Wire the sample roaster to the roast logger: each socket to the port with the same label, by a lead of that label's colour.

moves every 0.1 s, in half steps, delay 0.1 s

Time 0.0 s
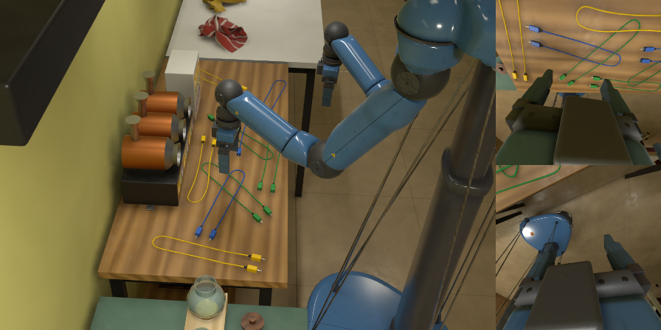C541 R574779659500600500523500597094e618746597 L493779574500600500523500597094e555735525

hold
B500498500
B501494501
B501487503
B502480504
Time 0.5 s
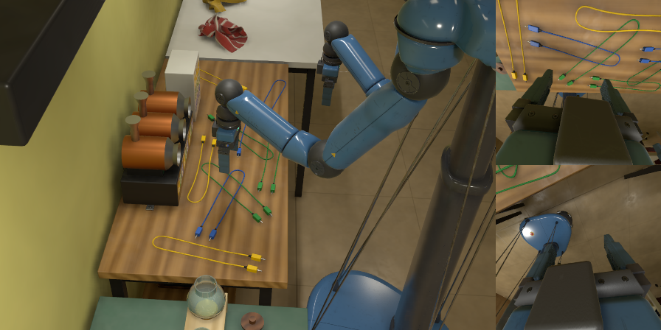C541 R574779660500600501523499597094e618746598 L493779574500600500523500597094e555735526

B502474505
B503468506
B504463508
B504458509
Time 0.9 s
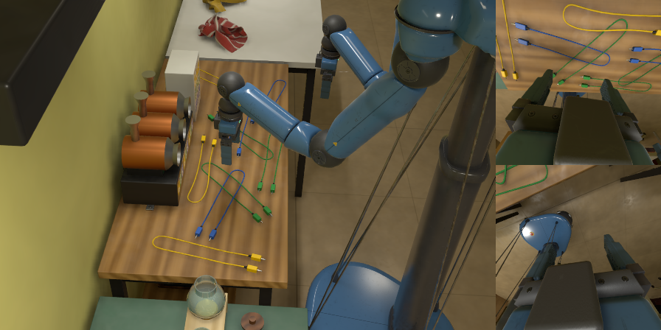C541 R574779672500600500521500598094e619746609 L494779585500600500521500598094e557735536

B504454509
B505451510
B506447511
B506444511
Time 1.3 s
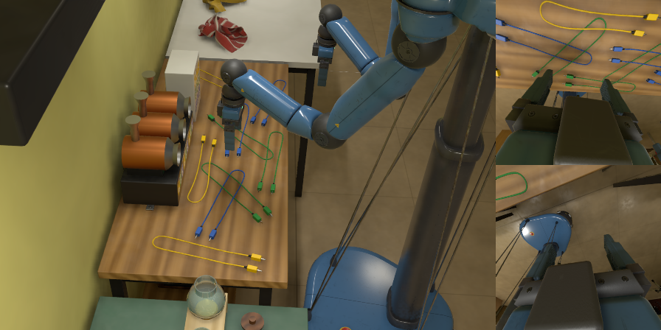C541 R573779691500600500518500598094e619746629 L496779602500600500518500598094e560735554

B505442511
B506442512
B506441512
B506441512
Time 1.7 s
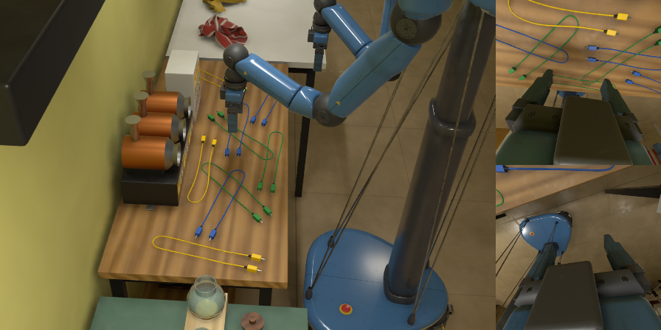C541 R571779716500600500515500599094e620746655 L497779624500600500514500599094e562735578

B506441512
B506443512
B505445511
B505448510
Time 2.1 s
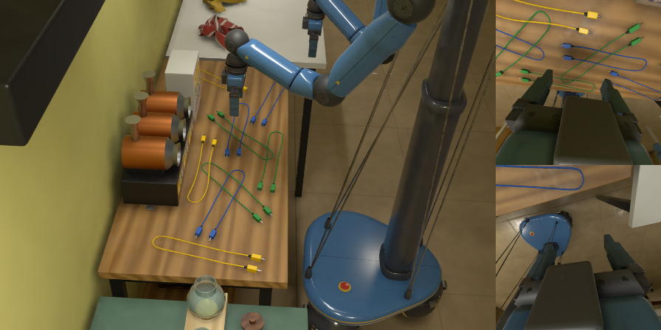C541 R568779740500600500511500599094e619746681 L498779646500600500511500599094e565735602

B505451510
B504456509
B503460508
B503465507
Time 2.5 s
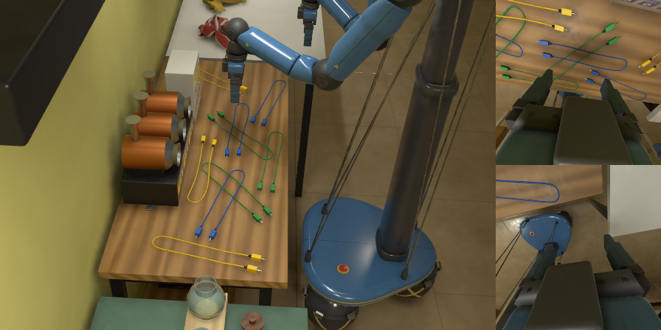C541 R565780760500600500508500600094e618746703 L498779663500600500508500600094e566735622

B503470506
B503477505
B502483504
B501489502
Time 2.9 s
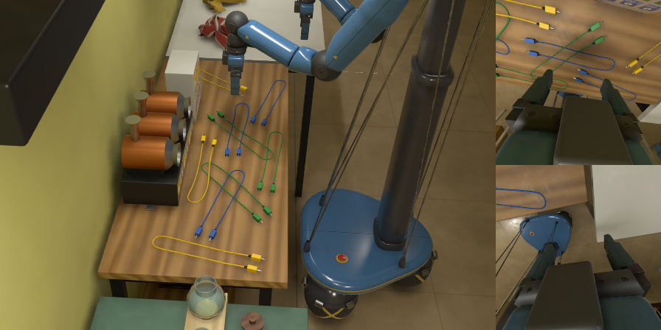C541 R563780772500600500506500600094e616746716 L497779674500600500506500600094e566735635

B500495501
hold
hold
hold
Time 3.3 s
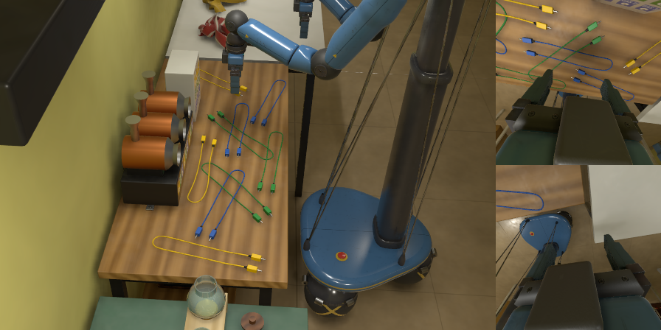C541 R562779773500600500506500600094e616746719 L497779675500600500506500600094e566735638

hold
hold
R490496493501500504460
R477488482500500510460
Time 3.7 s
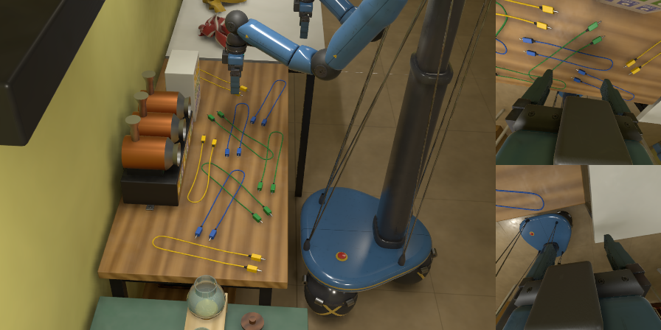C541 R562779773499600500506500600094e616746719 L497779675500600500506500600094e566735637

R457478464501500519460
R438468448503500528500
R421460438500500534460
R413456434501500539460
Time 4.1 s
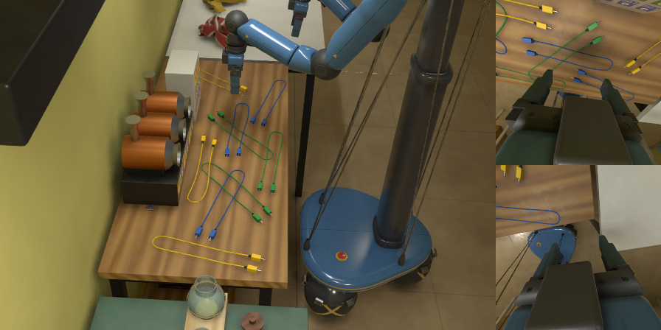C541 R551774764483599502506499600069e619746718 L497779675500600500506500600094e566735638

R420458437501500536467
R430464444501500532500
R450474462500500524500
R469482478499500516500
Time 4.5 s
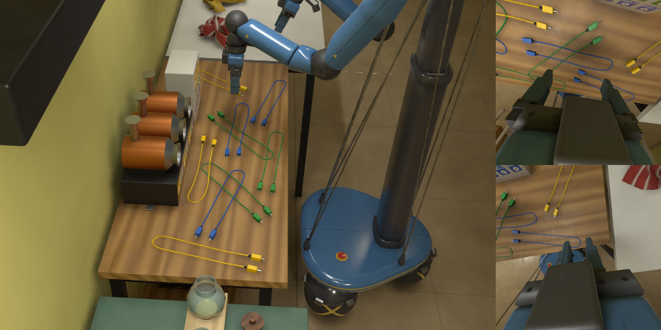C541 R534765751459591503506500600028e623745718 L497779675500600500506500600094e566735638

R485490489
R495498496500498503500
R500500500
hold
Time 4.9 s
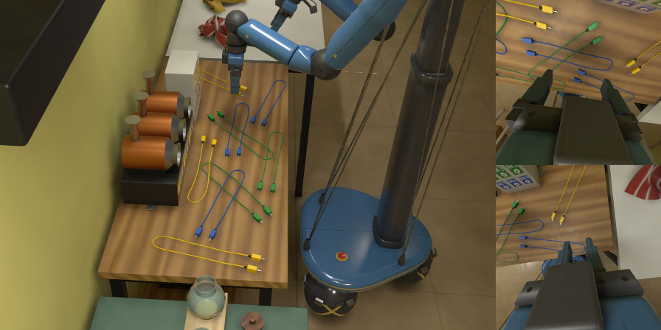C541 R531764749455589502506500600028e624745719 L497779675500600500506500600094e566735638

hold
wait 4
R502502499 L500502500
R502514499e502514499 L500514500e500514500
R500530500e500532500 L502528499e500532500
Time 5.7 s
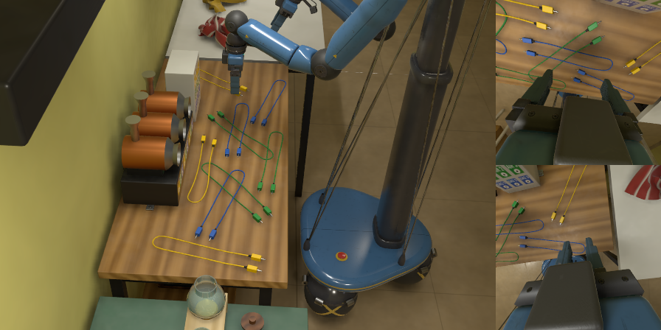C541 R531764749455589502505500600028e625745718 L497779675500600500506500600094e566735638

R500542500e500540500 L502542499e500542500
R499550498e504540499 L500550500e502542499
R500548500e504540499 L500548500e500540500
R500540500e500540500 L500540500e500540500
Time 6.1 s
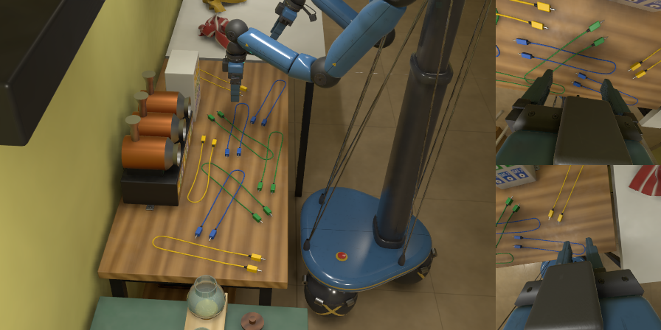C541 R531773749455589502506500600028e625753718 L497789675500600500506500600094e566743637

R500538500e500540500 L500538500e500540500
R500540500e500540500 L500540500e500540500
R502538499e500540500 L500538500e500540500
R500536500e500540500 L500536500e500540500
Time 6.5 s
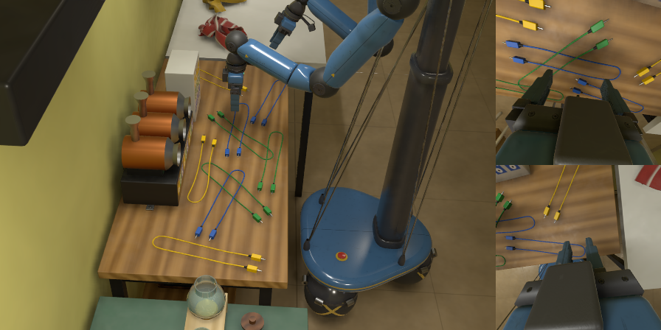C541 R531783749455589502505500600028e625762718 L497798675500600500506500600094e567752637

R500534500e498540501 L500534500e498538501
R500526500e494540502 L500526500e498538501
R500512500e497524502 Le498522501
L500502500
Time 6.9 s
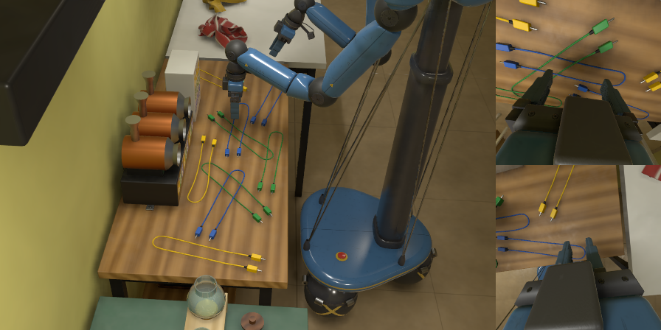C541 R531790749455589502505500600028e625771718 L497806675500600500506500600094e566761637

hold
hold
hold
L497496502501508504460
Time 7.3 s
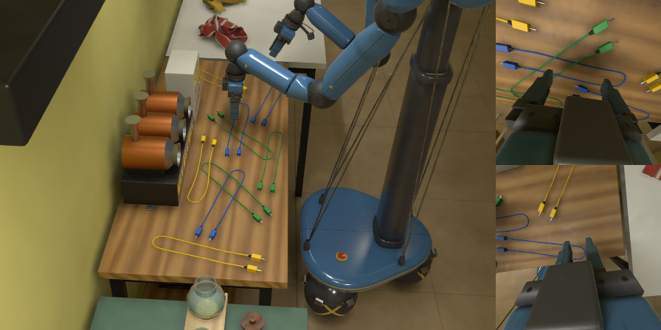C541 R531790749455589502505500600028e624772719 L497806675500600500506500600094e566762637

L490490507501518509460
L482482513503532515460
L474478519505544521500
L472482523507550524500
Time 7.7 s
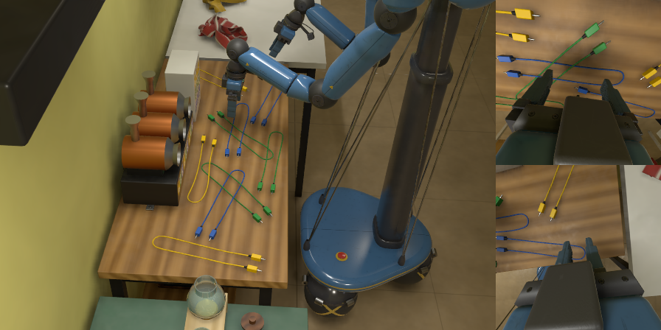C541 R531790749455589502505500600028e624772719 L495803676493600502520499598093e567762638

L471490525510554525460
L471504525513556525464
L471518525516554523500
L476526525517548520500
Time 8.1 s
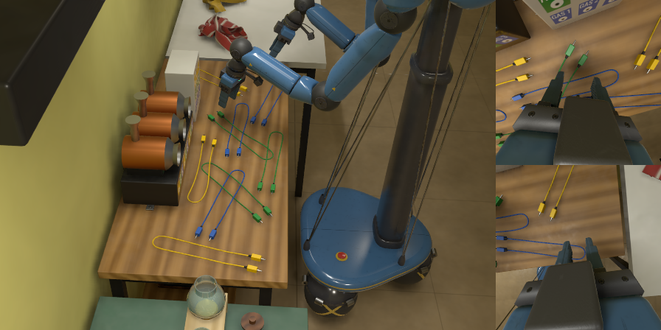C541 R531790749455589502505500600028e624772719 L488802682478596516558500582054e569764636

L482532523516542516500
L488530514511528509500
L495526506505512504500
L498516501
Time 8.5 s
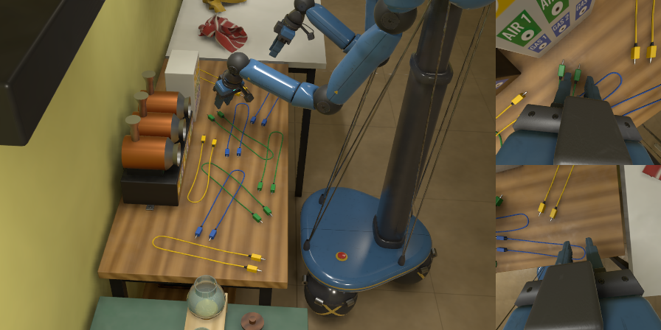C541 R531790749455589502505500600028e624772719 L484808687475591533580500560028e570765633

hold
hold
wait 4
L502498499
hold
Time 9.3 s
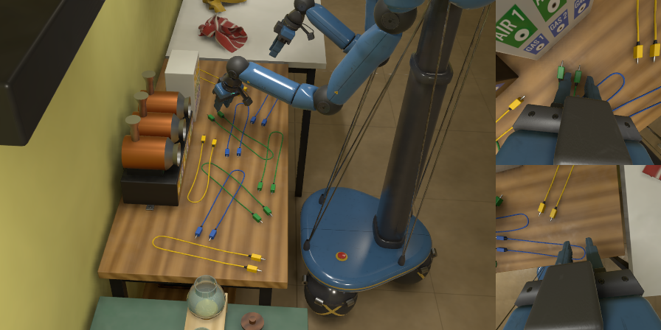C541 R531790749455589502505500600028e624772719 L484810687475591534581500559028e570765633

hold
hold
L500512500
L501524502
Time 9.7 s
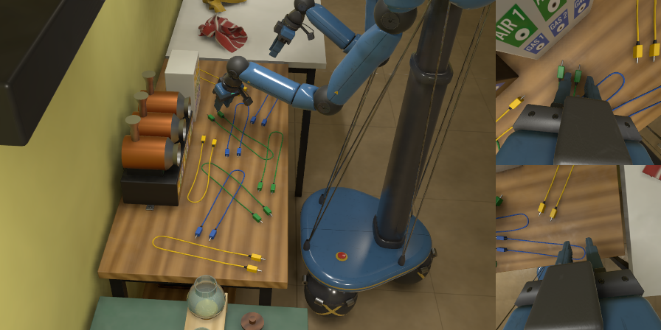C541 R531790749455589502505500600028e624772719 L484810687475591534581500559028e570765633

L503530500
L503534500501498502500
L502530499
L502524499
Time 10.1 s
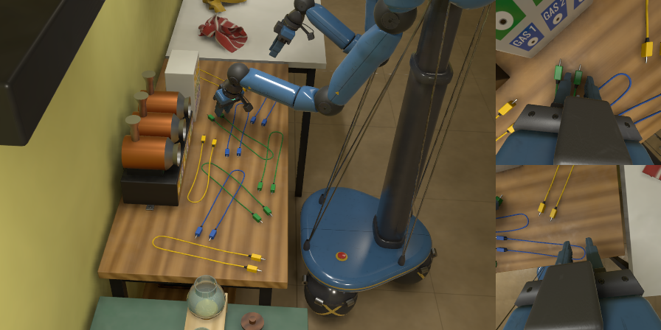C541 R531790749455589502505500600028e624772719 L484817687475590534580500560028e571765633

L500512500
hold
hold
L500498500500500500472
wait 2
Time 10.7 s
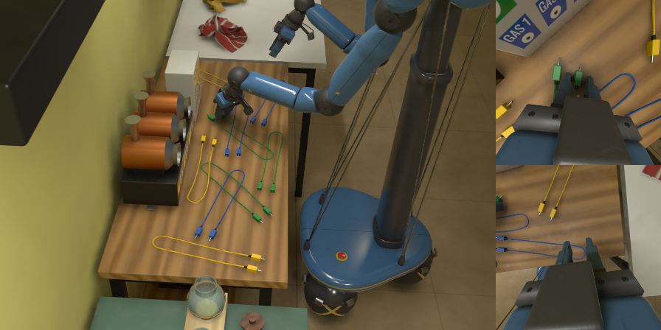C541 R531790749455589502505500600028e624772719 L484820687474590534580500560028e572765632

hold
hold
hold
hold
L500494500
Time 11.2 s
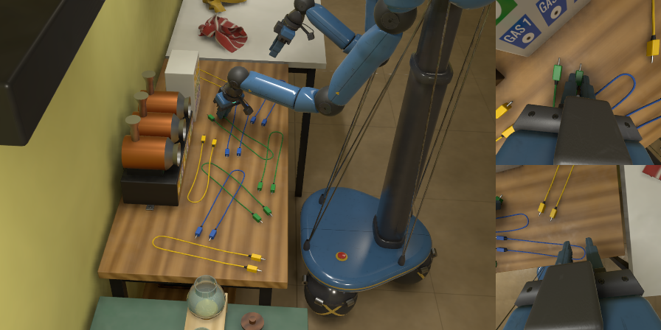C541 R531790749455589502505500600028e624772719 L484820687474590534580500560013e572765632

L500486500
L500474500
L500468500
L500472500
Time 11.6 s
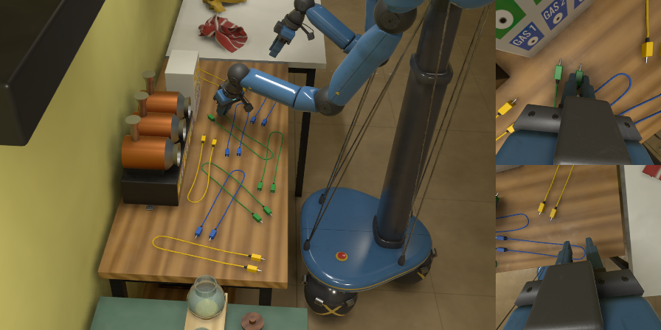C541 R531790749455589502505500600028e624772719 L484816687474590534580500560013e572765632

L500482500
L500490500
hold
hold
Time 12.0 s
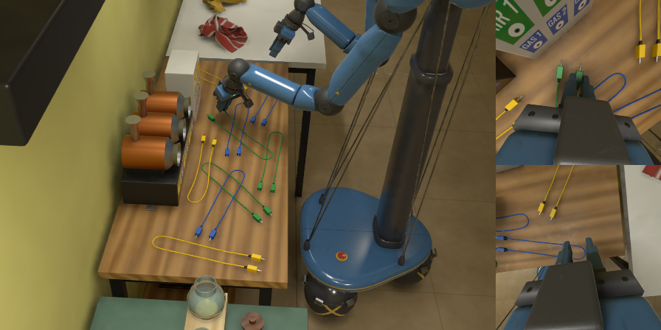C541 R531790749455589502505500600028e624772719 L484812687474590534580500560013e571765633

hold
L497492500500492500500
L494480499500480500500
L489464498500464500500
L485450496500450500500
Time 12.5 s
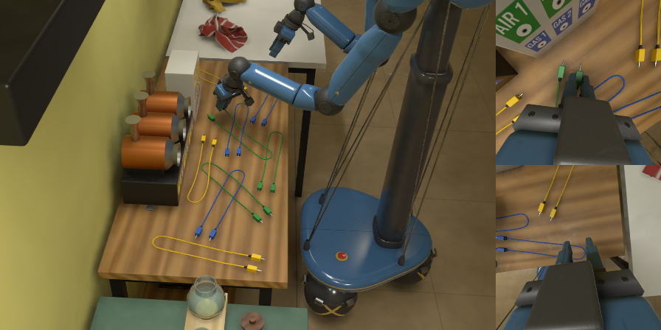C541 R531790749455589502505500600028e624772719 L483810687472590532576500566013e571765633

L484442494498442501500
L481440494498440501500
L482442496501440502500
L482450496501442502500
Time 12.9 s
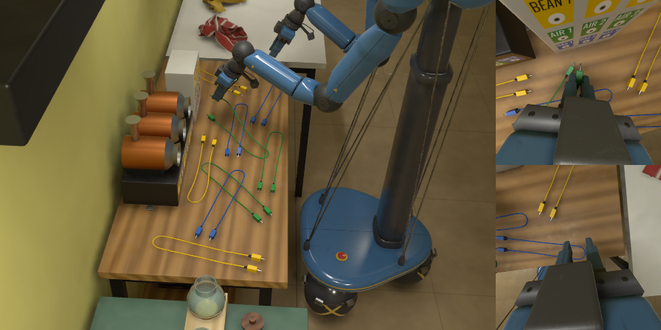C541 R531790749455589502505500600028e624772719 L480798685461590517542501591013e570764637

L477474495500454500500
L473500497500468500500
L477516499500484500500
L483520500
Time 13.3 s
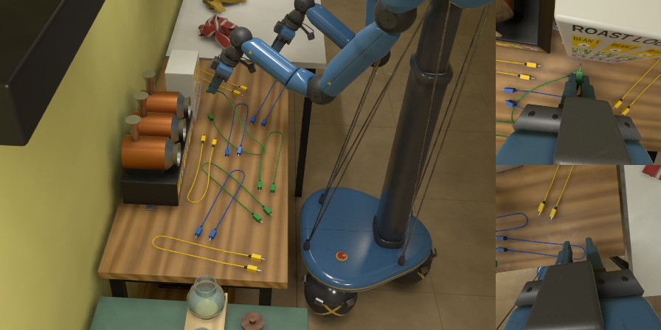C541 R531790749455589502505500600028e624772719 L475792684457590503507500600013e565760642

L492514499
hold
L501500502
hold
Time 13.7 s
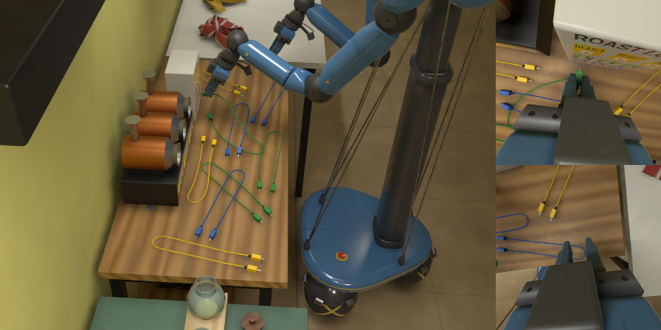C541 R531790749455589502505500600028e624772719 L472795684457590502506500600013e564759642

hold
L498502501
L496504501
L494506502501500502500
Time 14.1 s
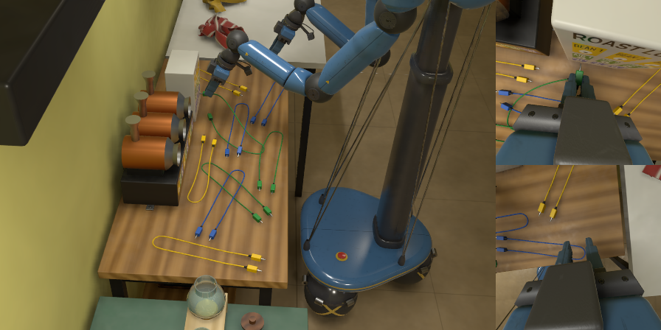C541 R531790749455589502505500600028e624772719 L472795685457590502506500600013e564759642

L494508502
L493508500
L491502501501500502500
L490500503
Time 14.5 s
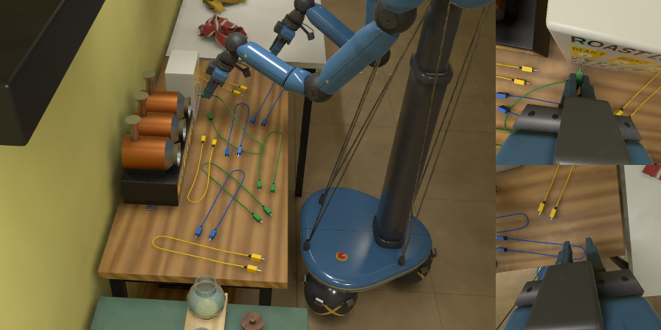C541 R531790749455589502505500600028e624772719 L471797685456590503506500600013e563759642

L488502501500500503500
L487500499
R500500500 L485500503
L485500503
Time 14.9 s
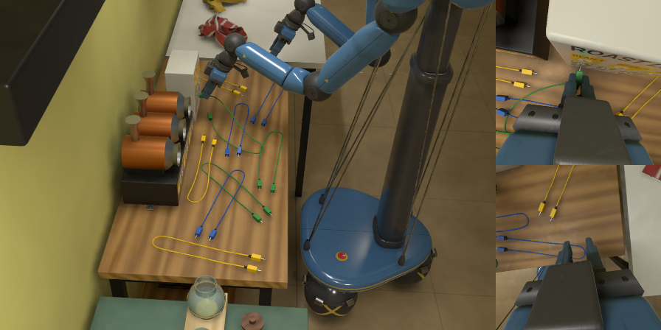C541 R532790748455589502505500600028e624772719 L469797685455589502505500600013e562758643

L485500503
L485500503
L481500504501500504500
L475502503
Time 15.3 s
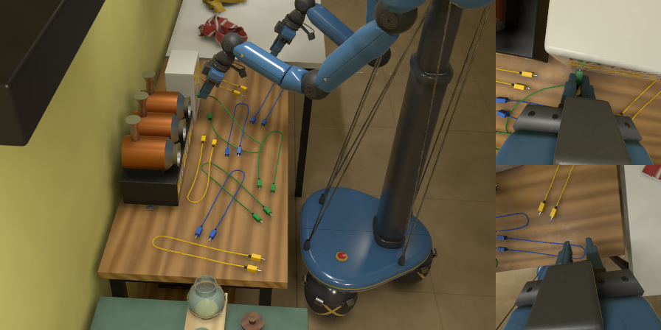C541 R532790748455589502505500600028e625772718 L467797685456590502505500600013e561757643

L474500504
L474502504
L471502504
hold
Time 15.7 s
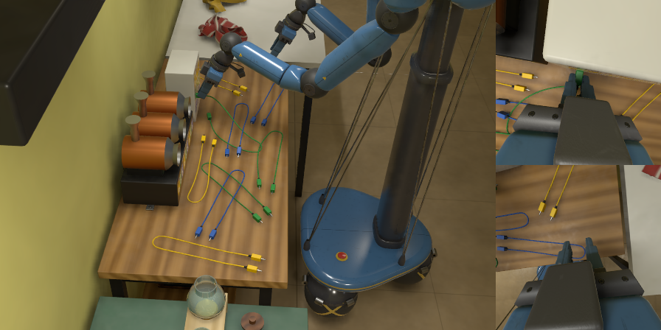C541 R532790748455589502505500600028e625772718 L466797685455589501505501600013e560756644

L475502503
L481500504
L486500505502500503500
L491500504
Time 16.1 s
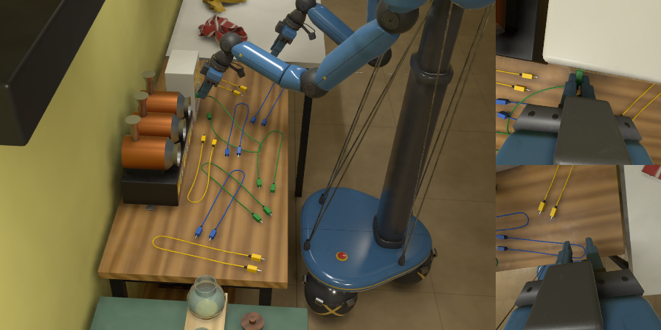C541 R532790748455589502505500600028e625772719 L466797685455590502505501600013e560756644

L495500503503500500500
L500500503502502499500
L502500503
hold
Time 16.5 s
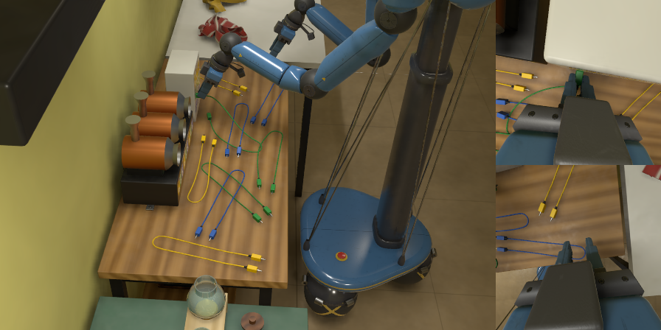C541 R531790748455589502505500600028e624772719 L466797685456590502505500600013e560757643

hold
L501498502500500500500
hold
hold
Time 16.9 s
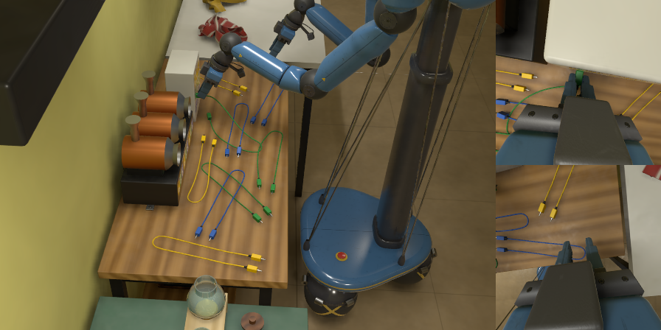C541 R531790748455589502506500600028e624772719 L466797685456590502505500600013e560757643

hold
hold
L503498500500500500510
hold
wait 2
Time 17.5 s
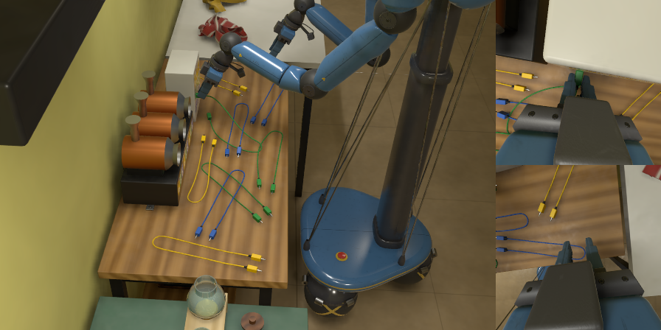C541 R531790749455589502506500600028e625772719 L466797685456590502505500600022e560757643

hold
hold
L503494500
L510484500502500499500
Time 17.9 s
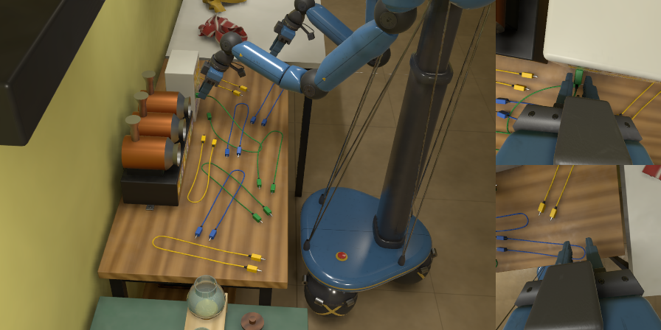C541 R532790749455589502506500600028e625772719 L467797685456590502505500600023e560757643

L516470498502506499500
L520458493500516500500
L516462488500528503500
L513482483501544504500
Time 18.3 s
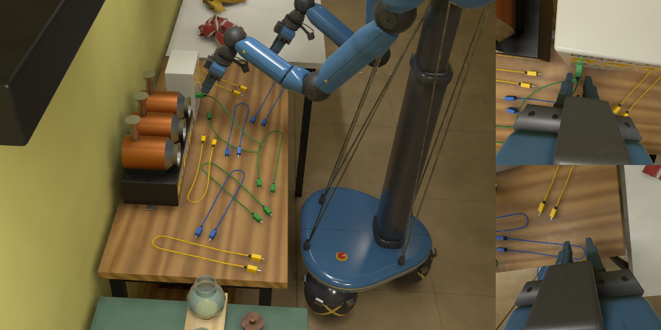C541 R531790749455589502505500600028e625772719 L470790684456590506514500599023e562758642

L509498481502556506505
L508504480503562505500
L510504480503562505500
L510504480503562505500
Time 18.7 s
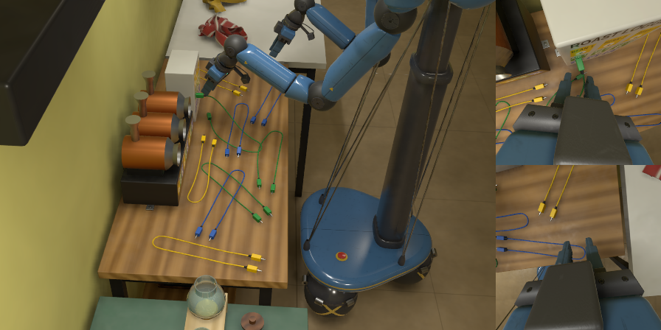C541 R531790749455589502505500600028e625772719 L472789680460588527554499584028e565762635

L512504479505562504500
L514504478505562504500
L513510483505558504500
L509520491504552502500
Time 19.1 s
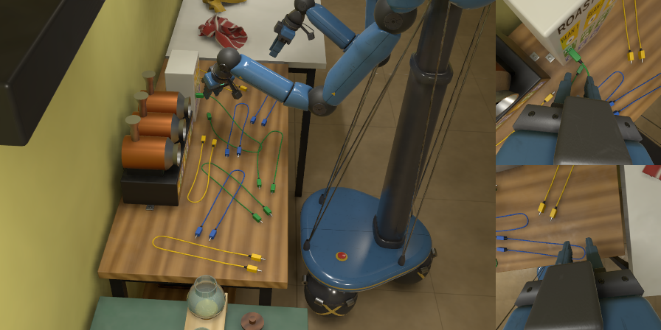C541 R531790749455589502505500600028e625772719 L475790675474585546587499550028e565763628

L503536508503538500500
L496552525501520502500
L491560536
L491556536
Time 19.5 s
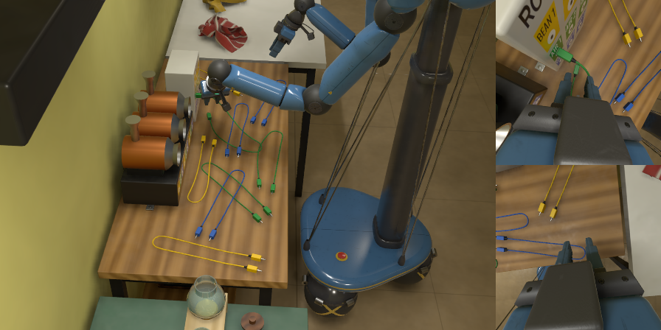C541 R531790748455589502506500600028e625772719 L475800678485584553596499528028e561761628

L493544527500500500500
L495532521
L497522512
hold
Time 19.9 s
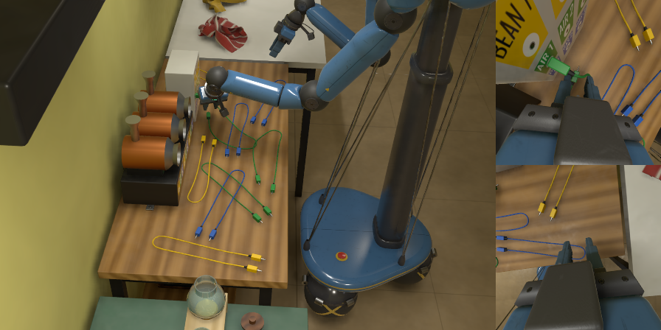C541 R531790748455589502505500600028e625772719 L474809684486584553596499527028e559759630

hold
L501500502
hold
hold
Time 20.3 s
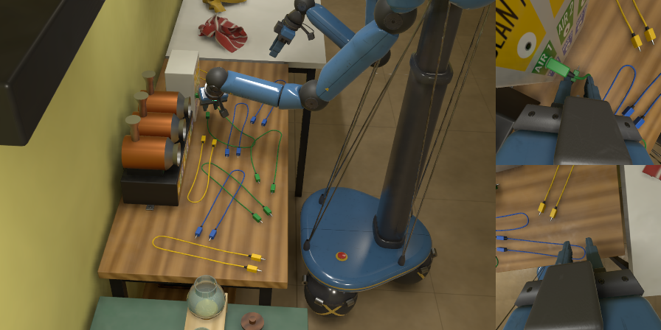C541 R532790749455589502505500600028e625772719 L474809684486584553596499528028e559759631

L500502500
L498512497500504500500
L497522495498510501500
L495530496498510501500
L496532498500506500500
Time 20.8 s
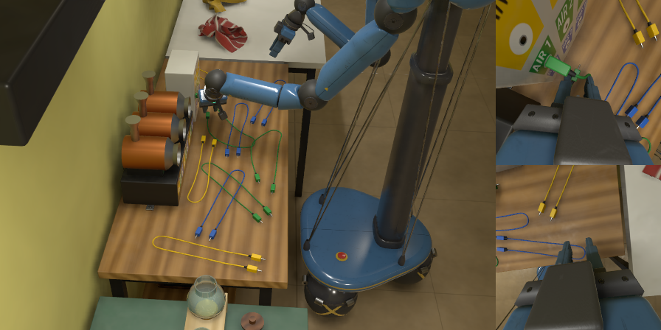C541 R532790749455589502505500600028e625772719 L473812684487584553597500524028e557758631

L499528498500504500500
L499522498
L500512500
hold
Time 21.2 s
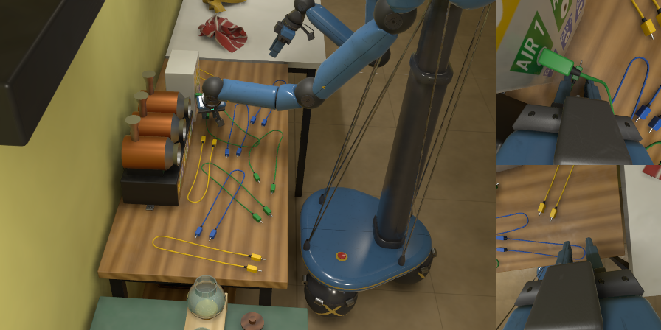C541 R531790749455589502506500600028e625772719 L473818683489584553598500520028e555757631

hold
L500498500500500500472
hold
hold
hold
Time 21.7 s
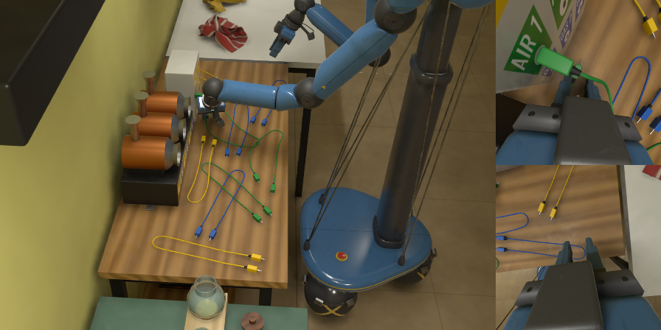C541 R531790749455589502505500600028e625772719 L473818683489584553598500520028e555757631

hold
hold
hold
L500494500
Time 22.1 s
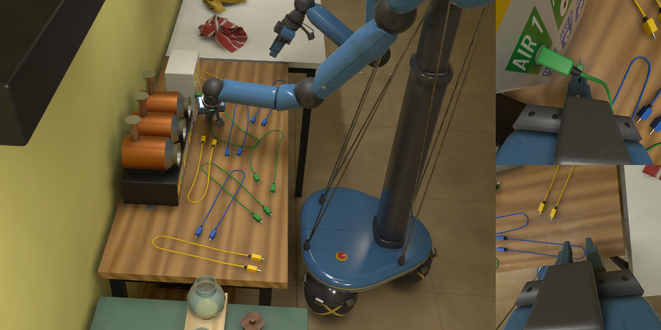C541 R531790749455589502505500600028e625772719 L473818683489584553598500521003e555757631

L500486500
L500474500
L502468499
L500472500
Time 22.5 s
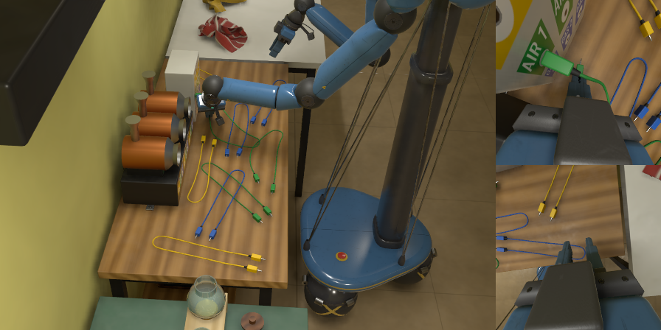C541 R531790749455589502505500600028e625772719 L473815683489584553598500521003e556757631

L500482500
L500490500
hold
hold
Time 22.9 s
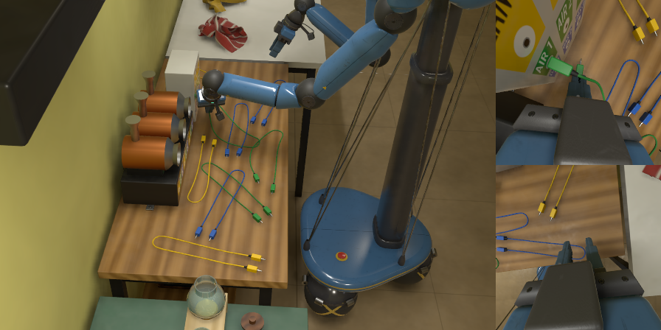C541 R531790749455589502505500600028e625772719 L473811683489584553598500521003e556758630

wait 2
L498500501
hold
L500498503
hold
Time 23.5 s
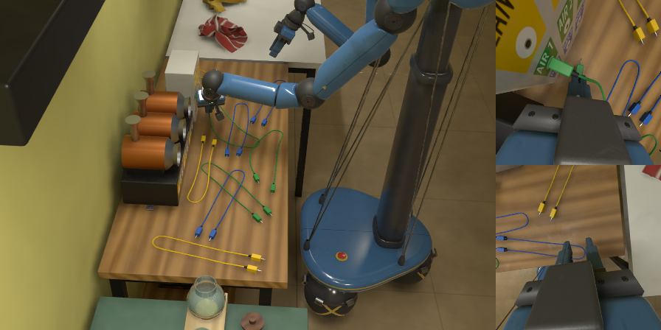C541 R531790749455589502505500600028e625772719 L472811683489584553598500521003e556757631

hold
hold
L500500497501500502526
L501500494
hold
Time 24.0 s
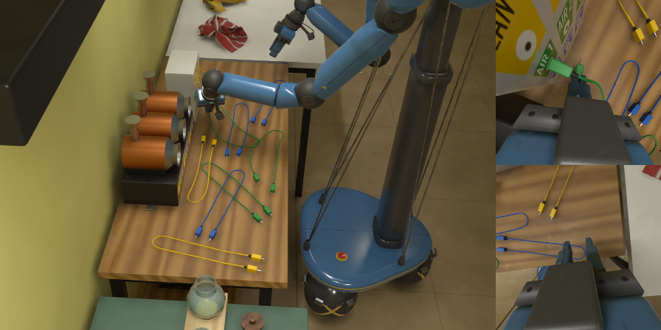C541 R531790749455589502505500600028e625772719 L472811684489584553598500520003e556757630

L502498499
L502494499
L500490500
L500488500
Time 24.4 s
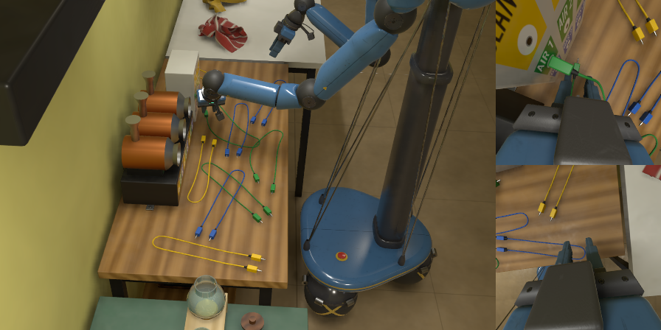C541 R531790749455589502505500600028e625772719 L473810683488584554598500520029e556758630

L500488500
hold
hold
hold
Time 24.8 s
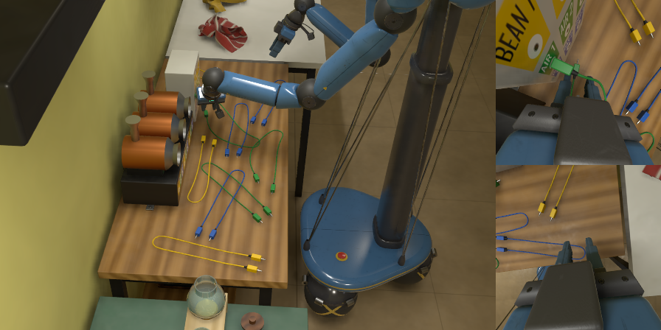C541 R531790749455589502505500600028e625772719 L472808683488584554598500521029e556758630

L501506494497496500497
L498514487494490499500
L496526481494486499500
L496532478493484497500
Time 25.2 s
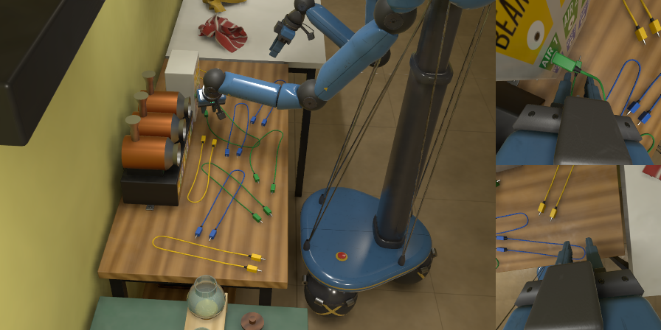C541 R531790749455589502505500600028e625772719 L472811681486585551597501525025e557758630

L498532484496488498497
L499528491497494500500
L499524496499498498497
L499518498500500500500
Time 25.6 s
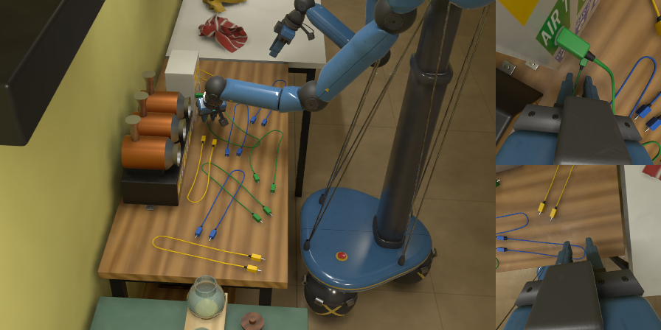C541 R531790749455589502505500600028e625772719 L472818678484587547595500532019e558759629

L500510500500500500497
hold
hold
L500498500500500500497
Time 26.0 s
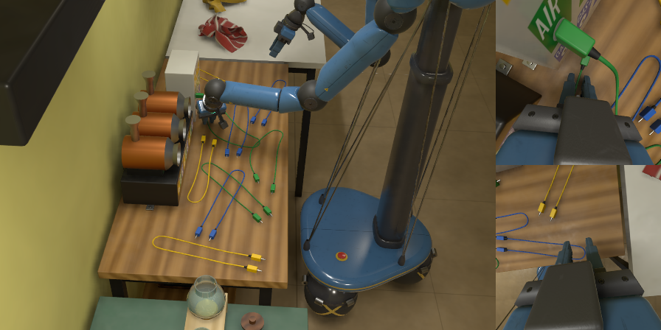C541 R531790749455589502505500600028e625772719 L472820678484587547595500532017e557759630

hold
L500500500500500500497
hold
L502500499500500500497
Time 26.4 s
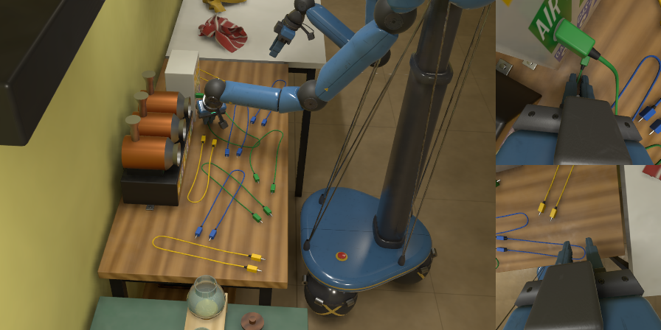C541 R531790749455589502505500600028e625772719 L472820678484587547595500532011e557759630

hold
L500500500500500500497
hold
hold
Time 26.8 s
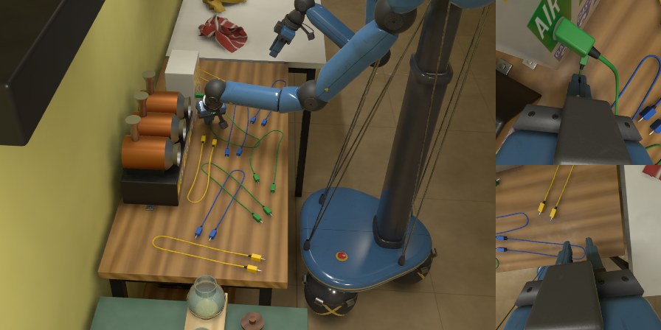C541 R531790749455589502505500600028e625772719 L472820678484587547595500532003e557759629

hold
hold
L506498491501500502507
L512496482
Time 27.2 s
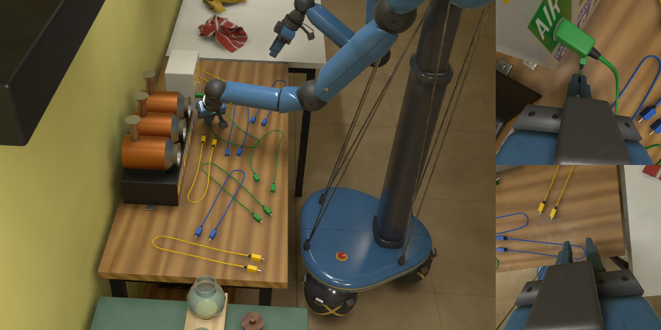C541 R531790749455589502505500600028e625772719 L472820678484587547595500532003e557759630

L519496469
L525496460
L529496457
L529496455498502501507
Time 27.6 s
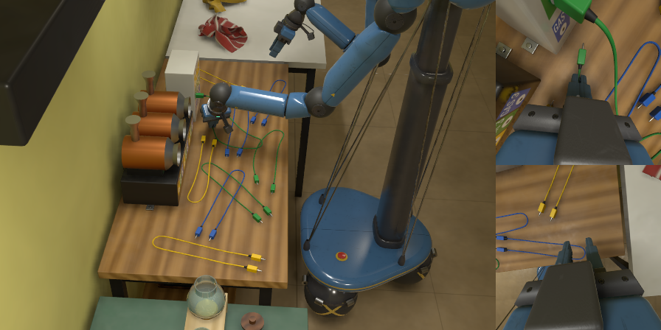C541 R531790749455589502505500600028e625772719 L476819670483586548595500532003e563762626

L527498456
L524500461500500500500
L519502472
L510504483500500500525
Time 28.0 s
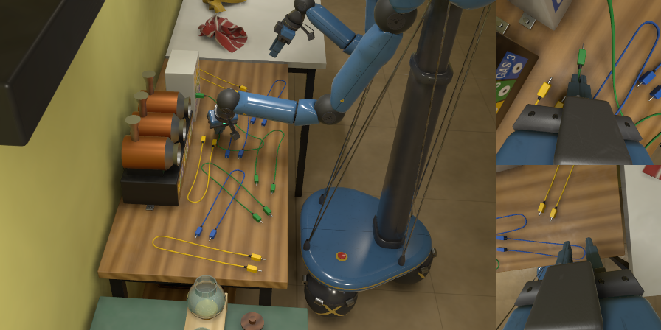C541 R531790749455589502505500600028e625772719 L482819661483586547595501532004e570766622

L505504494
hold
hold
L500498500
L500488500
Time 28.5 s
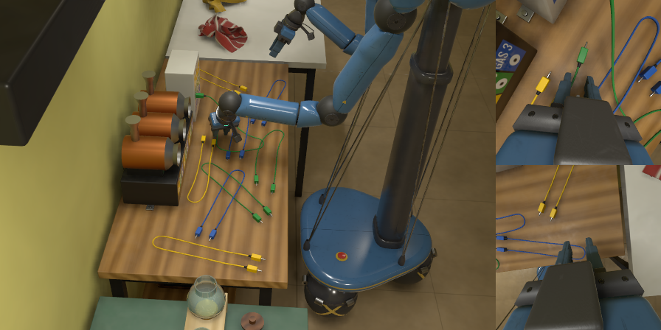C541 R531790749455589502505500600028e625772719 L483819660483586547595501532029e572767621

L500476503
L496468515496500498500
L492464530493502497500
L488472545493504497500
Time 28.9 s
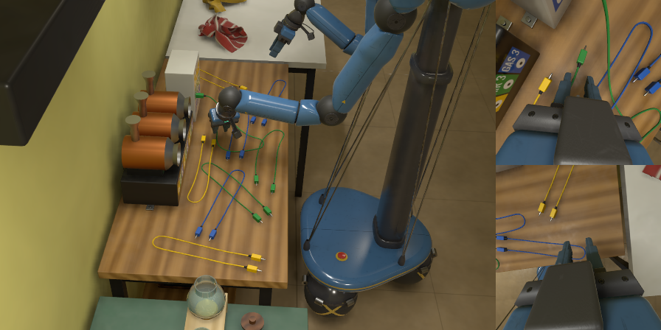C541 R531790748455589502505500600028e625772719 L483815661484587546595501532029e571766622

L488482553492504496500
L491488543492504496500
L493492527494502499500
L497496512
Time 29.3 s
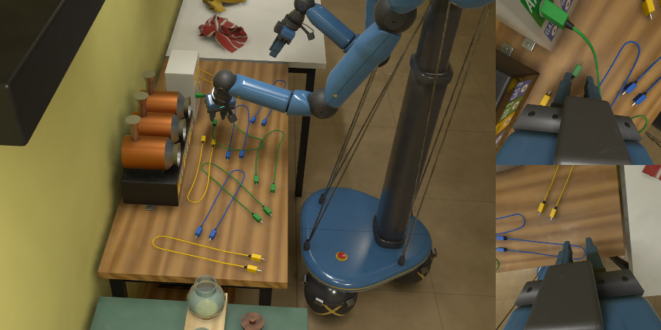C541 R531790749455589502506500600028e625772719 L480810671487590541596500529029e565763627

L500498503
hold
hold
L498506501500510500500
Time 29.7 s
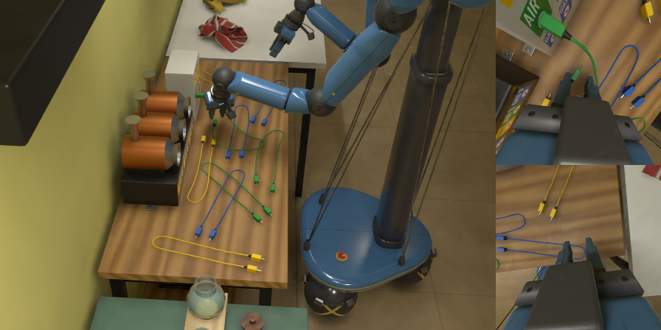C541 R531790748455589502505500600028e625772719 L480810673487590541596501529029e564763628

L497510502500520500500
L495516503499528498500
L495520503499534498500
L494524502500532500500
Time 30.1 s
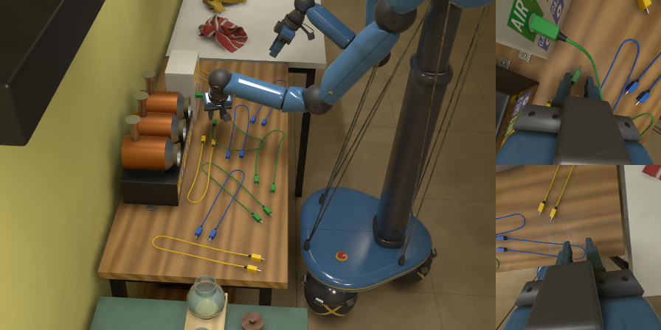C541 R532790749455589502505500600028e625772719 L479812673493591542599500516029e560761628

L496528501500526500500
L498526501500516500500
L500522500
L502514499
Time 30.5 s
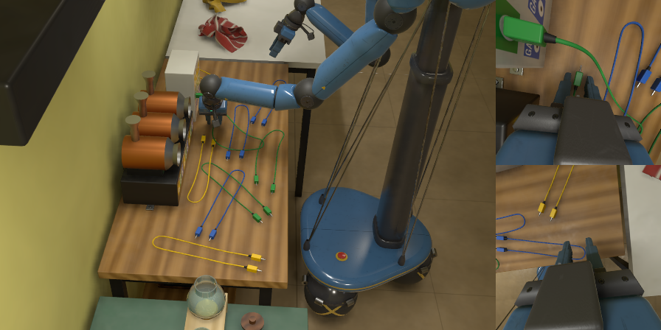C541 R531790749455589502505500600028e625772719 L478818674502591542600500496029e554757630

hold
L500500500
L500500500500500500472
hold
hold
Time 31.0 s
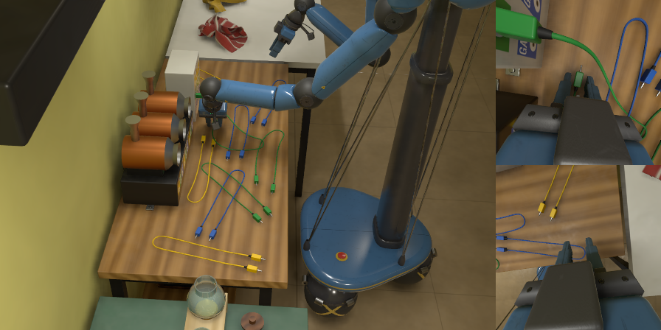C541 R531790749455589502505500600028e625772719 L478820674502591542600500495029e554756630

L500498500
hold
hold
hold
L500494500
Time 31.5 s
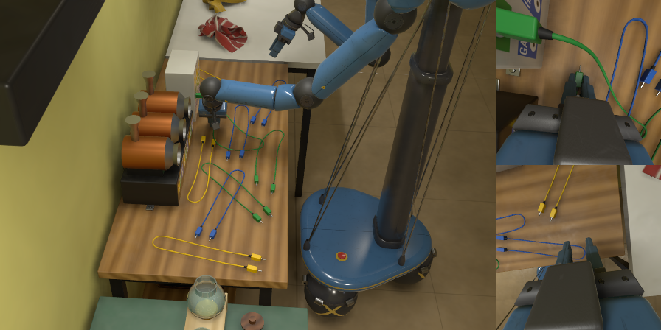C541 R531790749455589502505500600028e625772719 L478820674502591542600500496013e554756630

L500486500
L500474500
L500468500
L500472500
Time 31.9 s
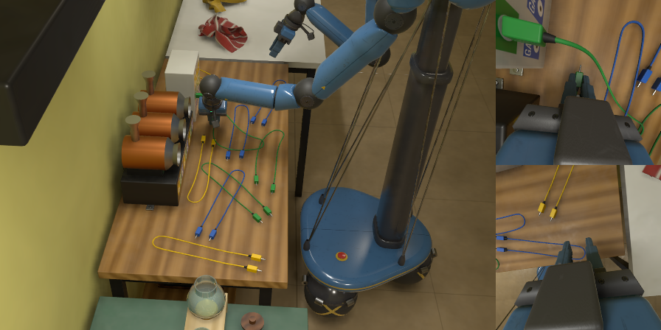C541 R531790749455589502505500600028e625772719 L478817674502591542600500496013e554757629

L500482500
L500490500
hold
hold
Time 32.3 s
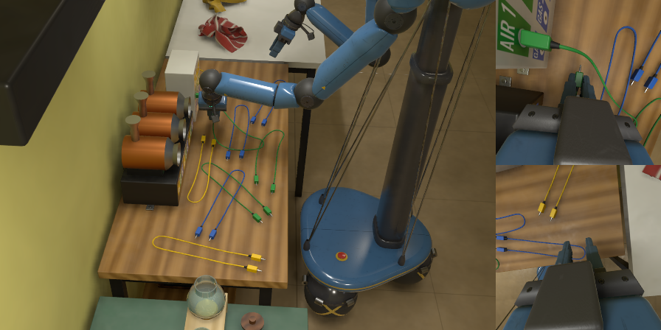C541 R531790749455589502505500600028e625772719 L478812674502591542600500496013e554757629

hold
L507490495
L515478490
L520462480
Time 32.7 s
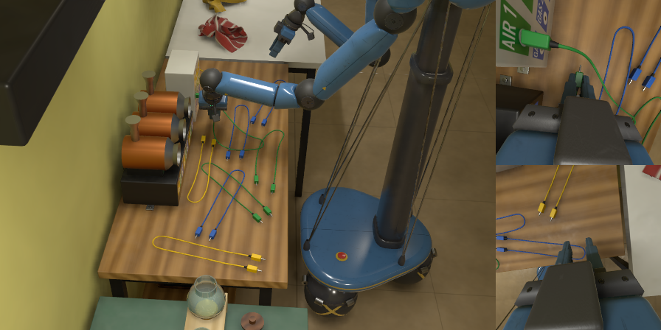C541 R531790749455589502505500600028e625772719 L479811673502591542600500496013e555757629

L526446474
L527434469
L524430461500498500500
L511440443502482499500
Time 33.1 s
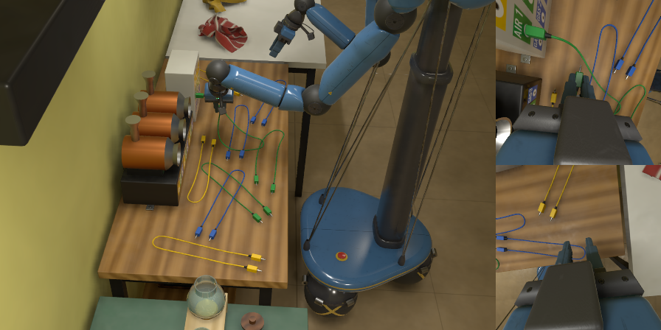C541 R531790749455589502505500600028e625772719 L484798667501591542600501496013e560761626

L495454425503466498500
L485468410504452499500
L479480399503442500500
L477492396503440500500
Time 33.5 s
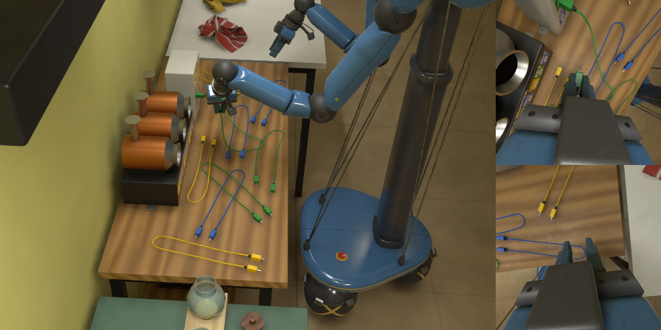C541 R531790749455589502505500600028e625772719 L483789649489590543597500526013e564763620

L477500396504440502500
L477506396502440503500
L478512393502440503500
L478516393502440503500
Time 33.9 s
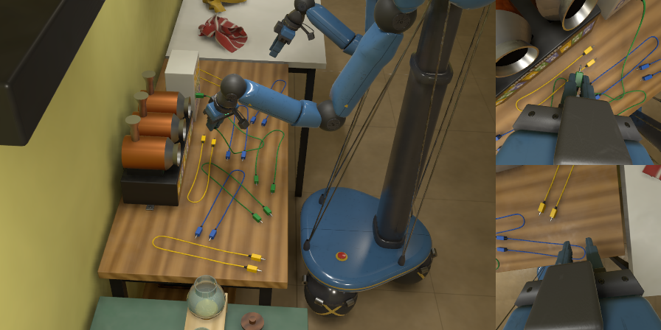C541 R531790749455589502505500600028e625772718 L478789625469588535575500567013e570766614

L478520393501438504500
L478526390501438504500
L480534394501442504500
L481540405500448503500
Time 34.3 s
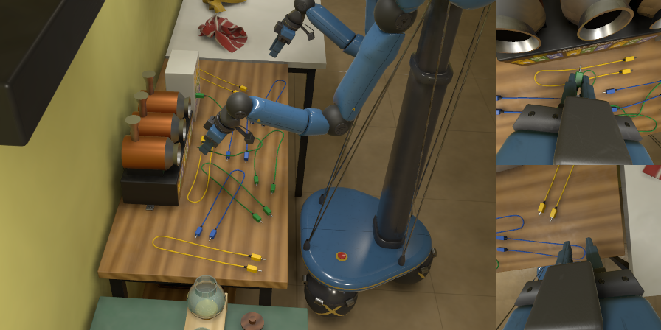C541 R531790749455589502505500600028e625772719 L473794601453587518536499593013e574767609

L480542421500456503500
L479544446500470503500
L477544472498484501500
L480536490498492501500
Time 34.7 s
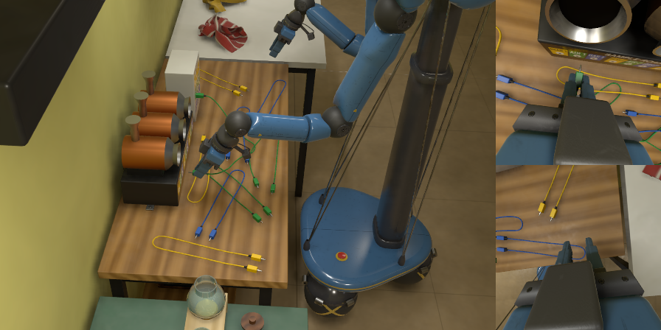C541 R531790749455589502505500600028e625772719 L468804586449586505508499600013e574767607

L484524499
L491512501
hold
hold
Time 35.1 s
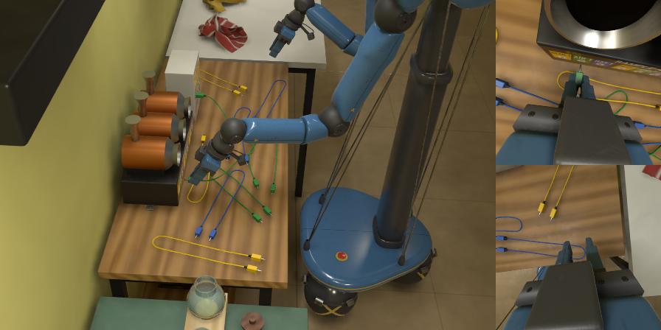C541 R531790749455589502505500600028e625772719 L465809585448585503506500600013e572766607

hold
L500502503
L497504502
L496506501
L494508502
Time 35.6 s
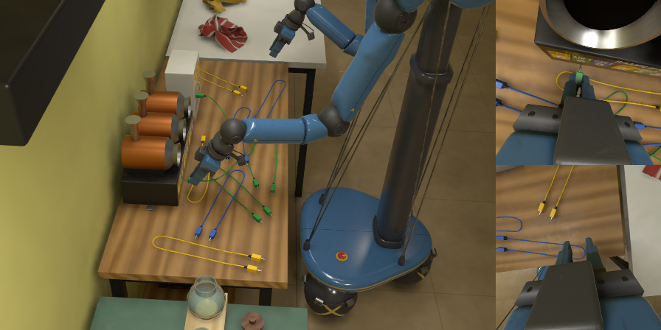C541 R531790749455589502505500600028e625772719 L465810585448585503506500600013e572766607

L492506503
L491502501501500502500
L490500500
L490500500500500503500
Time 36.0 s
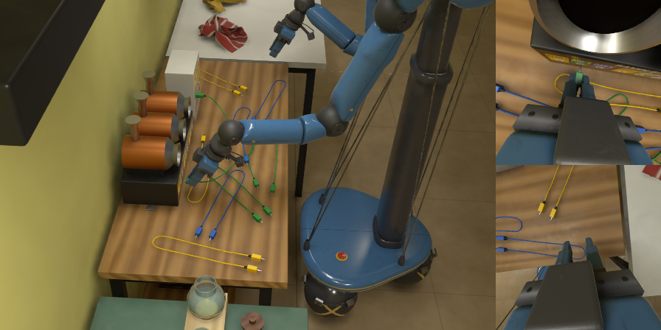C541 R531790749455589502505500600028e625772719 L463811586448585503506500600013e571766607

L488498501
L487498502
L485498503
L485500503
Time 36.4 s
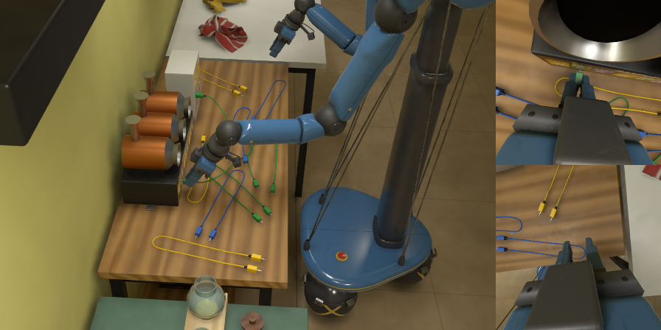C541 R532790748455589502505500600028e625772718 L461811585447585503505500600013e569765606

L485500503500502503500
L482500503
L478500504
L477500502501500504500
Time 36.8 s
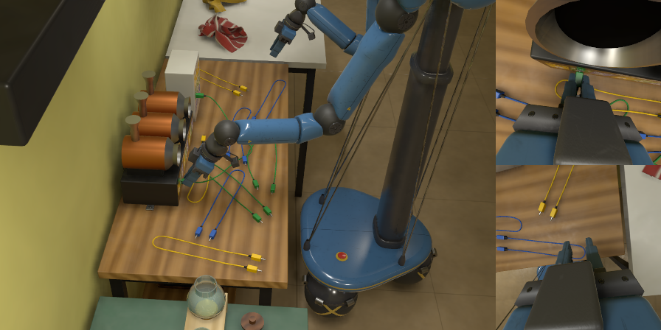C541 R532790748455589502505500600028e625772718 L460811585447585503506500600013e567764606

L475500503
L472500503
L475500503
L480500502501500504500
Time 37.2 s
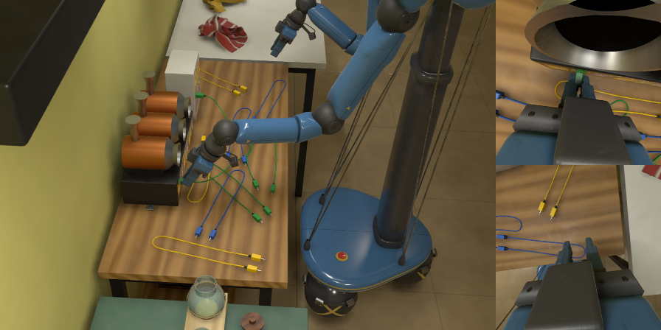C541 R533790748454589502505500600028e625772719 L460811585448585503506500600013e566763606

L485500503
L490500503500500503500
L494498502501500502500
L498498504
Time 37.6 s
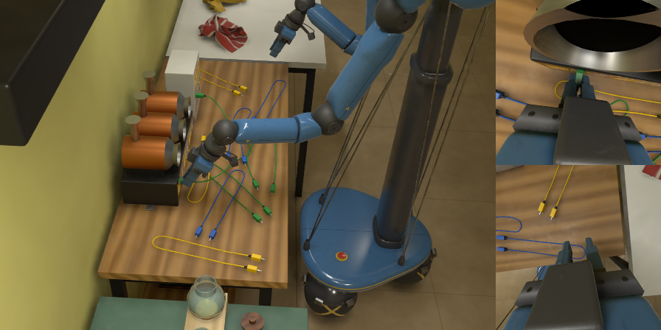C541 R532790748455589502506500600028e624772718 L460811585448586502505501600013e566764606

L502498503501502502500
L505498504500502500500
hold
hold
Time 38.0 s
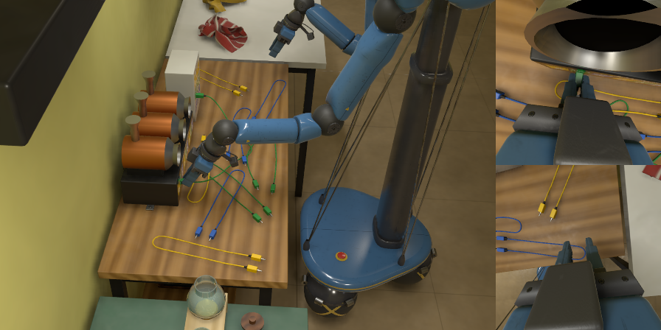C541 R531790748455589502506500600028e624772719 L460811585448585502506501600013e567764606

L502500503500502500510
L500498503
L504490502
L512476503
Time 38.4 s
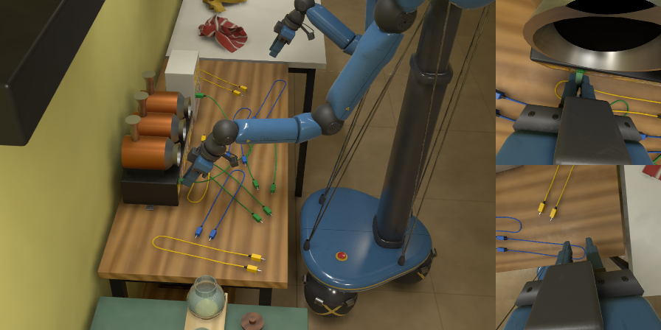C541 R531790749455589502506500600028e625772719 L460811585448585502506501600015e567764606

L520460510500506500500
L522454521498516501500
L521462544497534502500
L516474567498550504505
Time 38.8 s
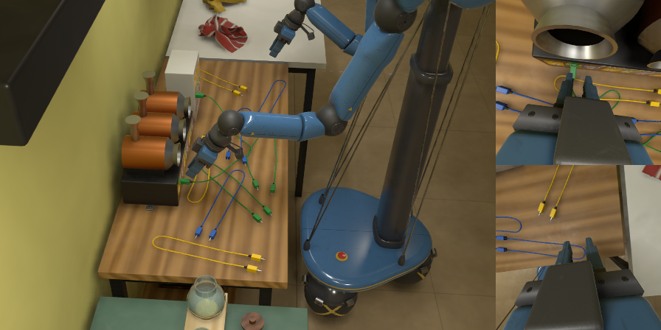C541 R532790749455589502506500600028e625772719 L464802589448585507515502599023e570765607

L513480577498558504500
L513482579496560505500
L513482579497558507500
L514482578499558506500
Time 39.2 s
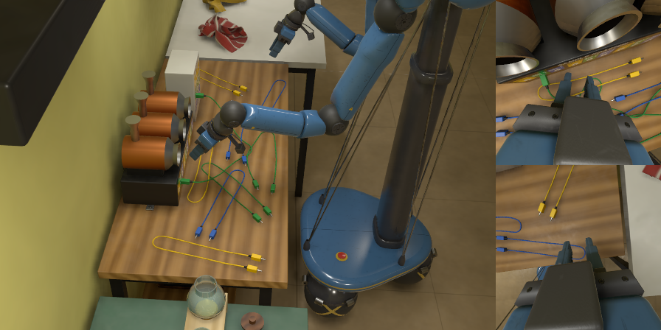C541 R531790749455589502506500600028e625772719 L467798606452584527556506583028e571766609

L516484577501558504500
L515484576501558504500
L515482576502560506500
L515486576502558506500
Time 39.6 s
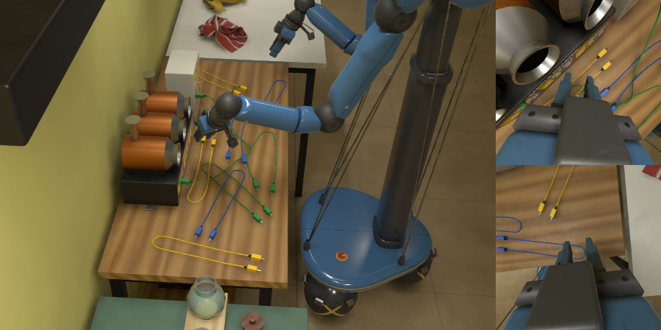C541 R532790749455589502506500600028e625772719 L471794624465582546586509550028e568765610

L510500576501550504500
L505518573501540504500
L497536561502522503500
L491550549501508502500
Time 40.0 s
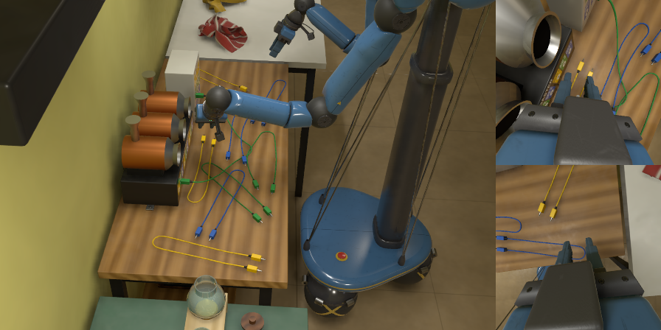C541 R531790749455589502506500600028e625772719 L472796640480580556598512517028e563763613

L490552537500502500500
L489544530
L492532523
L494524516
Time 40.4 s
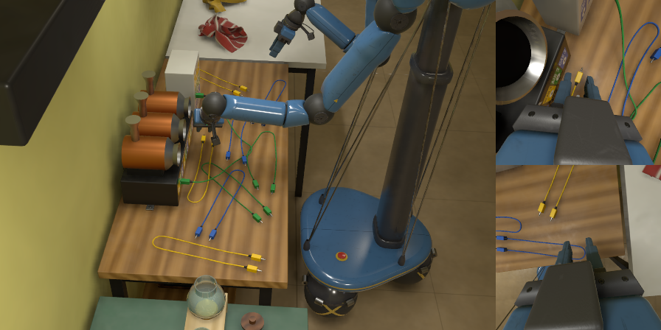C541 R531790749455589502505500600028e625772719 L470807648481580557598512515028e561762616

L499512508
hold
hold
hold
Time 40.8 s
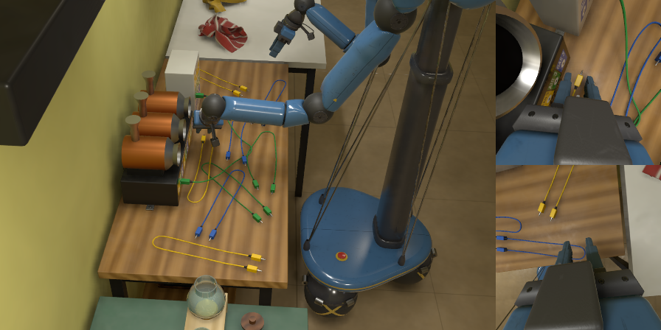C541 R531790749455589502505500600028e625772719 L470809650481580557598512515028e561761617

L500512500500498500500
L498524501500496500500
L500532503
L501534502500496500500
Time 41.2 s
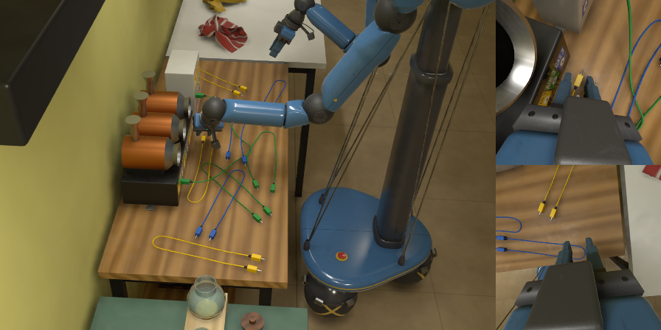C541 R531790749455589502505500600028e625772719 L469812650480580556598512517028e561762617

L501530502
L500522500
L500510500
L502504499
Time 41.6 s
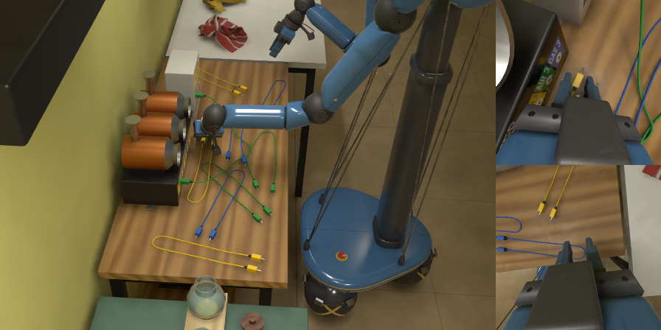C541 R531790749455589502505500600028e625772719 L469819650480580556598512518028e561762617

hold
L500498500500500500472
hold
hold
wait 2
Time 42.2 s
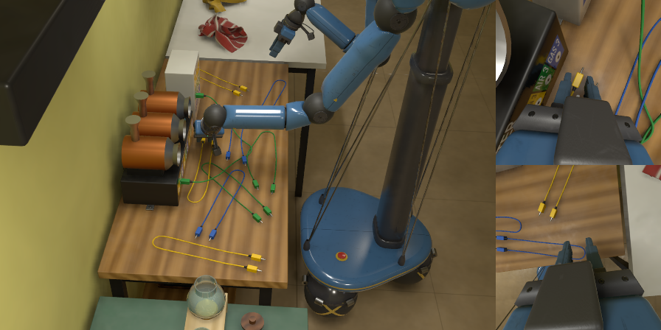C541 R531790749455589502505500600028e625772719 L470819650480580556598512518026e561762617

hold
hold
L500494500
L500486500
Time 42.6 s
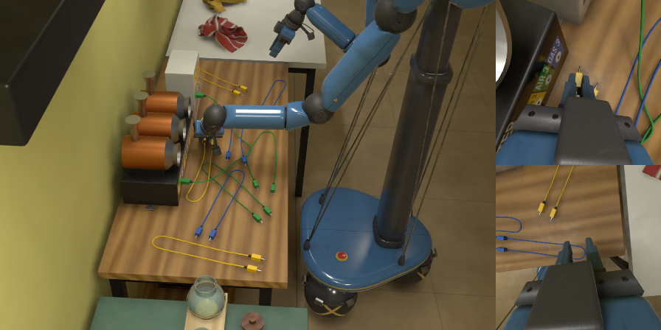C541 R531790749455589502505500600028e625772719 L470818650480580556598512518013e561762617

L500474500
L500468500
L500472500
L500482500
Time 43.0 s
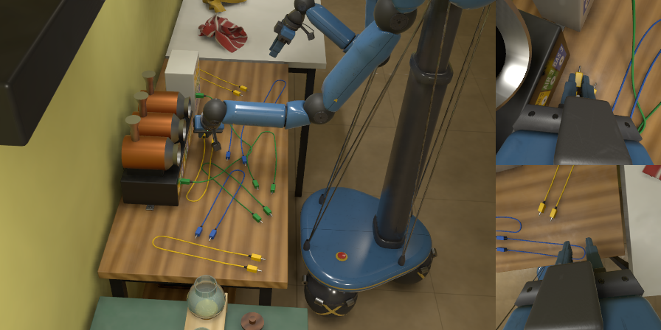C541 R531790749455589502505500600028e625772719 L469813650479580556598512518013e561762617

L500492500
L500496500
hold
hold
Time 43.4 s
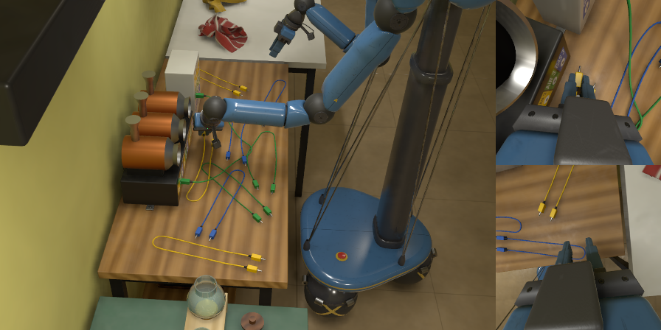C541 R531790749455589502505500600028e625772719 L469811650480580556598512518013e561762617

L503490493
L507480485
L510464476
L513450466
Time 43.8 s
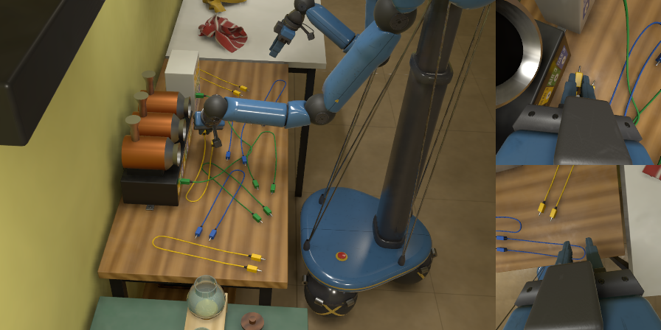C541 R531790749455589502505500600028e625772719 L470808648479580556598512518013e562762616

L516442457
L514442451500496500500
L509458437500480497500
L501480423501464494500
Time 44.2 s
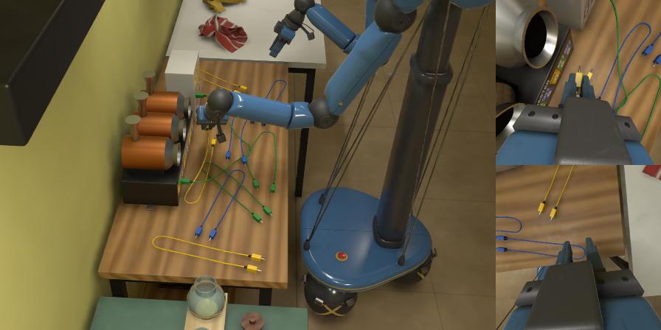C541 R531790749455589502505500600028e625772719 L473796638477580555597512522013e564763613

L494498413502452496500
L491506408502444496500
L492510407502442496500
L492510407502442496500
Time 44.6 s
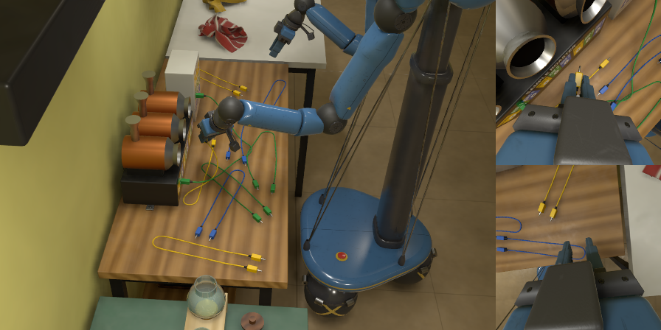C541 R531790749455589502505500600028e625772719 L472795618461581545582508557013e570766609

L492512407502442496500
L491510405503442498500
L494510406503442498500
L494512406503444498500
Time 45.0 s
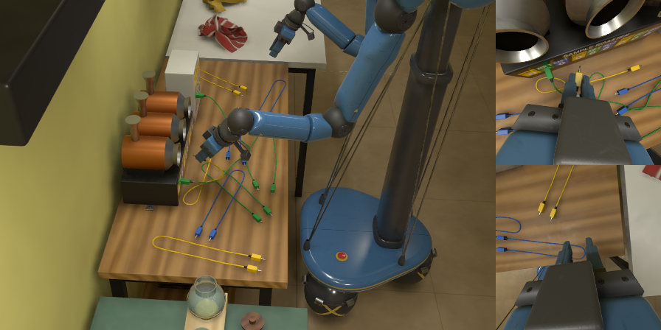C541 R531790749455589502505500600028e625772719 L470798597447581526549504587013e575767607

L493512411503446498500
L490516421504452499500
L485526444503466500500
L481534470500480500500
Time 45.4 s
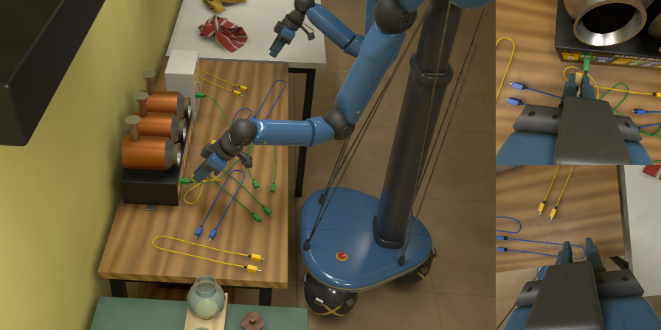C541 R532790749455589502505500600028e625772719 L468801578442581507512500599013e575767605

L483530487
L486522498500498500500
L492512503
hold
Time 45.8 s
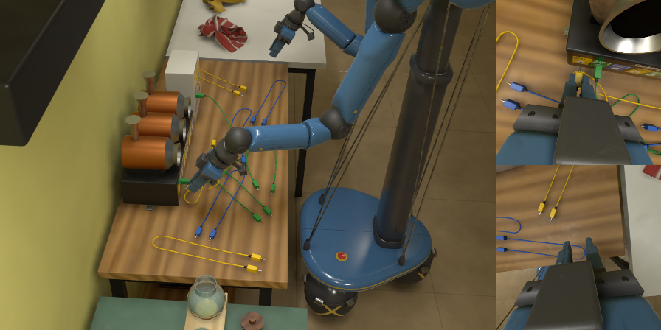C541 R531790749455589502505500600028e625772719 L465808575442581503506500600013e573766604

hold
hold
L500500500
L497504500
L494506499
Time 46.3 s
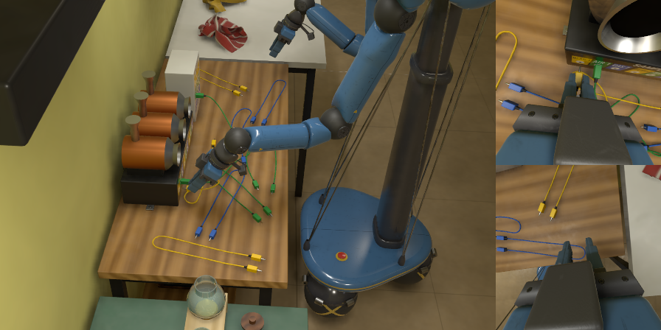C541 R531790749455589502505500600028e625772719 L465808576442581503506500600013e573766604

L493506500
L491504501501500502500
L490502500
L490500500500500503500
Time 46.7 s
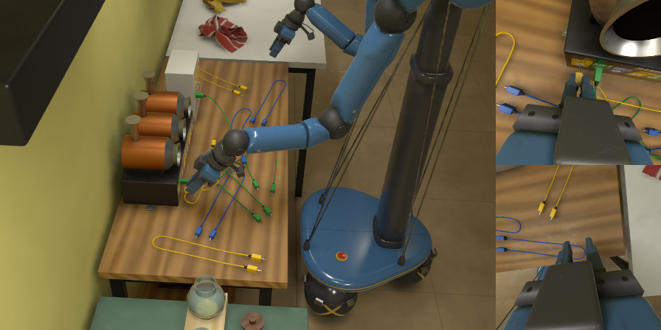C541 R531790749455589502505500600028e625772719 L463809576441581504506500600013e572766603

L488498501
L488500501
L486498500
L486500500
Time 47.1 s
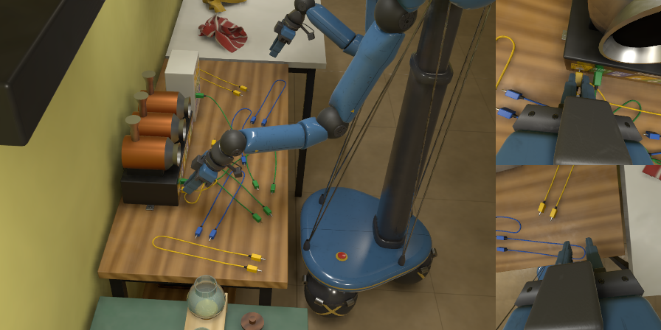C541 R532790749455589502505500600028e625772719 L461809576441580504506500600013e570765603

L486500500500500503500
L481500501
L478500501
L476500500501500504500
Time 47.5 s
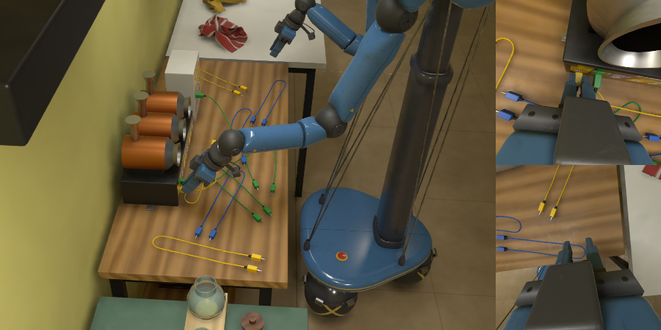C541 R532790748455589502505500600028e625772719 L459809576441580503506500600013e569764603

L476500500
L473500500
L476500500
L480500500
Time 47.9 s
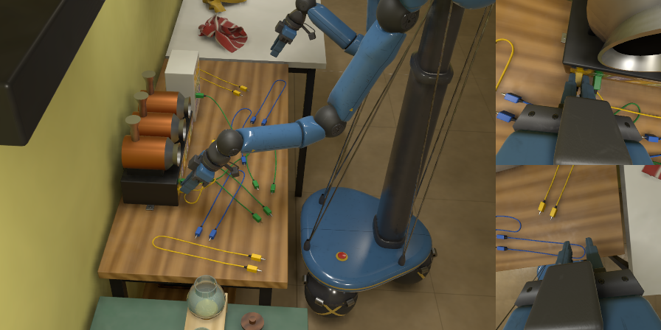C541 R532790749454589502505500600028e625772719 L459809576441581504506499600013e567763602

L484500499500500503500
L490500500
L493498500500500503500
L498498501498500501500
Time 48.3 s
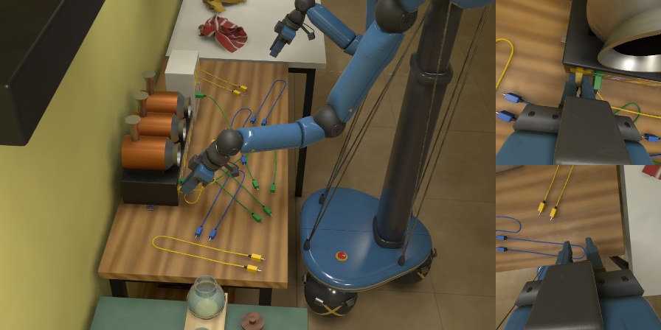C541 R532790749455589502506500600028e625772718 L459809576441581504506500600013e567764602

L503498500500500500500
L503498500
L504498502
hold
hold
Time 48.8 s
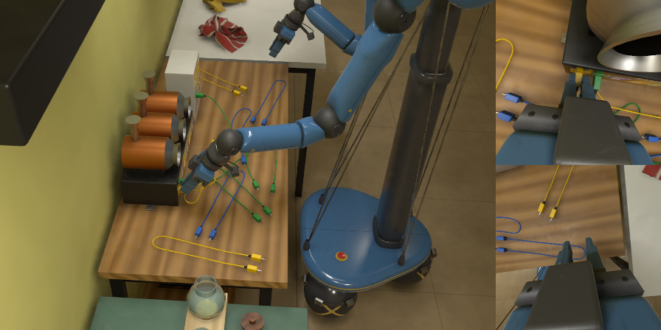C541 R531790749455589502506500600028e624772719 L459809576441581503506500600013e568764603

L501498502500500500510
L500498500
L506488498
L513476501500502500500
L527456510499508498500
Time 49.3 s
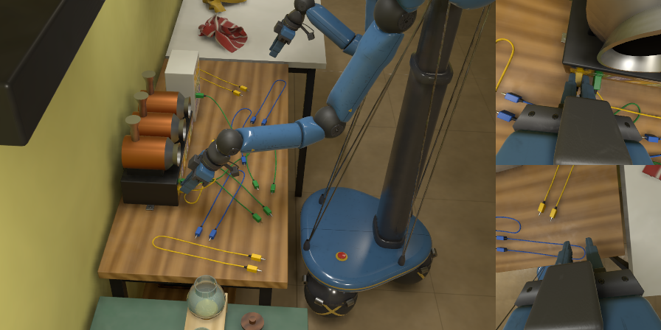C541 R531790749455589502506500600028e625772719 L459809576442581503506500600015e568764603

L535452524500518497500
L532462548499536496500
L527478569498552494505
L526484577498560494500
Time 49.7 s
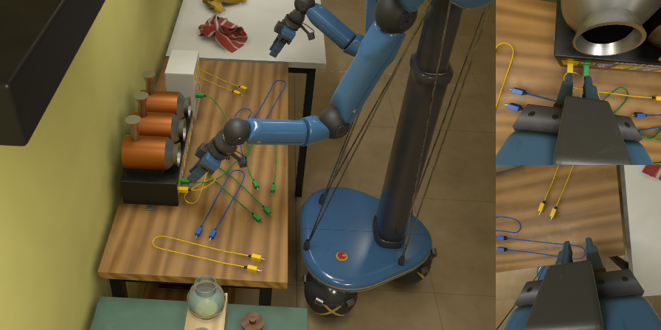C541 R532790749455589502505500600028e625772719 L466800582444582512521500598023e571766604

L527484579498562494500
L527484579497562492500
L529484578495560493500
L530484579497560495500
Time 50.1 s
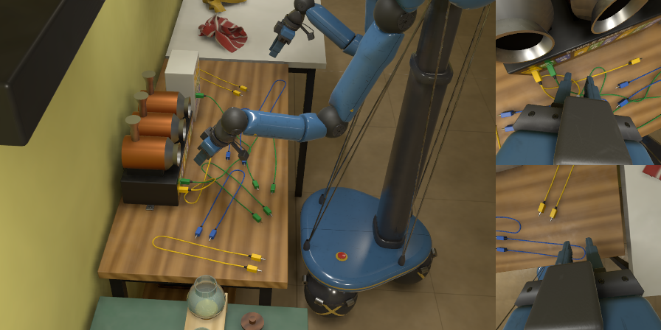C541 R531790749455589502505500600028e625772719 L472796599459585532562500578028e570765605

L530484577497560495500
L529484575495562496500
L528486573495560496500
L530486572493560497500
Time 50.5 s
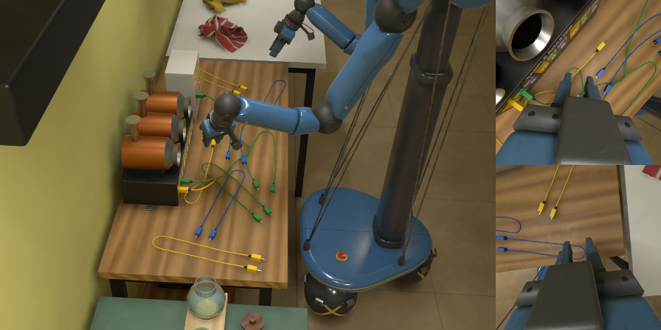C541 R531790749455589502506500600028e625772719 L479793616480588543591501542028e565763608

L528490571493558497500
L520510569494548499500
L507530561497536500500
L493546549499520498500
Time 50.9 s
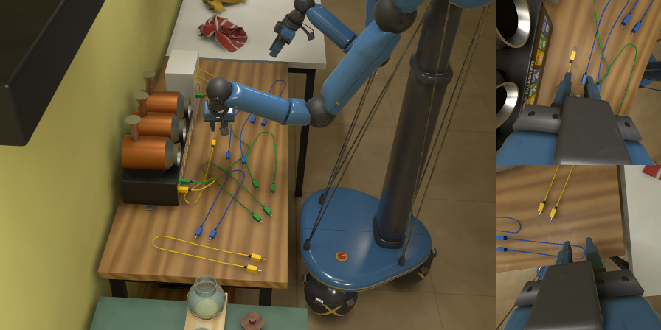C541 R531790749455589502506500600028e625772719 L484792632500590543600500500028e561762613

L484558536
L480556527
L476546522
L480534517
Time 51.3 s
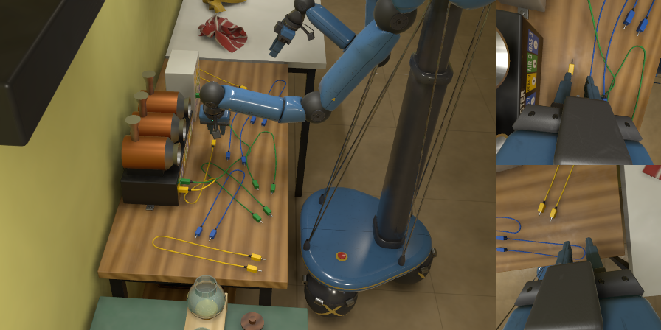C541 R531790749455589502505500600028e625772719 L482804641505591542600499491028e558760616

L487524512
hold
L498502501
hold
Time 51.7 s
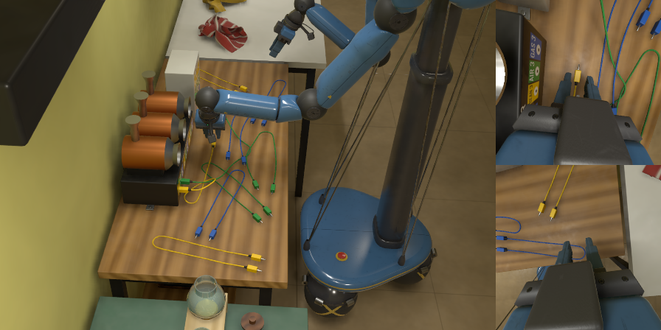C541 R531790749455589502505500600028e625772719 L478810644504591542600499491028e556759618

hold
L501510502
L502522503
L502532503498500501500
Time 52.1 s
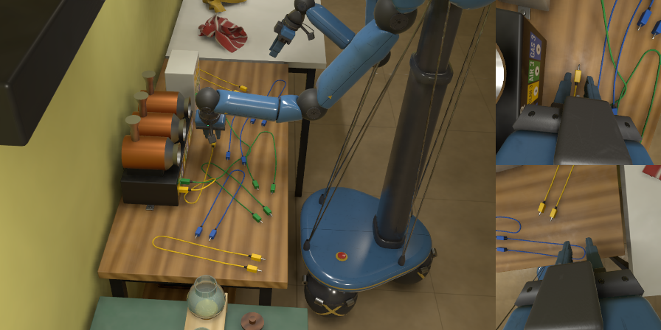C541 R531790749455589502505500600028e625772719 L478811644504591542600500491028e556759618

L501536502
L501532502
L500522500
L500512500
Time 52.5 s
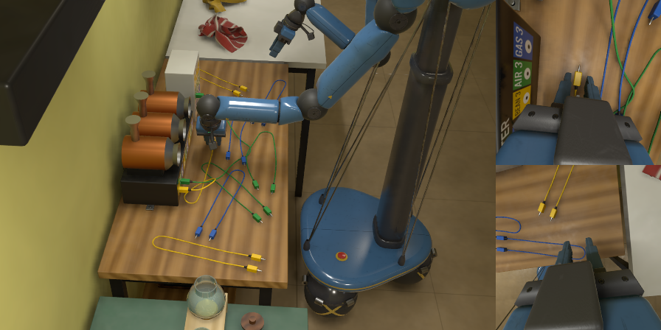C541 R531790749455589502505500600028e625772719 L479818644504591542600500491028e556759618

hold
hold
L502498499501500502472
hold
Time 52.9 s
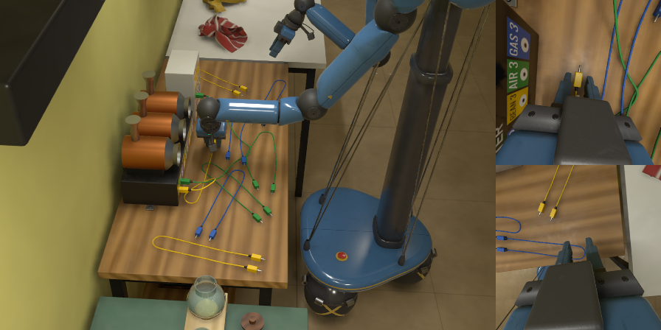C541 R531790749455589502505500600028e625772719 L479820644504591542600500491028e556759618

L500500500500500500500
hold
hold
hold
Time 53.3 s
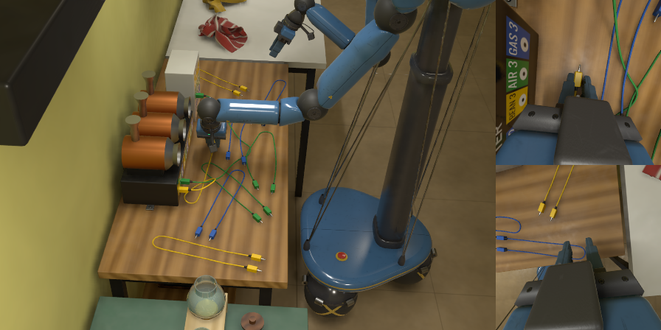C541 R531790749455589502505500600028e625772719 L479820644503591542600500491014e556759618

L500498500
L500492500
L500484500
L500476500
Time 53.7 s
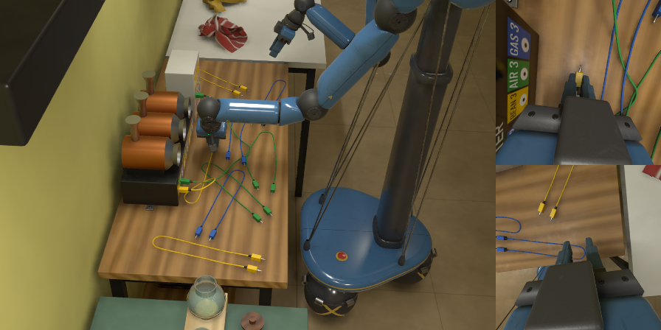C541 R531790749455589502505500600028e625772719 L479819644503591542600500491013e556759618

L500468500
L502472499
L500482500
L501492502
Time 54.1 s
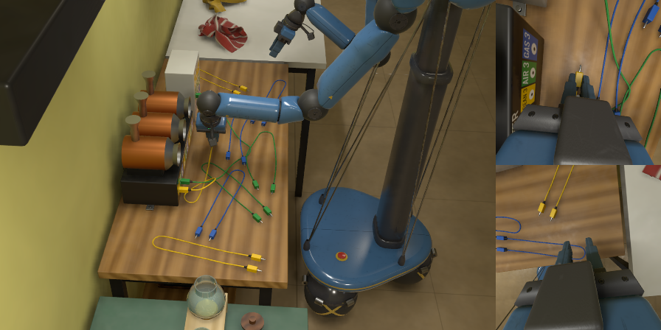C541 R531790749455589502505500600028e625772719 L479813644503591542600501491013e557759618

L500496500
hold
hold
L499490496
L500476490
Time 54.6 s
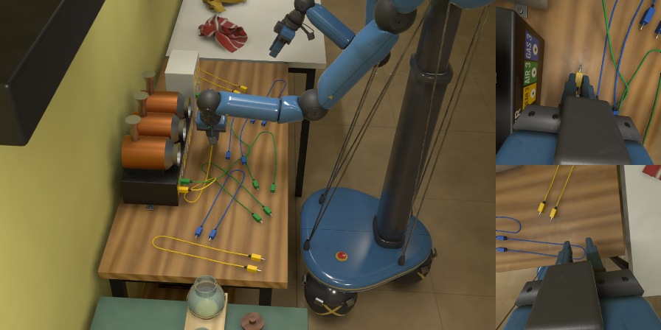C541 R531790749455589502505500600028e625772719 L479812644503591542600500491013e557759618

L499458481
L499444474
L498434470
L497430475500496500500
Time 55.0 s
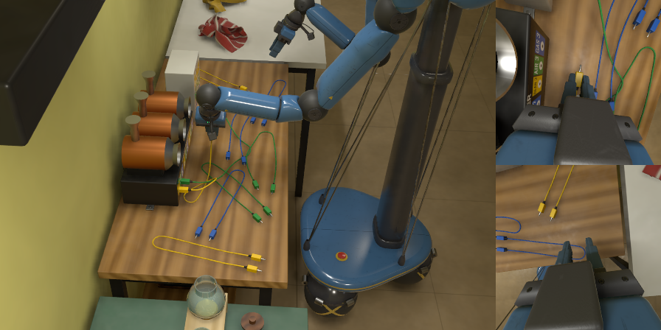C541 R531790749455589502505500600028e625772719 L478803640503591542600501492013e556759616

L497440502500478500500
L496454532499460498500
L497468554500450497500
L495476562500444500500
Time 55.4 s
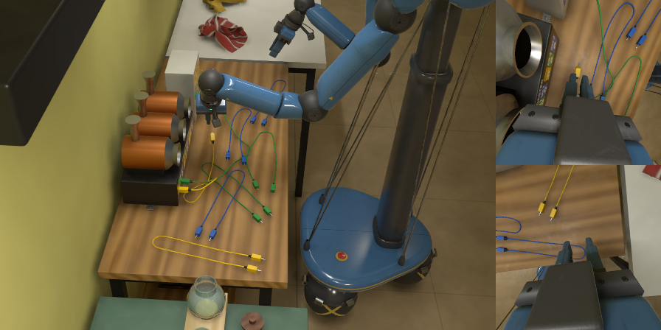C541 R531790748455589502505500600028e625772719 L478790640496591541600500508003e557759617

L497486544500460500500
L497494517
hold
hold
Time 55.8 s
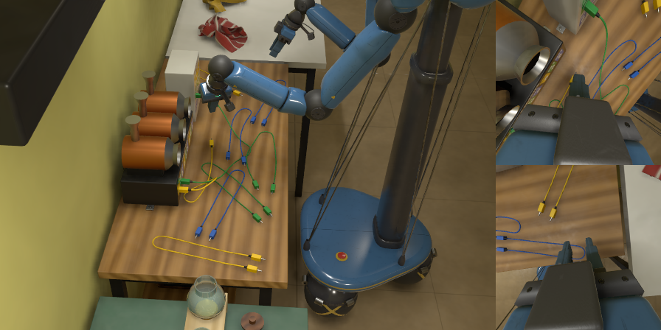C541 R532790749455589502506500600028e625772719 L477787650485591539593500536000e560761620

L500492490500506500528
L502484479500514500500
L503486456500526500500
L501498440500536500500
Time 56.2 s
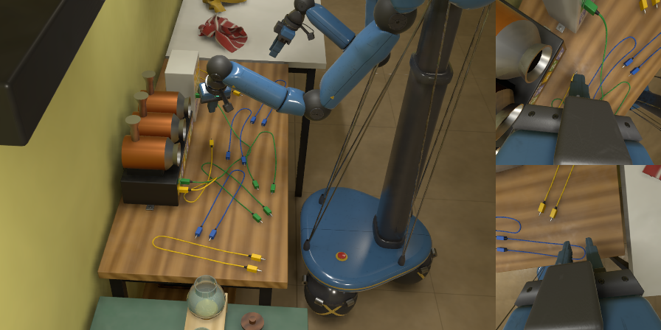C541 R531790749455589502505500600028e624772718 L477785647487591540595500531002e559760619

L501532450502534499500
L500564473502526499500
L500574500500514500500
L500570520
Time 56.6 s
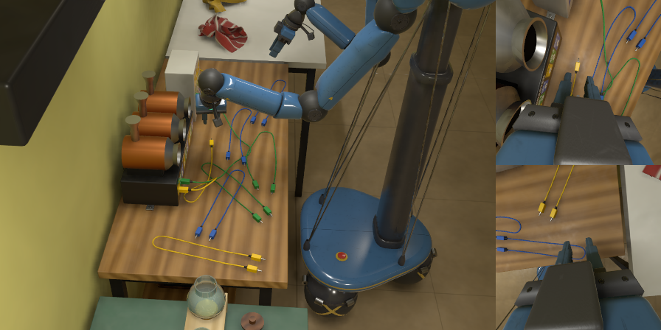C541 R531790748455589502505500600028e625772719 L477792637498591542600499507028e556759615

L500560527
L499550526
L500540520
L499528513
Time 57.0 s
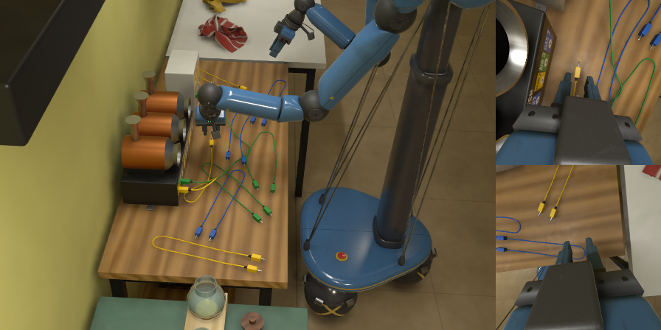C541 R532790749455589502506500600028e625772719 L477806642498591542600499505028e557760617

L500514507
hold
hold
hold
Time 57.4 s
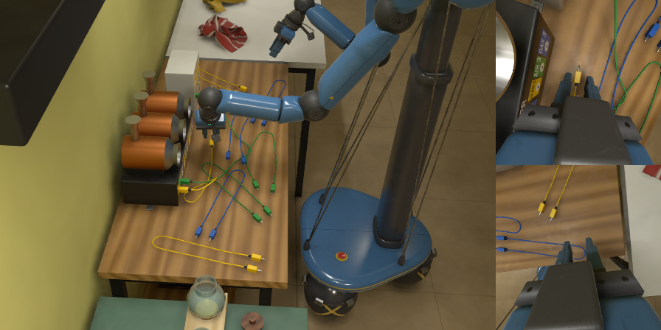C541 R531790749455589502505500600028e625772719 L477810644498591542600500505028e558760618

hold
L502512499
L502524499
L502532499501500502500
L500534500
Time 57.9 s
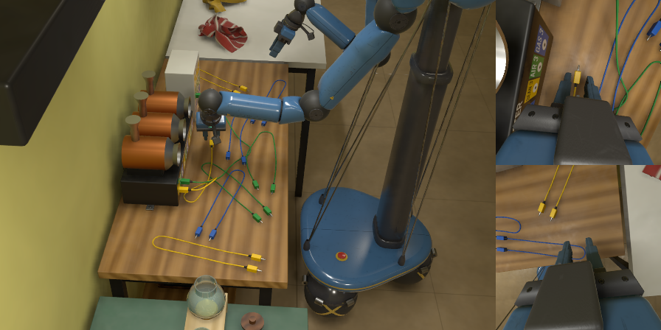C541 R531790749455589502505500600028e625772719 L477813644498591542600499505028e558760618

L500530500
L500522500
L500512500
hold
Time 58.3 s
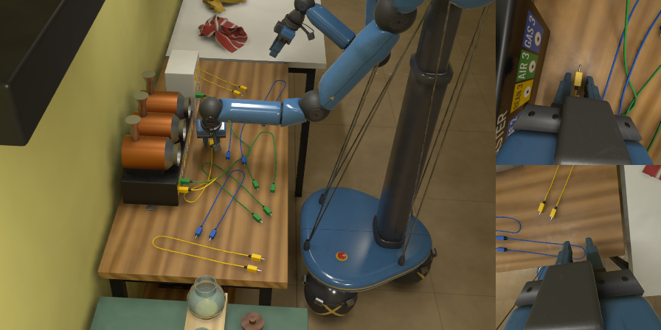C541 R531790749455589502505500600028e625772719 L477819644498590543600500505028e558760618

hold
L500498500500500500472
hold
hold
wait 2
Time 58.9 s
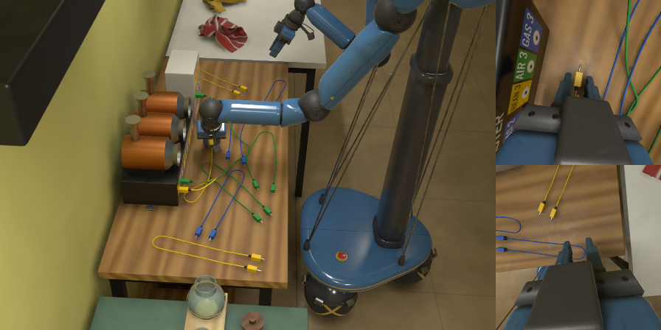C541 R531790749455589502505500600028e625772719 L477820644498590543600500505021e558760618

hold
hold
L500494500
L500486500
L500474500
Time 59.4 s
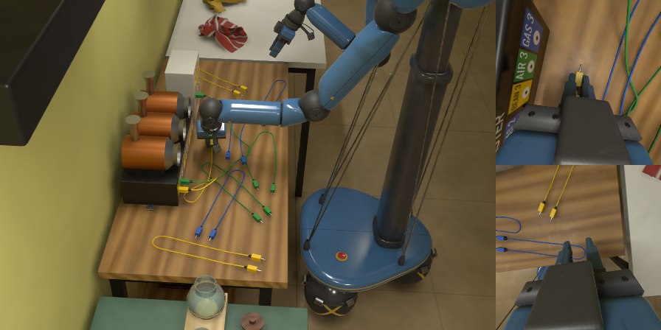C541 R531790749455589502505500600028e625772719 L477819644498590543600500505013e558760618

L503468500
L500472500
L500482500
L500490500
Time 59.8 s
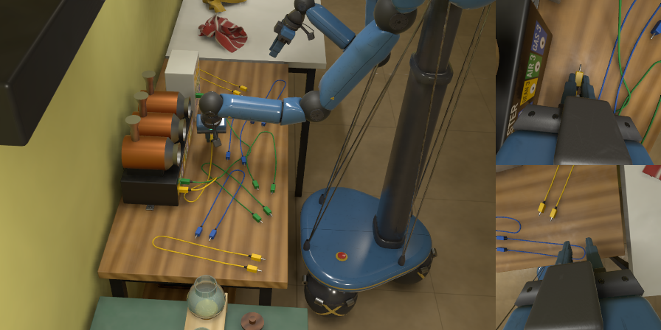C541 R531790749455589502505500600028e625772719 L477813644498590542600500505013e558760618

hold
hold
L501488494
L502474489
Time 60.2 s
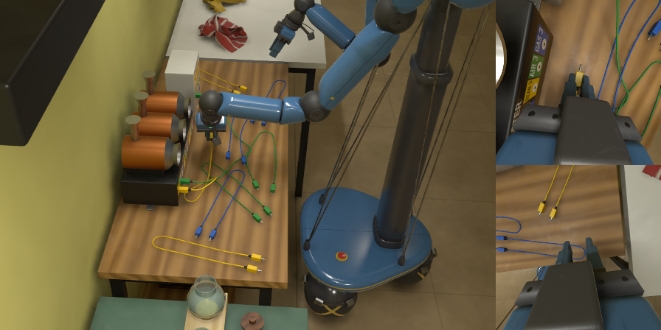C541 R531790749455589502505500600028e625772719 L477812644498590543600500505013e558760618

L500456480
L500440473
L502430469
L503428476500494500500
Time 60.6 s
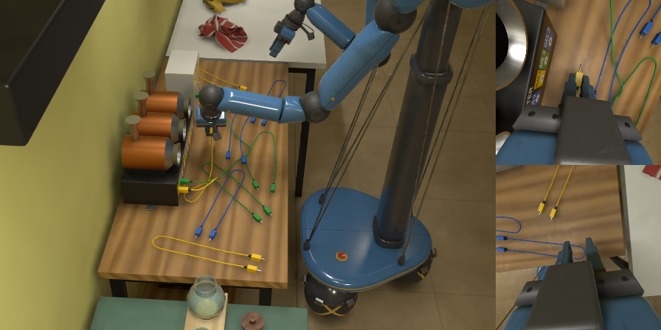C541 R531790749455589502505500600028e625772719 L477803640497590543600500505013e558760616

L500440510499474498500
L498458546499454498500
L498468566500444500500
L496472574501442502500
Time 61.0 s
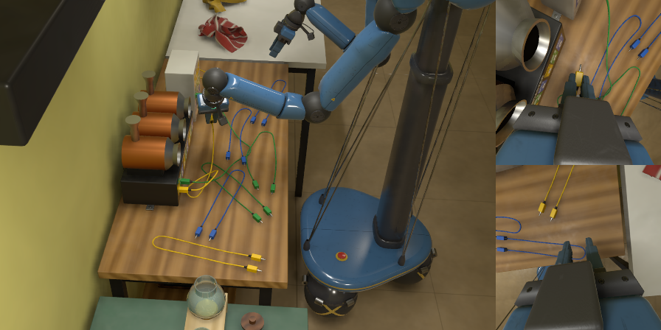C541 R531790748455589502506500600028e625772719 L477790641490591541597500525013e559761617

L496476574500440500500
L497476571500440500500
L497476571501440502500
L497476571503440500500
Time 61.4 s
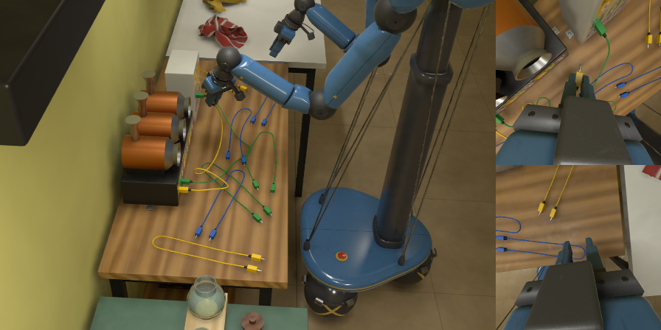C541 R532790749455589502506500600028e625772719 L476784658472591531576501565013e564763625

L498476570502440499500
L500474569500440500500
L499478567500442500500
L495484562502446499500
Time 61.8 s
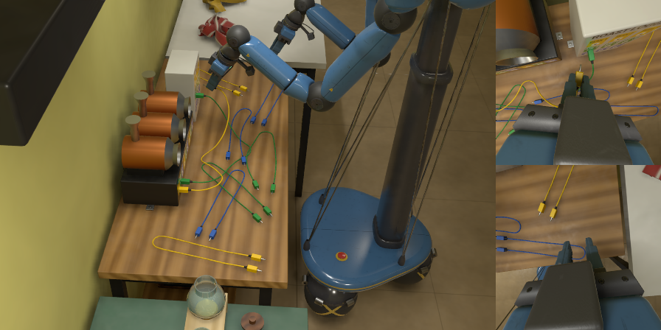C541 R531790749455589502506500600028e625772719 L476779673461591516539501592013e564761635

L489502547502458499500
L482520530500474500500
L480526514501488502500
L485522503
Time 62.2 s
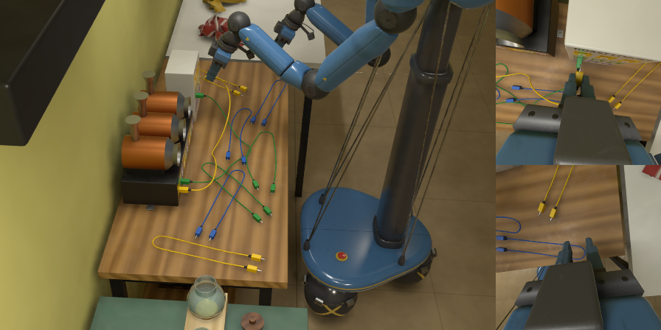C541 R531790749455589502506500600028e625772719 L474779684458591503507501600013e561757644

L494514499
L500504500500500500500
L500500500
hold
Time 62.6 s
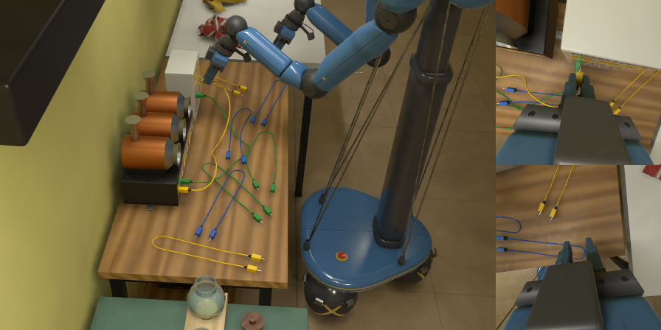C541 R531790748455589502505500600028e625772719 L472782685457590503506500600013e561757644

hold
L497502500
L497504500
L494506499
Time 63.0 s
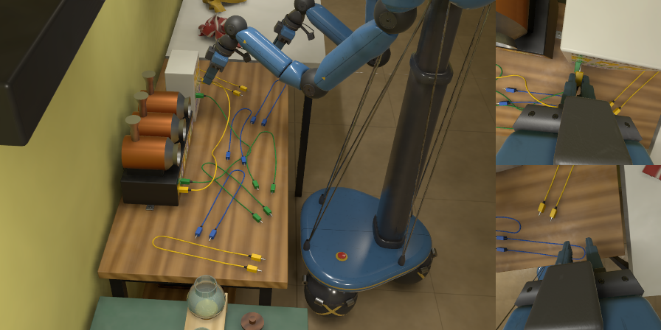C541 R531790749455589502505500600028e625772719 L471783685457590502506500600013e560757644

L493506500
L490504500
L490502500
L488500501500498503500
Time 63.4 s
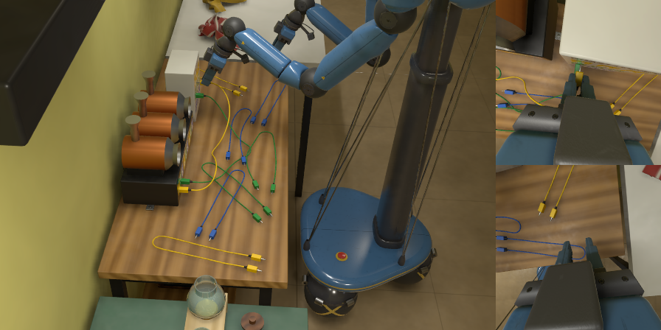C541 R531790749455589502505500600028e625772719 L470784685457590502506500600013e559756644

L488498501
L487500502
L484500502
L481500501
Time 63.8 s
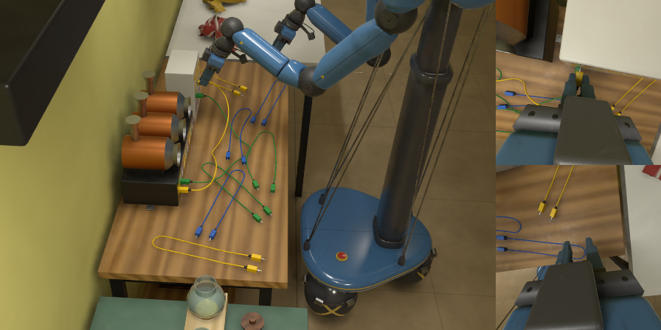C541 R532790748455589502505500600028e625772719 L468784685457590502505501600013e558755645

L482500503
L480500502501502504500
L474500501
L470500502502500506500
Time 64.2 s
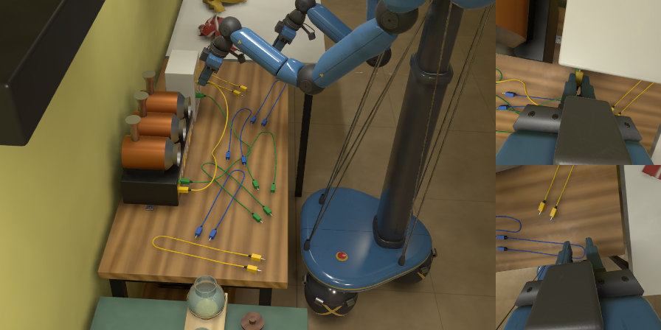C541 R532790748455589502505500600028e625772718 L467784685457590501505501600013e557754645

L470500502
L471500504
L472500503
L478500504
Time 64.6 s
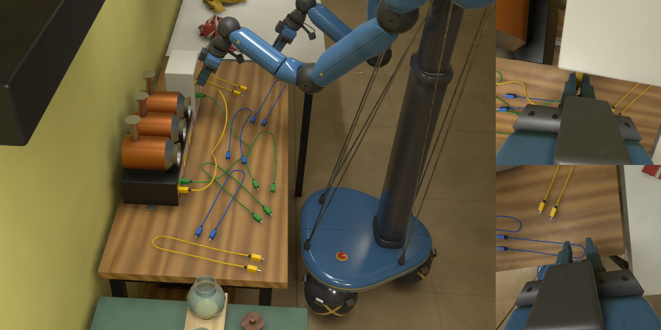C541 R533790748454589502505500600028e625772719 L466784685458591501505501600013e556753645

L482500503502500503500
L487500502
L491500501501500502500
L497500502
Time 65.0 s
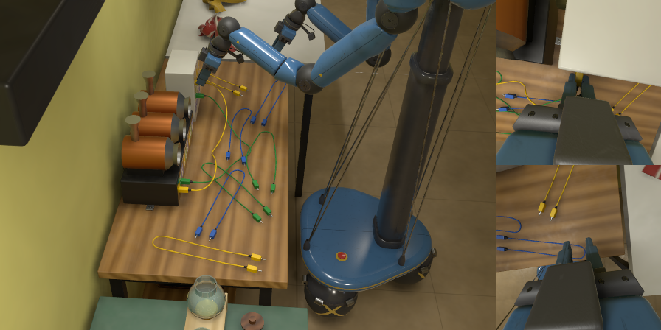C541 R532790748455589502505500600028e624772719 L466784685458591502506501600013e556753645

L501500502
L504498502500500500500
hold
hold
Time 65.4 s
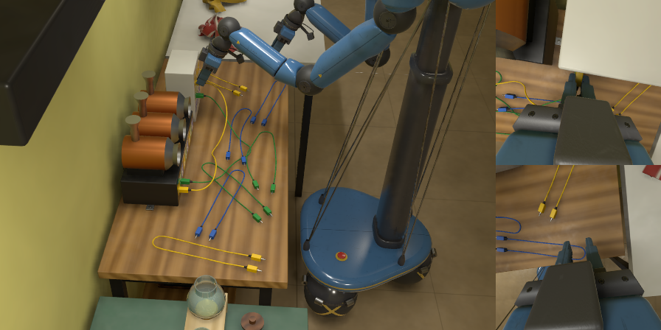C541 R531790749455589502505500600028e624772719 L466784685457590502505501600013e557754645

R497496490500496500500 L504498502502500499510
R491492474500490500500
R484486450500480500500 L508488501
R476482429500472500500 L514474500
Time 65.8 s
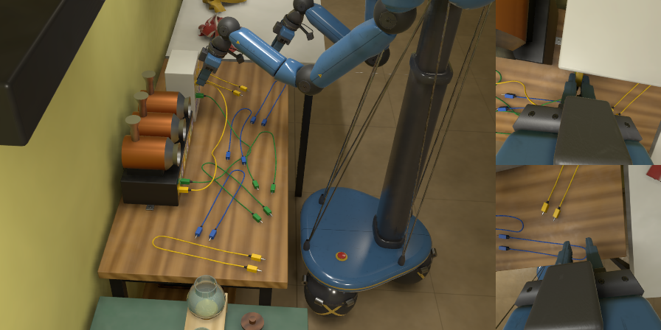C541 R530790746455589501502500600028e624772719 L466784685458591502505500600013e557754645

R470476411500464500500 L527454493
R468476400499460498500 L538452480
R464480395499458498500 L549466455
R460486393500458500500 L558484434500500500505
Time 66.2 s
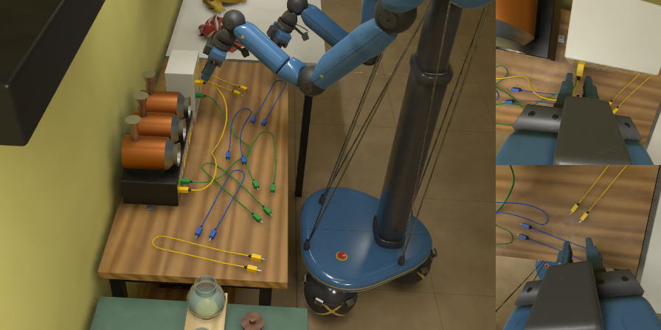C541 R524785727457590489476500597028e617773724 L471776683458591502505500600023e558755644

R460490393500456500500 L566498421
R463492394499456498500 L573506416
R463494394499458498500 L574514415498500501500
R464496395500458500500 L574520418
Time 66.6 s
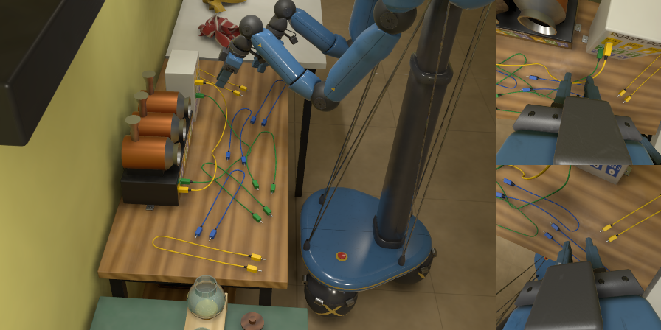C541 R515783703463590476446500584028e604773724 L485774667457590503505500600028e570764634

R464498395500456500500 L572526419500500500500
R464502395500456500500 L571530417
R464504395500458500500 L569532418500500500500
R464506395500458500500 L569536421
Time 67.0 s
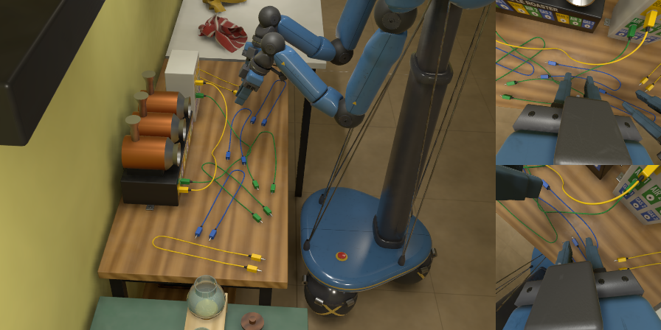C541 R507783680473590466422500562028e589770718 L502779649456590503506500600028e589771623

R464510398500458500500 L568542424500498503500
R464516398500458500500 L567546425
R465520400500458500500 L558546434
R466526404500460500500 L549542445
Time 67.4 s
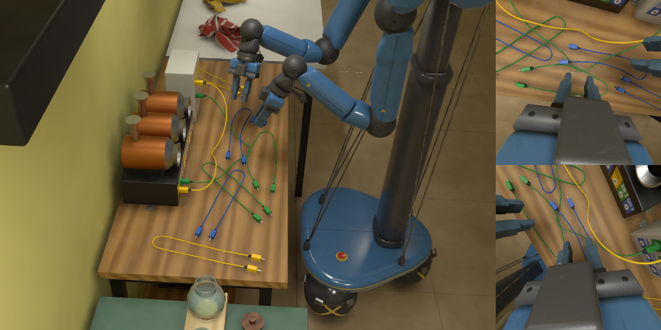C541 R499785656486591460406500534028e575764709 L517788631455589503505499600028e613772615

R472536419500470500500 L534530461
R479546436498478501500 L521518478500500500500
R486556453498488501500 L510508490
R493562466 L503502498
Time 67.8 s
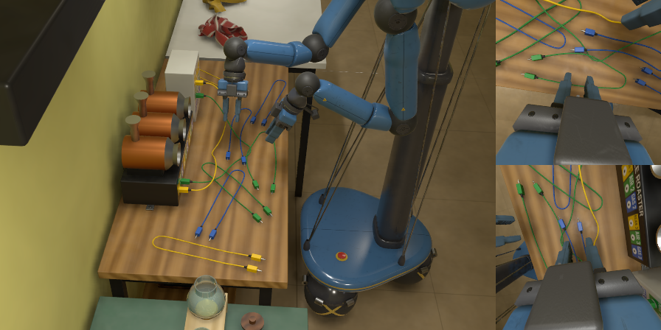C541 R493793638496591458400500510028e564756699 L525795622455589503505499600028e626770615

R496560474
R496554478
R497540482
R499528488
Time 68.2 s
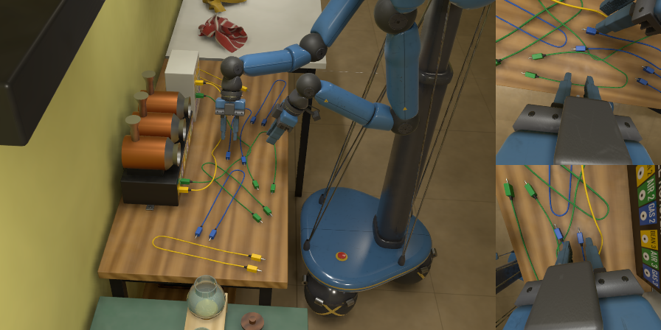C541 R492806631497591458400500508028e563754696 L525796622455589503505499600028e627770615

R499514496
hold
hold
R501500502
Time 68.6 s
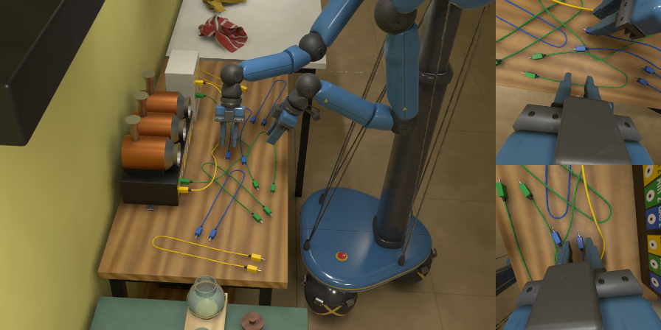C541 R492810629496591458400500508028e562753695 L525796622455589503505499600028e627770615

hold
R500506500
R498516501500498500500
R498528501
R500536503
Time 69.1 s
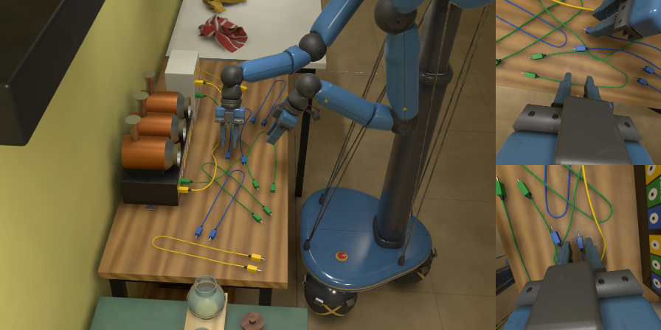C541 R492811629497591458400500508028e562753695 L525796622455589503505499600028e627770615

R500534503
R498526501
R500518500
hold
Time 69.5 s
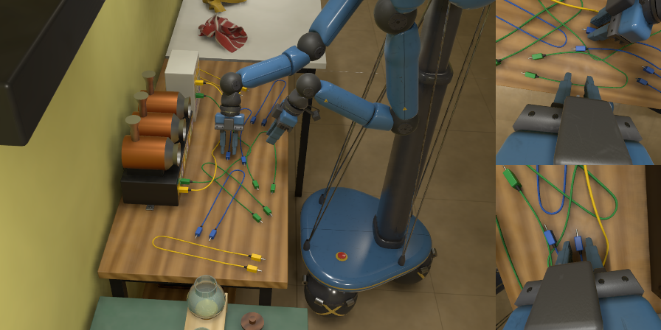C541 R491819630497591458400500507028e561752695 L525796622455589503505499600028e627770615

hold
R500498500500500500472
hold
R500500500
hold
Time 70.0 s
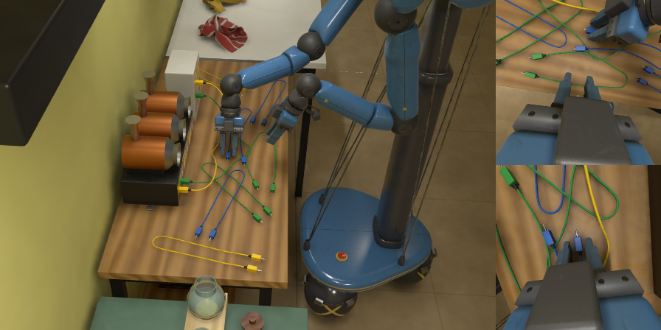C541 R491820630497591458400500507028e561752695 L525796622455589503505499600028e627770615

hold
hold
R500498500
R500492500
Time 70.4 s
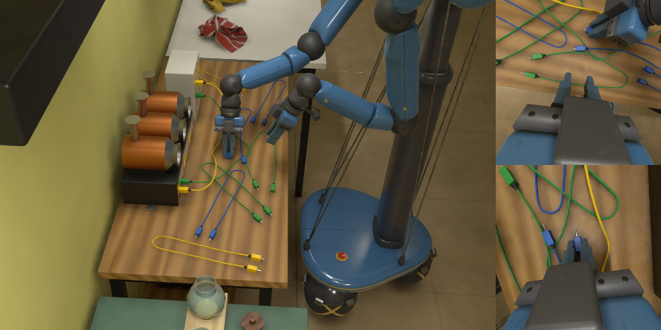C541 R491820630497591458400500507013e561752695 L525796622455589503505499600028e627770615

R500484500
R500476500
R500468500
R500472500
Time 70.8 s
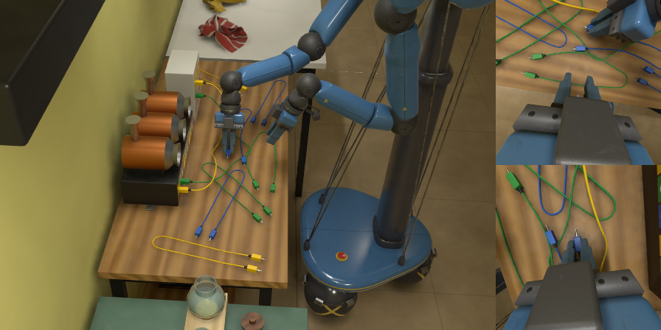C541 R491816630497591458400500508013e561752695 L525796622455589503505499600028e627770615

R500482500
hold
R500496500
hold
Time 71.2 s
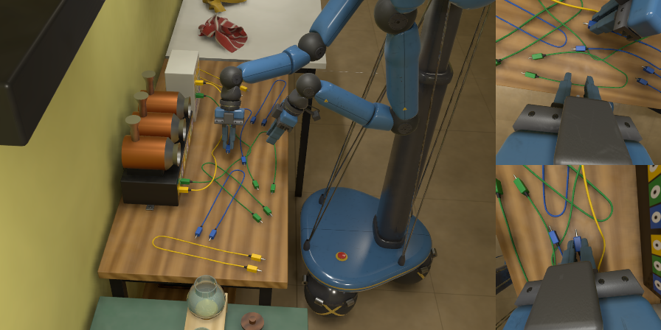C541 R491812630497591458400500507013e562753695 L525796622455589503505499600028e627770615

hold
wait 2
R502498513
R503496528
R504492546
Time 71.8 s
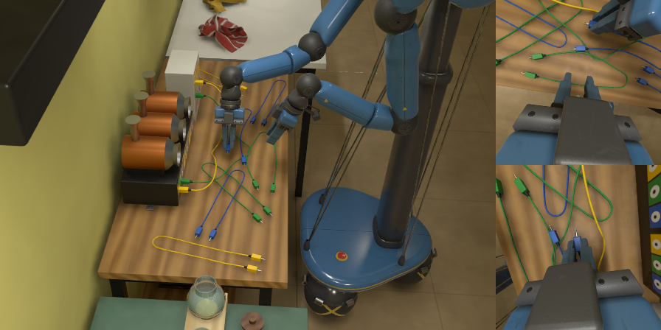C541 R491812631497591458400500507013e562753696 L525796621455589503505499600028e627770615

R504484561
R506464560
R502442550500504497500
R497420547499518488500
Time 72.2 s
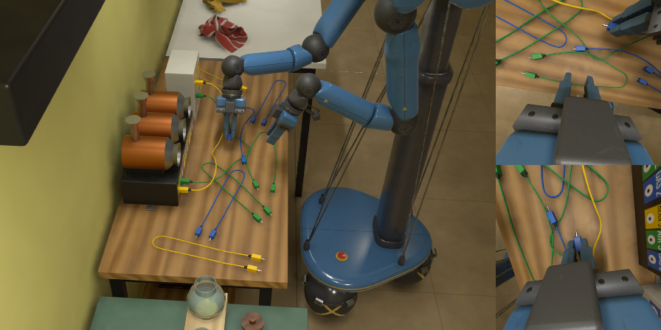C541 R492808643496591458400500508013e566758702 L525796622455589503505499600028e627770615

R495406548496532481500
R490402551495540476500
R489406557494544475500
R488420563489548474500
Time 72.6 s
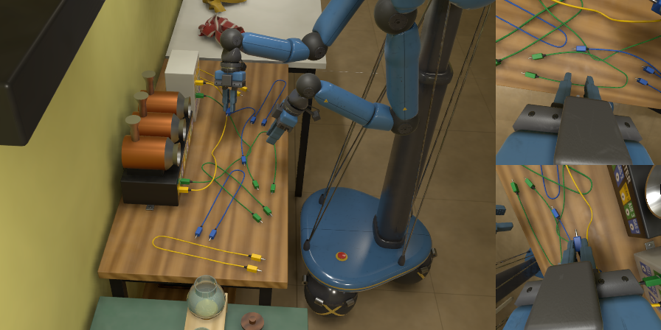C541 R491788654498590456405512529013e564758707 L525796621455589503505499600028e627770615

R487434564486552473500
R485450565481554474500
R483466566481554477500
R485480565479552478500
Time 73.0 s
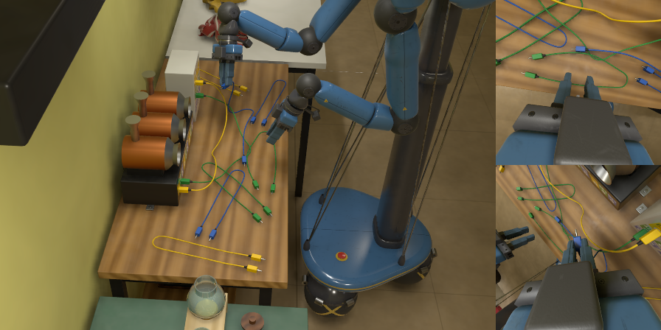C541 R488773668496585447427534560013e561757714 L525796622455589503505499600028e627770615

R484488563476552480500
R482502564474554484500
R481516566473554487500
R481538566471552491500
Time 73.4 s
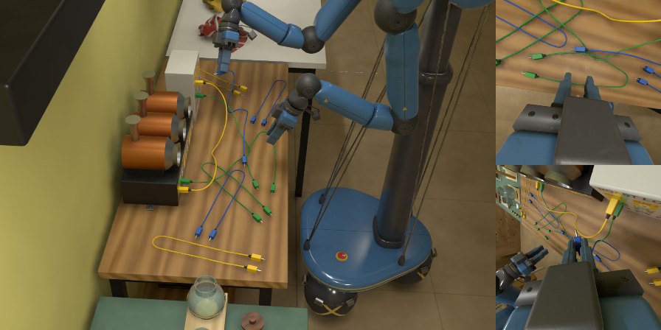C541 R485771683484576436463555575013e566761723 L525796622455589503505499600028e627770615

R481556566472550495500
R478572555475546496500
R477582541479540498500
R477580516487526499500
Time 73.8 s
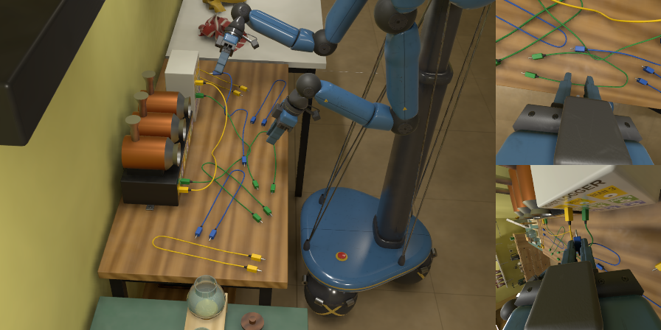C541 R480782697463563432494572569013e578767728 L525796622455589503505499600028e627770615

R477574492494514502500
R477568475498506501500
R480564465
R484550460
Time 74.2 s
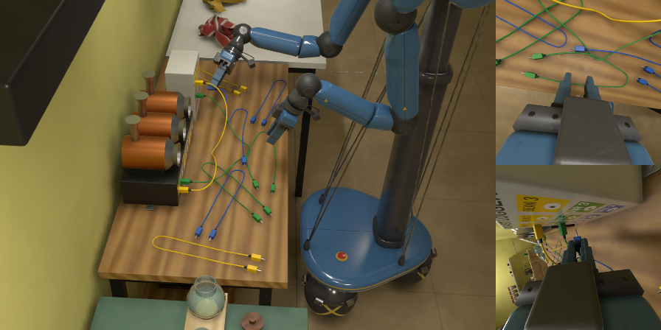C541 R475799697454558433504577564013e582768727 L525796622455589503505499600028e627770615

R489536457
R493524463
R499516474
R500508486
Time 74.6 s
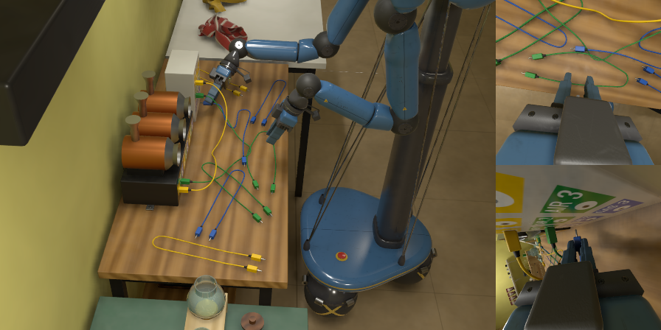C541 R472808688454558433504577564013e579767725 L525796622455589503505499600028e627770615

hold
hold
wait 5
R498500501
R496502498
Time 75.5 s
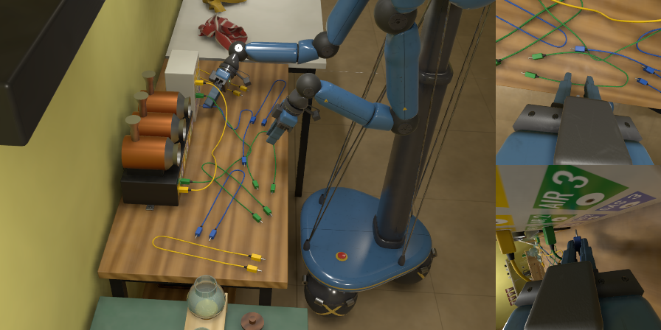C541 R472810686454558433503577564013e578767725 L525796622455589503505499600028e627770615

R494502495
R494504495501502502500
R492504496
R490502497
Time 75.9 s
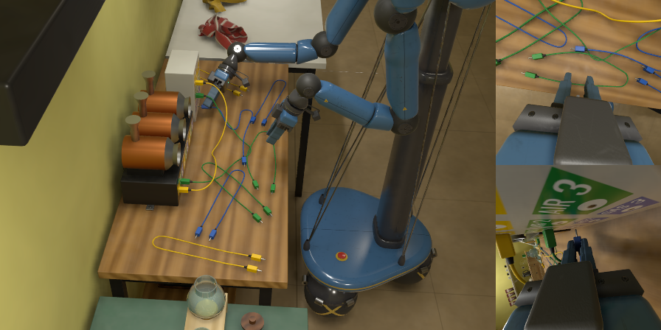C541 R470810685453558434503576564013e577766724 L525796622455589503505499600028e627770615

R490498500
R490500500
R487498502
R487498502500502503500
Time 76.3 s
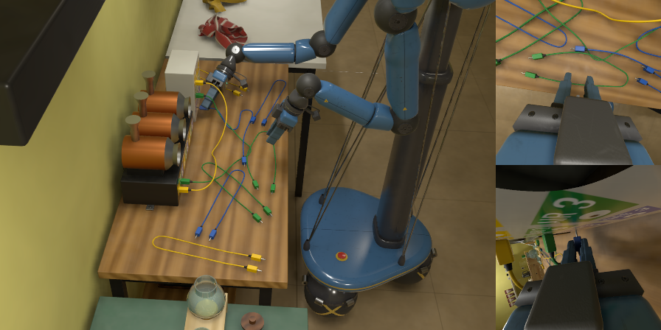C541 R468811685453558434503576564013e575766724 L525796622455589503505499600028e627770615

R484498502
R484498502
R482498503
R477498502500504503500
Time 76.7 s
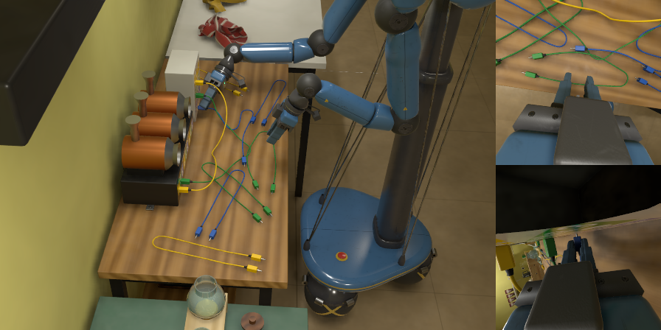C541 R467811685453558433503577564013e573765724 L525796622455589503505499600028e627770615

R472498503
R472498503
R474498504501504504500
R472498503
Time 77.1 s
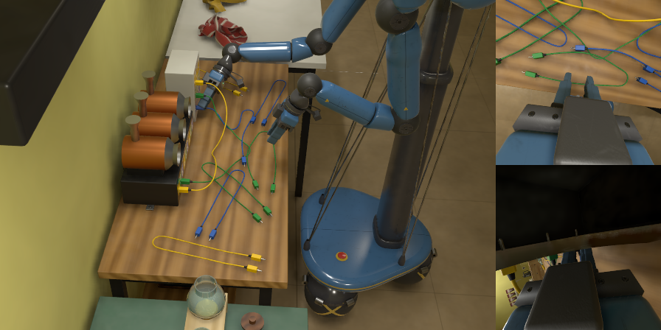C541 R466811685454558433503577564013e571764724 L526795622455589503505499600028e627770615

R475498503
R481498504
R487498502501504502500
R491498501501502502500
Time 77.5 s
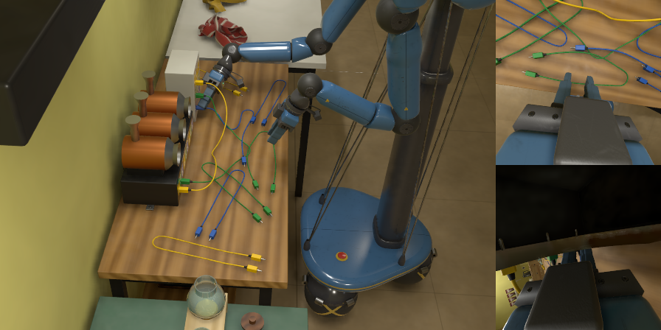C541 R466811685453558433503577564013e571764724 L526796621455589503505499600028e627770615

R496498501
R500498503
R504498502500500500500
hold
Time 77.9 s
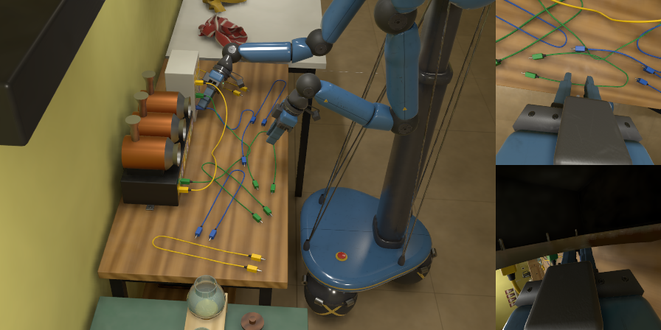C541 R466811685453558433504576564013e572764724 L525796621455589503505499600028e627770615

hold
hold
R501498502500500500510 L497500502500492500500
R500496503 L491504504499482498500
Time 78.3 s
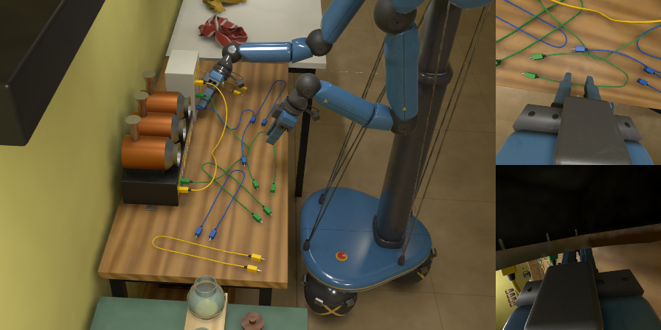C541 R466811685453558433504576564013e572764724 L525796621455589503505499600028e627770615

R504490509 L484508509499466496500
R510484520 L477510512501452494500
R519474533 L473512514503446493500
R524462544503500500500 L472512515503442493500
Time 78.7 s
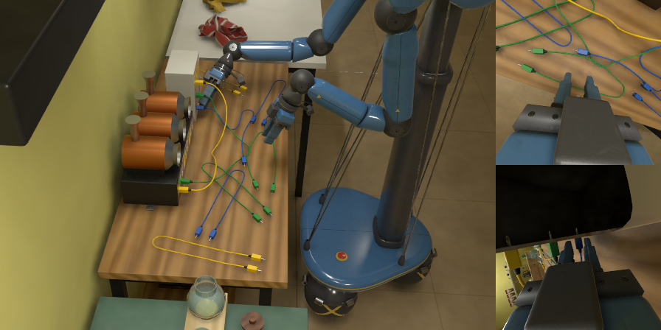C541 R467809687453558433504576564023e574765725 L522798623458591492480500598028e620772614

R528458546512500499500 L473512517503440493500
R533454546524500500505 L474512516505440494500
R536456540542500500500 L474512516505442494500
R537460538555500498500 L474512519505442494500
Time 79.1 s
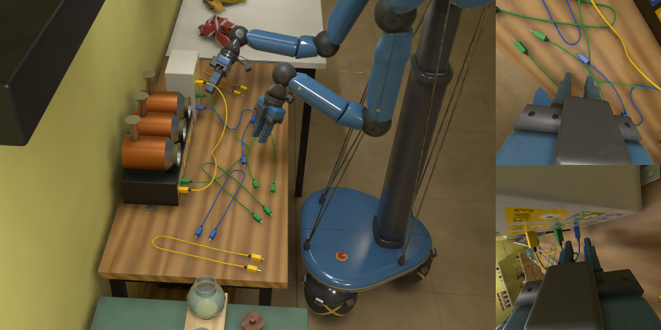C541 R473799697453564439504570572023e580767727 L515801627470593478439500579028e604773617

R536472536560502499500 L474512519507440495500
R536488536560502499500 L474514519508440497500
R536502536559500497500 L474514521508442497500
R532512534555500498500 L474512521508442497500
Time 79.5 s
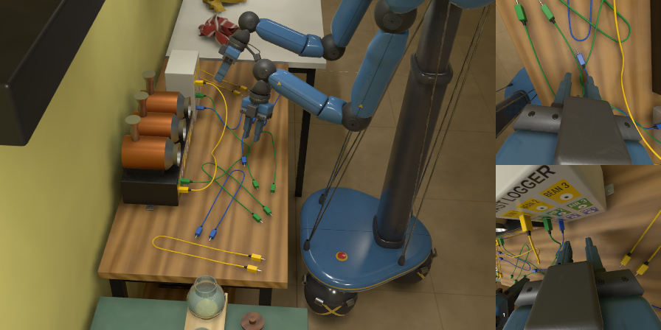C541 R481793706454584473505533594028e584769724 L509804631486595472410500544028e590771622

R525512524542500500500 L477514519506446498500
R515506514527500500500 L480516517506456501500
R507504507 L488520511504472502500
L495522503503488500500
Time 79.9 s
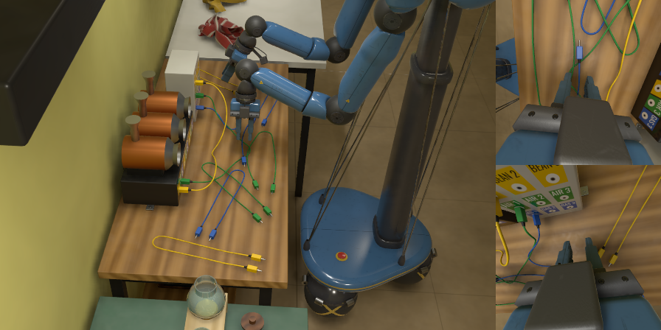C541 R487795711454589501505501600028e588770721 L504807635499596473400500505028e578769626

L498514501
hold
L501500502500500500500
hold
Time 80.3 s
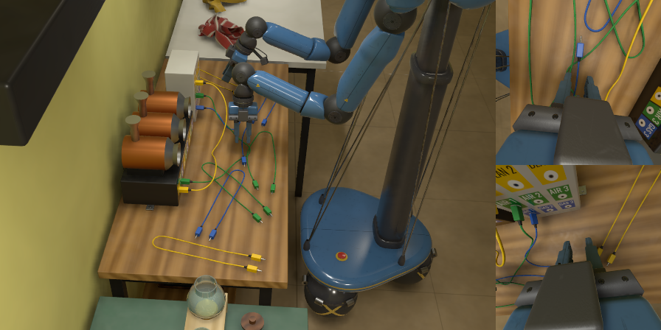C541 R487796712454589502505500600028e588770721 L503810636500597474400500499028e578768626

L500502500500500500497
L499512498500498500500
L499524498
L497532500500498500500
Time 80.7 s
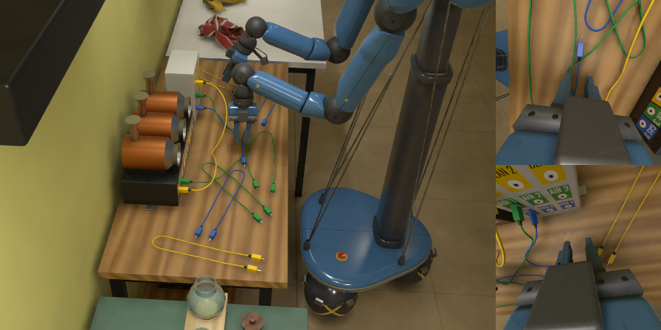C541 R487796712454589502505500600028e588770721 L503812636500597474400500498027e578768626

L497534500500498500497
L500530500
L502524499500500500497
L500514500
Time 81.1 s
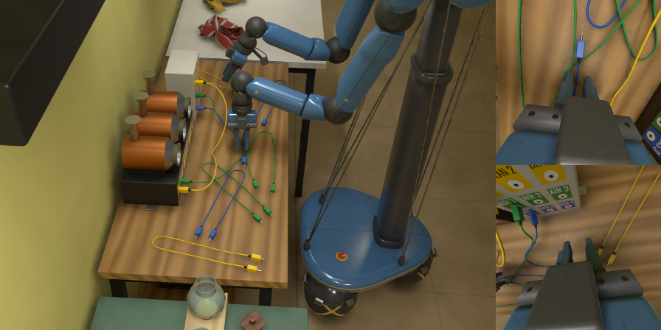C541 R487796712454589502505500600028e588770721 L503819636501597474400500497022e578768626

L500504500500500500497
hold
L501498502500500500497
hold
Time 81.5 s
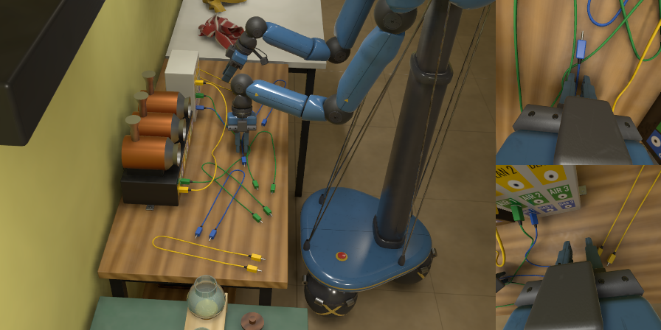C541 R487796712454589502505500600028e588770721 L503821636501597474400500497016e578768626

L500500500500500500497
hold
L500498500501500502497
hold
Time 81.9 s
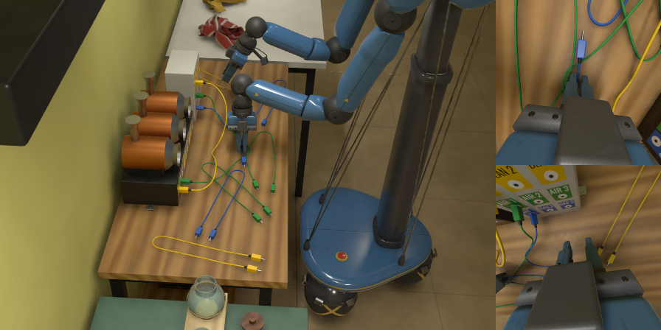C541 R487796712454589502505500600028e588770721 L503821636501597474400500497010e578768626

L502500499500500500497
hold
L500500500
hold
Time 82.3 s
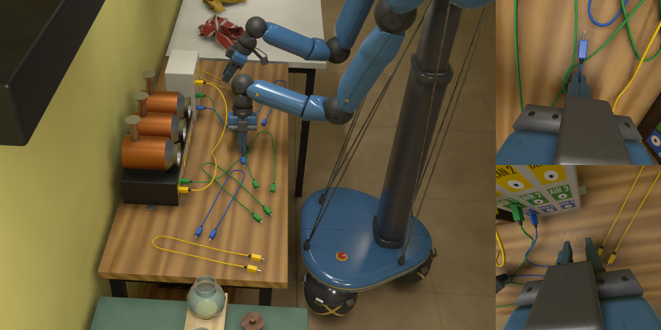C541 R487796712454589502505500600028e588770721 L503821636501597474400500497003e578768626

hold
L491496501500502500507
L480492507500504500500
L468488511500506500500
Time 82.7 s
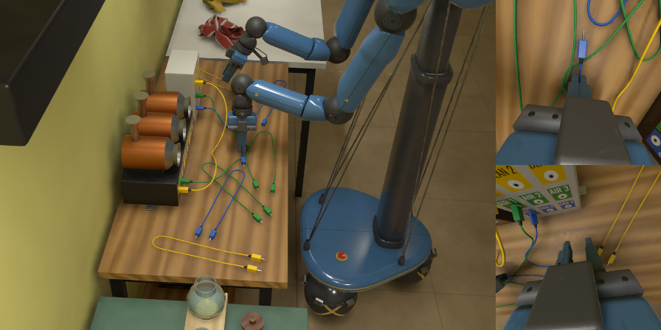C541 R487796712454589502505500600028e588770721 L502820636501597474400500498003e577768626

L458486513500508500500
L455490513500510500507
L459496512500508500500
L476506507500504500500
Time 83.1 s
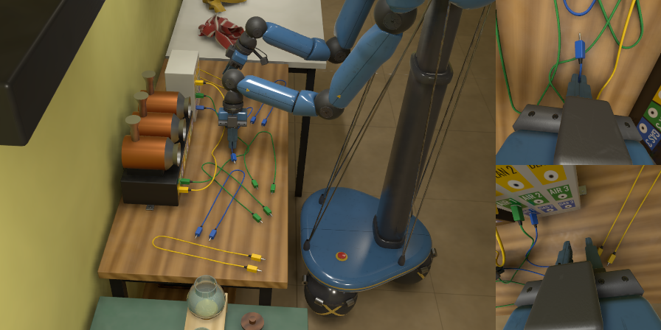C541 R487796712454589502505500600028e588770721 L494818639499597474400500504004e570765629

L490514503501502502524
L500510500
hold
hold
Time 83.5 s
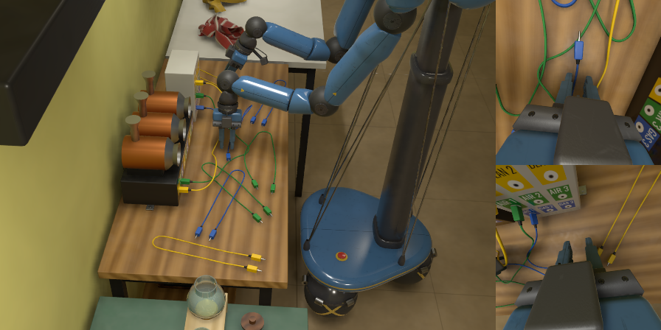C541 R487796712454589502505500600028e588770721 L490820640499597474400500506028e567764629

hold
L500490500
L500480497498500501500
L501468487493500500500
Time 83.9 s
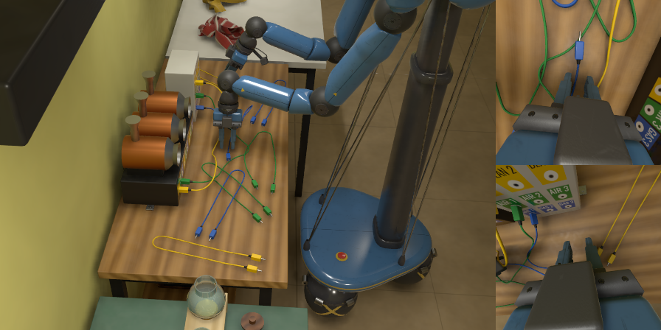C541 R487796712454589502505500600028e588770721 L490819640498597474400500506028e567764629

L501462474490502500500
L501466460484502502500
L503476449478502501500
L503484456483502500500
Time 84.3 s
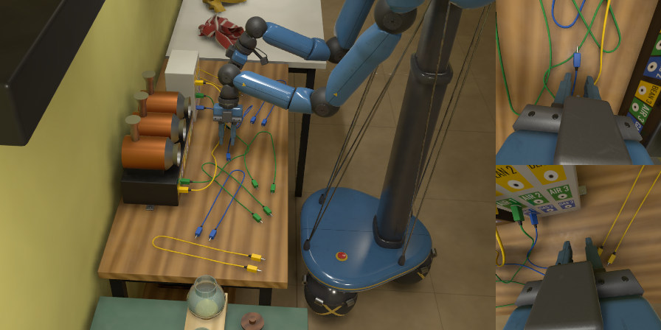C541 R487796712454589502505500600028e588770721 L490812634497594467400499507028e568764629

L502490472488500501500
L501496487493500500500
hold
hold
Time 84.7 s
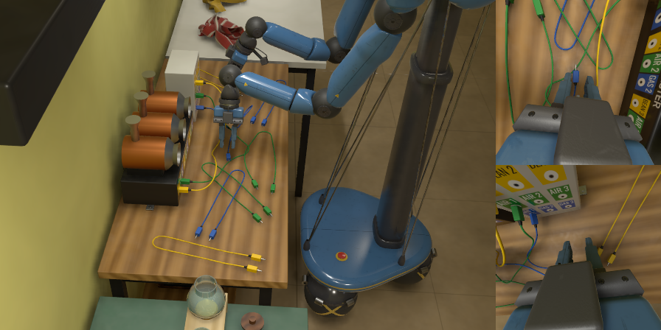C541 R487796712454589502505500600028e588770721 L491810627497591458400500507028e569765628

L500512497500494500500
L504526495500488500500
L504532495500486500500
L502534496501488502500
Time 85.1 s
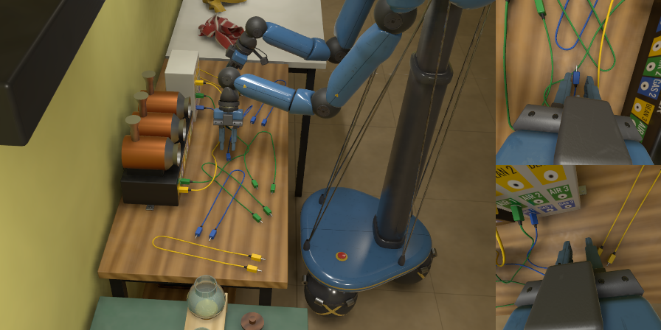C541 R487796712454589502505500600028e588770721 L491813627499590457400500503028e568764628

L502530499
L502522499
L500512500500500500500
hold
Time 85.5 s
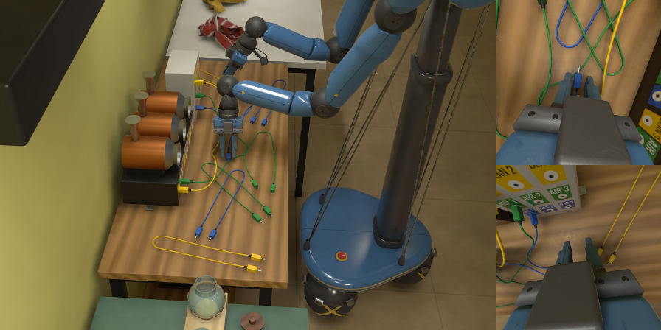C541 R487796712454589502505500600028e588770721 L491819626501591458400500498028e568764628

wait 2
L502500499500500500472
hold
L500498500
hold
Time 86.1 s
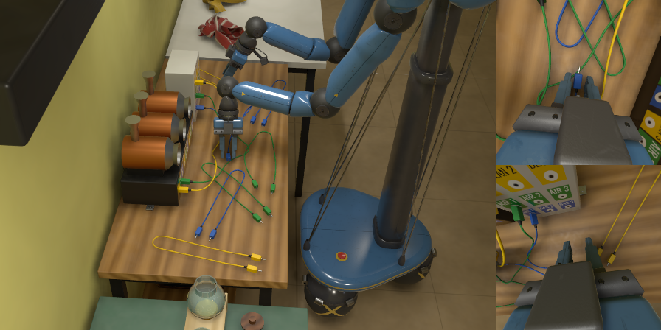C541 R487796712454589502505500600028e588770721 L491820626501591458400500497028e567764628

hold
hold
L500496500
L500490500
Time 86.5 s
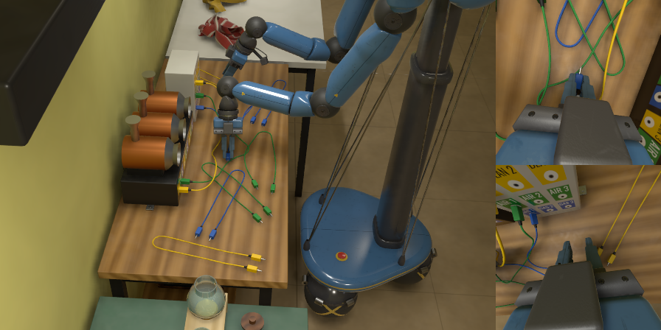C541 R487796712454589502505500600028e588770721 L491820626501591458400500497013e567764628

L500480500
L500470500
L502470499
L502476499
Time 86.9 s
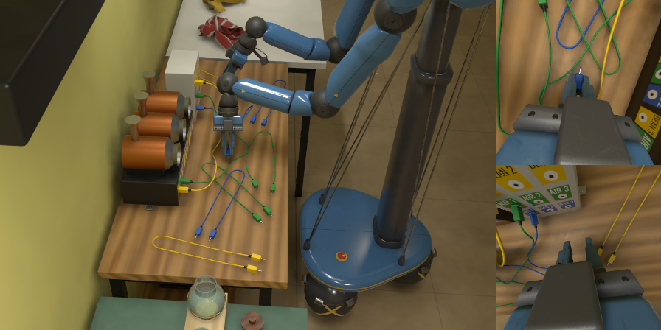C541 R487796712454589502505500600028e588770721 L491815626501591458400500497013e567764628

L500486500
hold
hold
hold
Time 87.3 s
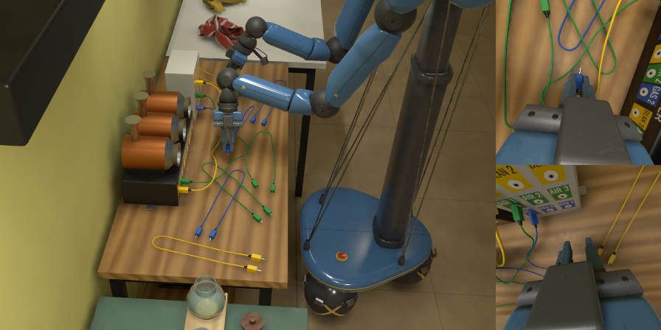C541 R487796712454589502505500600028e588770721 L491812626501591458400500497013e567764628

L502498513
L501494529
L499490547
L498486558
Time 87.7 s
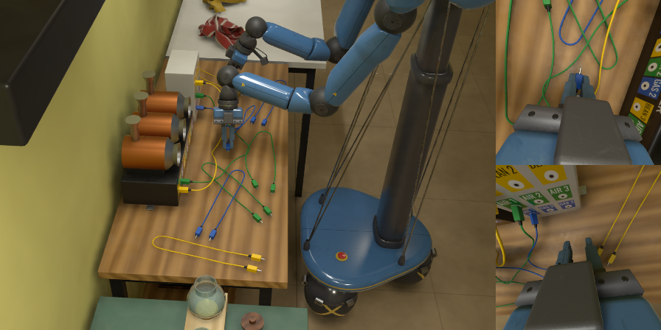C541 R487796712454589502505500600028e588770721 L491811630501591458400500497013e567764629

L496468557
L497450541502504499500
L490446503502522499500
L482454464502540499500
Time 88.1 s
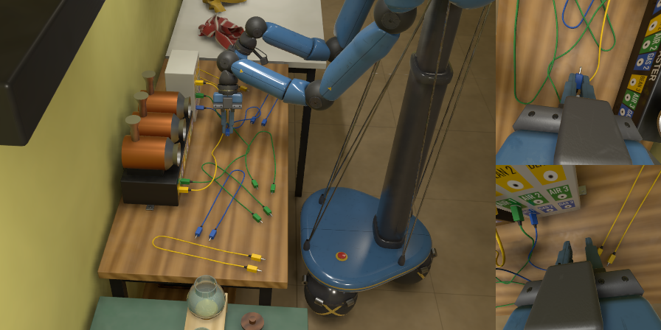C541 R487796712454589502505500600028e588770721 L490803641499591458400500502013e564761634

L476464443504552499500
L473470438504558499500
L473480438502560499500
L473486438502560499500
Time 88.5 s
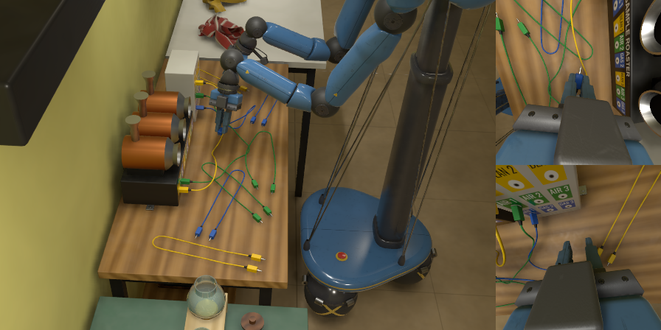C541 R487796711454589502505500600028e588770721 L485796629484592465409500541013e567764629

L473490438503562498500
L474496440503562498500
L475500441502560499500
L477504440500560497500
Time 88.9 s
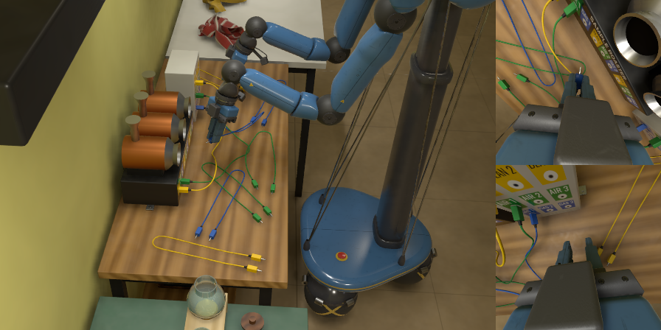C541 R487796712454589502505500600028e588770721 L479794615471593478438499578013e570766621

L477510440500562497500
L477516440500560497500
L476526443500558497500
L477534447500554497500
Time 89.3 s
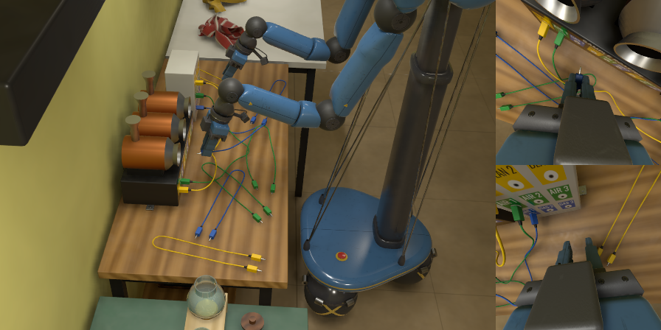C541 R487796712454589502505500600028e588770721 L473797602467594493479500598013e569766614

L476538463499540498500
L476540480499524498500
L480534492
L484524499
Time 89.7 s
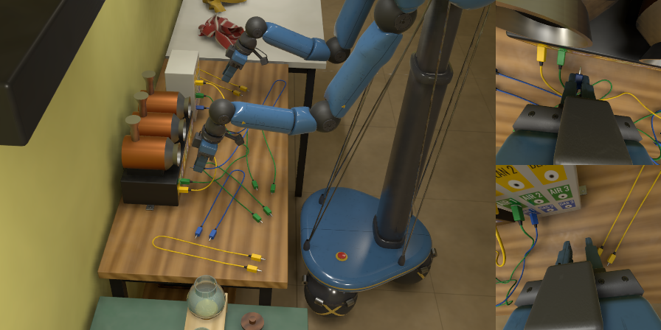C541 R487796711454589502505500600028e588770721 L468806594468595502506499600013e565763609

L491512501
hold
hold
hold
hold
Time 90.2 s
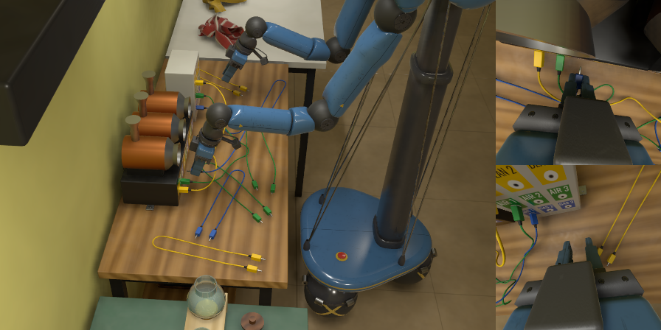C541 R487796712454589502505500600028e588770721 L466808595467595502505500600013e563762609

hold
L500502500
L496506501500502503500
L493506500501502504500
L493506500501500504500
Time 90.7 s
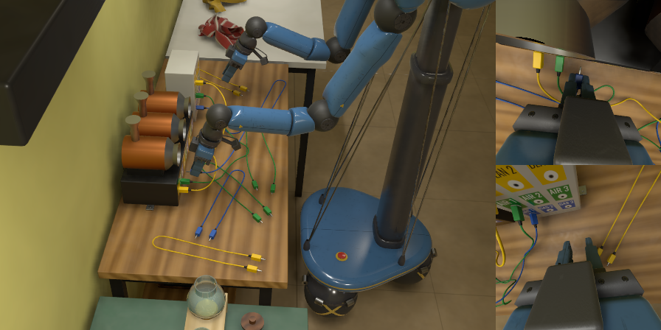C541 R487796712454589502505500600028e588770721 L465809595466594502506500600013e563763609

L490504500500500503500
L488502501
L488500501
L490500500500500503500
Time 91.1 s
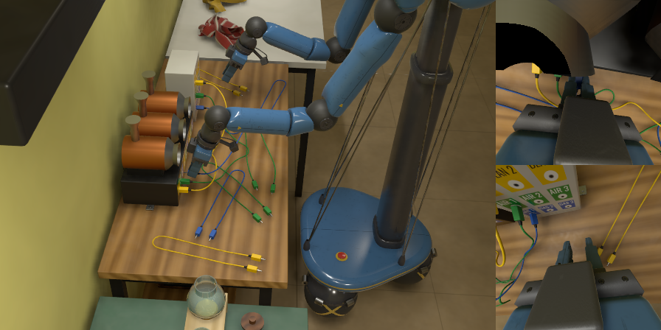C541 R487796712454589502505500600028e588770721 L463810595465594502506500600013e562762609

L490498500
L486496500
L482496503
L480494502
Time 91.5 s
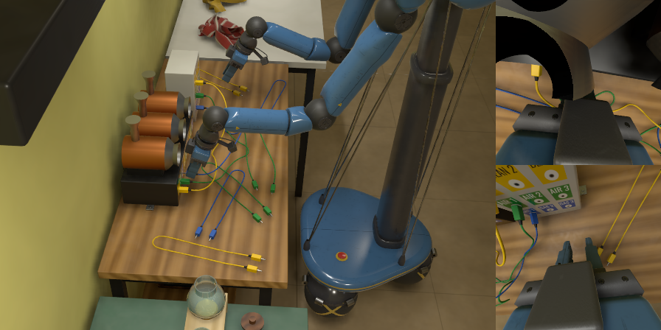C541 R487795711454589502505500600028e588770721 L462811595465594502506500600013e561761608

L481494501501500504500
L482494503
L478494501500500507500
L474494501
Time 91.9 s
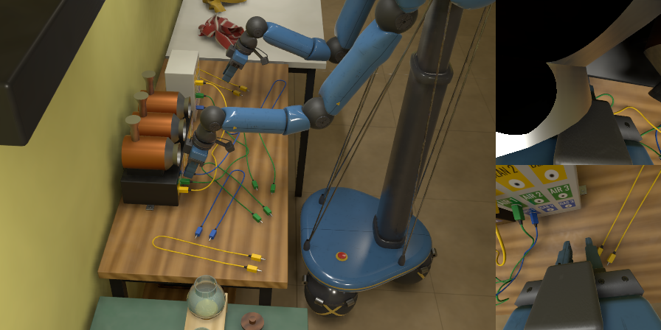C541 R487795711454589502505500600028e588770721 L461811595465594502506500600013e559760608

L471494501
L472494503
L477494502
L483494500
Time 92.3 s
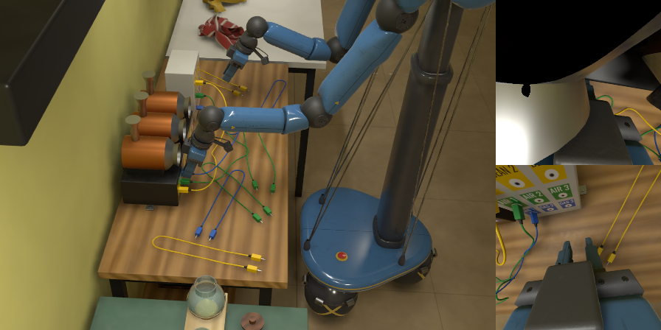C541 R488795711454589502505500600028e588770721 L459811595466594502505500600013e557759608

L488494501499502506500
L493494500
L497494502501502504500
L501494502500502503500
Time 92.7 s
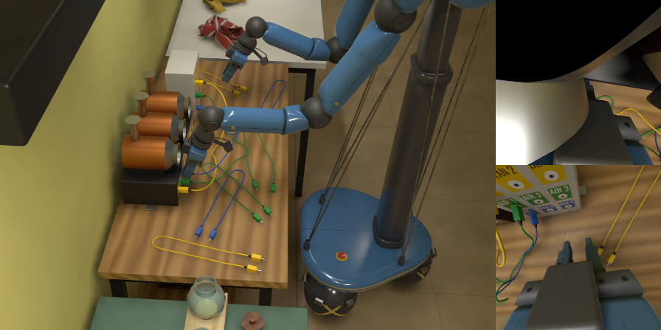C541 R487796712454589502506500600028e588770721 L459811595466594502506500600013e558760608

L507494503
L510492503500500500500
L510492503
hold
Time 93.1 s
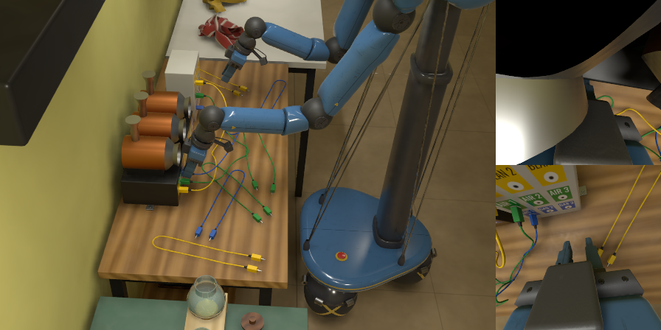C541 R486796712455589502506500600028e588770721 L459811595465594501506501600013e559760609

hold
R509494496500494500500 L506496501500502500510
R515490487500484500500 L501496502
R525484473500470500500 L503488500
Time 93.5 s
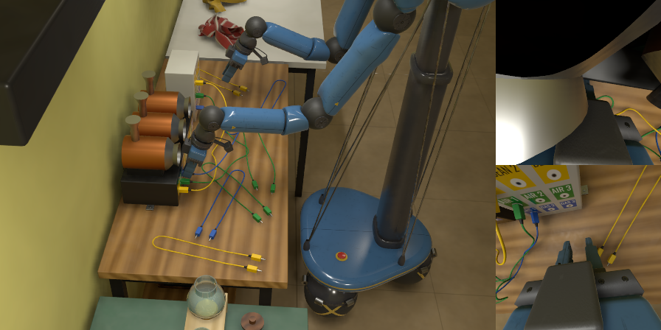C541 R488795711455589501502500600028e588770721 L459811595465594501506501600013e559760608

R531482461502456499500 L509476499
R535488456502448499500 L517462493
R539496452500446497500 L523454481501500502500
R541504451500446497500 L532460455501500504500
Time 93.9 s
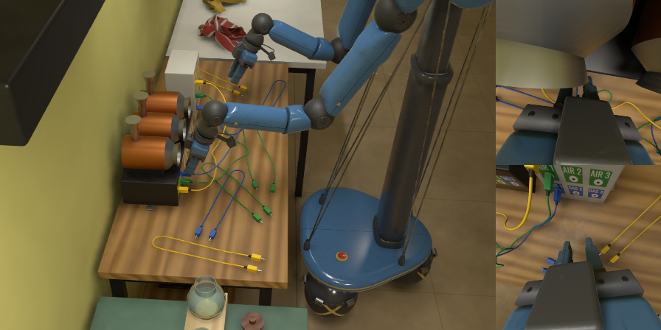C541 R495792702458590486468499595028e592771721 L462804594465594502506501600023e560761608

R541510451500444500500 L540472432500500507505
R544518451502444499500 L545478419501500509500
R543522454500444497500 L548482412501500509500
R542532455500444497500 L542486418501500509500
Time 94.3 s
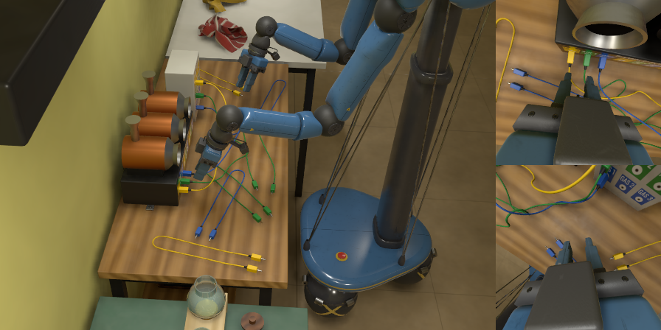C541 R504795691468590471431499573028e596772722 L471798578459591502506500600028e567764604

R542542455502446499500 L536488430500500507500
R536546462500454500500 L525490453499500506500
R529544472500464500500 L515496472
R516536484500478500500 L506498488
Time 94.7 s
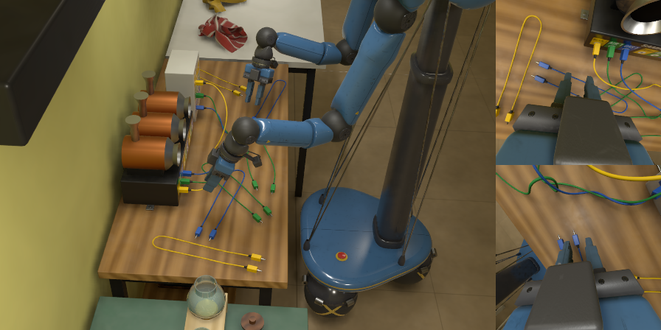C541 R513805682482591462409499542028e598772722 L478796565455589503507500600028e572765600

R505528494 L502498496
hold
R501504502 L500500500
hold
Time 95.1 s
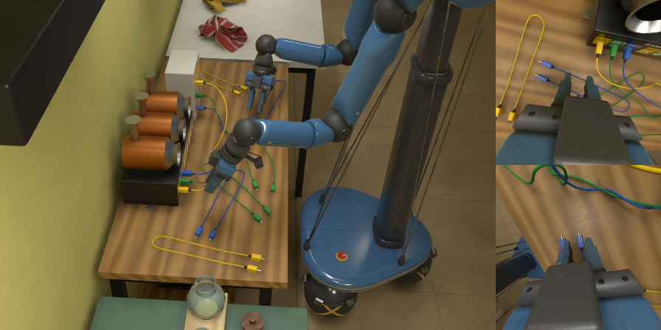C541 R514810680485591461407499535028e599772722 L479796564455589503506500600028e573765599

hold
R498510501500498500500
R498522501
R497530500500498500500
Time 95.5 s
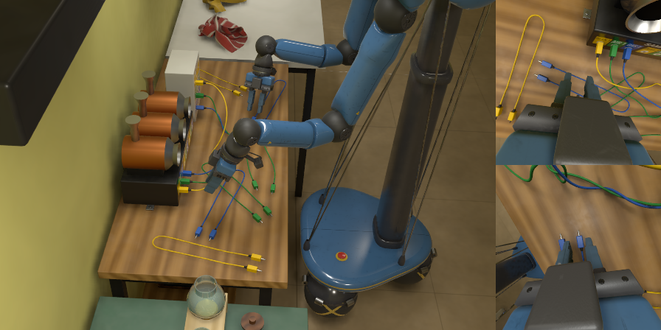C541 R514812681485591460406500535028e599772722 L479796564455589503506500600028e573765599

R497534500
R498532501
R501524502
R501512502
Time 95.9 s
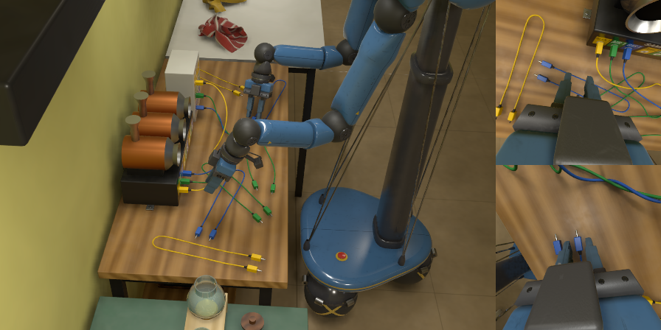C541 R513819681485591460406500534028e600772722 L479796564455589503506500600028e573765599

hold
hold
R500498500500500500472
hold
hold
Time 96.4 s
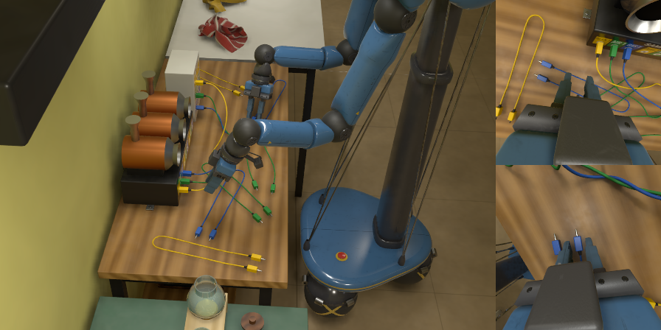C541 R513820681485591460406500534026e600772722 L479796564455589503506500600028e573765599

hold
hold
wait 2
R500492500
R499484498
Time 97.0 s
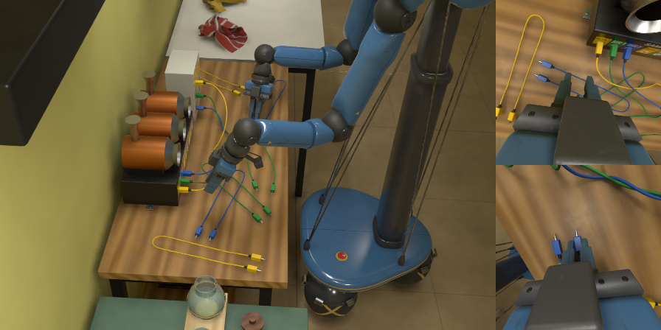C541 R513820681485591460406500534013e600772722 L479796564455589503506500600028e573765599

R500476500
R502470499
R500472500
R500480500
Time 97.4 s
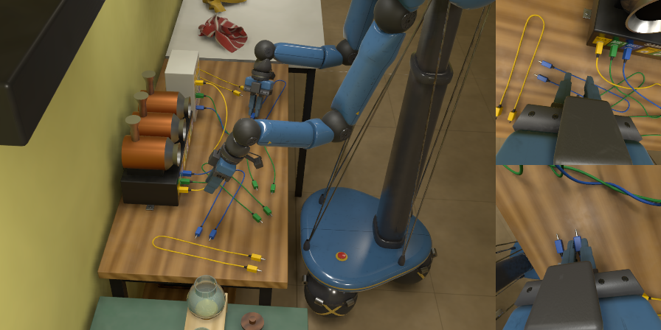C541 R513814681485591460406499534013e599772722 L479796564455589503506500600028e573765599

hold
hold
hold
R492490506500508500500
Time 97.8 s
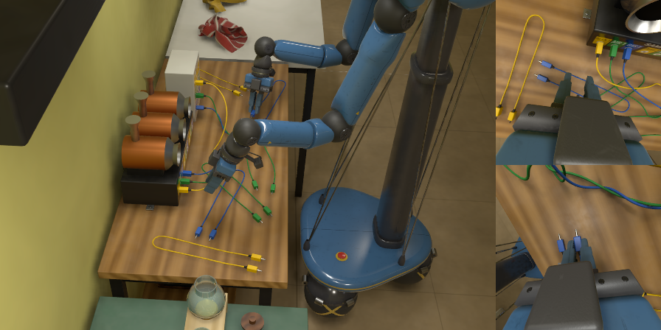C541 R513812681485591460406500534013e599772722 L479796564455589503506500600028e573765599

R480480514500518500500
R464466526500534500500
R450454533500548500500
R443456541502556499500
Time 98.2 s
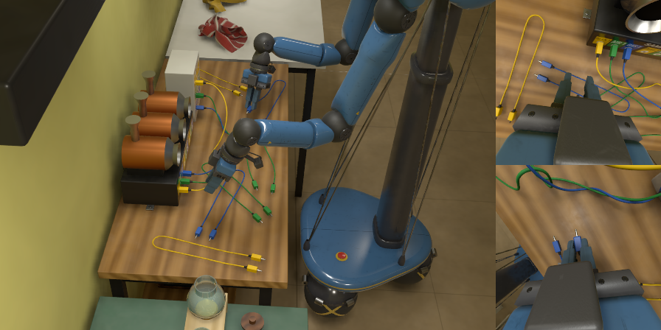C541 R509808684480591463412500548013e597772722 L479796564455589503506500600028e573765599

R439464546502560499500
R439472546500560500500
R439482546500560500500
R439490546500562500500
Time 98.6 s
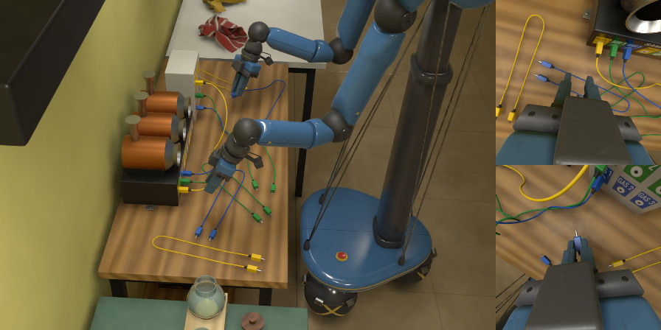C541 R496799693466591476442500581013e590770721 L479796564455589503506500600028e573765599

R441496545500562500500
R444510545501560502500
R446522541501554502500
R455532530500538500500
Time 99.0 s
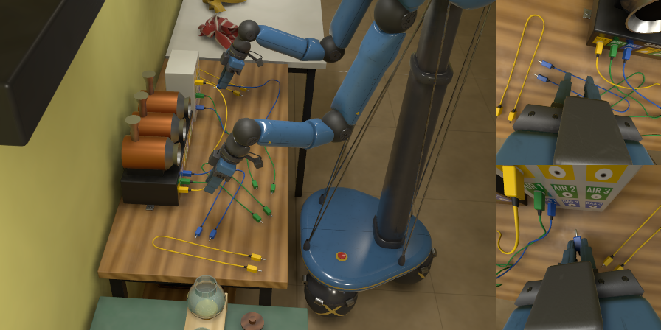C541 R482799704459591494485500599013e582768720 L479796564455589503506500600028e573765599

R463538517500520500500
R475534506500508500500
R485526503
R493514500
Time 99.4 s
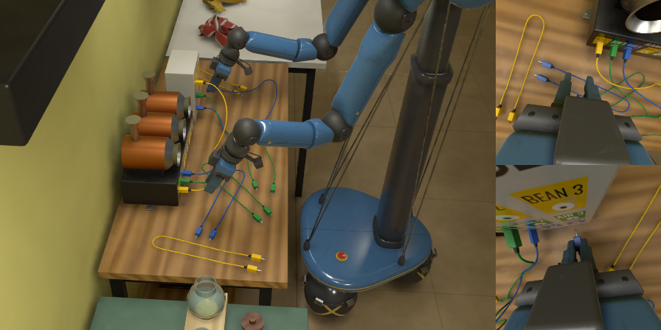C541 R474807708459591502505500600013e576766719 L478796564455589503506500600028e573765599

hold
hold
hold
hold
R498502501501502502500
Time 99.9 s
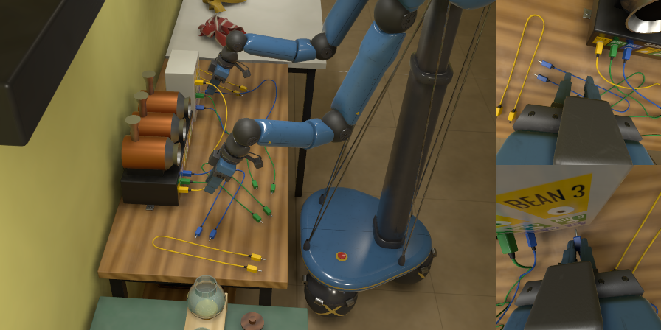C541 R473809708459591502505500600013e575765719 L479796564455589503506500600028e573765599

R495506503500502503500
R494506502500500503500
R491504501
R488502501501500502500
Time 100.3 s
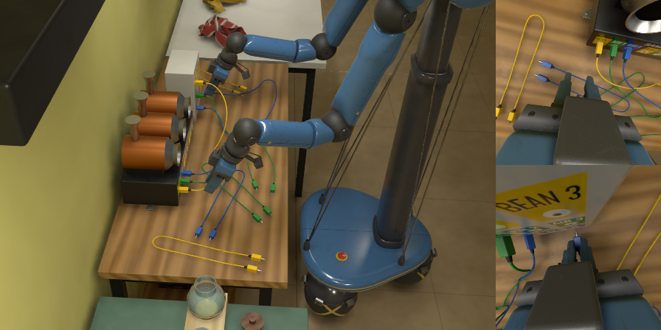C541 R471810709457590502505500600013e575765719 L479796564455589503506500600028e573765599

R488500501
R490500500500502503500
R488498501
R487498502
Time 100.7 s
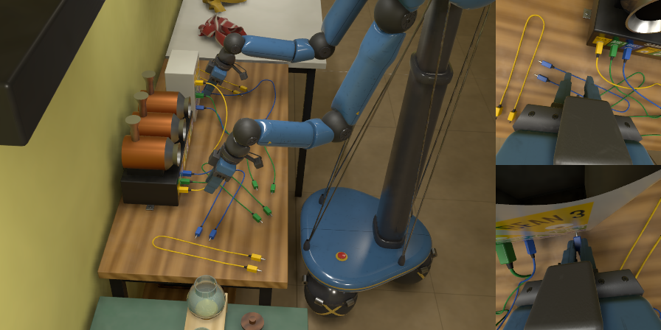C541 R469810709456590503506500600013e574765719 L479796564455589503506500600028e573765599

R484498502
R484498502500500503500
R481498501
R478498501501500504500
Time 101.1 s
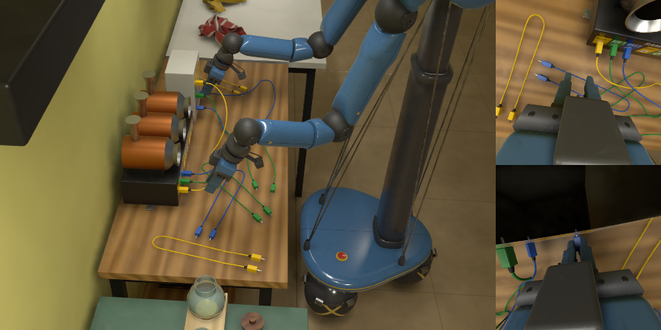C541 R468810709457590502506500600013e572764719 L479796564455589503506500600028e573765599

R477500502
R474500501
R471500504500500507500
R475500503
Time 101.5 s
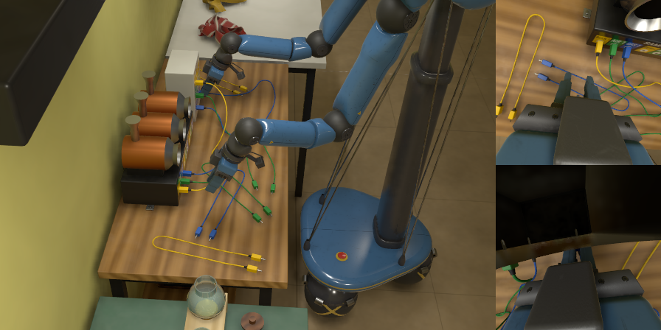C541 R467810709458591503506500600013e570763719 L480795564454589503506500600028e573765599

R480500502499500506500
R484498502
R488498501501500504500
R494498502
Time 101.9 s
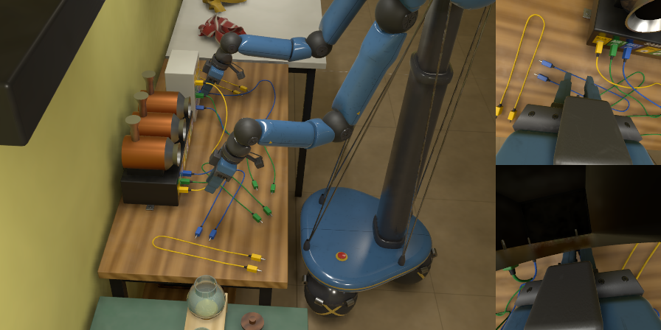C541 R467810709458591503506500600013e570763719 L479796564455589503506500600028e573765599

R498498501500500503500
R503498500500500500500
hold
hold
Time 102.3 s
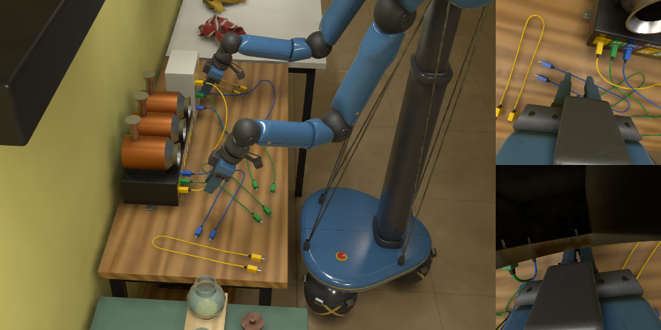C541 R467810709458591503506500600013e571764719 L478796564455589503506500600028e572765599

R503498500500500500510
hold
hold
hold
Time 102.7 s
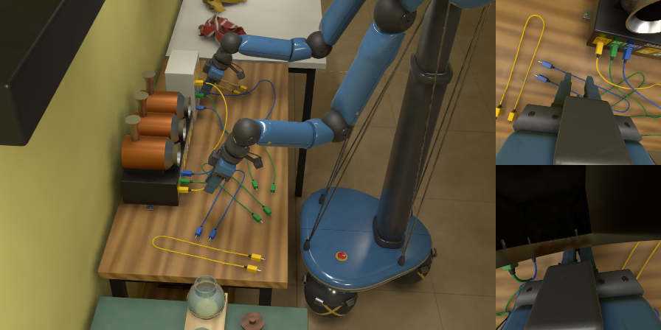C541 R467810709458591503506500600016e571764719 L478796564455589503506500600028e572765599

R503498500
R504490499
R509480499
R514462500
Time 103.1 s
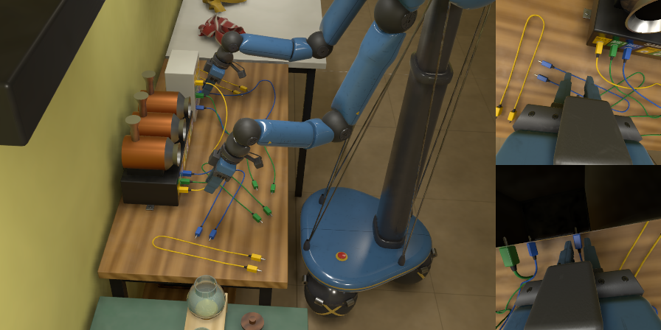C541 R468809709458591503506500600023e572764719 L479796564455589503506500600028e573765599

R519444499
R519430499
R516420498500500500505
R514416500
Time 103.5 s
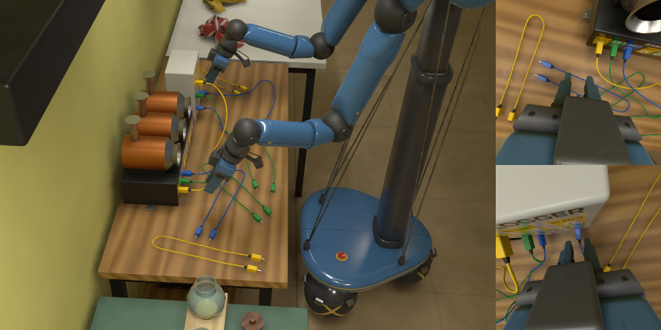C541 R472795709457590503506500600023e573765719 L479796564455589503506500600028e573765599

R513416498
R528442487500484500500
R549480469500464500500
R566514458500452500500
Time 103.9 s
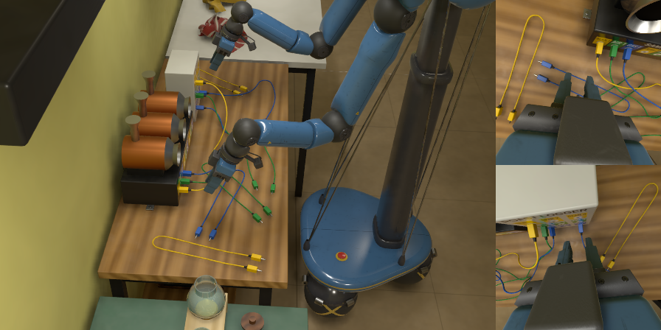C541 R478781707457590499497500600028e572764718 L478796564455589503506500600028e573765599

R576534451500444500500
R579544449499440498500
R578548447499438498500
R578548447500438500500
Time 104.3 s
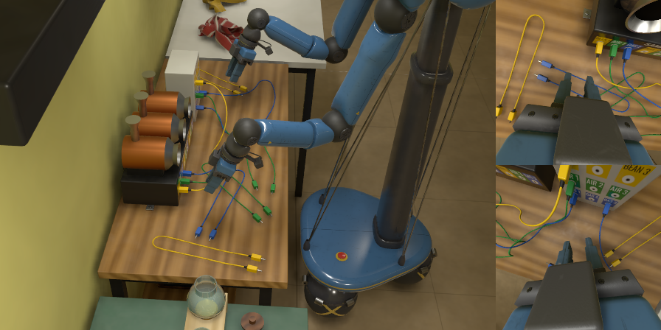C541 R494788695462590481455500589028e586769720 L479796564455589503506500600028e572765599

R579548449500440500500
R580546450500440500500
R581546452499440498500
R573544458499446498500
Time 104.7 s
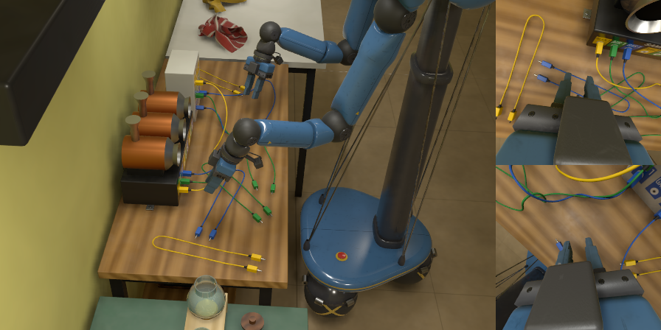C541 R512799684475590466419500559028e599772722 L479796564455589503506500600028e572765599

R559540465500454500500
R540534476500470500500
R519530489500486500500
R505520497
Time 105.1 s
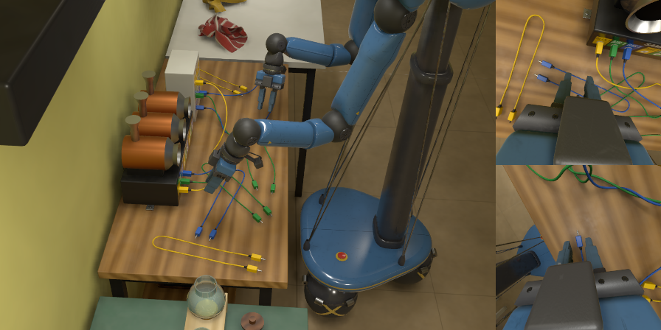C541 R524808677486591460406500533028e606773723 L479796564455589503506500600028e573765599

hold
hold
R498510501
R498524501
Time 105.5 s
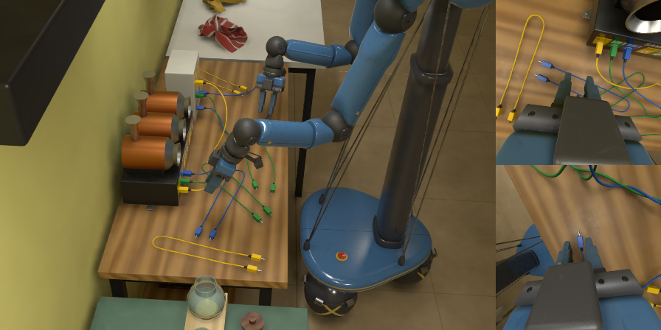C541 R524810677486591460405500532028e607773723 L479796564455589503506500600028e573765599

R498532501
R498536501500498500500
R500532500
R500524500
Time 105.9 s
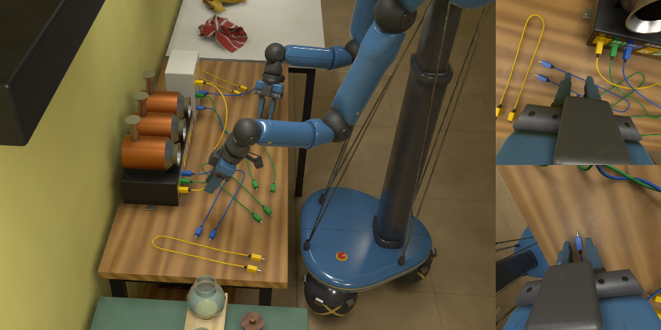C541 R523817677487591460405500531028e607773723 L479796564455589503506500600028e573765599

R501512502
hold
hold
R500500500500500500472
hold
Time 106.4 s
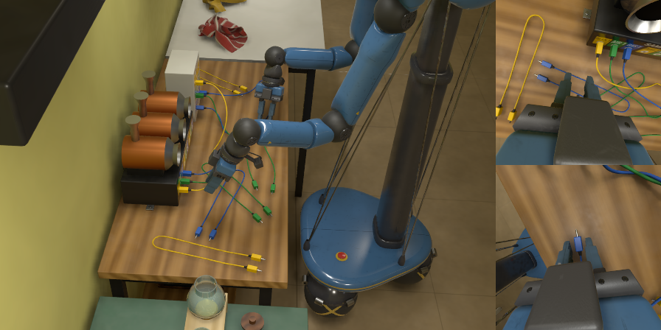C541 R523820677487591460405500531028e608773723 L479796564455589503506500600028e573765599

hold
hold
hold
hold
R500498500
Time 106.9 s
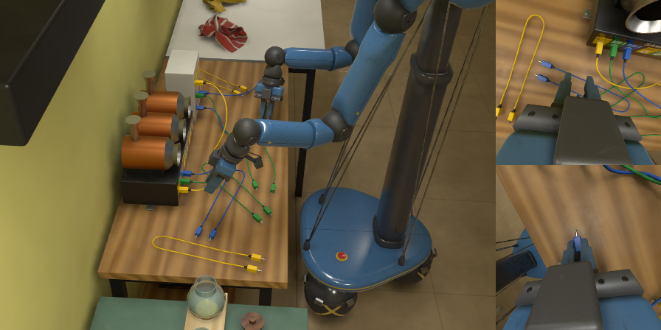C541 R523820677487591460405500531013e607773723 L479796564455589503506500600028e573765599

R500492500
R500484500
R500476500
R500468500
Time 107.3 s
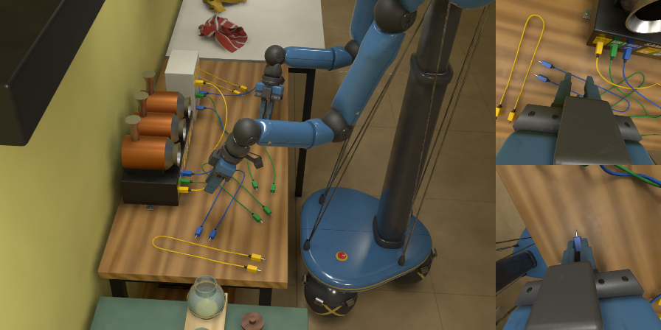C541 R523818677487591460405500531013e607773723 L479796564455589503506500600028e573765599

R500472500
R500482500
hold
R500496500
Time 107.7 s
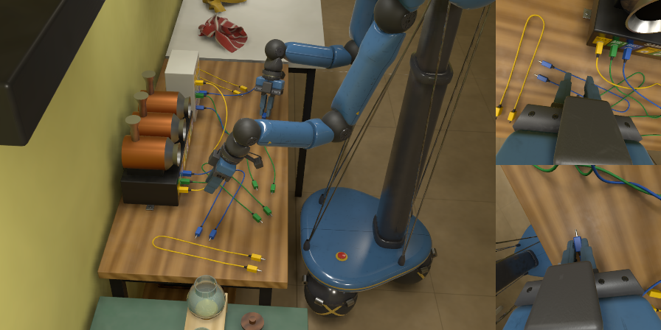C541 R523812677487591460405500531014e607773723 L479796564455589503506500600028e573765599

hold
hold
R495490496500504500500
R488474494500510500500
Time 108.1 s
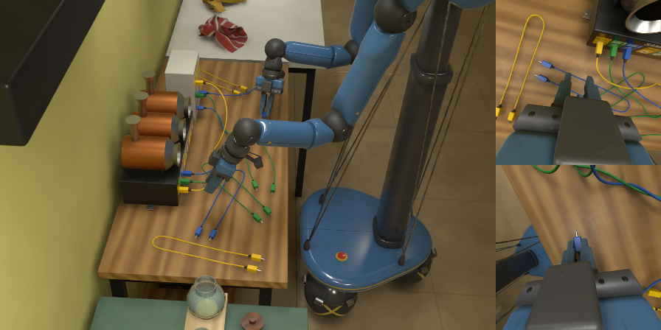C541 R523812677487591460405500531013e606773723 L479796564455589503506500600028e573765599

R477452489500518500500
R467432484500526500500
R456418480500532500500
R447412474500538497500
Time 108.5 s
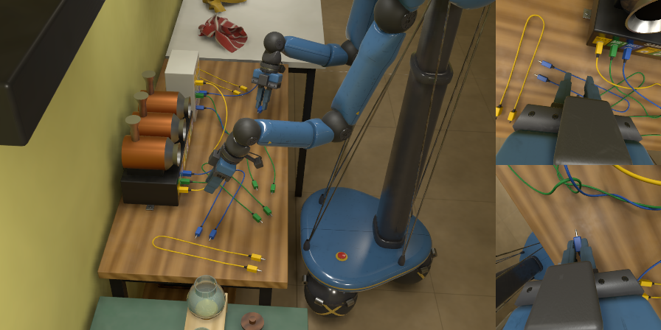C541 R518802675481591462410500544013e602772721 L479796564455589503506500600028e573765599

R435420471500548497500
R428434468500554500500
R424456466500558500500
R424476466500560500500
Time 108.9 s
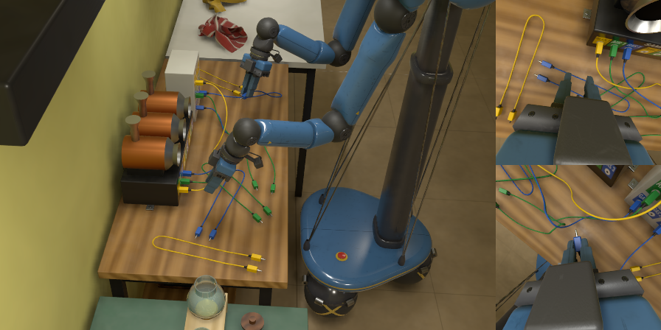C541 R504784669470591471431501572013e586769714 L479796564455589503506500600028e573765599

R424498466501560502500
R425520468501558502500
R431550468500556500500
R439572473498550501500
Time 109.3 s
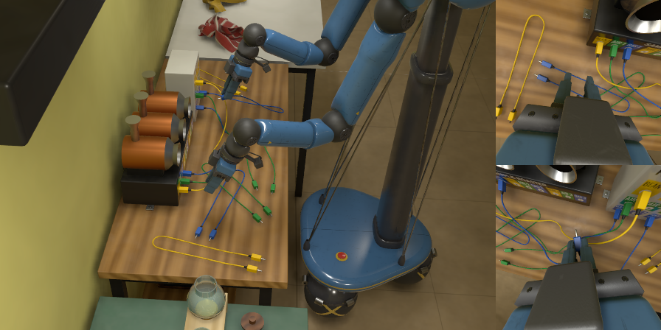C541 R487784661461591488471500596013e574762704 L479796564455589503506500600028e573765599

R449576480498538501500
R461570486500528500500
R470560492500518500500
R475550496500510500500
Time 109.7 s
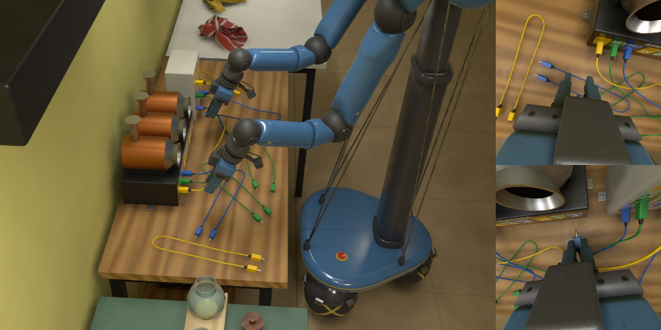C541 R475799656459591501502500600013e566756697 L478796564455589503506500600028e573765599

R478540501
R485528503
R494514502498500501500
hold
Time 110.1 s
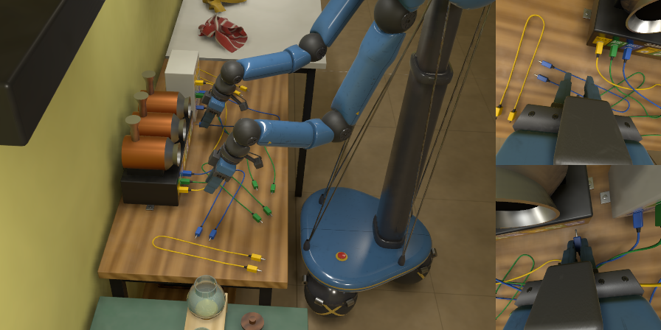C541 R470808655459591503506500600013e562753695 L479796564455589503506500600028e573765599

hold
hold
R500502500
R497506502501500502500
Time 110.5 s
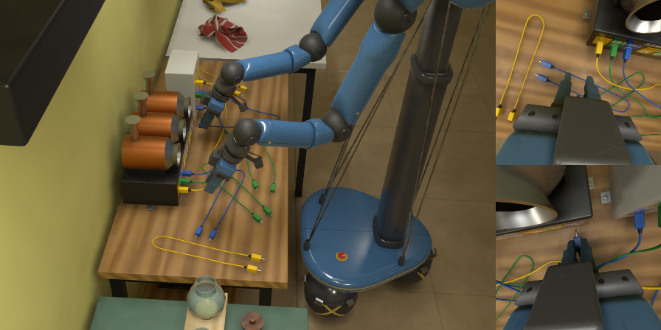C541 R470808655459591502506500600013e562753695 L479796564455589503506500600028e573765599

R494506502
R491506501501498502500
R490504500
R490502500
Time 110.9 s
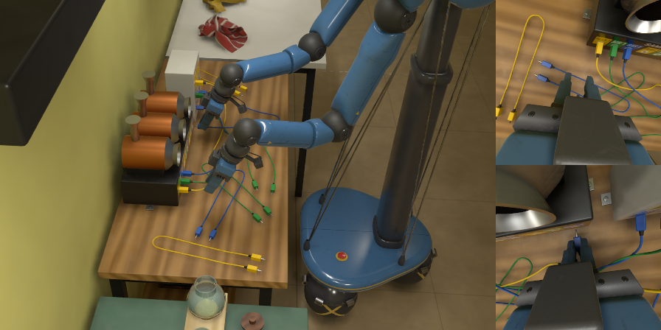C541 R468810656458591503506500600013e562753695 L479796564455589503506500600028e573765599

R488498501498500501500
R488498501
R488498501500500503500
R486498500
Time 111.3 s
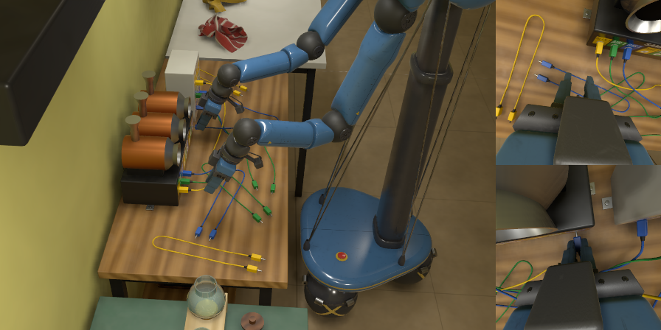C541 R466810656458591502505500600013e560751695 L479796564455589503506500600028e573765599

R483498500
R481498501
R478500501501500504500
R477500502
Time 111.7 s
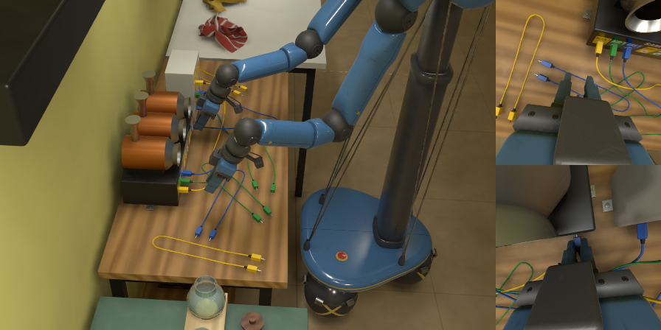C541 R465810656458591502505500600013e558749694 L479795564455589503506500600028e573765599

R474500501
R474500501
R472500503499500506500
R477500502
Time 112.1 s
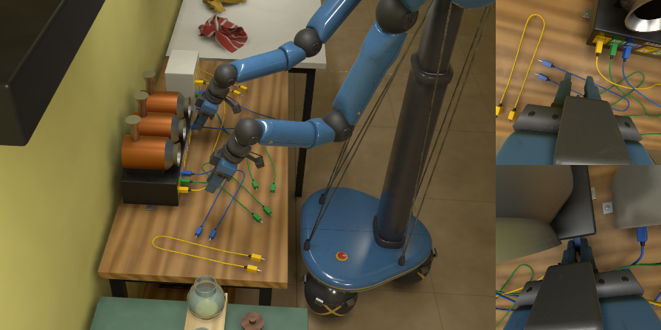C541 R464810656458591503506499600013e557748693 L479795564454589503506500600028e573765599

R481498501498500504500
R487498502
R491498501500500503500
R496498501500500500500
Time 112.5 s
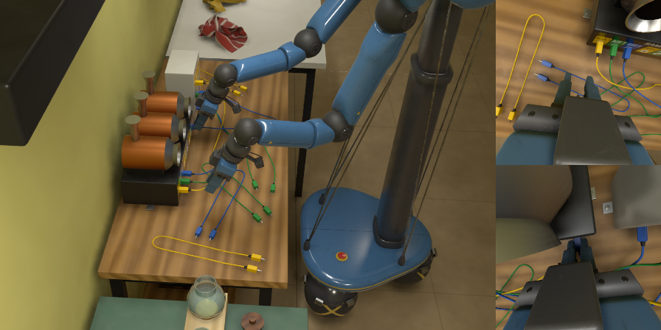C541 R464810656458591503506500600013e557749694 L479796564455589503506500600028e573765599

R500498500
R504498499
R506498501
hold
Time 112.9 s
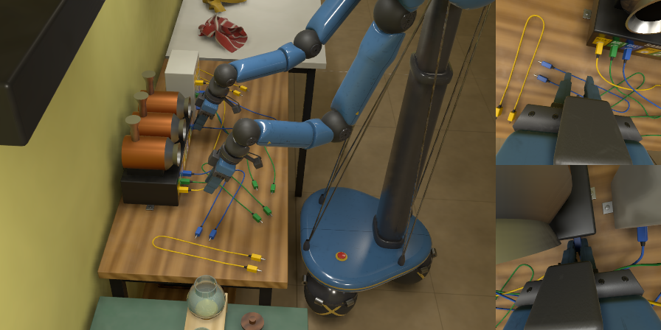C541 R464810656458591503506500600013e558749694 L478796564455589503506500600028e572765599

hold
R503498500
hold
hold
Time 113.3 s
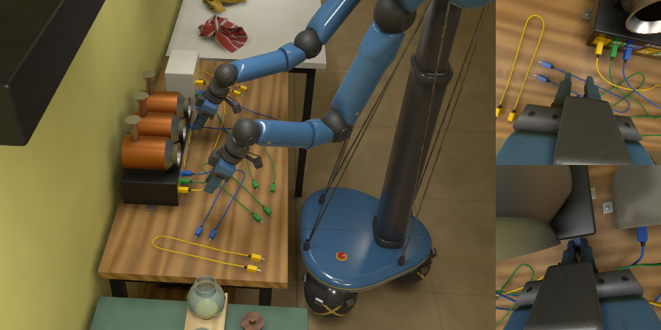C541 R464810656458591503506500600013e558749694 L478796564455589503506500600028e572765599

hold
R504498499500500500510 L503502493500490500500
R504496499 L505504487500478500500
R510484500 L505508477500464500500
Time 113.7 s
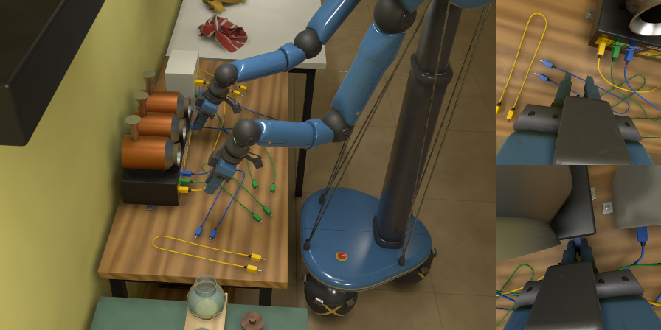C541 R464810656458591503506500600013e558749694 L479796563455589500501500600028e573765599

R517470500499500498500 L504512465500450500500
R531446502500500500500 L508512460502440499500
R547422508 L515510460502438499500
R566424524 L518508460500438500500
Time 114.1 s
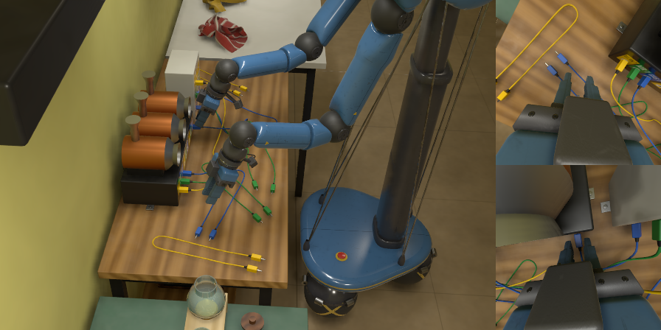C541 R467803656458591502505500600023e560752695 L479800554460590484462500592028e573766600

R573436534501500502505 L514512461500438500500
R578440540501500502500 L506518461502438499500
R577440543501500502500 L504522460502438499500
R576444541501500502500 L506520464502442499500
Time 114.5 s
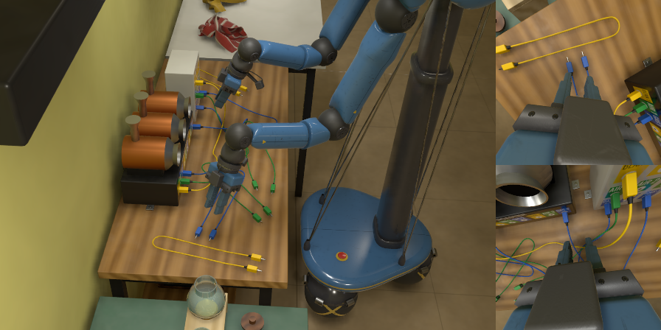C541 R484788664456590502505500600028e572761701 L482803546472590468423499564028e570764600

R571448538 L509518471500450500500
R554462528 L507520483500468500500
R533476516500500500500 L504522492500486500500
R513490508 L500516497
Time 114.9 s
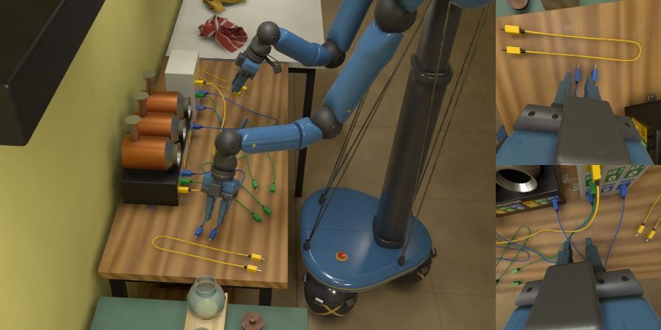C541 R497779670455589502505500600028e581766706 L483808540484591461407499537028e564761598

R502498503 L500506500
L500500500500500500500
hold
L500500500
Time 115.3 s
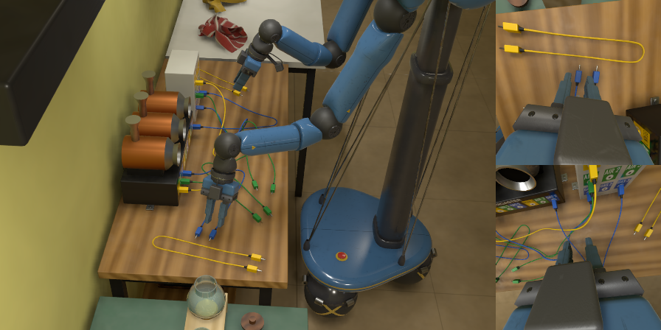C541 R498778671456590502505500600028e582766706 L483810540484591461407499536028e564761597

L500510500500498500500
L498522501500496500500
L496532501499494498500
L496536501
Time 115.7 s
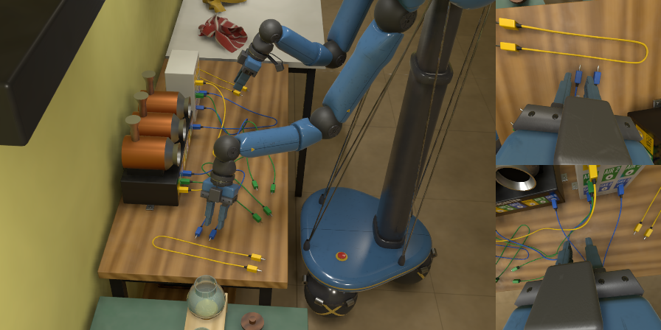C541 R498778671456590502505500600028e582766706 L483813540485591460406500534028e564761597

L497532500500498500500
L500522500
L500510500
hold
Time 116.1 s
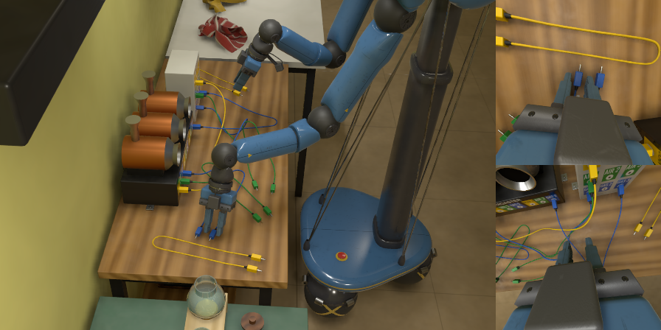C541 R498778671456590502505500600028e582766706 L482820540486591460406500533028e563760597

hold
L503500500500500500472
L503500500
hold
hold
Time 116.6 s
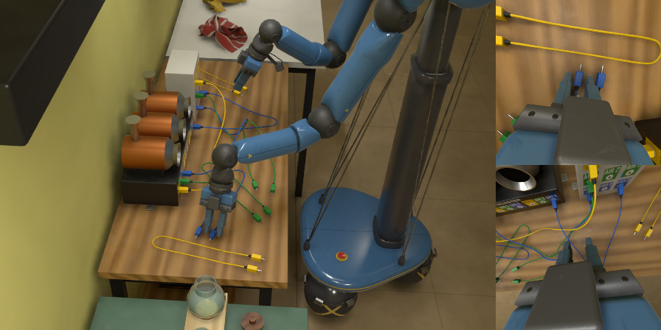C541 R498778671456590502505500600028e582766706 L482820540486591460406500533028e563760597

hold
hold
L500498500
L500492500
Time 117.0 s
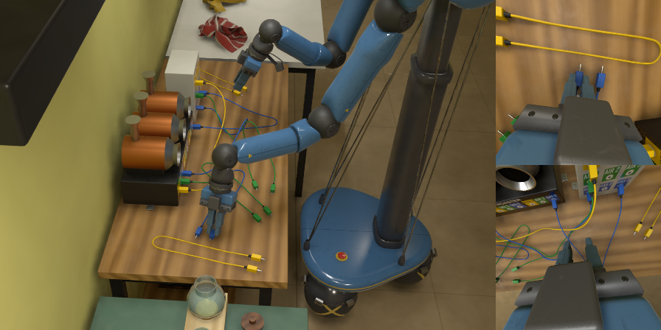C541 R498778671456590502505500600028e582766706 L482820540486591460406500533013e563760597

L500484500
L500476500
L500468500
L500472500
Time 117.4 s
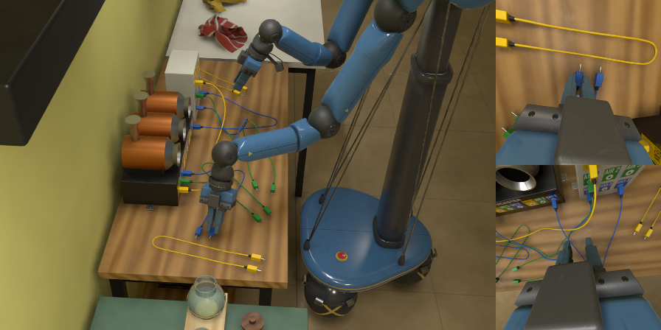C541 R498778671456590502505500600028e582766706 L482816540486591460406500533013e563760597

L500482500
L500490500
hold
L500500500
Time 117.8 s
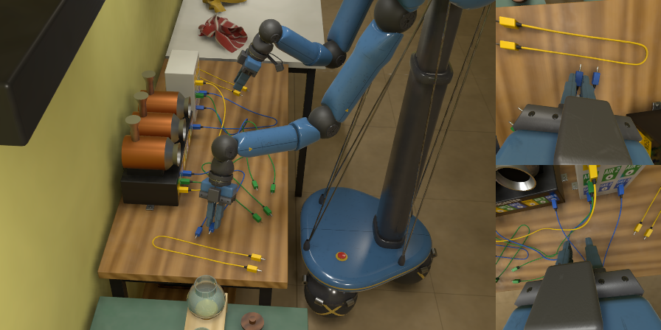C541 R498778671456590502505500600028e582766706 L482812540486591460406500533013e563760597

hold
L500498503
L498490511500504500500
L497480524500510500500
L494464543500520500500
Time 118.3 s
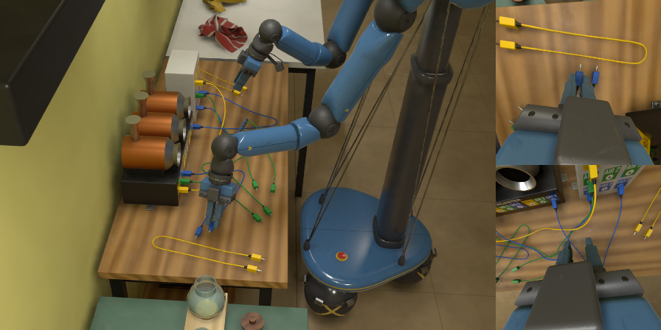C541 R498778671456590502505500600028e582766706 L482811541486591460406500534013e563761598

L492450565500530500500
L489442581500536500500
L487442595502542499500
L486450604502546499500
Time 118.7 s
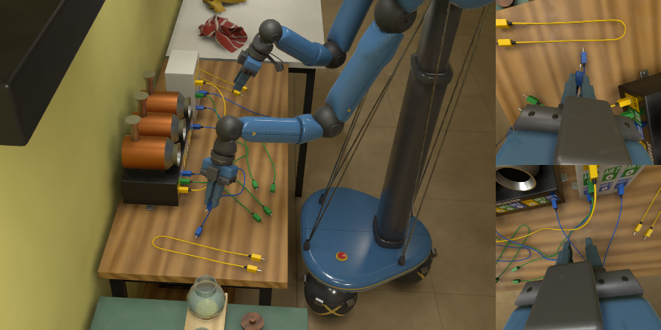C541 R498778671456590502505500600028e582766706 L480801554477590464415500553013e567764603

L486462611500548500500
L484474615500550500500
L485482616502552499500
L486490618503552500500
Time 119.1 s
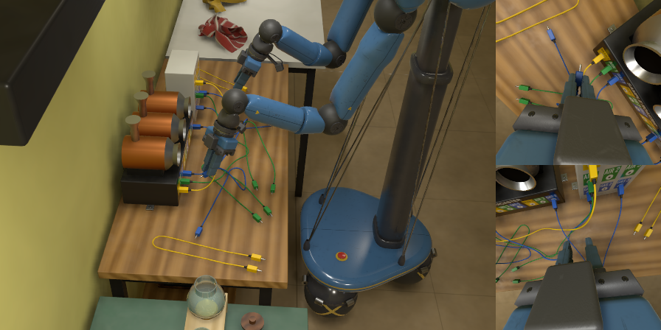C541 R498778671456590502505500600028e582766706 L477792579466590474440500580013e571766610

L486502618501552502500
L487516615500550500500
L487528613500548500500
L489540599501544502500
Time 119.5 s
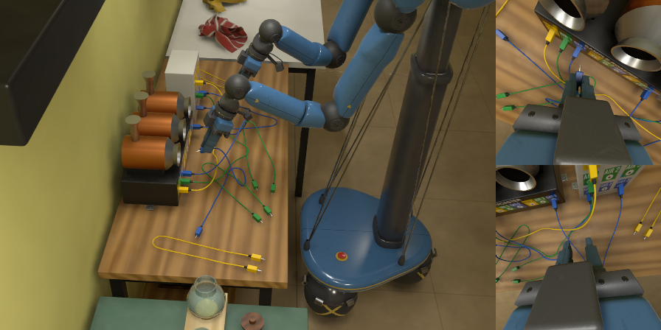C541 R498778671456590502505500600028e582766706 L474792605459591489476500597013e573767615

L488546580503536500500
L484546553502524499500
L479542530500514500500
L480536514
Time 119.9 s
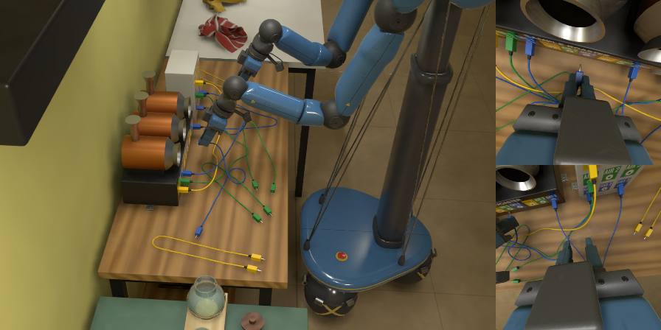C541 R498778671456590502505500600028e582766706 L471802623458591502503500600013e574767618

L486528505
L493514500
hold
hold
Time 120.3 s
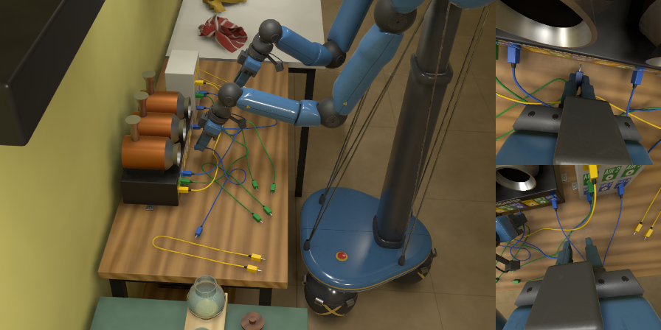C541 R498778671456590502505500600028e582766706 L468808625458591503506500600013e572767619

hold
hold
hold
hold
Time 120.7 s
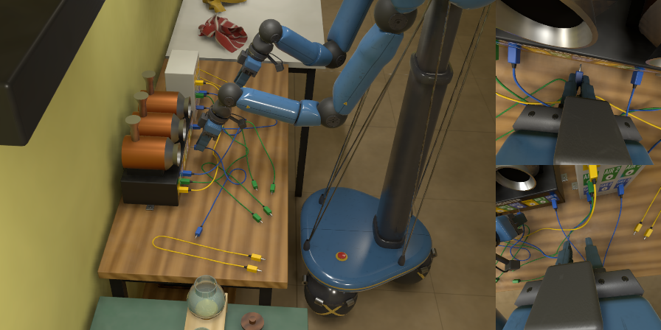C541 R498778671456590502505500600028e582766706 L468808625457590503506500600013e572767619

hold
hold
hold
hold
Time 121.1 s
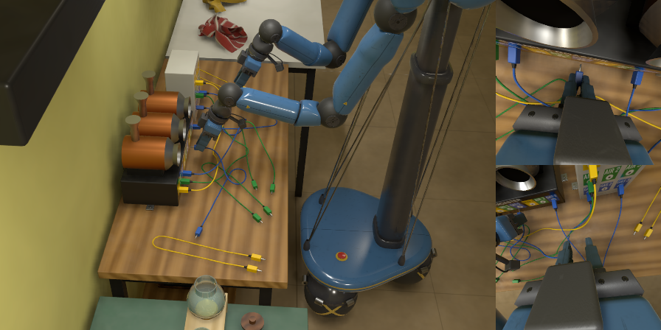C541 R498778671456590502505500600028e582766706 L468808625457590503506500600013e572767619

hold
hold
hold
hold
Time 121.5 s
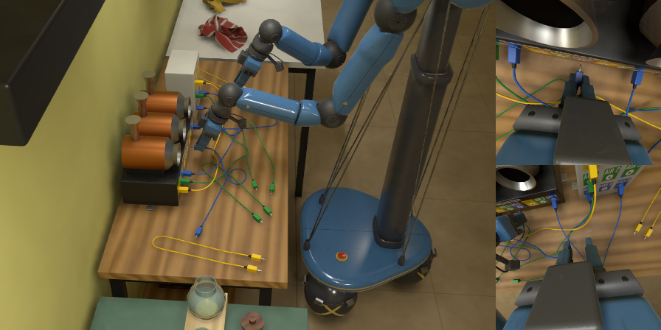C541 R498778671456590502505500600028e582766706 L468808625458590503506500600013e572767619

hold
hold
hold
hold
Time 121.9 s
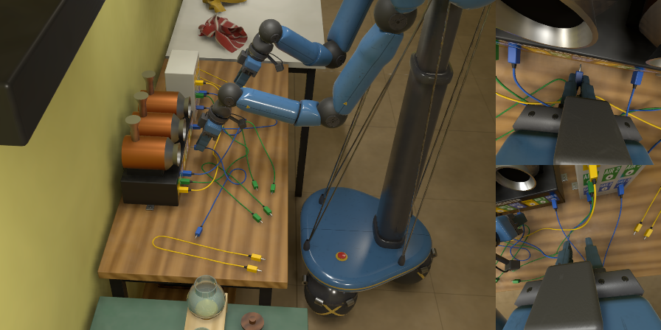C541 R498778671456590502505500600028e582766706 L468808625457590503506500600013e572767619

L500500500
L497504500501500502500
L496508501
L496508501
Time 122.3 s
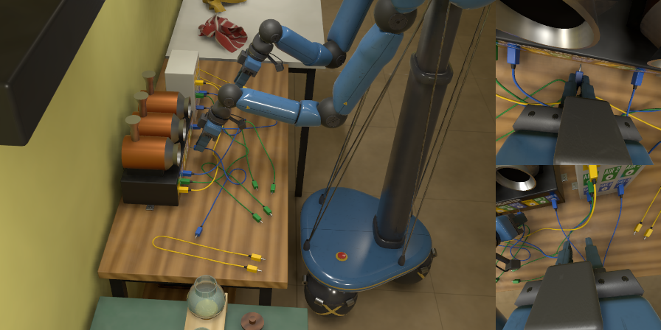C541 R498778671456590502505500600028e582766706 L467809625457590503506499600013e572767619

L493506500500500503500
L491502501
L490500503
L488500501
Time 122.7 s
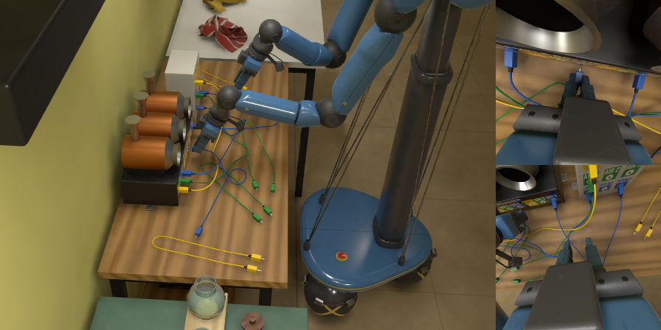C541 R498778671456590502505500600028e582766706 L466810625456590503506500600013e571766619

L488500501
L487498499500500503500
L483498500
L480500500
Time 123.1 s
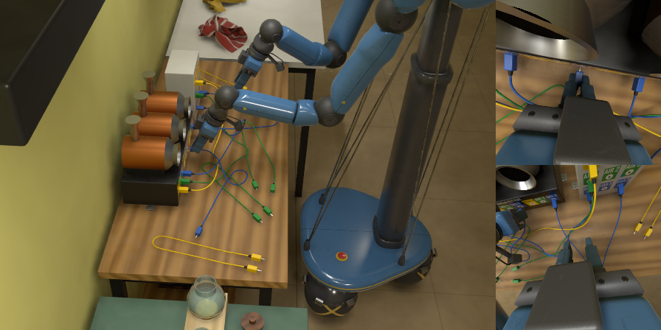C541 R498778671455589502505500600028e582766706 L464810625456590503506500600013e569766619

L481500501501500504500
L478500501
L474500501
L470500502
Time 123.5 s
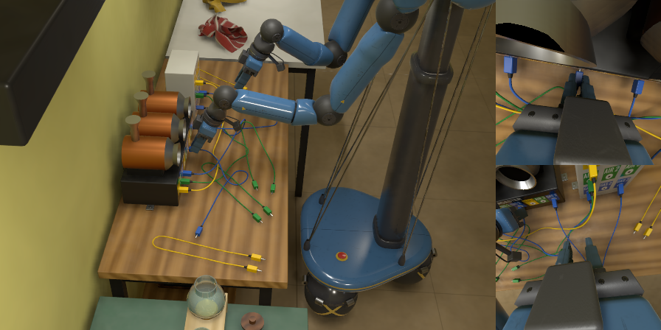C541 R499777671455589502505500600028e582766706 L463810625456590503506500600013e568765619

L468500501
L471500501500500507500
L474500501500500507500
L478500501
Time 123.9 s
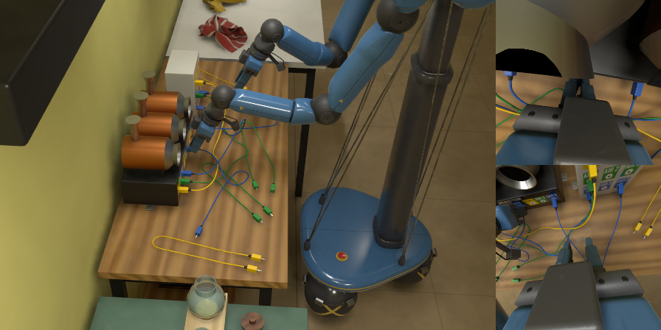C541 R499777671455589502505500600028e582766706 L462810625457590503506500600013e566764619

L483500500501500504500
L488500501
L493500500
L497500500500500503500
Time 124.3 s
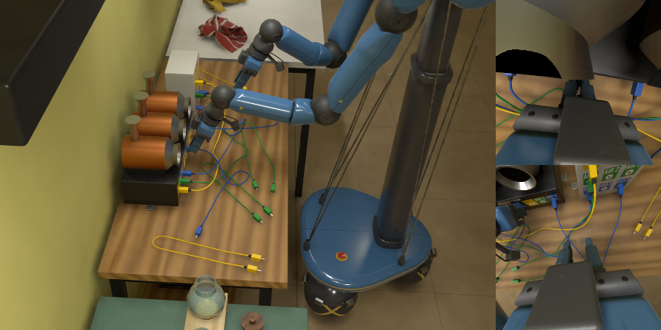C541 R498778671455590502505500600028e582766706 L462810625457590503506500600013e566764619

L501498502500500500500
L503498500
hold
hold
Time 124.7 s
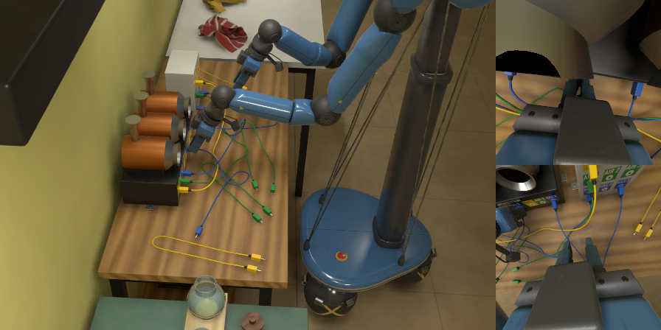C541 R498778671456590502505500600028e582766706 L462810625457590503506500600013e567765619

R507502510 L503498500500500500510
R515506521
R524512540 L508488501
R534516557501500502500 L513474498
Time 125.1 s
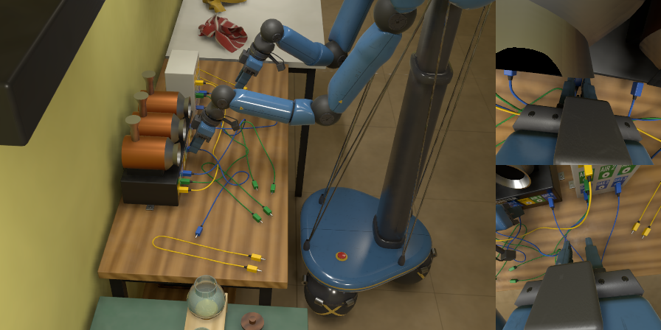C541 R500779674456590502505500600028e584767708 L463810625457590503506500600023e567765619

R542522573 L516460488500496500500
R548526584 L519450474500488500500
R550526587 L515454445500474500500
R550526587 L509466417500462500505
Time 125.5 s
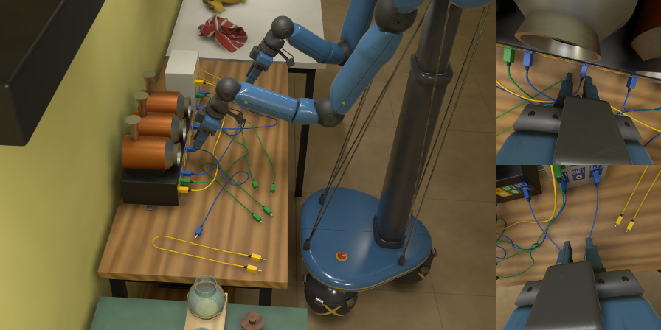C541 R510784691455589502505500600028e597771717 L466801621457590500499500600023e569766618

R550528587 L507476397500452500500
R549528586501502502500 L506484388499448498500
R549526586 L507492387499448498500
R548526584 L509498385500446500500
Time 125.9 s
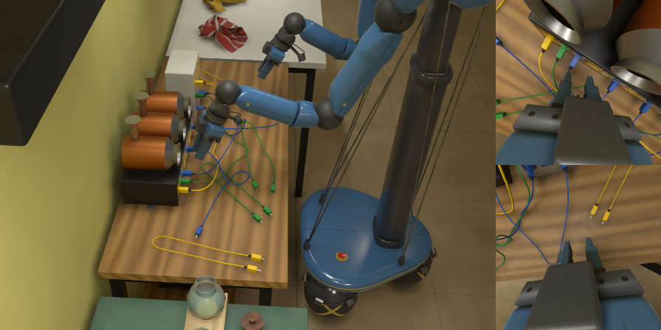C541 R521790711454589502506500600028e615773726 L468796598460590484463500593028e568765614

R542524576 L510504387500446500500
R537520565 L510508387499448498500
R527512545 L510514387499448498500
R516508526 L510518390500448500500
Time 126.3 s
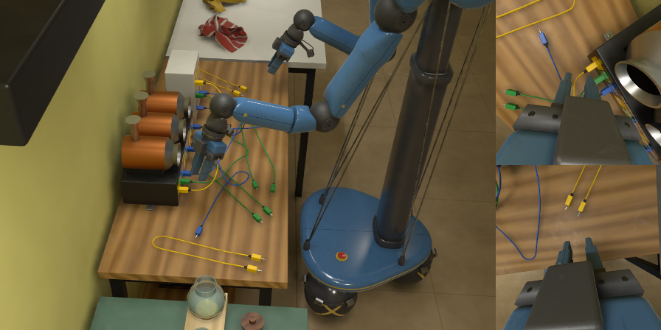C541 R530795727454589502506500600028e631771725 L470797572470591470429500570028e564763608

R505504511 L510526394500450500500
L509532400500452500500
L508532418498460501500
L506532439498470501500
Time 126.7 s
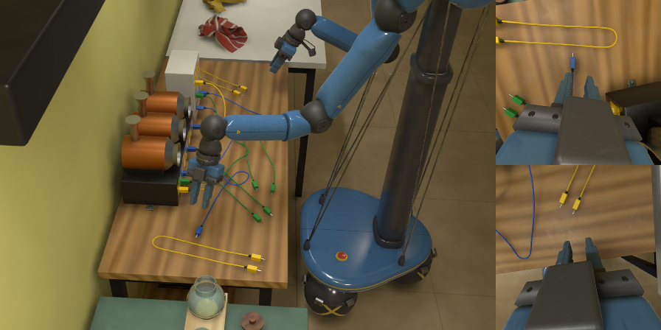C541 R531796729454589503506500600028e633770723 L472804549484591461408500538028e557758600

R501500502 L504530468500484500500
L502522489500494500500
L502514499
hold
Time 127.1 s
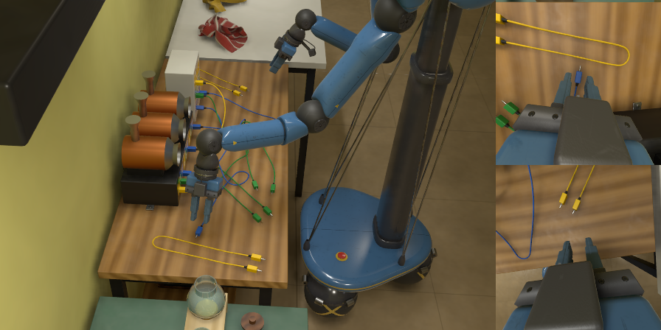C541 R531796729454589503506500600028e633770723 L473810542488591460404500527028e554755596

hold
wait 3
R498500501
hold
hold
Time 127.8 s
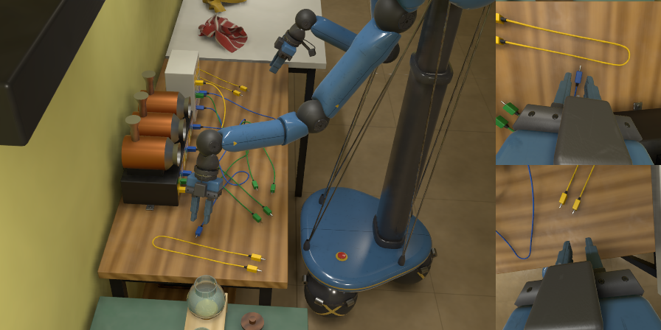C541 R531796729454589503506500600028e633770723 L473810542488591460404500528028e554755596

hold
L498510501
L496522501499502498500
L496530501499504498500
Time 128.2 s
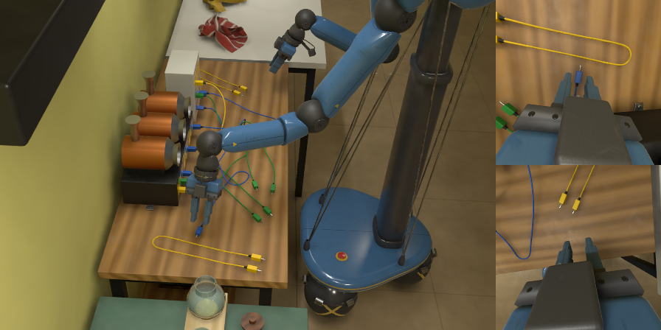C541 R531796729454589503506500600028e633770723 L473812543488591460404500528028e554755596

L496534501
L497532500
L500524500
hold
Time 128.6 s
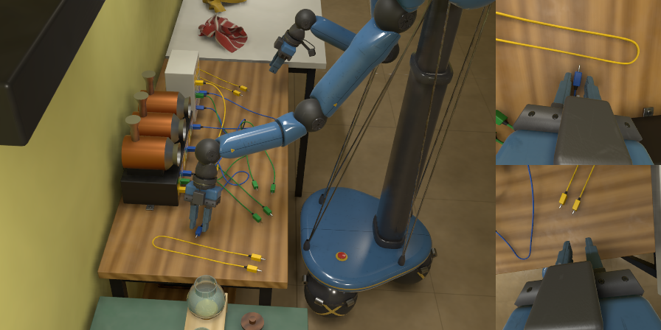C541 R531796729454589503506500600028e633770723 L472819543488591459404501529028e552753596

hold
L500500500500502500472
hold
hold
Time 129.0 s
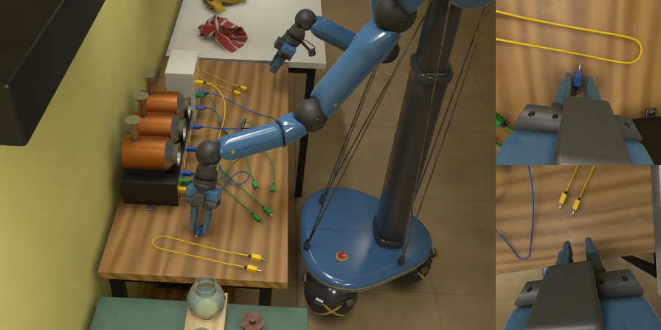C541 R531796729454589503506500600028e633770723 L472820543488591460405501530028e552753596

hold
hold
hold
hold
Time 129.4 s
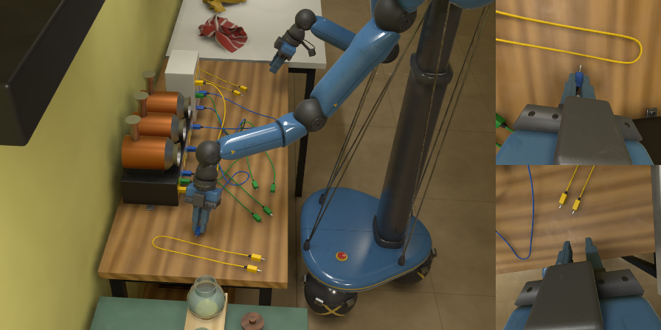C541 R531796729454589503506500600028e633770723 L472820543488591460405501530013e552753596

hold
L501498502
L503498508
L504498517
L507496524
L510492527
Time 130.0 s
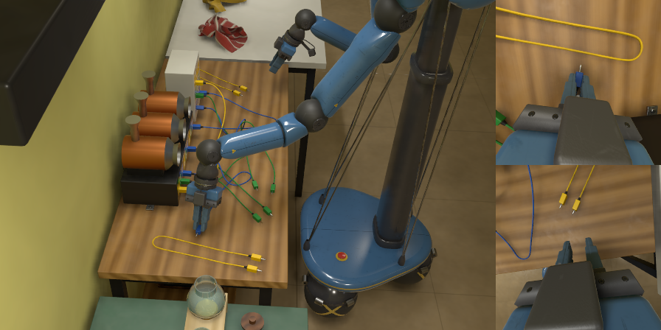C541 R531796729454589503506500600028e633770723 L472820545488591460405501530013e553754597

L507480524
L504466517
L504470509
L503478505
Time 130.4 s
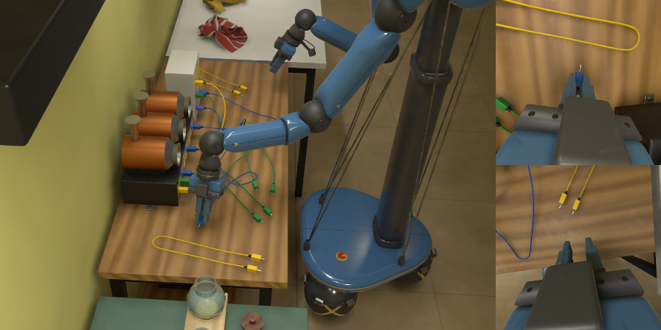C541 R531796729454589503506500600028e633770723 L474815550487591459405500530013e557757600

L501488502
hold
hold
hold
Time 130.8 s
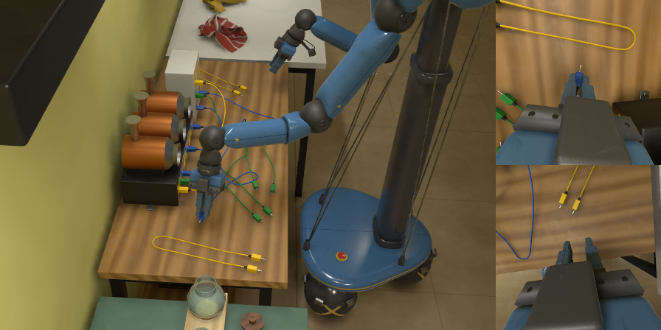C541 R531796729454589503506500600028e633770723 L474812550488591460405501530013e557758600

L500490510500502500500
L500478524500504500500
L501462546499510498500
L502448565498516497500
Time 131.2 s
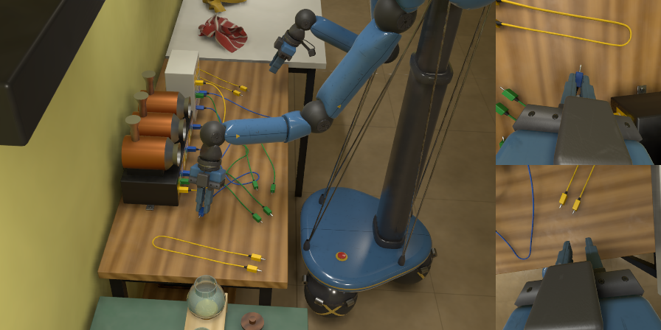C541 R531796729454589503506500600028e633770723 L474809554487591460405501533013e558758601

L503436579499520496500
L503432586499522496500
L502430592498522497500
L503434594498522494500
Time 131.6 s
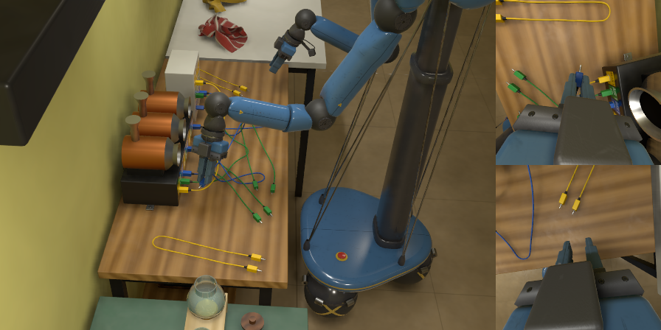C541 R531796729454589503506500600028e633770723 L475794572482590461412503547013e561761608

L501440598498524494500
L500444603497526495500
L501450605497526495500
L502456606498526497500
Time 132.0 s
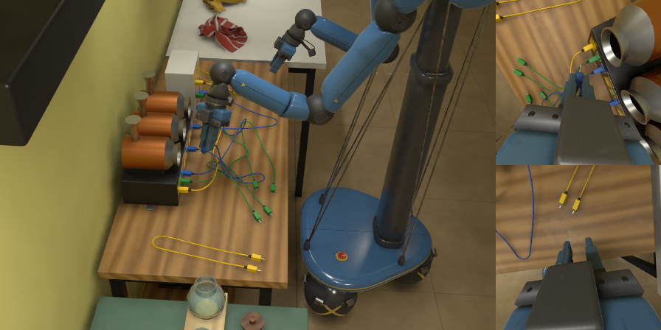C541 R531796729454589503506500600028e633770723 L475781594478590462423508563013e561762616

L502460609498526497500
L503464611497526495500
L502470612497526495500
L502474612497528495500
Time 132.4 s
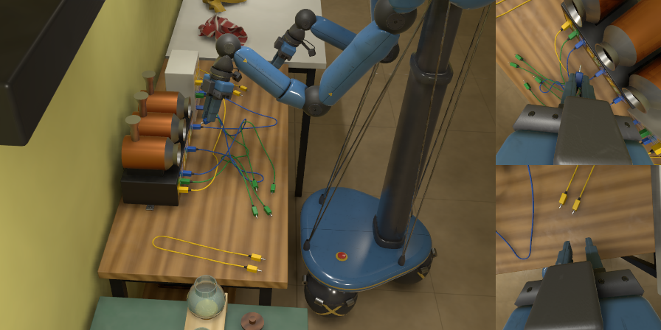C541 R531796729454589503506500600028e633770723 L476773619474590465437512577013e560761625

L503478614496528498500
L503482614496528498500
L503484614496528498500
L501490615496528498500
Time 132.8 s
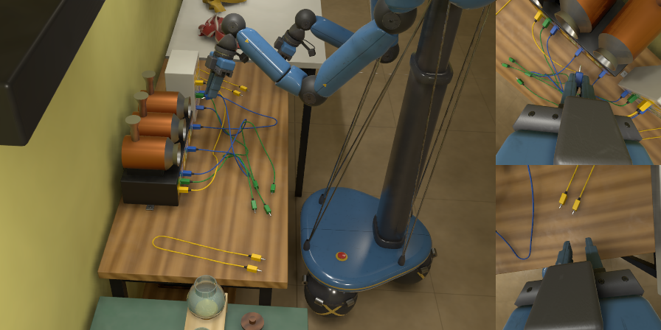C541 R531796729454589503506500600028e633770723 L477768645468589468456516588013e558758635

L501498615496528498500
L502504616496528498500
L502512616496528498500
L503522614496528498500
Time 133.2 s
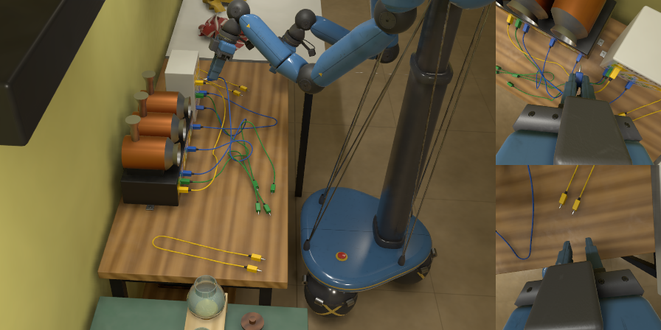C541 R531796729454589503506500600028e633770723 L477768671463588471476521595013e558754647

L503532611497528500500
L502538606496528501500
L500548593496524501500
L495558575497520500500
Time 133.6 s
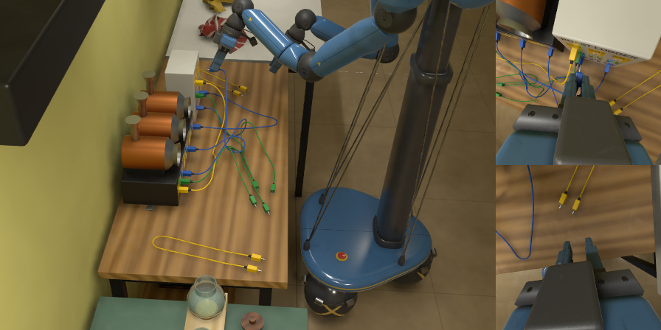C541 R531796729454589503506500600028e633770723 L478776695458587476496525597013e559749657

L489566540500514500500
L485572506
L482574486
L482572478
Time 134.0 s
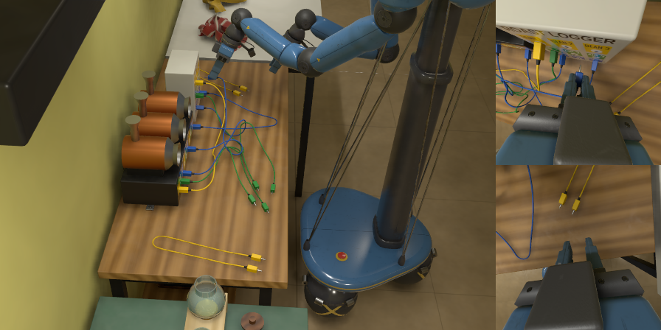C541 R531796729454589503506500600028e633770723 L475792702456587478504526596013e559747660

L483566480500502500500
L488558484
L492542489
L494530492
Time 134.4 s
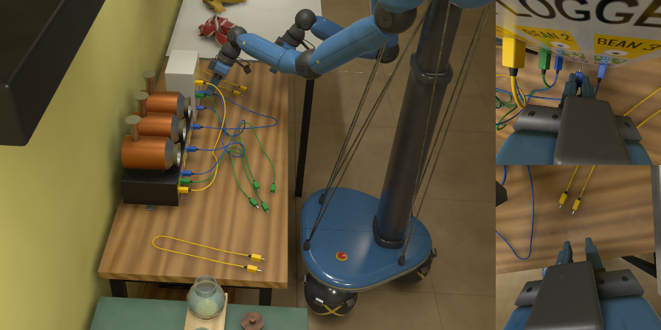C541 R531796729454589503506500600028e633770723 L472806698456587478505526596013e558748658

L497514495
hold
hold
hold
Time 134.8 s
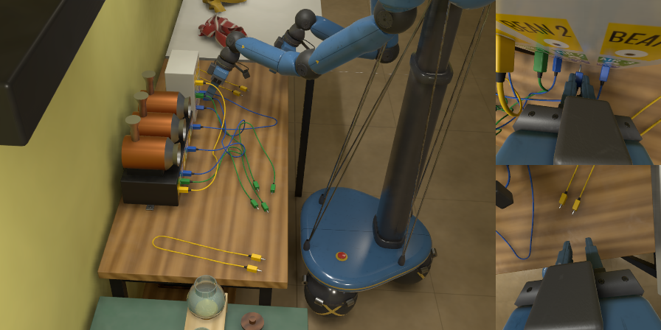C541 R531796729454589503506500600028e633770723 L471809697456587479505526596013e557748658

L500502500
L500506500
L499508498
L496508498501500502500
L493506497
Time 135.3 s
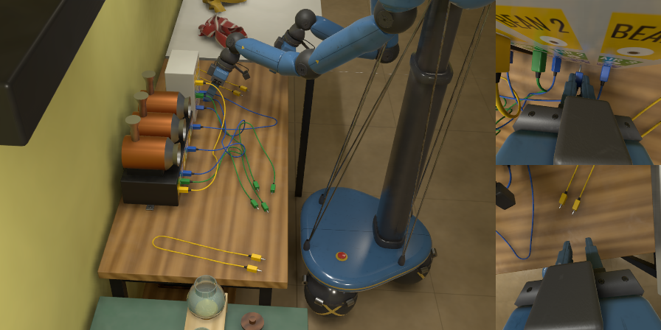C541 R531796729454589503506500600028e633770723 L471810697456587479505526596013e557747658

L492502499
L488498501
L488498501
L488500501501502502500
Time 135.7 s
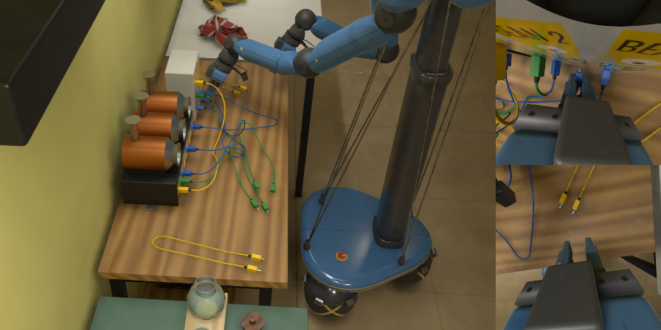C541 R531796729454589503506500600028e633770723 L469811697456587479505526596013e555746658

L486500500
L483500500
L481500501500500503500
L480500502
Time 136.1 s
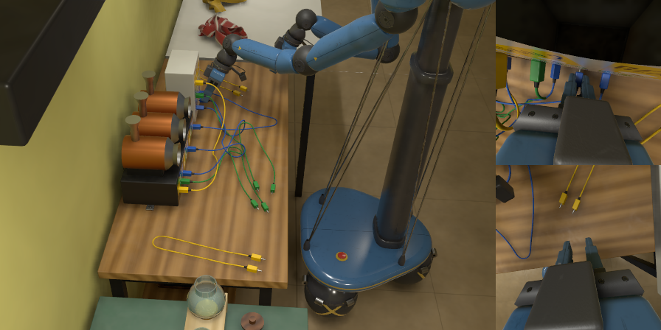C541 R531796729454589503506500600028e633770723 L468811697456587479505526597013e554744659

L477500502501502504500
L472500503
L470500502
L470500502
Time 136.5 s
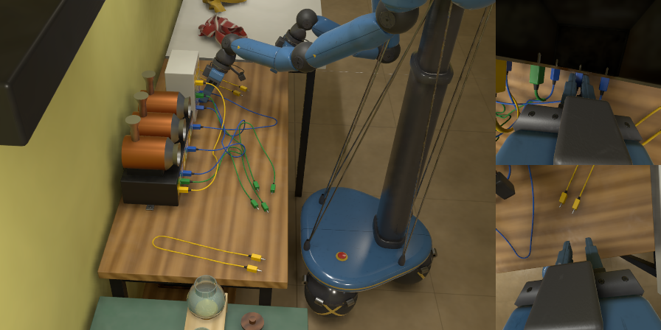C541 R532795729454589503506500600028e633770723 L467811697455587478505526596013e552742660

L470500502502502506500
L472500503
L477500502
L482500503503500505500
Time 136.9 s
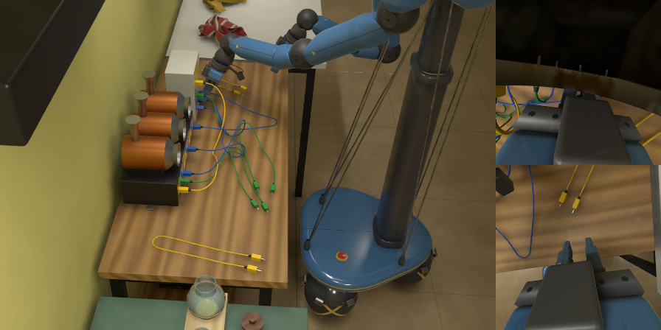C541 R532795729454589503506500600028e633770723 L466811697456587478505527596013e551740661

L487500502502500503500
L491500501
L496500501501500502500
L501500502
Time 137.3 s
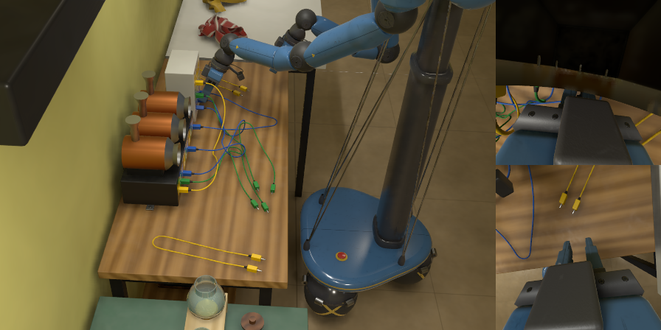C541 R531796729454589503506500600028e633770723 L466811697456587479505526596013e552742660

L504500502
L506498501500500500500
hold
hold
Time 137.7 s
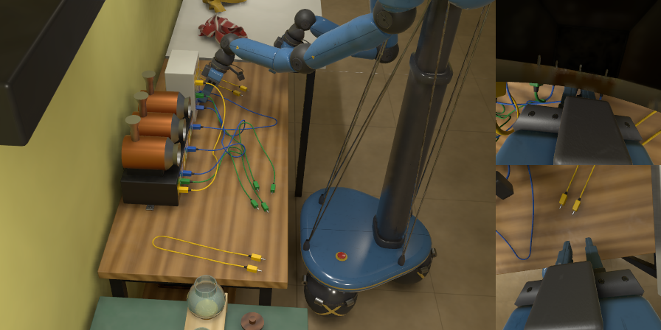C541 R531796729454589503506500600028e633770723 L466811697456587479505526596013e553743660

L503498500
hold
L503498500
hold
L503498500500500500510
hold
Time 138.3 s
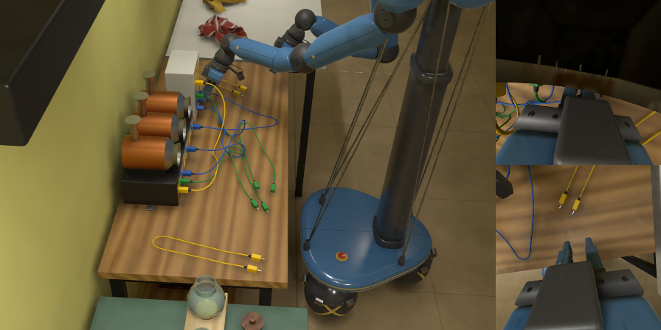C541 R531796729454589503506500600028e633770723 L466811697456587479505526596013e553743660

hold
hold
L503498500
hold
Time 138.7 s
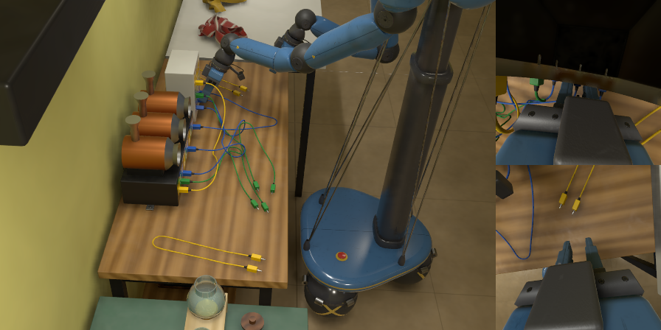C541 R531796729454589503506500600028e633770723 L467810697456587479505526596023e553743660

L503498500
L507488503
L512474506
L517456510
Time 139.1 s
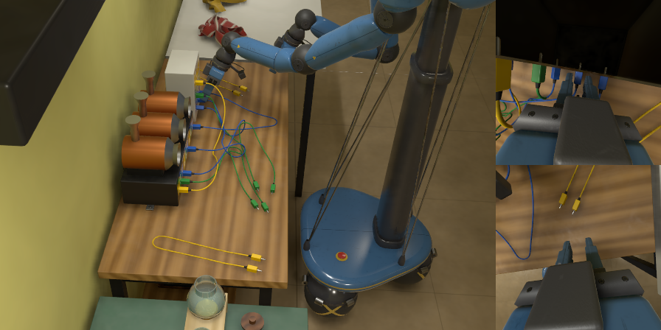C541 R531796729454589503506500600028e633770723 L468808697456587479505526596023e554744659

L521442512
L520430508
L517422503500500500505
L513418501
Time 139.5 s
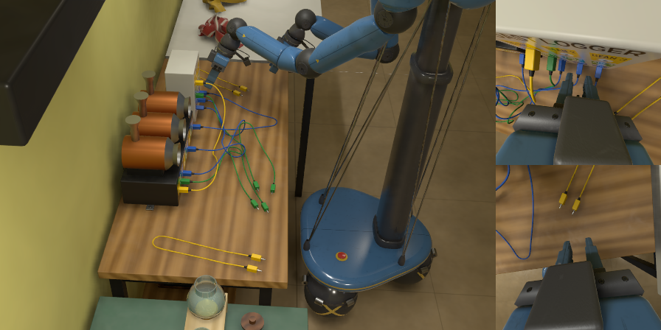C541 R531796729454589503506500600028e633770723 L472794699456587479505526596023e557747659

L514420495499498498500
L520432476502490499500
L528450453503480500500
L536482423503468500500
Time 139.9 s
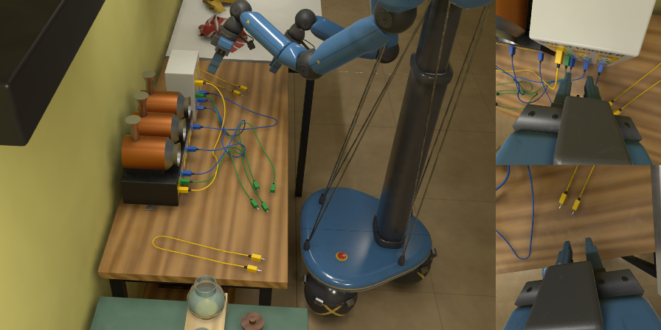C541 R531796729454589503506500600028e633770723 L476778696457588478500525597028e558748658

L541510402504458499500
L543530395504456499500
L541540396503456500500
L541546399504456502500
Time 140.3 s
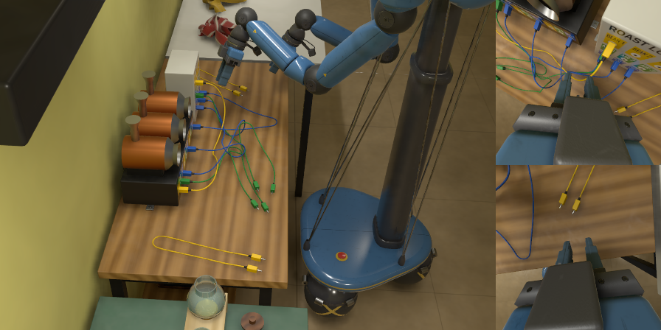C541 R531796729454589503506500600028e633770723 L485781675465589469472521594028e564756649

L542548404504458502500
L541552406504460502500
L540556408504462502500
L539560410504462502500
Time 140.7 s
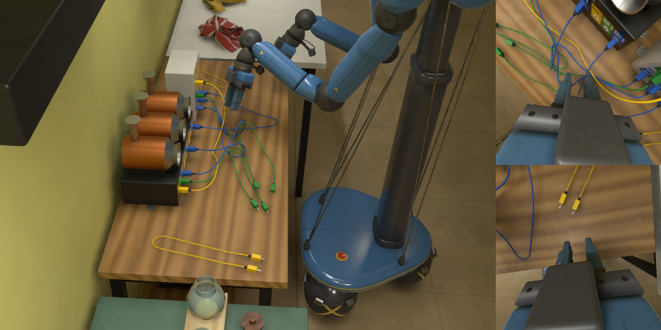C541 R531796729454589503506500600028e633770723 L494792654474589463443517580028e572764637

L537562417502464503500
L532560428501468502500
L526554440501474502500
L518538460501482502500
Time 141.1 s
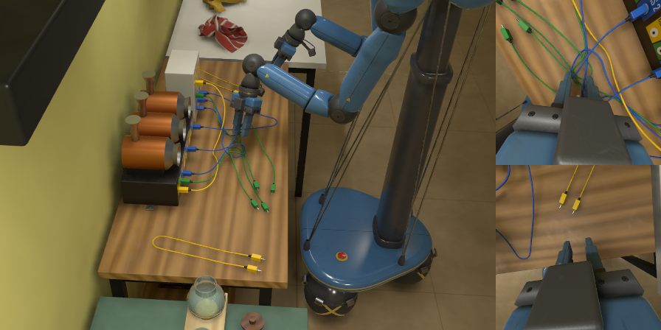C541 R531796729454589503506500600028e633770723 L502806636483590460424514563028e582769628

L513522476501490502500
L505510489
hold
hold
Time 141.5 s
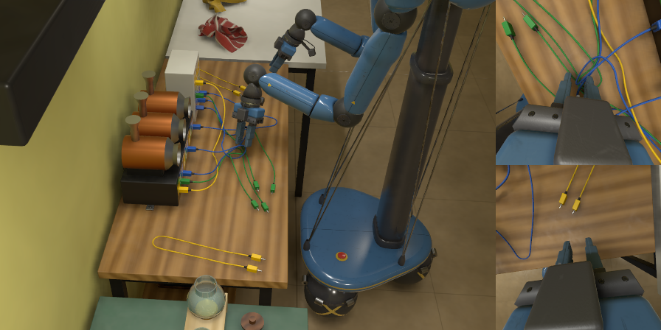C541 R531796729454589503506500600028e633770723 L504810631485590459420513558028e585770625

hold
R500494500 L500494500
R500480500e500482500 L500480500e498482501
R500464500e502464499 L500464500e498464501
R500454500e500456500 L500454500e498456501
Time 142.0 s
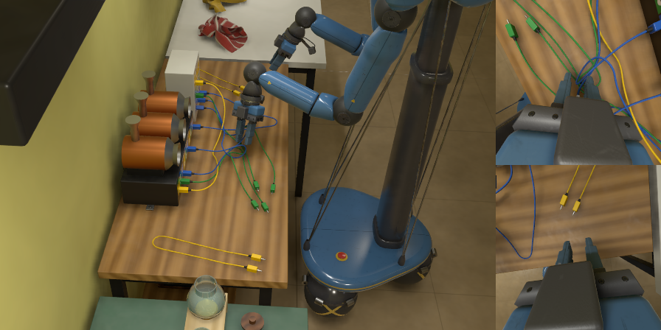C541 R531792729454589503506500600028e633769723 L504807631485590459420513558028e585769625

R502452499e500458500 L502452499e498458501
R502454499e500460500 L502454499e498458501
R500464500e502460499 L500462500e500460500
R498478501e504464499 L500478500e500466500
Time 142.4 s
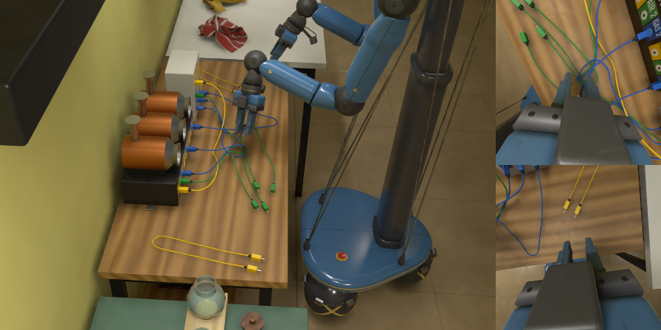C541 R531782729454589503506500600028e633759723 L504797631485590459420513558028e585759625

R500494500
hold
hold
hold
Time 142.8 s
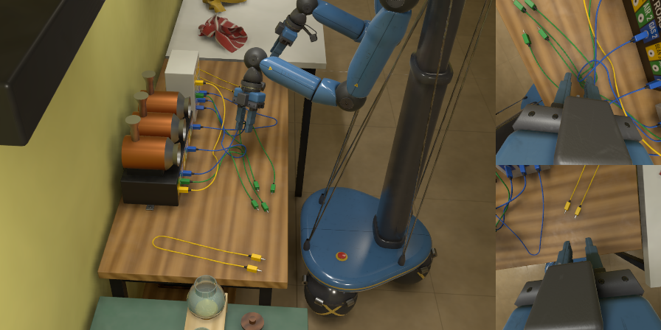C541 R531781729454589503506500600028e633755723 L504795631485590459420513558028e585755625

hold
L503500490500494500500
L507504475500488500500
L512508452501478502500
L519510430501468504500
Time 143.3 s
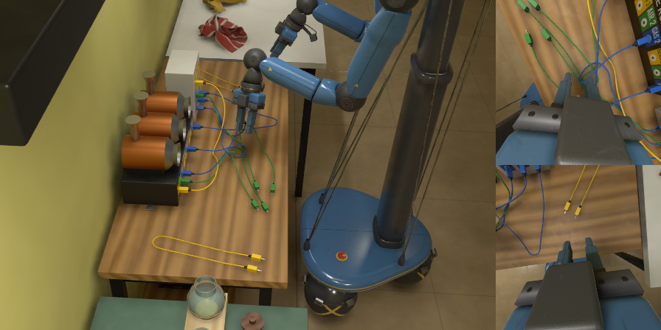C541 R531781729454589503506500600028e633755723 L504796629487590459417513554028e586755624

L524512414502462506500
L526514403502456506500
L527516400500454507500
L527516400499454506500
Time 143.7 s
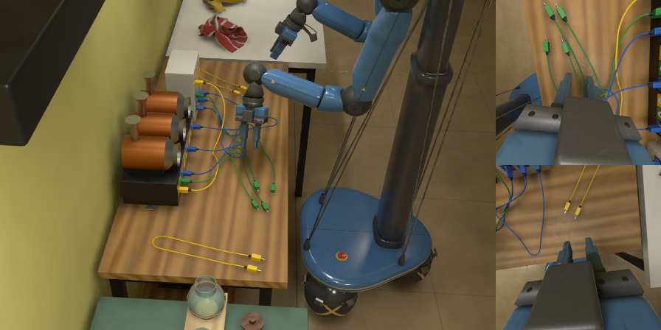C541 R531781729454589503506500600028e633755723 L509798610496590458405509528028e589756620

L528516399499454506500
L527516400499454506500
L526516403497454507500
L524514407497456507500
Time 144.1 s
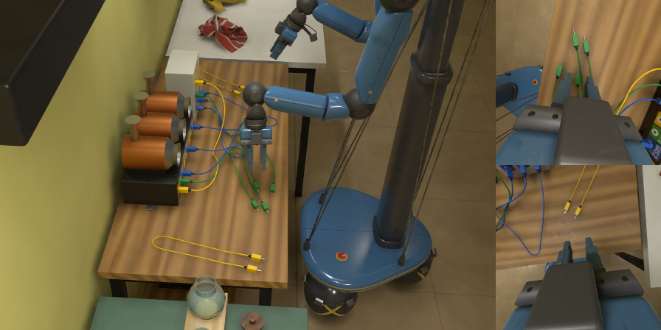C541 R531781729454589503506500600028e633755723 L515802588507591458400504493028e591756616

L522516420498464504500
L516518440497472502500
L507520465497484502500
L501520487498494501500
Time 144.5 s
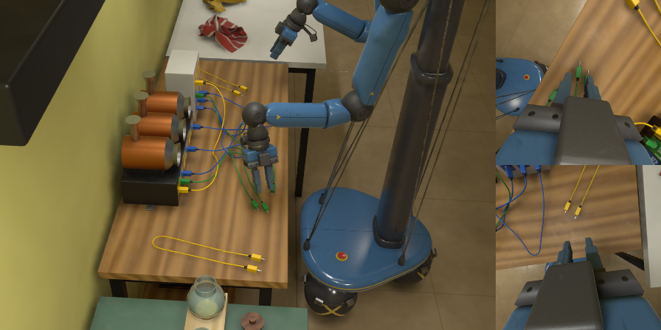C541 R531781729454589503506500600028e633755723 L520807570516591461406501465028e589756613

L502512499
hold
hold
hold
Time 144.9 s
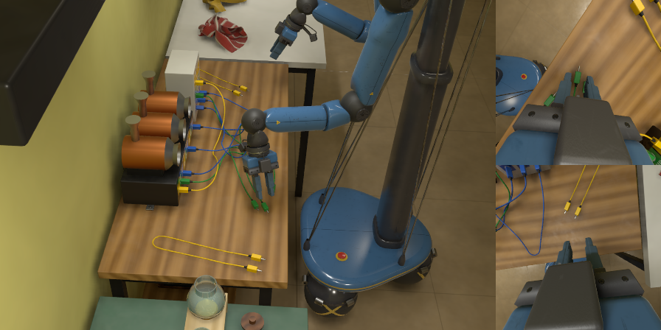C541 R531781729454589503506500600028e633755723 L521809569516590460407500462028e588756612

L503508490
L506518481
L508528477501500502500
L507532475
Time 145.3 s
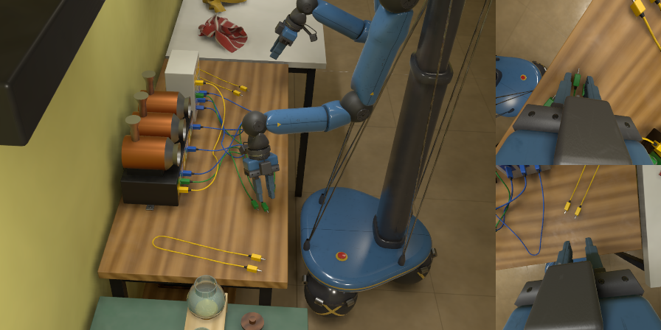C541 R531781729454589503506500600028e633755723 L521811567516590460407500462028e588756612

L506532484
L501528494500502500500
L497518510
L492508520
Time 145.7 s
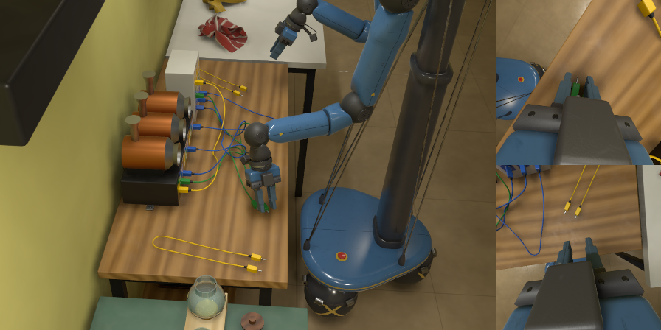C541 R531781729454589503506500600028e633755723 L522819563516591461407500463028e588756611

L490504524
L490500524
L490500524
L492500523
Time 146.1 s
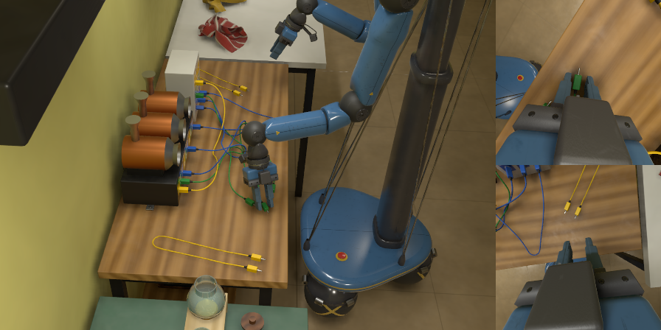C541 R531781729454589503506500600028e633755723 L520820568516591461407500463028e588756612

L491500521
L493498517
L495498511
hold
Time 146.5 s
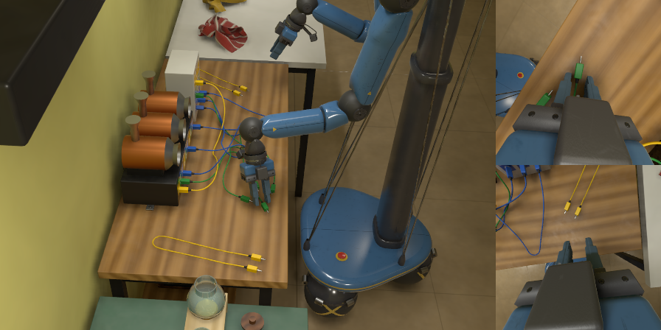C541 R531781729454589503506500600028e633755723 L518820572515591461407500463028e587756613

hold
hold
hold
hold
L506500491
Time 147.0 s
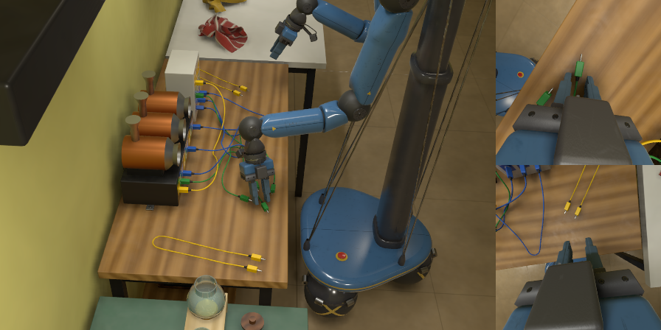C541 R531781729454589503506500600028e633755723 L518820573515591461407500463028e586756613

L510500483
L511500477
L509500479
L506500488500498500500
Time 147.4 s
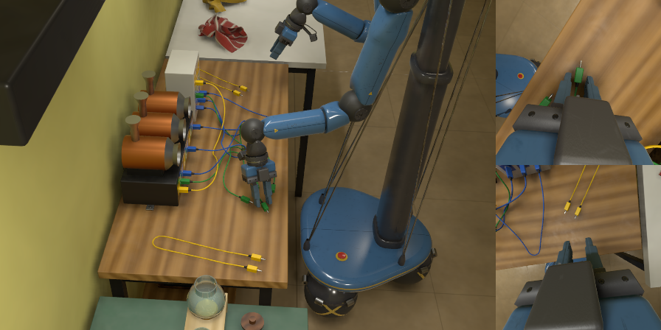C541 R531781729454589503506500600028e633755723 L520820570515591461407500463028e587756612

hold
L500500500
L500500500500500500472
hold
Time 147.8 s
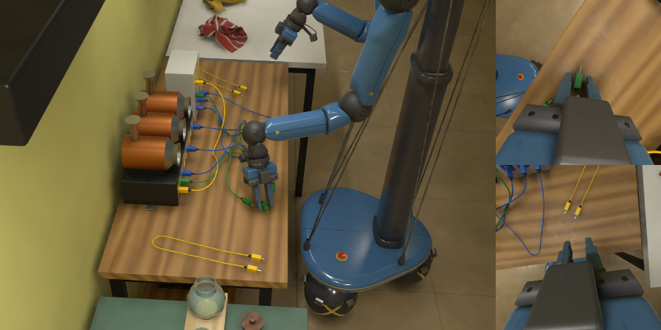C541 R531781729454589503506500600028e633755723 L521820568516591461407500462028e588756612

hold
hold
hold
hold
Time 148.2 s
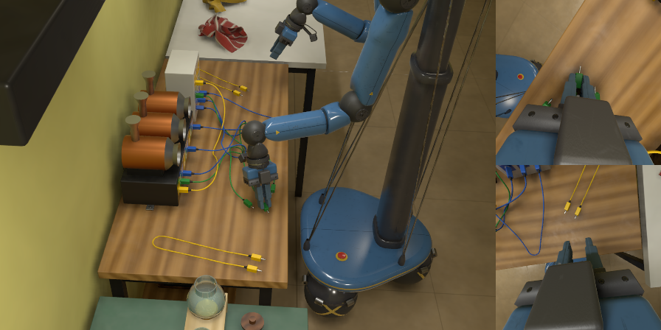C541 R531781729454589503506500600028e633755723 L521820568516591461407500462013e588756612

L500498500
L500492500
L500486500
L500476500
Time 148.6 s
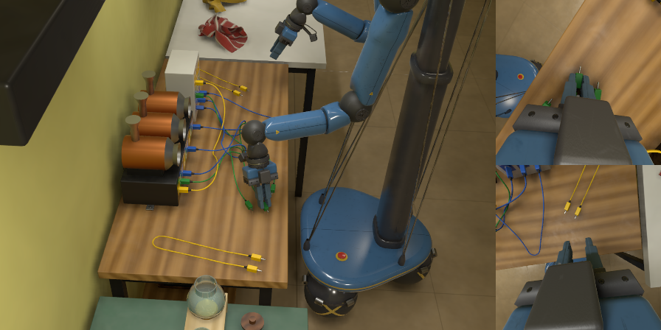C541 R531781729454589503506500600028e633755723 L520819568516591461407500462013e588756612

L500468500
L500472500
L502482499
L502490499
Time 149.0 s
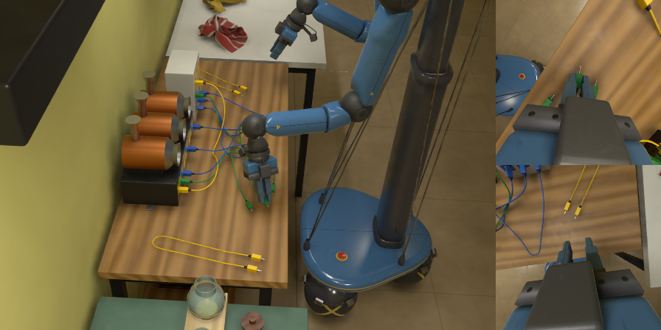C541 R531781729454589503506500600028e633755723 L520813568516591461407500462013e588756612

hold
hold
hold
L492490506500510500500
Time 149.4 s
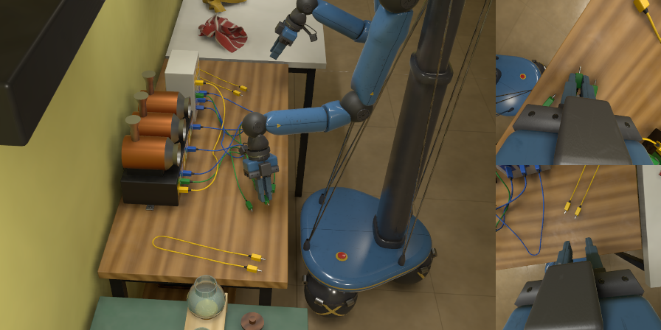C541 R531781729454589503506500600028e633755723 L521812568516591461407500462013e588756612

L482478516500520500500
L470460527500534500500
L457444536500548500500
L450442543500558500500
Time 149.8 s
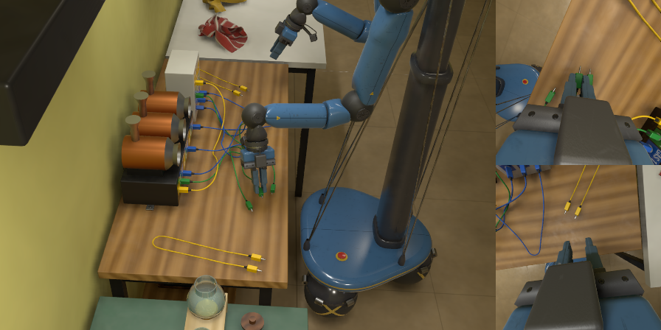C541 R531781729454589503506500600028e633755723 L515806572507591459402500482013e589756613

L448448547500560500500
L446458548500562500500
L443466548500562500500
L444476550502562499500
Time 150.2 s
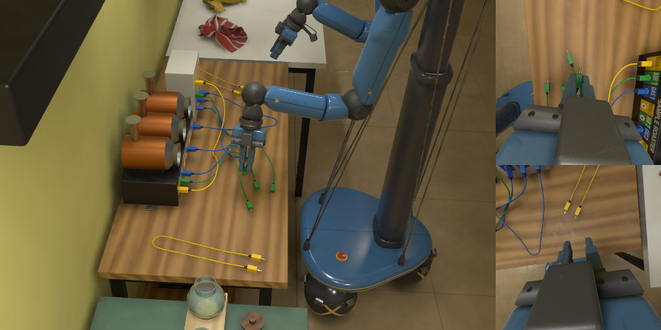C541 R531781729454589503506500600028e633755723 L503795583488591459404500529013e589756615

L446482551502562499500
L446488551501562502500
L447492550501562502500
L448500552500562500500
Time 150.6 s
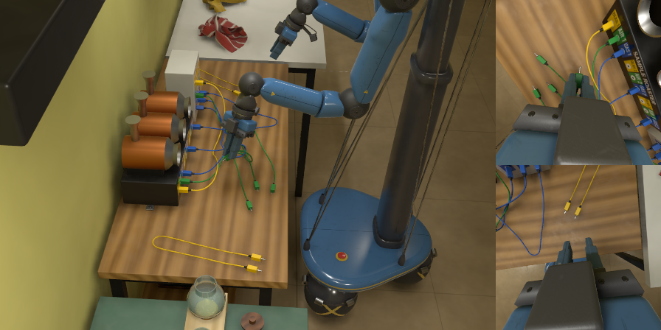C541 R531781729454589503506500600028e633755723 L491791594471591470429500570013e586756616

L448506552500562500500
L448516552500562500500
L450526553500562500500
L451536552501558502500
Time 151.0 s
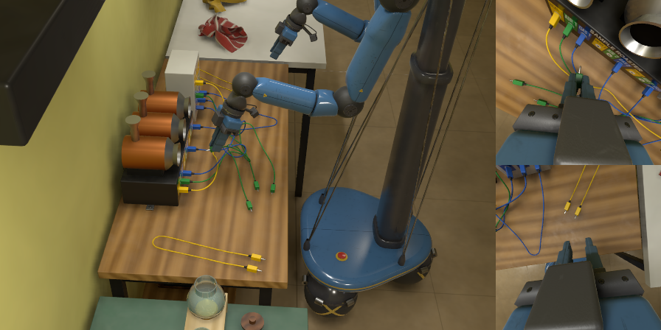C541 R531781729454589503506500600028e633755723 L480794606461591487470501595013e582755616

L454544545503552500500
L462546532502538499500
L468544518500522500500
L476538507500510500500
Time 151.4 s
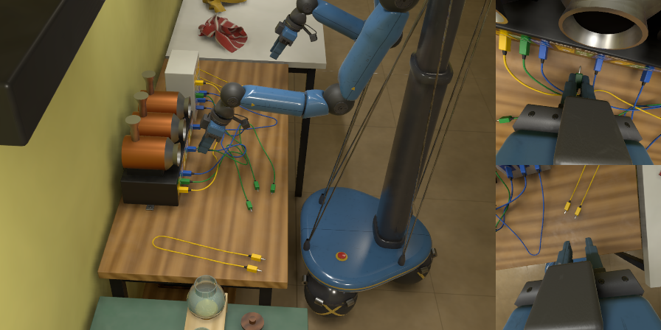C541 R531781729454589503506500600028e633755723 L470804615459591502503500600013e575753616

L484526502
L493514500
hold
hold
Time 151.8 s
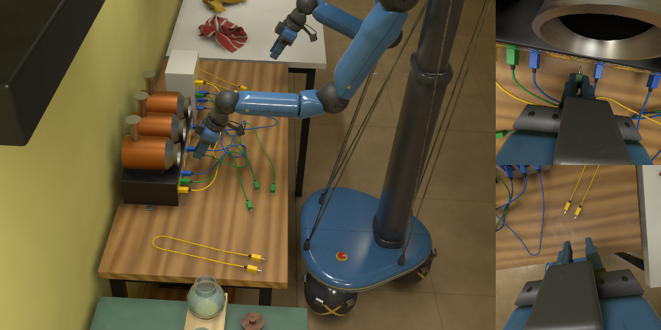C541 R531781729454589503506500600028e633755723 L467809616459591503506500600013e571751616

hold
L500502500
L496506501500500503500
L493506500
L492504499
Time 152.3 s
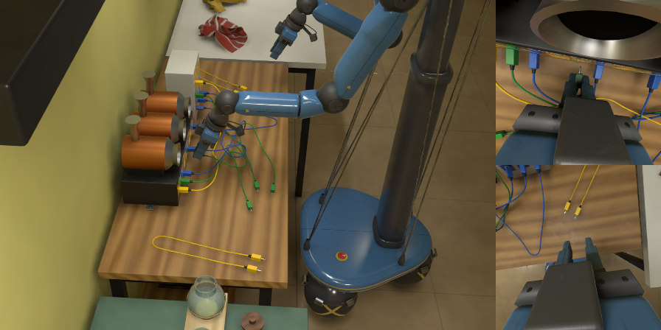C541 R531781729454589503506500600028e633755723 L466809616458591502506500600013e571751616

L490502500
L488500501500498503500
L488500501
L488498501
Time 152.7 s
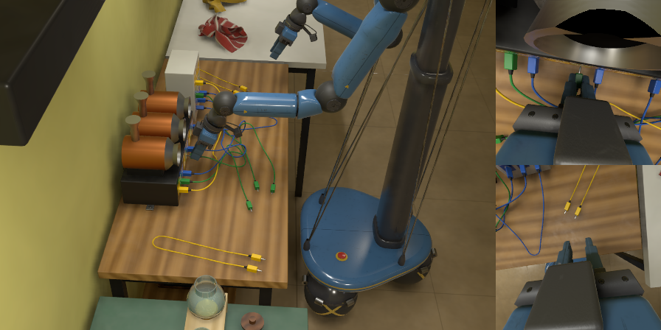C541 R531781729454589503506500600028e633755723 L464810616457590502505500600013e569750616

L487496502
L484498502
L483498500501502504500
L483498500
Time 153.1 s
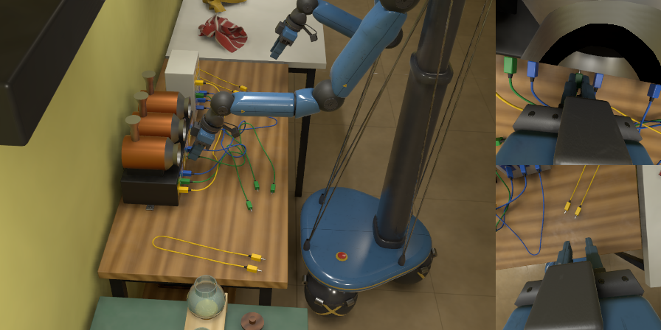C541 R531781729454589503506500600028e633755723 L462810616457590502505500600013e567749616

L478498501
L477498502
L472498503
L472498503500500507500
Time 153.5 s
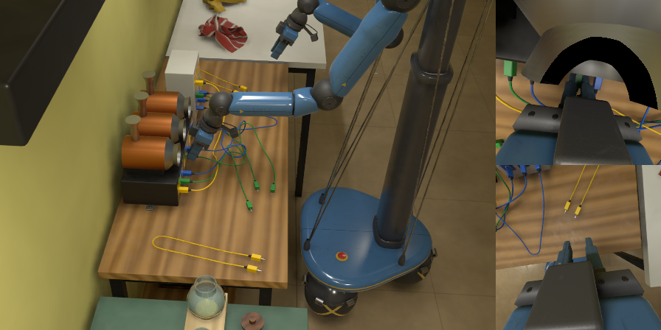C541 R532780729454589503506500600028e633755723 L461810616458591502506500600013e565748616

L471498501
L474498501
L478498501
L484498502501500504500
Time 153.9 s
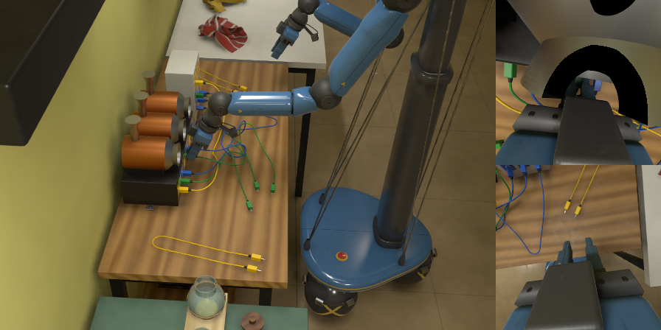C541 R532780729454589503506500600028e633755723 L461810616458591502506500600013e564748616

L488496501
L493496500500500503500
L497496502
L501496502501500502500
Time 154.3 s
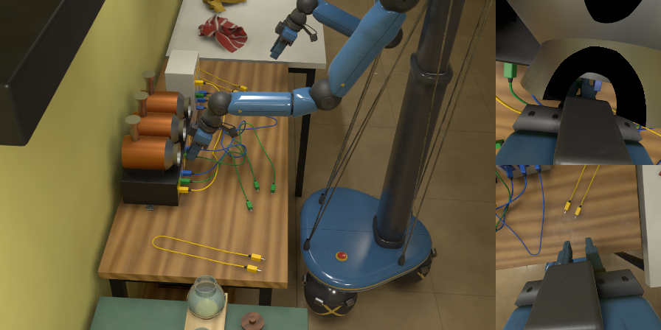C541 R531781729454589503506500600028e633755723 L461810616458591502506500600013e565748616

L506496501500500500500
L507496503500500500500
hold
hold
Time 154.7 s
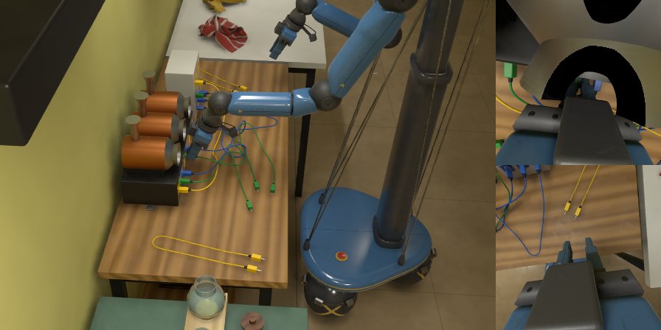C541 R530781729454589503506500600028e633755723 L461810616458591502506501600013e566749616

L503498500500500500510
L503496500
L506486501
L512472499500498500500
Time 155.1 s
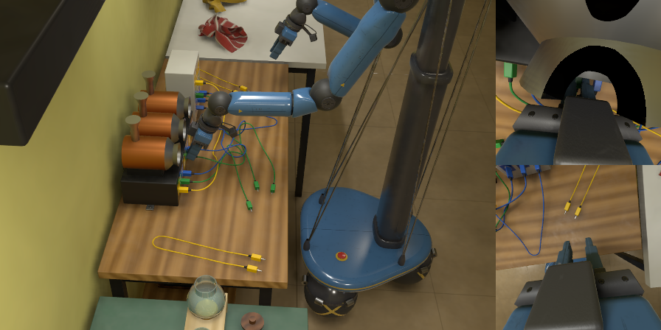C541 R531781729454589503506500600028e633755723 L461810616458591502506501600013e565749616

L523454494498494501500
L530444486500486500500
L536440472500468500500
L542442455500450500505
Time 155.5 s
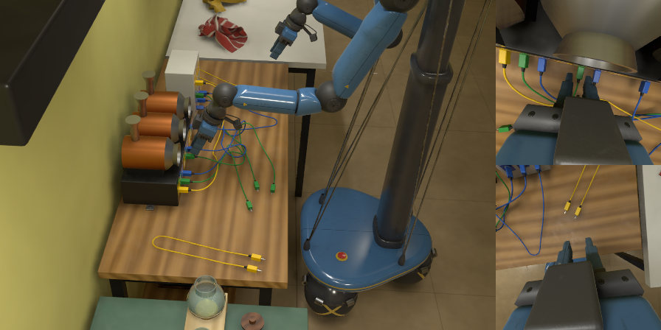C541 R531781729454589503506500600028e633755723 L465801614458591499500501600023e570751616

L546454447500442500500
L546464445500438500500
L548474443500438500500
L551486444500438500500
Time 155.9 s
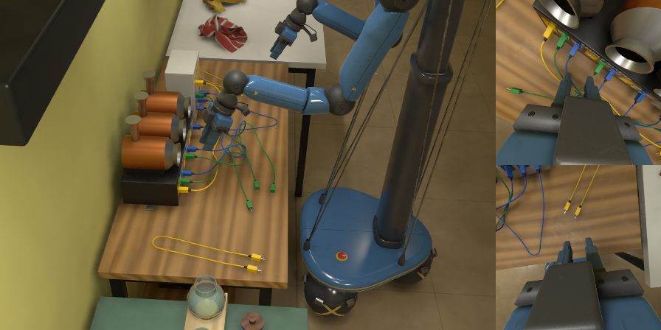C541 R531781729454589503506500600028e633755723 L475790604461590482459500591028e576753616

L549496445500438500500
L550502447500438500500
L550508447500438500500
L552514448500438500500
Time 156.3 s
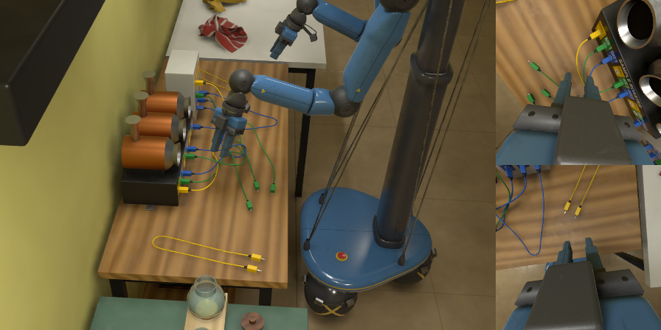C541 R531781729454589503506500600028e633755723 L486789591473590467422500562028e580754615

L553520450500438500500
L551530451500440500500
L551544451500440500500
L551554451500440500500
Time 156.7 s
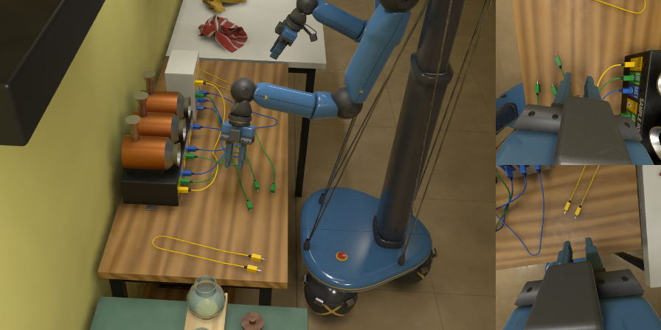C541 R531781729454589503506500600028e633755723 L498793580491591459402499519028e581754614

L544556459500448500500
L535552470500460500500
L522540482500476500500
L508528494500490500500
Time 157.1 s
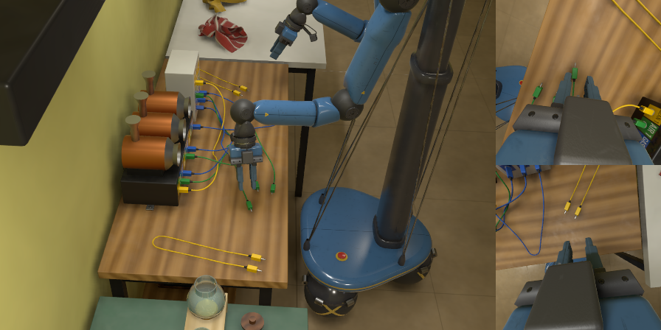C541 R531781729454589503506500600028e633755723 L508806571508591459402499480028e581754612

L502514499
L500504500
L500500500500500500500
hold
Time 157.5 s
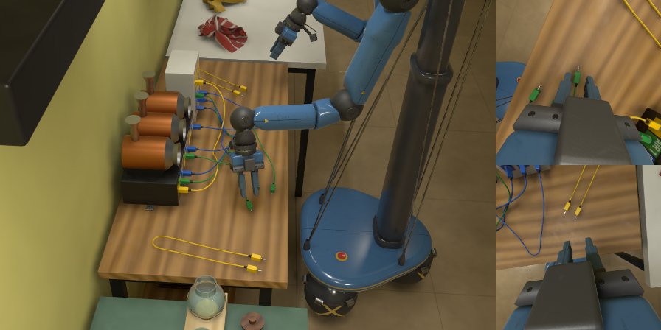C541 R531781729454589503506500600028e633755723 L509810570510591459403500475028e581754611

L498500501
L498510501500498500500
L498522501
L498532501500498500500
L498536501500496500500
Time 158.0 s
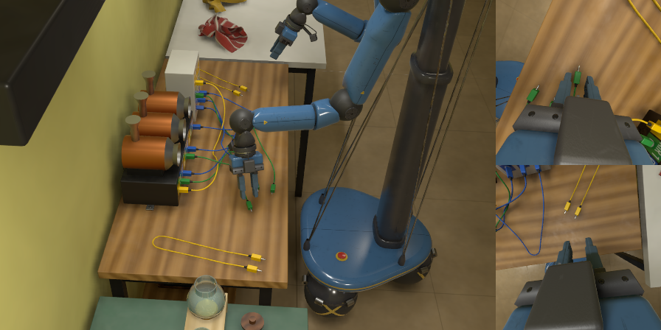C541 R531781729454589503506500600028e633755723 L509812570511591459403500474028e580754611

L500532500
L500524500
hold
L501502502
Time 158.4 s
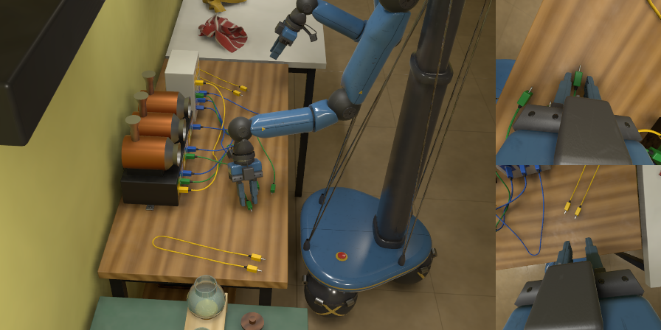C541 R531781729454589503506500600028e633755723 L508819570512591459404500472028e578753611

L501500502500500500472
hold
hold
hold
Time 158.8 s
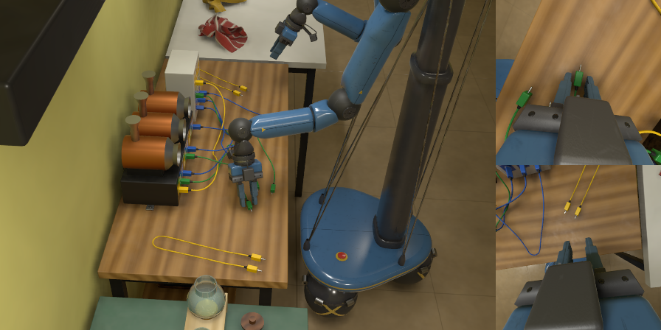C541 R531781729454589503506500600028e633755723 L508820570512591459404500472028e578753611

hold
hold
L502498499
L500492500
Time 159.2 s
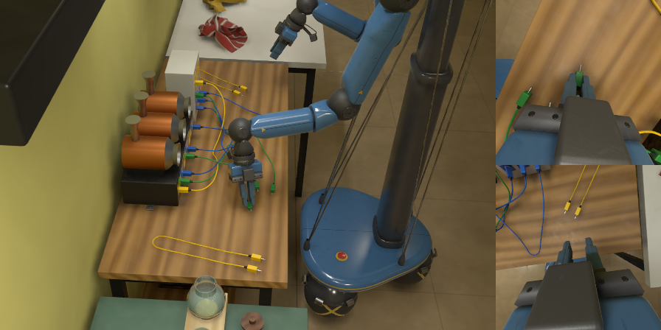C541 R531781729454589503506500600028e633755723 L508820570512591459404500472013e578753611

L500486500
L500476500
L500468500
L500472500
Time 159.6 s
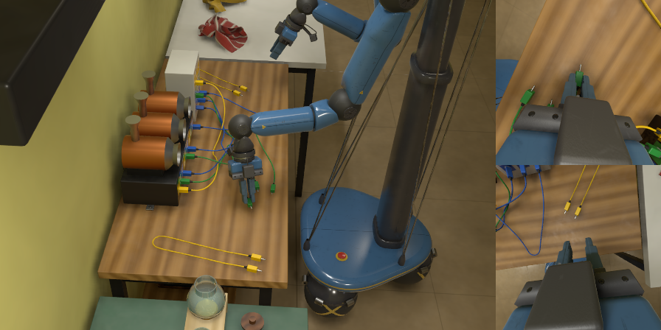C541 R531781729454589503506500600028e633755723 L508816570512591459404500472013e579754611

L500482500
L502490499
hold
L500500500
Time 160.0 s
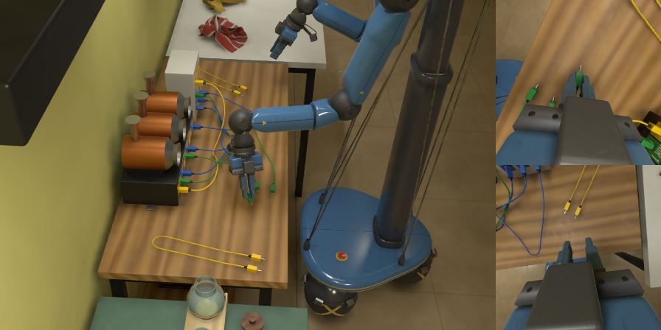C541 R531781729454589503506500600028e633755723 L508812570512591459404500472013e579754611

hold
L498498501
L497492510500504500500
L495484521500510500500
L490472541500518500500
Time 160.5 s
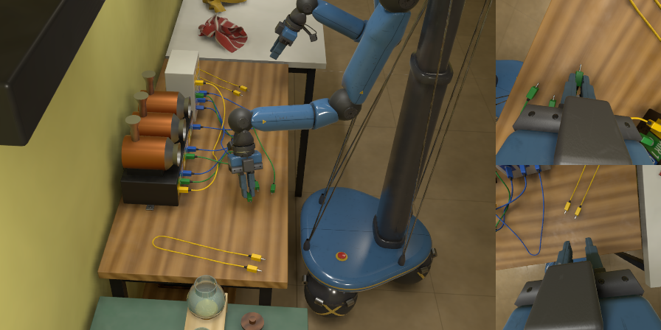C541 R531781729454589503506500600028e633755723 L508811571511591459403500475013e579754611

L485458562500526500500
L481446577500532500500
L477442585500536500500
L476444591502540499500
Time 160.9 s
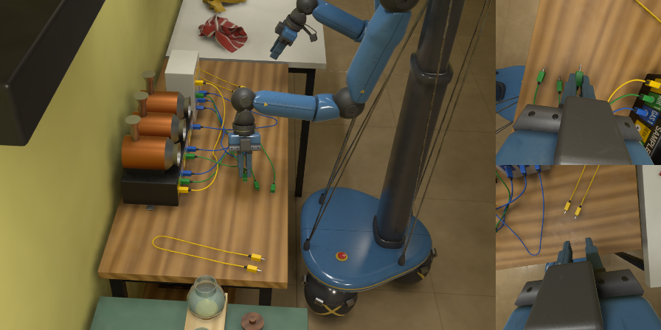C541 R531781729454589503506500600028e633755723 L504801586501590457400500496013e583755615

L478448592502540499500
L476452593500540500500
L474456597500542500500
L475462602500544500500
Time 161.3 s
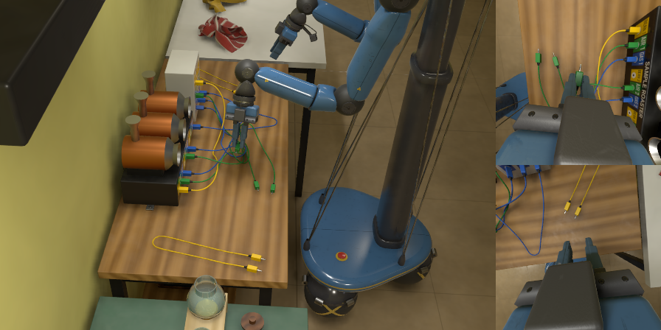C541 R531781729454589503506500600028e633755723 L499789607488590459404500528013e583755619

L475466602502544499500
L474468605502544499500
L474470605500544500500
L475474606501544502500
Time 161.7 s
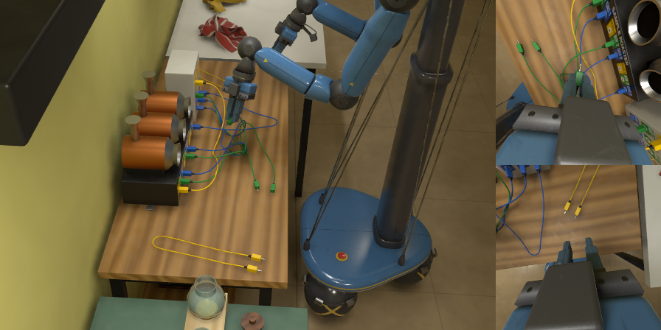C541 R531781729454589503506500600028e633755723 L493782631475590465419501558013e580754625

L474476607503544500500
L475480609502546499500
L475484609500546500500
L475488609501546502500
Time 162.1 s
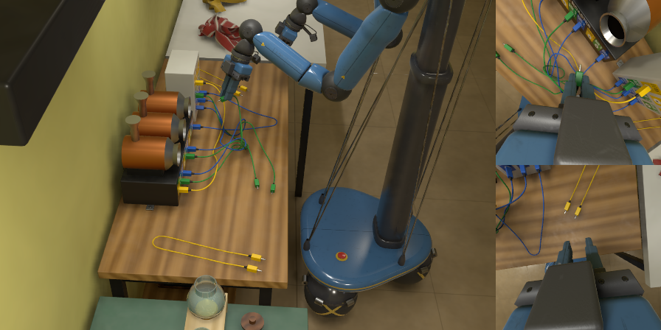C541 R531781729454589503506500600028e633755723 L488777655465590476444501583013e575751632

L476494611503546500500
L478502610502546499500
L478508610500546500500
L478516607501544502500
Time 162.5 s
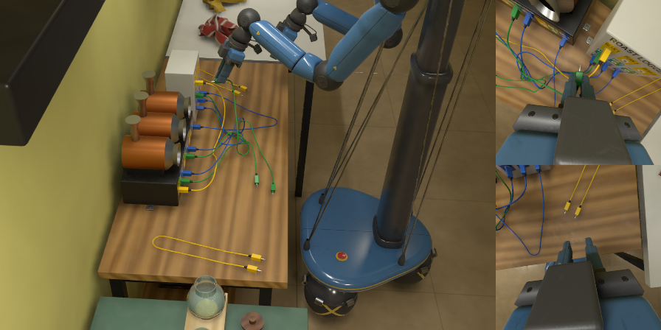C541 R531781729454589503506500600028e633755723 L482776680459591490477501597013e570747641

L475524596501542502500
L473538561503530500500
L469552525503518500500
L471556501
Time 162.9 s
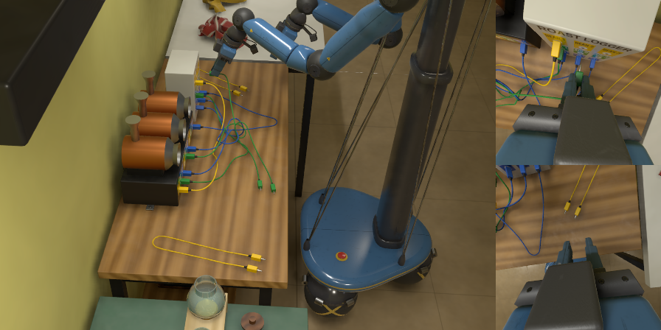C541 R531781729454589503506500600028e633755723 L477784698457590501503500600013e565742648

L476552490
L486544490
L494530495500500500500
L497514500
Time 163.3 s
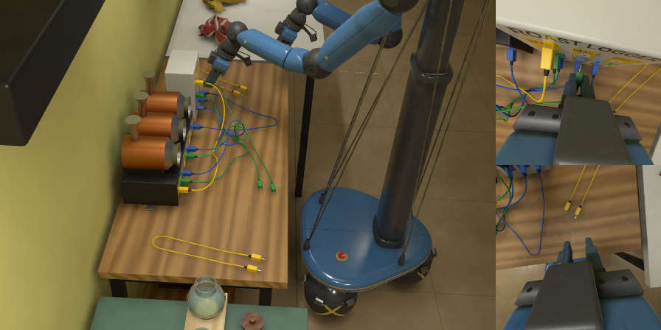C541 R531781729454589503506500600028e633755723 L472794697457590503506500600013e562741648

hold
hold
hold
L500500497
hold
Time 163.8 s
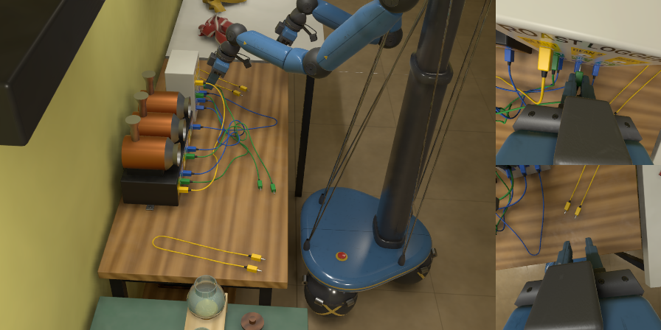C541 R531781729454589503506500600028e633755723 L472795697457590503506500600013e562740648

L497502500
L496506501
L496506501
L494508499500500503500
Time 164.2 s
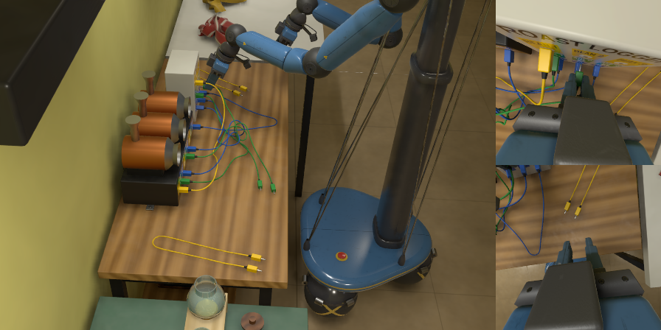C541 R531781729454589503506500600028e633755723 L472796697457590503506500600013e561740648

L492506499
L490502500
L488498501
L488500501
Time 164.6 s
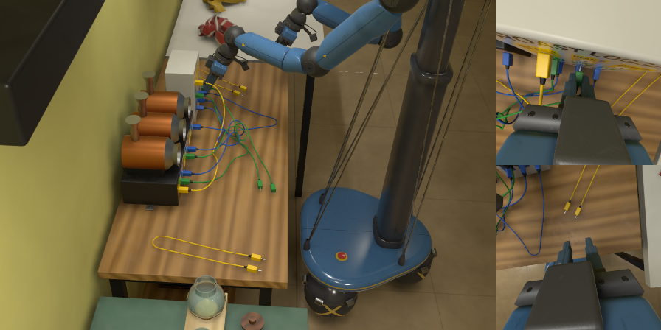C541 R531781729454589503506500600028e633755723 L470797697456590502506500600013e560739649

L488500501500498503500
L487500499
L486500500
L483500500
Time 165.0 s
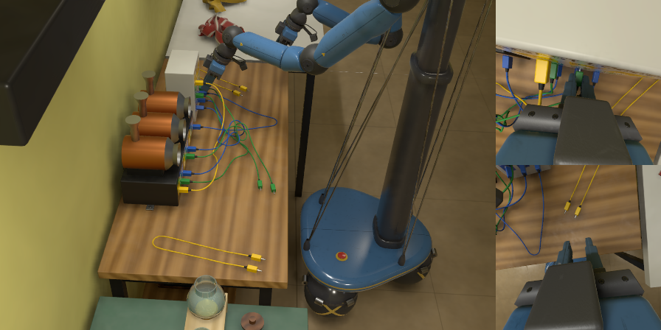C541 R531781729454589503506500600028e633755723 L468797697456590502505500600013e559738649

L480500500
L476500500501500504500
L476500500
L476500500
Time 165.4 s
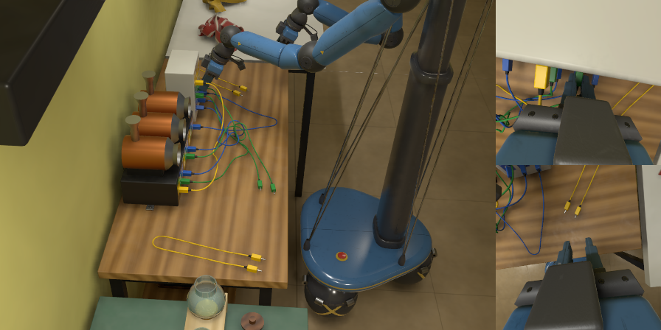C541 R532780729454589503506500600028e633755723 L467797697456590502505500600013e557736650

L471500501502500506500
hold
L476500500
L481500501501500504500
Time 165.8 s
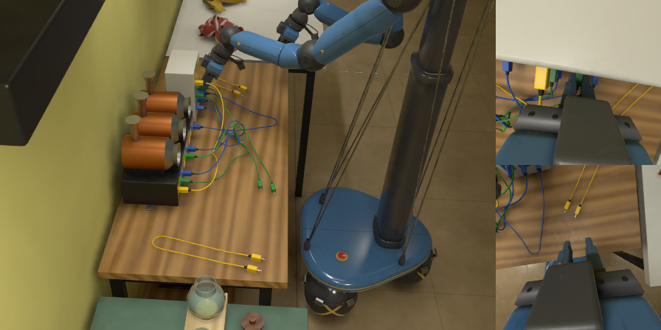C541 R532780729454589503506500600028e633755723 L467797697457590502506500600013e556735651

L486500500
L492500499501500502500
L494500499
L500500500
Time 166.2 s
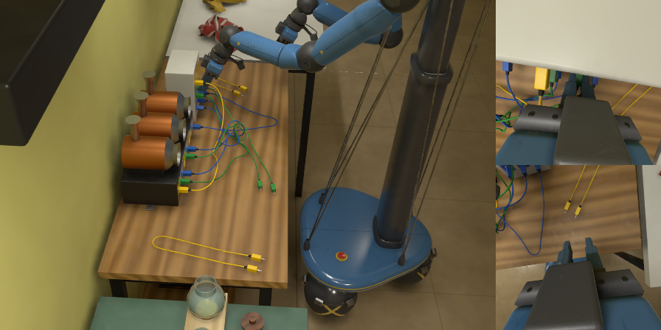C541 R531781729454589503506500600028e633755723 L467797697457590502506500600013e556736650

L503500500500498500500
hold
L503500498500500500500
hold
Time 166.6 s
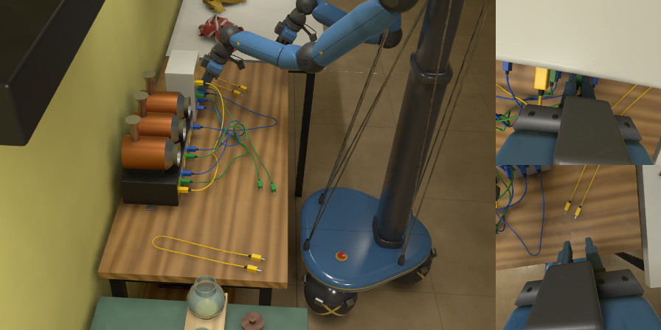C541 R531781729454589503506500600028e633755723 L467797697457590502505500600013e557737650

hold
L504498499500500500510
hold
L504498499
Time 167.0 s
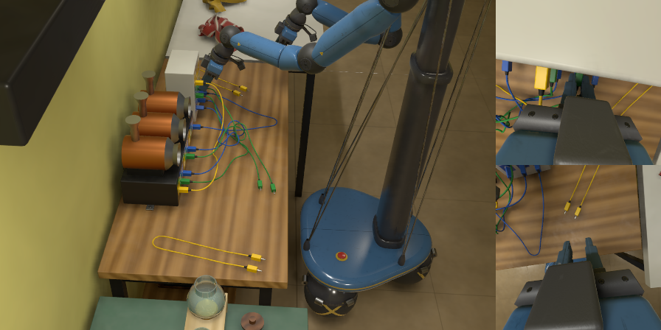C541 R531781729454589503506500600028e633755723 L467797697457590503506500600013e557737650

hold
hold
hold
L503496500
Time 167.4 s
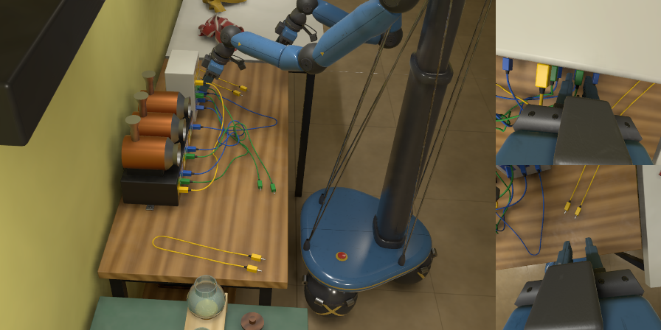C541 R531781729454589503506500600028e633755723 L467797697457590503506500600023e558737650

L504486499
L510470500
L519452499
L525438497499498498500
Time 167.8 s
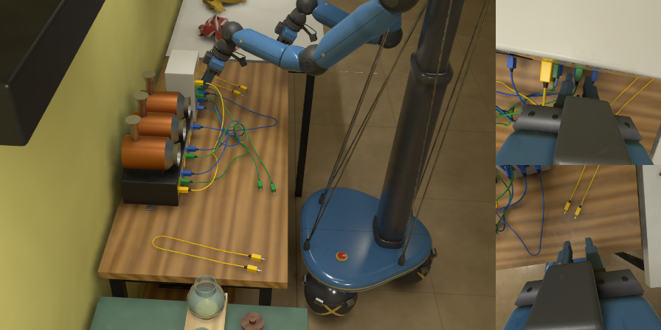C541 R531781729454589503506500600028e633755723 L469792697457590503506500600023e559738649

L527428493
L533436477500490500505
L540460442500472500500
L546484413499460498500
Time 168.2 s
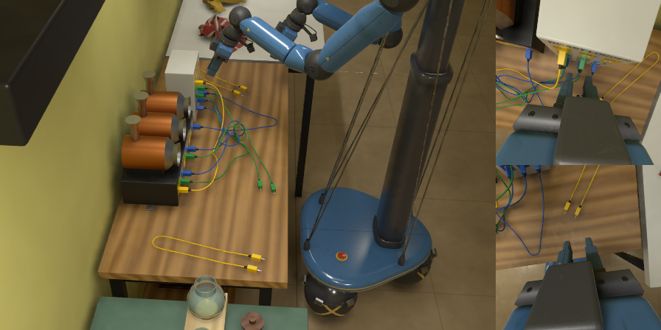C541 R531781729454589503506500600028e633755723 L476778693457590500499500600023e563742647

L549498396499454498500
L551506392500450500500
L551512392498450501500
L550518395497450500500
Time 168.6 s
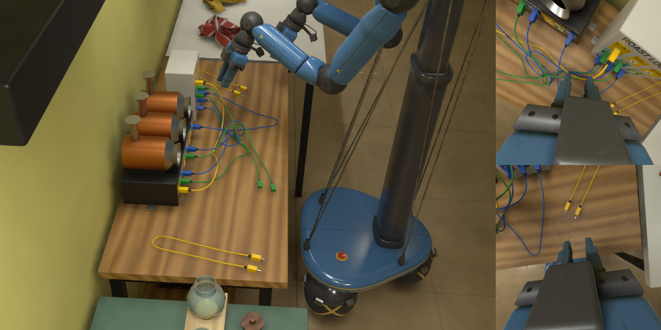C541 R531781729454589503506500600028e633755723 L487778670460590485465499594028e572749638

L550522395499450498500
L550524395500450500500
L551526397500450500500
L551526397499452498500
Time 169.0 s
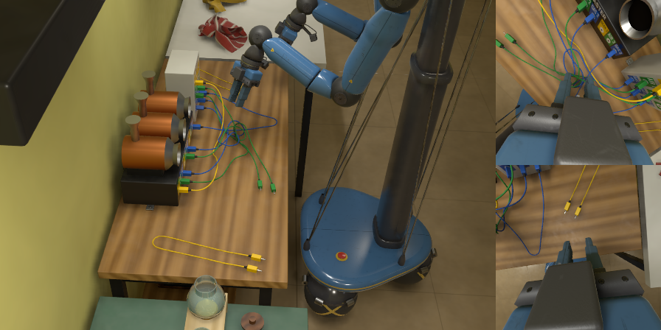C541 R531781729454589503506500600028e633755723 L498783647468591472433499574028e582754629

L553528398499452498500
L552532401497452500500
L551532402497454500500
L552534404500454500500
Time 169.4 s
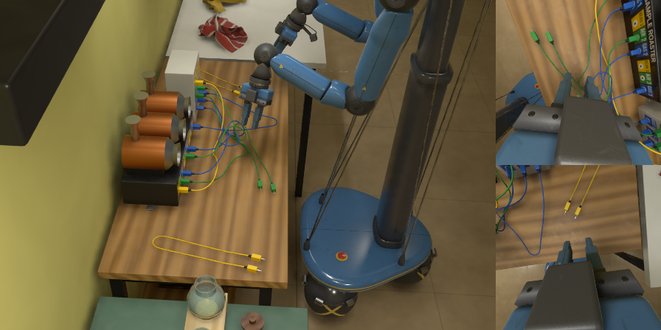C541 R531781729454589503506500600028e633755723 L509789625481590462410500544028e592757622

L551538407500454500500
L551542407499454498500
L549546411500456500500
L545544419498460501500
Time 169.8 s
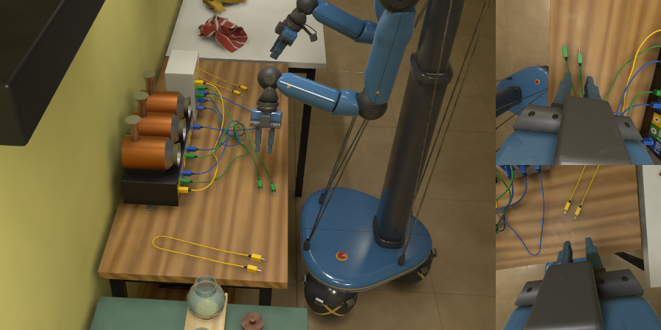C541 R531781729454589503506500600028e633755723 L521798603496591458401500510028e600757617

L537540434497468500500
L525536453500478500500
L513532476500488500500
L504522492
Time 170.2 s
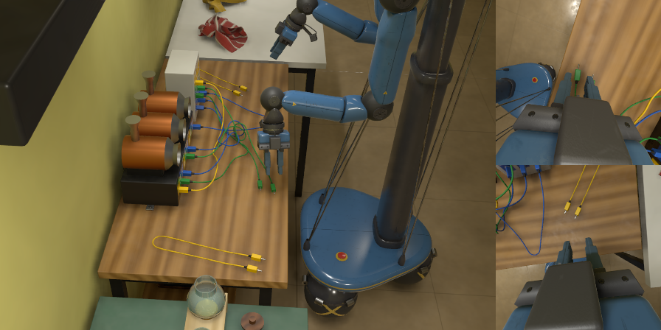C541 R531781729454589503506500600028e633755723 L528807590505591458401500488028e605758617

L500510497
L500502500
hold
hold
L497512500500498500500
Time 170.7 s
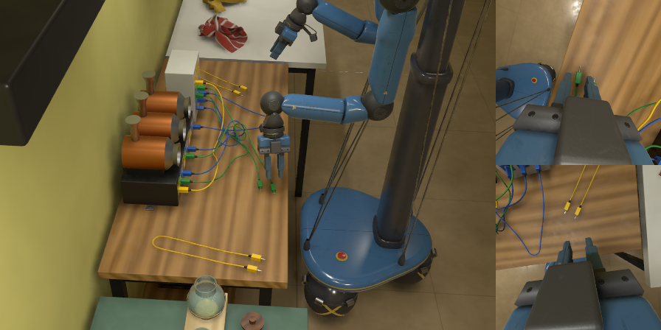C541 R531781729454589503506500600028e633755723 L528809590506591458401500488028e605758617

L496524501
L494532502500498500500
L497536502500496500500
L498534501
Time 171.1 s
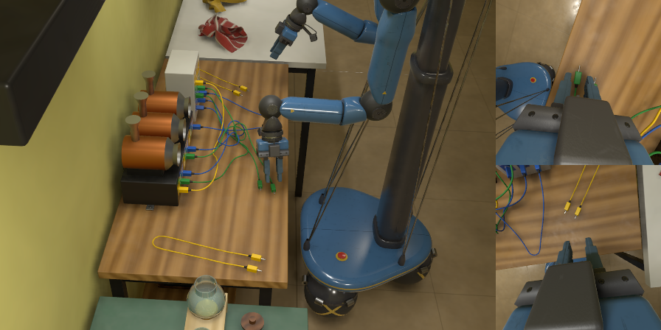C541 R531781729454589503506500600028e633755723 L527814590506591458401500486028e604758617

L500524500
L500512500
hold
hold
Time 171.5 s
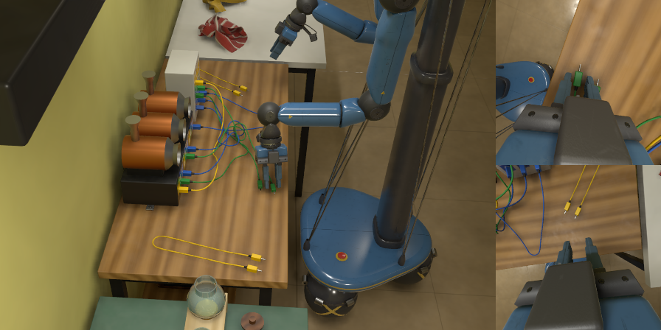C541 R531781729454589503506500600028e633755723 L527820590507591458401500485028e603757617

L500500500501500502472
hold
hold
hold
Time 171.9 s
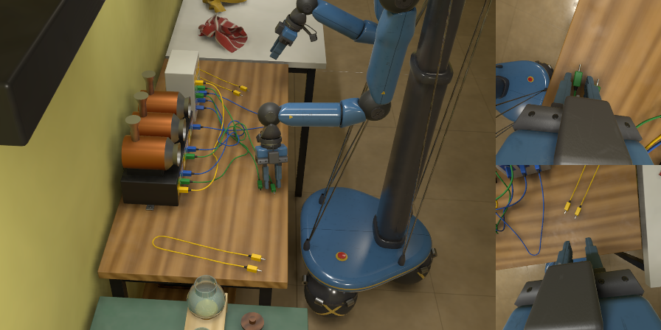C541 R531781729454589503506500600028e633755723 L527820590506591459401500485028e603758617

hold
hold
L500498500
L500492500
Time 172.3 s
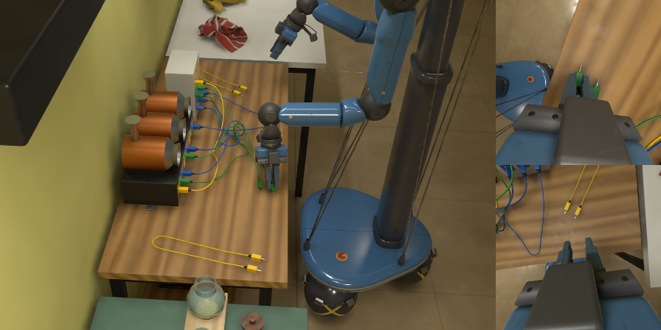C541 R531781729454589503506500600028e633755723 L527820590506591459401500485013e603758617

L500484500
L500476500
L500468500
L500472500
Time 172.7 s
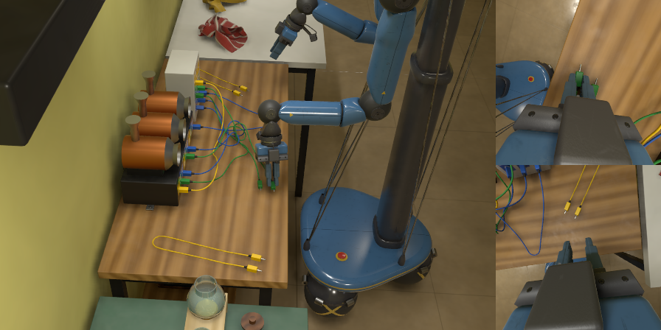C541 R531781729454589503506500600028e633755723 L527817590506591459401500485013e603758617

L503482500
L500490500
L500498500
hold
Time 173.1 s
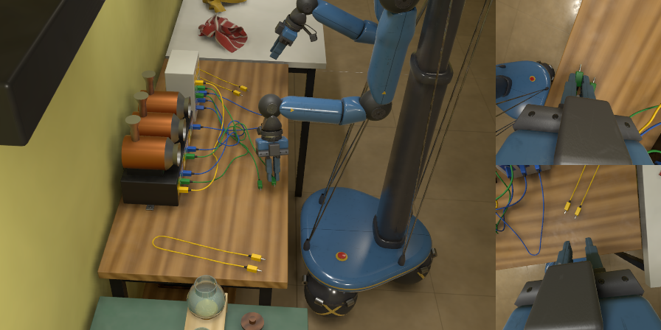C541 R531781729454589503506500600028e633755723 L527812590506591459401500485013e604758617

hold
L495492506500506500500
L486480515500514500500
L470464527500526500500
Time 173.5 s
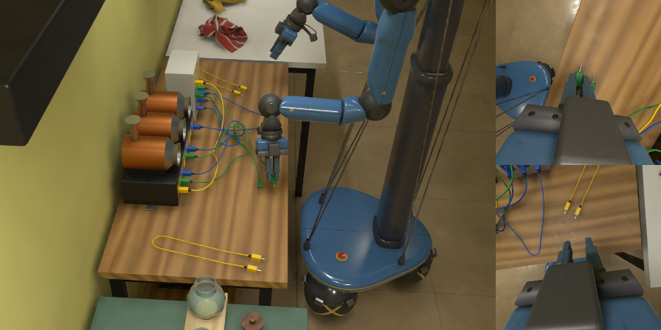C541 R531781729454589503506500600028e633755723 L527812591505591458401500487013e603758617

L456450539500540500500
L446444551500550500500
L440444557500554500500
L437452560500556500500
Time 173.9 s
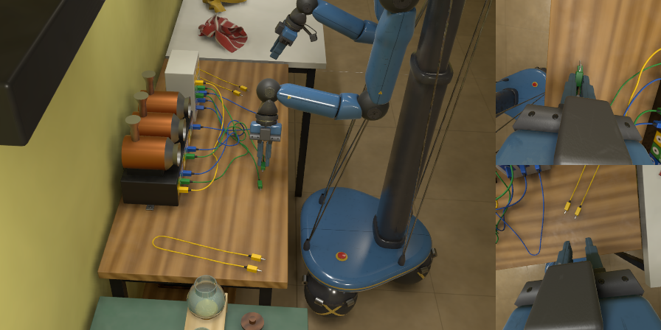C541 R531781729454589503506500600028e633755723 L518802599493591458401500515013e601757617

L437464563500558500500
L437474563500558500500
L437480563500558500500
L439486563502560499500
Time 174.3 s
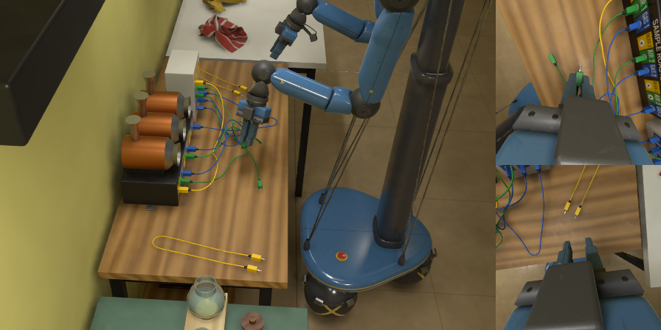C541 R531781729454589503506500600028e633755723 L504793613476591465418500557013e594757619

L439492563502560499500
L439500563501558502500
L441510565501558502500
L441522565500558500500
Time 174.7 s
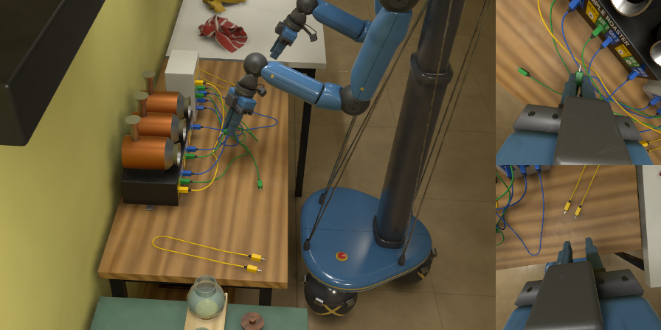C541 R531781729454589503506500600028e633755723 L490791627464591479451501587013e587756621

L442532564500558500500
L449540556500550500500
L455544544502540499500
L462544530503528500500
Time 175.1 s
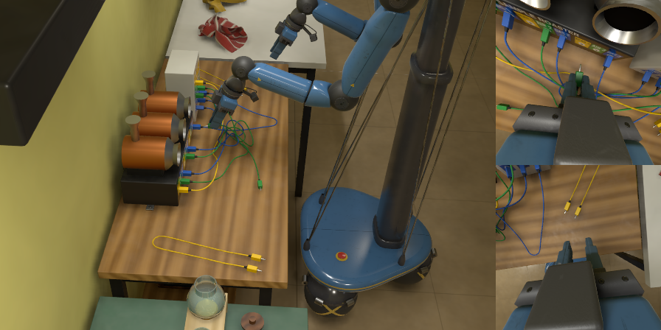C541 R531781729454589503506500600028e633755723 L477798641459591495492501600013e578753624

L470540517501514502500
L479534505500506500500
L486526500
L493512500
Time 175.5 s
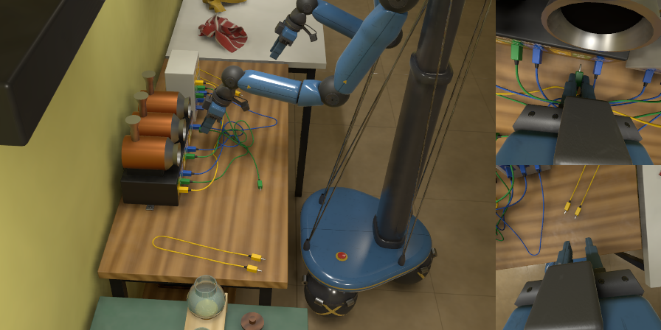C541 R531781729454589503506500600028e633755723 L470807646459591502506500600013e572751625

hold
hold
L502500499
hold
L499502498
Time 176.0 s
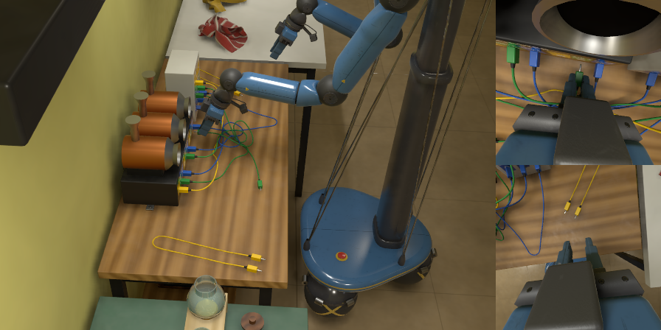C541 R531781729454589503506500600028e633755723 L469809646458591502506500600013e571751625

L494506499
L493506500501500502500
L493506500
L490504500500500503500
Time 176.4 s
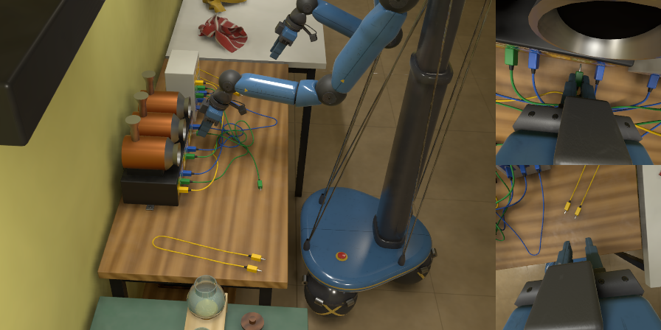C541 R531781729454589503506500600028e633755723 L468810646458591503506500600013e570750625

L488500501
L488498501
L490500500
L488500501501498502500
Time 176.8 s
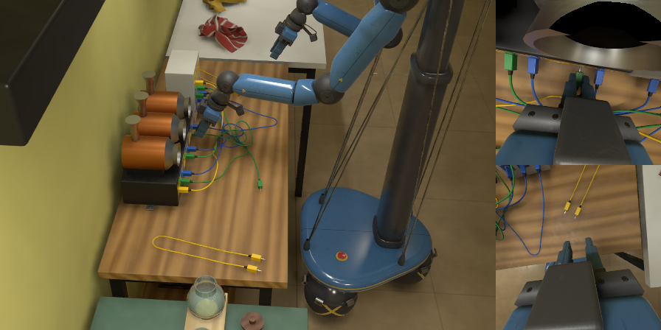C541 R531781729454589503506500600028e633755723 L466810646457590502506500600013e568749626

L486500500
L486500500500500503500
L483500500
L480500500
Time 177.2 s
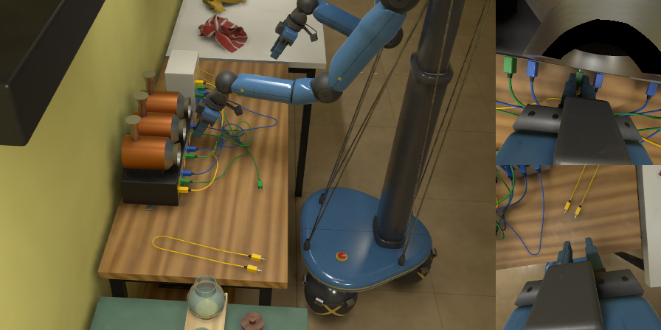C541 R531781729454589503506500600028e633755723 L464810646457590502506500600013e567749626

L478500501
L478500501501500504500
L474500501
L470500499
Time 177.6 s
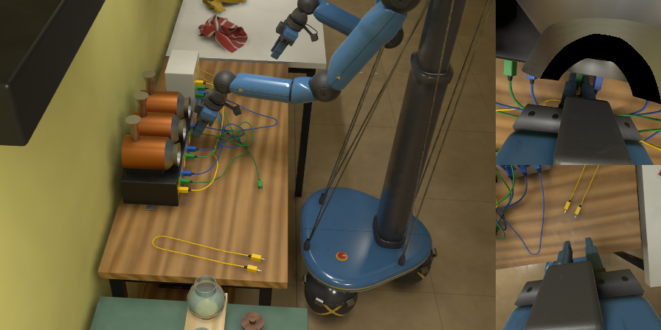C541 R532780729454589503506500600028e633755723 L463810646457590502506500600013e565748626

L473500500
L477500499
L483500500501500504500
L487500499
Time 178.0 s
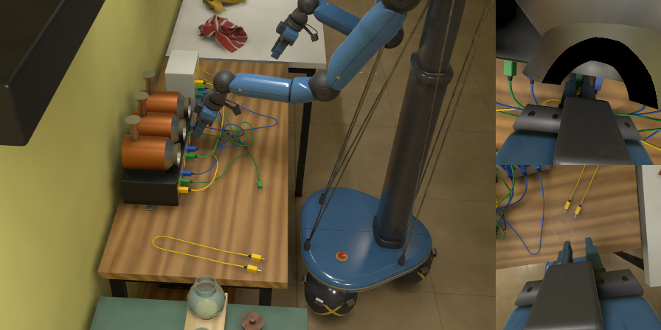C541 R532781729454589503506500600028e633755723 L463810646458591503506500600013e564748626

L493500500500500503500
L497500500
L500498500500500500500
L503498500
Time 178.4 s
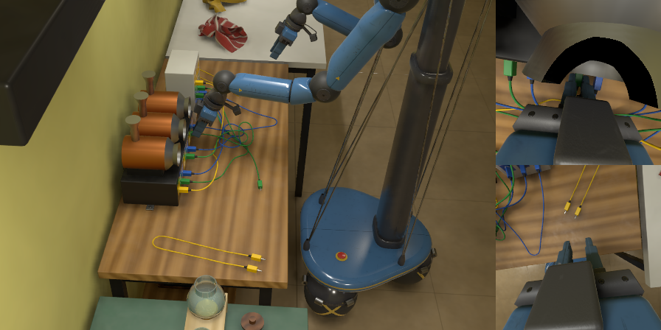C541 R531781729454589503506500600028e633755723 L463810646458591503506500600013e565748626

hold
hold
L504498499500500500510
hold
hold
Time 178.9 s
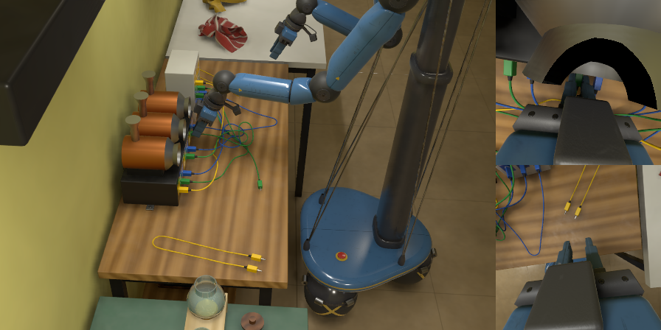C541 R531781729454589503506500600028e633755723 L463810646458591503506500600013e566748626

L504498499
hold
hold
hold
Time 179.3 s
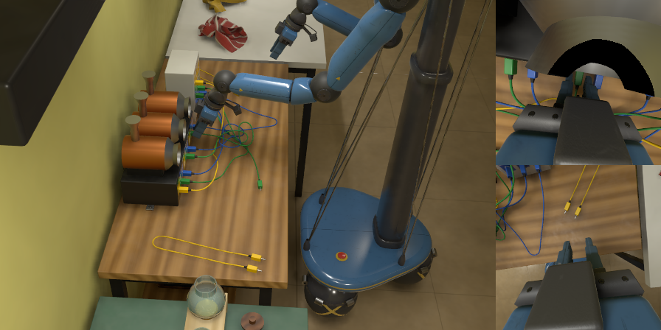C541 R531781729454589503506500600028e633755723 L464810646458591503506500600023e566748626

L503492500
L509478499
L517462496500496500500
L526448489500490500500
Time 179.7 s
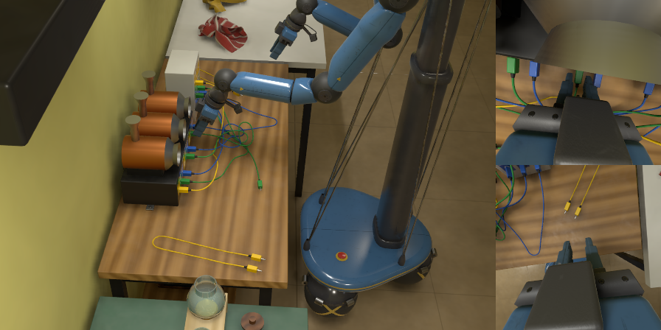C541 R531781729454589503506500600028e633755723 L465808646458591503506500600023e567749626

L536442472500474500500
L545442456500458500505
L551448444500448500500
L556458438500444500500
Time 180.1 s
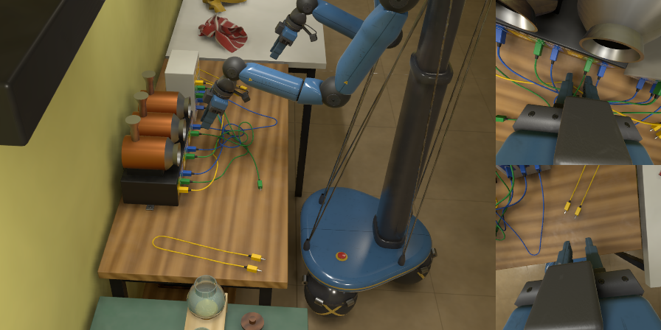C541 R531781729454589503506500600028e633755723 L473796640458591495487500599023e574752624

L558472434499442498500
L558484434499440498500
L559494435500440500500
L559500435500440500500
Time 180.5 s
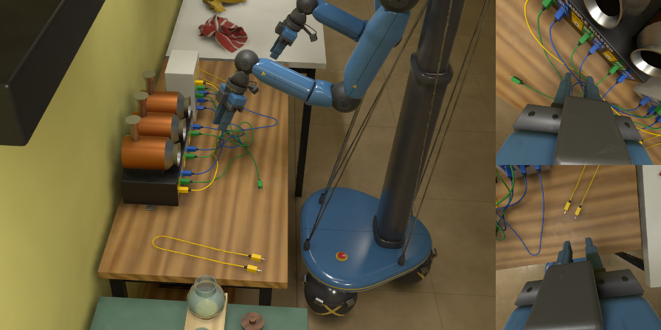C541 R531781729454589503506500600028e633755723 L485789626465591478446500584028e582754622

L561506437499440498500
L562514439499440498500
L562524439498440501500
L562534439499442498500
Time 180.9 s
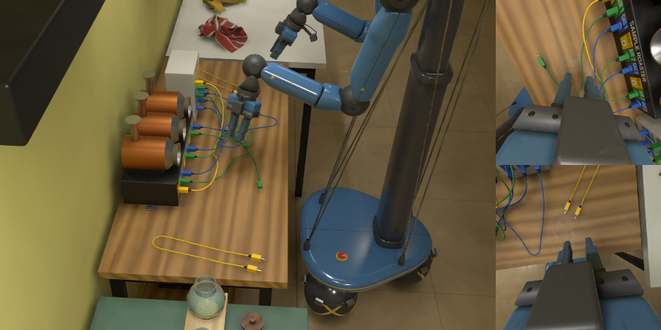C541 R531781729454589503506500600028e633755723 L499790612478591464414500551028e588756620

L560546440499442498500
L559556445500444500500
L549554455500454500500
L537548466500466500500
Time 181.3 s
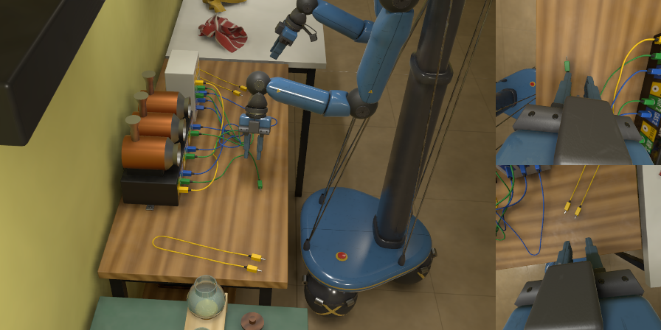C541 R531781729454589503506500600028e633755723 L512800599496591458400500509028e594757618

L522538482500480500500
L510530493
L502516499
L500504500500500500500
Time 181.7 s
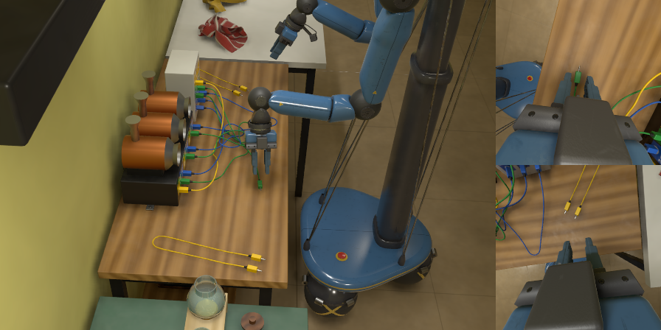C541 R531781729454589503506500600028e633755723 L518809594503591458400500491028e596757617

hold
hold
L498510501
L497524502497498500500
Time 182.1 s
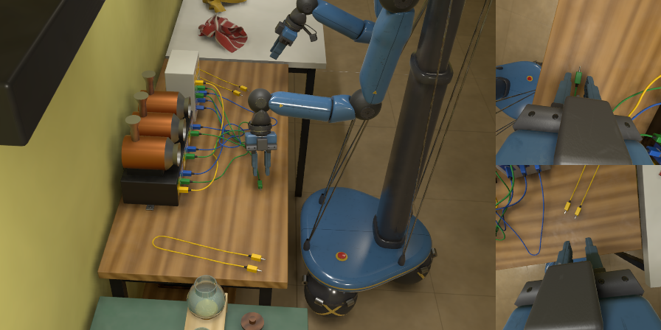C541 R531781729454589503506500600028e633755723 L518810594503591458400500491028e596757617

L495532503
L494534502500498500500
L497532500
L500524500
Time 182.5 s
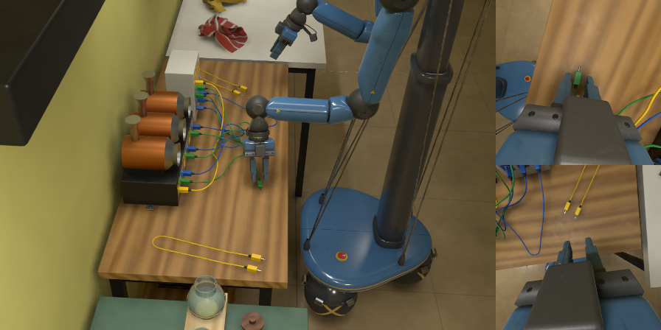C541 R531781729454589503506500600028e633755723 L517817594505590457401500490028e594757617

L501512502
hold
hold
L500498500500500500472
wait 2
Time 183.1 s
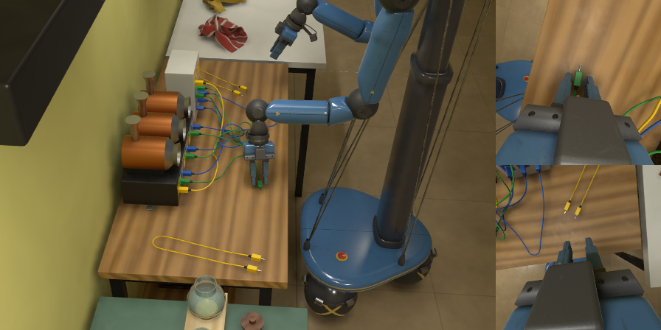C541 R531781729454589503506500600028e633755723 L517820594504590458401500490028e594757617

hold
hold
hold
hold
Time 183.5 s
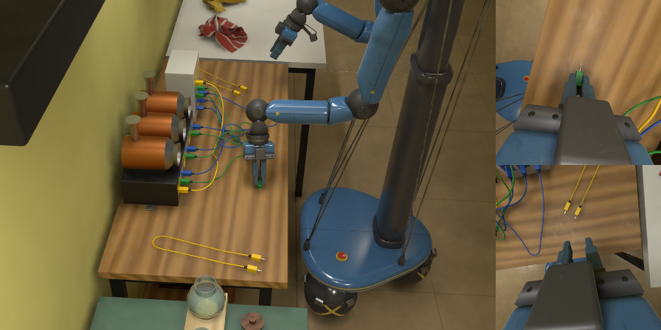C541 R531781729454589503506500600028e633755723 L517820594505590458401500490013e594757617

L500494500
L500486500
L500474500
L500468500
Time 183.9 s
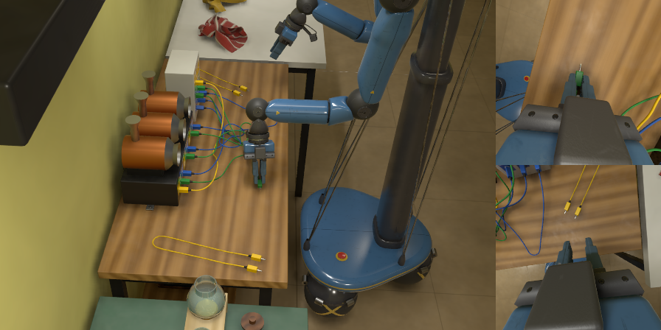C541 R531781729454589503506500600028e633755723 L517818594504590458401500490013e594757617

L500472500
L502482499
L500492500
hold
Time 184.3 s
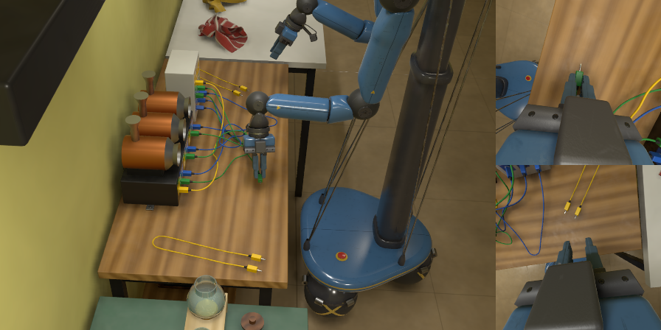C541 R531781729454589503506500600028e633755723 L517812594504590458401500490013e594757617

L500498500
hold
hold
L497494510497504500500
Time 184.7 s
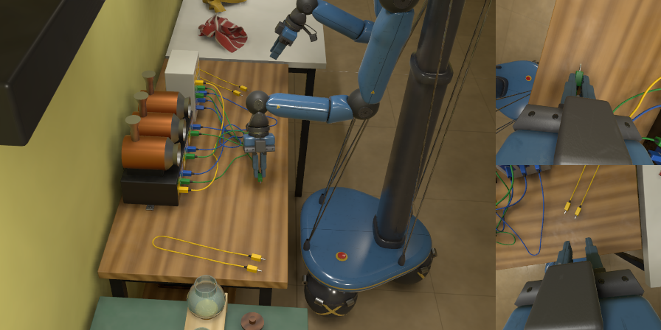C541 R531781729454589503506500600028e633755723 L517812594504590458401500490013e594757617

L492484520494510499500
L484468539493520500500
L476454559490528500500
L470444575486534500500
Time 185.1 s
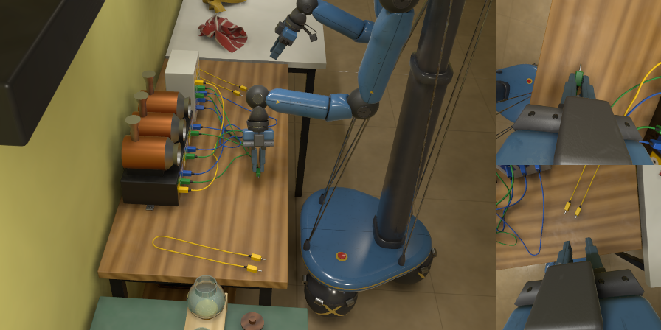C541 R531781729454589503506500600028e633755723 L515808599501589454400500498013e594757618

L466440583484538502500
L465444589487540502500
L463450593490542503500
L461456597492542503500
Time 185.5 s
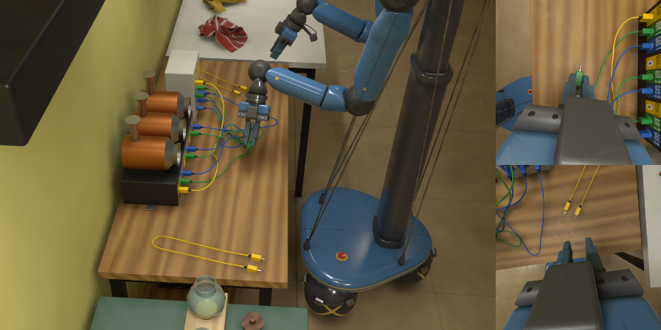C541 R531781729454589503506500600028e633755723 L508796617485583446404500527013e591756622

L461462600495544503500
L460466602497546502500
L460472605498546501500
L461476607500546500500
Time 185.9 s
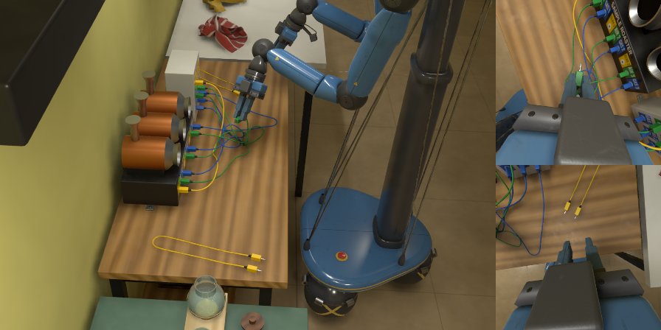C541 R531781729454589503506500600028e633755723 L499787640465580451418500558013e586755628

L460478610502546499500
L460484610503546498500
L463490610505548497500
L464496612505548494500
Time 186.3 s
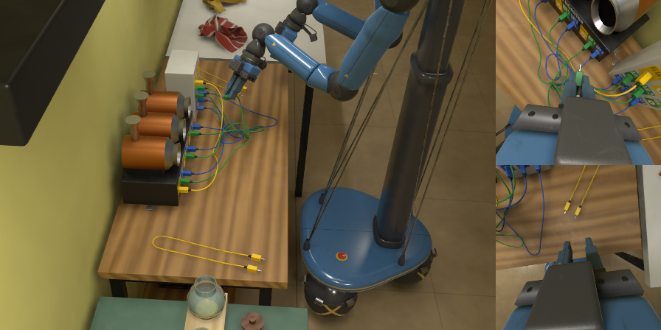C541 R531781729454589503506500600028e633755723 L490782664451580466443501582013e580752636

L464502612506548491500
L466512610505548487500
L469522608506546484500
L471528597506540484500
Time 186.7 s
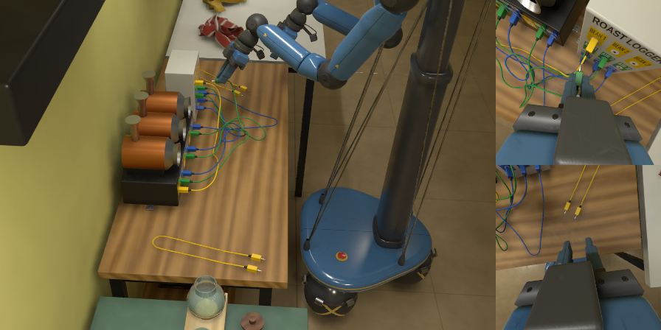C541 R531781729454589503506500600028e633755723 L482783689449585487478501597013e572747645

L473530579504534485500
L476534552502524489500
L475538527501512494500
L478534511500504497500
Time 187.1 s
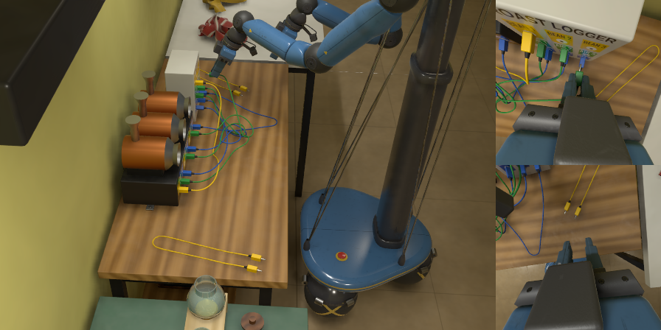C541 R531781729454589503506500600028e633755723 L476790707457590501503500600013e562738654

L485524503
L493512500
hold
L500500497
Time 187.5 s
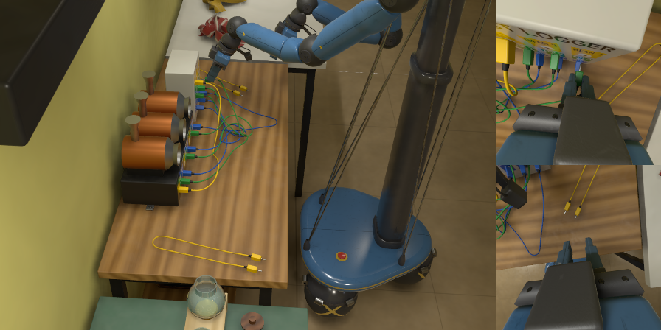C541 R531781729454589503506500600028e633755723 L473795709458591502505500600013e558734656

hold
hold
L500500500
L498502501
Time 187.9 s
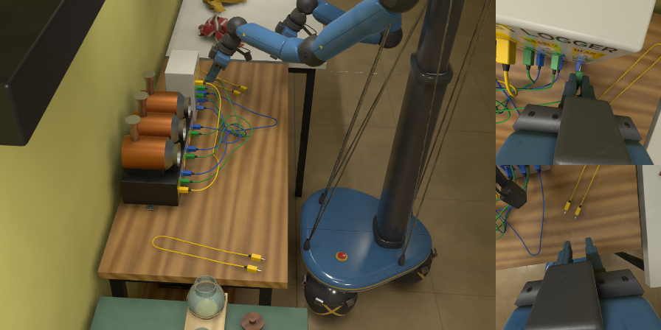C541 R531781729454589503506500600028e633755723 L473795709458591502505500600013e558734656

L498504501
L496506501501502502500
L493506500
L493506500
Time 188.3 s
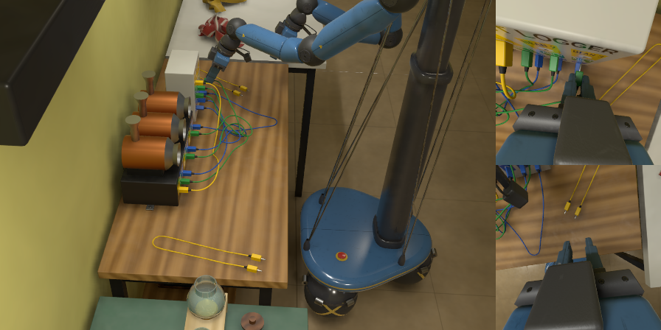C541 R531781729454589503506500600028e633755723 L472797709457590503506500600013e558734656

L490502500500500503500
L488500501
L488500501
L486498500
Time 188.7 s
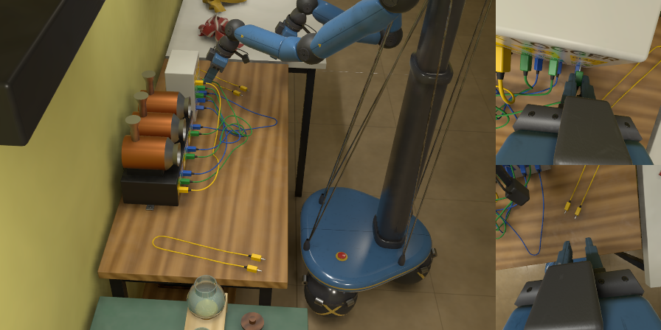C541 R531781729454589503506500600028e633755723 L470797709456590502506500600013e557733657

L484500502
L484500502501500502500
L487500502
L482500503
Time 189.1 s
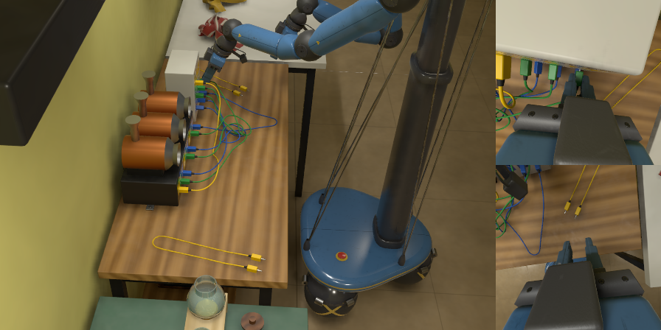C541 R531781729454589503506500600028e633755723 L468797709456590502506500600013e555731658

L480500502501500504500
L480500502
L475500503
L471500504
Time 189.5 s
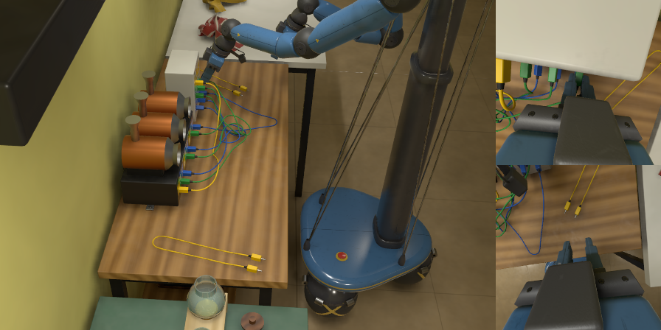C541 R532780729454589503506500600028e633755723 L467797709457590502506501600013e553729658

L468502503
L472502503
L477502502502500506500
L482500503
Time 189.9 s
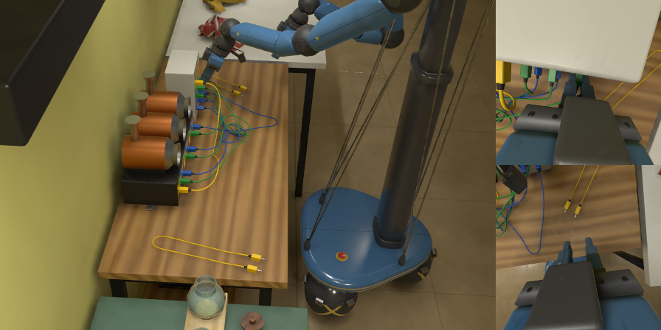C541 R532780729454589503506500600028e633755723 L467797709457590502506501600013e552727659

L487500502502500503500
L491500501
L496500501501500502500
L501500502500500500500
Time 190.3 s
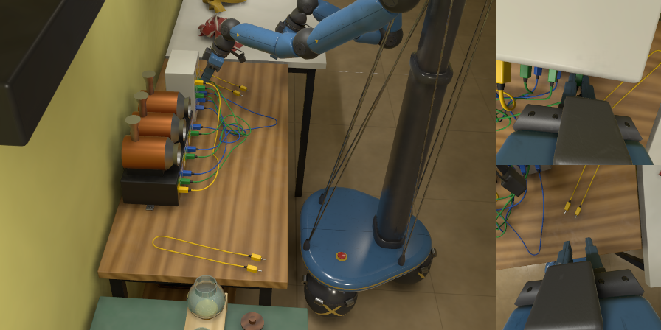C541 R531781729454589503506500600028e633755723 L467797709457590502506500600013e553729658

hold
hold
hold
R497502500500492500500 L501500502500500500510
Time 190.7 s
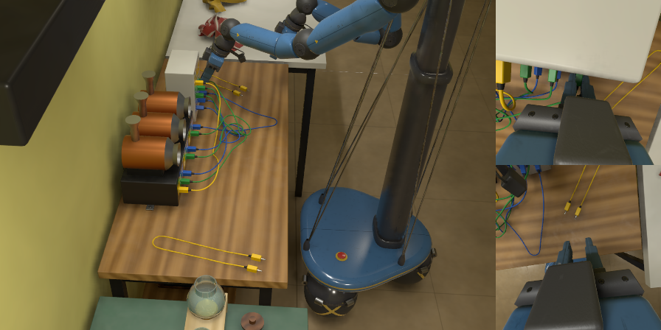C541 R531781729454589503506500600028e633755723 L467797709457590502506500600013e553730658

R490506497500480500500 L503498500
R482510496500466500500 L506490501
R475514493500454500500 L510478500
R473518490500446500500 L516460498
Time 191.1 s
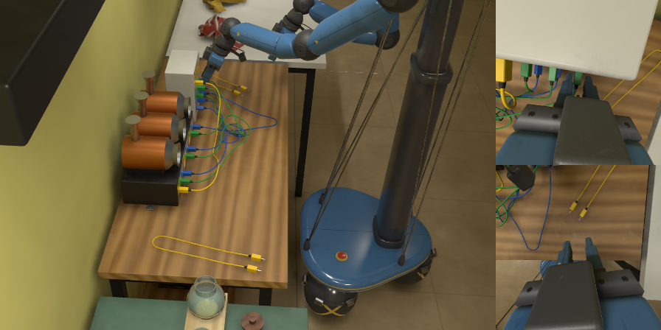C541 R528783728455589494486500599028e631755722 L468796709457590502506500600023e554730658

R473520490500442500500 L520446498
R471520491502442499500 L523436498
R471520491502442499500 L525432494500500500505
R473520493500442500500 L529436475
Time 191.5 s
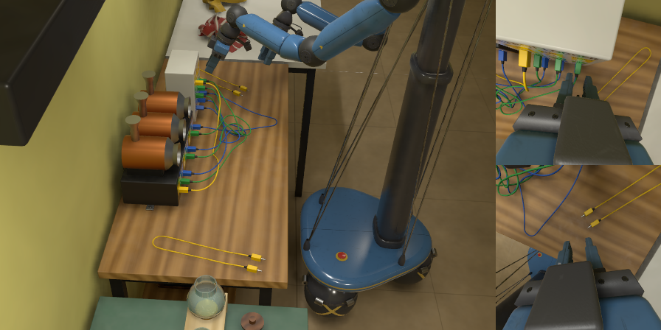C541 R522787726462589475445499583028e620757722 L473783709457590503506500600028e558734656

R474518494500440500500 L534442451
R474518491502440499500 L539456428
R475518493502442499500 L542470414500500503500
R475518493503442500500 L544486407
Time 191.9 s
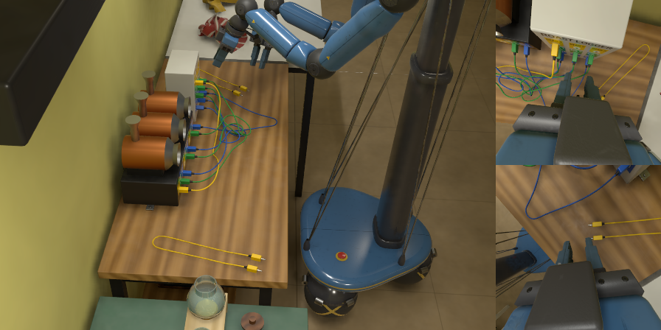C541 R515792724478589461413500550028e606757726 L481771697457590503506500600028e565742649

R475518496503442500500 L546500406
R475520496502442499500 L545512409
R475520496500442500500 L542522411498498501500
R474520499501442502500 L537530422500498503500
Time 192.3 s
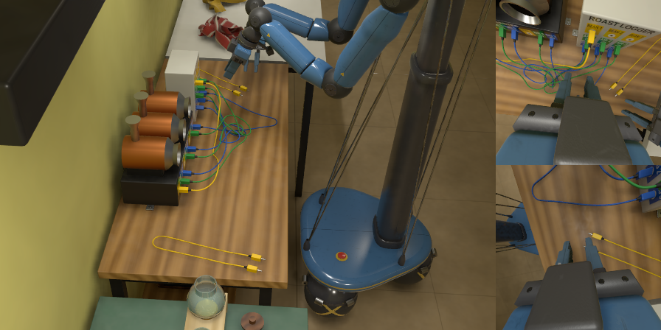C541 R510796723497590456400500507028e590755730 L491772676456590503506500600028e576751636

R474518499503442500500 L532532438
R474518499503440500500 L521526458
R476520500501440502500 L511516475
R474520501501442502500 L505508489
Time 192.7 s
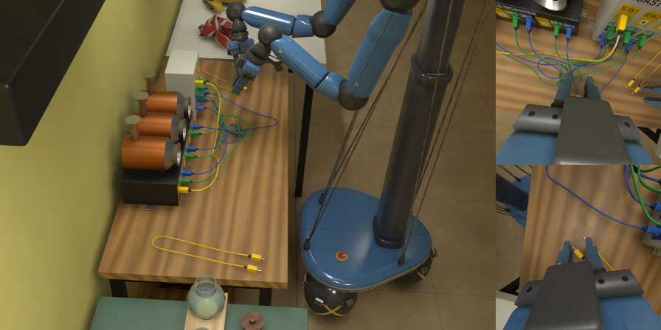C541 R504801723516590460408500461028e575750731 L497778664455589503506500600028e587755626

R474520501501444502500 L500502497
R475520503501448502500
R480522502501456502500
R488522501501472502500
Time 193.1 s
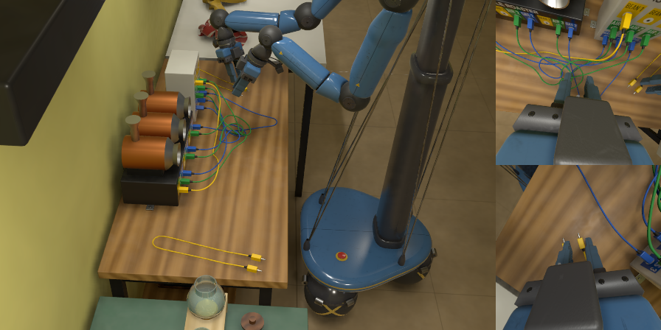C541 R498806723531590470431500427028e560742731 L497778663455589503506500600028e589756626

R494522499501488502500
R500514500
hold
hold
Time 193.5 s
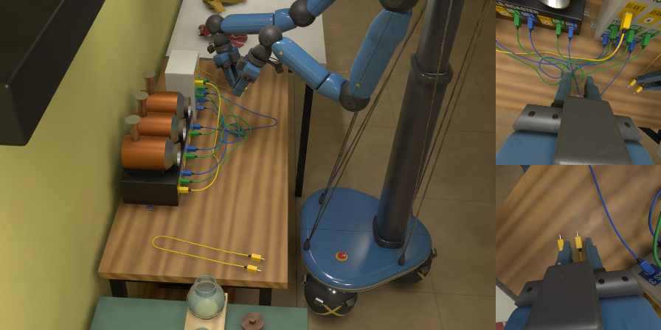C541 R497810723533591474439500421028e555738730 L497778663455589503506500600028e589756626

hold
R500512500
R501524502
R501532502500500497500
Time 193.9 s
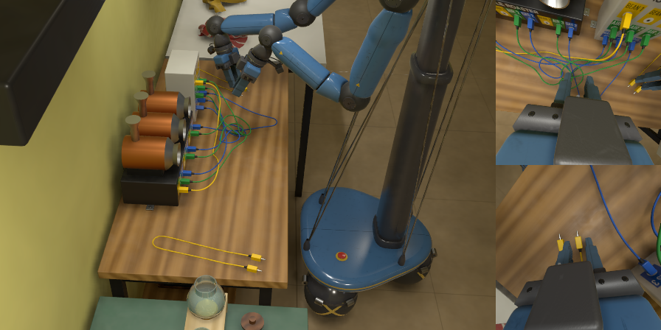C541 R497812723533591474438500421028e555738730 L497778663455589503506500600028e589756626

R501536502
R500532500
R500524500
R500512500
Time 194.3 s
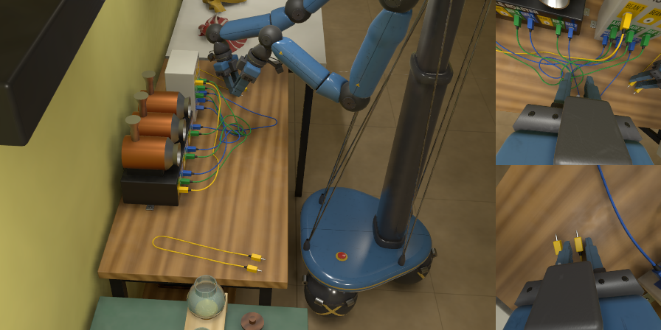C541 R498819724534590474438501421028e551735731 L497778663455589503506500600028e589756626

hold
hold
R500498500500500500472
hold
hold
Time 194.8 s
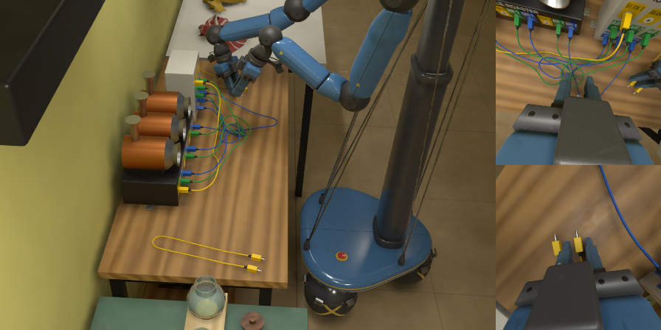C541 R498820724534590474438500421028e550734731 L497778663455589503506500600028e589756626

R500500500
hold
hold
R500498500
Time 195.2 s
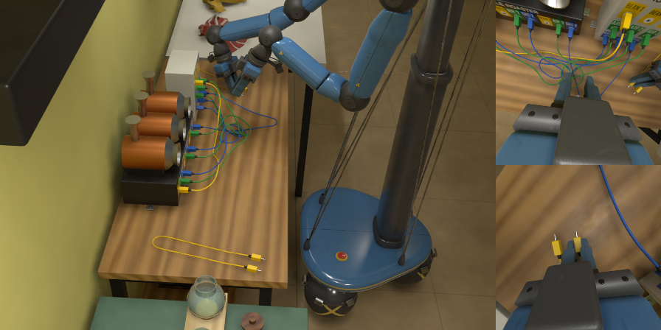C541 R498820724534590474438500421013e550734731 L497778663455589503506500600028e589756626

R500492500
R500486500
R502476499
R502468499
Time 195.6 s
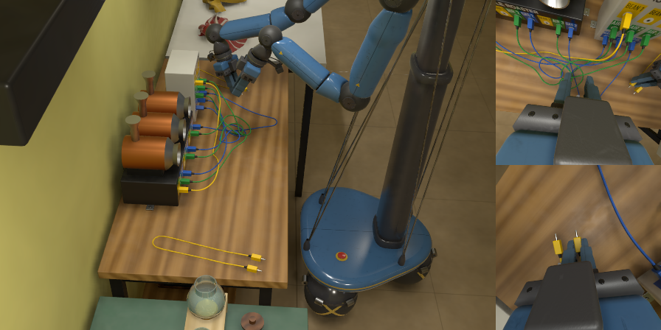C541 R497818724534590474438500421013e551735731 L497778663455589503506500600028e589756626

R500472500
R501482502
R500490500
hold
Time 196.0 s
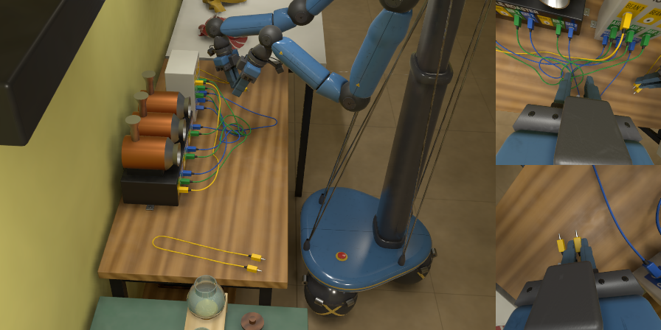C541 R498812724534590474438500421013e554737731 L497778663455589503506500600028e589756626

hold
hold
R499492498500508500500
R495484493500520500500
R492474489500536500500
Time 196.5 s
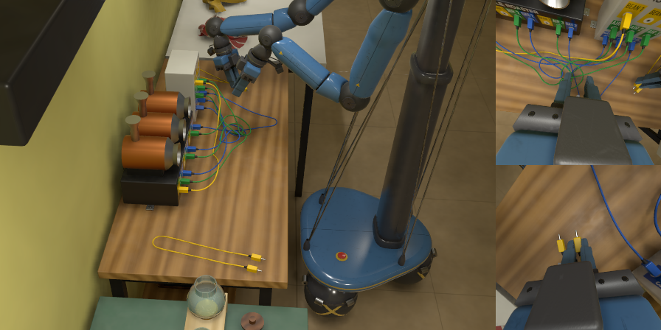C541 R497812723533590473436500423013e555738731 L497778663455589503506500600028e589756626

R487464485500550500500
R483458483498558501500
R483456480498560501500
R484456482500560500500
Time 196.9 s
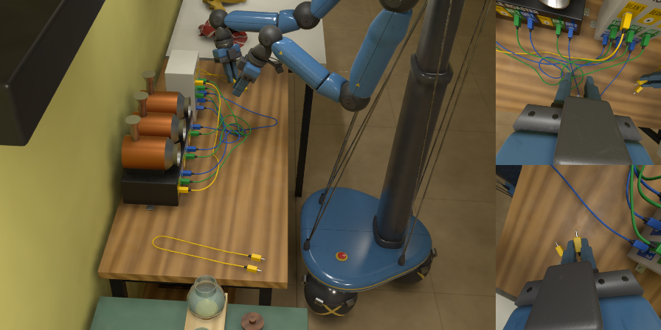C541 R494804720521591463413500450014e561742731 L497778663455589503506500600028e589756626

R481458484500560500500
R481460484500562500500
R481460484500562500500
R482462486499562498500
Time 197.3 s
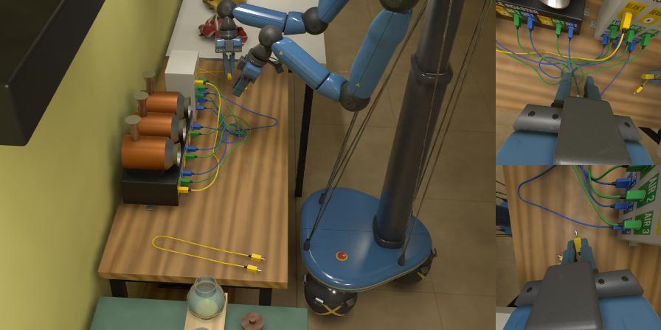C541 R490795717502591458400500495013e568747730 L497778663455589503506500600028e589756626

R481466487499562498500
R481468487500560500500
R482470488500560500500
R482472488500562500500
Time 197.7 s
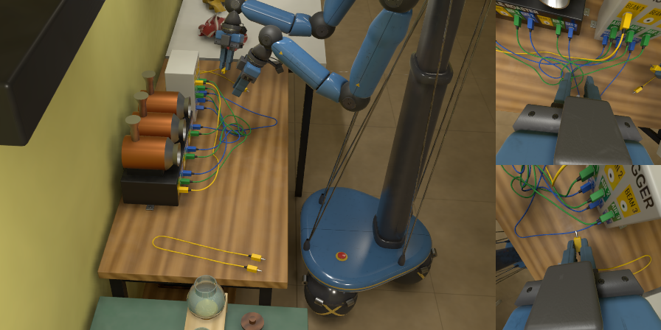C541 R486787714483591462409500541013e574750728 L497778663455589503506500600028e589756626

R483476490500562500500
R483476490500562500500
R486478490500562500500
R486480490500560500500
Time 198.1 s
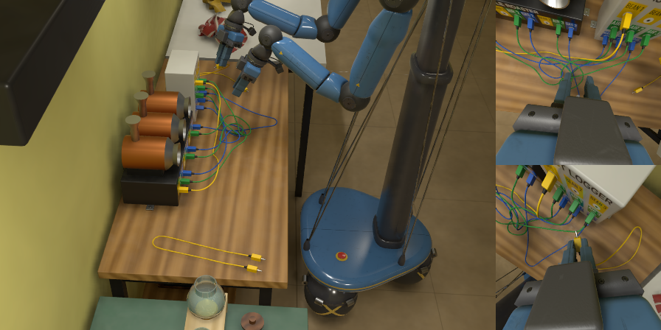C541 R482781711467591474438500579013e578751725 L497778663455589503506500600028e589756626

R484482492500560500500
R484482492500560500500
R484486492500558500500
R479504495500544500500
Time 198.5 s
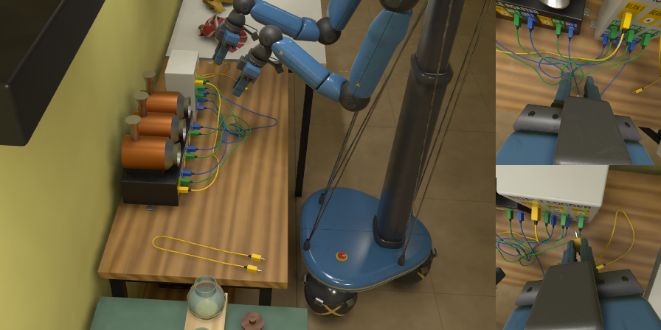C541 R479777709459591492481500598013e577751721 L497778663455589503506500600028e589756626

R476522497500530500500
R478526501
R484524502500504500500
R493514500
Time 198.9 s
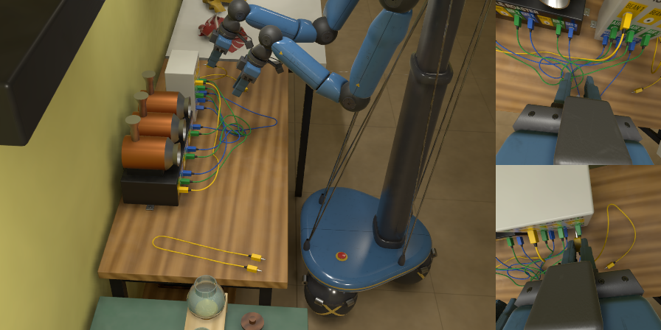C541 R474780709458591502505499600013e574749719 L497778663455589503506500600028e589756626

hold
hold
hold
R500500500
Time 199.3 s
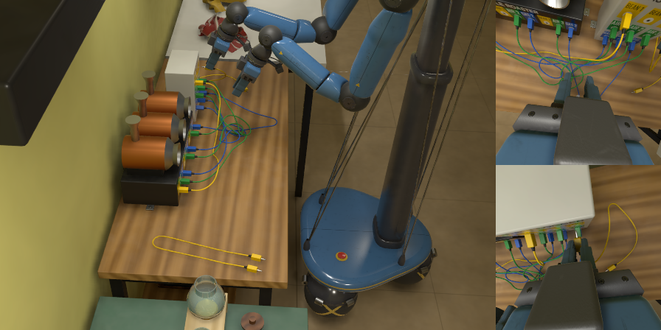C541 R473782709458591503505500600013e573749719 L497778663455589503506500600028e589756626

R498500501499500498500
R497500500498500494500
R496502501499500488500
R496504501500500486500
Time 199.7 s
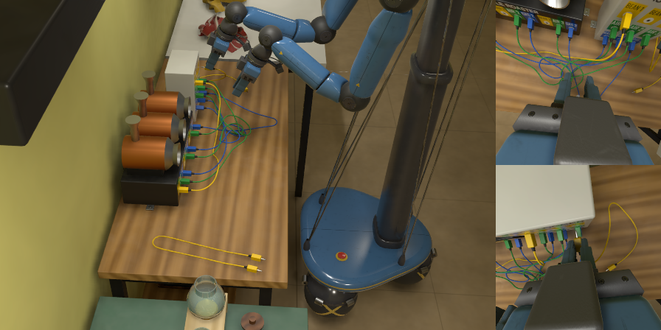C541 R472782709460592502505500600013e572749719 L497778663455589503506500600028e589756626

R493502500498500487500
R490500500
R490500500500500497500
R491500501
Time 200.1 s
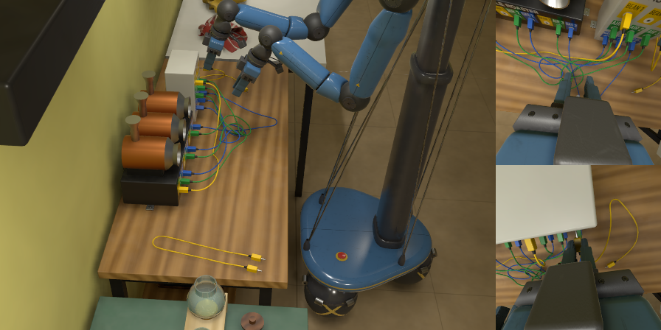C541 R470783709468595501505501600013e566746718 L497778663455589503506500600028e589756626

R490498500
R490498500
R487498499500500503500
R484498499
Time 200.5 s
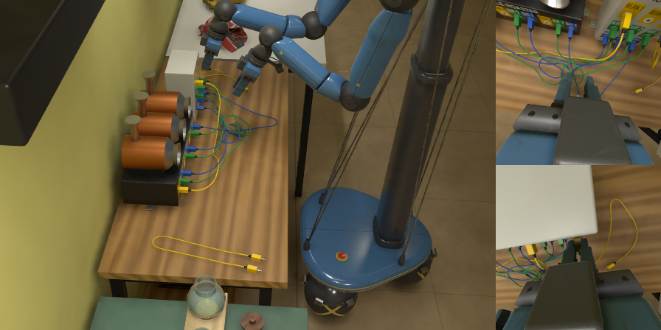C541 R469783709470595501505500600013e564744718 L497778663455589503506500600028e589756626

R486498500
R483498500
R478500501499500506500
R476500500
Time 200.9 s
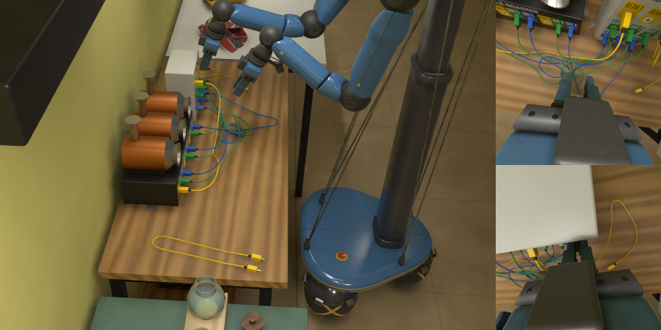C541 R467783709470595501505500600013e562743718 L498778663455589503506500600028e589756626

R478500501
R471500501500500507500
hold
R478500501
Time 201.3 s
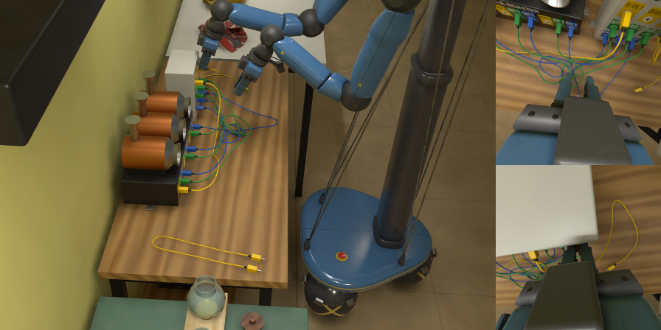C541 R467783709470596501506501600013e561742718 L498778663454589503506500600028e589756626

R483500500500500507500
R488500501501500504500
R493498500
R497498500500498503500
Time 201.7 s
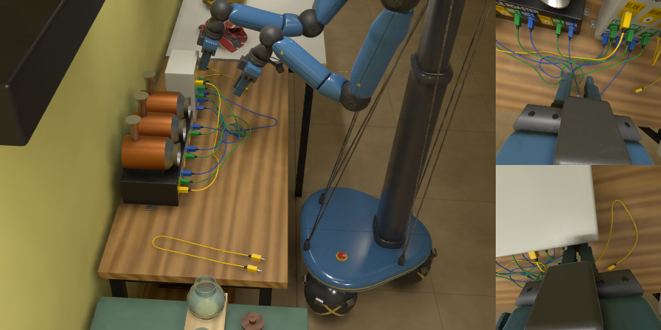C541 R467783709471596501506500600013e561743718 L498778663455589503506500600028e589756626

R502498499
R504498499501500502500
hold
hold
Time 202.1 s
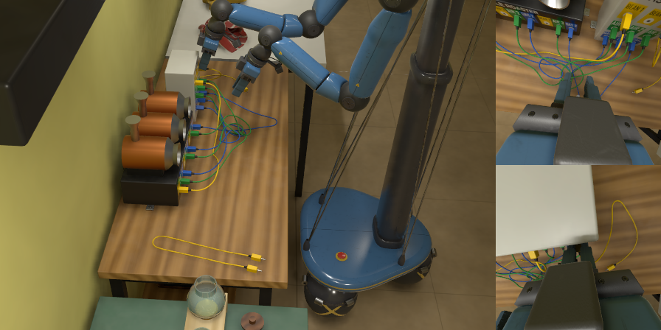C541 R467783709470595501505500600013e562743718 L497779663455589503506500600028e589756626

R502498499500500500510 L503496488
R500498500 L506494474
R503488500 L508492453
R507476500498498501500 L510486431
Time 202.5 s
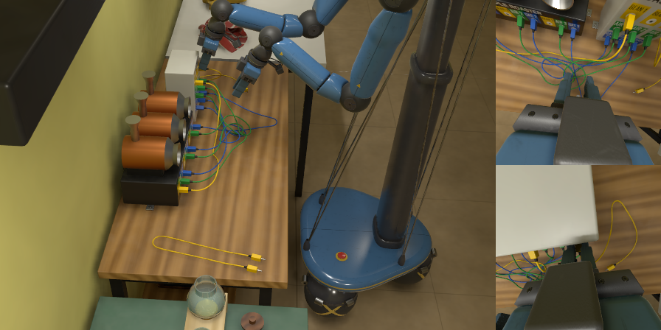C541 R467783709470595502506500600021e562743718 L497778660455589503506500600028e590756625

R514466500498492501500 L512482413
R521464505500484500500 L512482400
R525486511501468502500 L513482397
R530512518500452503505 L514480399
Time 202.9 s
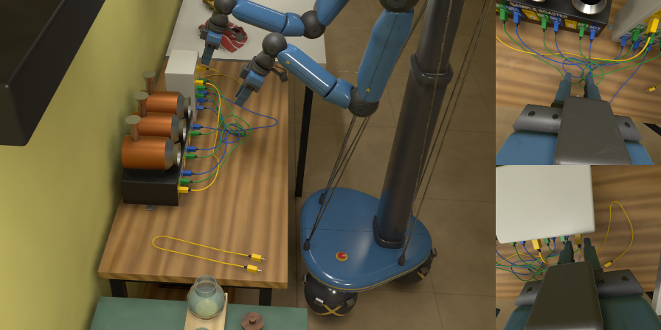C541 R470776709469595499499501600023e564744719 L500775642455589503506499600028e595757620

R532528521500444503500 L515480398
R532530521498444504500 L513480397
R532532521498442504500 L513482397
R532532521498442504500 L512482396
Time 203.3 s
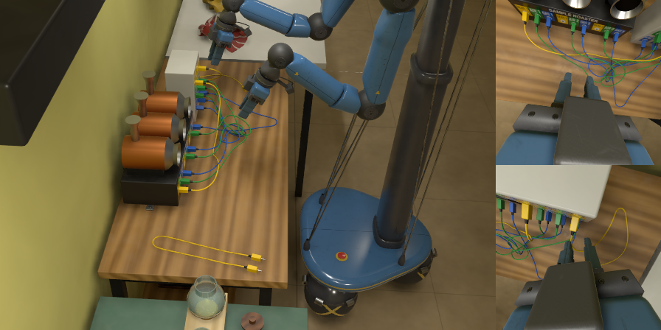C541 R477781714470594486460501592028e571748723 L503770619455589503506499600028e599757617

R534532520500442503500 L512480396
R537532520498442501500 L513480397
R535532522497442502500 L511482409
R535532522497442502500 L510486424
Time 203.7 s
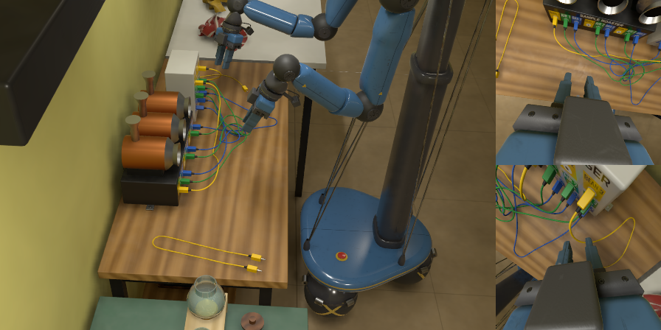C541 R484788718477593472424501565028e576750728 L506766596455589503506499600028e596757614

R536532523497442502500 L508490445
R536530523497442502500 L504494468
R537530525498442501500 L502496486
R537532525498442501500
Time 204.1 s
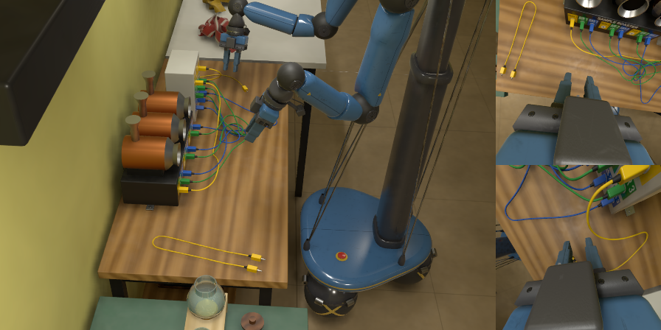C541 R492795723490592462403500525028e576750731 L507764583455589503506499600028e593757611

R537532525496442501500
R537532525497444500500
R534532523497448500500 L500500500
R528530519497456500500
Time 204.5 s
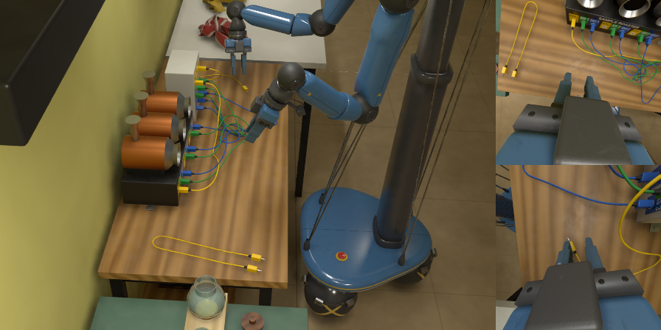C541 R501803729508591459402500481028e574749733 L507763582455589503506500600028e592756611

R518528512500474500500
R508524504500490500500
R501514502
hold
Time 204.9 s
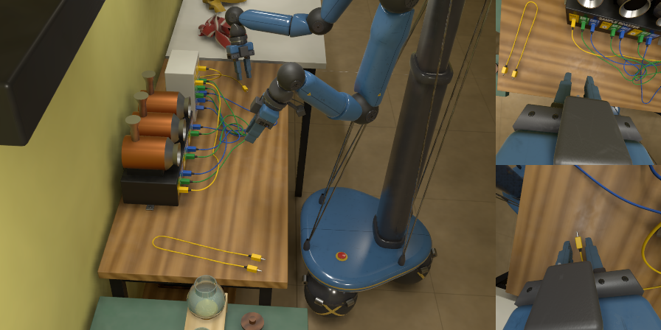C541 R505809731517590460408500460028e572748735 L507763582455589503506500600028e592756611

hold
hold
hold
R503510500502498499500
R503524500
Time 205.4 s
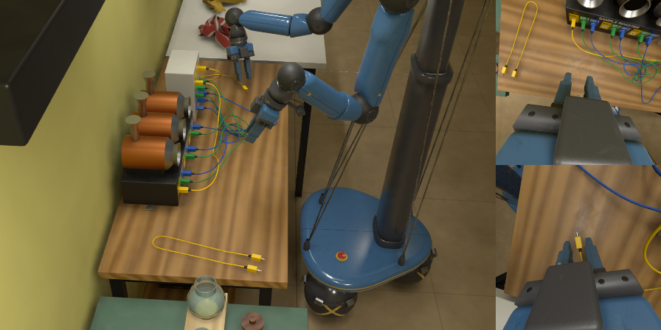C541 R505810732517590461408500460028e572748735 L507763582455589503506500600028e592756611

R503532500500498500500
R501534502501498502500
R501530502501498502500
R500524500
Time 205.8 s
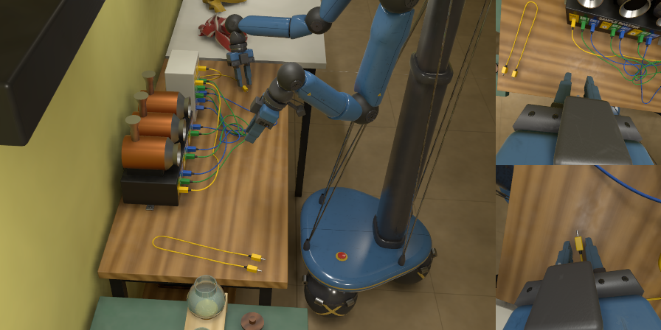C541 R506817732518591462409500458028e571748735 L507763582455589503506500600028e592756611

R500512500
hold
hold
R502500499500500500472
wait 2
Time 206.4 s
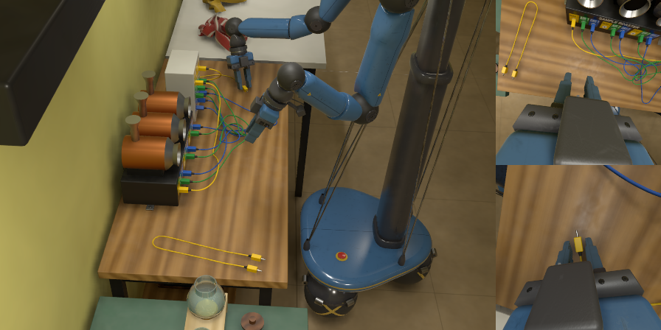C541 R506820732518591462409500458028e570747735 L507763582455589503506500600028e592756611

hold
hold
hold
hold
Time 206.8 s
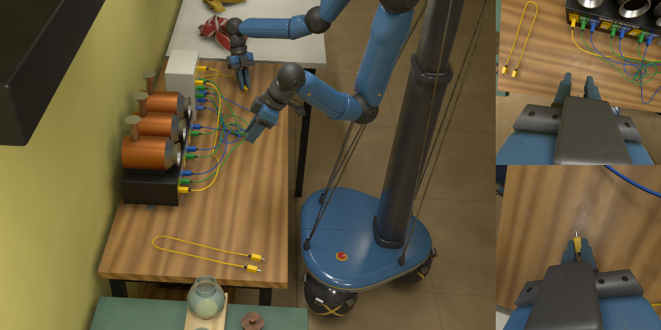C541 R506820732518591462409500458013e570747735 L507763582455589503506500600028e592756611

hold
R500496500
R500490500
R500480500
R500470500
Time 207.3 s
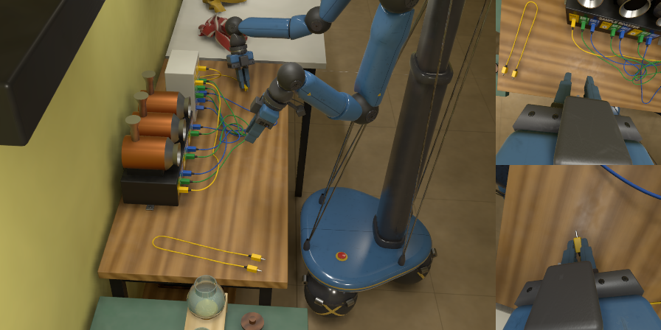C541 R506818732518591462409500458013e571747735 L507763582455589503506500600028e592756611

R500468500
R500476500
R500486500
hold
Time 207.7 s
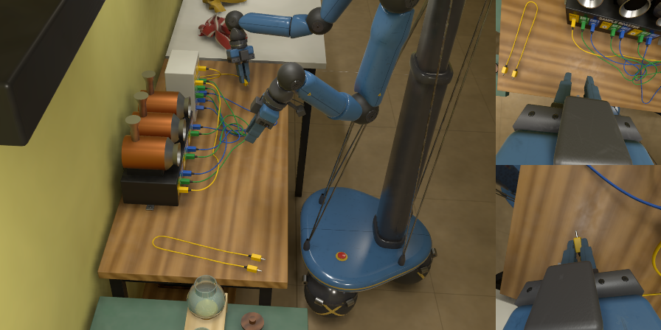C541 R506812732518591462409500458013e572748734 L507763582455589503506500600028e592756611

hold
hold
R501492492500504500500
R506484481500510500500
R512472465500520500500
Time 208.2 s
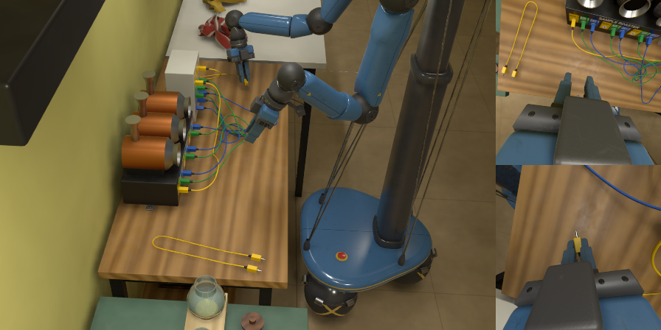C541 R506812731517591462409500459013e572748734 L507763582455589503506500600028e592756611

R514460448500530500500
R517450434500538500500
R518442426500542500500
R520438422499544498500
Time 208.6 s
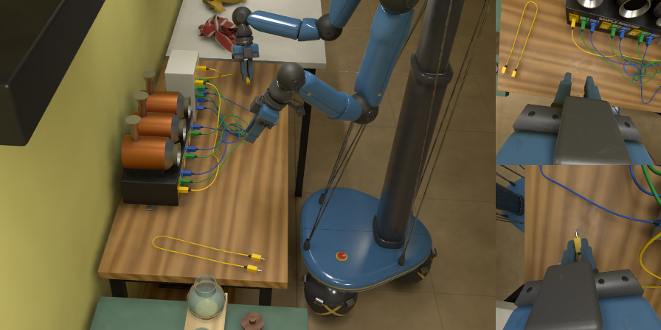C541 R508803720508591460402500480013e582753730 L507763582455589503506500600028e592756611

R521438423497544500500
R521438423497544500500
R520438422499546498500
R519440423500546500500
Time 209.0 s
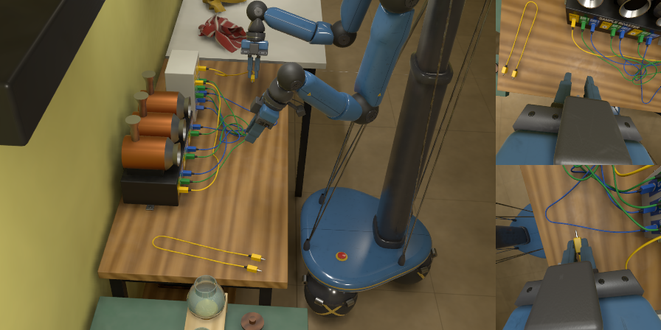C541 R513789703494591459401500514013e594756725 L507763582455589503506500600028e592756611

R518440426498544501500
R519446434497538500500
R515456445499532498500
R510470463499524498500
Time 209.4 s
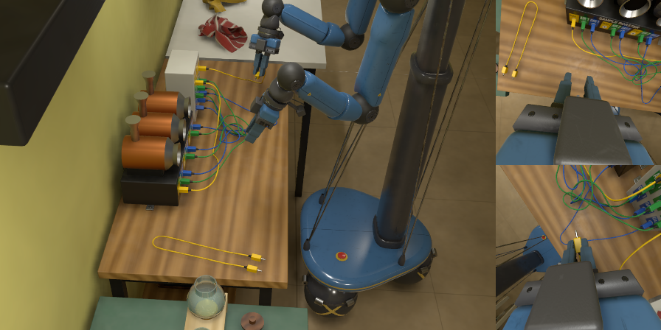C541 R517776687481591463411500546013e599757722 L507763582455589503506500600028e592756611

R506482478499514498500
R503492490500506500500
hold
hold
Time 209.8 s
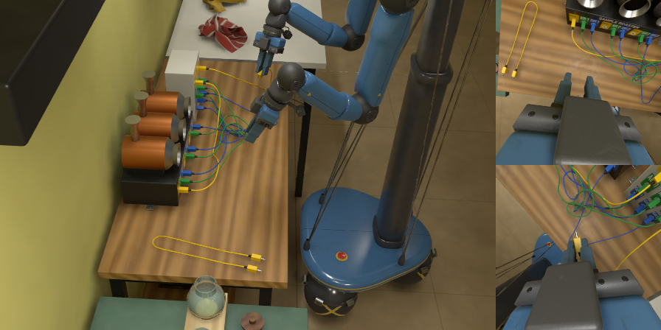C541 R519772681477591466417500556013e599757721 L507763582455589503506500600028e592756611

L500500500
R500508500e500508500 L500508500e500510500
R500522500e500522500 L500522500e500524500
R500536500e500536500 L500536500e500536500
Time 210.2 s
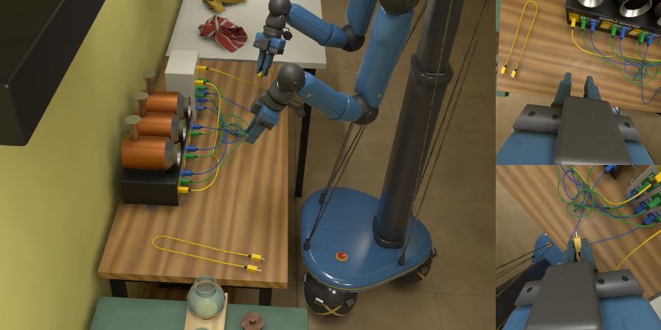C541 R519773681477591466417500556013e599757721 L507765582455589503506500600028e593757611

R500546500e503542500 L500546500e504542502
R500550500e504542502 L500550500e507542503
R500544500e503540500 L500544500e503540500
R500538500e500540500 L500538500e500540500
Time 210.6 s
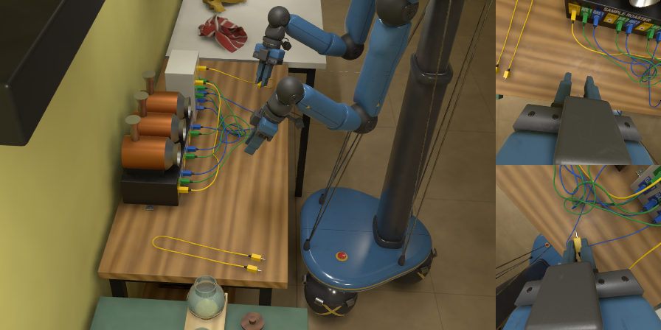C541 R519784681477591466417500556013e600766721 L507776582455589503506500600028e593766611

R500538500e500540500 L500538500e500540500
R500538500e500540500 L500540500e500540500
R500538500e500540500 L500538500e500540500
R500536500e500540500 L500536500e500540500
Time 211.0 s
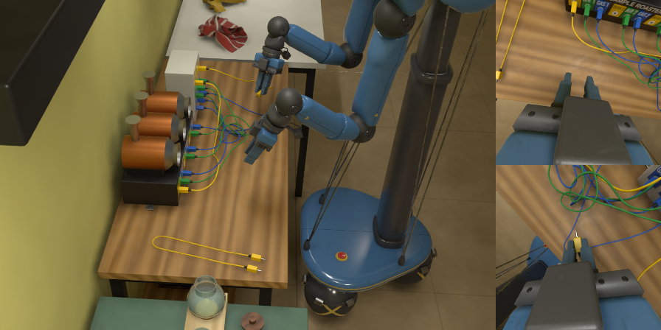C541 R519793681477591466417500556013e600775721 L507785582455589503506500600028e593775611

R500534500e497540500 L500534500e499540498
R500526500e493538497 L502526499e493538497
Re494522499 Le495522496
L500500500
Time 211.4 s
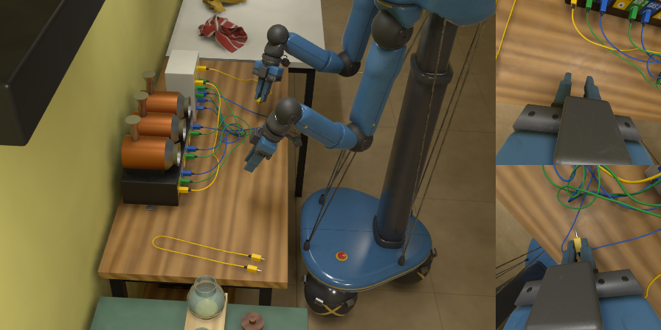C541 R518799681477591466417500556013e600784721 L507791582455589503506500600028e593784611

hold
hold
hold
R494492495500504500500
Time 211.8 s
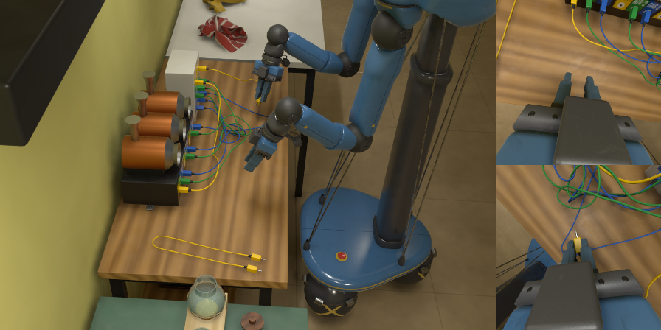C541 R519799681477591466417500556013e599784721 L507791582455589503506500600028e592784610

R484482484500510500500
R469466471500520500500
R454452457500528500500
R441450441500538500500
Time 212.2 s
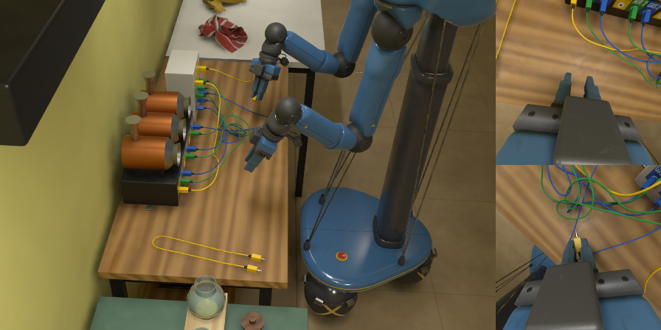C541 R513793676473591469424500565013e594784719 L507791582455589503506500600028e592784610

R431456431500544500500
R425470426500548500500
R421488424498550501500
R422504425498550501500
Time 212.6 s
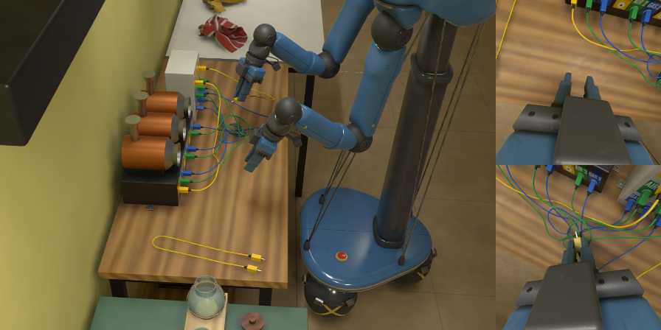C541 R497785661464591480451500587013e578777707 L507791582455589503506500600028e592784610

R425518426500550500500
R430538430500548500500
R435552436498544501500
R444558449498534501500
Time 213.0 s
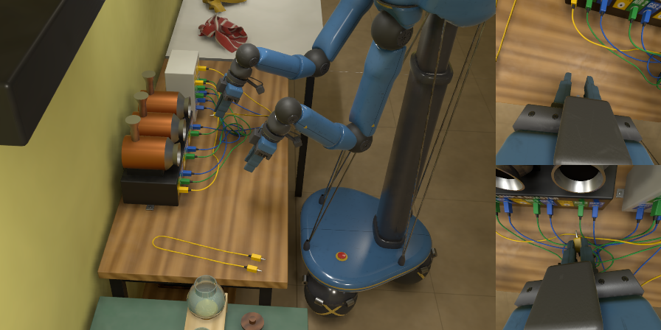C541 R481791644460592495487500599013e566767693 L507791582455589503506500600028e592784610

R455558461498526501500
R464554477498518501500
R470548489500510500500
R476540497
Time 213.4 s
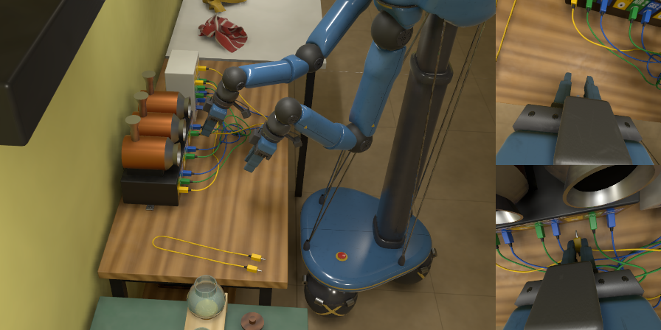C541 R471803637459591502505500600013e559757684 L507791582455589503506500600028e592784610

R484530502
R492514503
R500504503
hold
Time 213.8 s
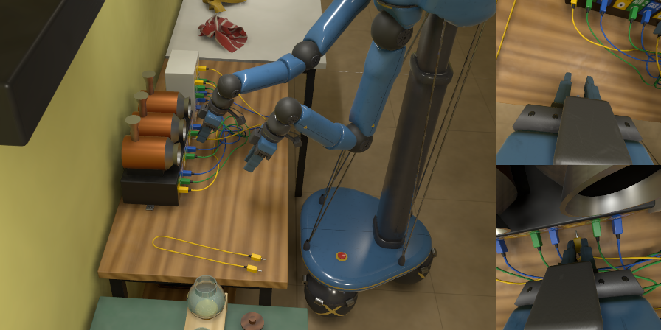C541 R468808636459591502506500600013e556754683 L507791582455589503506500600028e592784610

hold
hold
R498504501
R496506501501500502500
R493506500
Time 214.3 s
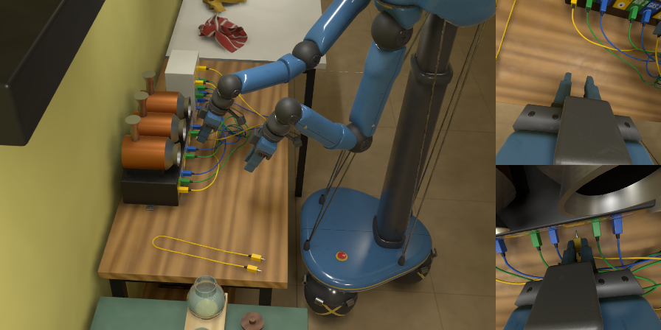C541 R468809637459591502506500600013e556754683 L507791582455589503506500600028e592784610

R493506500500500503500
R491504501
R490502500
R490500500
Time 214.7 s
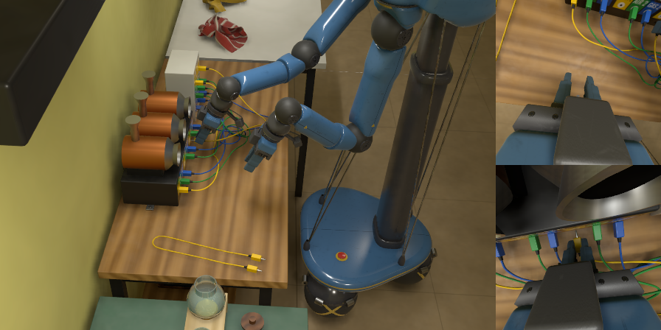C541 R466810637458591503506500600013e555753683 L507791582455589503506500600028e592784610

R488498501
R486500500500500503500
R486500500
R486500500
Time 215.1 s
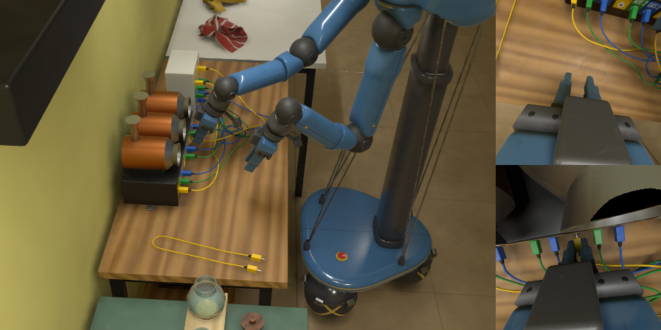C541 R464810637458591503506500600013e553751682 L508791582455589503506500600028e592784610

R483500500
R478500501
R476500500501500504500
R474500501
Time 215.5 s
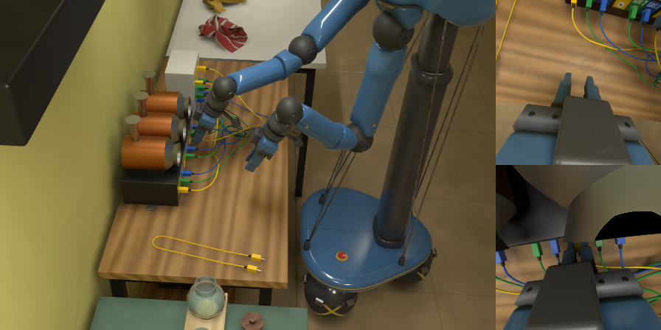C541 R463810637458591503506500600013e552748682 L508791582454589503506500600028e592784611

R474500501499498506500
R471500501
R474500501
R478500501499500506500
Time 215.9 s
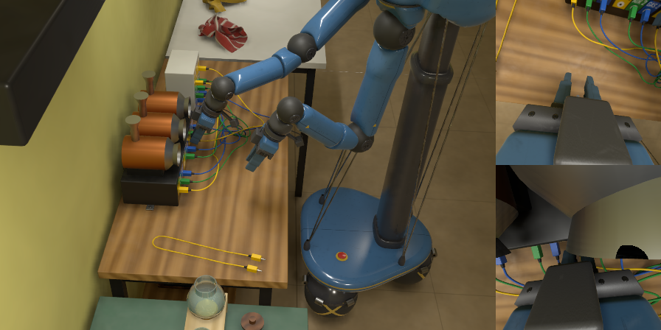C541 R462810637458591503506499600013e550746681 L508790582454589503506500600028e592784611

R483500500498500504500
R488500501
R493500500498500501500
R497498500
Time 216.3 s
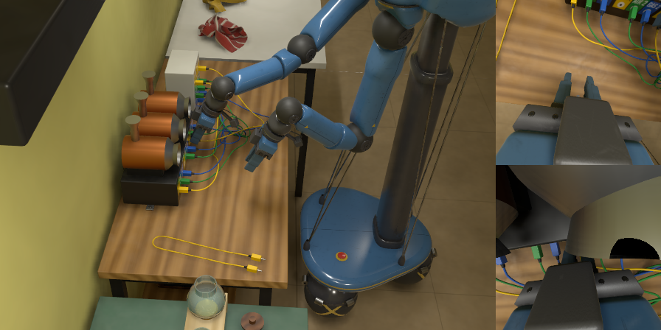C541 R462810637458591503506500600013e551748681 L508791582455589503506500600028e592784610

R500498500500500500500
R503498500
hold
hold
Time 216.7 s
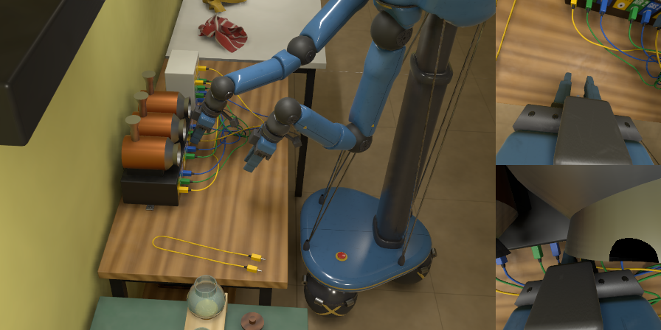C541 R462810637459591503506500600013e552749682 L507791582455589503506500600028e592784610

R504498499500500500510 L503500493500492500500
L501502484500480500500
R509486499 L501506470500464500500
R513472501 L501508457500450500500
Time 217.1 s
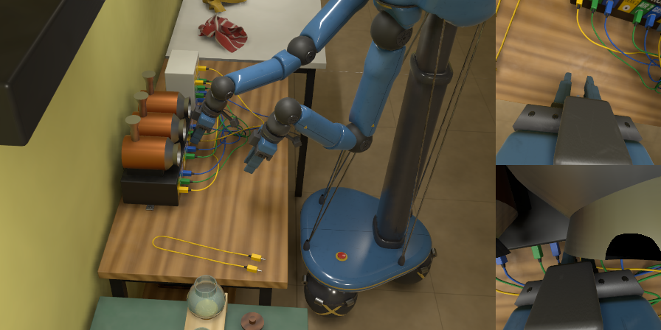C541 R463810637459591502506500600019e552749682 L507791581455589500498500600028e592784611

R522460506 L503510449500442500500
R530450515 L502510447500440500500
R543448536 L504510448500438500500
R555448556501500502505 L504508448500438500500
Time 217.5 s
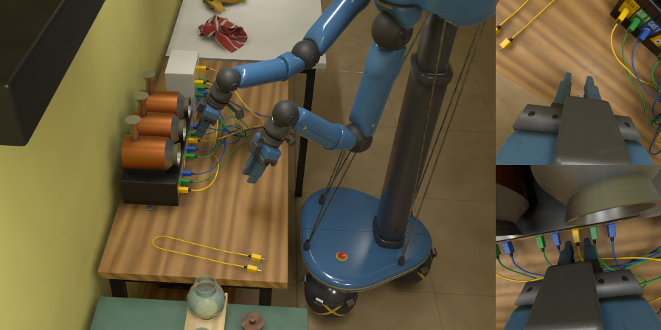C541 R467802638458591502506500600023e556755684 L508794570459589481457499590028e592784610

R563450571 L506510449499438498500
R566452575501500502500 L507510451499438498500
R568452577501500502500 L505510452500438500500
R566452575501502502500 L506510449500438500500
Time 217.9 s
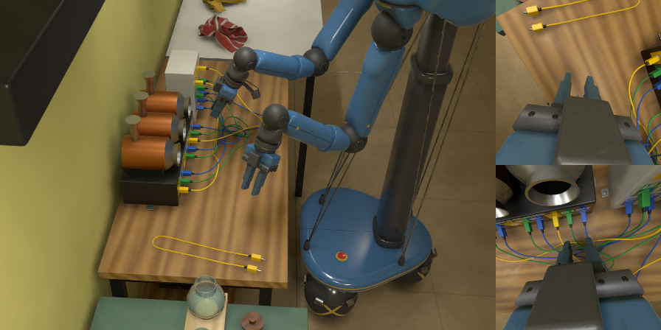C541 R481790652457590502505500600028e567768693 L508796558473590465420500560028e587783608

R562456569501502502500 L507510451502438499500
R553462560 L508510453502438499500
R539472544501500502500 L506510454500438500500
R521484526 L506510454500438500500
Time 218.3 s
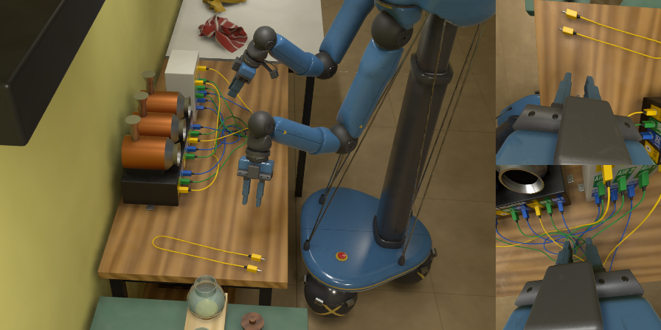C541 R495780667455589502505501600028e575775701 L510799547493590457401500516028e578780604

R509494513 L506510454501438502500
R502498503 L506510454501440502500
L506510457500440500500
L507510458500438500500
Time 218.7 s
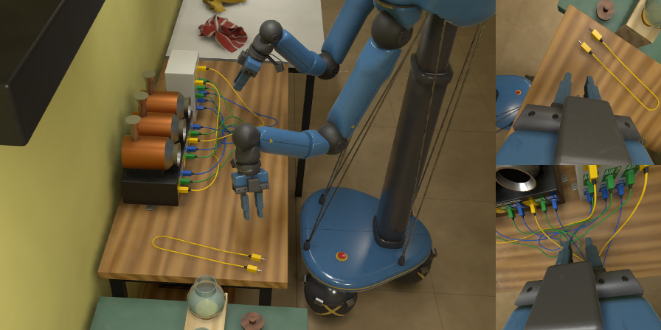C541 R498778671455589502505500600028e577776703 L511801537513590459405500468028e569776597

L505508459500438500500
L505508459501438502500
L505510459501440502500
L504510460500440500500
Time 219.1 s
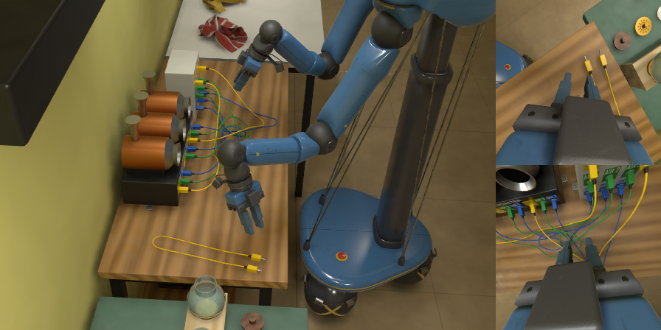C541 R498778671455589502505500600028e577776703 L512803527531590471431500428028e559768587

L502512462498444501500
L502514469500452503500
L502518482501470502500
L500522493500486500500
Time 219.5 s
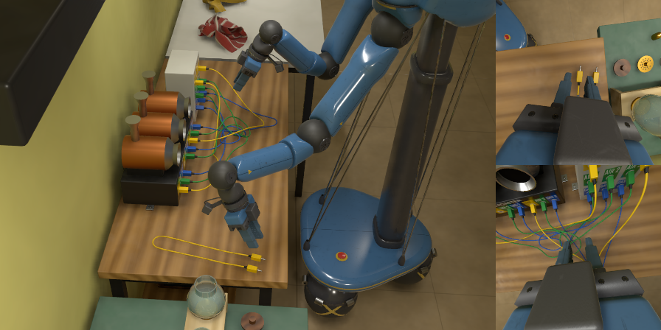C541 R498778671455589502505500600028e577776703 L513807519540591486467500405028e553757576

L499516498
hold
hold
hold
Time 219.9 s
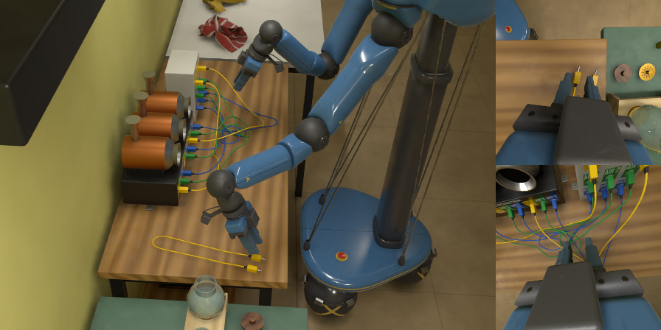C541 R498778671455589502506500600028e577776703 L513810518541591489473500404028e551754574

L500510500500504500500
L500522500498508501500
L501532502498508501500
L500536500500508500500
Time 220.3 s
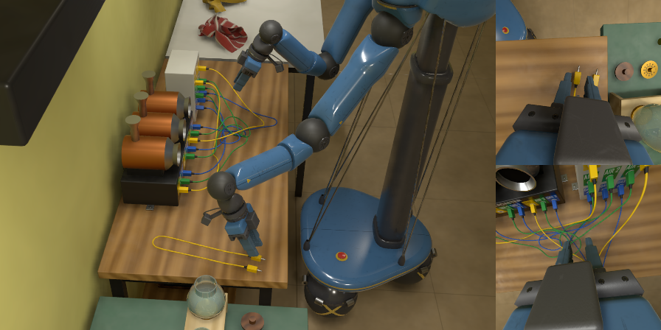C541 R498778671455589502506500600028e577776703 L513813518540591487470499405028e552755575

L500532500
L500522500
L500512500
hold
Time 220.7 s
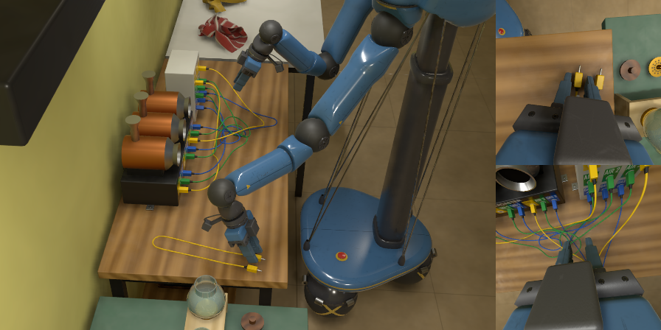C541 R498778671455589502506500600028e577776703 L513820518540591486467500406028e552755575

hold
L501498502501500502472
hold
L500500500500500500500
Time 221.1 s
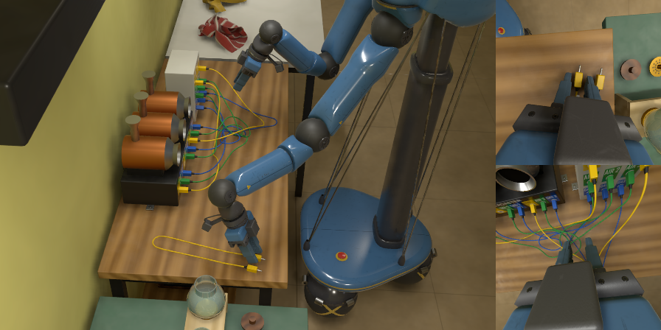C541 R498778671455589502506500600028e577776703 L513820518539591486467500406028e552756575

hold
hold
hold
L500498500
L500492500
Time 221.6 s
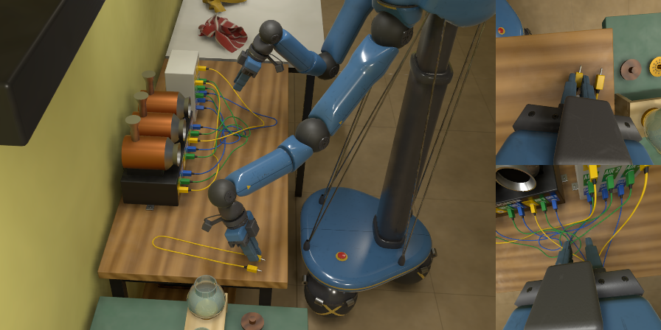C541 R498778671455589502506500600028e577776703 L513820518540591486467500406013e552755575

L500486500
L501476502
L501468502
L500472500
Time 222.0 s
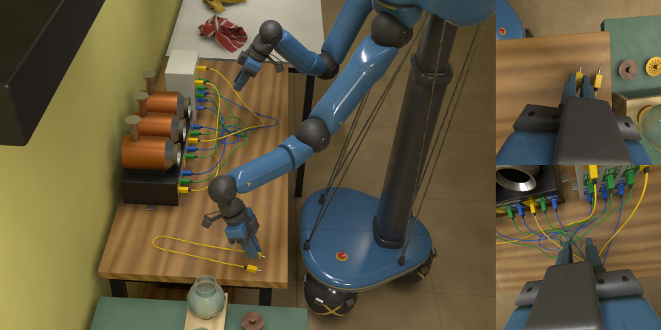C541 R498778671455589502506500600028e577776703 L513816518539591486467500406013e552756575

L502480499
hold
hold
hold
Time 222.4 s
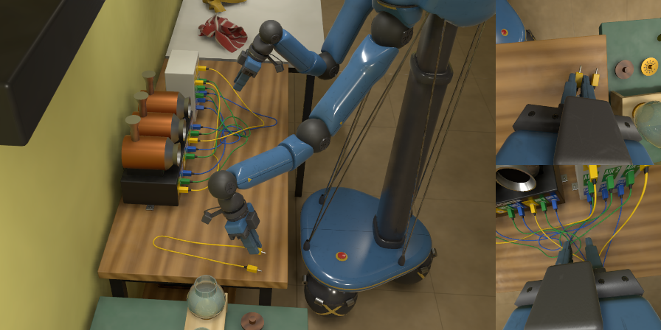C541 R498778671455589502506500600028e577776703 L513812518539591486467500406013e552756575

hold
L496492508500508500500
L491484519500518500500
L483470534500534500500
L477460546500548500500
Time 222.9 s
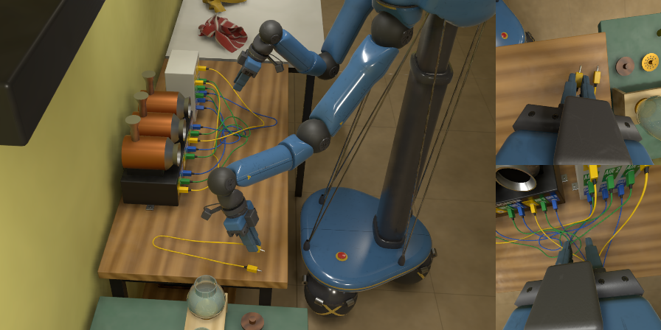C541 R498778671455589502506500600028e577776703 L512811520538591484461500408013e553758578

L472456554500556500500
L472456557499558498500
L470460558500558500500
L469466559502558499500
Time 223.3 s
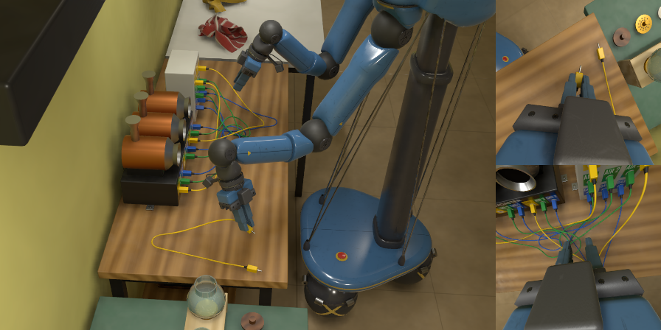C541 R498778671455589502506500600028e577776703 L506801531528591469427499432013e556766589

L469472559502560499500
L469478559500560500500
L467482560500558500500
L468484562502558499500
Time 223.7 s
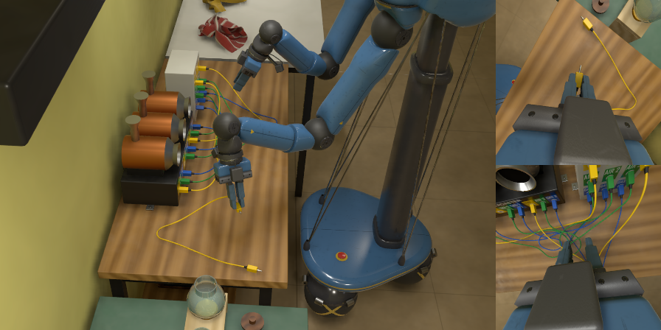C541 R498778671455589502506500600028e577776703 L499795544512591460404500471013e560771597

L468486562502560499500
L467490563500560500500
L467492563500558500500
L468494562500558500500
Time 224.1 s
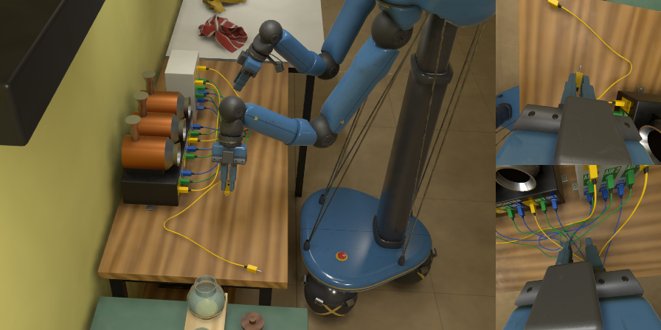C541 R498778671455589502506500600028e577776703 L491792559493591459402500517013e564774604

L469498564500558500500
L469498567502560499500
L469502567502560499500
L469506567501560502500
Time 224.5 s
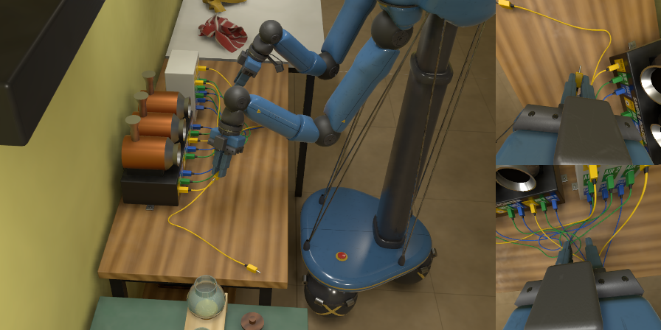C541 R498778671455589502506500600028e577776703 L484791573476591466420501559013e566776608

L469510567501558502500
L470516568502558499500
L472524567502560499500
L472528567500560500500
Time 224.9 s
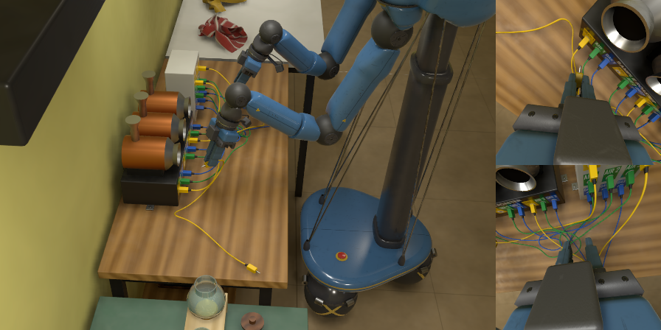C541 R498778671455589502506500600028e577776703 L477793588464591481454500589013e568777611

L472532564500556500500
L473534559501550502500
L473536541501536502500
L474538526500522500500
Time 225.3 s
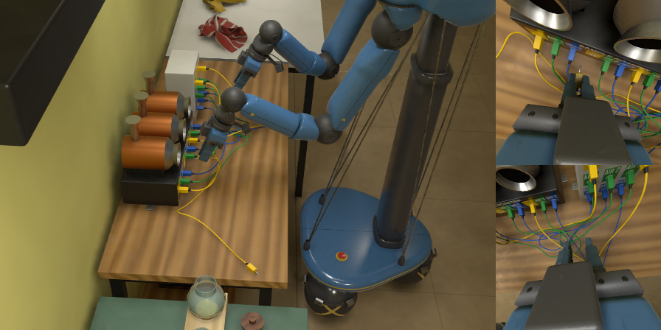C541 R498778671455589502506500600028e577776703 L471800603459591498496500600013e568778613

L479534512
L485524503
L493512500
hold
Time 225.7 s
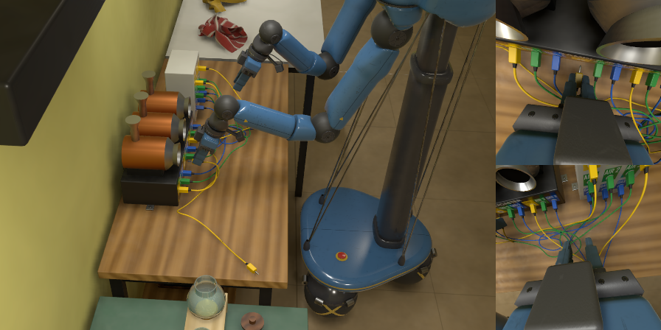C541 R498778671455589502506500600028e577776703 L466808606459591502506500600013e567777613

hold
hold
L499500498
L497502500
L497504500501500502500
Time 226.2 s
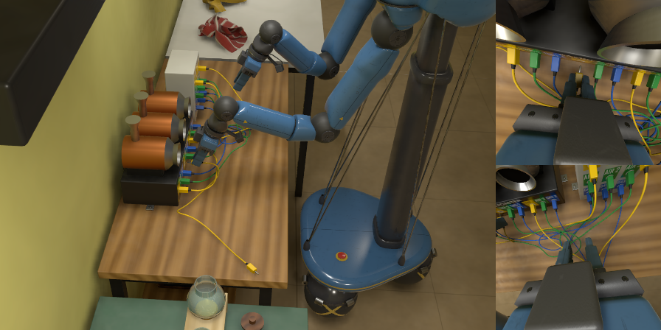C541 R498778671455589502506500600028e577776703 L466809606459591502506500600013e566777613

L494506499
L493508500
L490504500501502502500
L490500500
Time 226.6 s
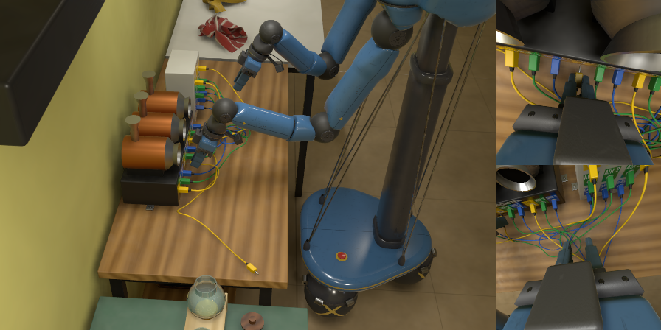C541 R498778671455589502506500600028e577776703 L465810606459591502505500600013e566777613

L488500501
L488500501
L488500501
L483500500500500503500
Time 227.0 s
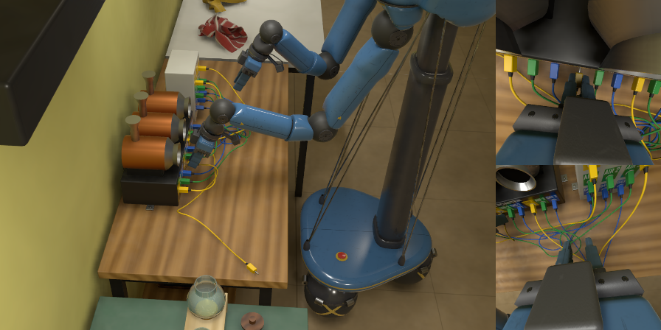C541 R498778671455589502505500600028e577776703 L463810606459591503506499600013e564776612

L481500501
L483500500500498503500
L478500501
L474500501499500506500
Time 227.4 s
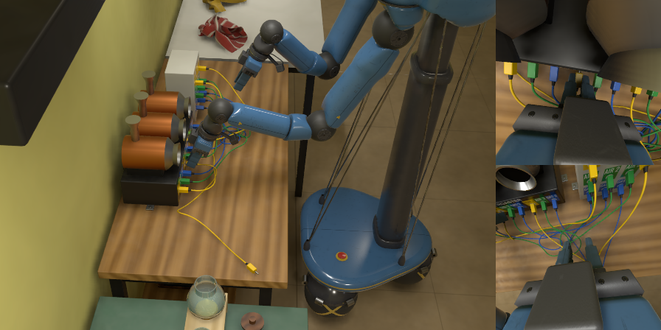C541 R498778671455589502505500600028e577776703 L462810606459591503506500600013e563775612

L471500501500500507500
L473500500
L470500499
L473500500
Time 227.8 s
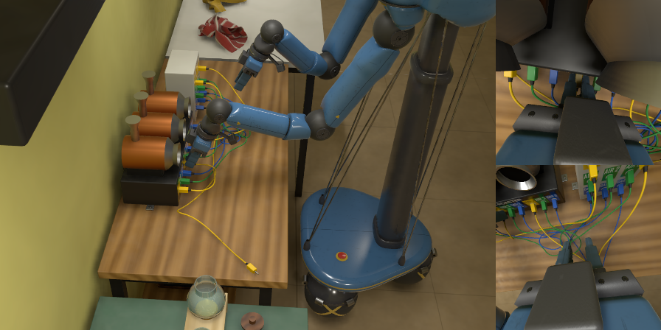C541 R499778671455589502505500600028e577776703 L461810606459591503506500600013e562774612

L477500499
L483500500499500506500
L487500499500500503500
L490498500
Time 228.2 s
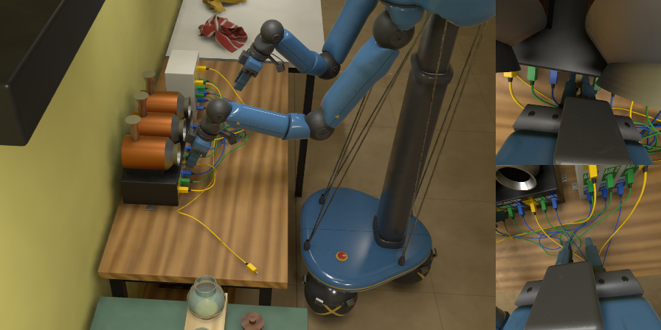C541 R498778671455589502506500600028e577776703 L461810606459591503506500600013e562774612

L496498501
L500498500500500500500
L503498500
hold
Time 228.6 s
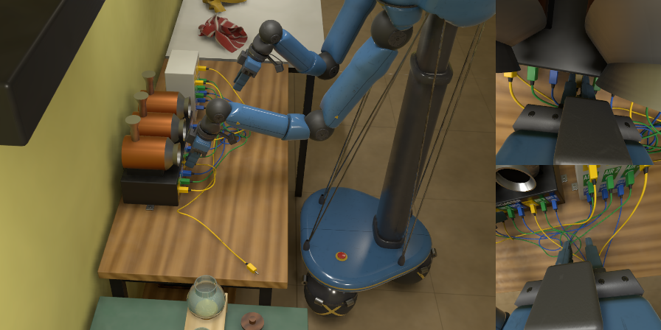C541 R498778671455589502506500600028e577776703 L461810606459591503506500600013e562775613

hold
R505498511 L503498500500500500510
R511498526 L503496500
R519500548 L507486500
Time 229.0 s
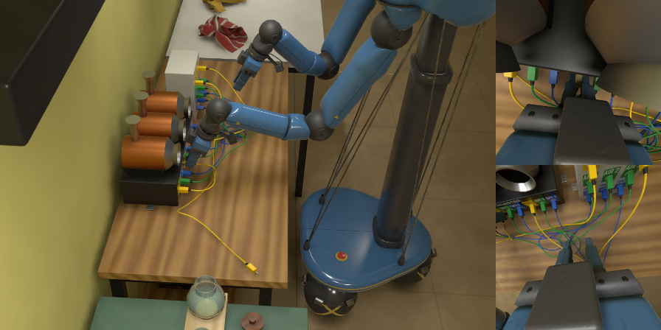C541 R498778672455589502506500600028e577776703 L461810606459591503506500600013e562775613

R526500570 L513472498
R527498589 L522456489500494500500
R521500601 L527452476500484500500
R511500605 L532458448500466500500
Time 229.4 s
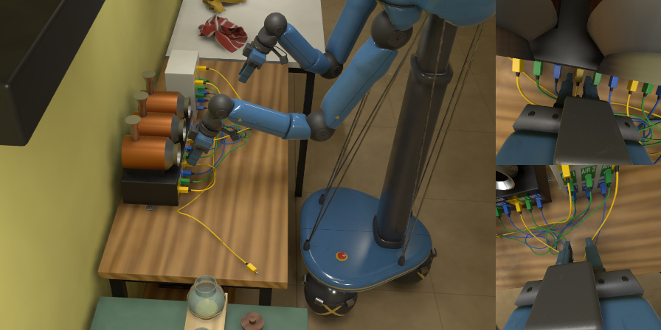C541 R503778686455589502505500600028e582780711 L463805605459591502504500600023e563775612

R502500606 L534472424500450500505
R494500608 L535480411500442500500
R490500606 L538484409500440500500
R484500605 L541488409500440500500
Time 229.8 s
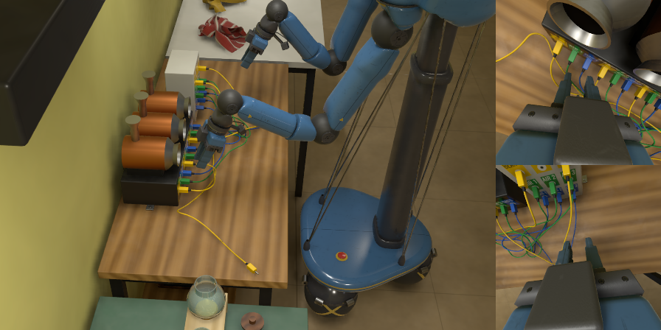C541 R504778710455589502505501600028e586782720 L471797590461591488470499595028e566776610

R477500605 L541492409498440501500
R467498602 L540496408497438500500
R461498597 L539500410499438498500
R458500586 L540502412500440500500
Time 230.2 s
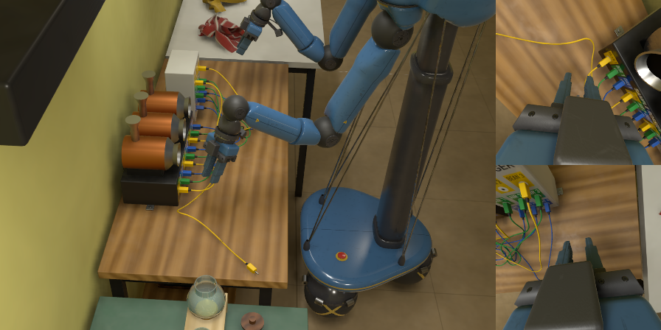C541 R499778734455589502505501600028e583781727 L480795569470591471430499571028e567776606

R464500573 L542504411500440500500
R474498550 L542504411499440498500
R484498529 L543504413497440500500
R494498512 L543508413498440501500
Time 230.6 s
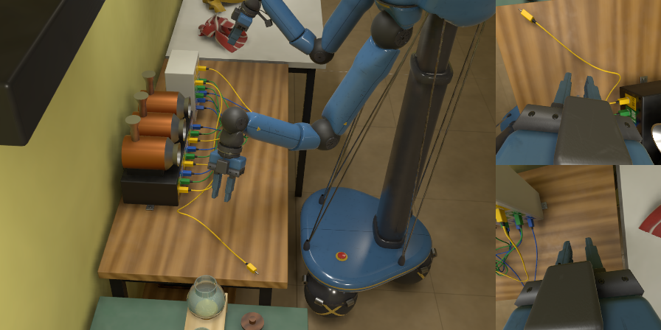C541 R491778750455589502505501600028e576778734 L489796549487591461405500531028e565774600

L543512415500440500500
L543514415500440500500
L543518415500440500500
R500500500 L542522418499440498500
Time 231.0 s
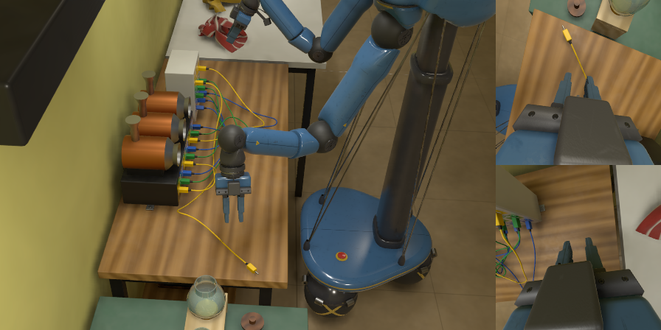C541 R490778752455589502505500600028e575777734 L498799530506591459401499485028e561770592

L542524421499442498500
L536526430498448501500
L529526445498458501500
L518526467500476500500
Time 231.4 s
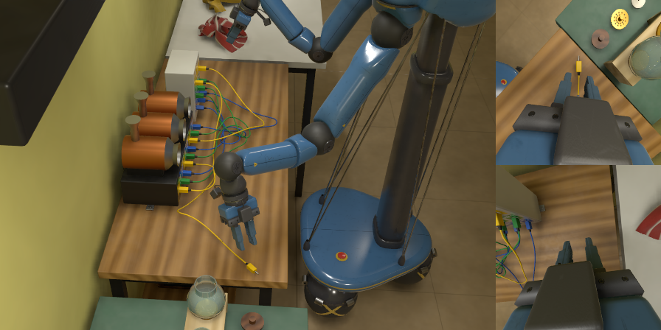C541 R490778752455589502505500600028e575777734 L507805512524591465418500443028e557762580

L508524487500490500500
L502514499
hold
hold
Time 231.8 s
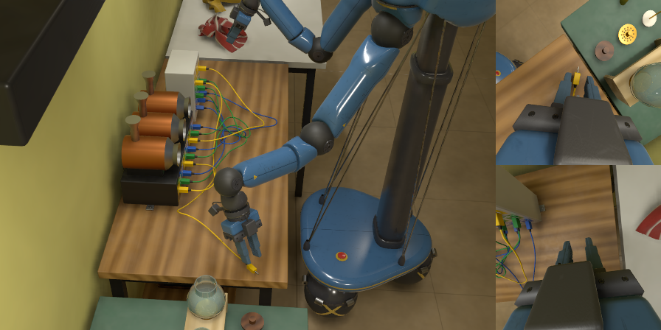C541 R490778751455589502506500600028e575777734 L510810508528591469425500434028e555759577

hold
hold
L500500500
L500506500500502500500
L498516501500504500500
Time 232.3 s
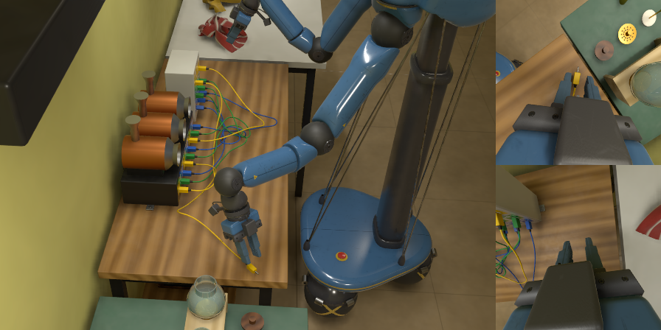C541 R490778751455589502506500600028e575777734 L510810508528591468425500434028e555760577

L500528503500504500500
L500534503500504500500
L498534501500504500500
L500528500
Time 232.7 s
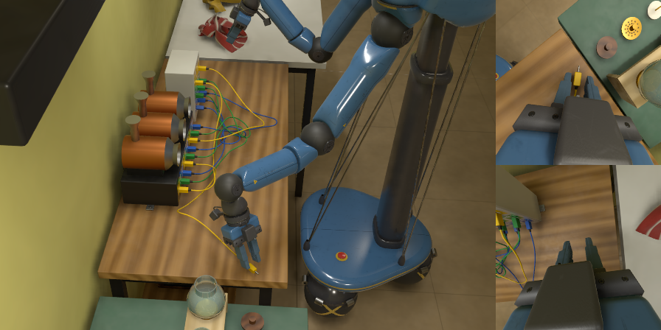C541 R490778752455589502506500600028e575777734 L510816508527591467423500436028e556760577

L500518500
hold
hold
L500498500500500500472
hold
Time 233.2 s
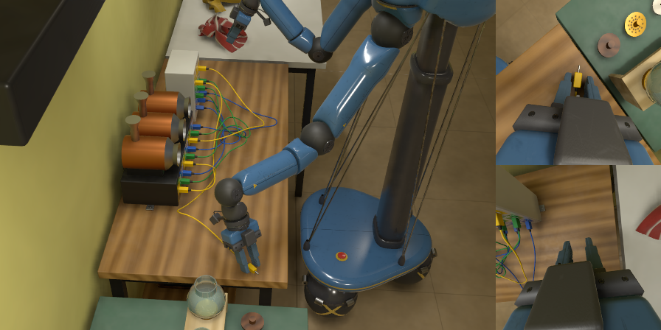C541 R490778752455589502506500600028e575777734 L509820508527591467422500437028e556760577

hold
hold
hold
hold
hold
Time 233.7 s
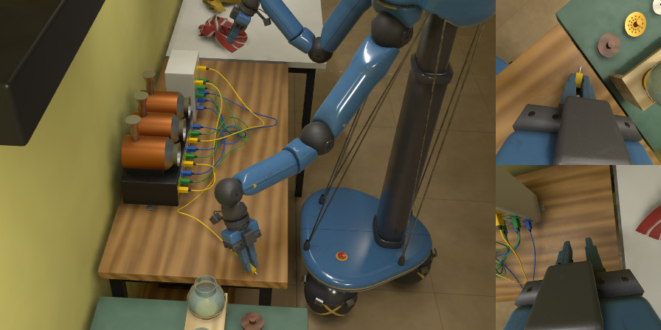C541 R490778751455589502506500600028e575777734 L509820508527591467422500437013e556760577

L500492500
L500484500
L501476502
L503468500
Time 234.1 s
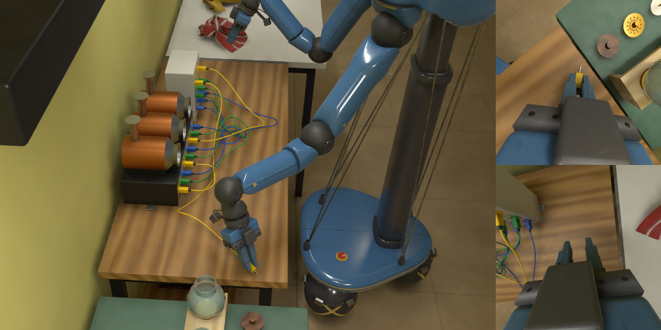C541 R490778751455589502506500600028e575777734 L509818508527591467422500437013e556760577

L502472499
L500482500
L500490500
hold
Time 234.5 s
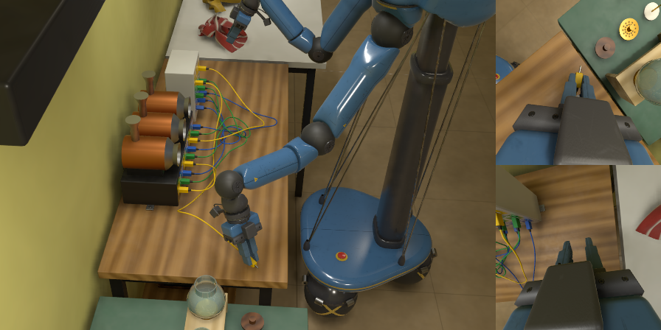C541 R490778752455589502506500600028e575777734 L510813508527591467422500437013e556761578

hold
hold
L503496510497504500500
L507490524497510500500
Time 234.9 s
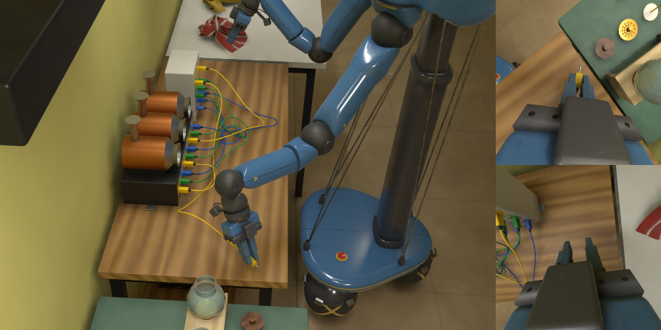C541 R490778751455589502506500600028e575777734 L510812508527591467422500437013e556760578

L515480548495518496500
L522472568494526495500
L526468585491530494500
L528464593490534493500
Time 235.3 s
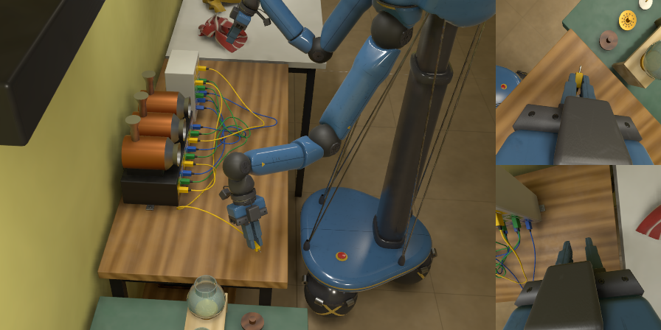C541 R490778751455589502506500600028e575777734 L513807520522588459413499451013e563770587

L525462597490536493500
L522464600489538495500
L515468600490538497500
L510468603493538497500
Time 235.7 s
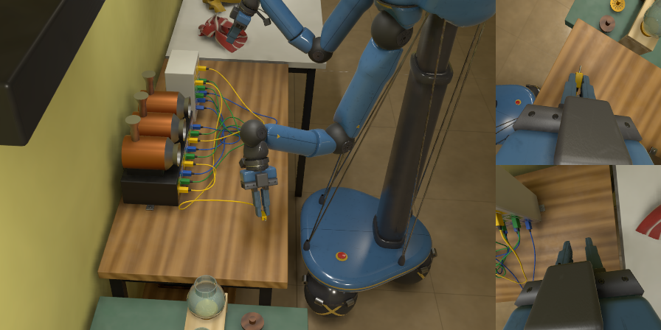C541 R490778752455589502506500600028e575777734 L518799542512584446403499478013e577780603

L502470606493538497500
L497472606494538499500
L492472606497538500500
L489474609499540498500
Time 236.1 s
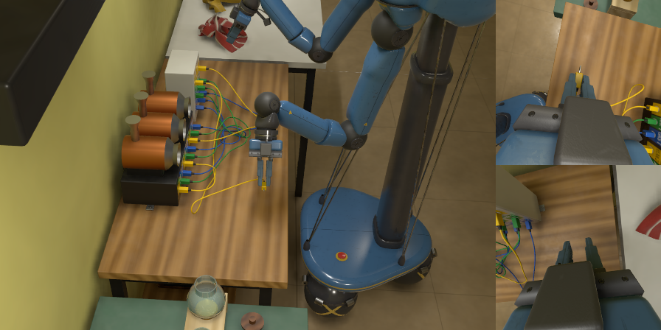C541 R490778752455589502506500600028e575777734 L519792566495581441400500507013e589784613

L486476611499540498500
L483476610500540500500
L480478610500538500500
L479480611500538500500
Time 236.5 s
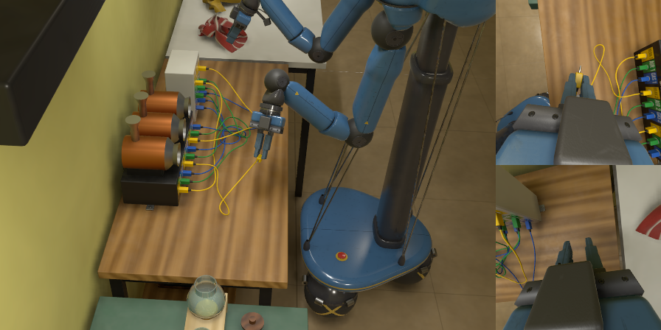C541 R490778752455589502506500600028e575777734 L516787590478580444407500537013e594785617

L474480612502540499500
L473480613502540499500
L470482613503540500500
L468484614503540500500
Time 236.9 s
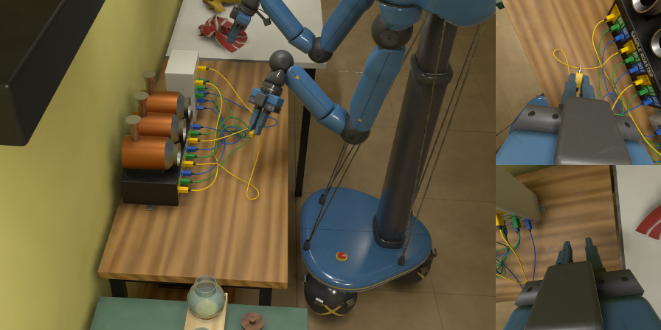C541 R490778752455589502506500600028e575777734 L510782615463580453422501562013e592784621

L465484613503538498500
L465484613505538497500
L464484614504538495500
L461484614504538495500
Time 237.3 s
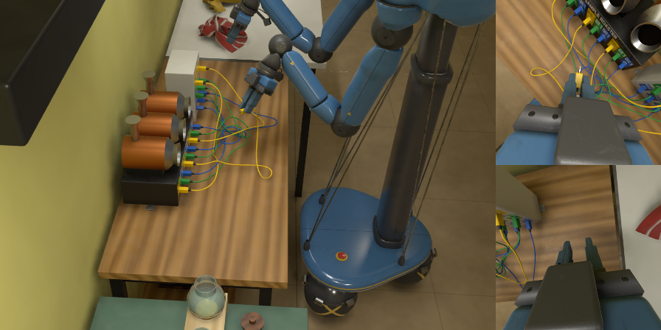C541 R490778752455589502506500600028e575777734 L503779639453582467443500582013e585783627

L456486610505538494500
L452490608504536492500
L449492608504536492500
L447494604505536489500
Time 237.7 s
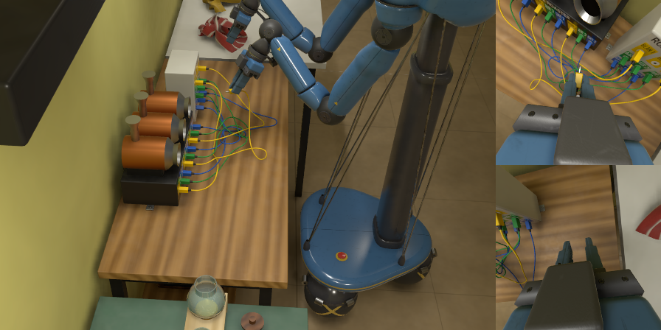C541 R490778752455589502506500600028e575777734 L494776664450585482468501595013e575778637

L444494604505534489500
L445496601503534490500
L448498592503532490500
L453504578503526490500
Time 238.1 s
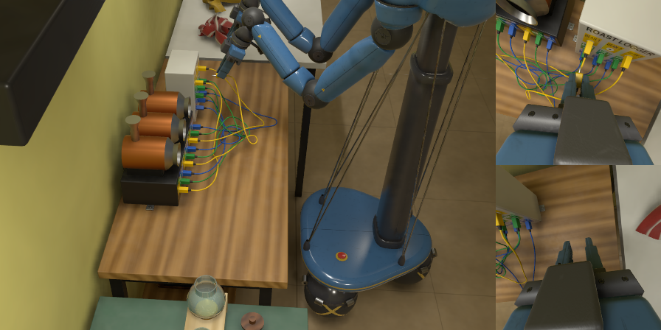C541 R490778752455589502506500600028e575777734 L482776686455589496493501600013e563769648

L459516556501518494500
L467526533500512497500
L474528516
L481524504
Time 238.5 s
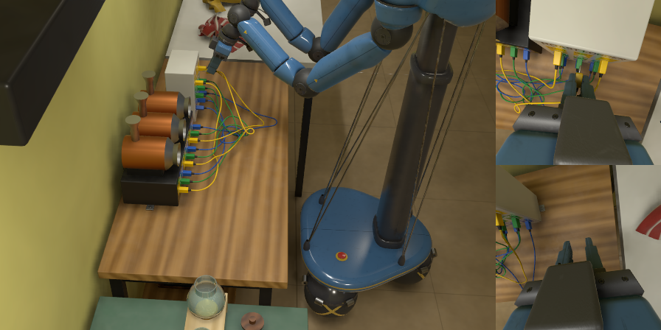C541 R490778752455589502506500600028e575777734 L474780697459591502506501600013e556762653

L492514499
hold
hold
L500498500
hold
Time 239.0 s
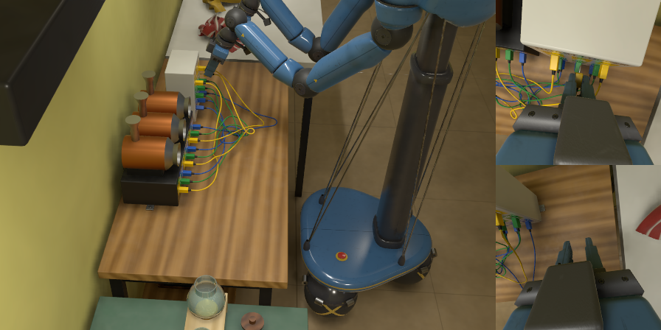C541 R490778752455589502506500600028e575777734 L472782697458591502506500600013e555762653

L497502500
L496506501
L493506500
L492504499
L490502500
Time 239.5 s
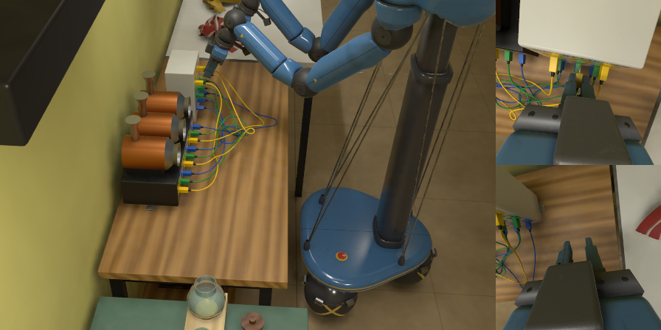C541 R490778752455589502506500600028e575777734 L471783697459591502506500600013e555761653

L491500501501500502500
L490500503
L488500501
L488498501
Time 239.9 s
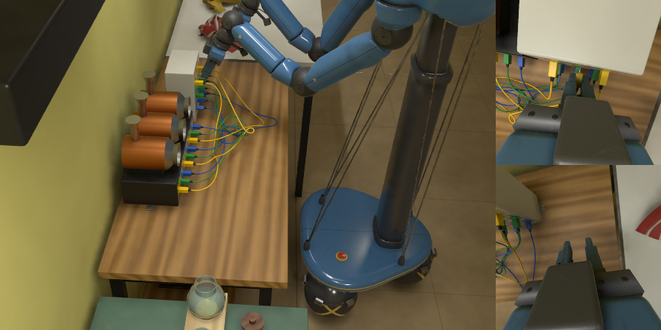C541 R490778752455589502506500600028e575777734 L469784697458591502505500600013e554761653

L486498500500500503500
L486498500
L486498500
L481498501501500504500
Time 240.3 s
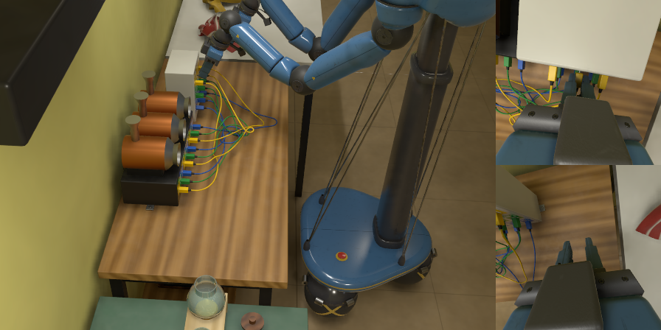C541 R490778751455589502506500600028e575777734 L467784697458591502506500600013e552759653

L477500502
L477500502
L477500502
L472500503502498506500
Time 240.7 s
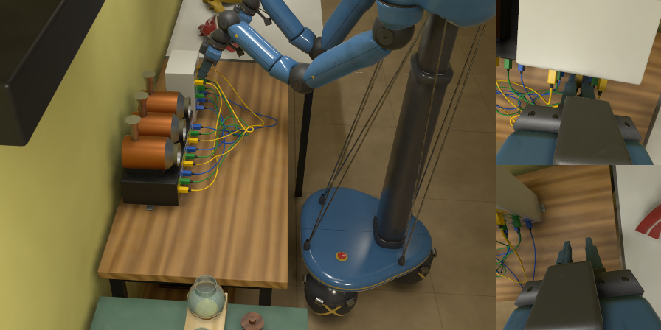C541 R491778751455589502505500600028e575777734 L466784697458591502506501600013e551758654

L474500501
L480498502502500503500
L484498502
L488498501
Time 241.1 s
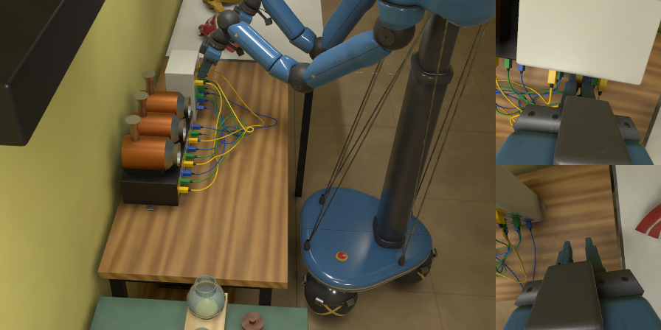C541 R491777751455589502506500600028e575777734 L466784697459591502506501600013e551758654

L494498502502500503500
L498498501501500502500
L503498500500500500500
L506498501
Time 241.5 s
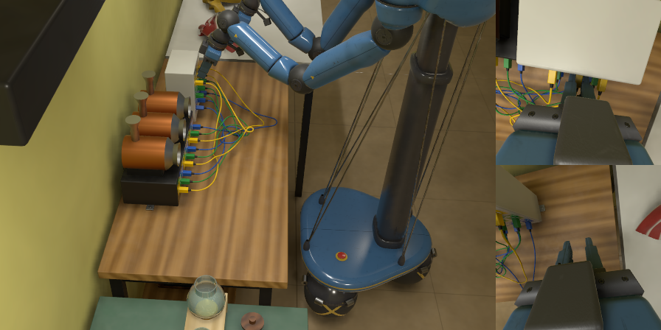C541 R490778751455589502505500600028e575777734 L466784697459591502505500600013e551759653

hold
hold
L503498500502500499510
L500498500
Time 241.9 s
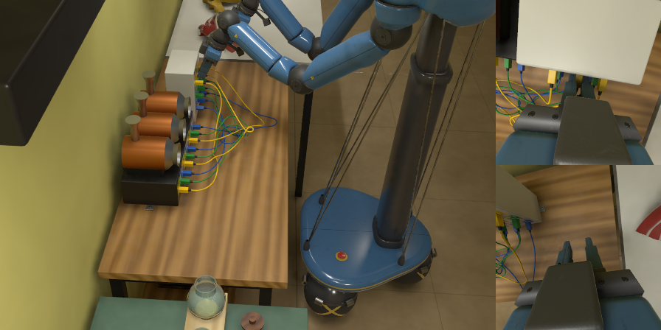C541 R490778752455589502505500600028e575777734 L466784697459591502505500600013e552759653

L503490500499500498500
L507480500
L514466500
L520456498
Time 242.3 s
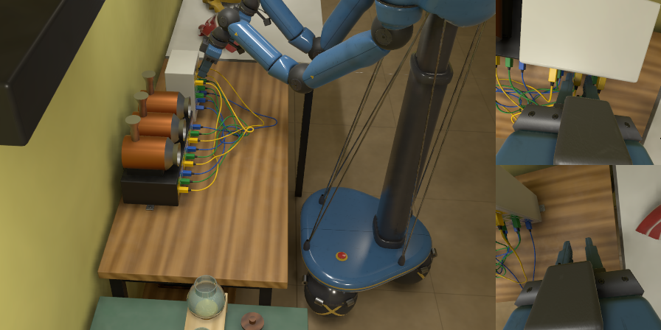C541 R490778752455589502506500600028e575777734 L467782697459591502505500600023e551758654

L530448498
L540448498500500500505
L545452497
L543458499
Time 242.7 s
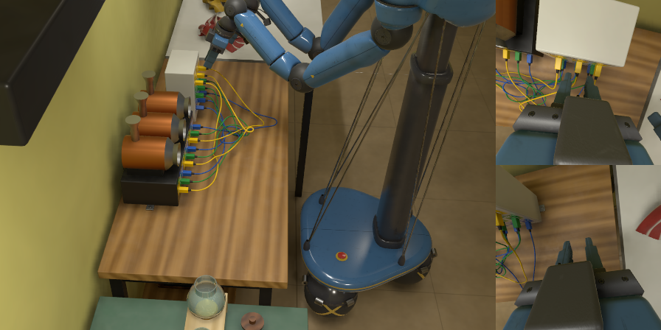C541 R490778752455589502506500600028e575777734 L473771697459591502506500600028e553758655

L533470498
L519482499
L509492499
hold
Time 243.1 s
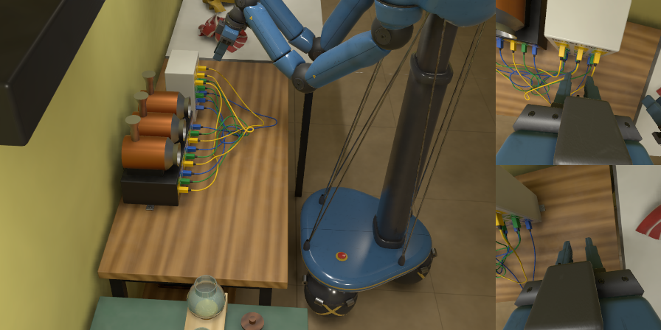C541 R490778752455589502506500600028e575777734 L480764696459591502505500600028e554759656

L500500500
hold
hold
hold
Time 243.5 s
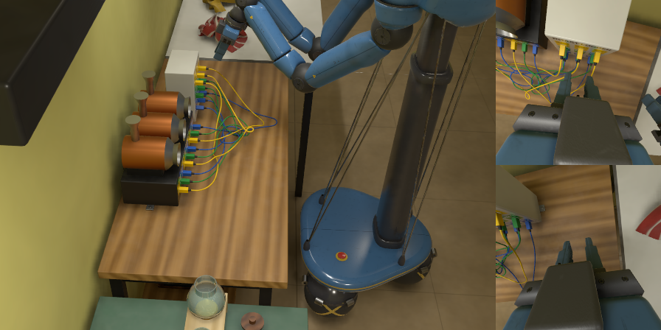C541 R490778752455589502506500600028e575777734 L481764696459591502505500600028e554759656

hold
hold
hold
hold
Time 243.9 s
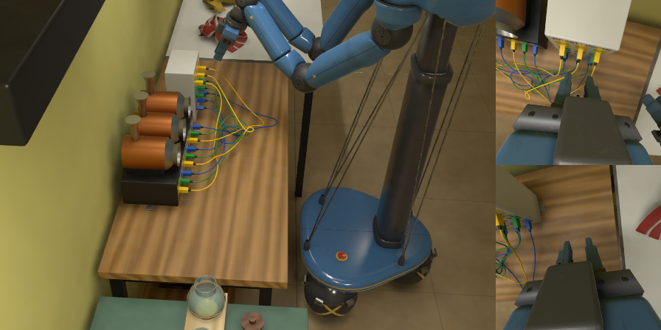C541 R490778752455589502506500600028e575777734 L481764696459591502505500600028e554759656

done
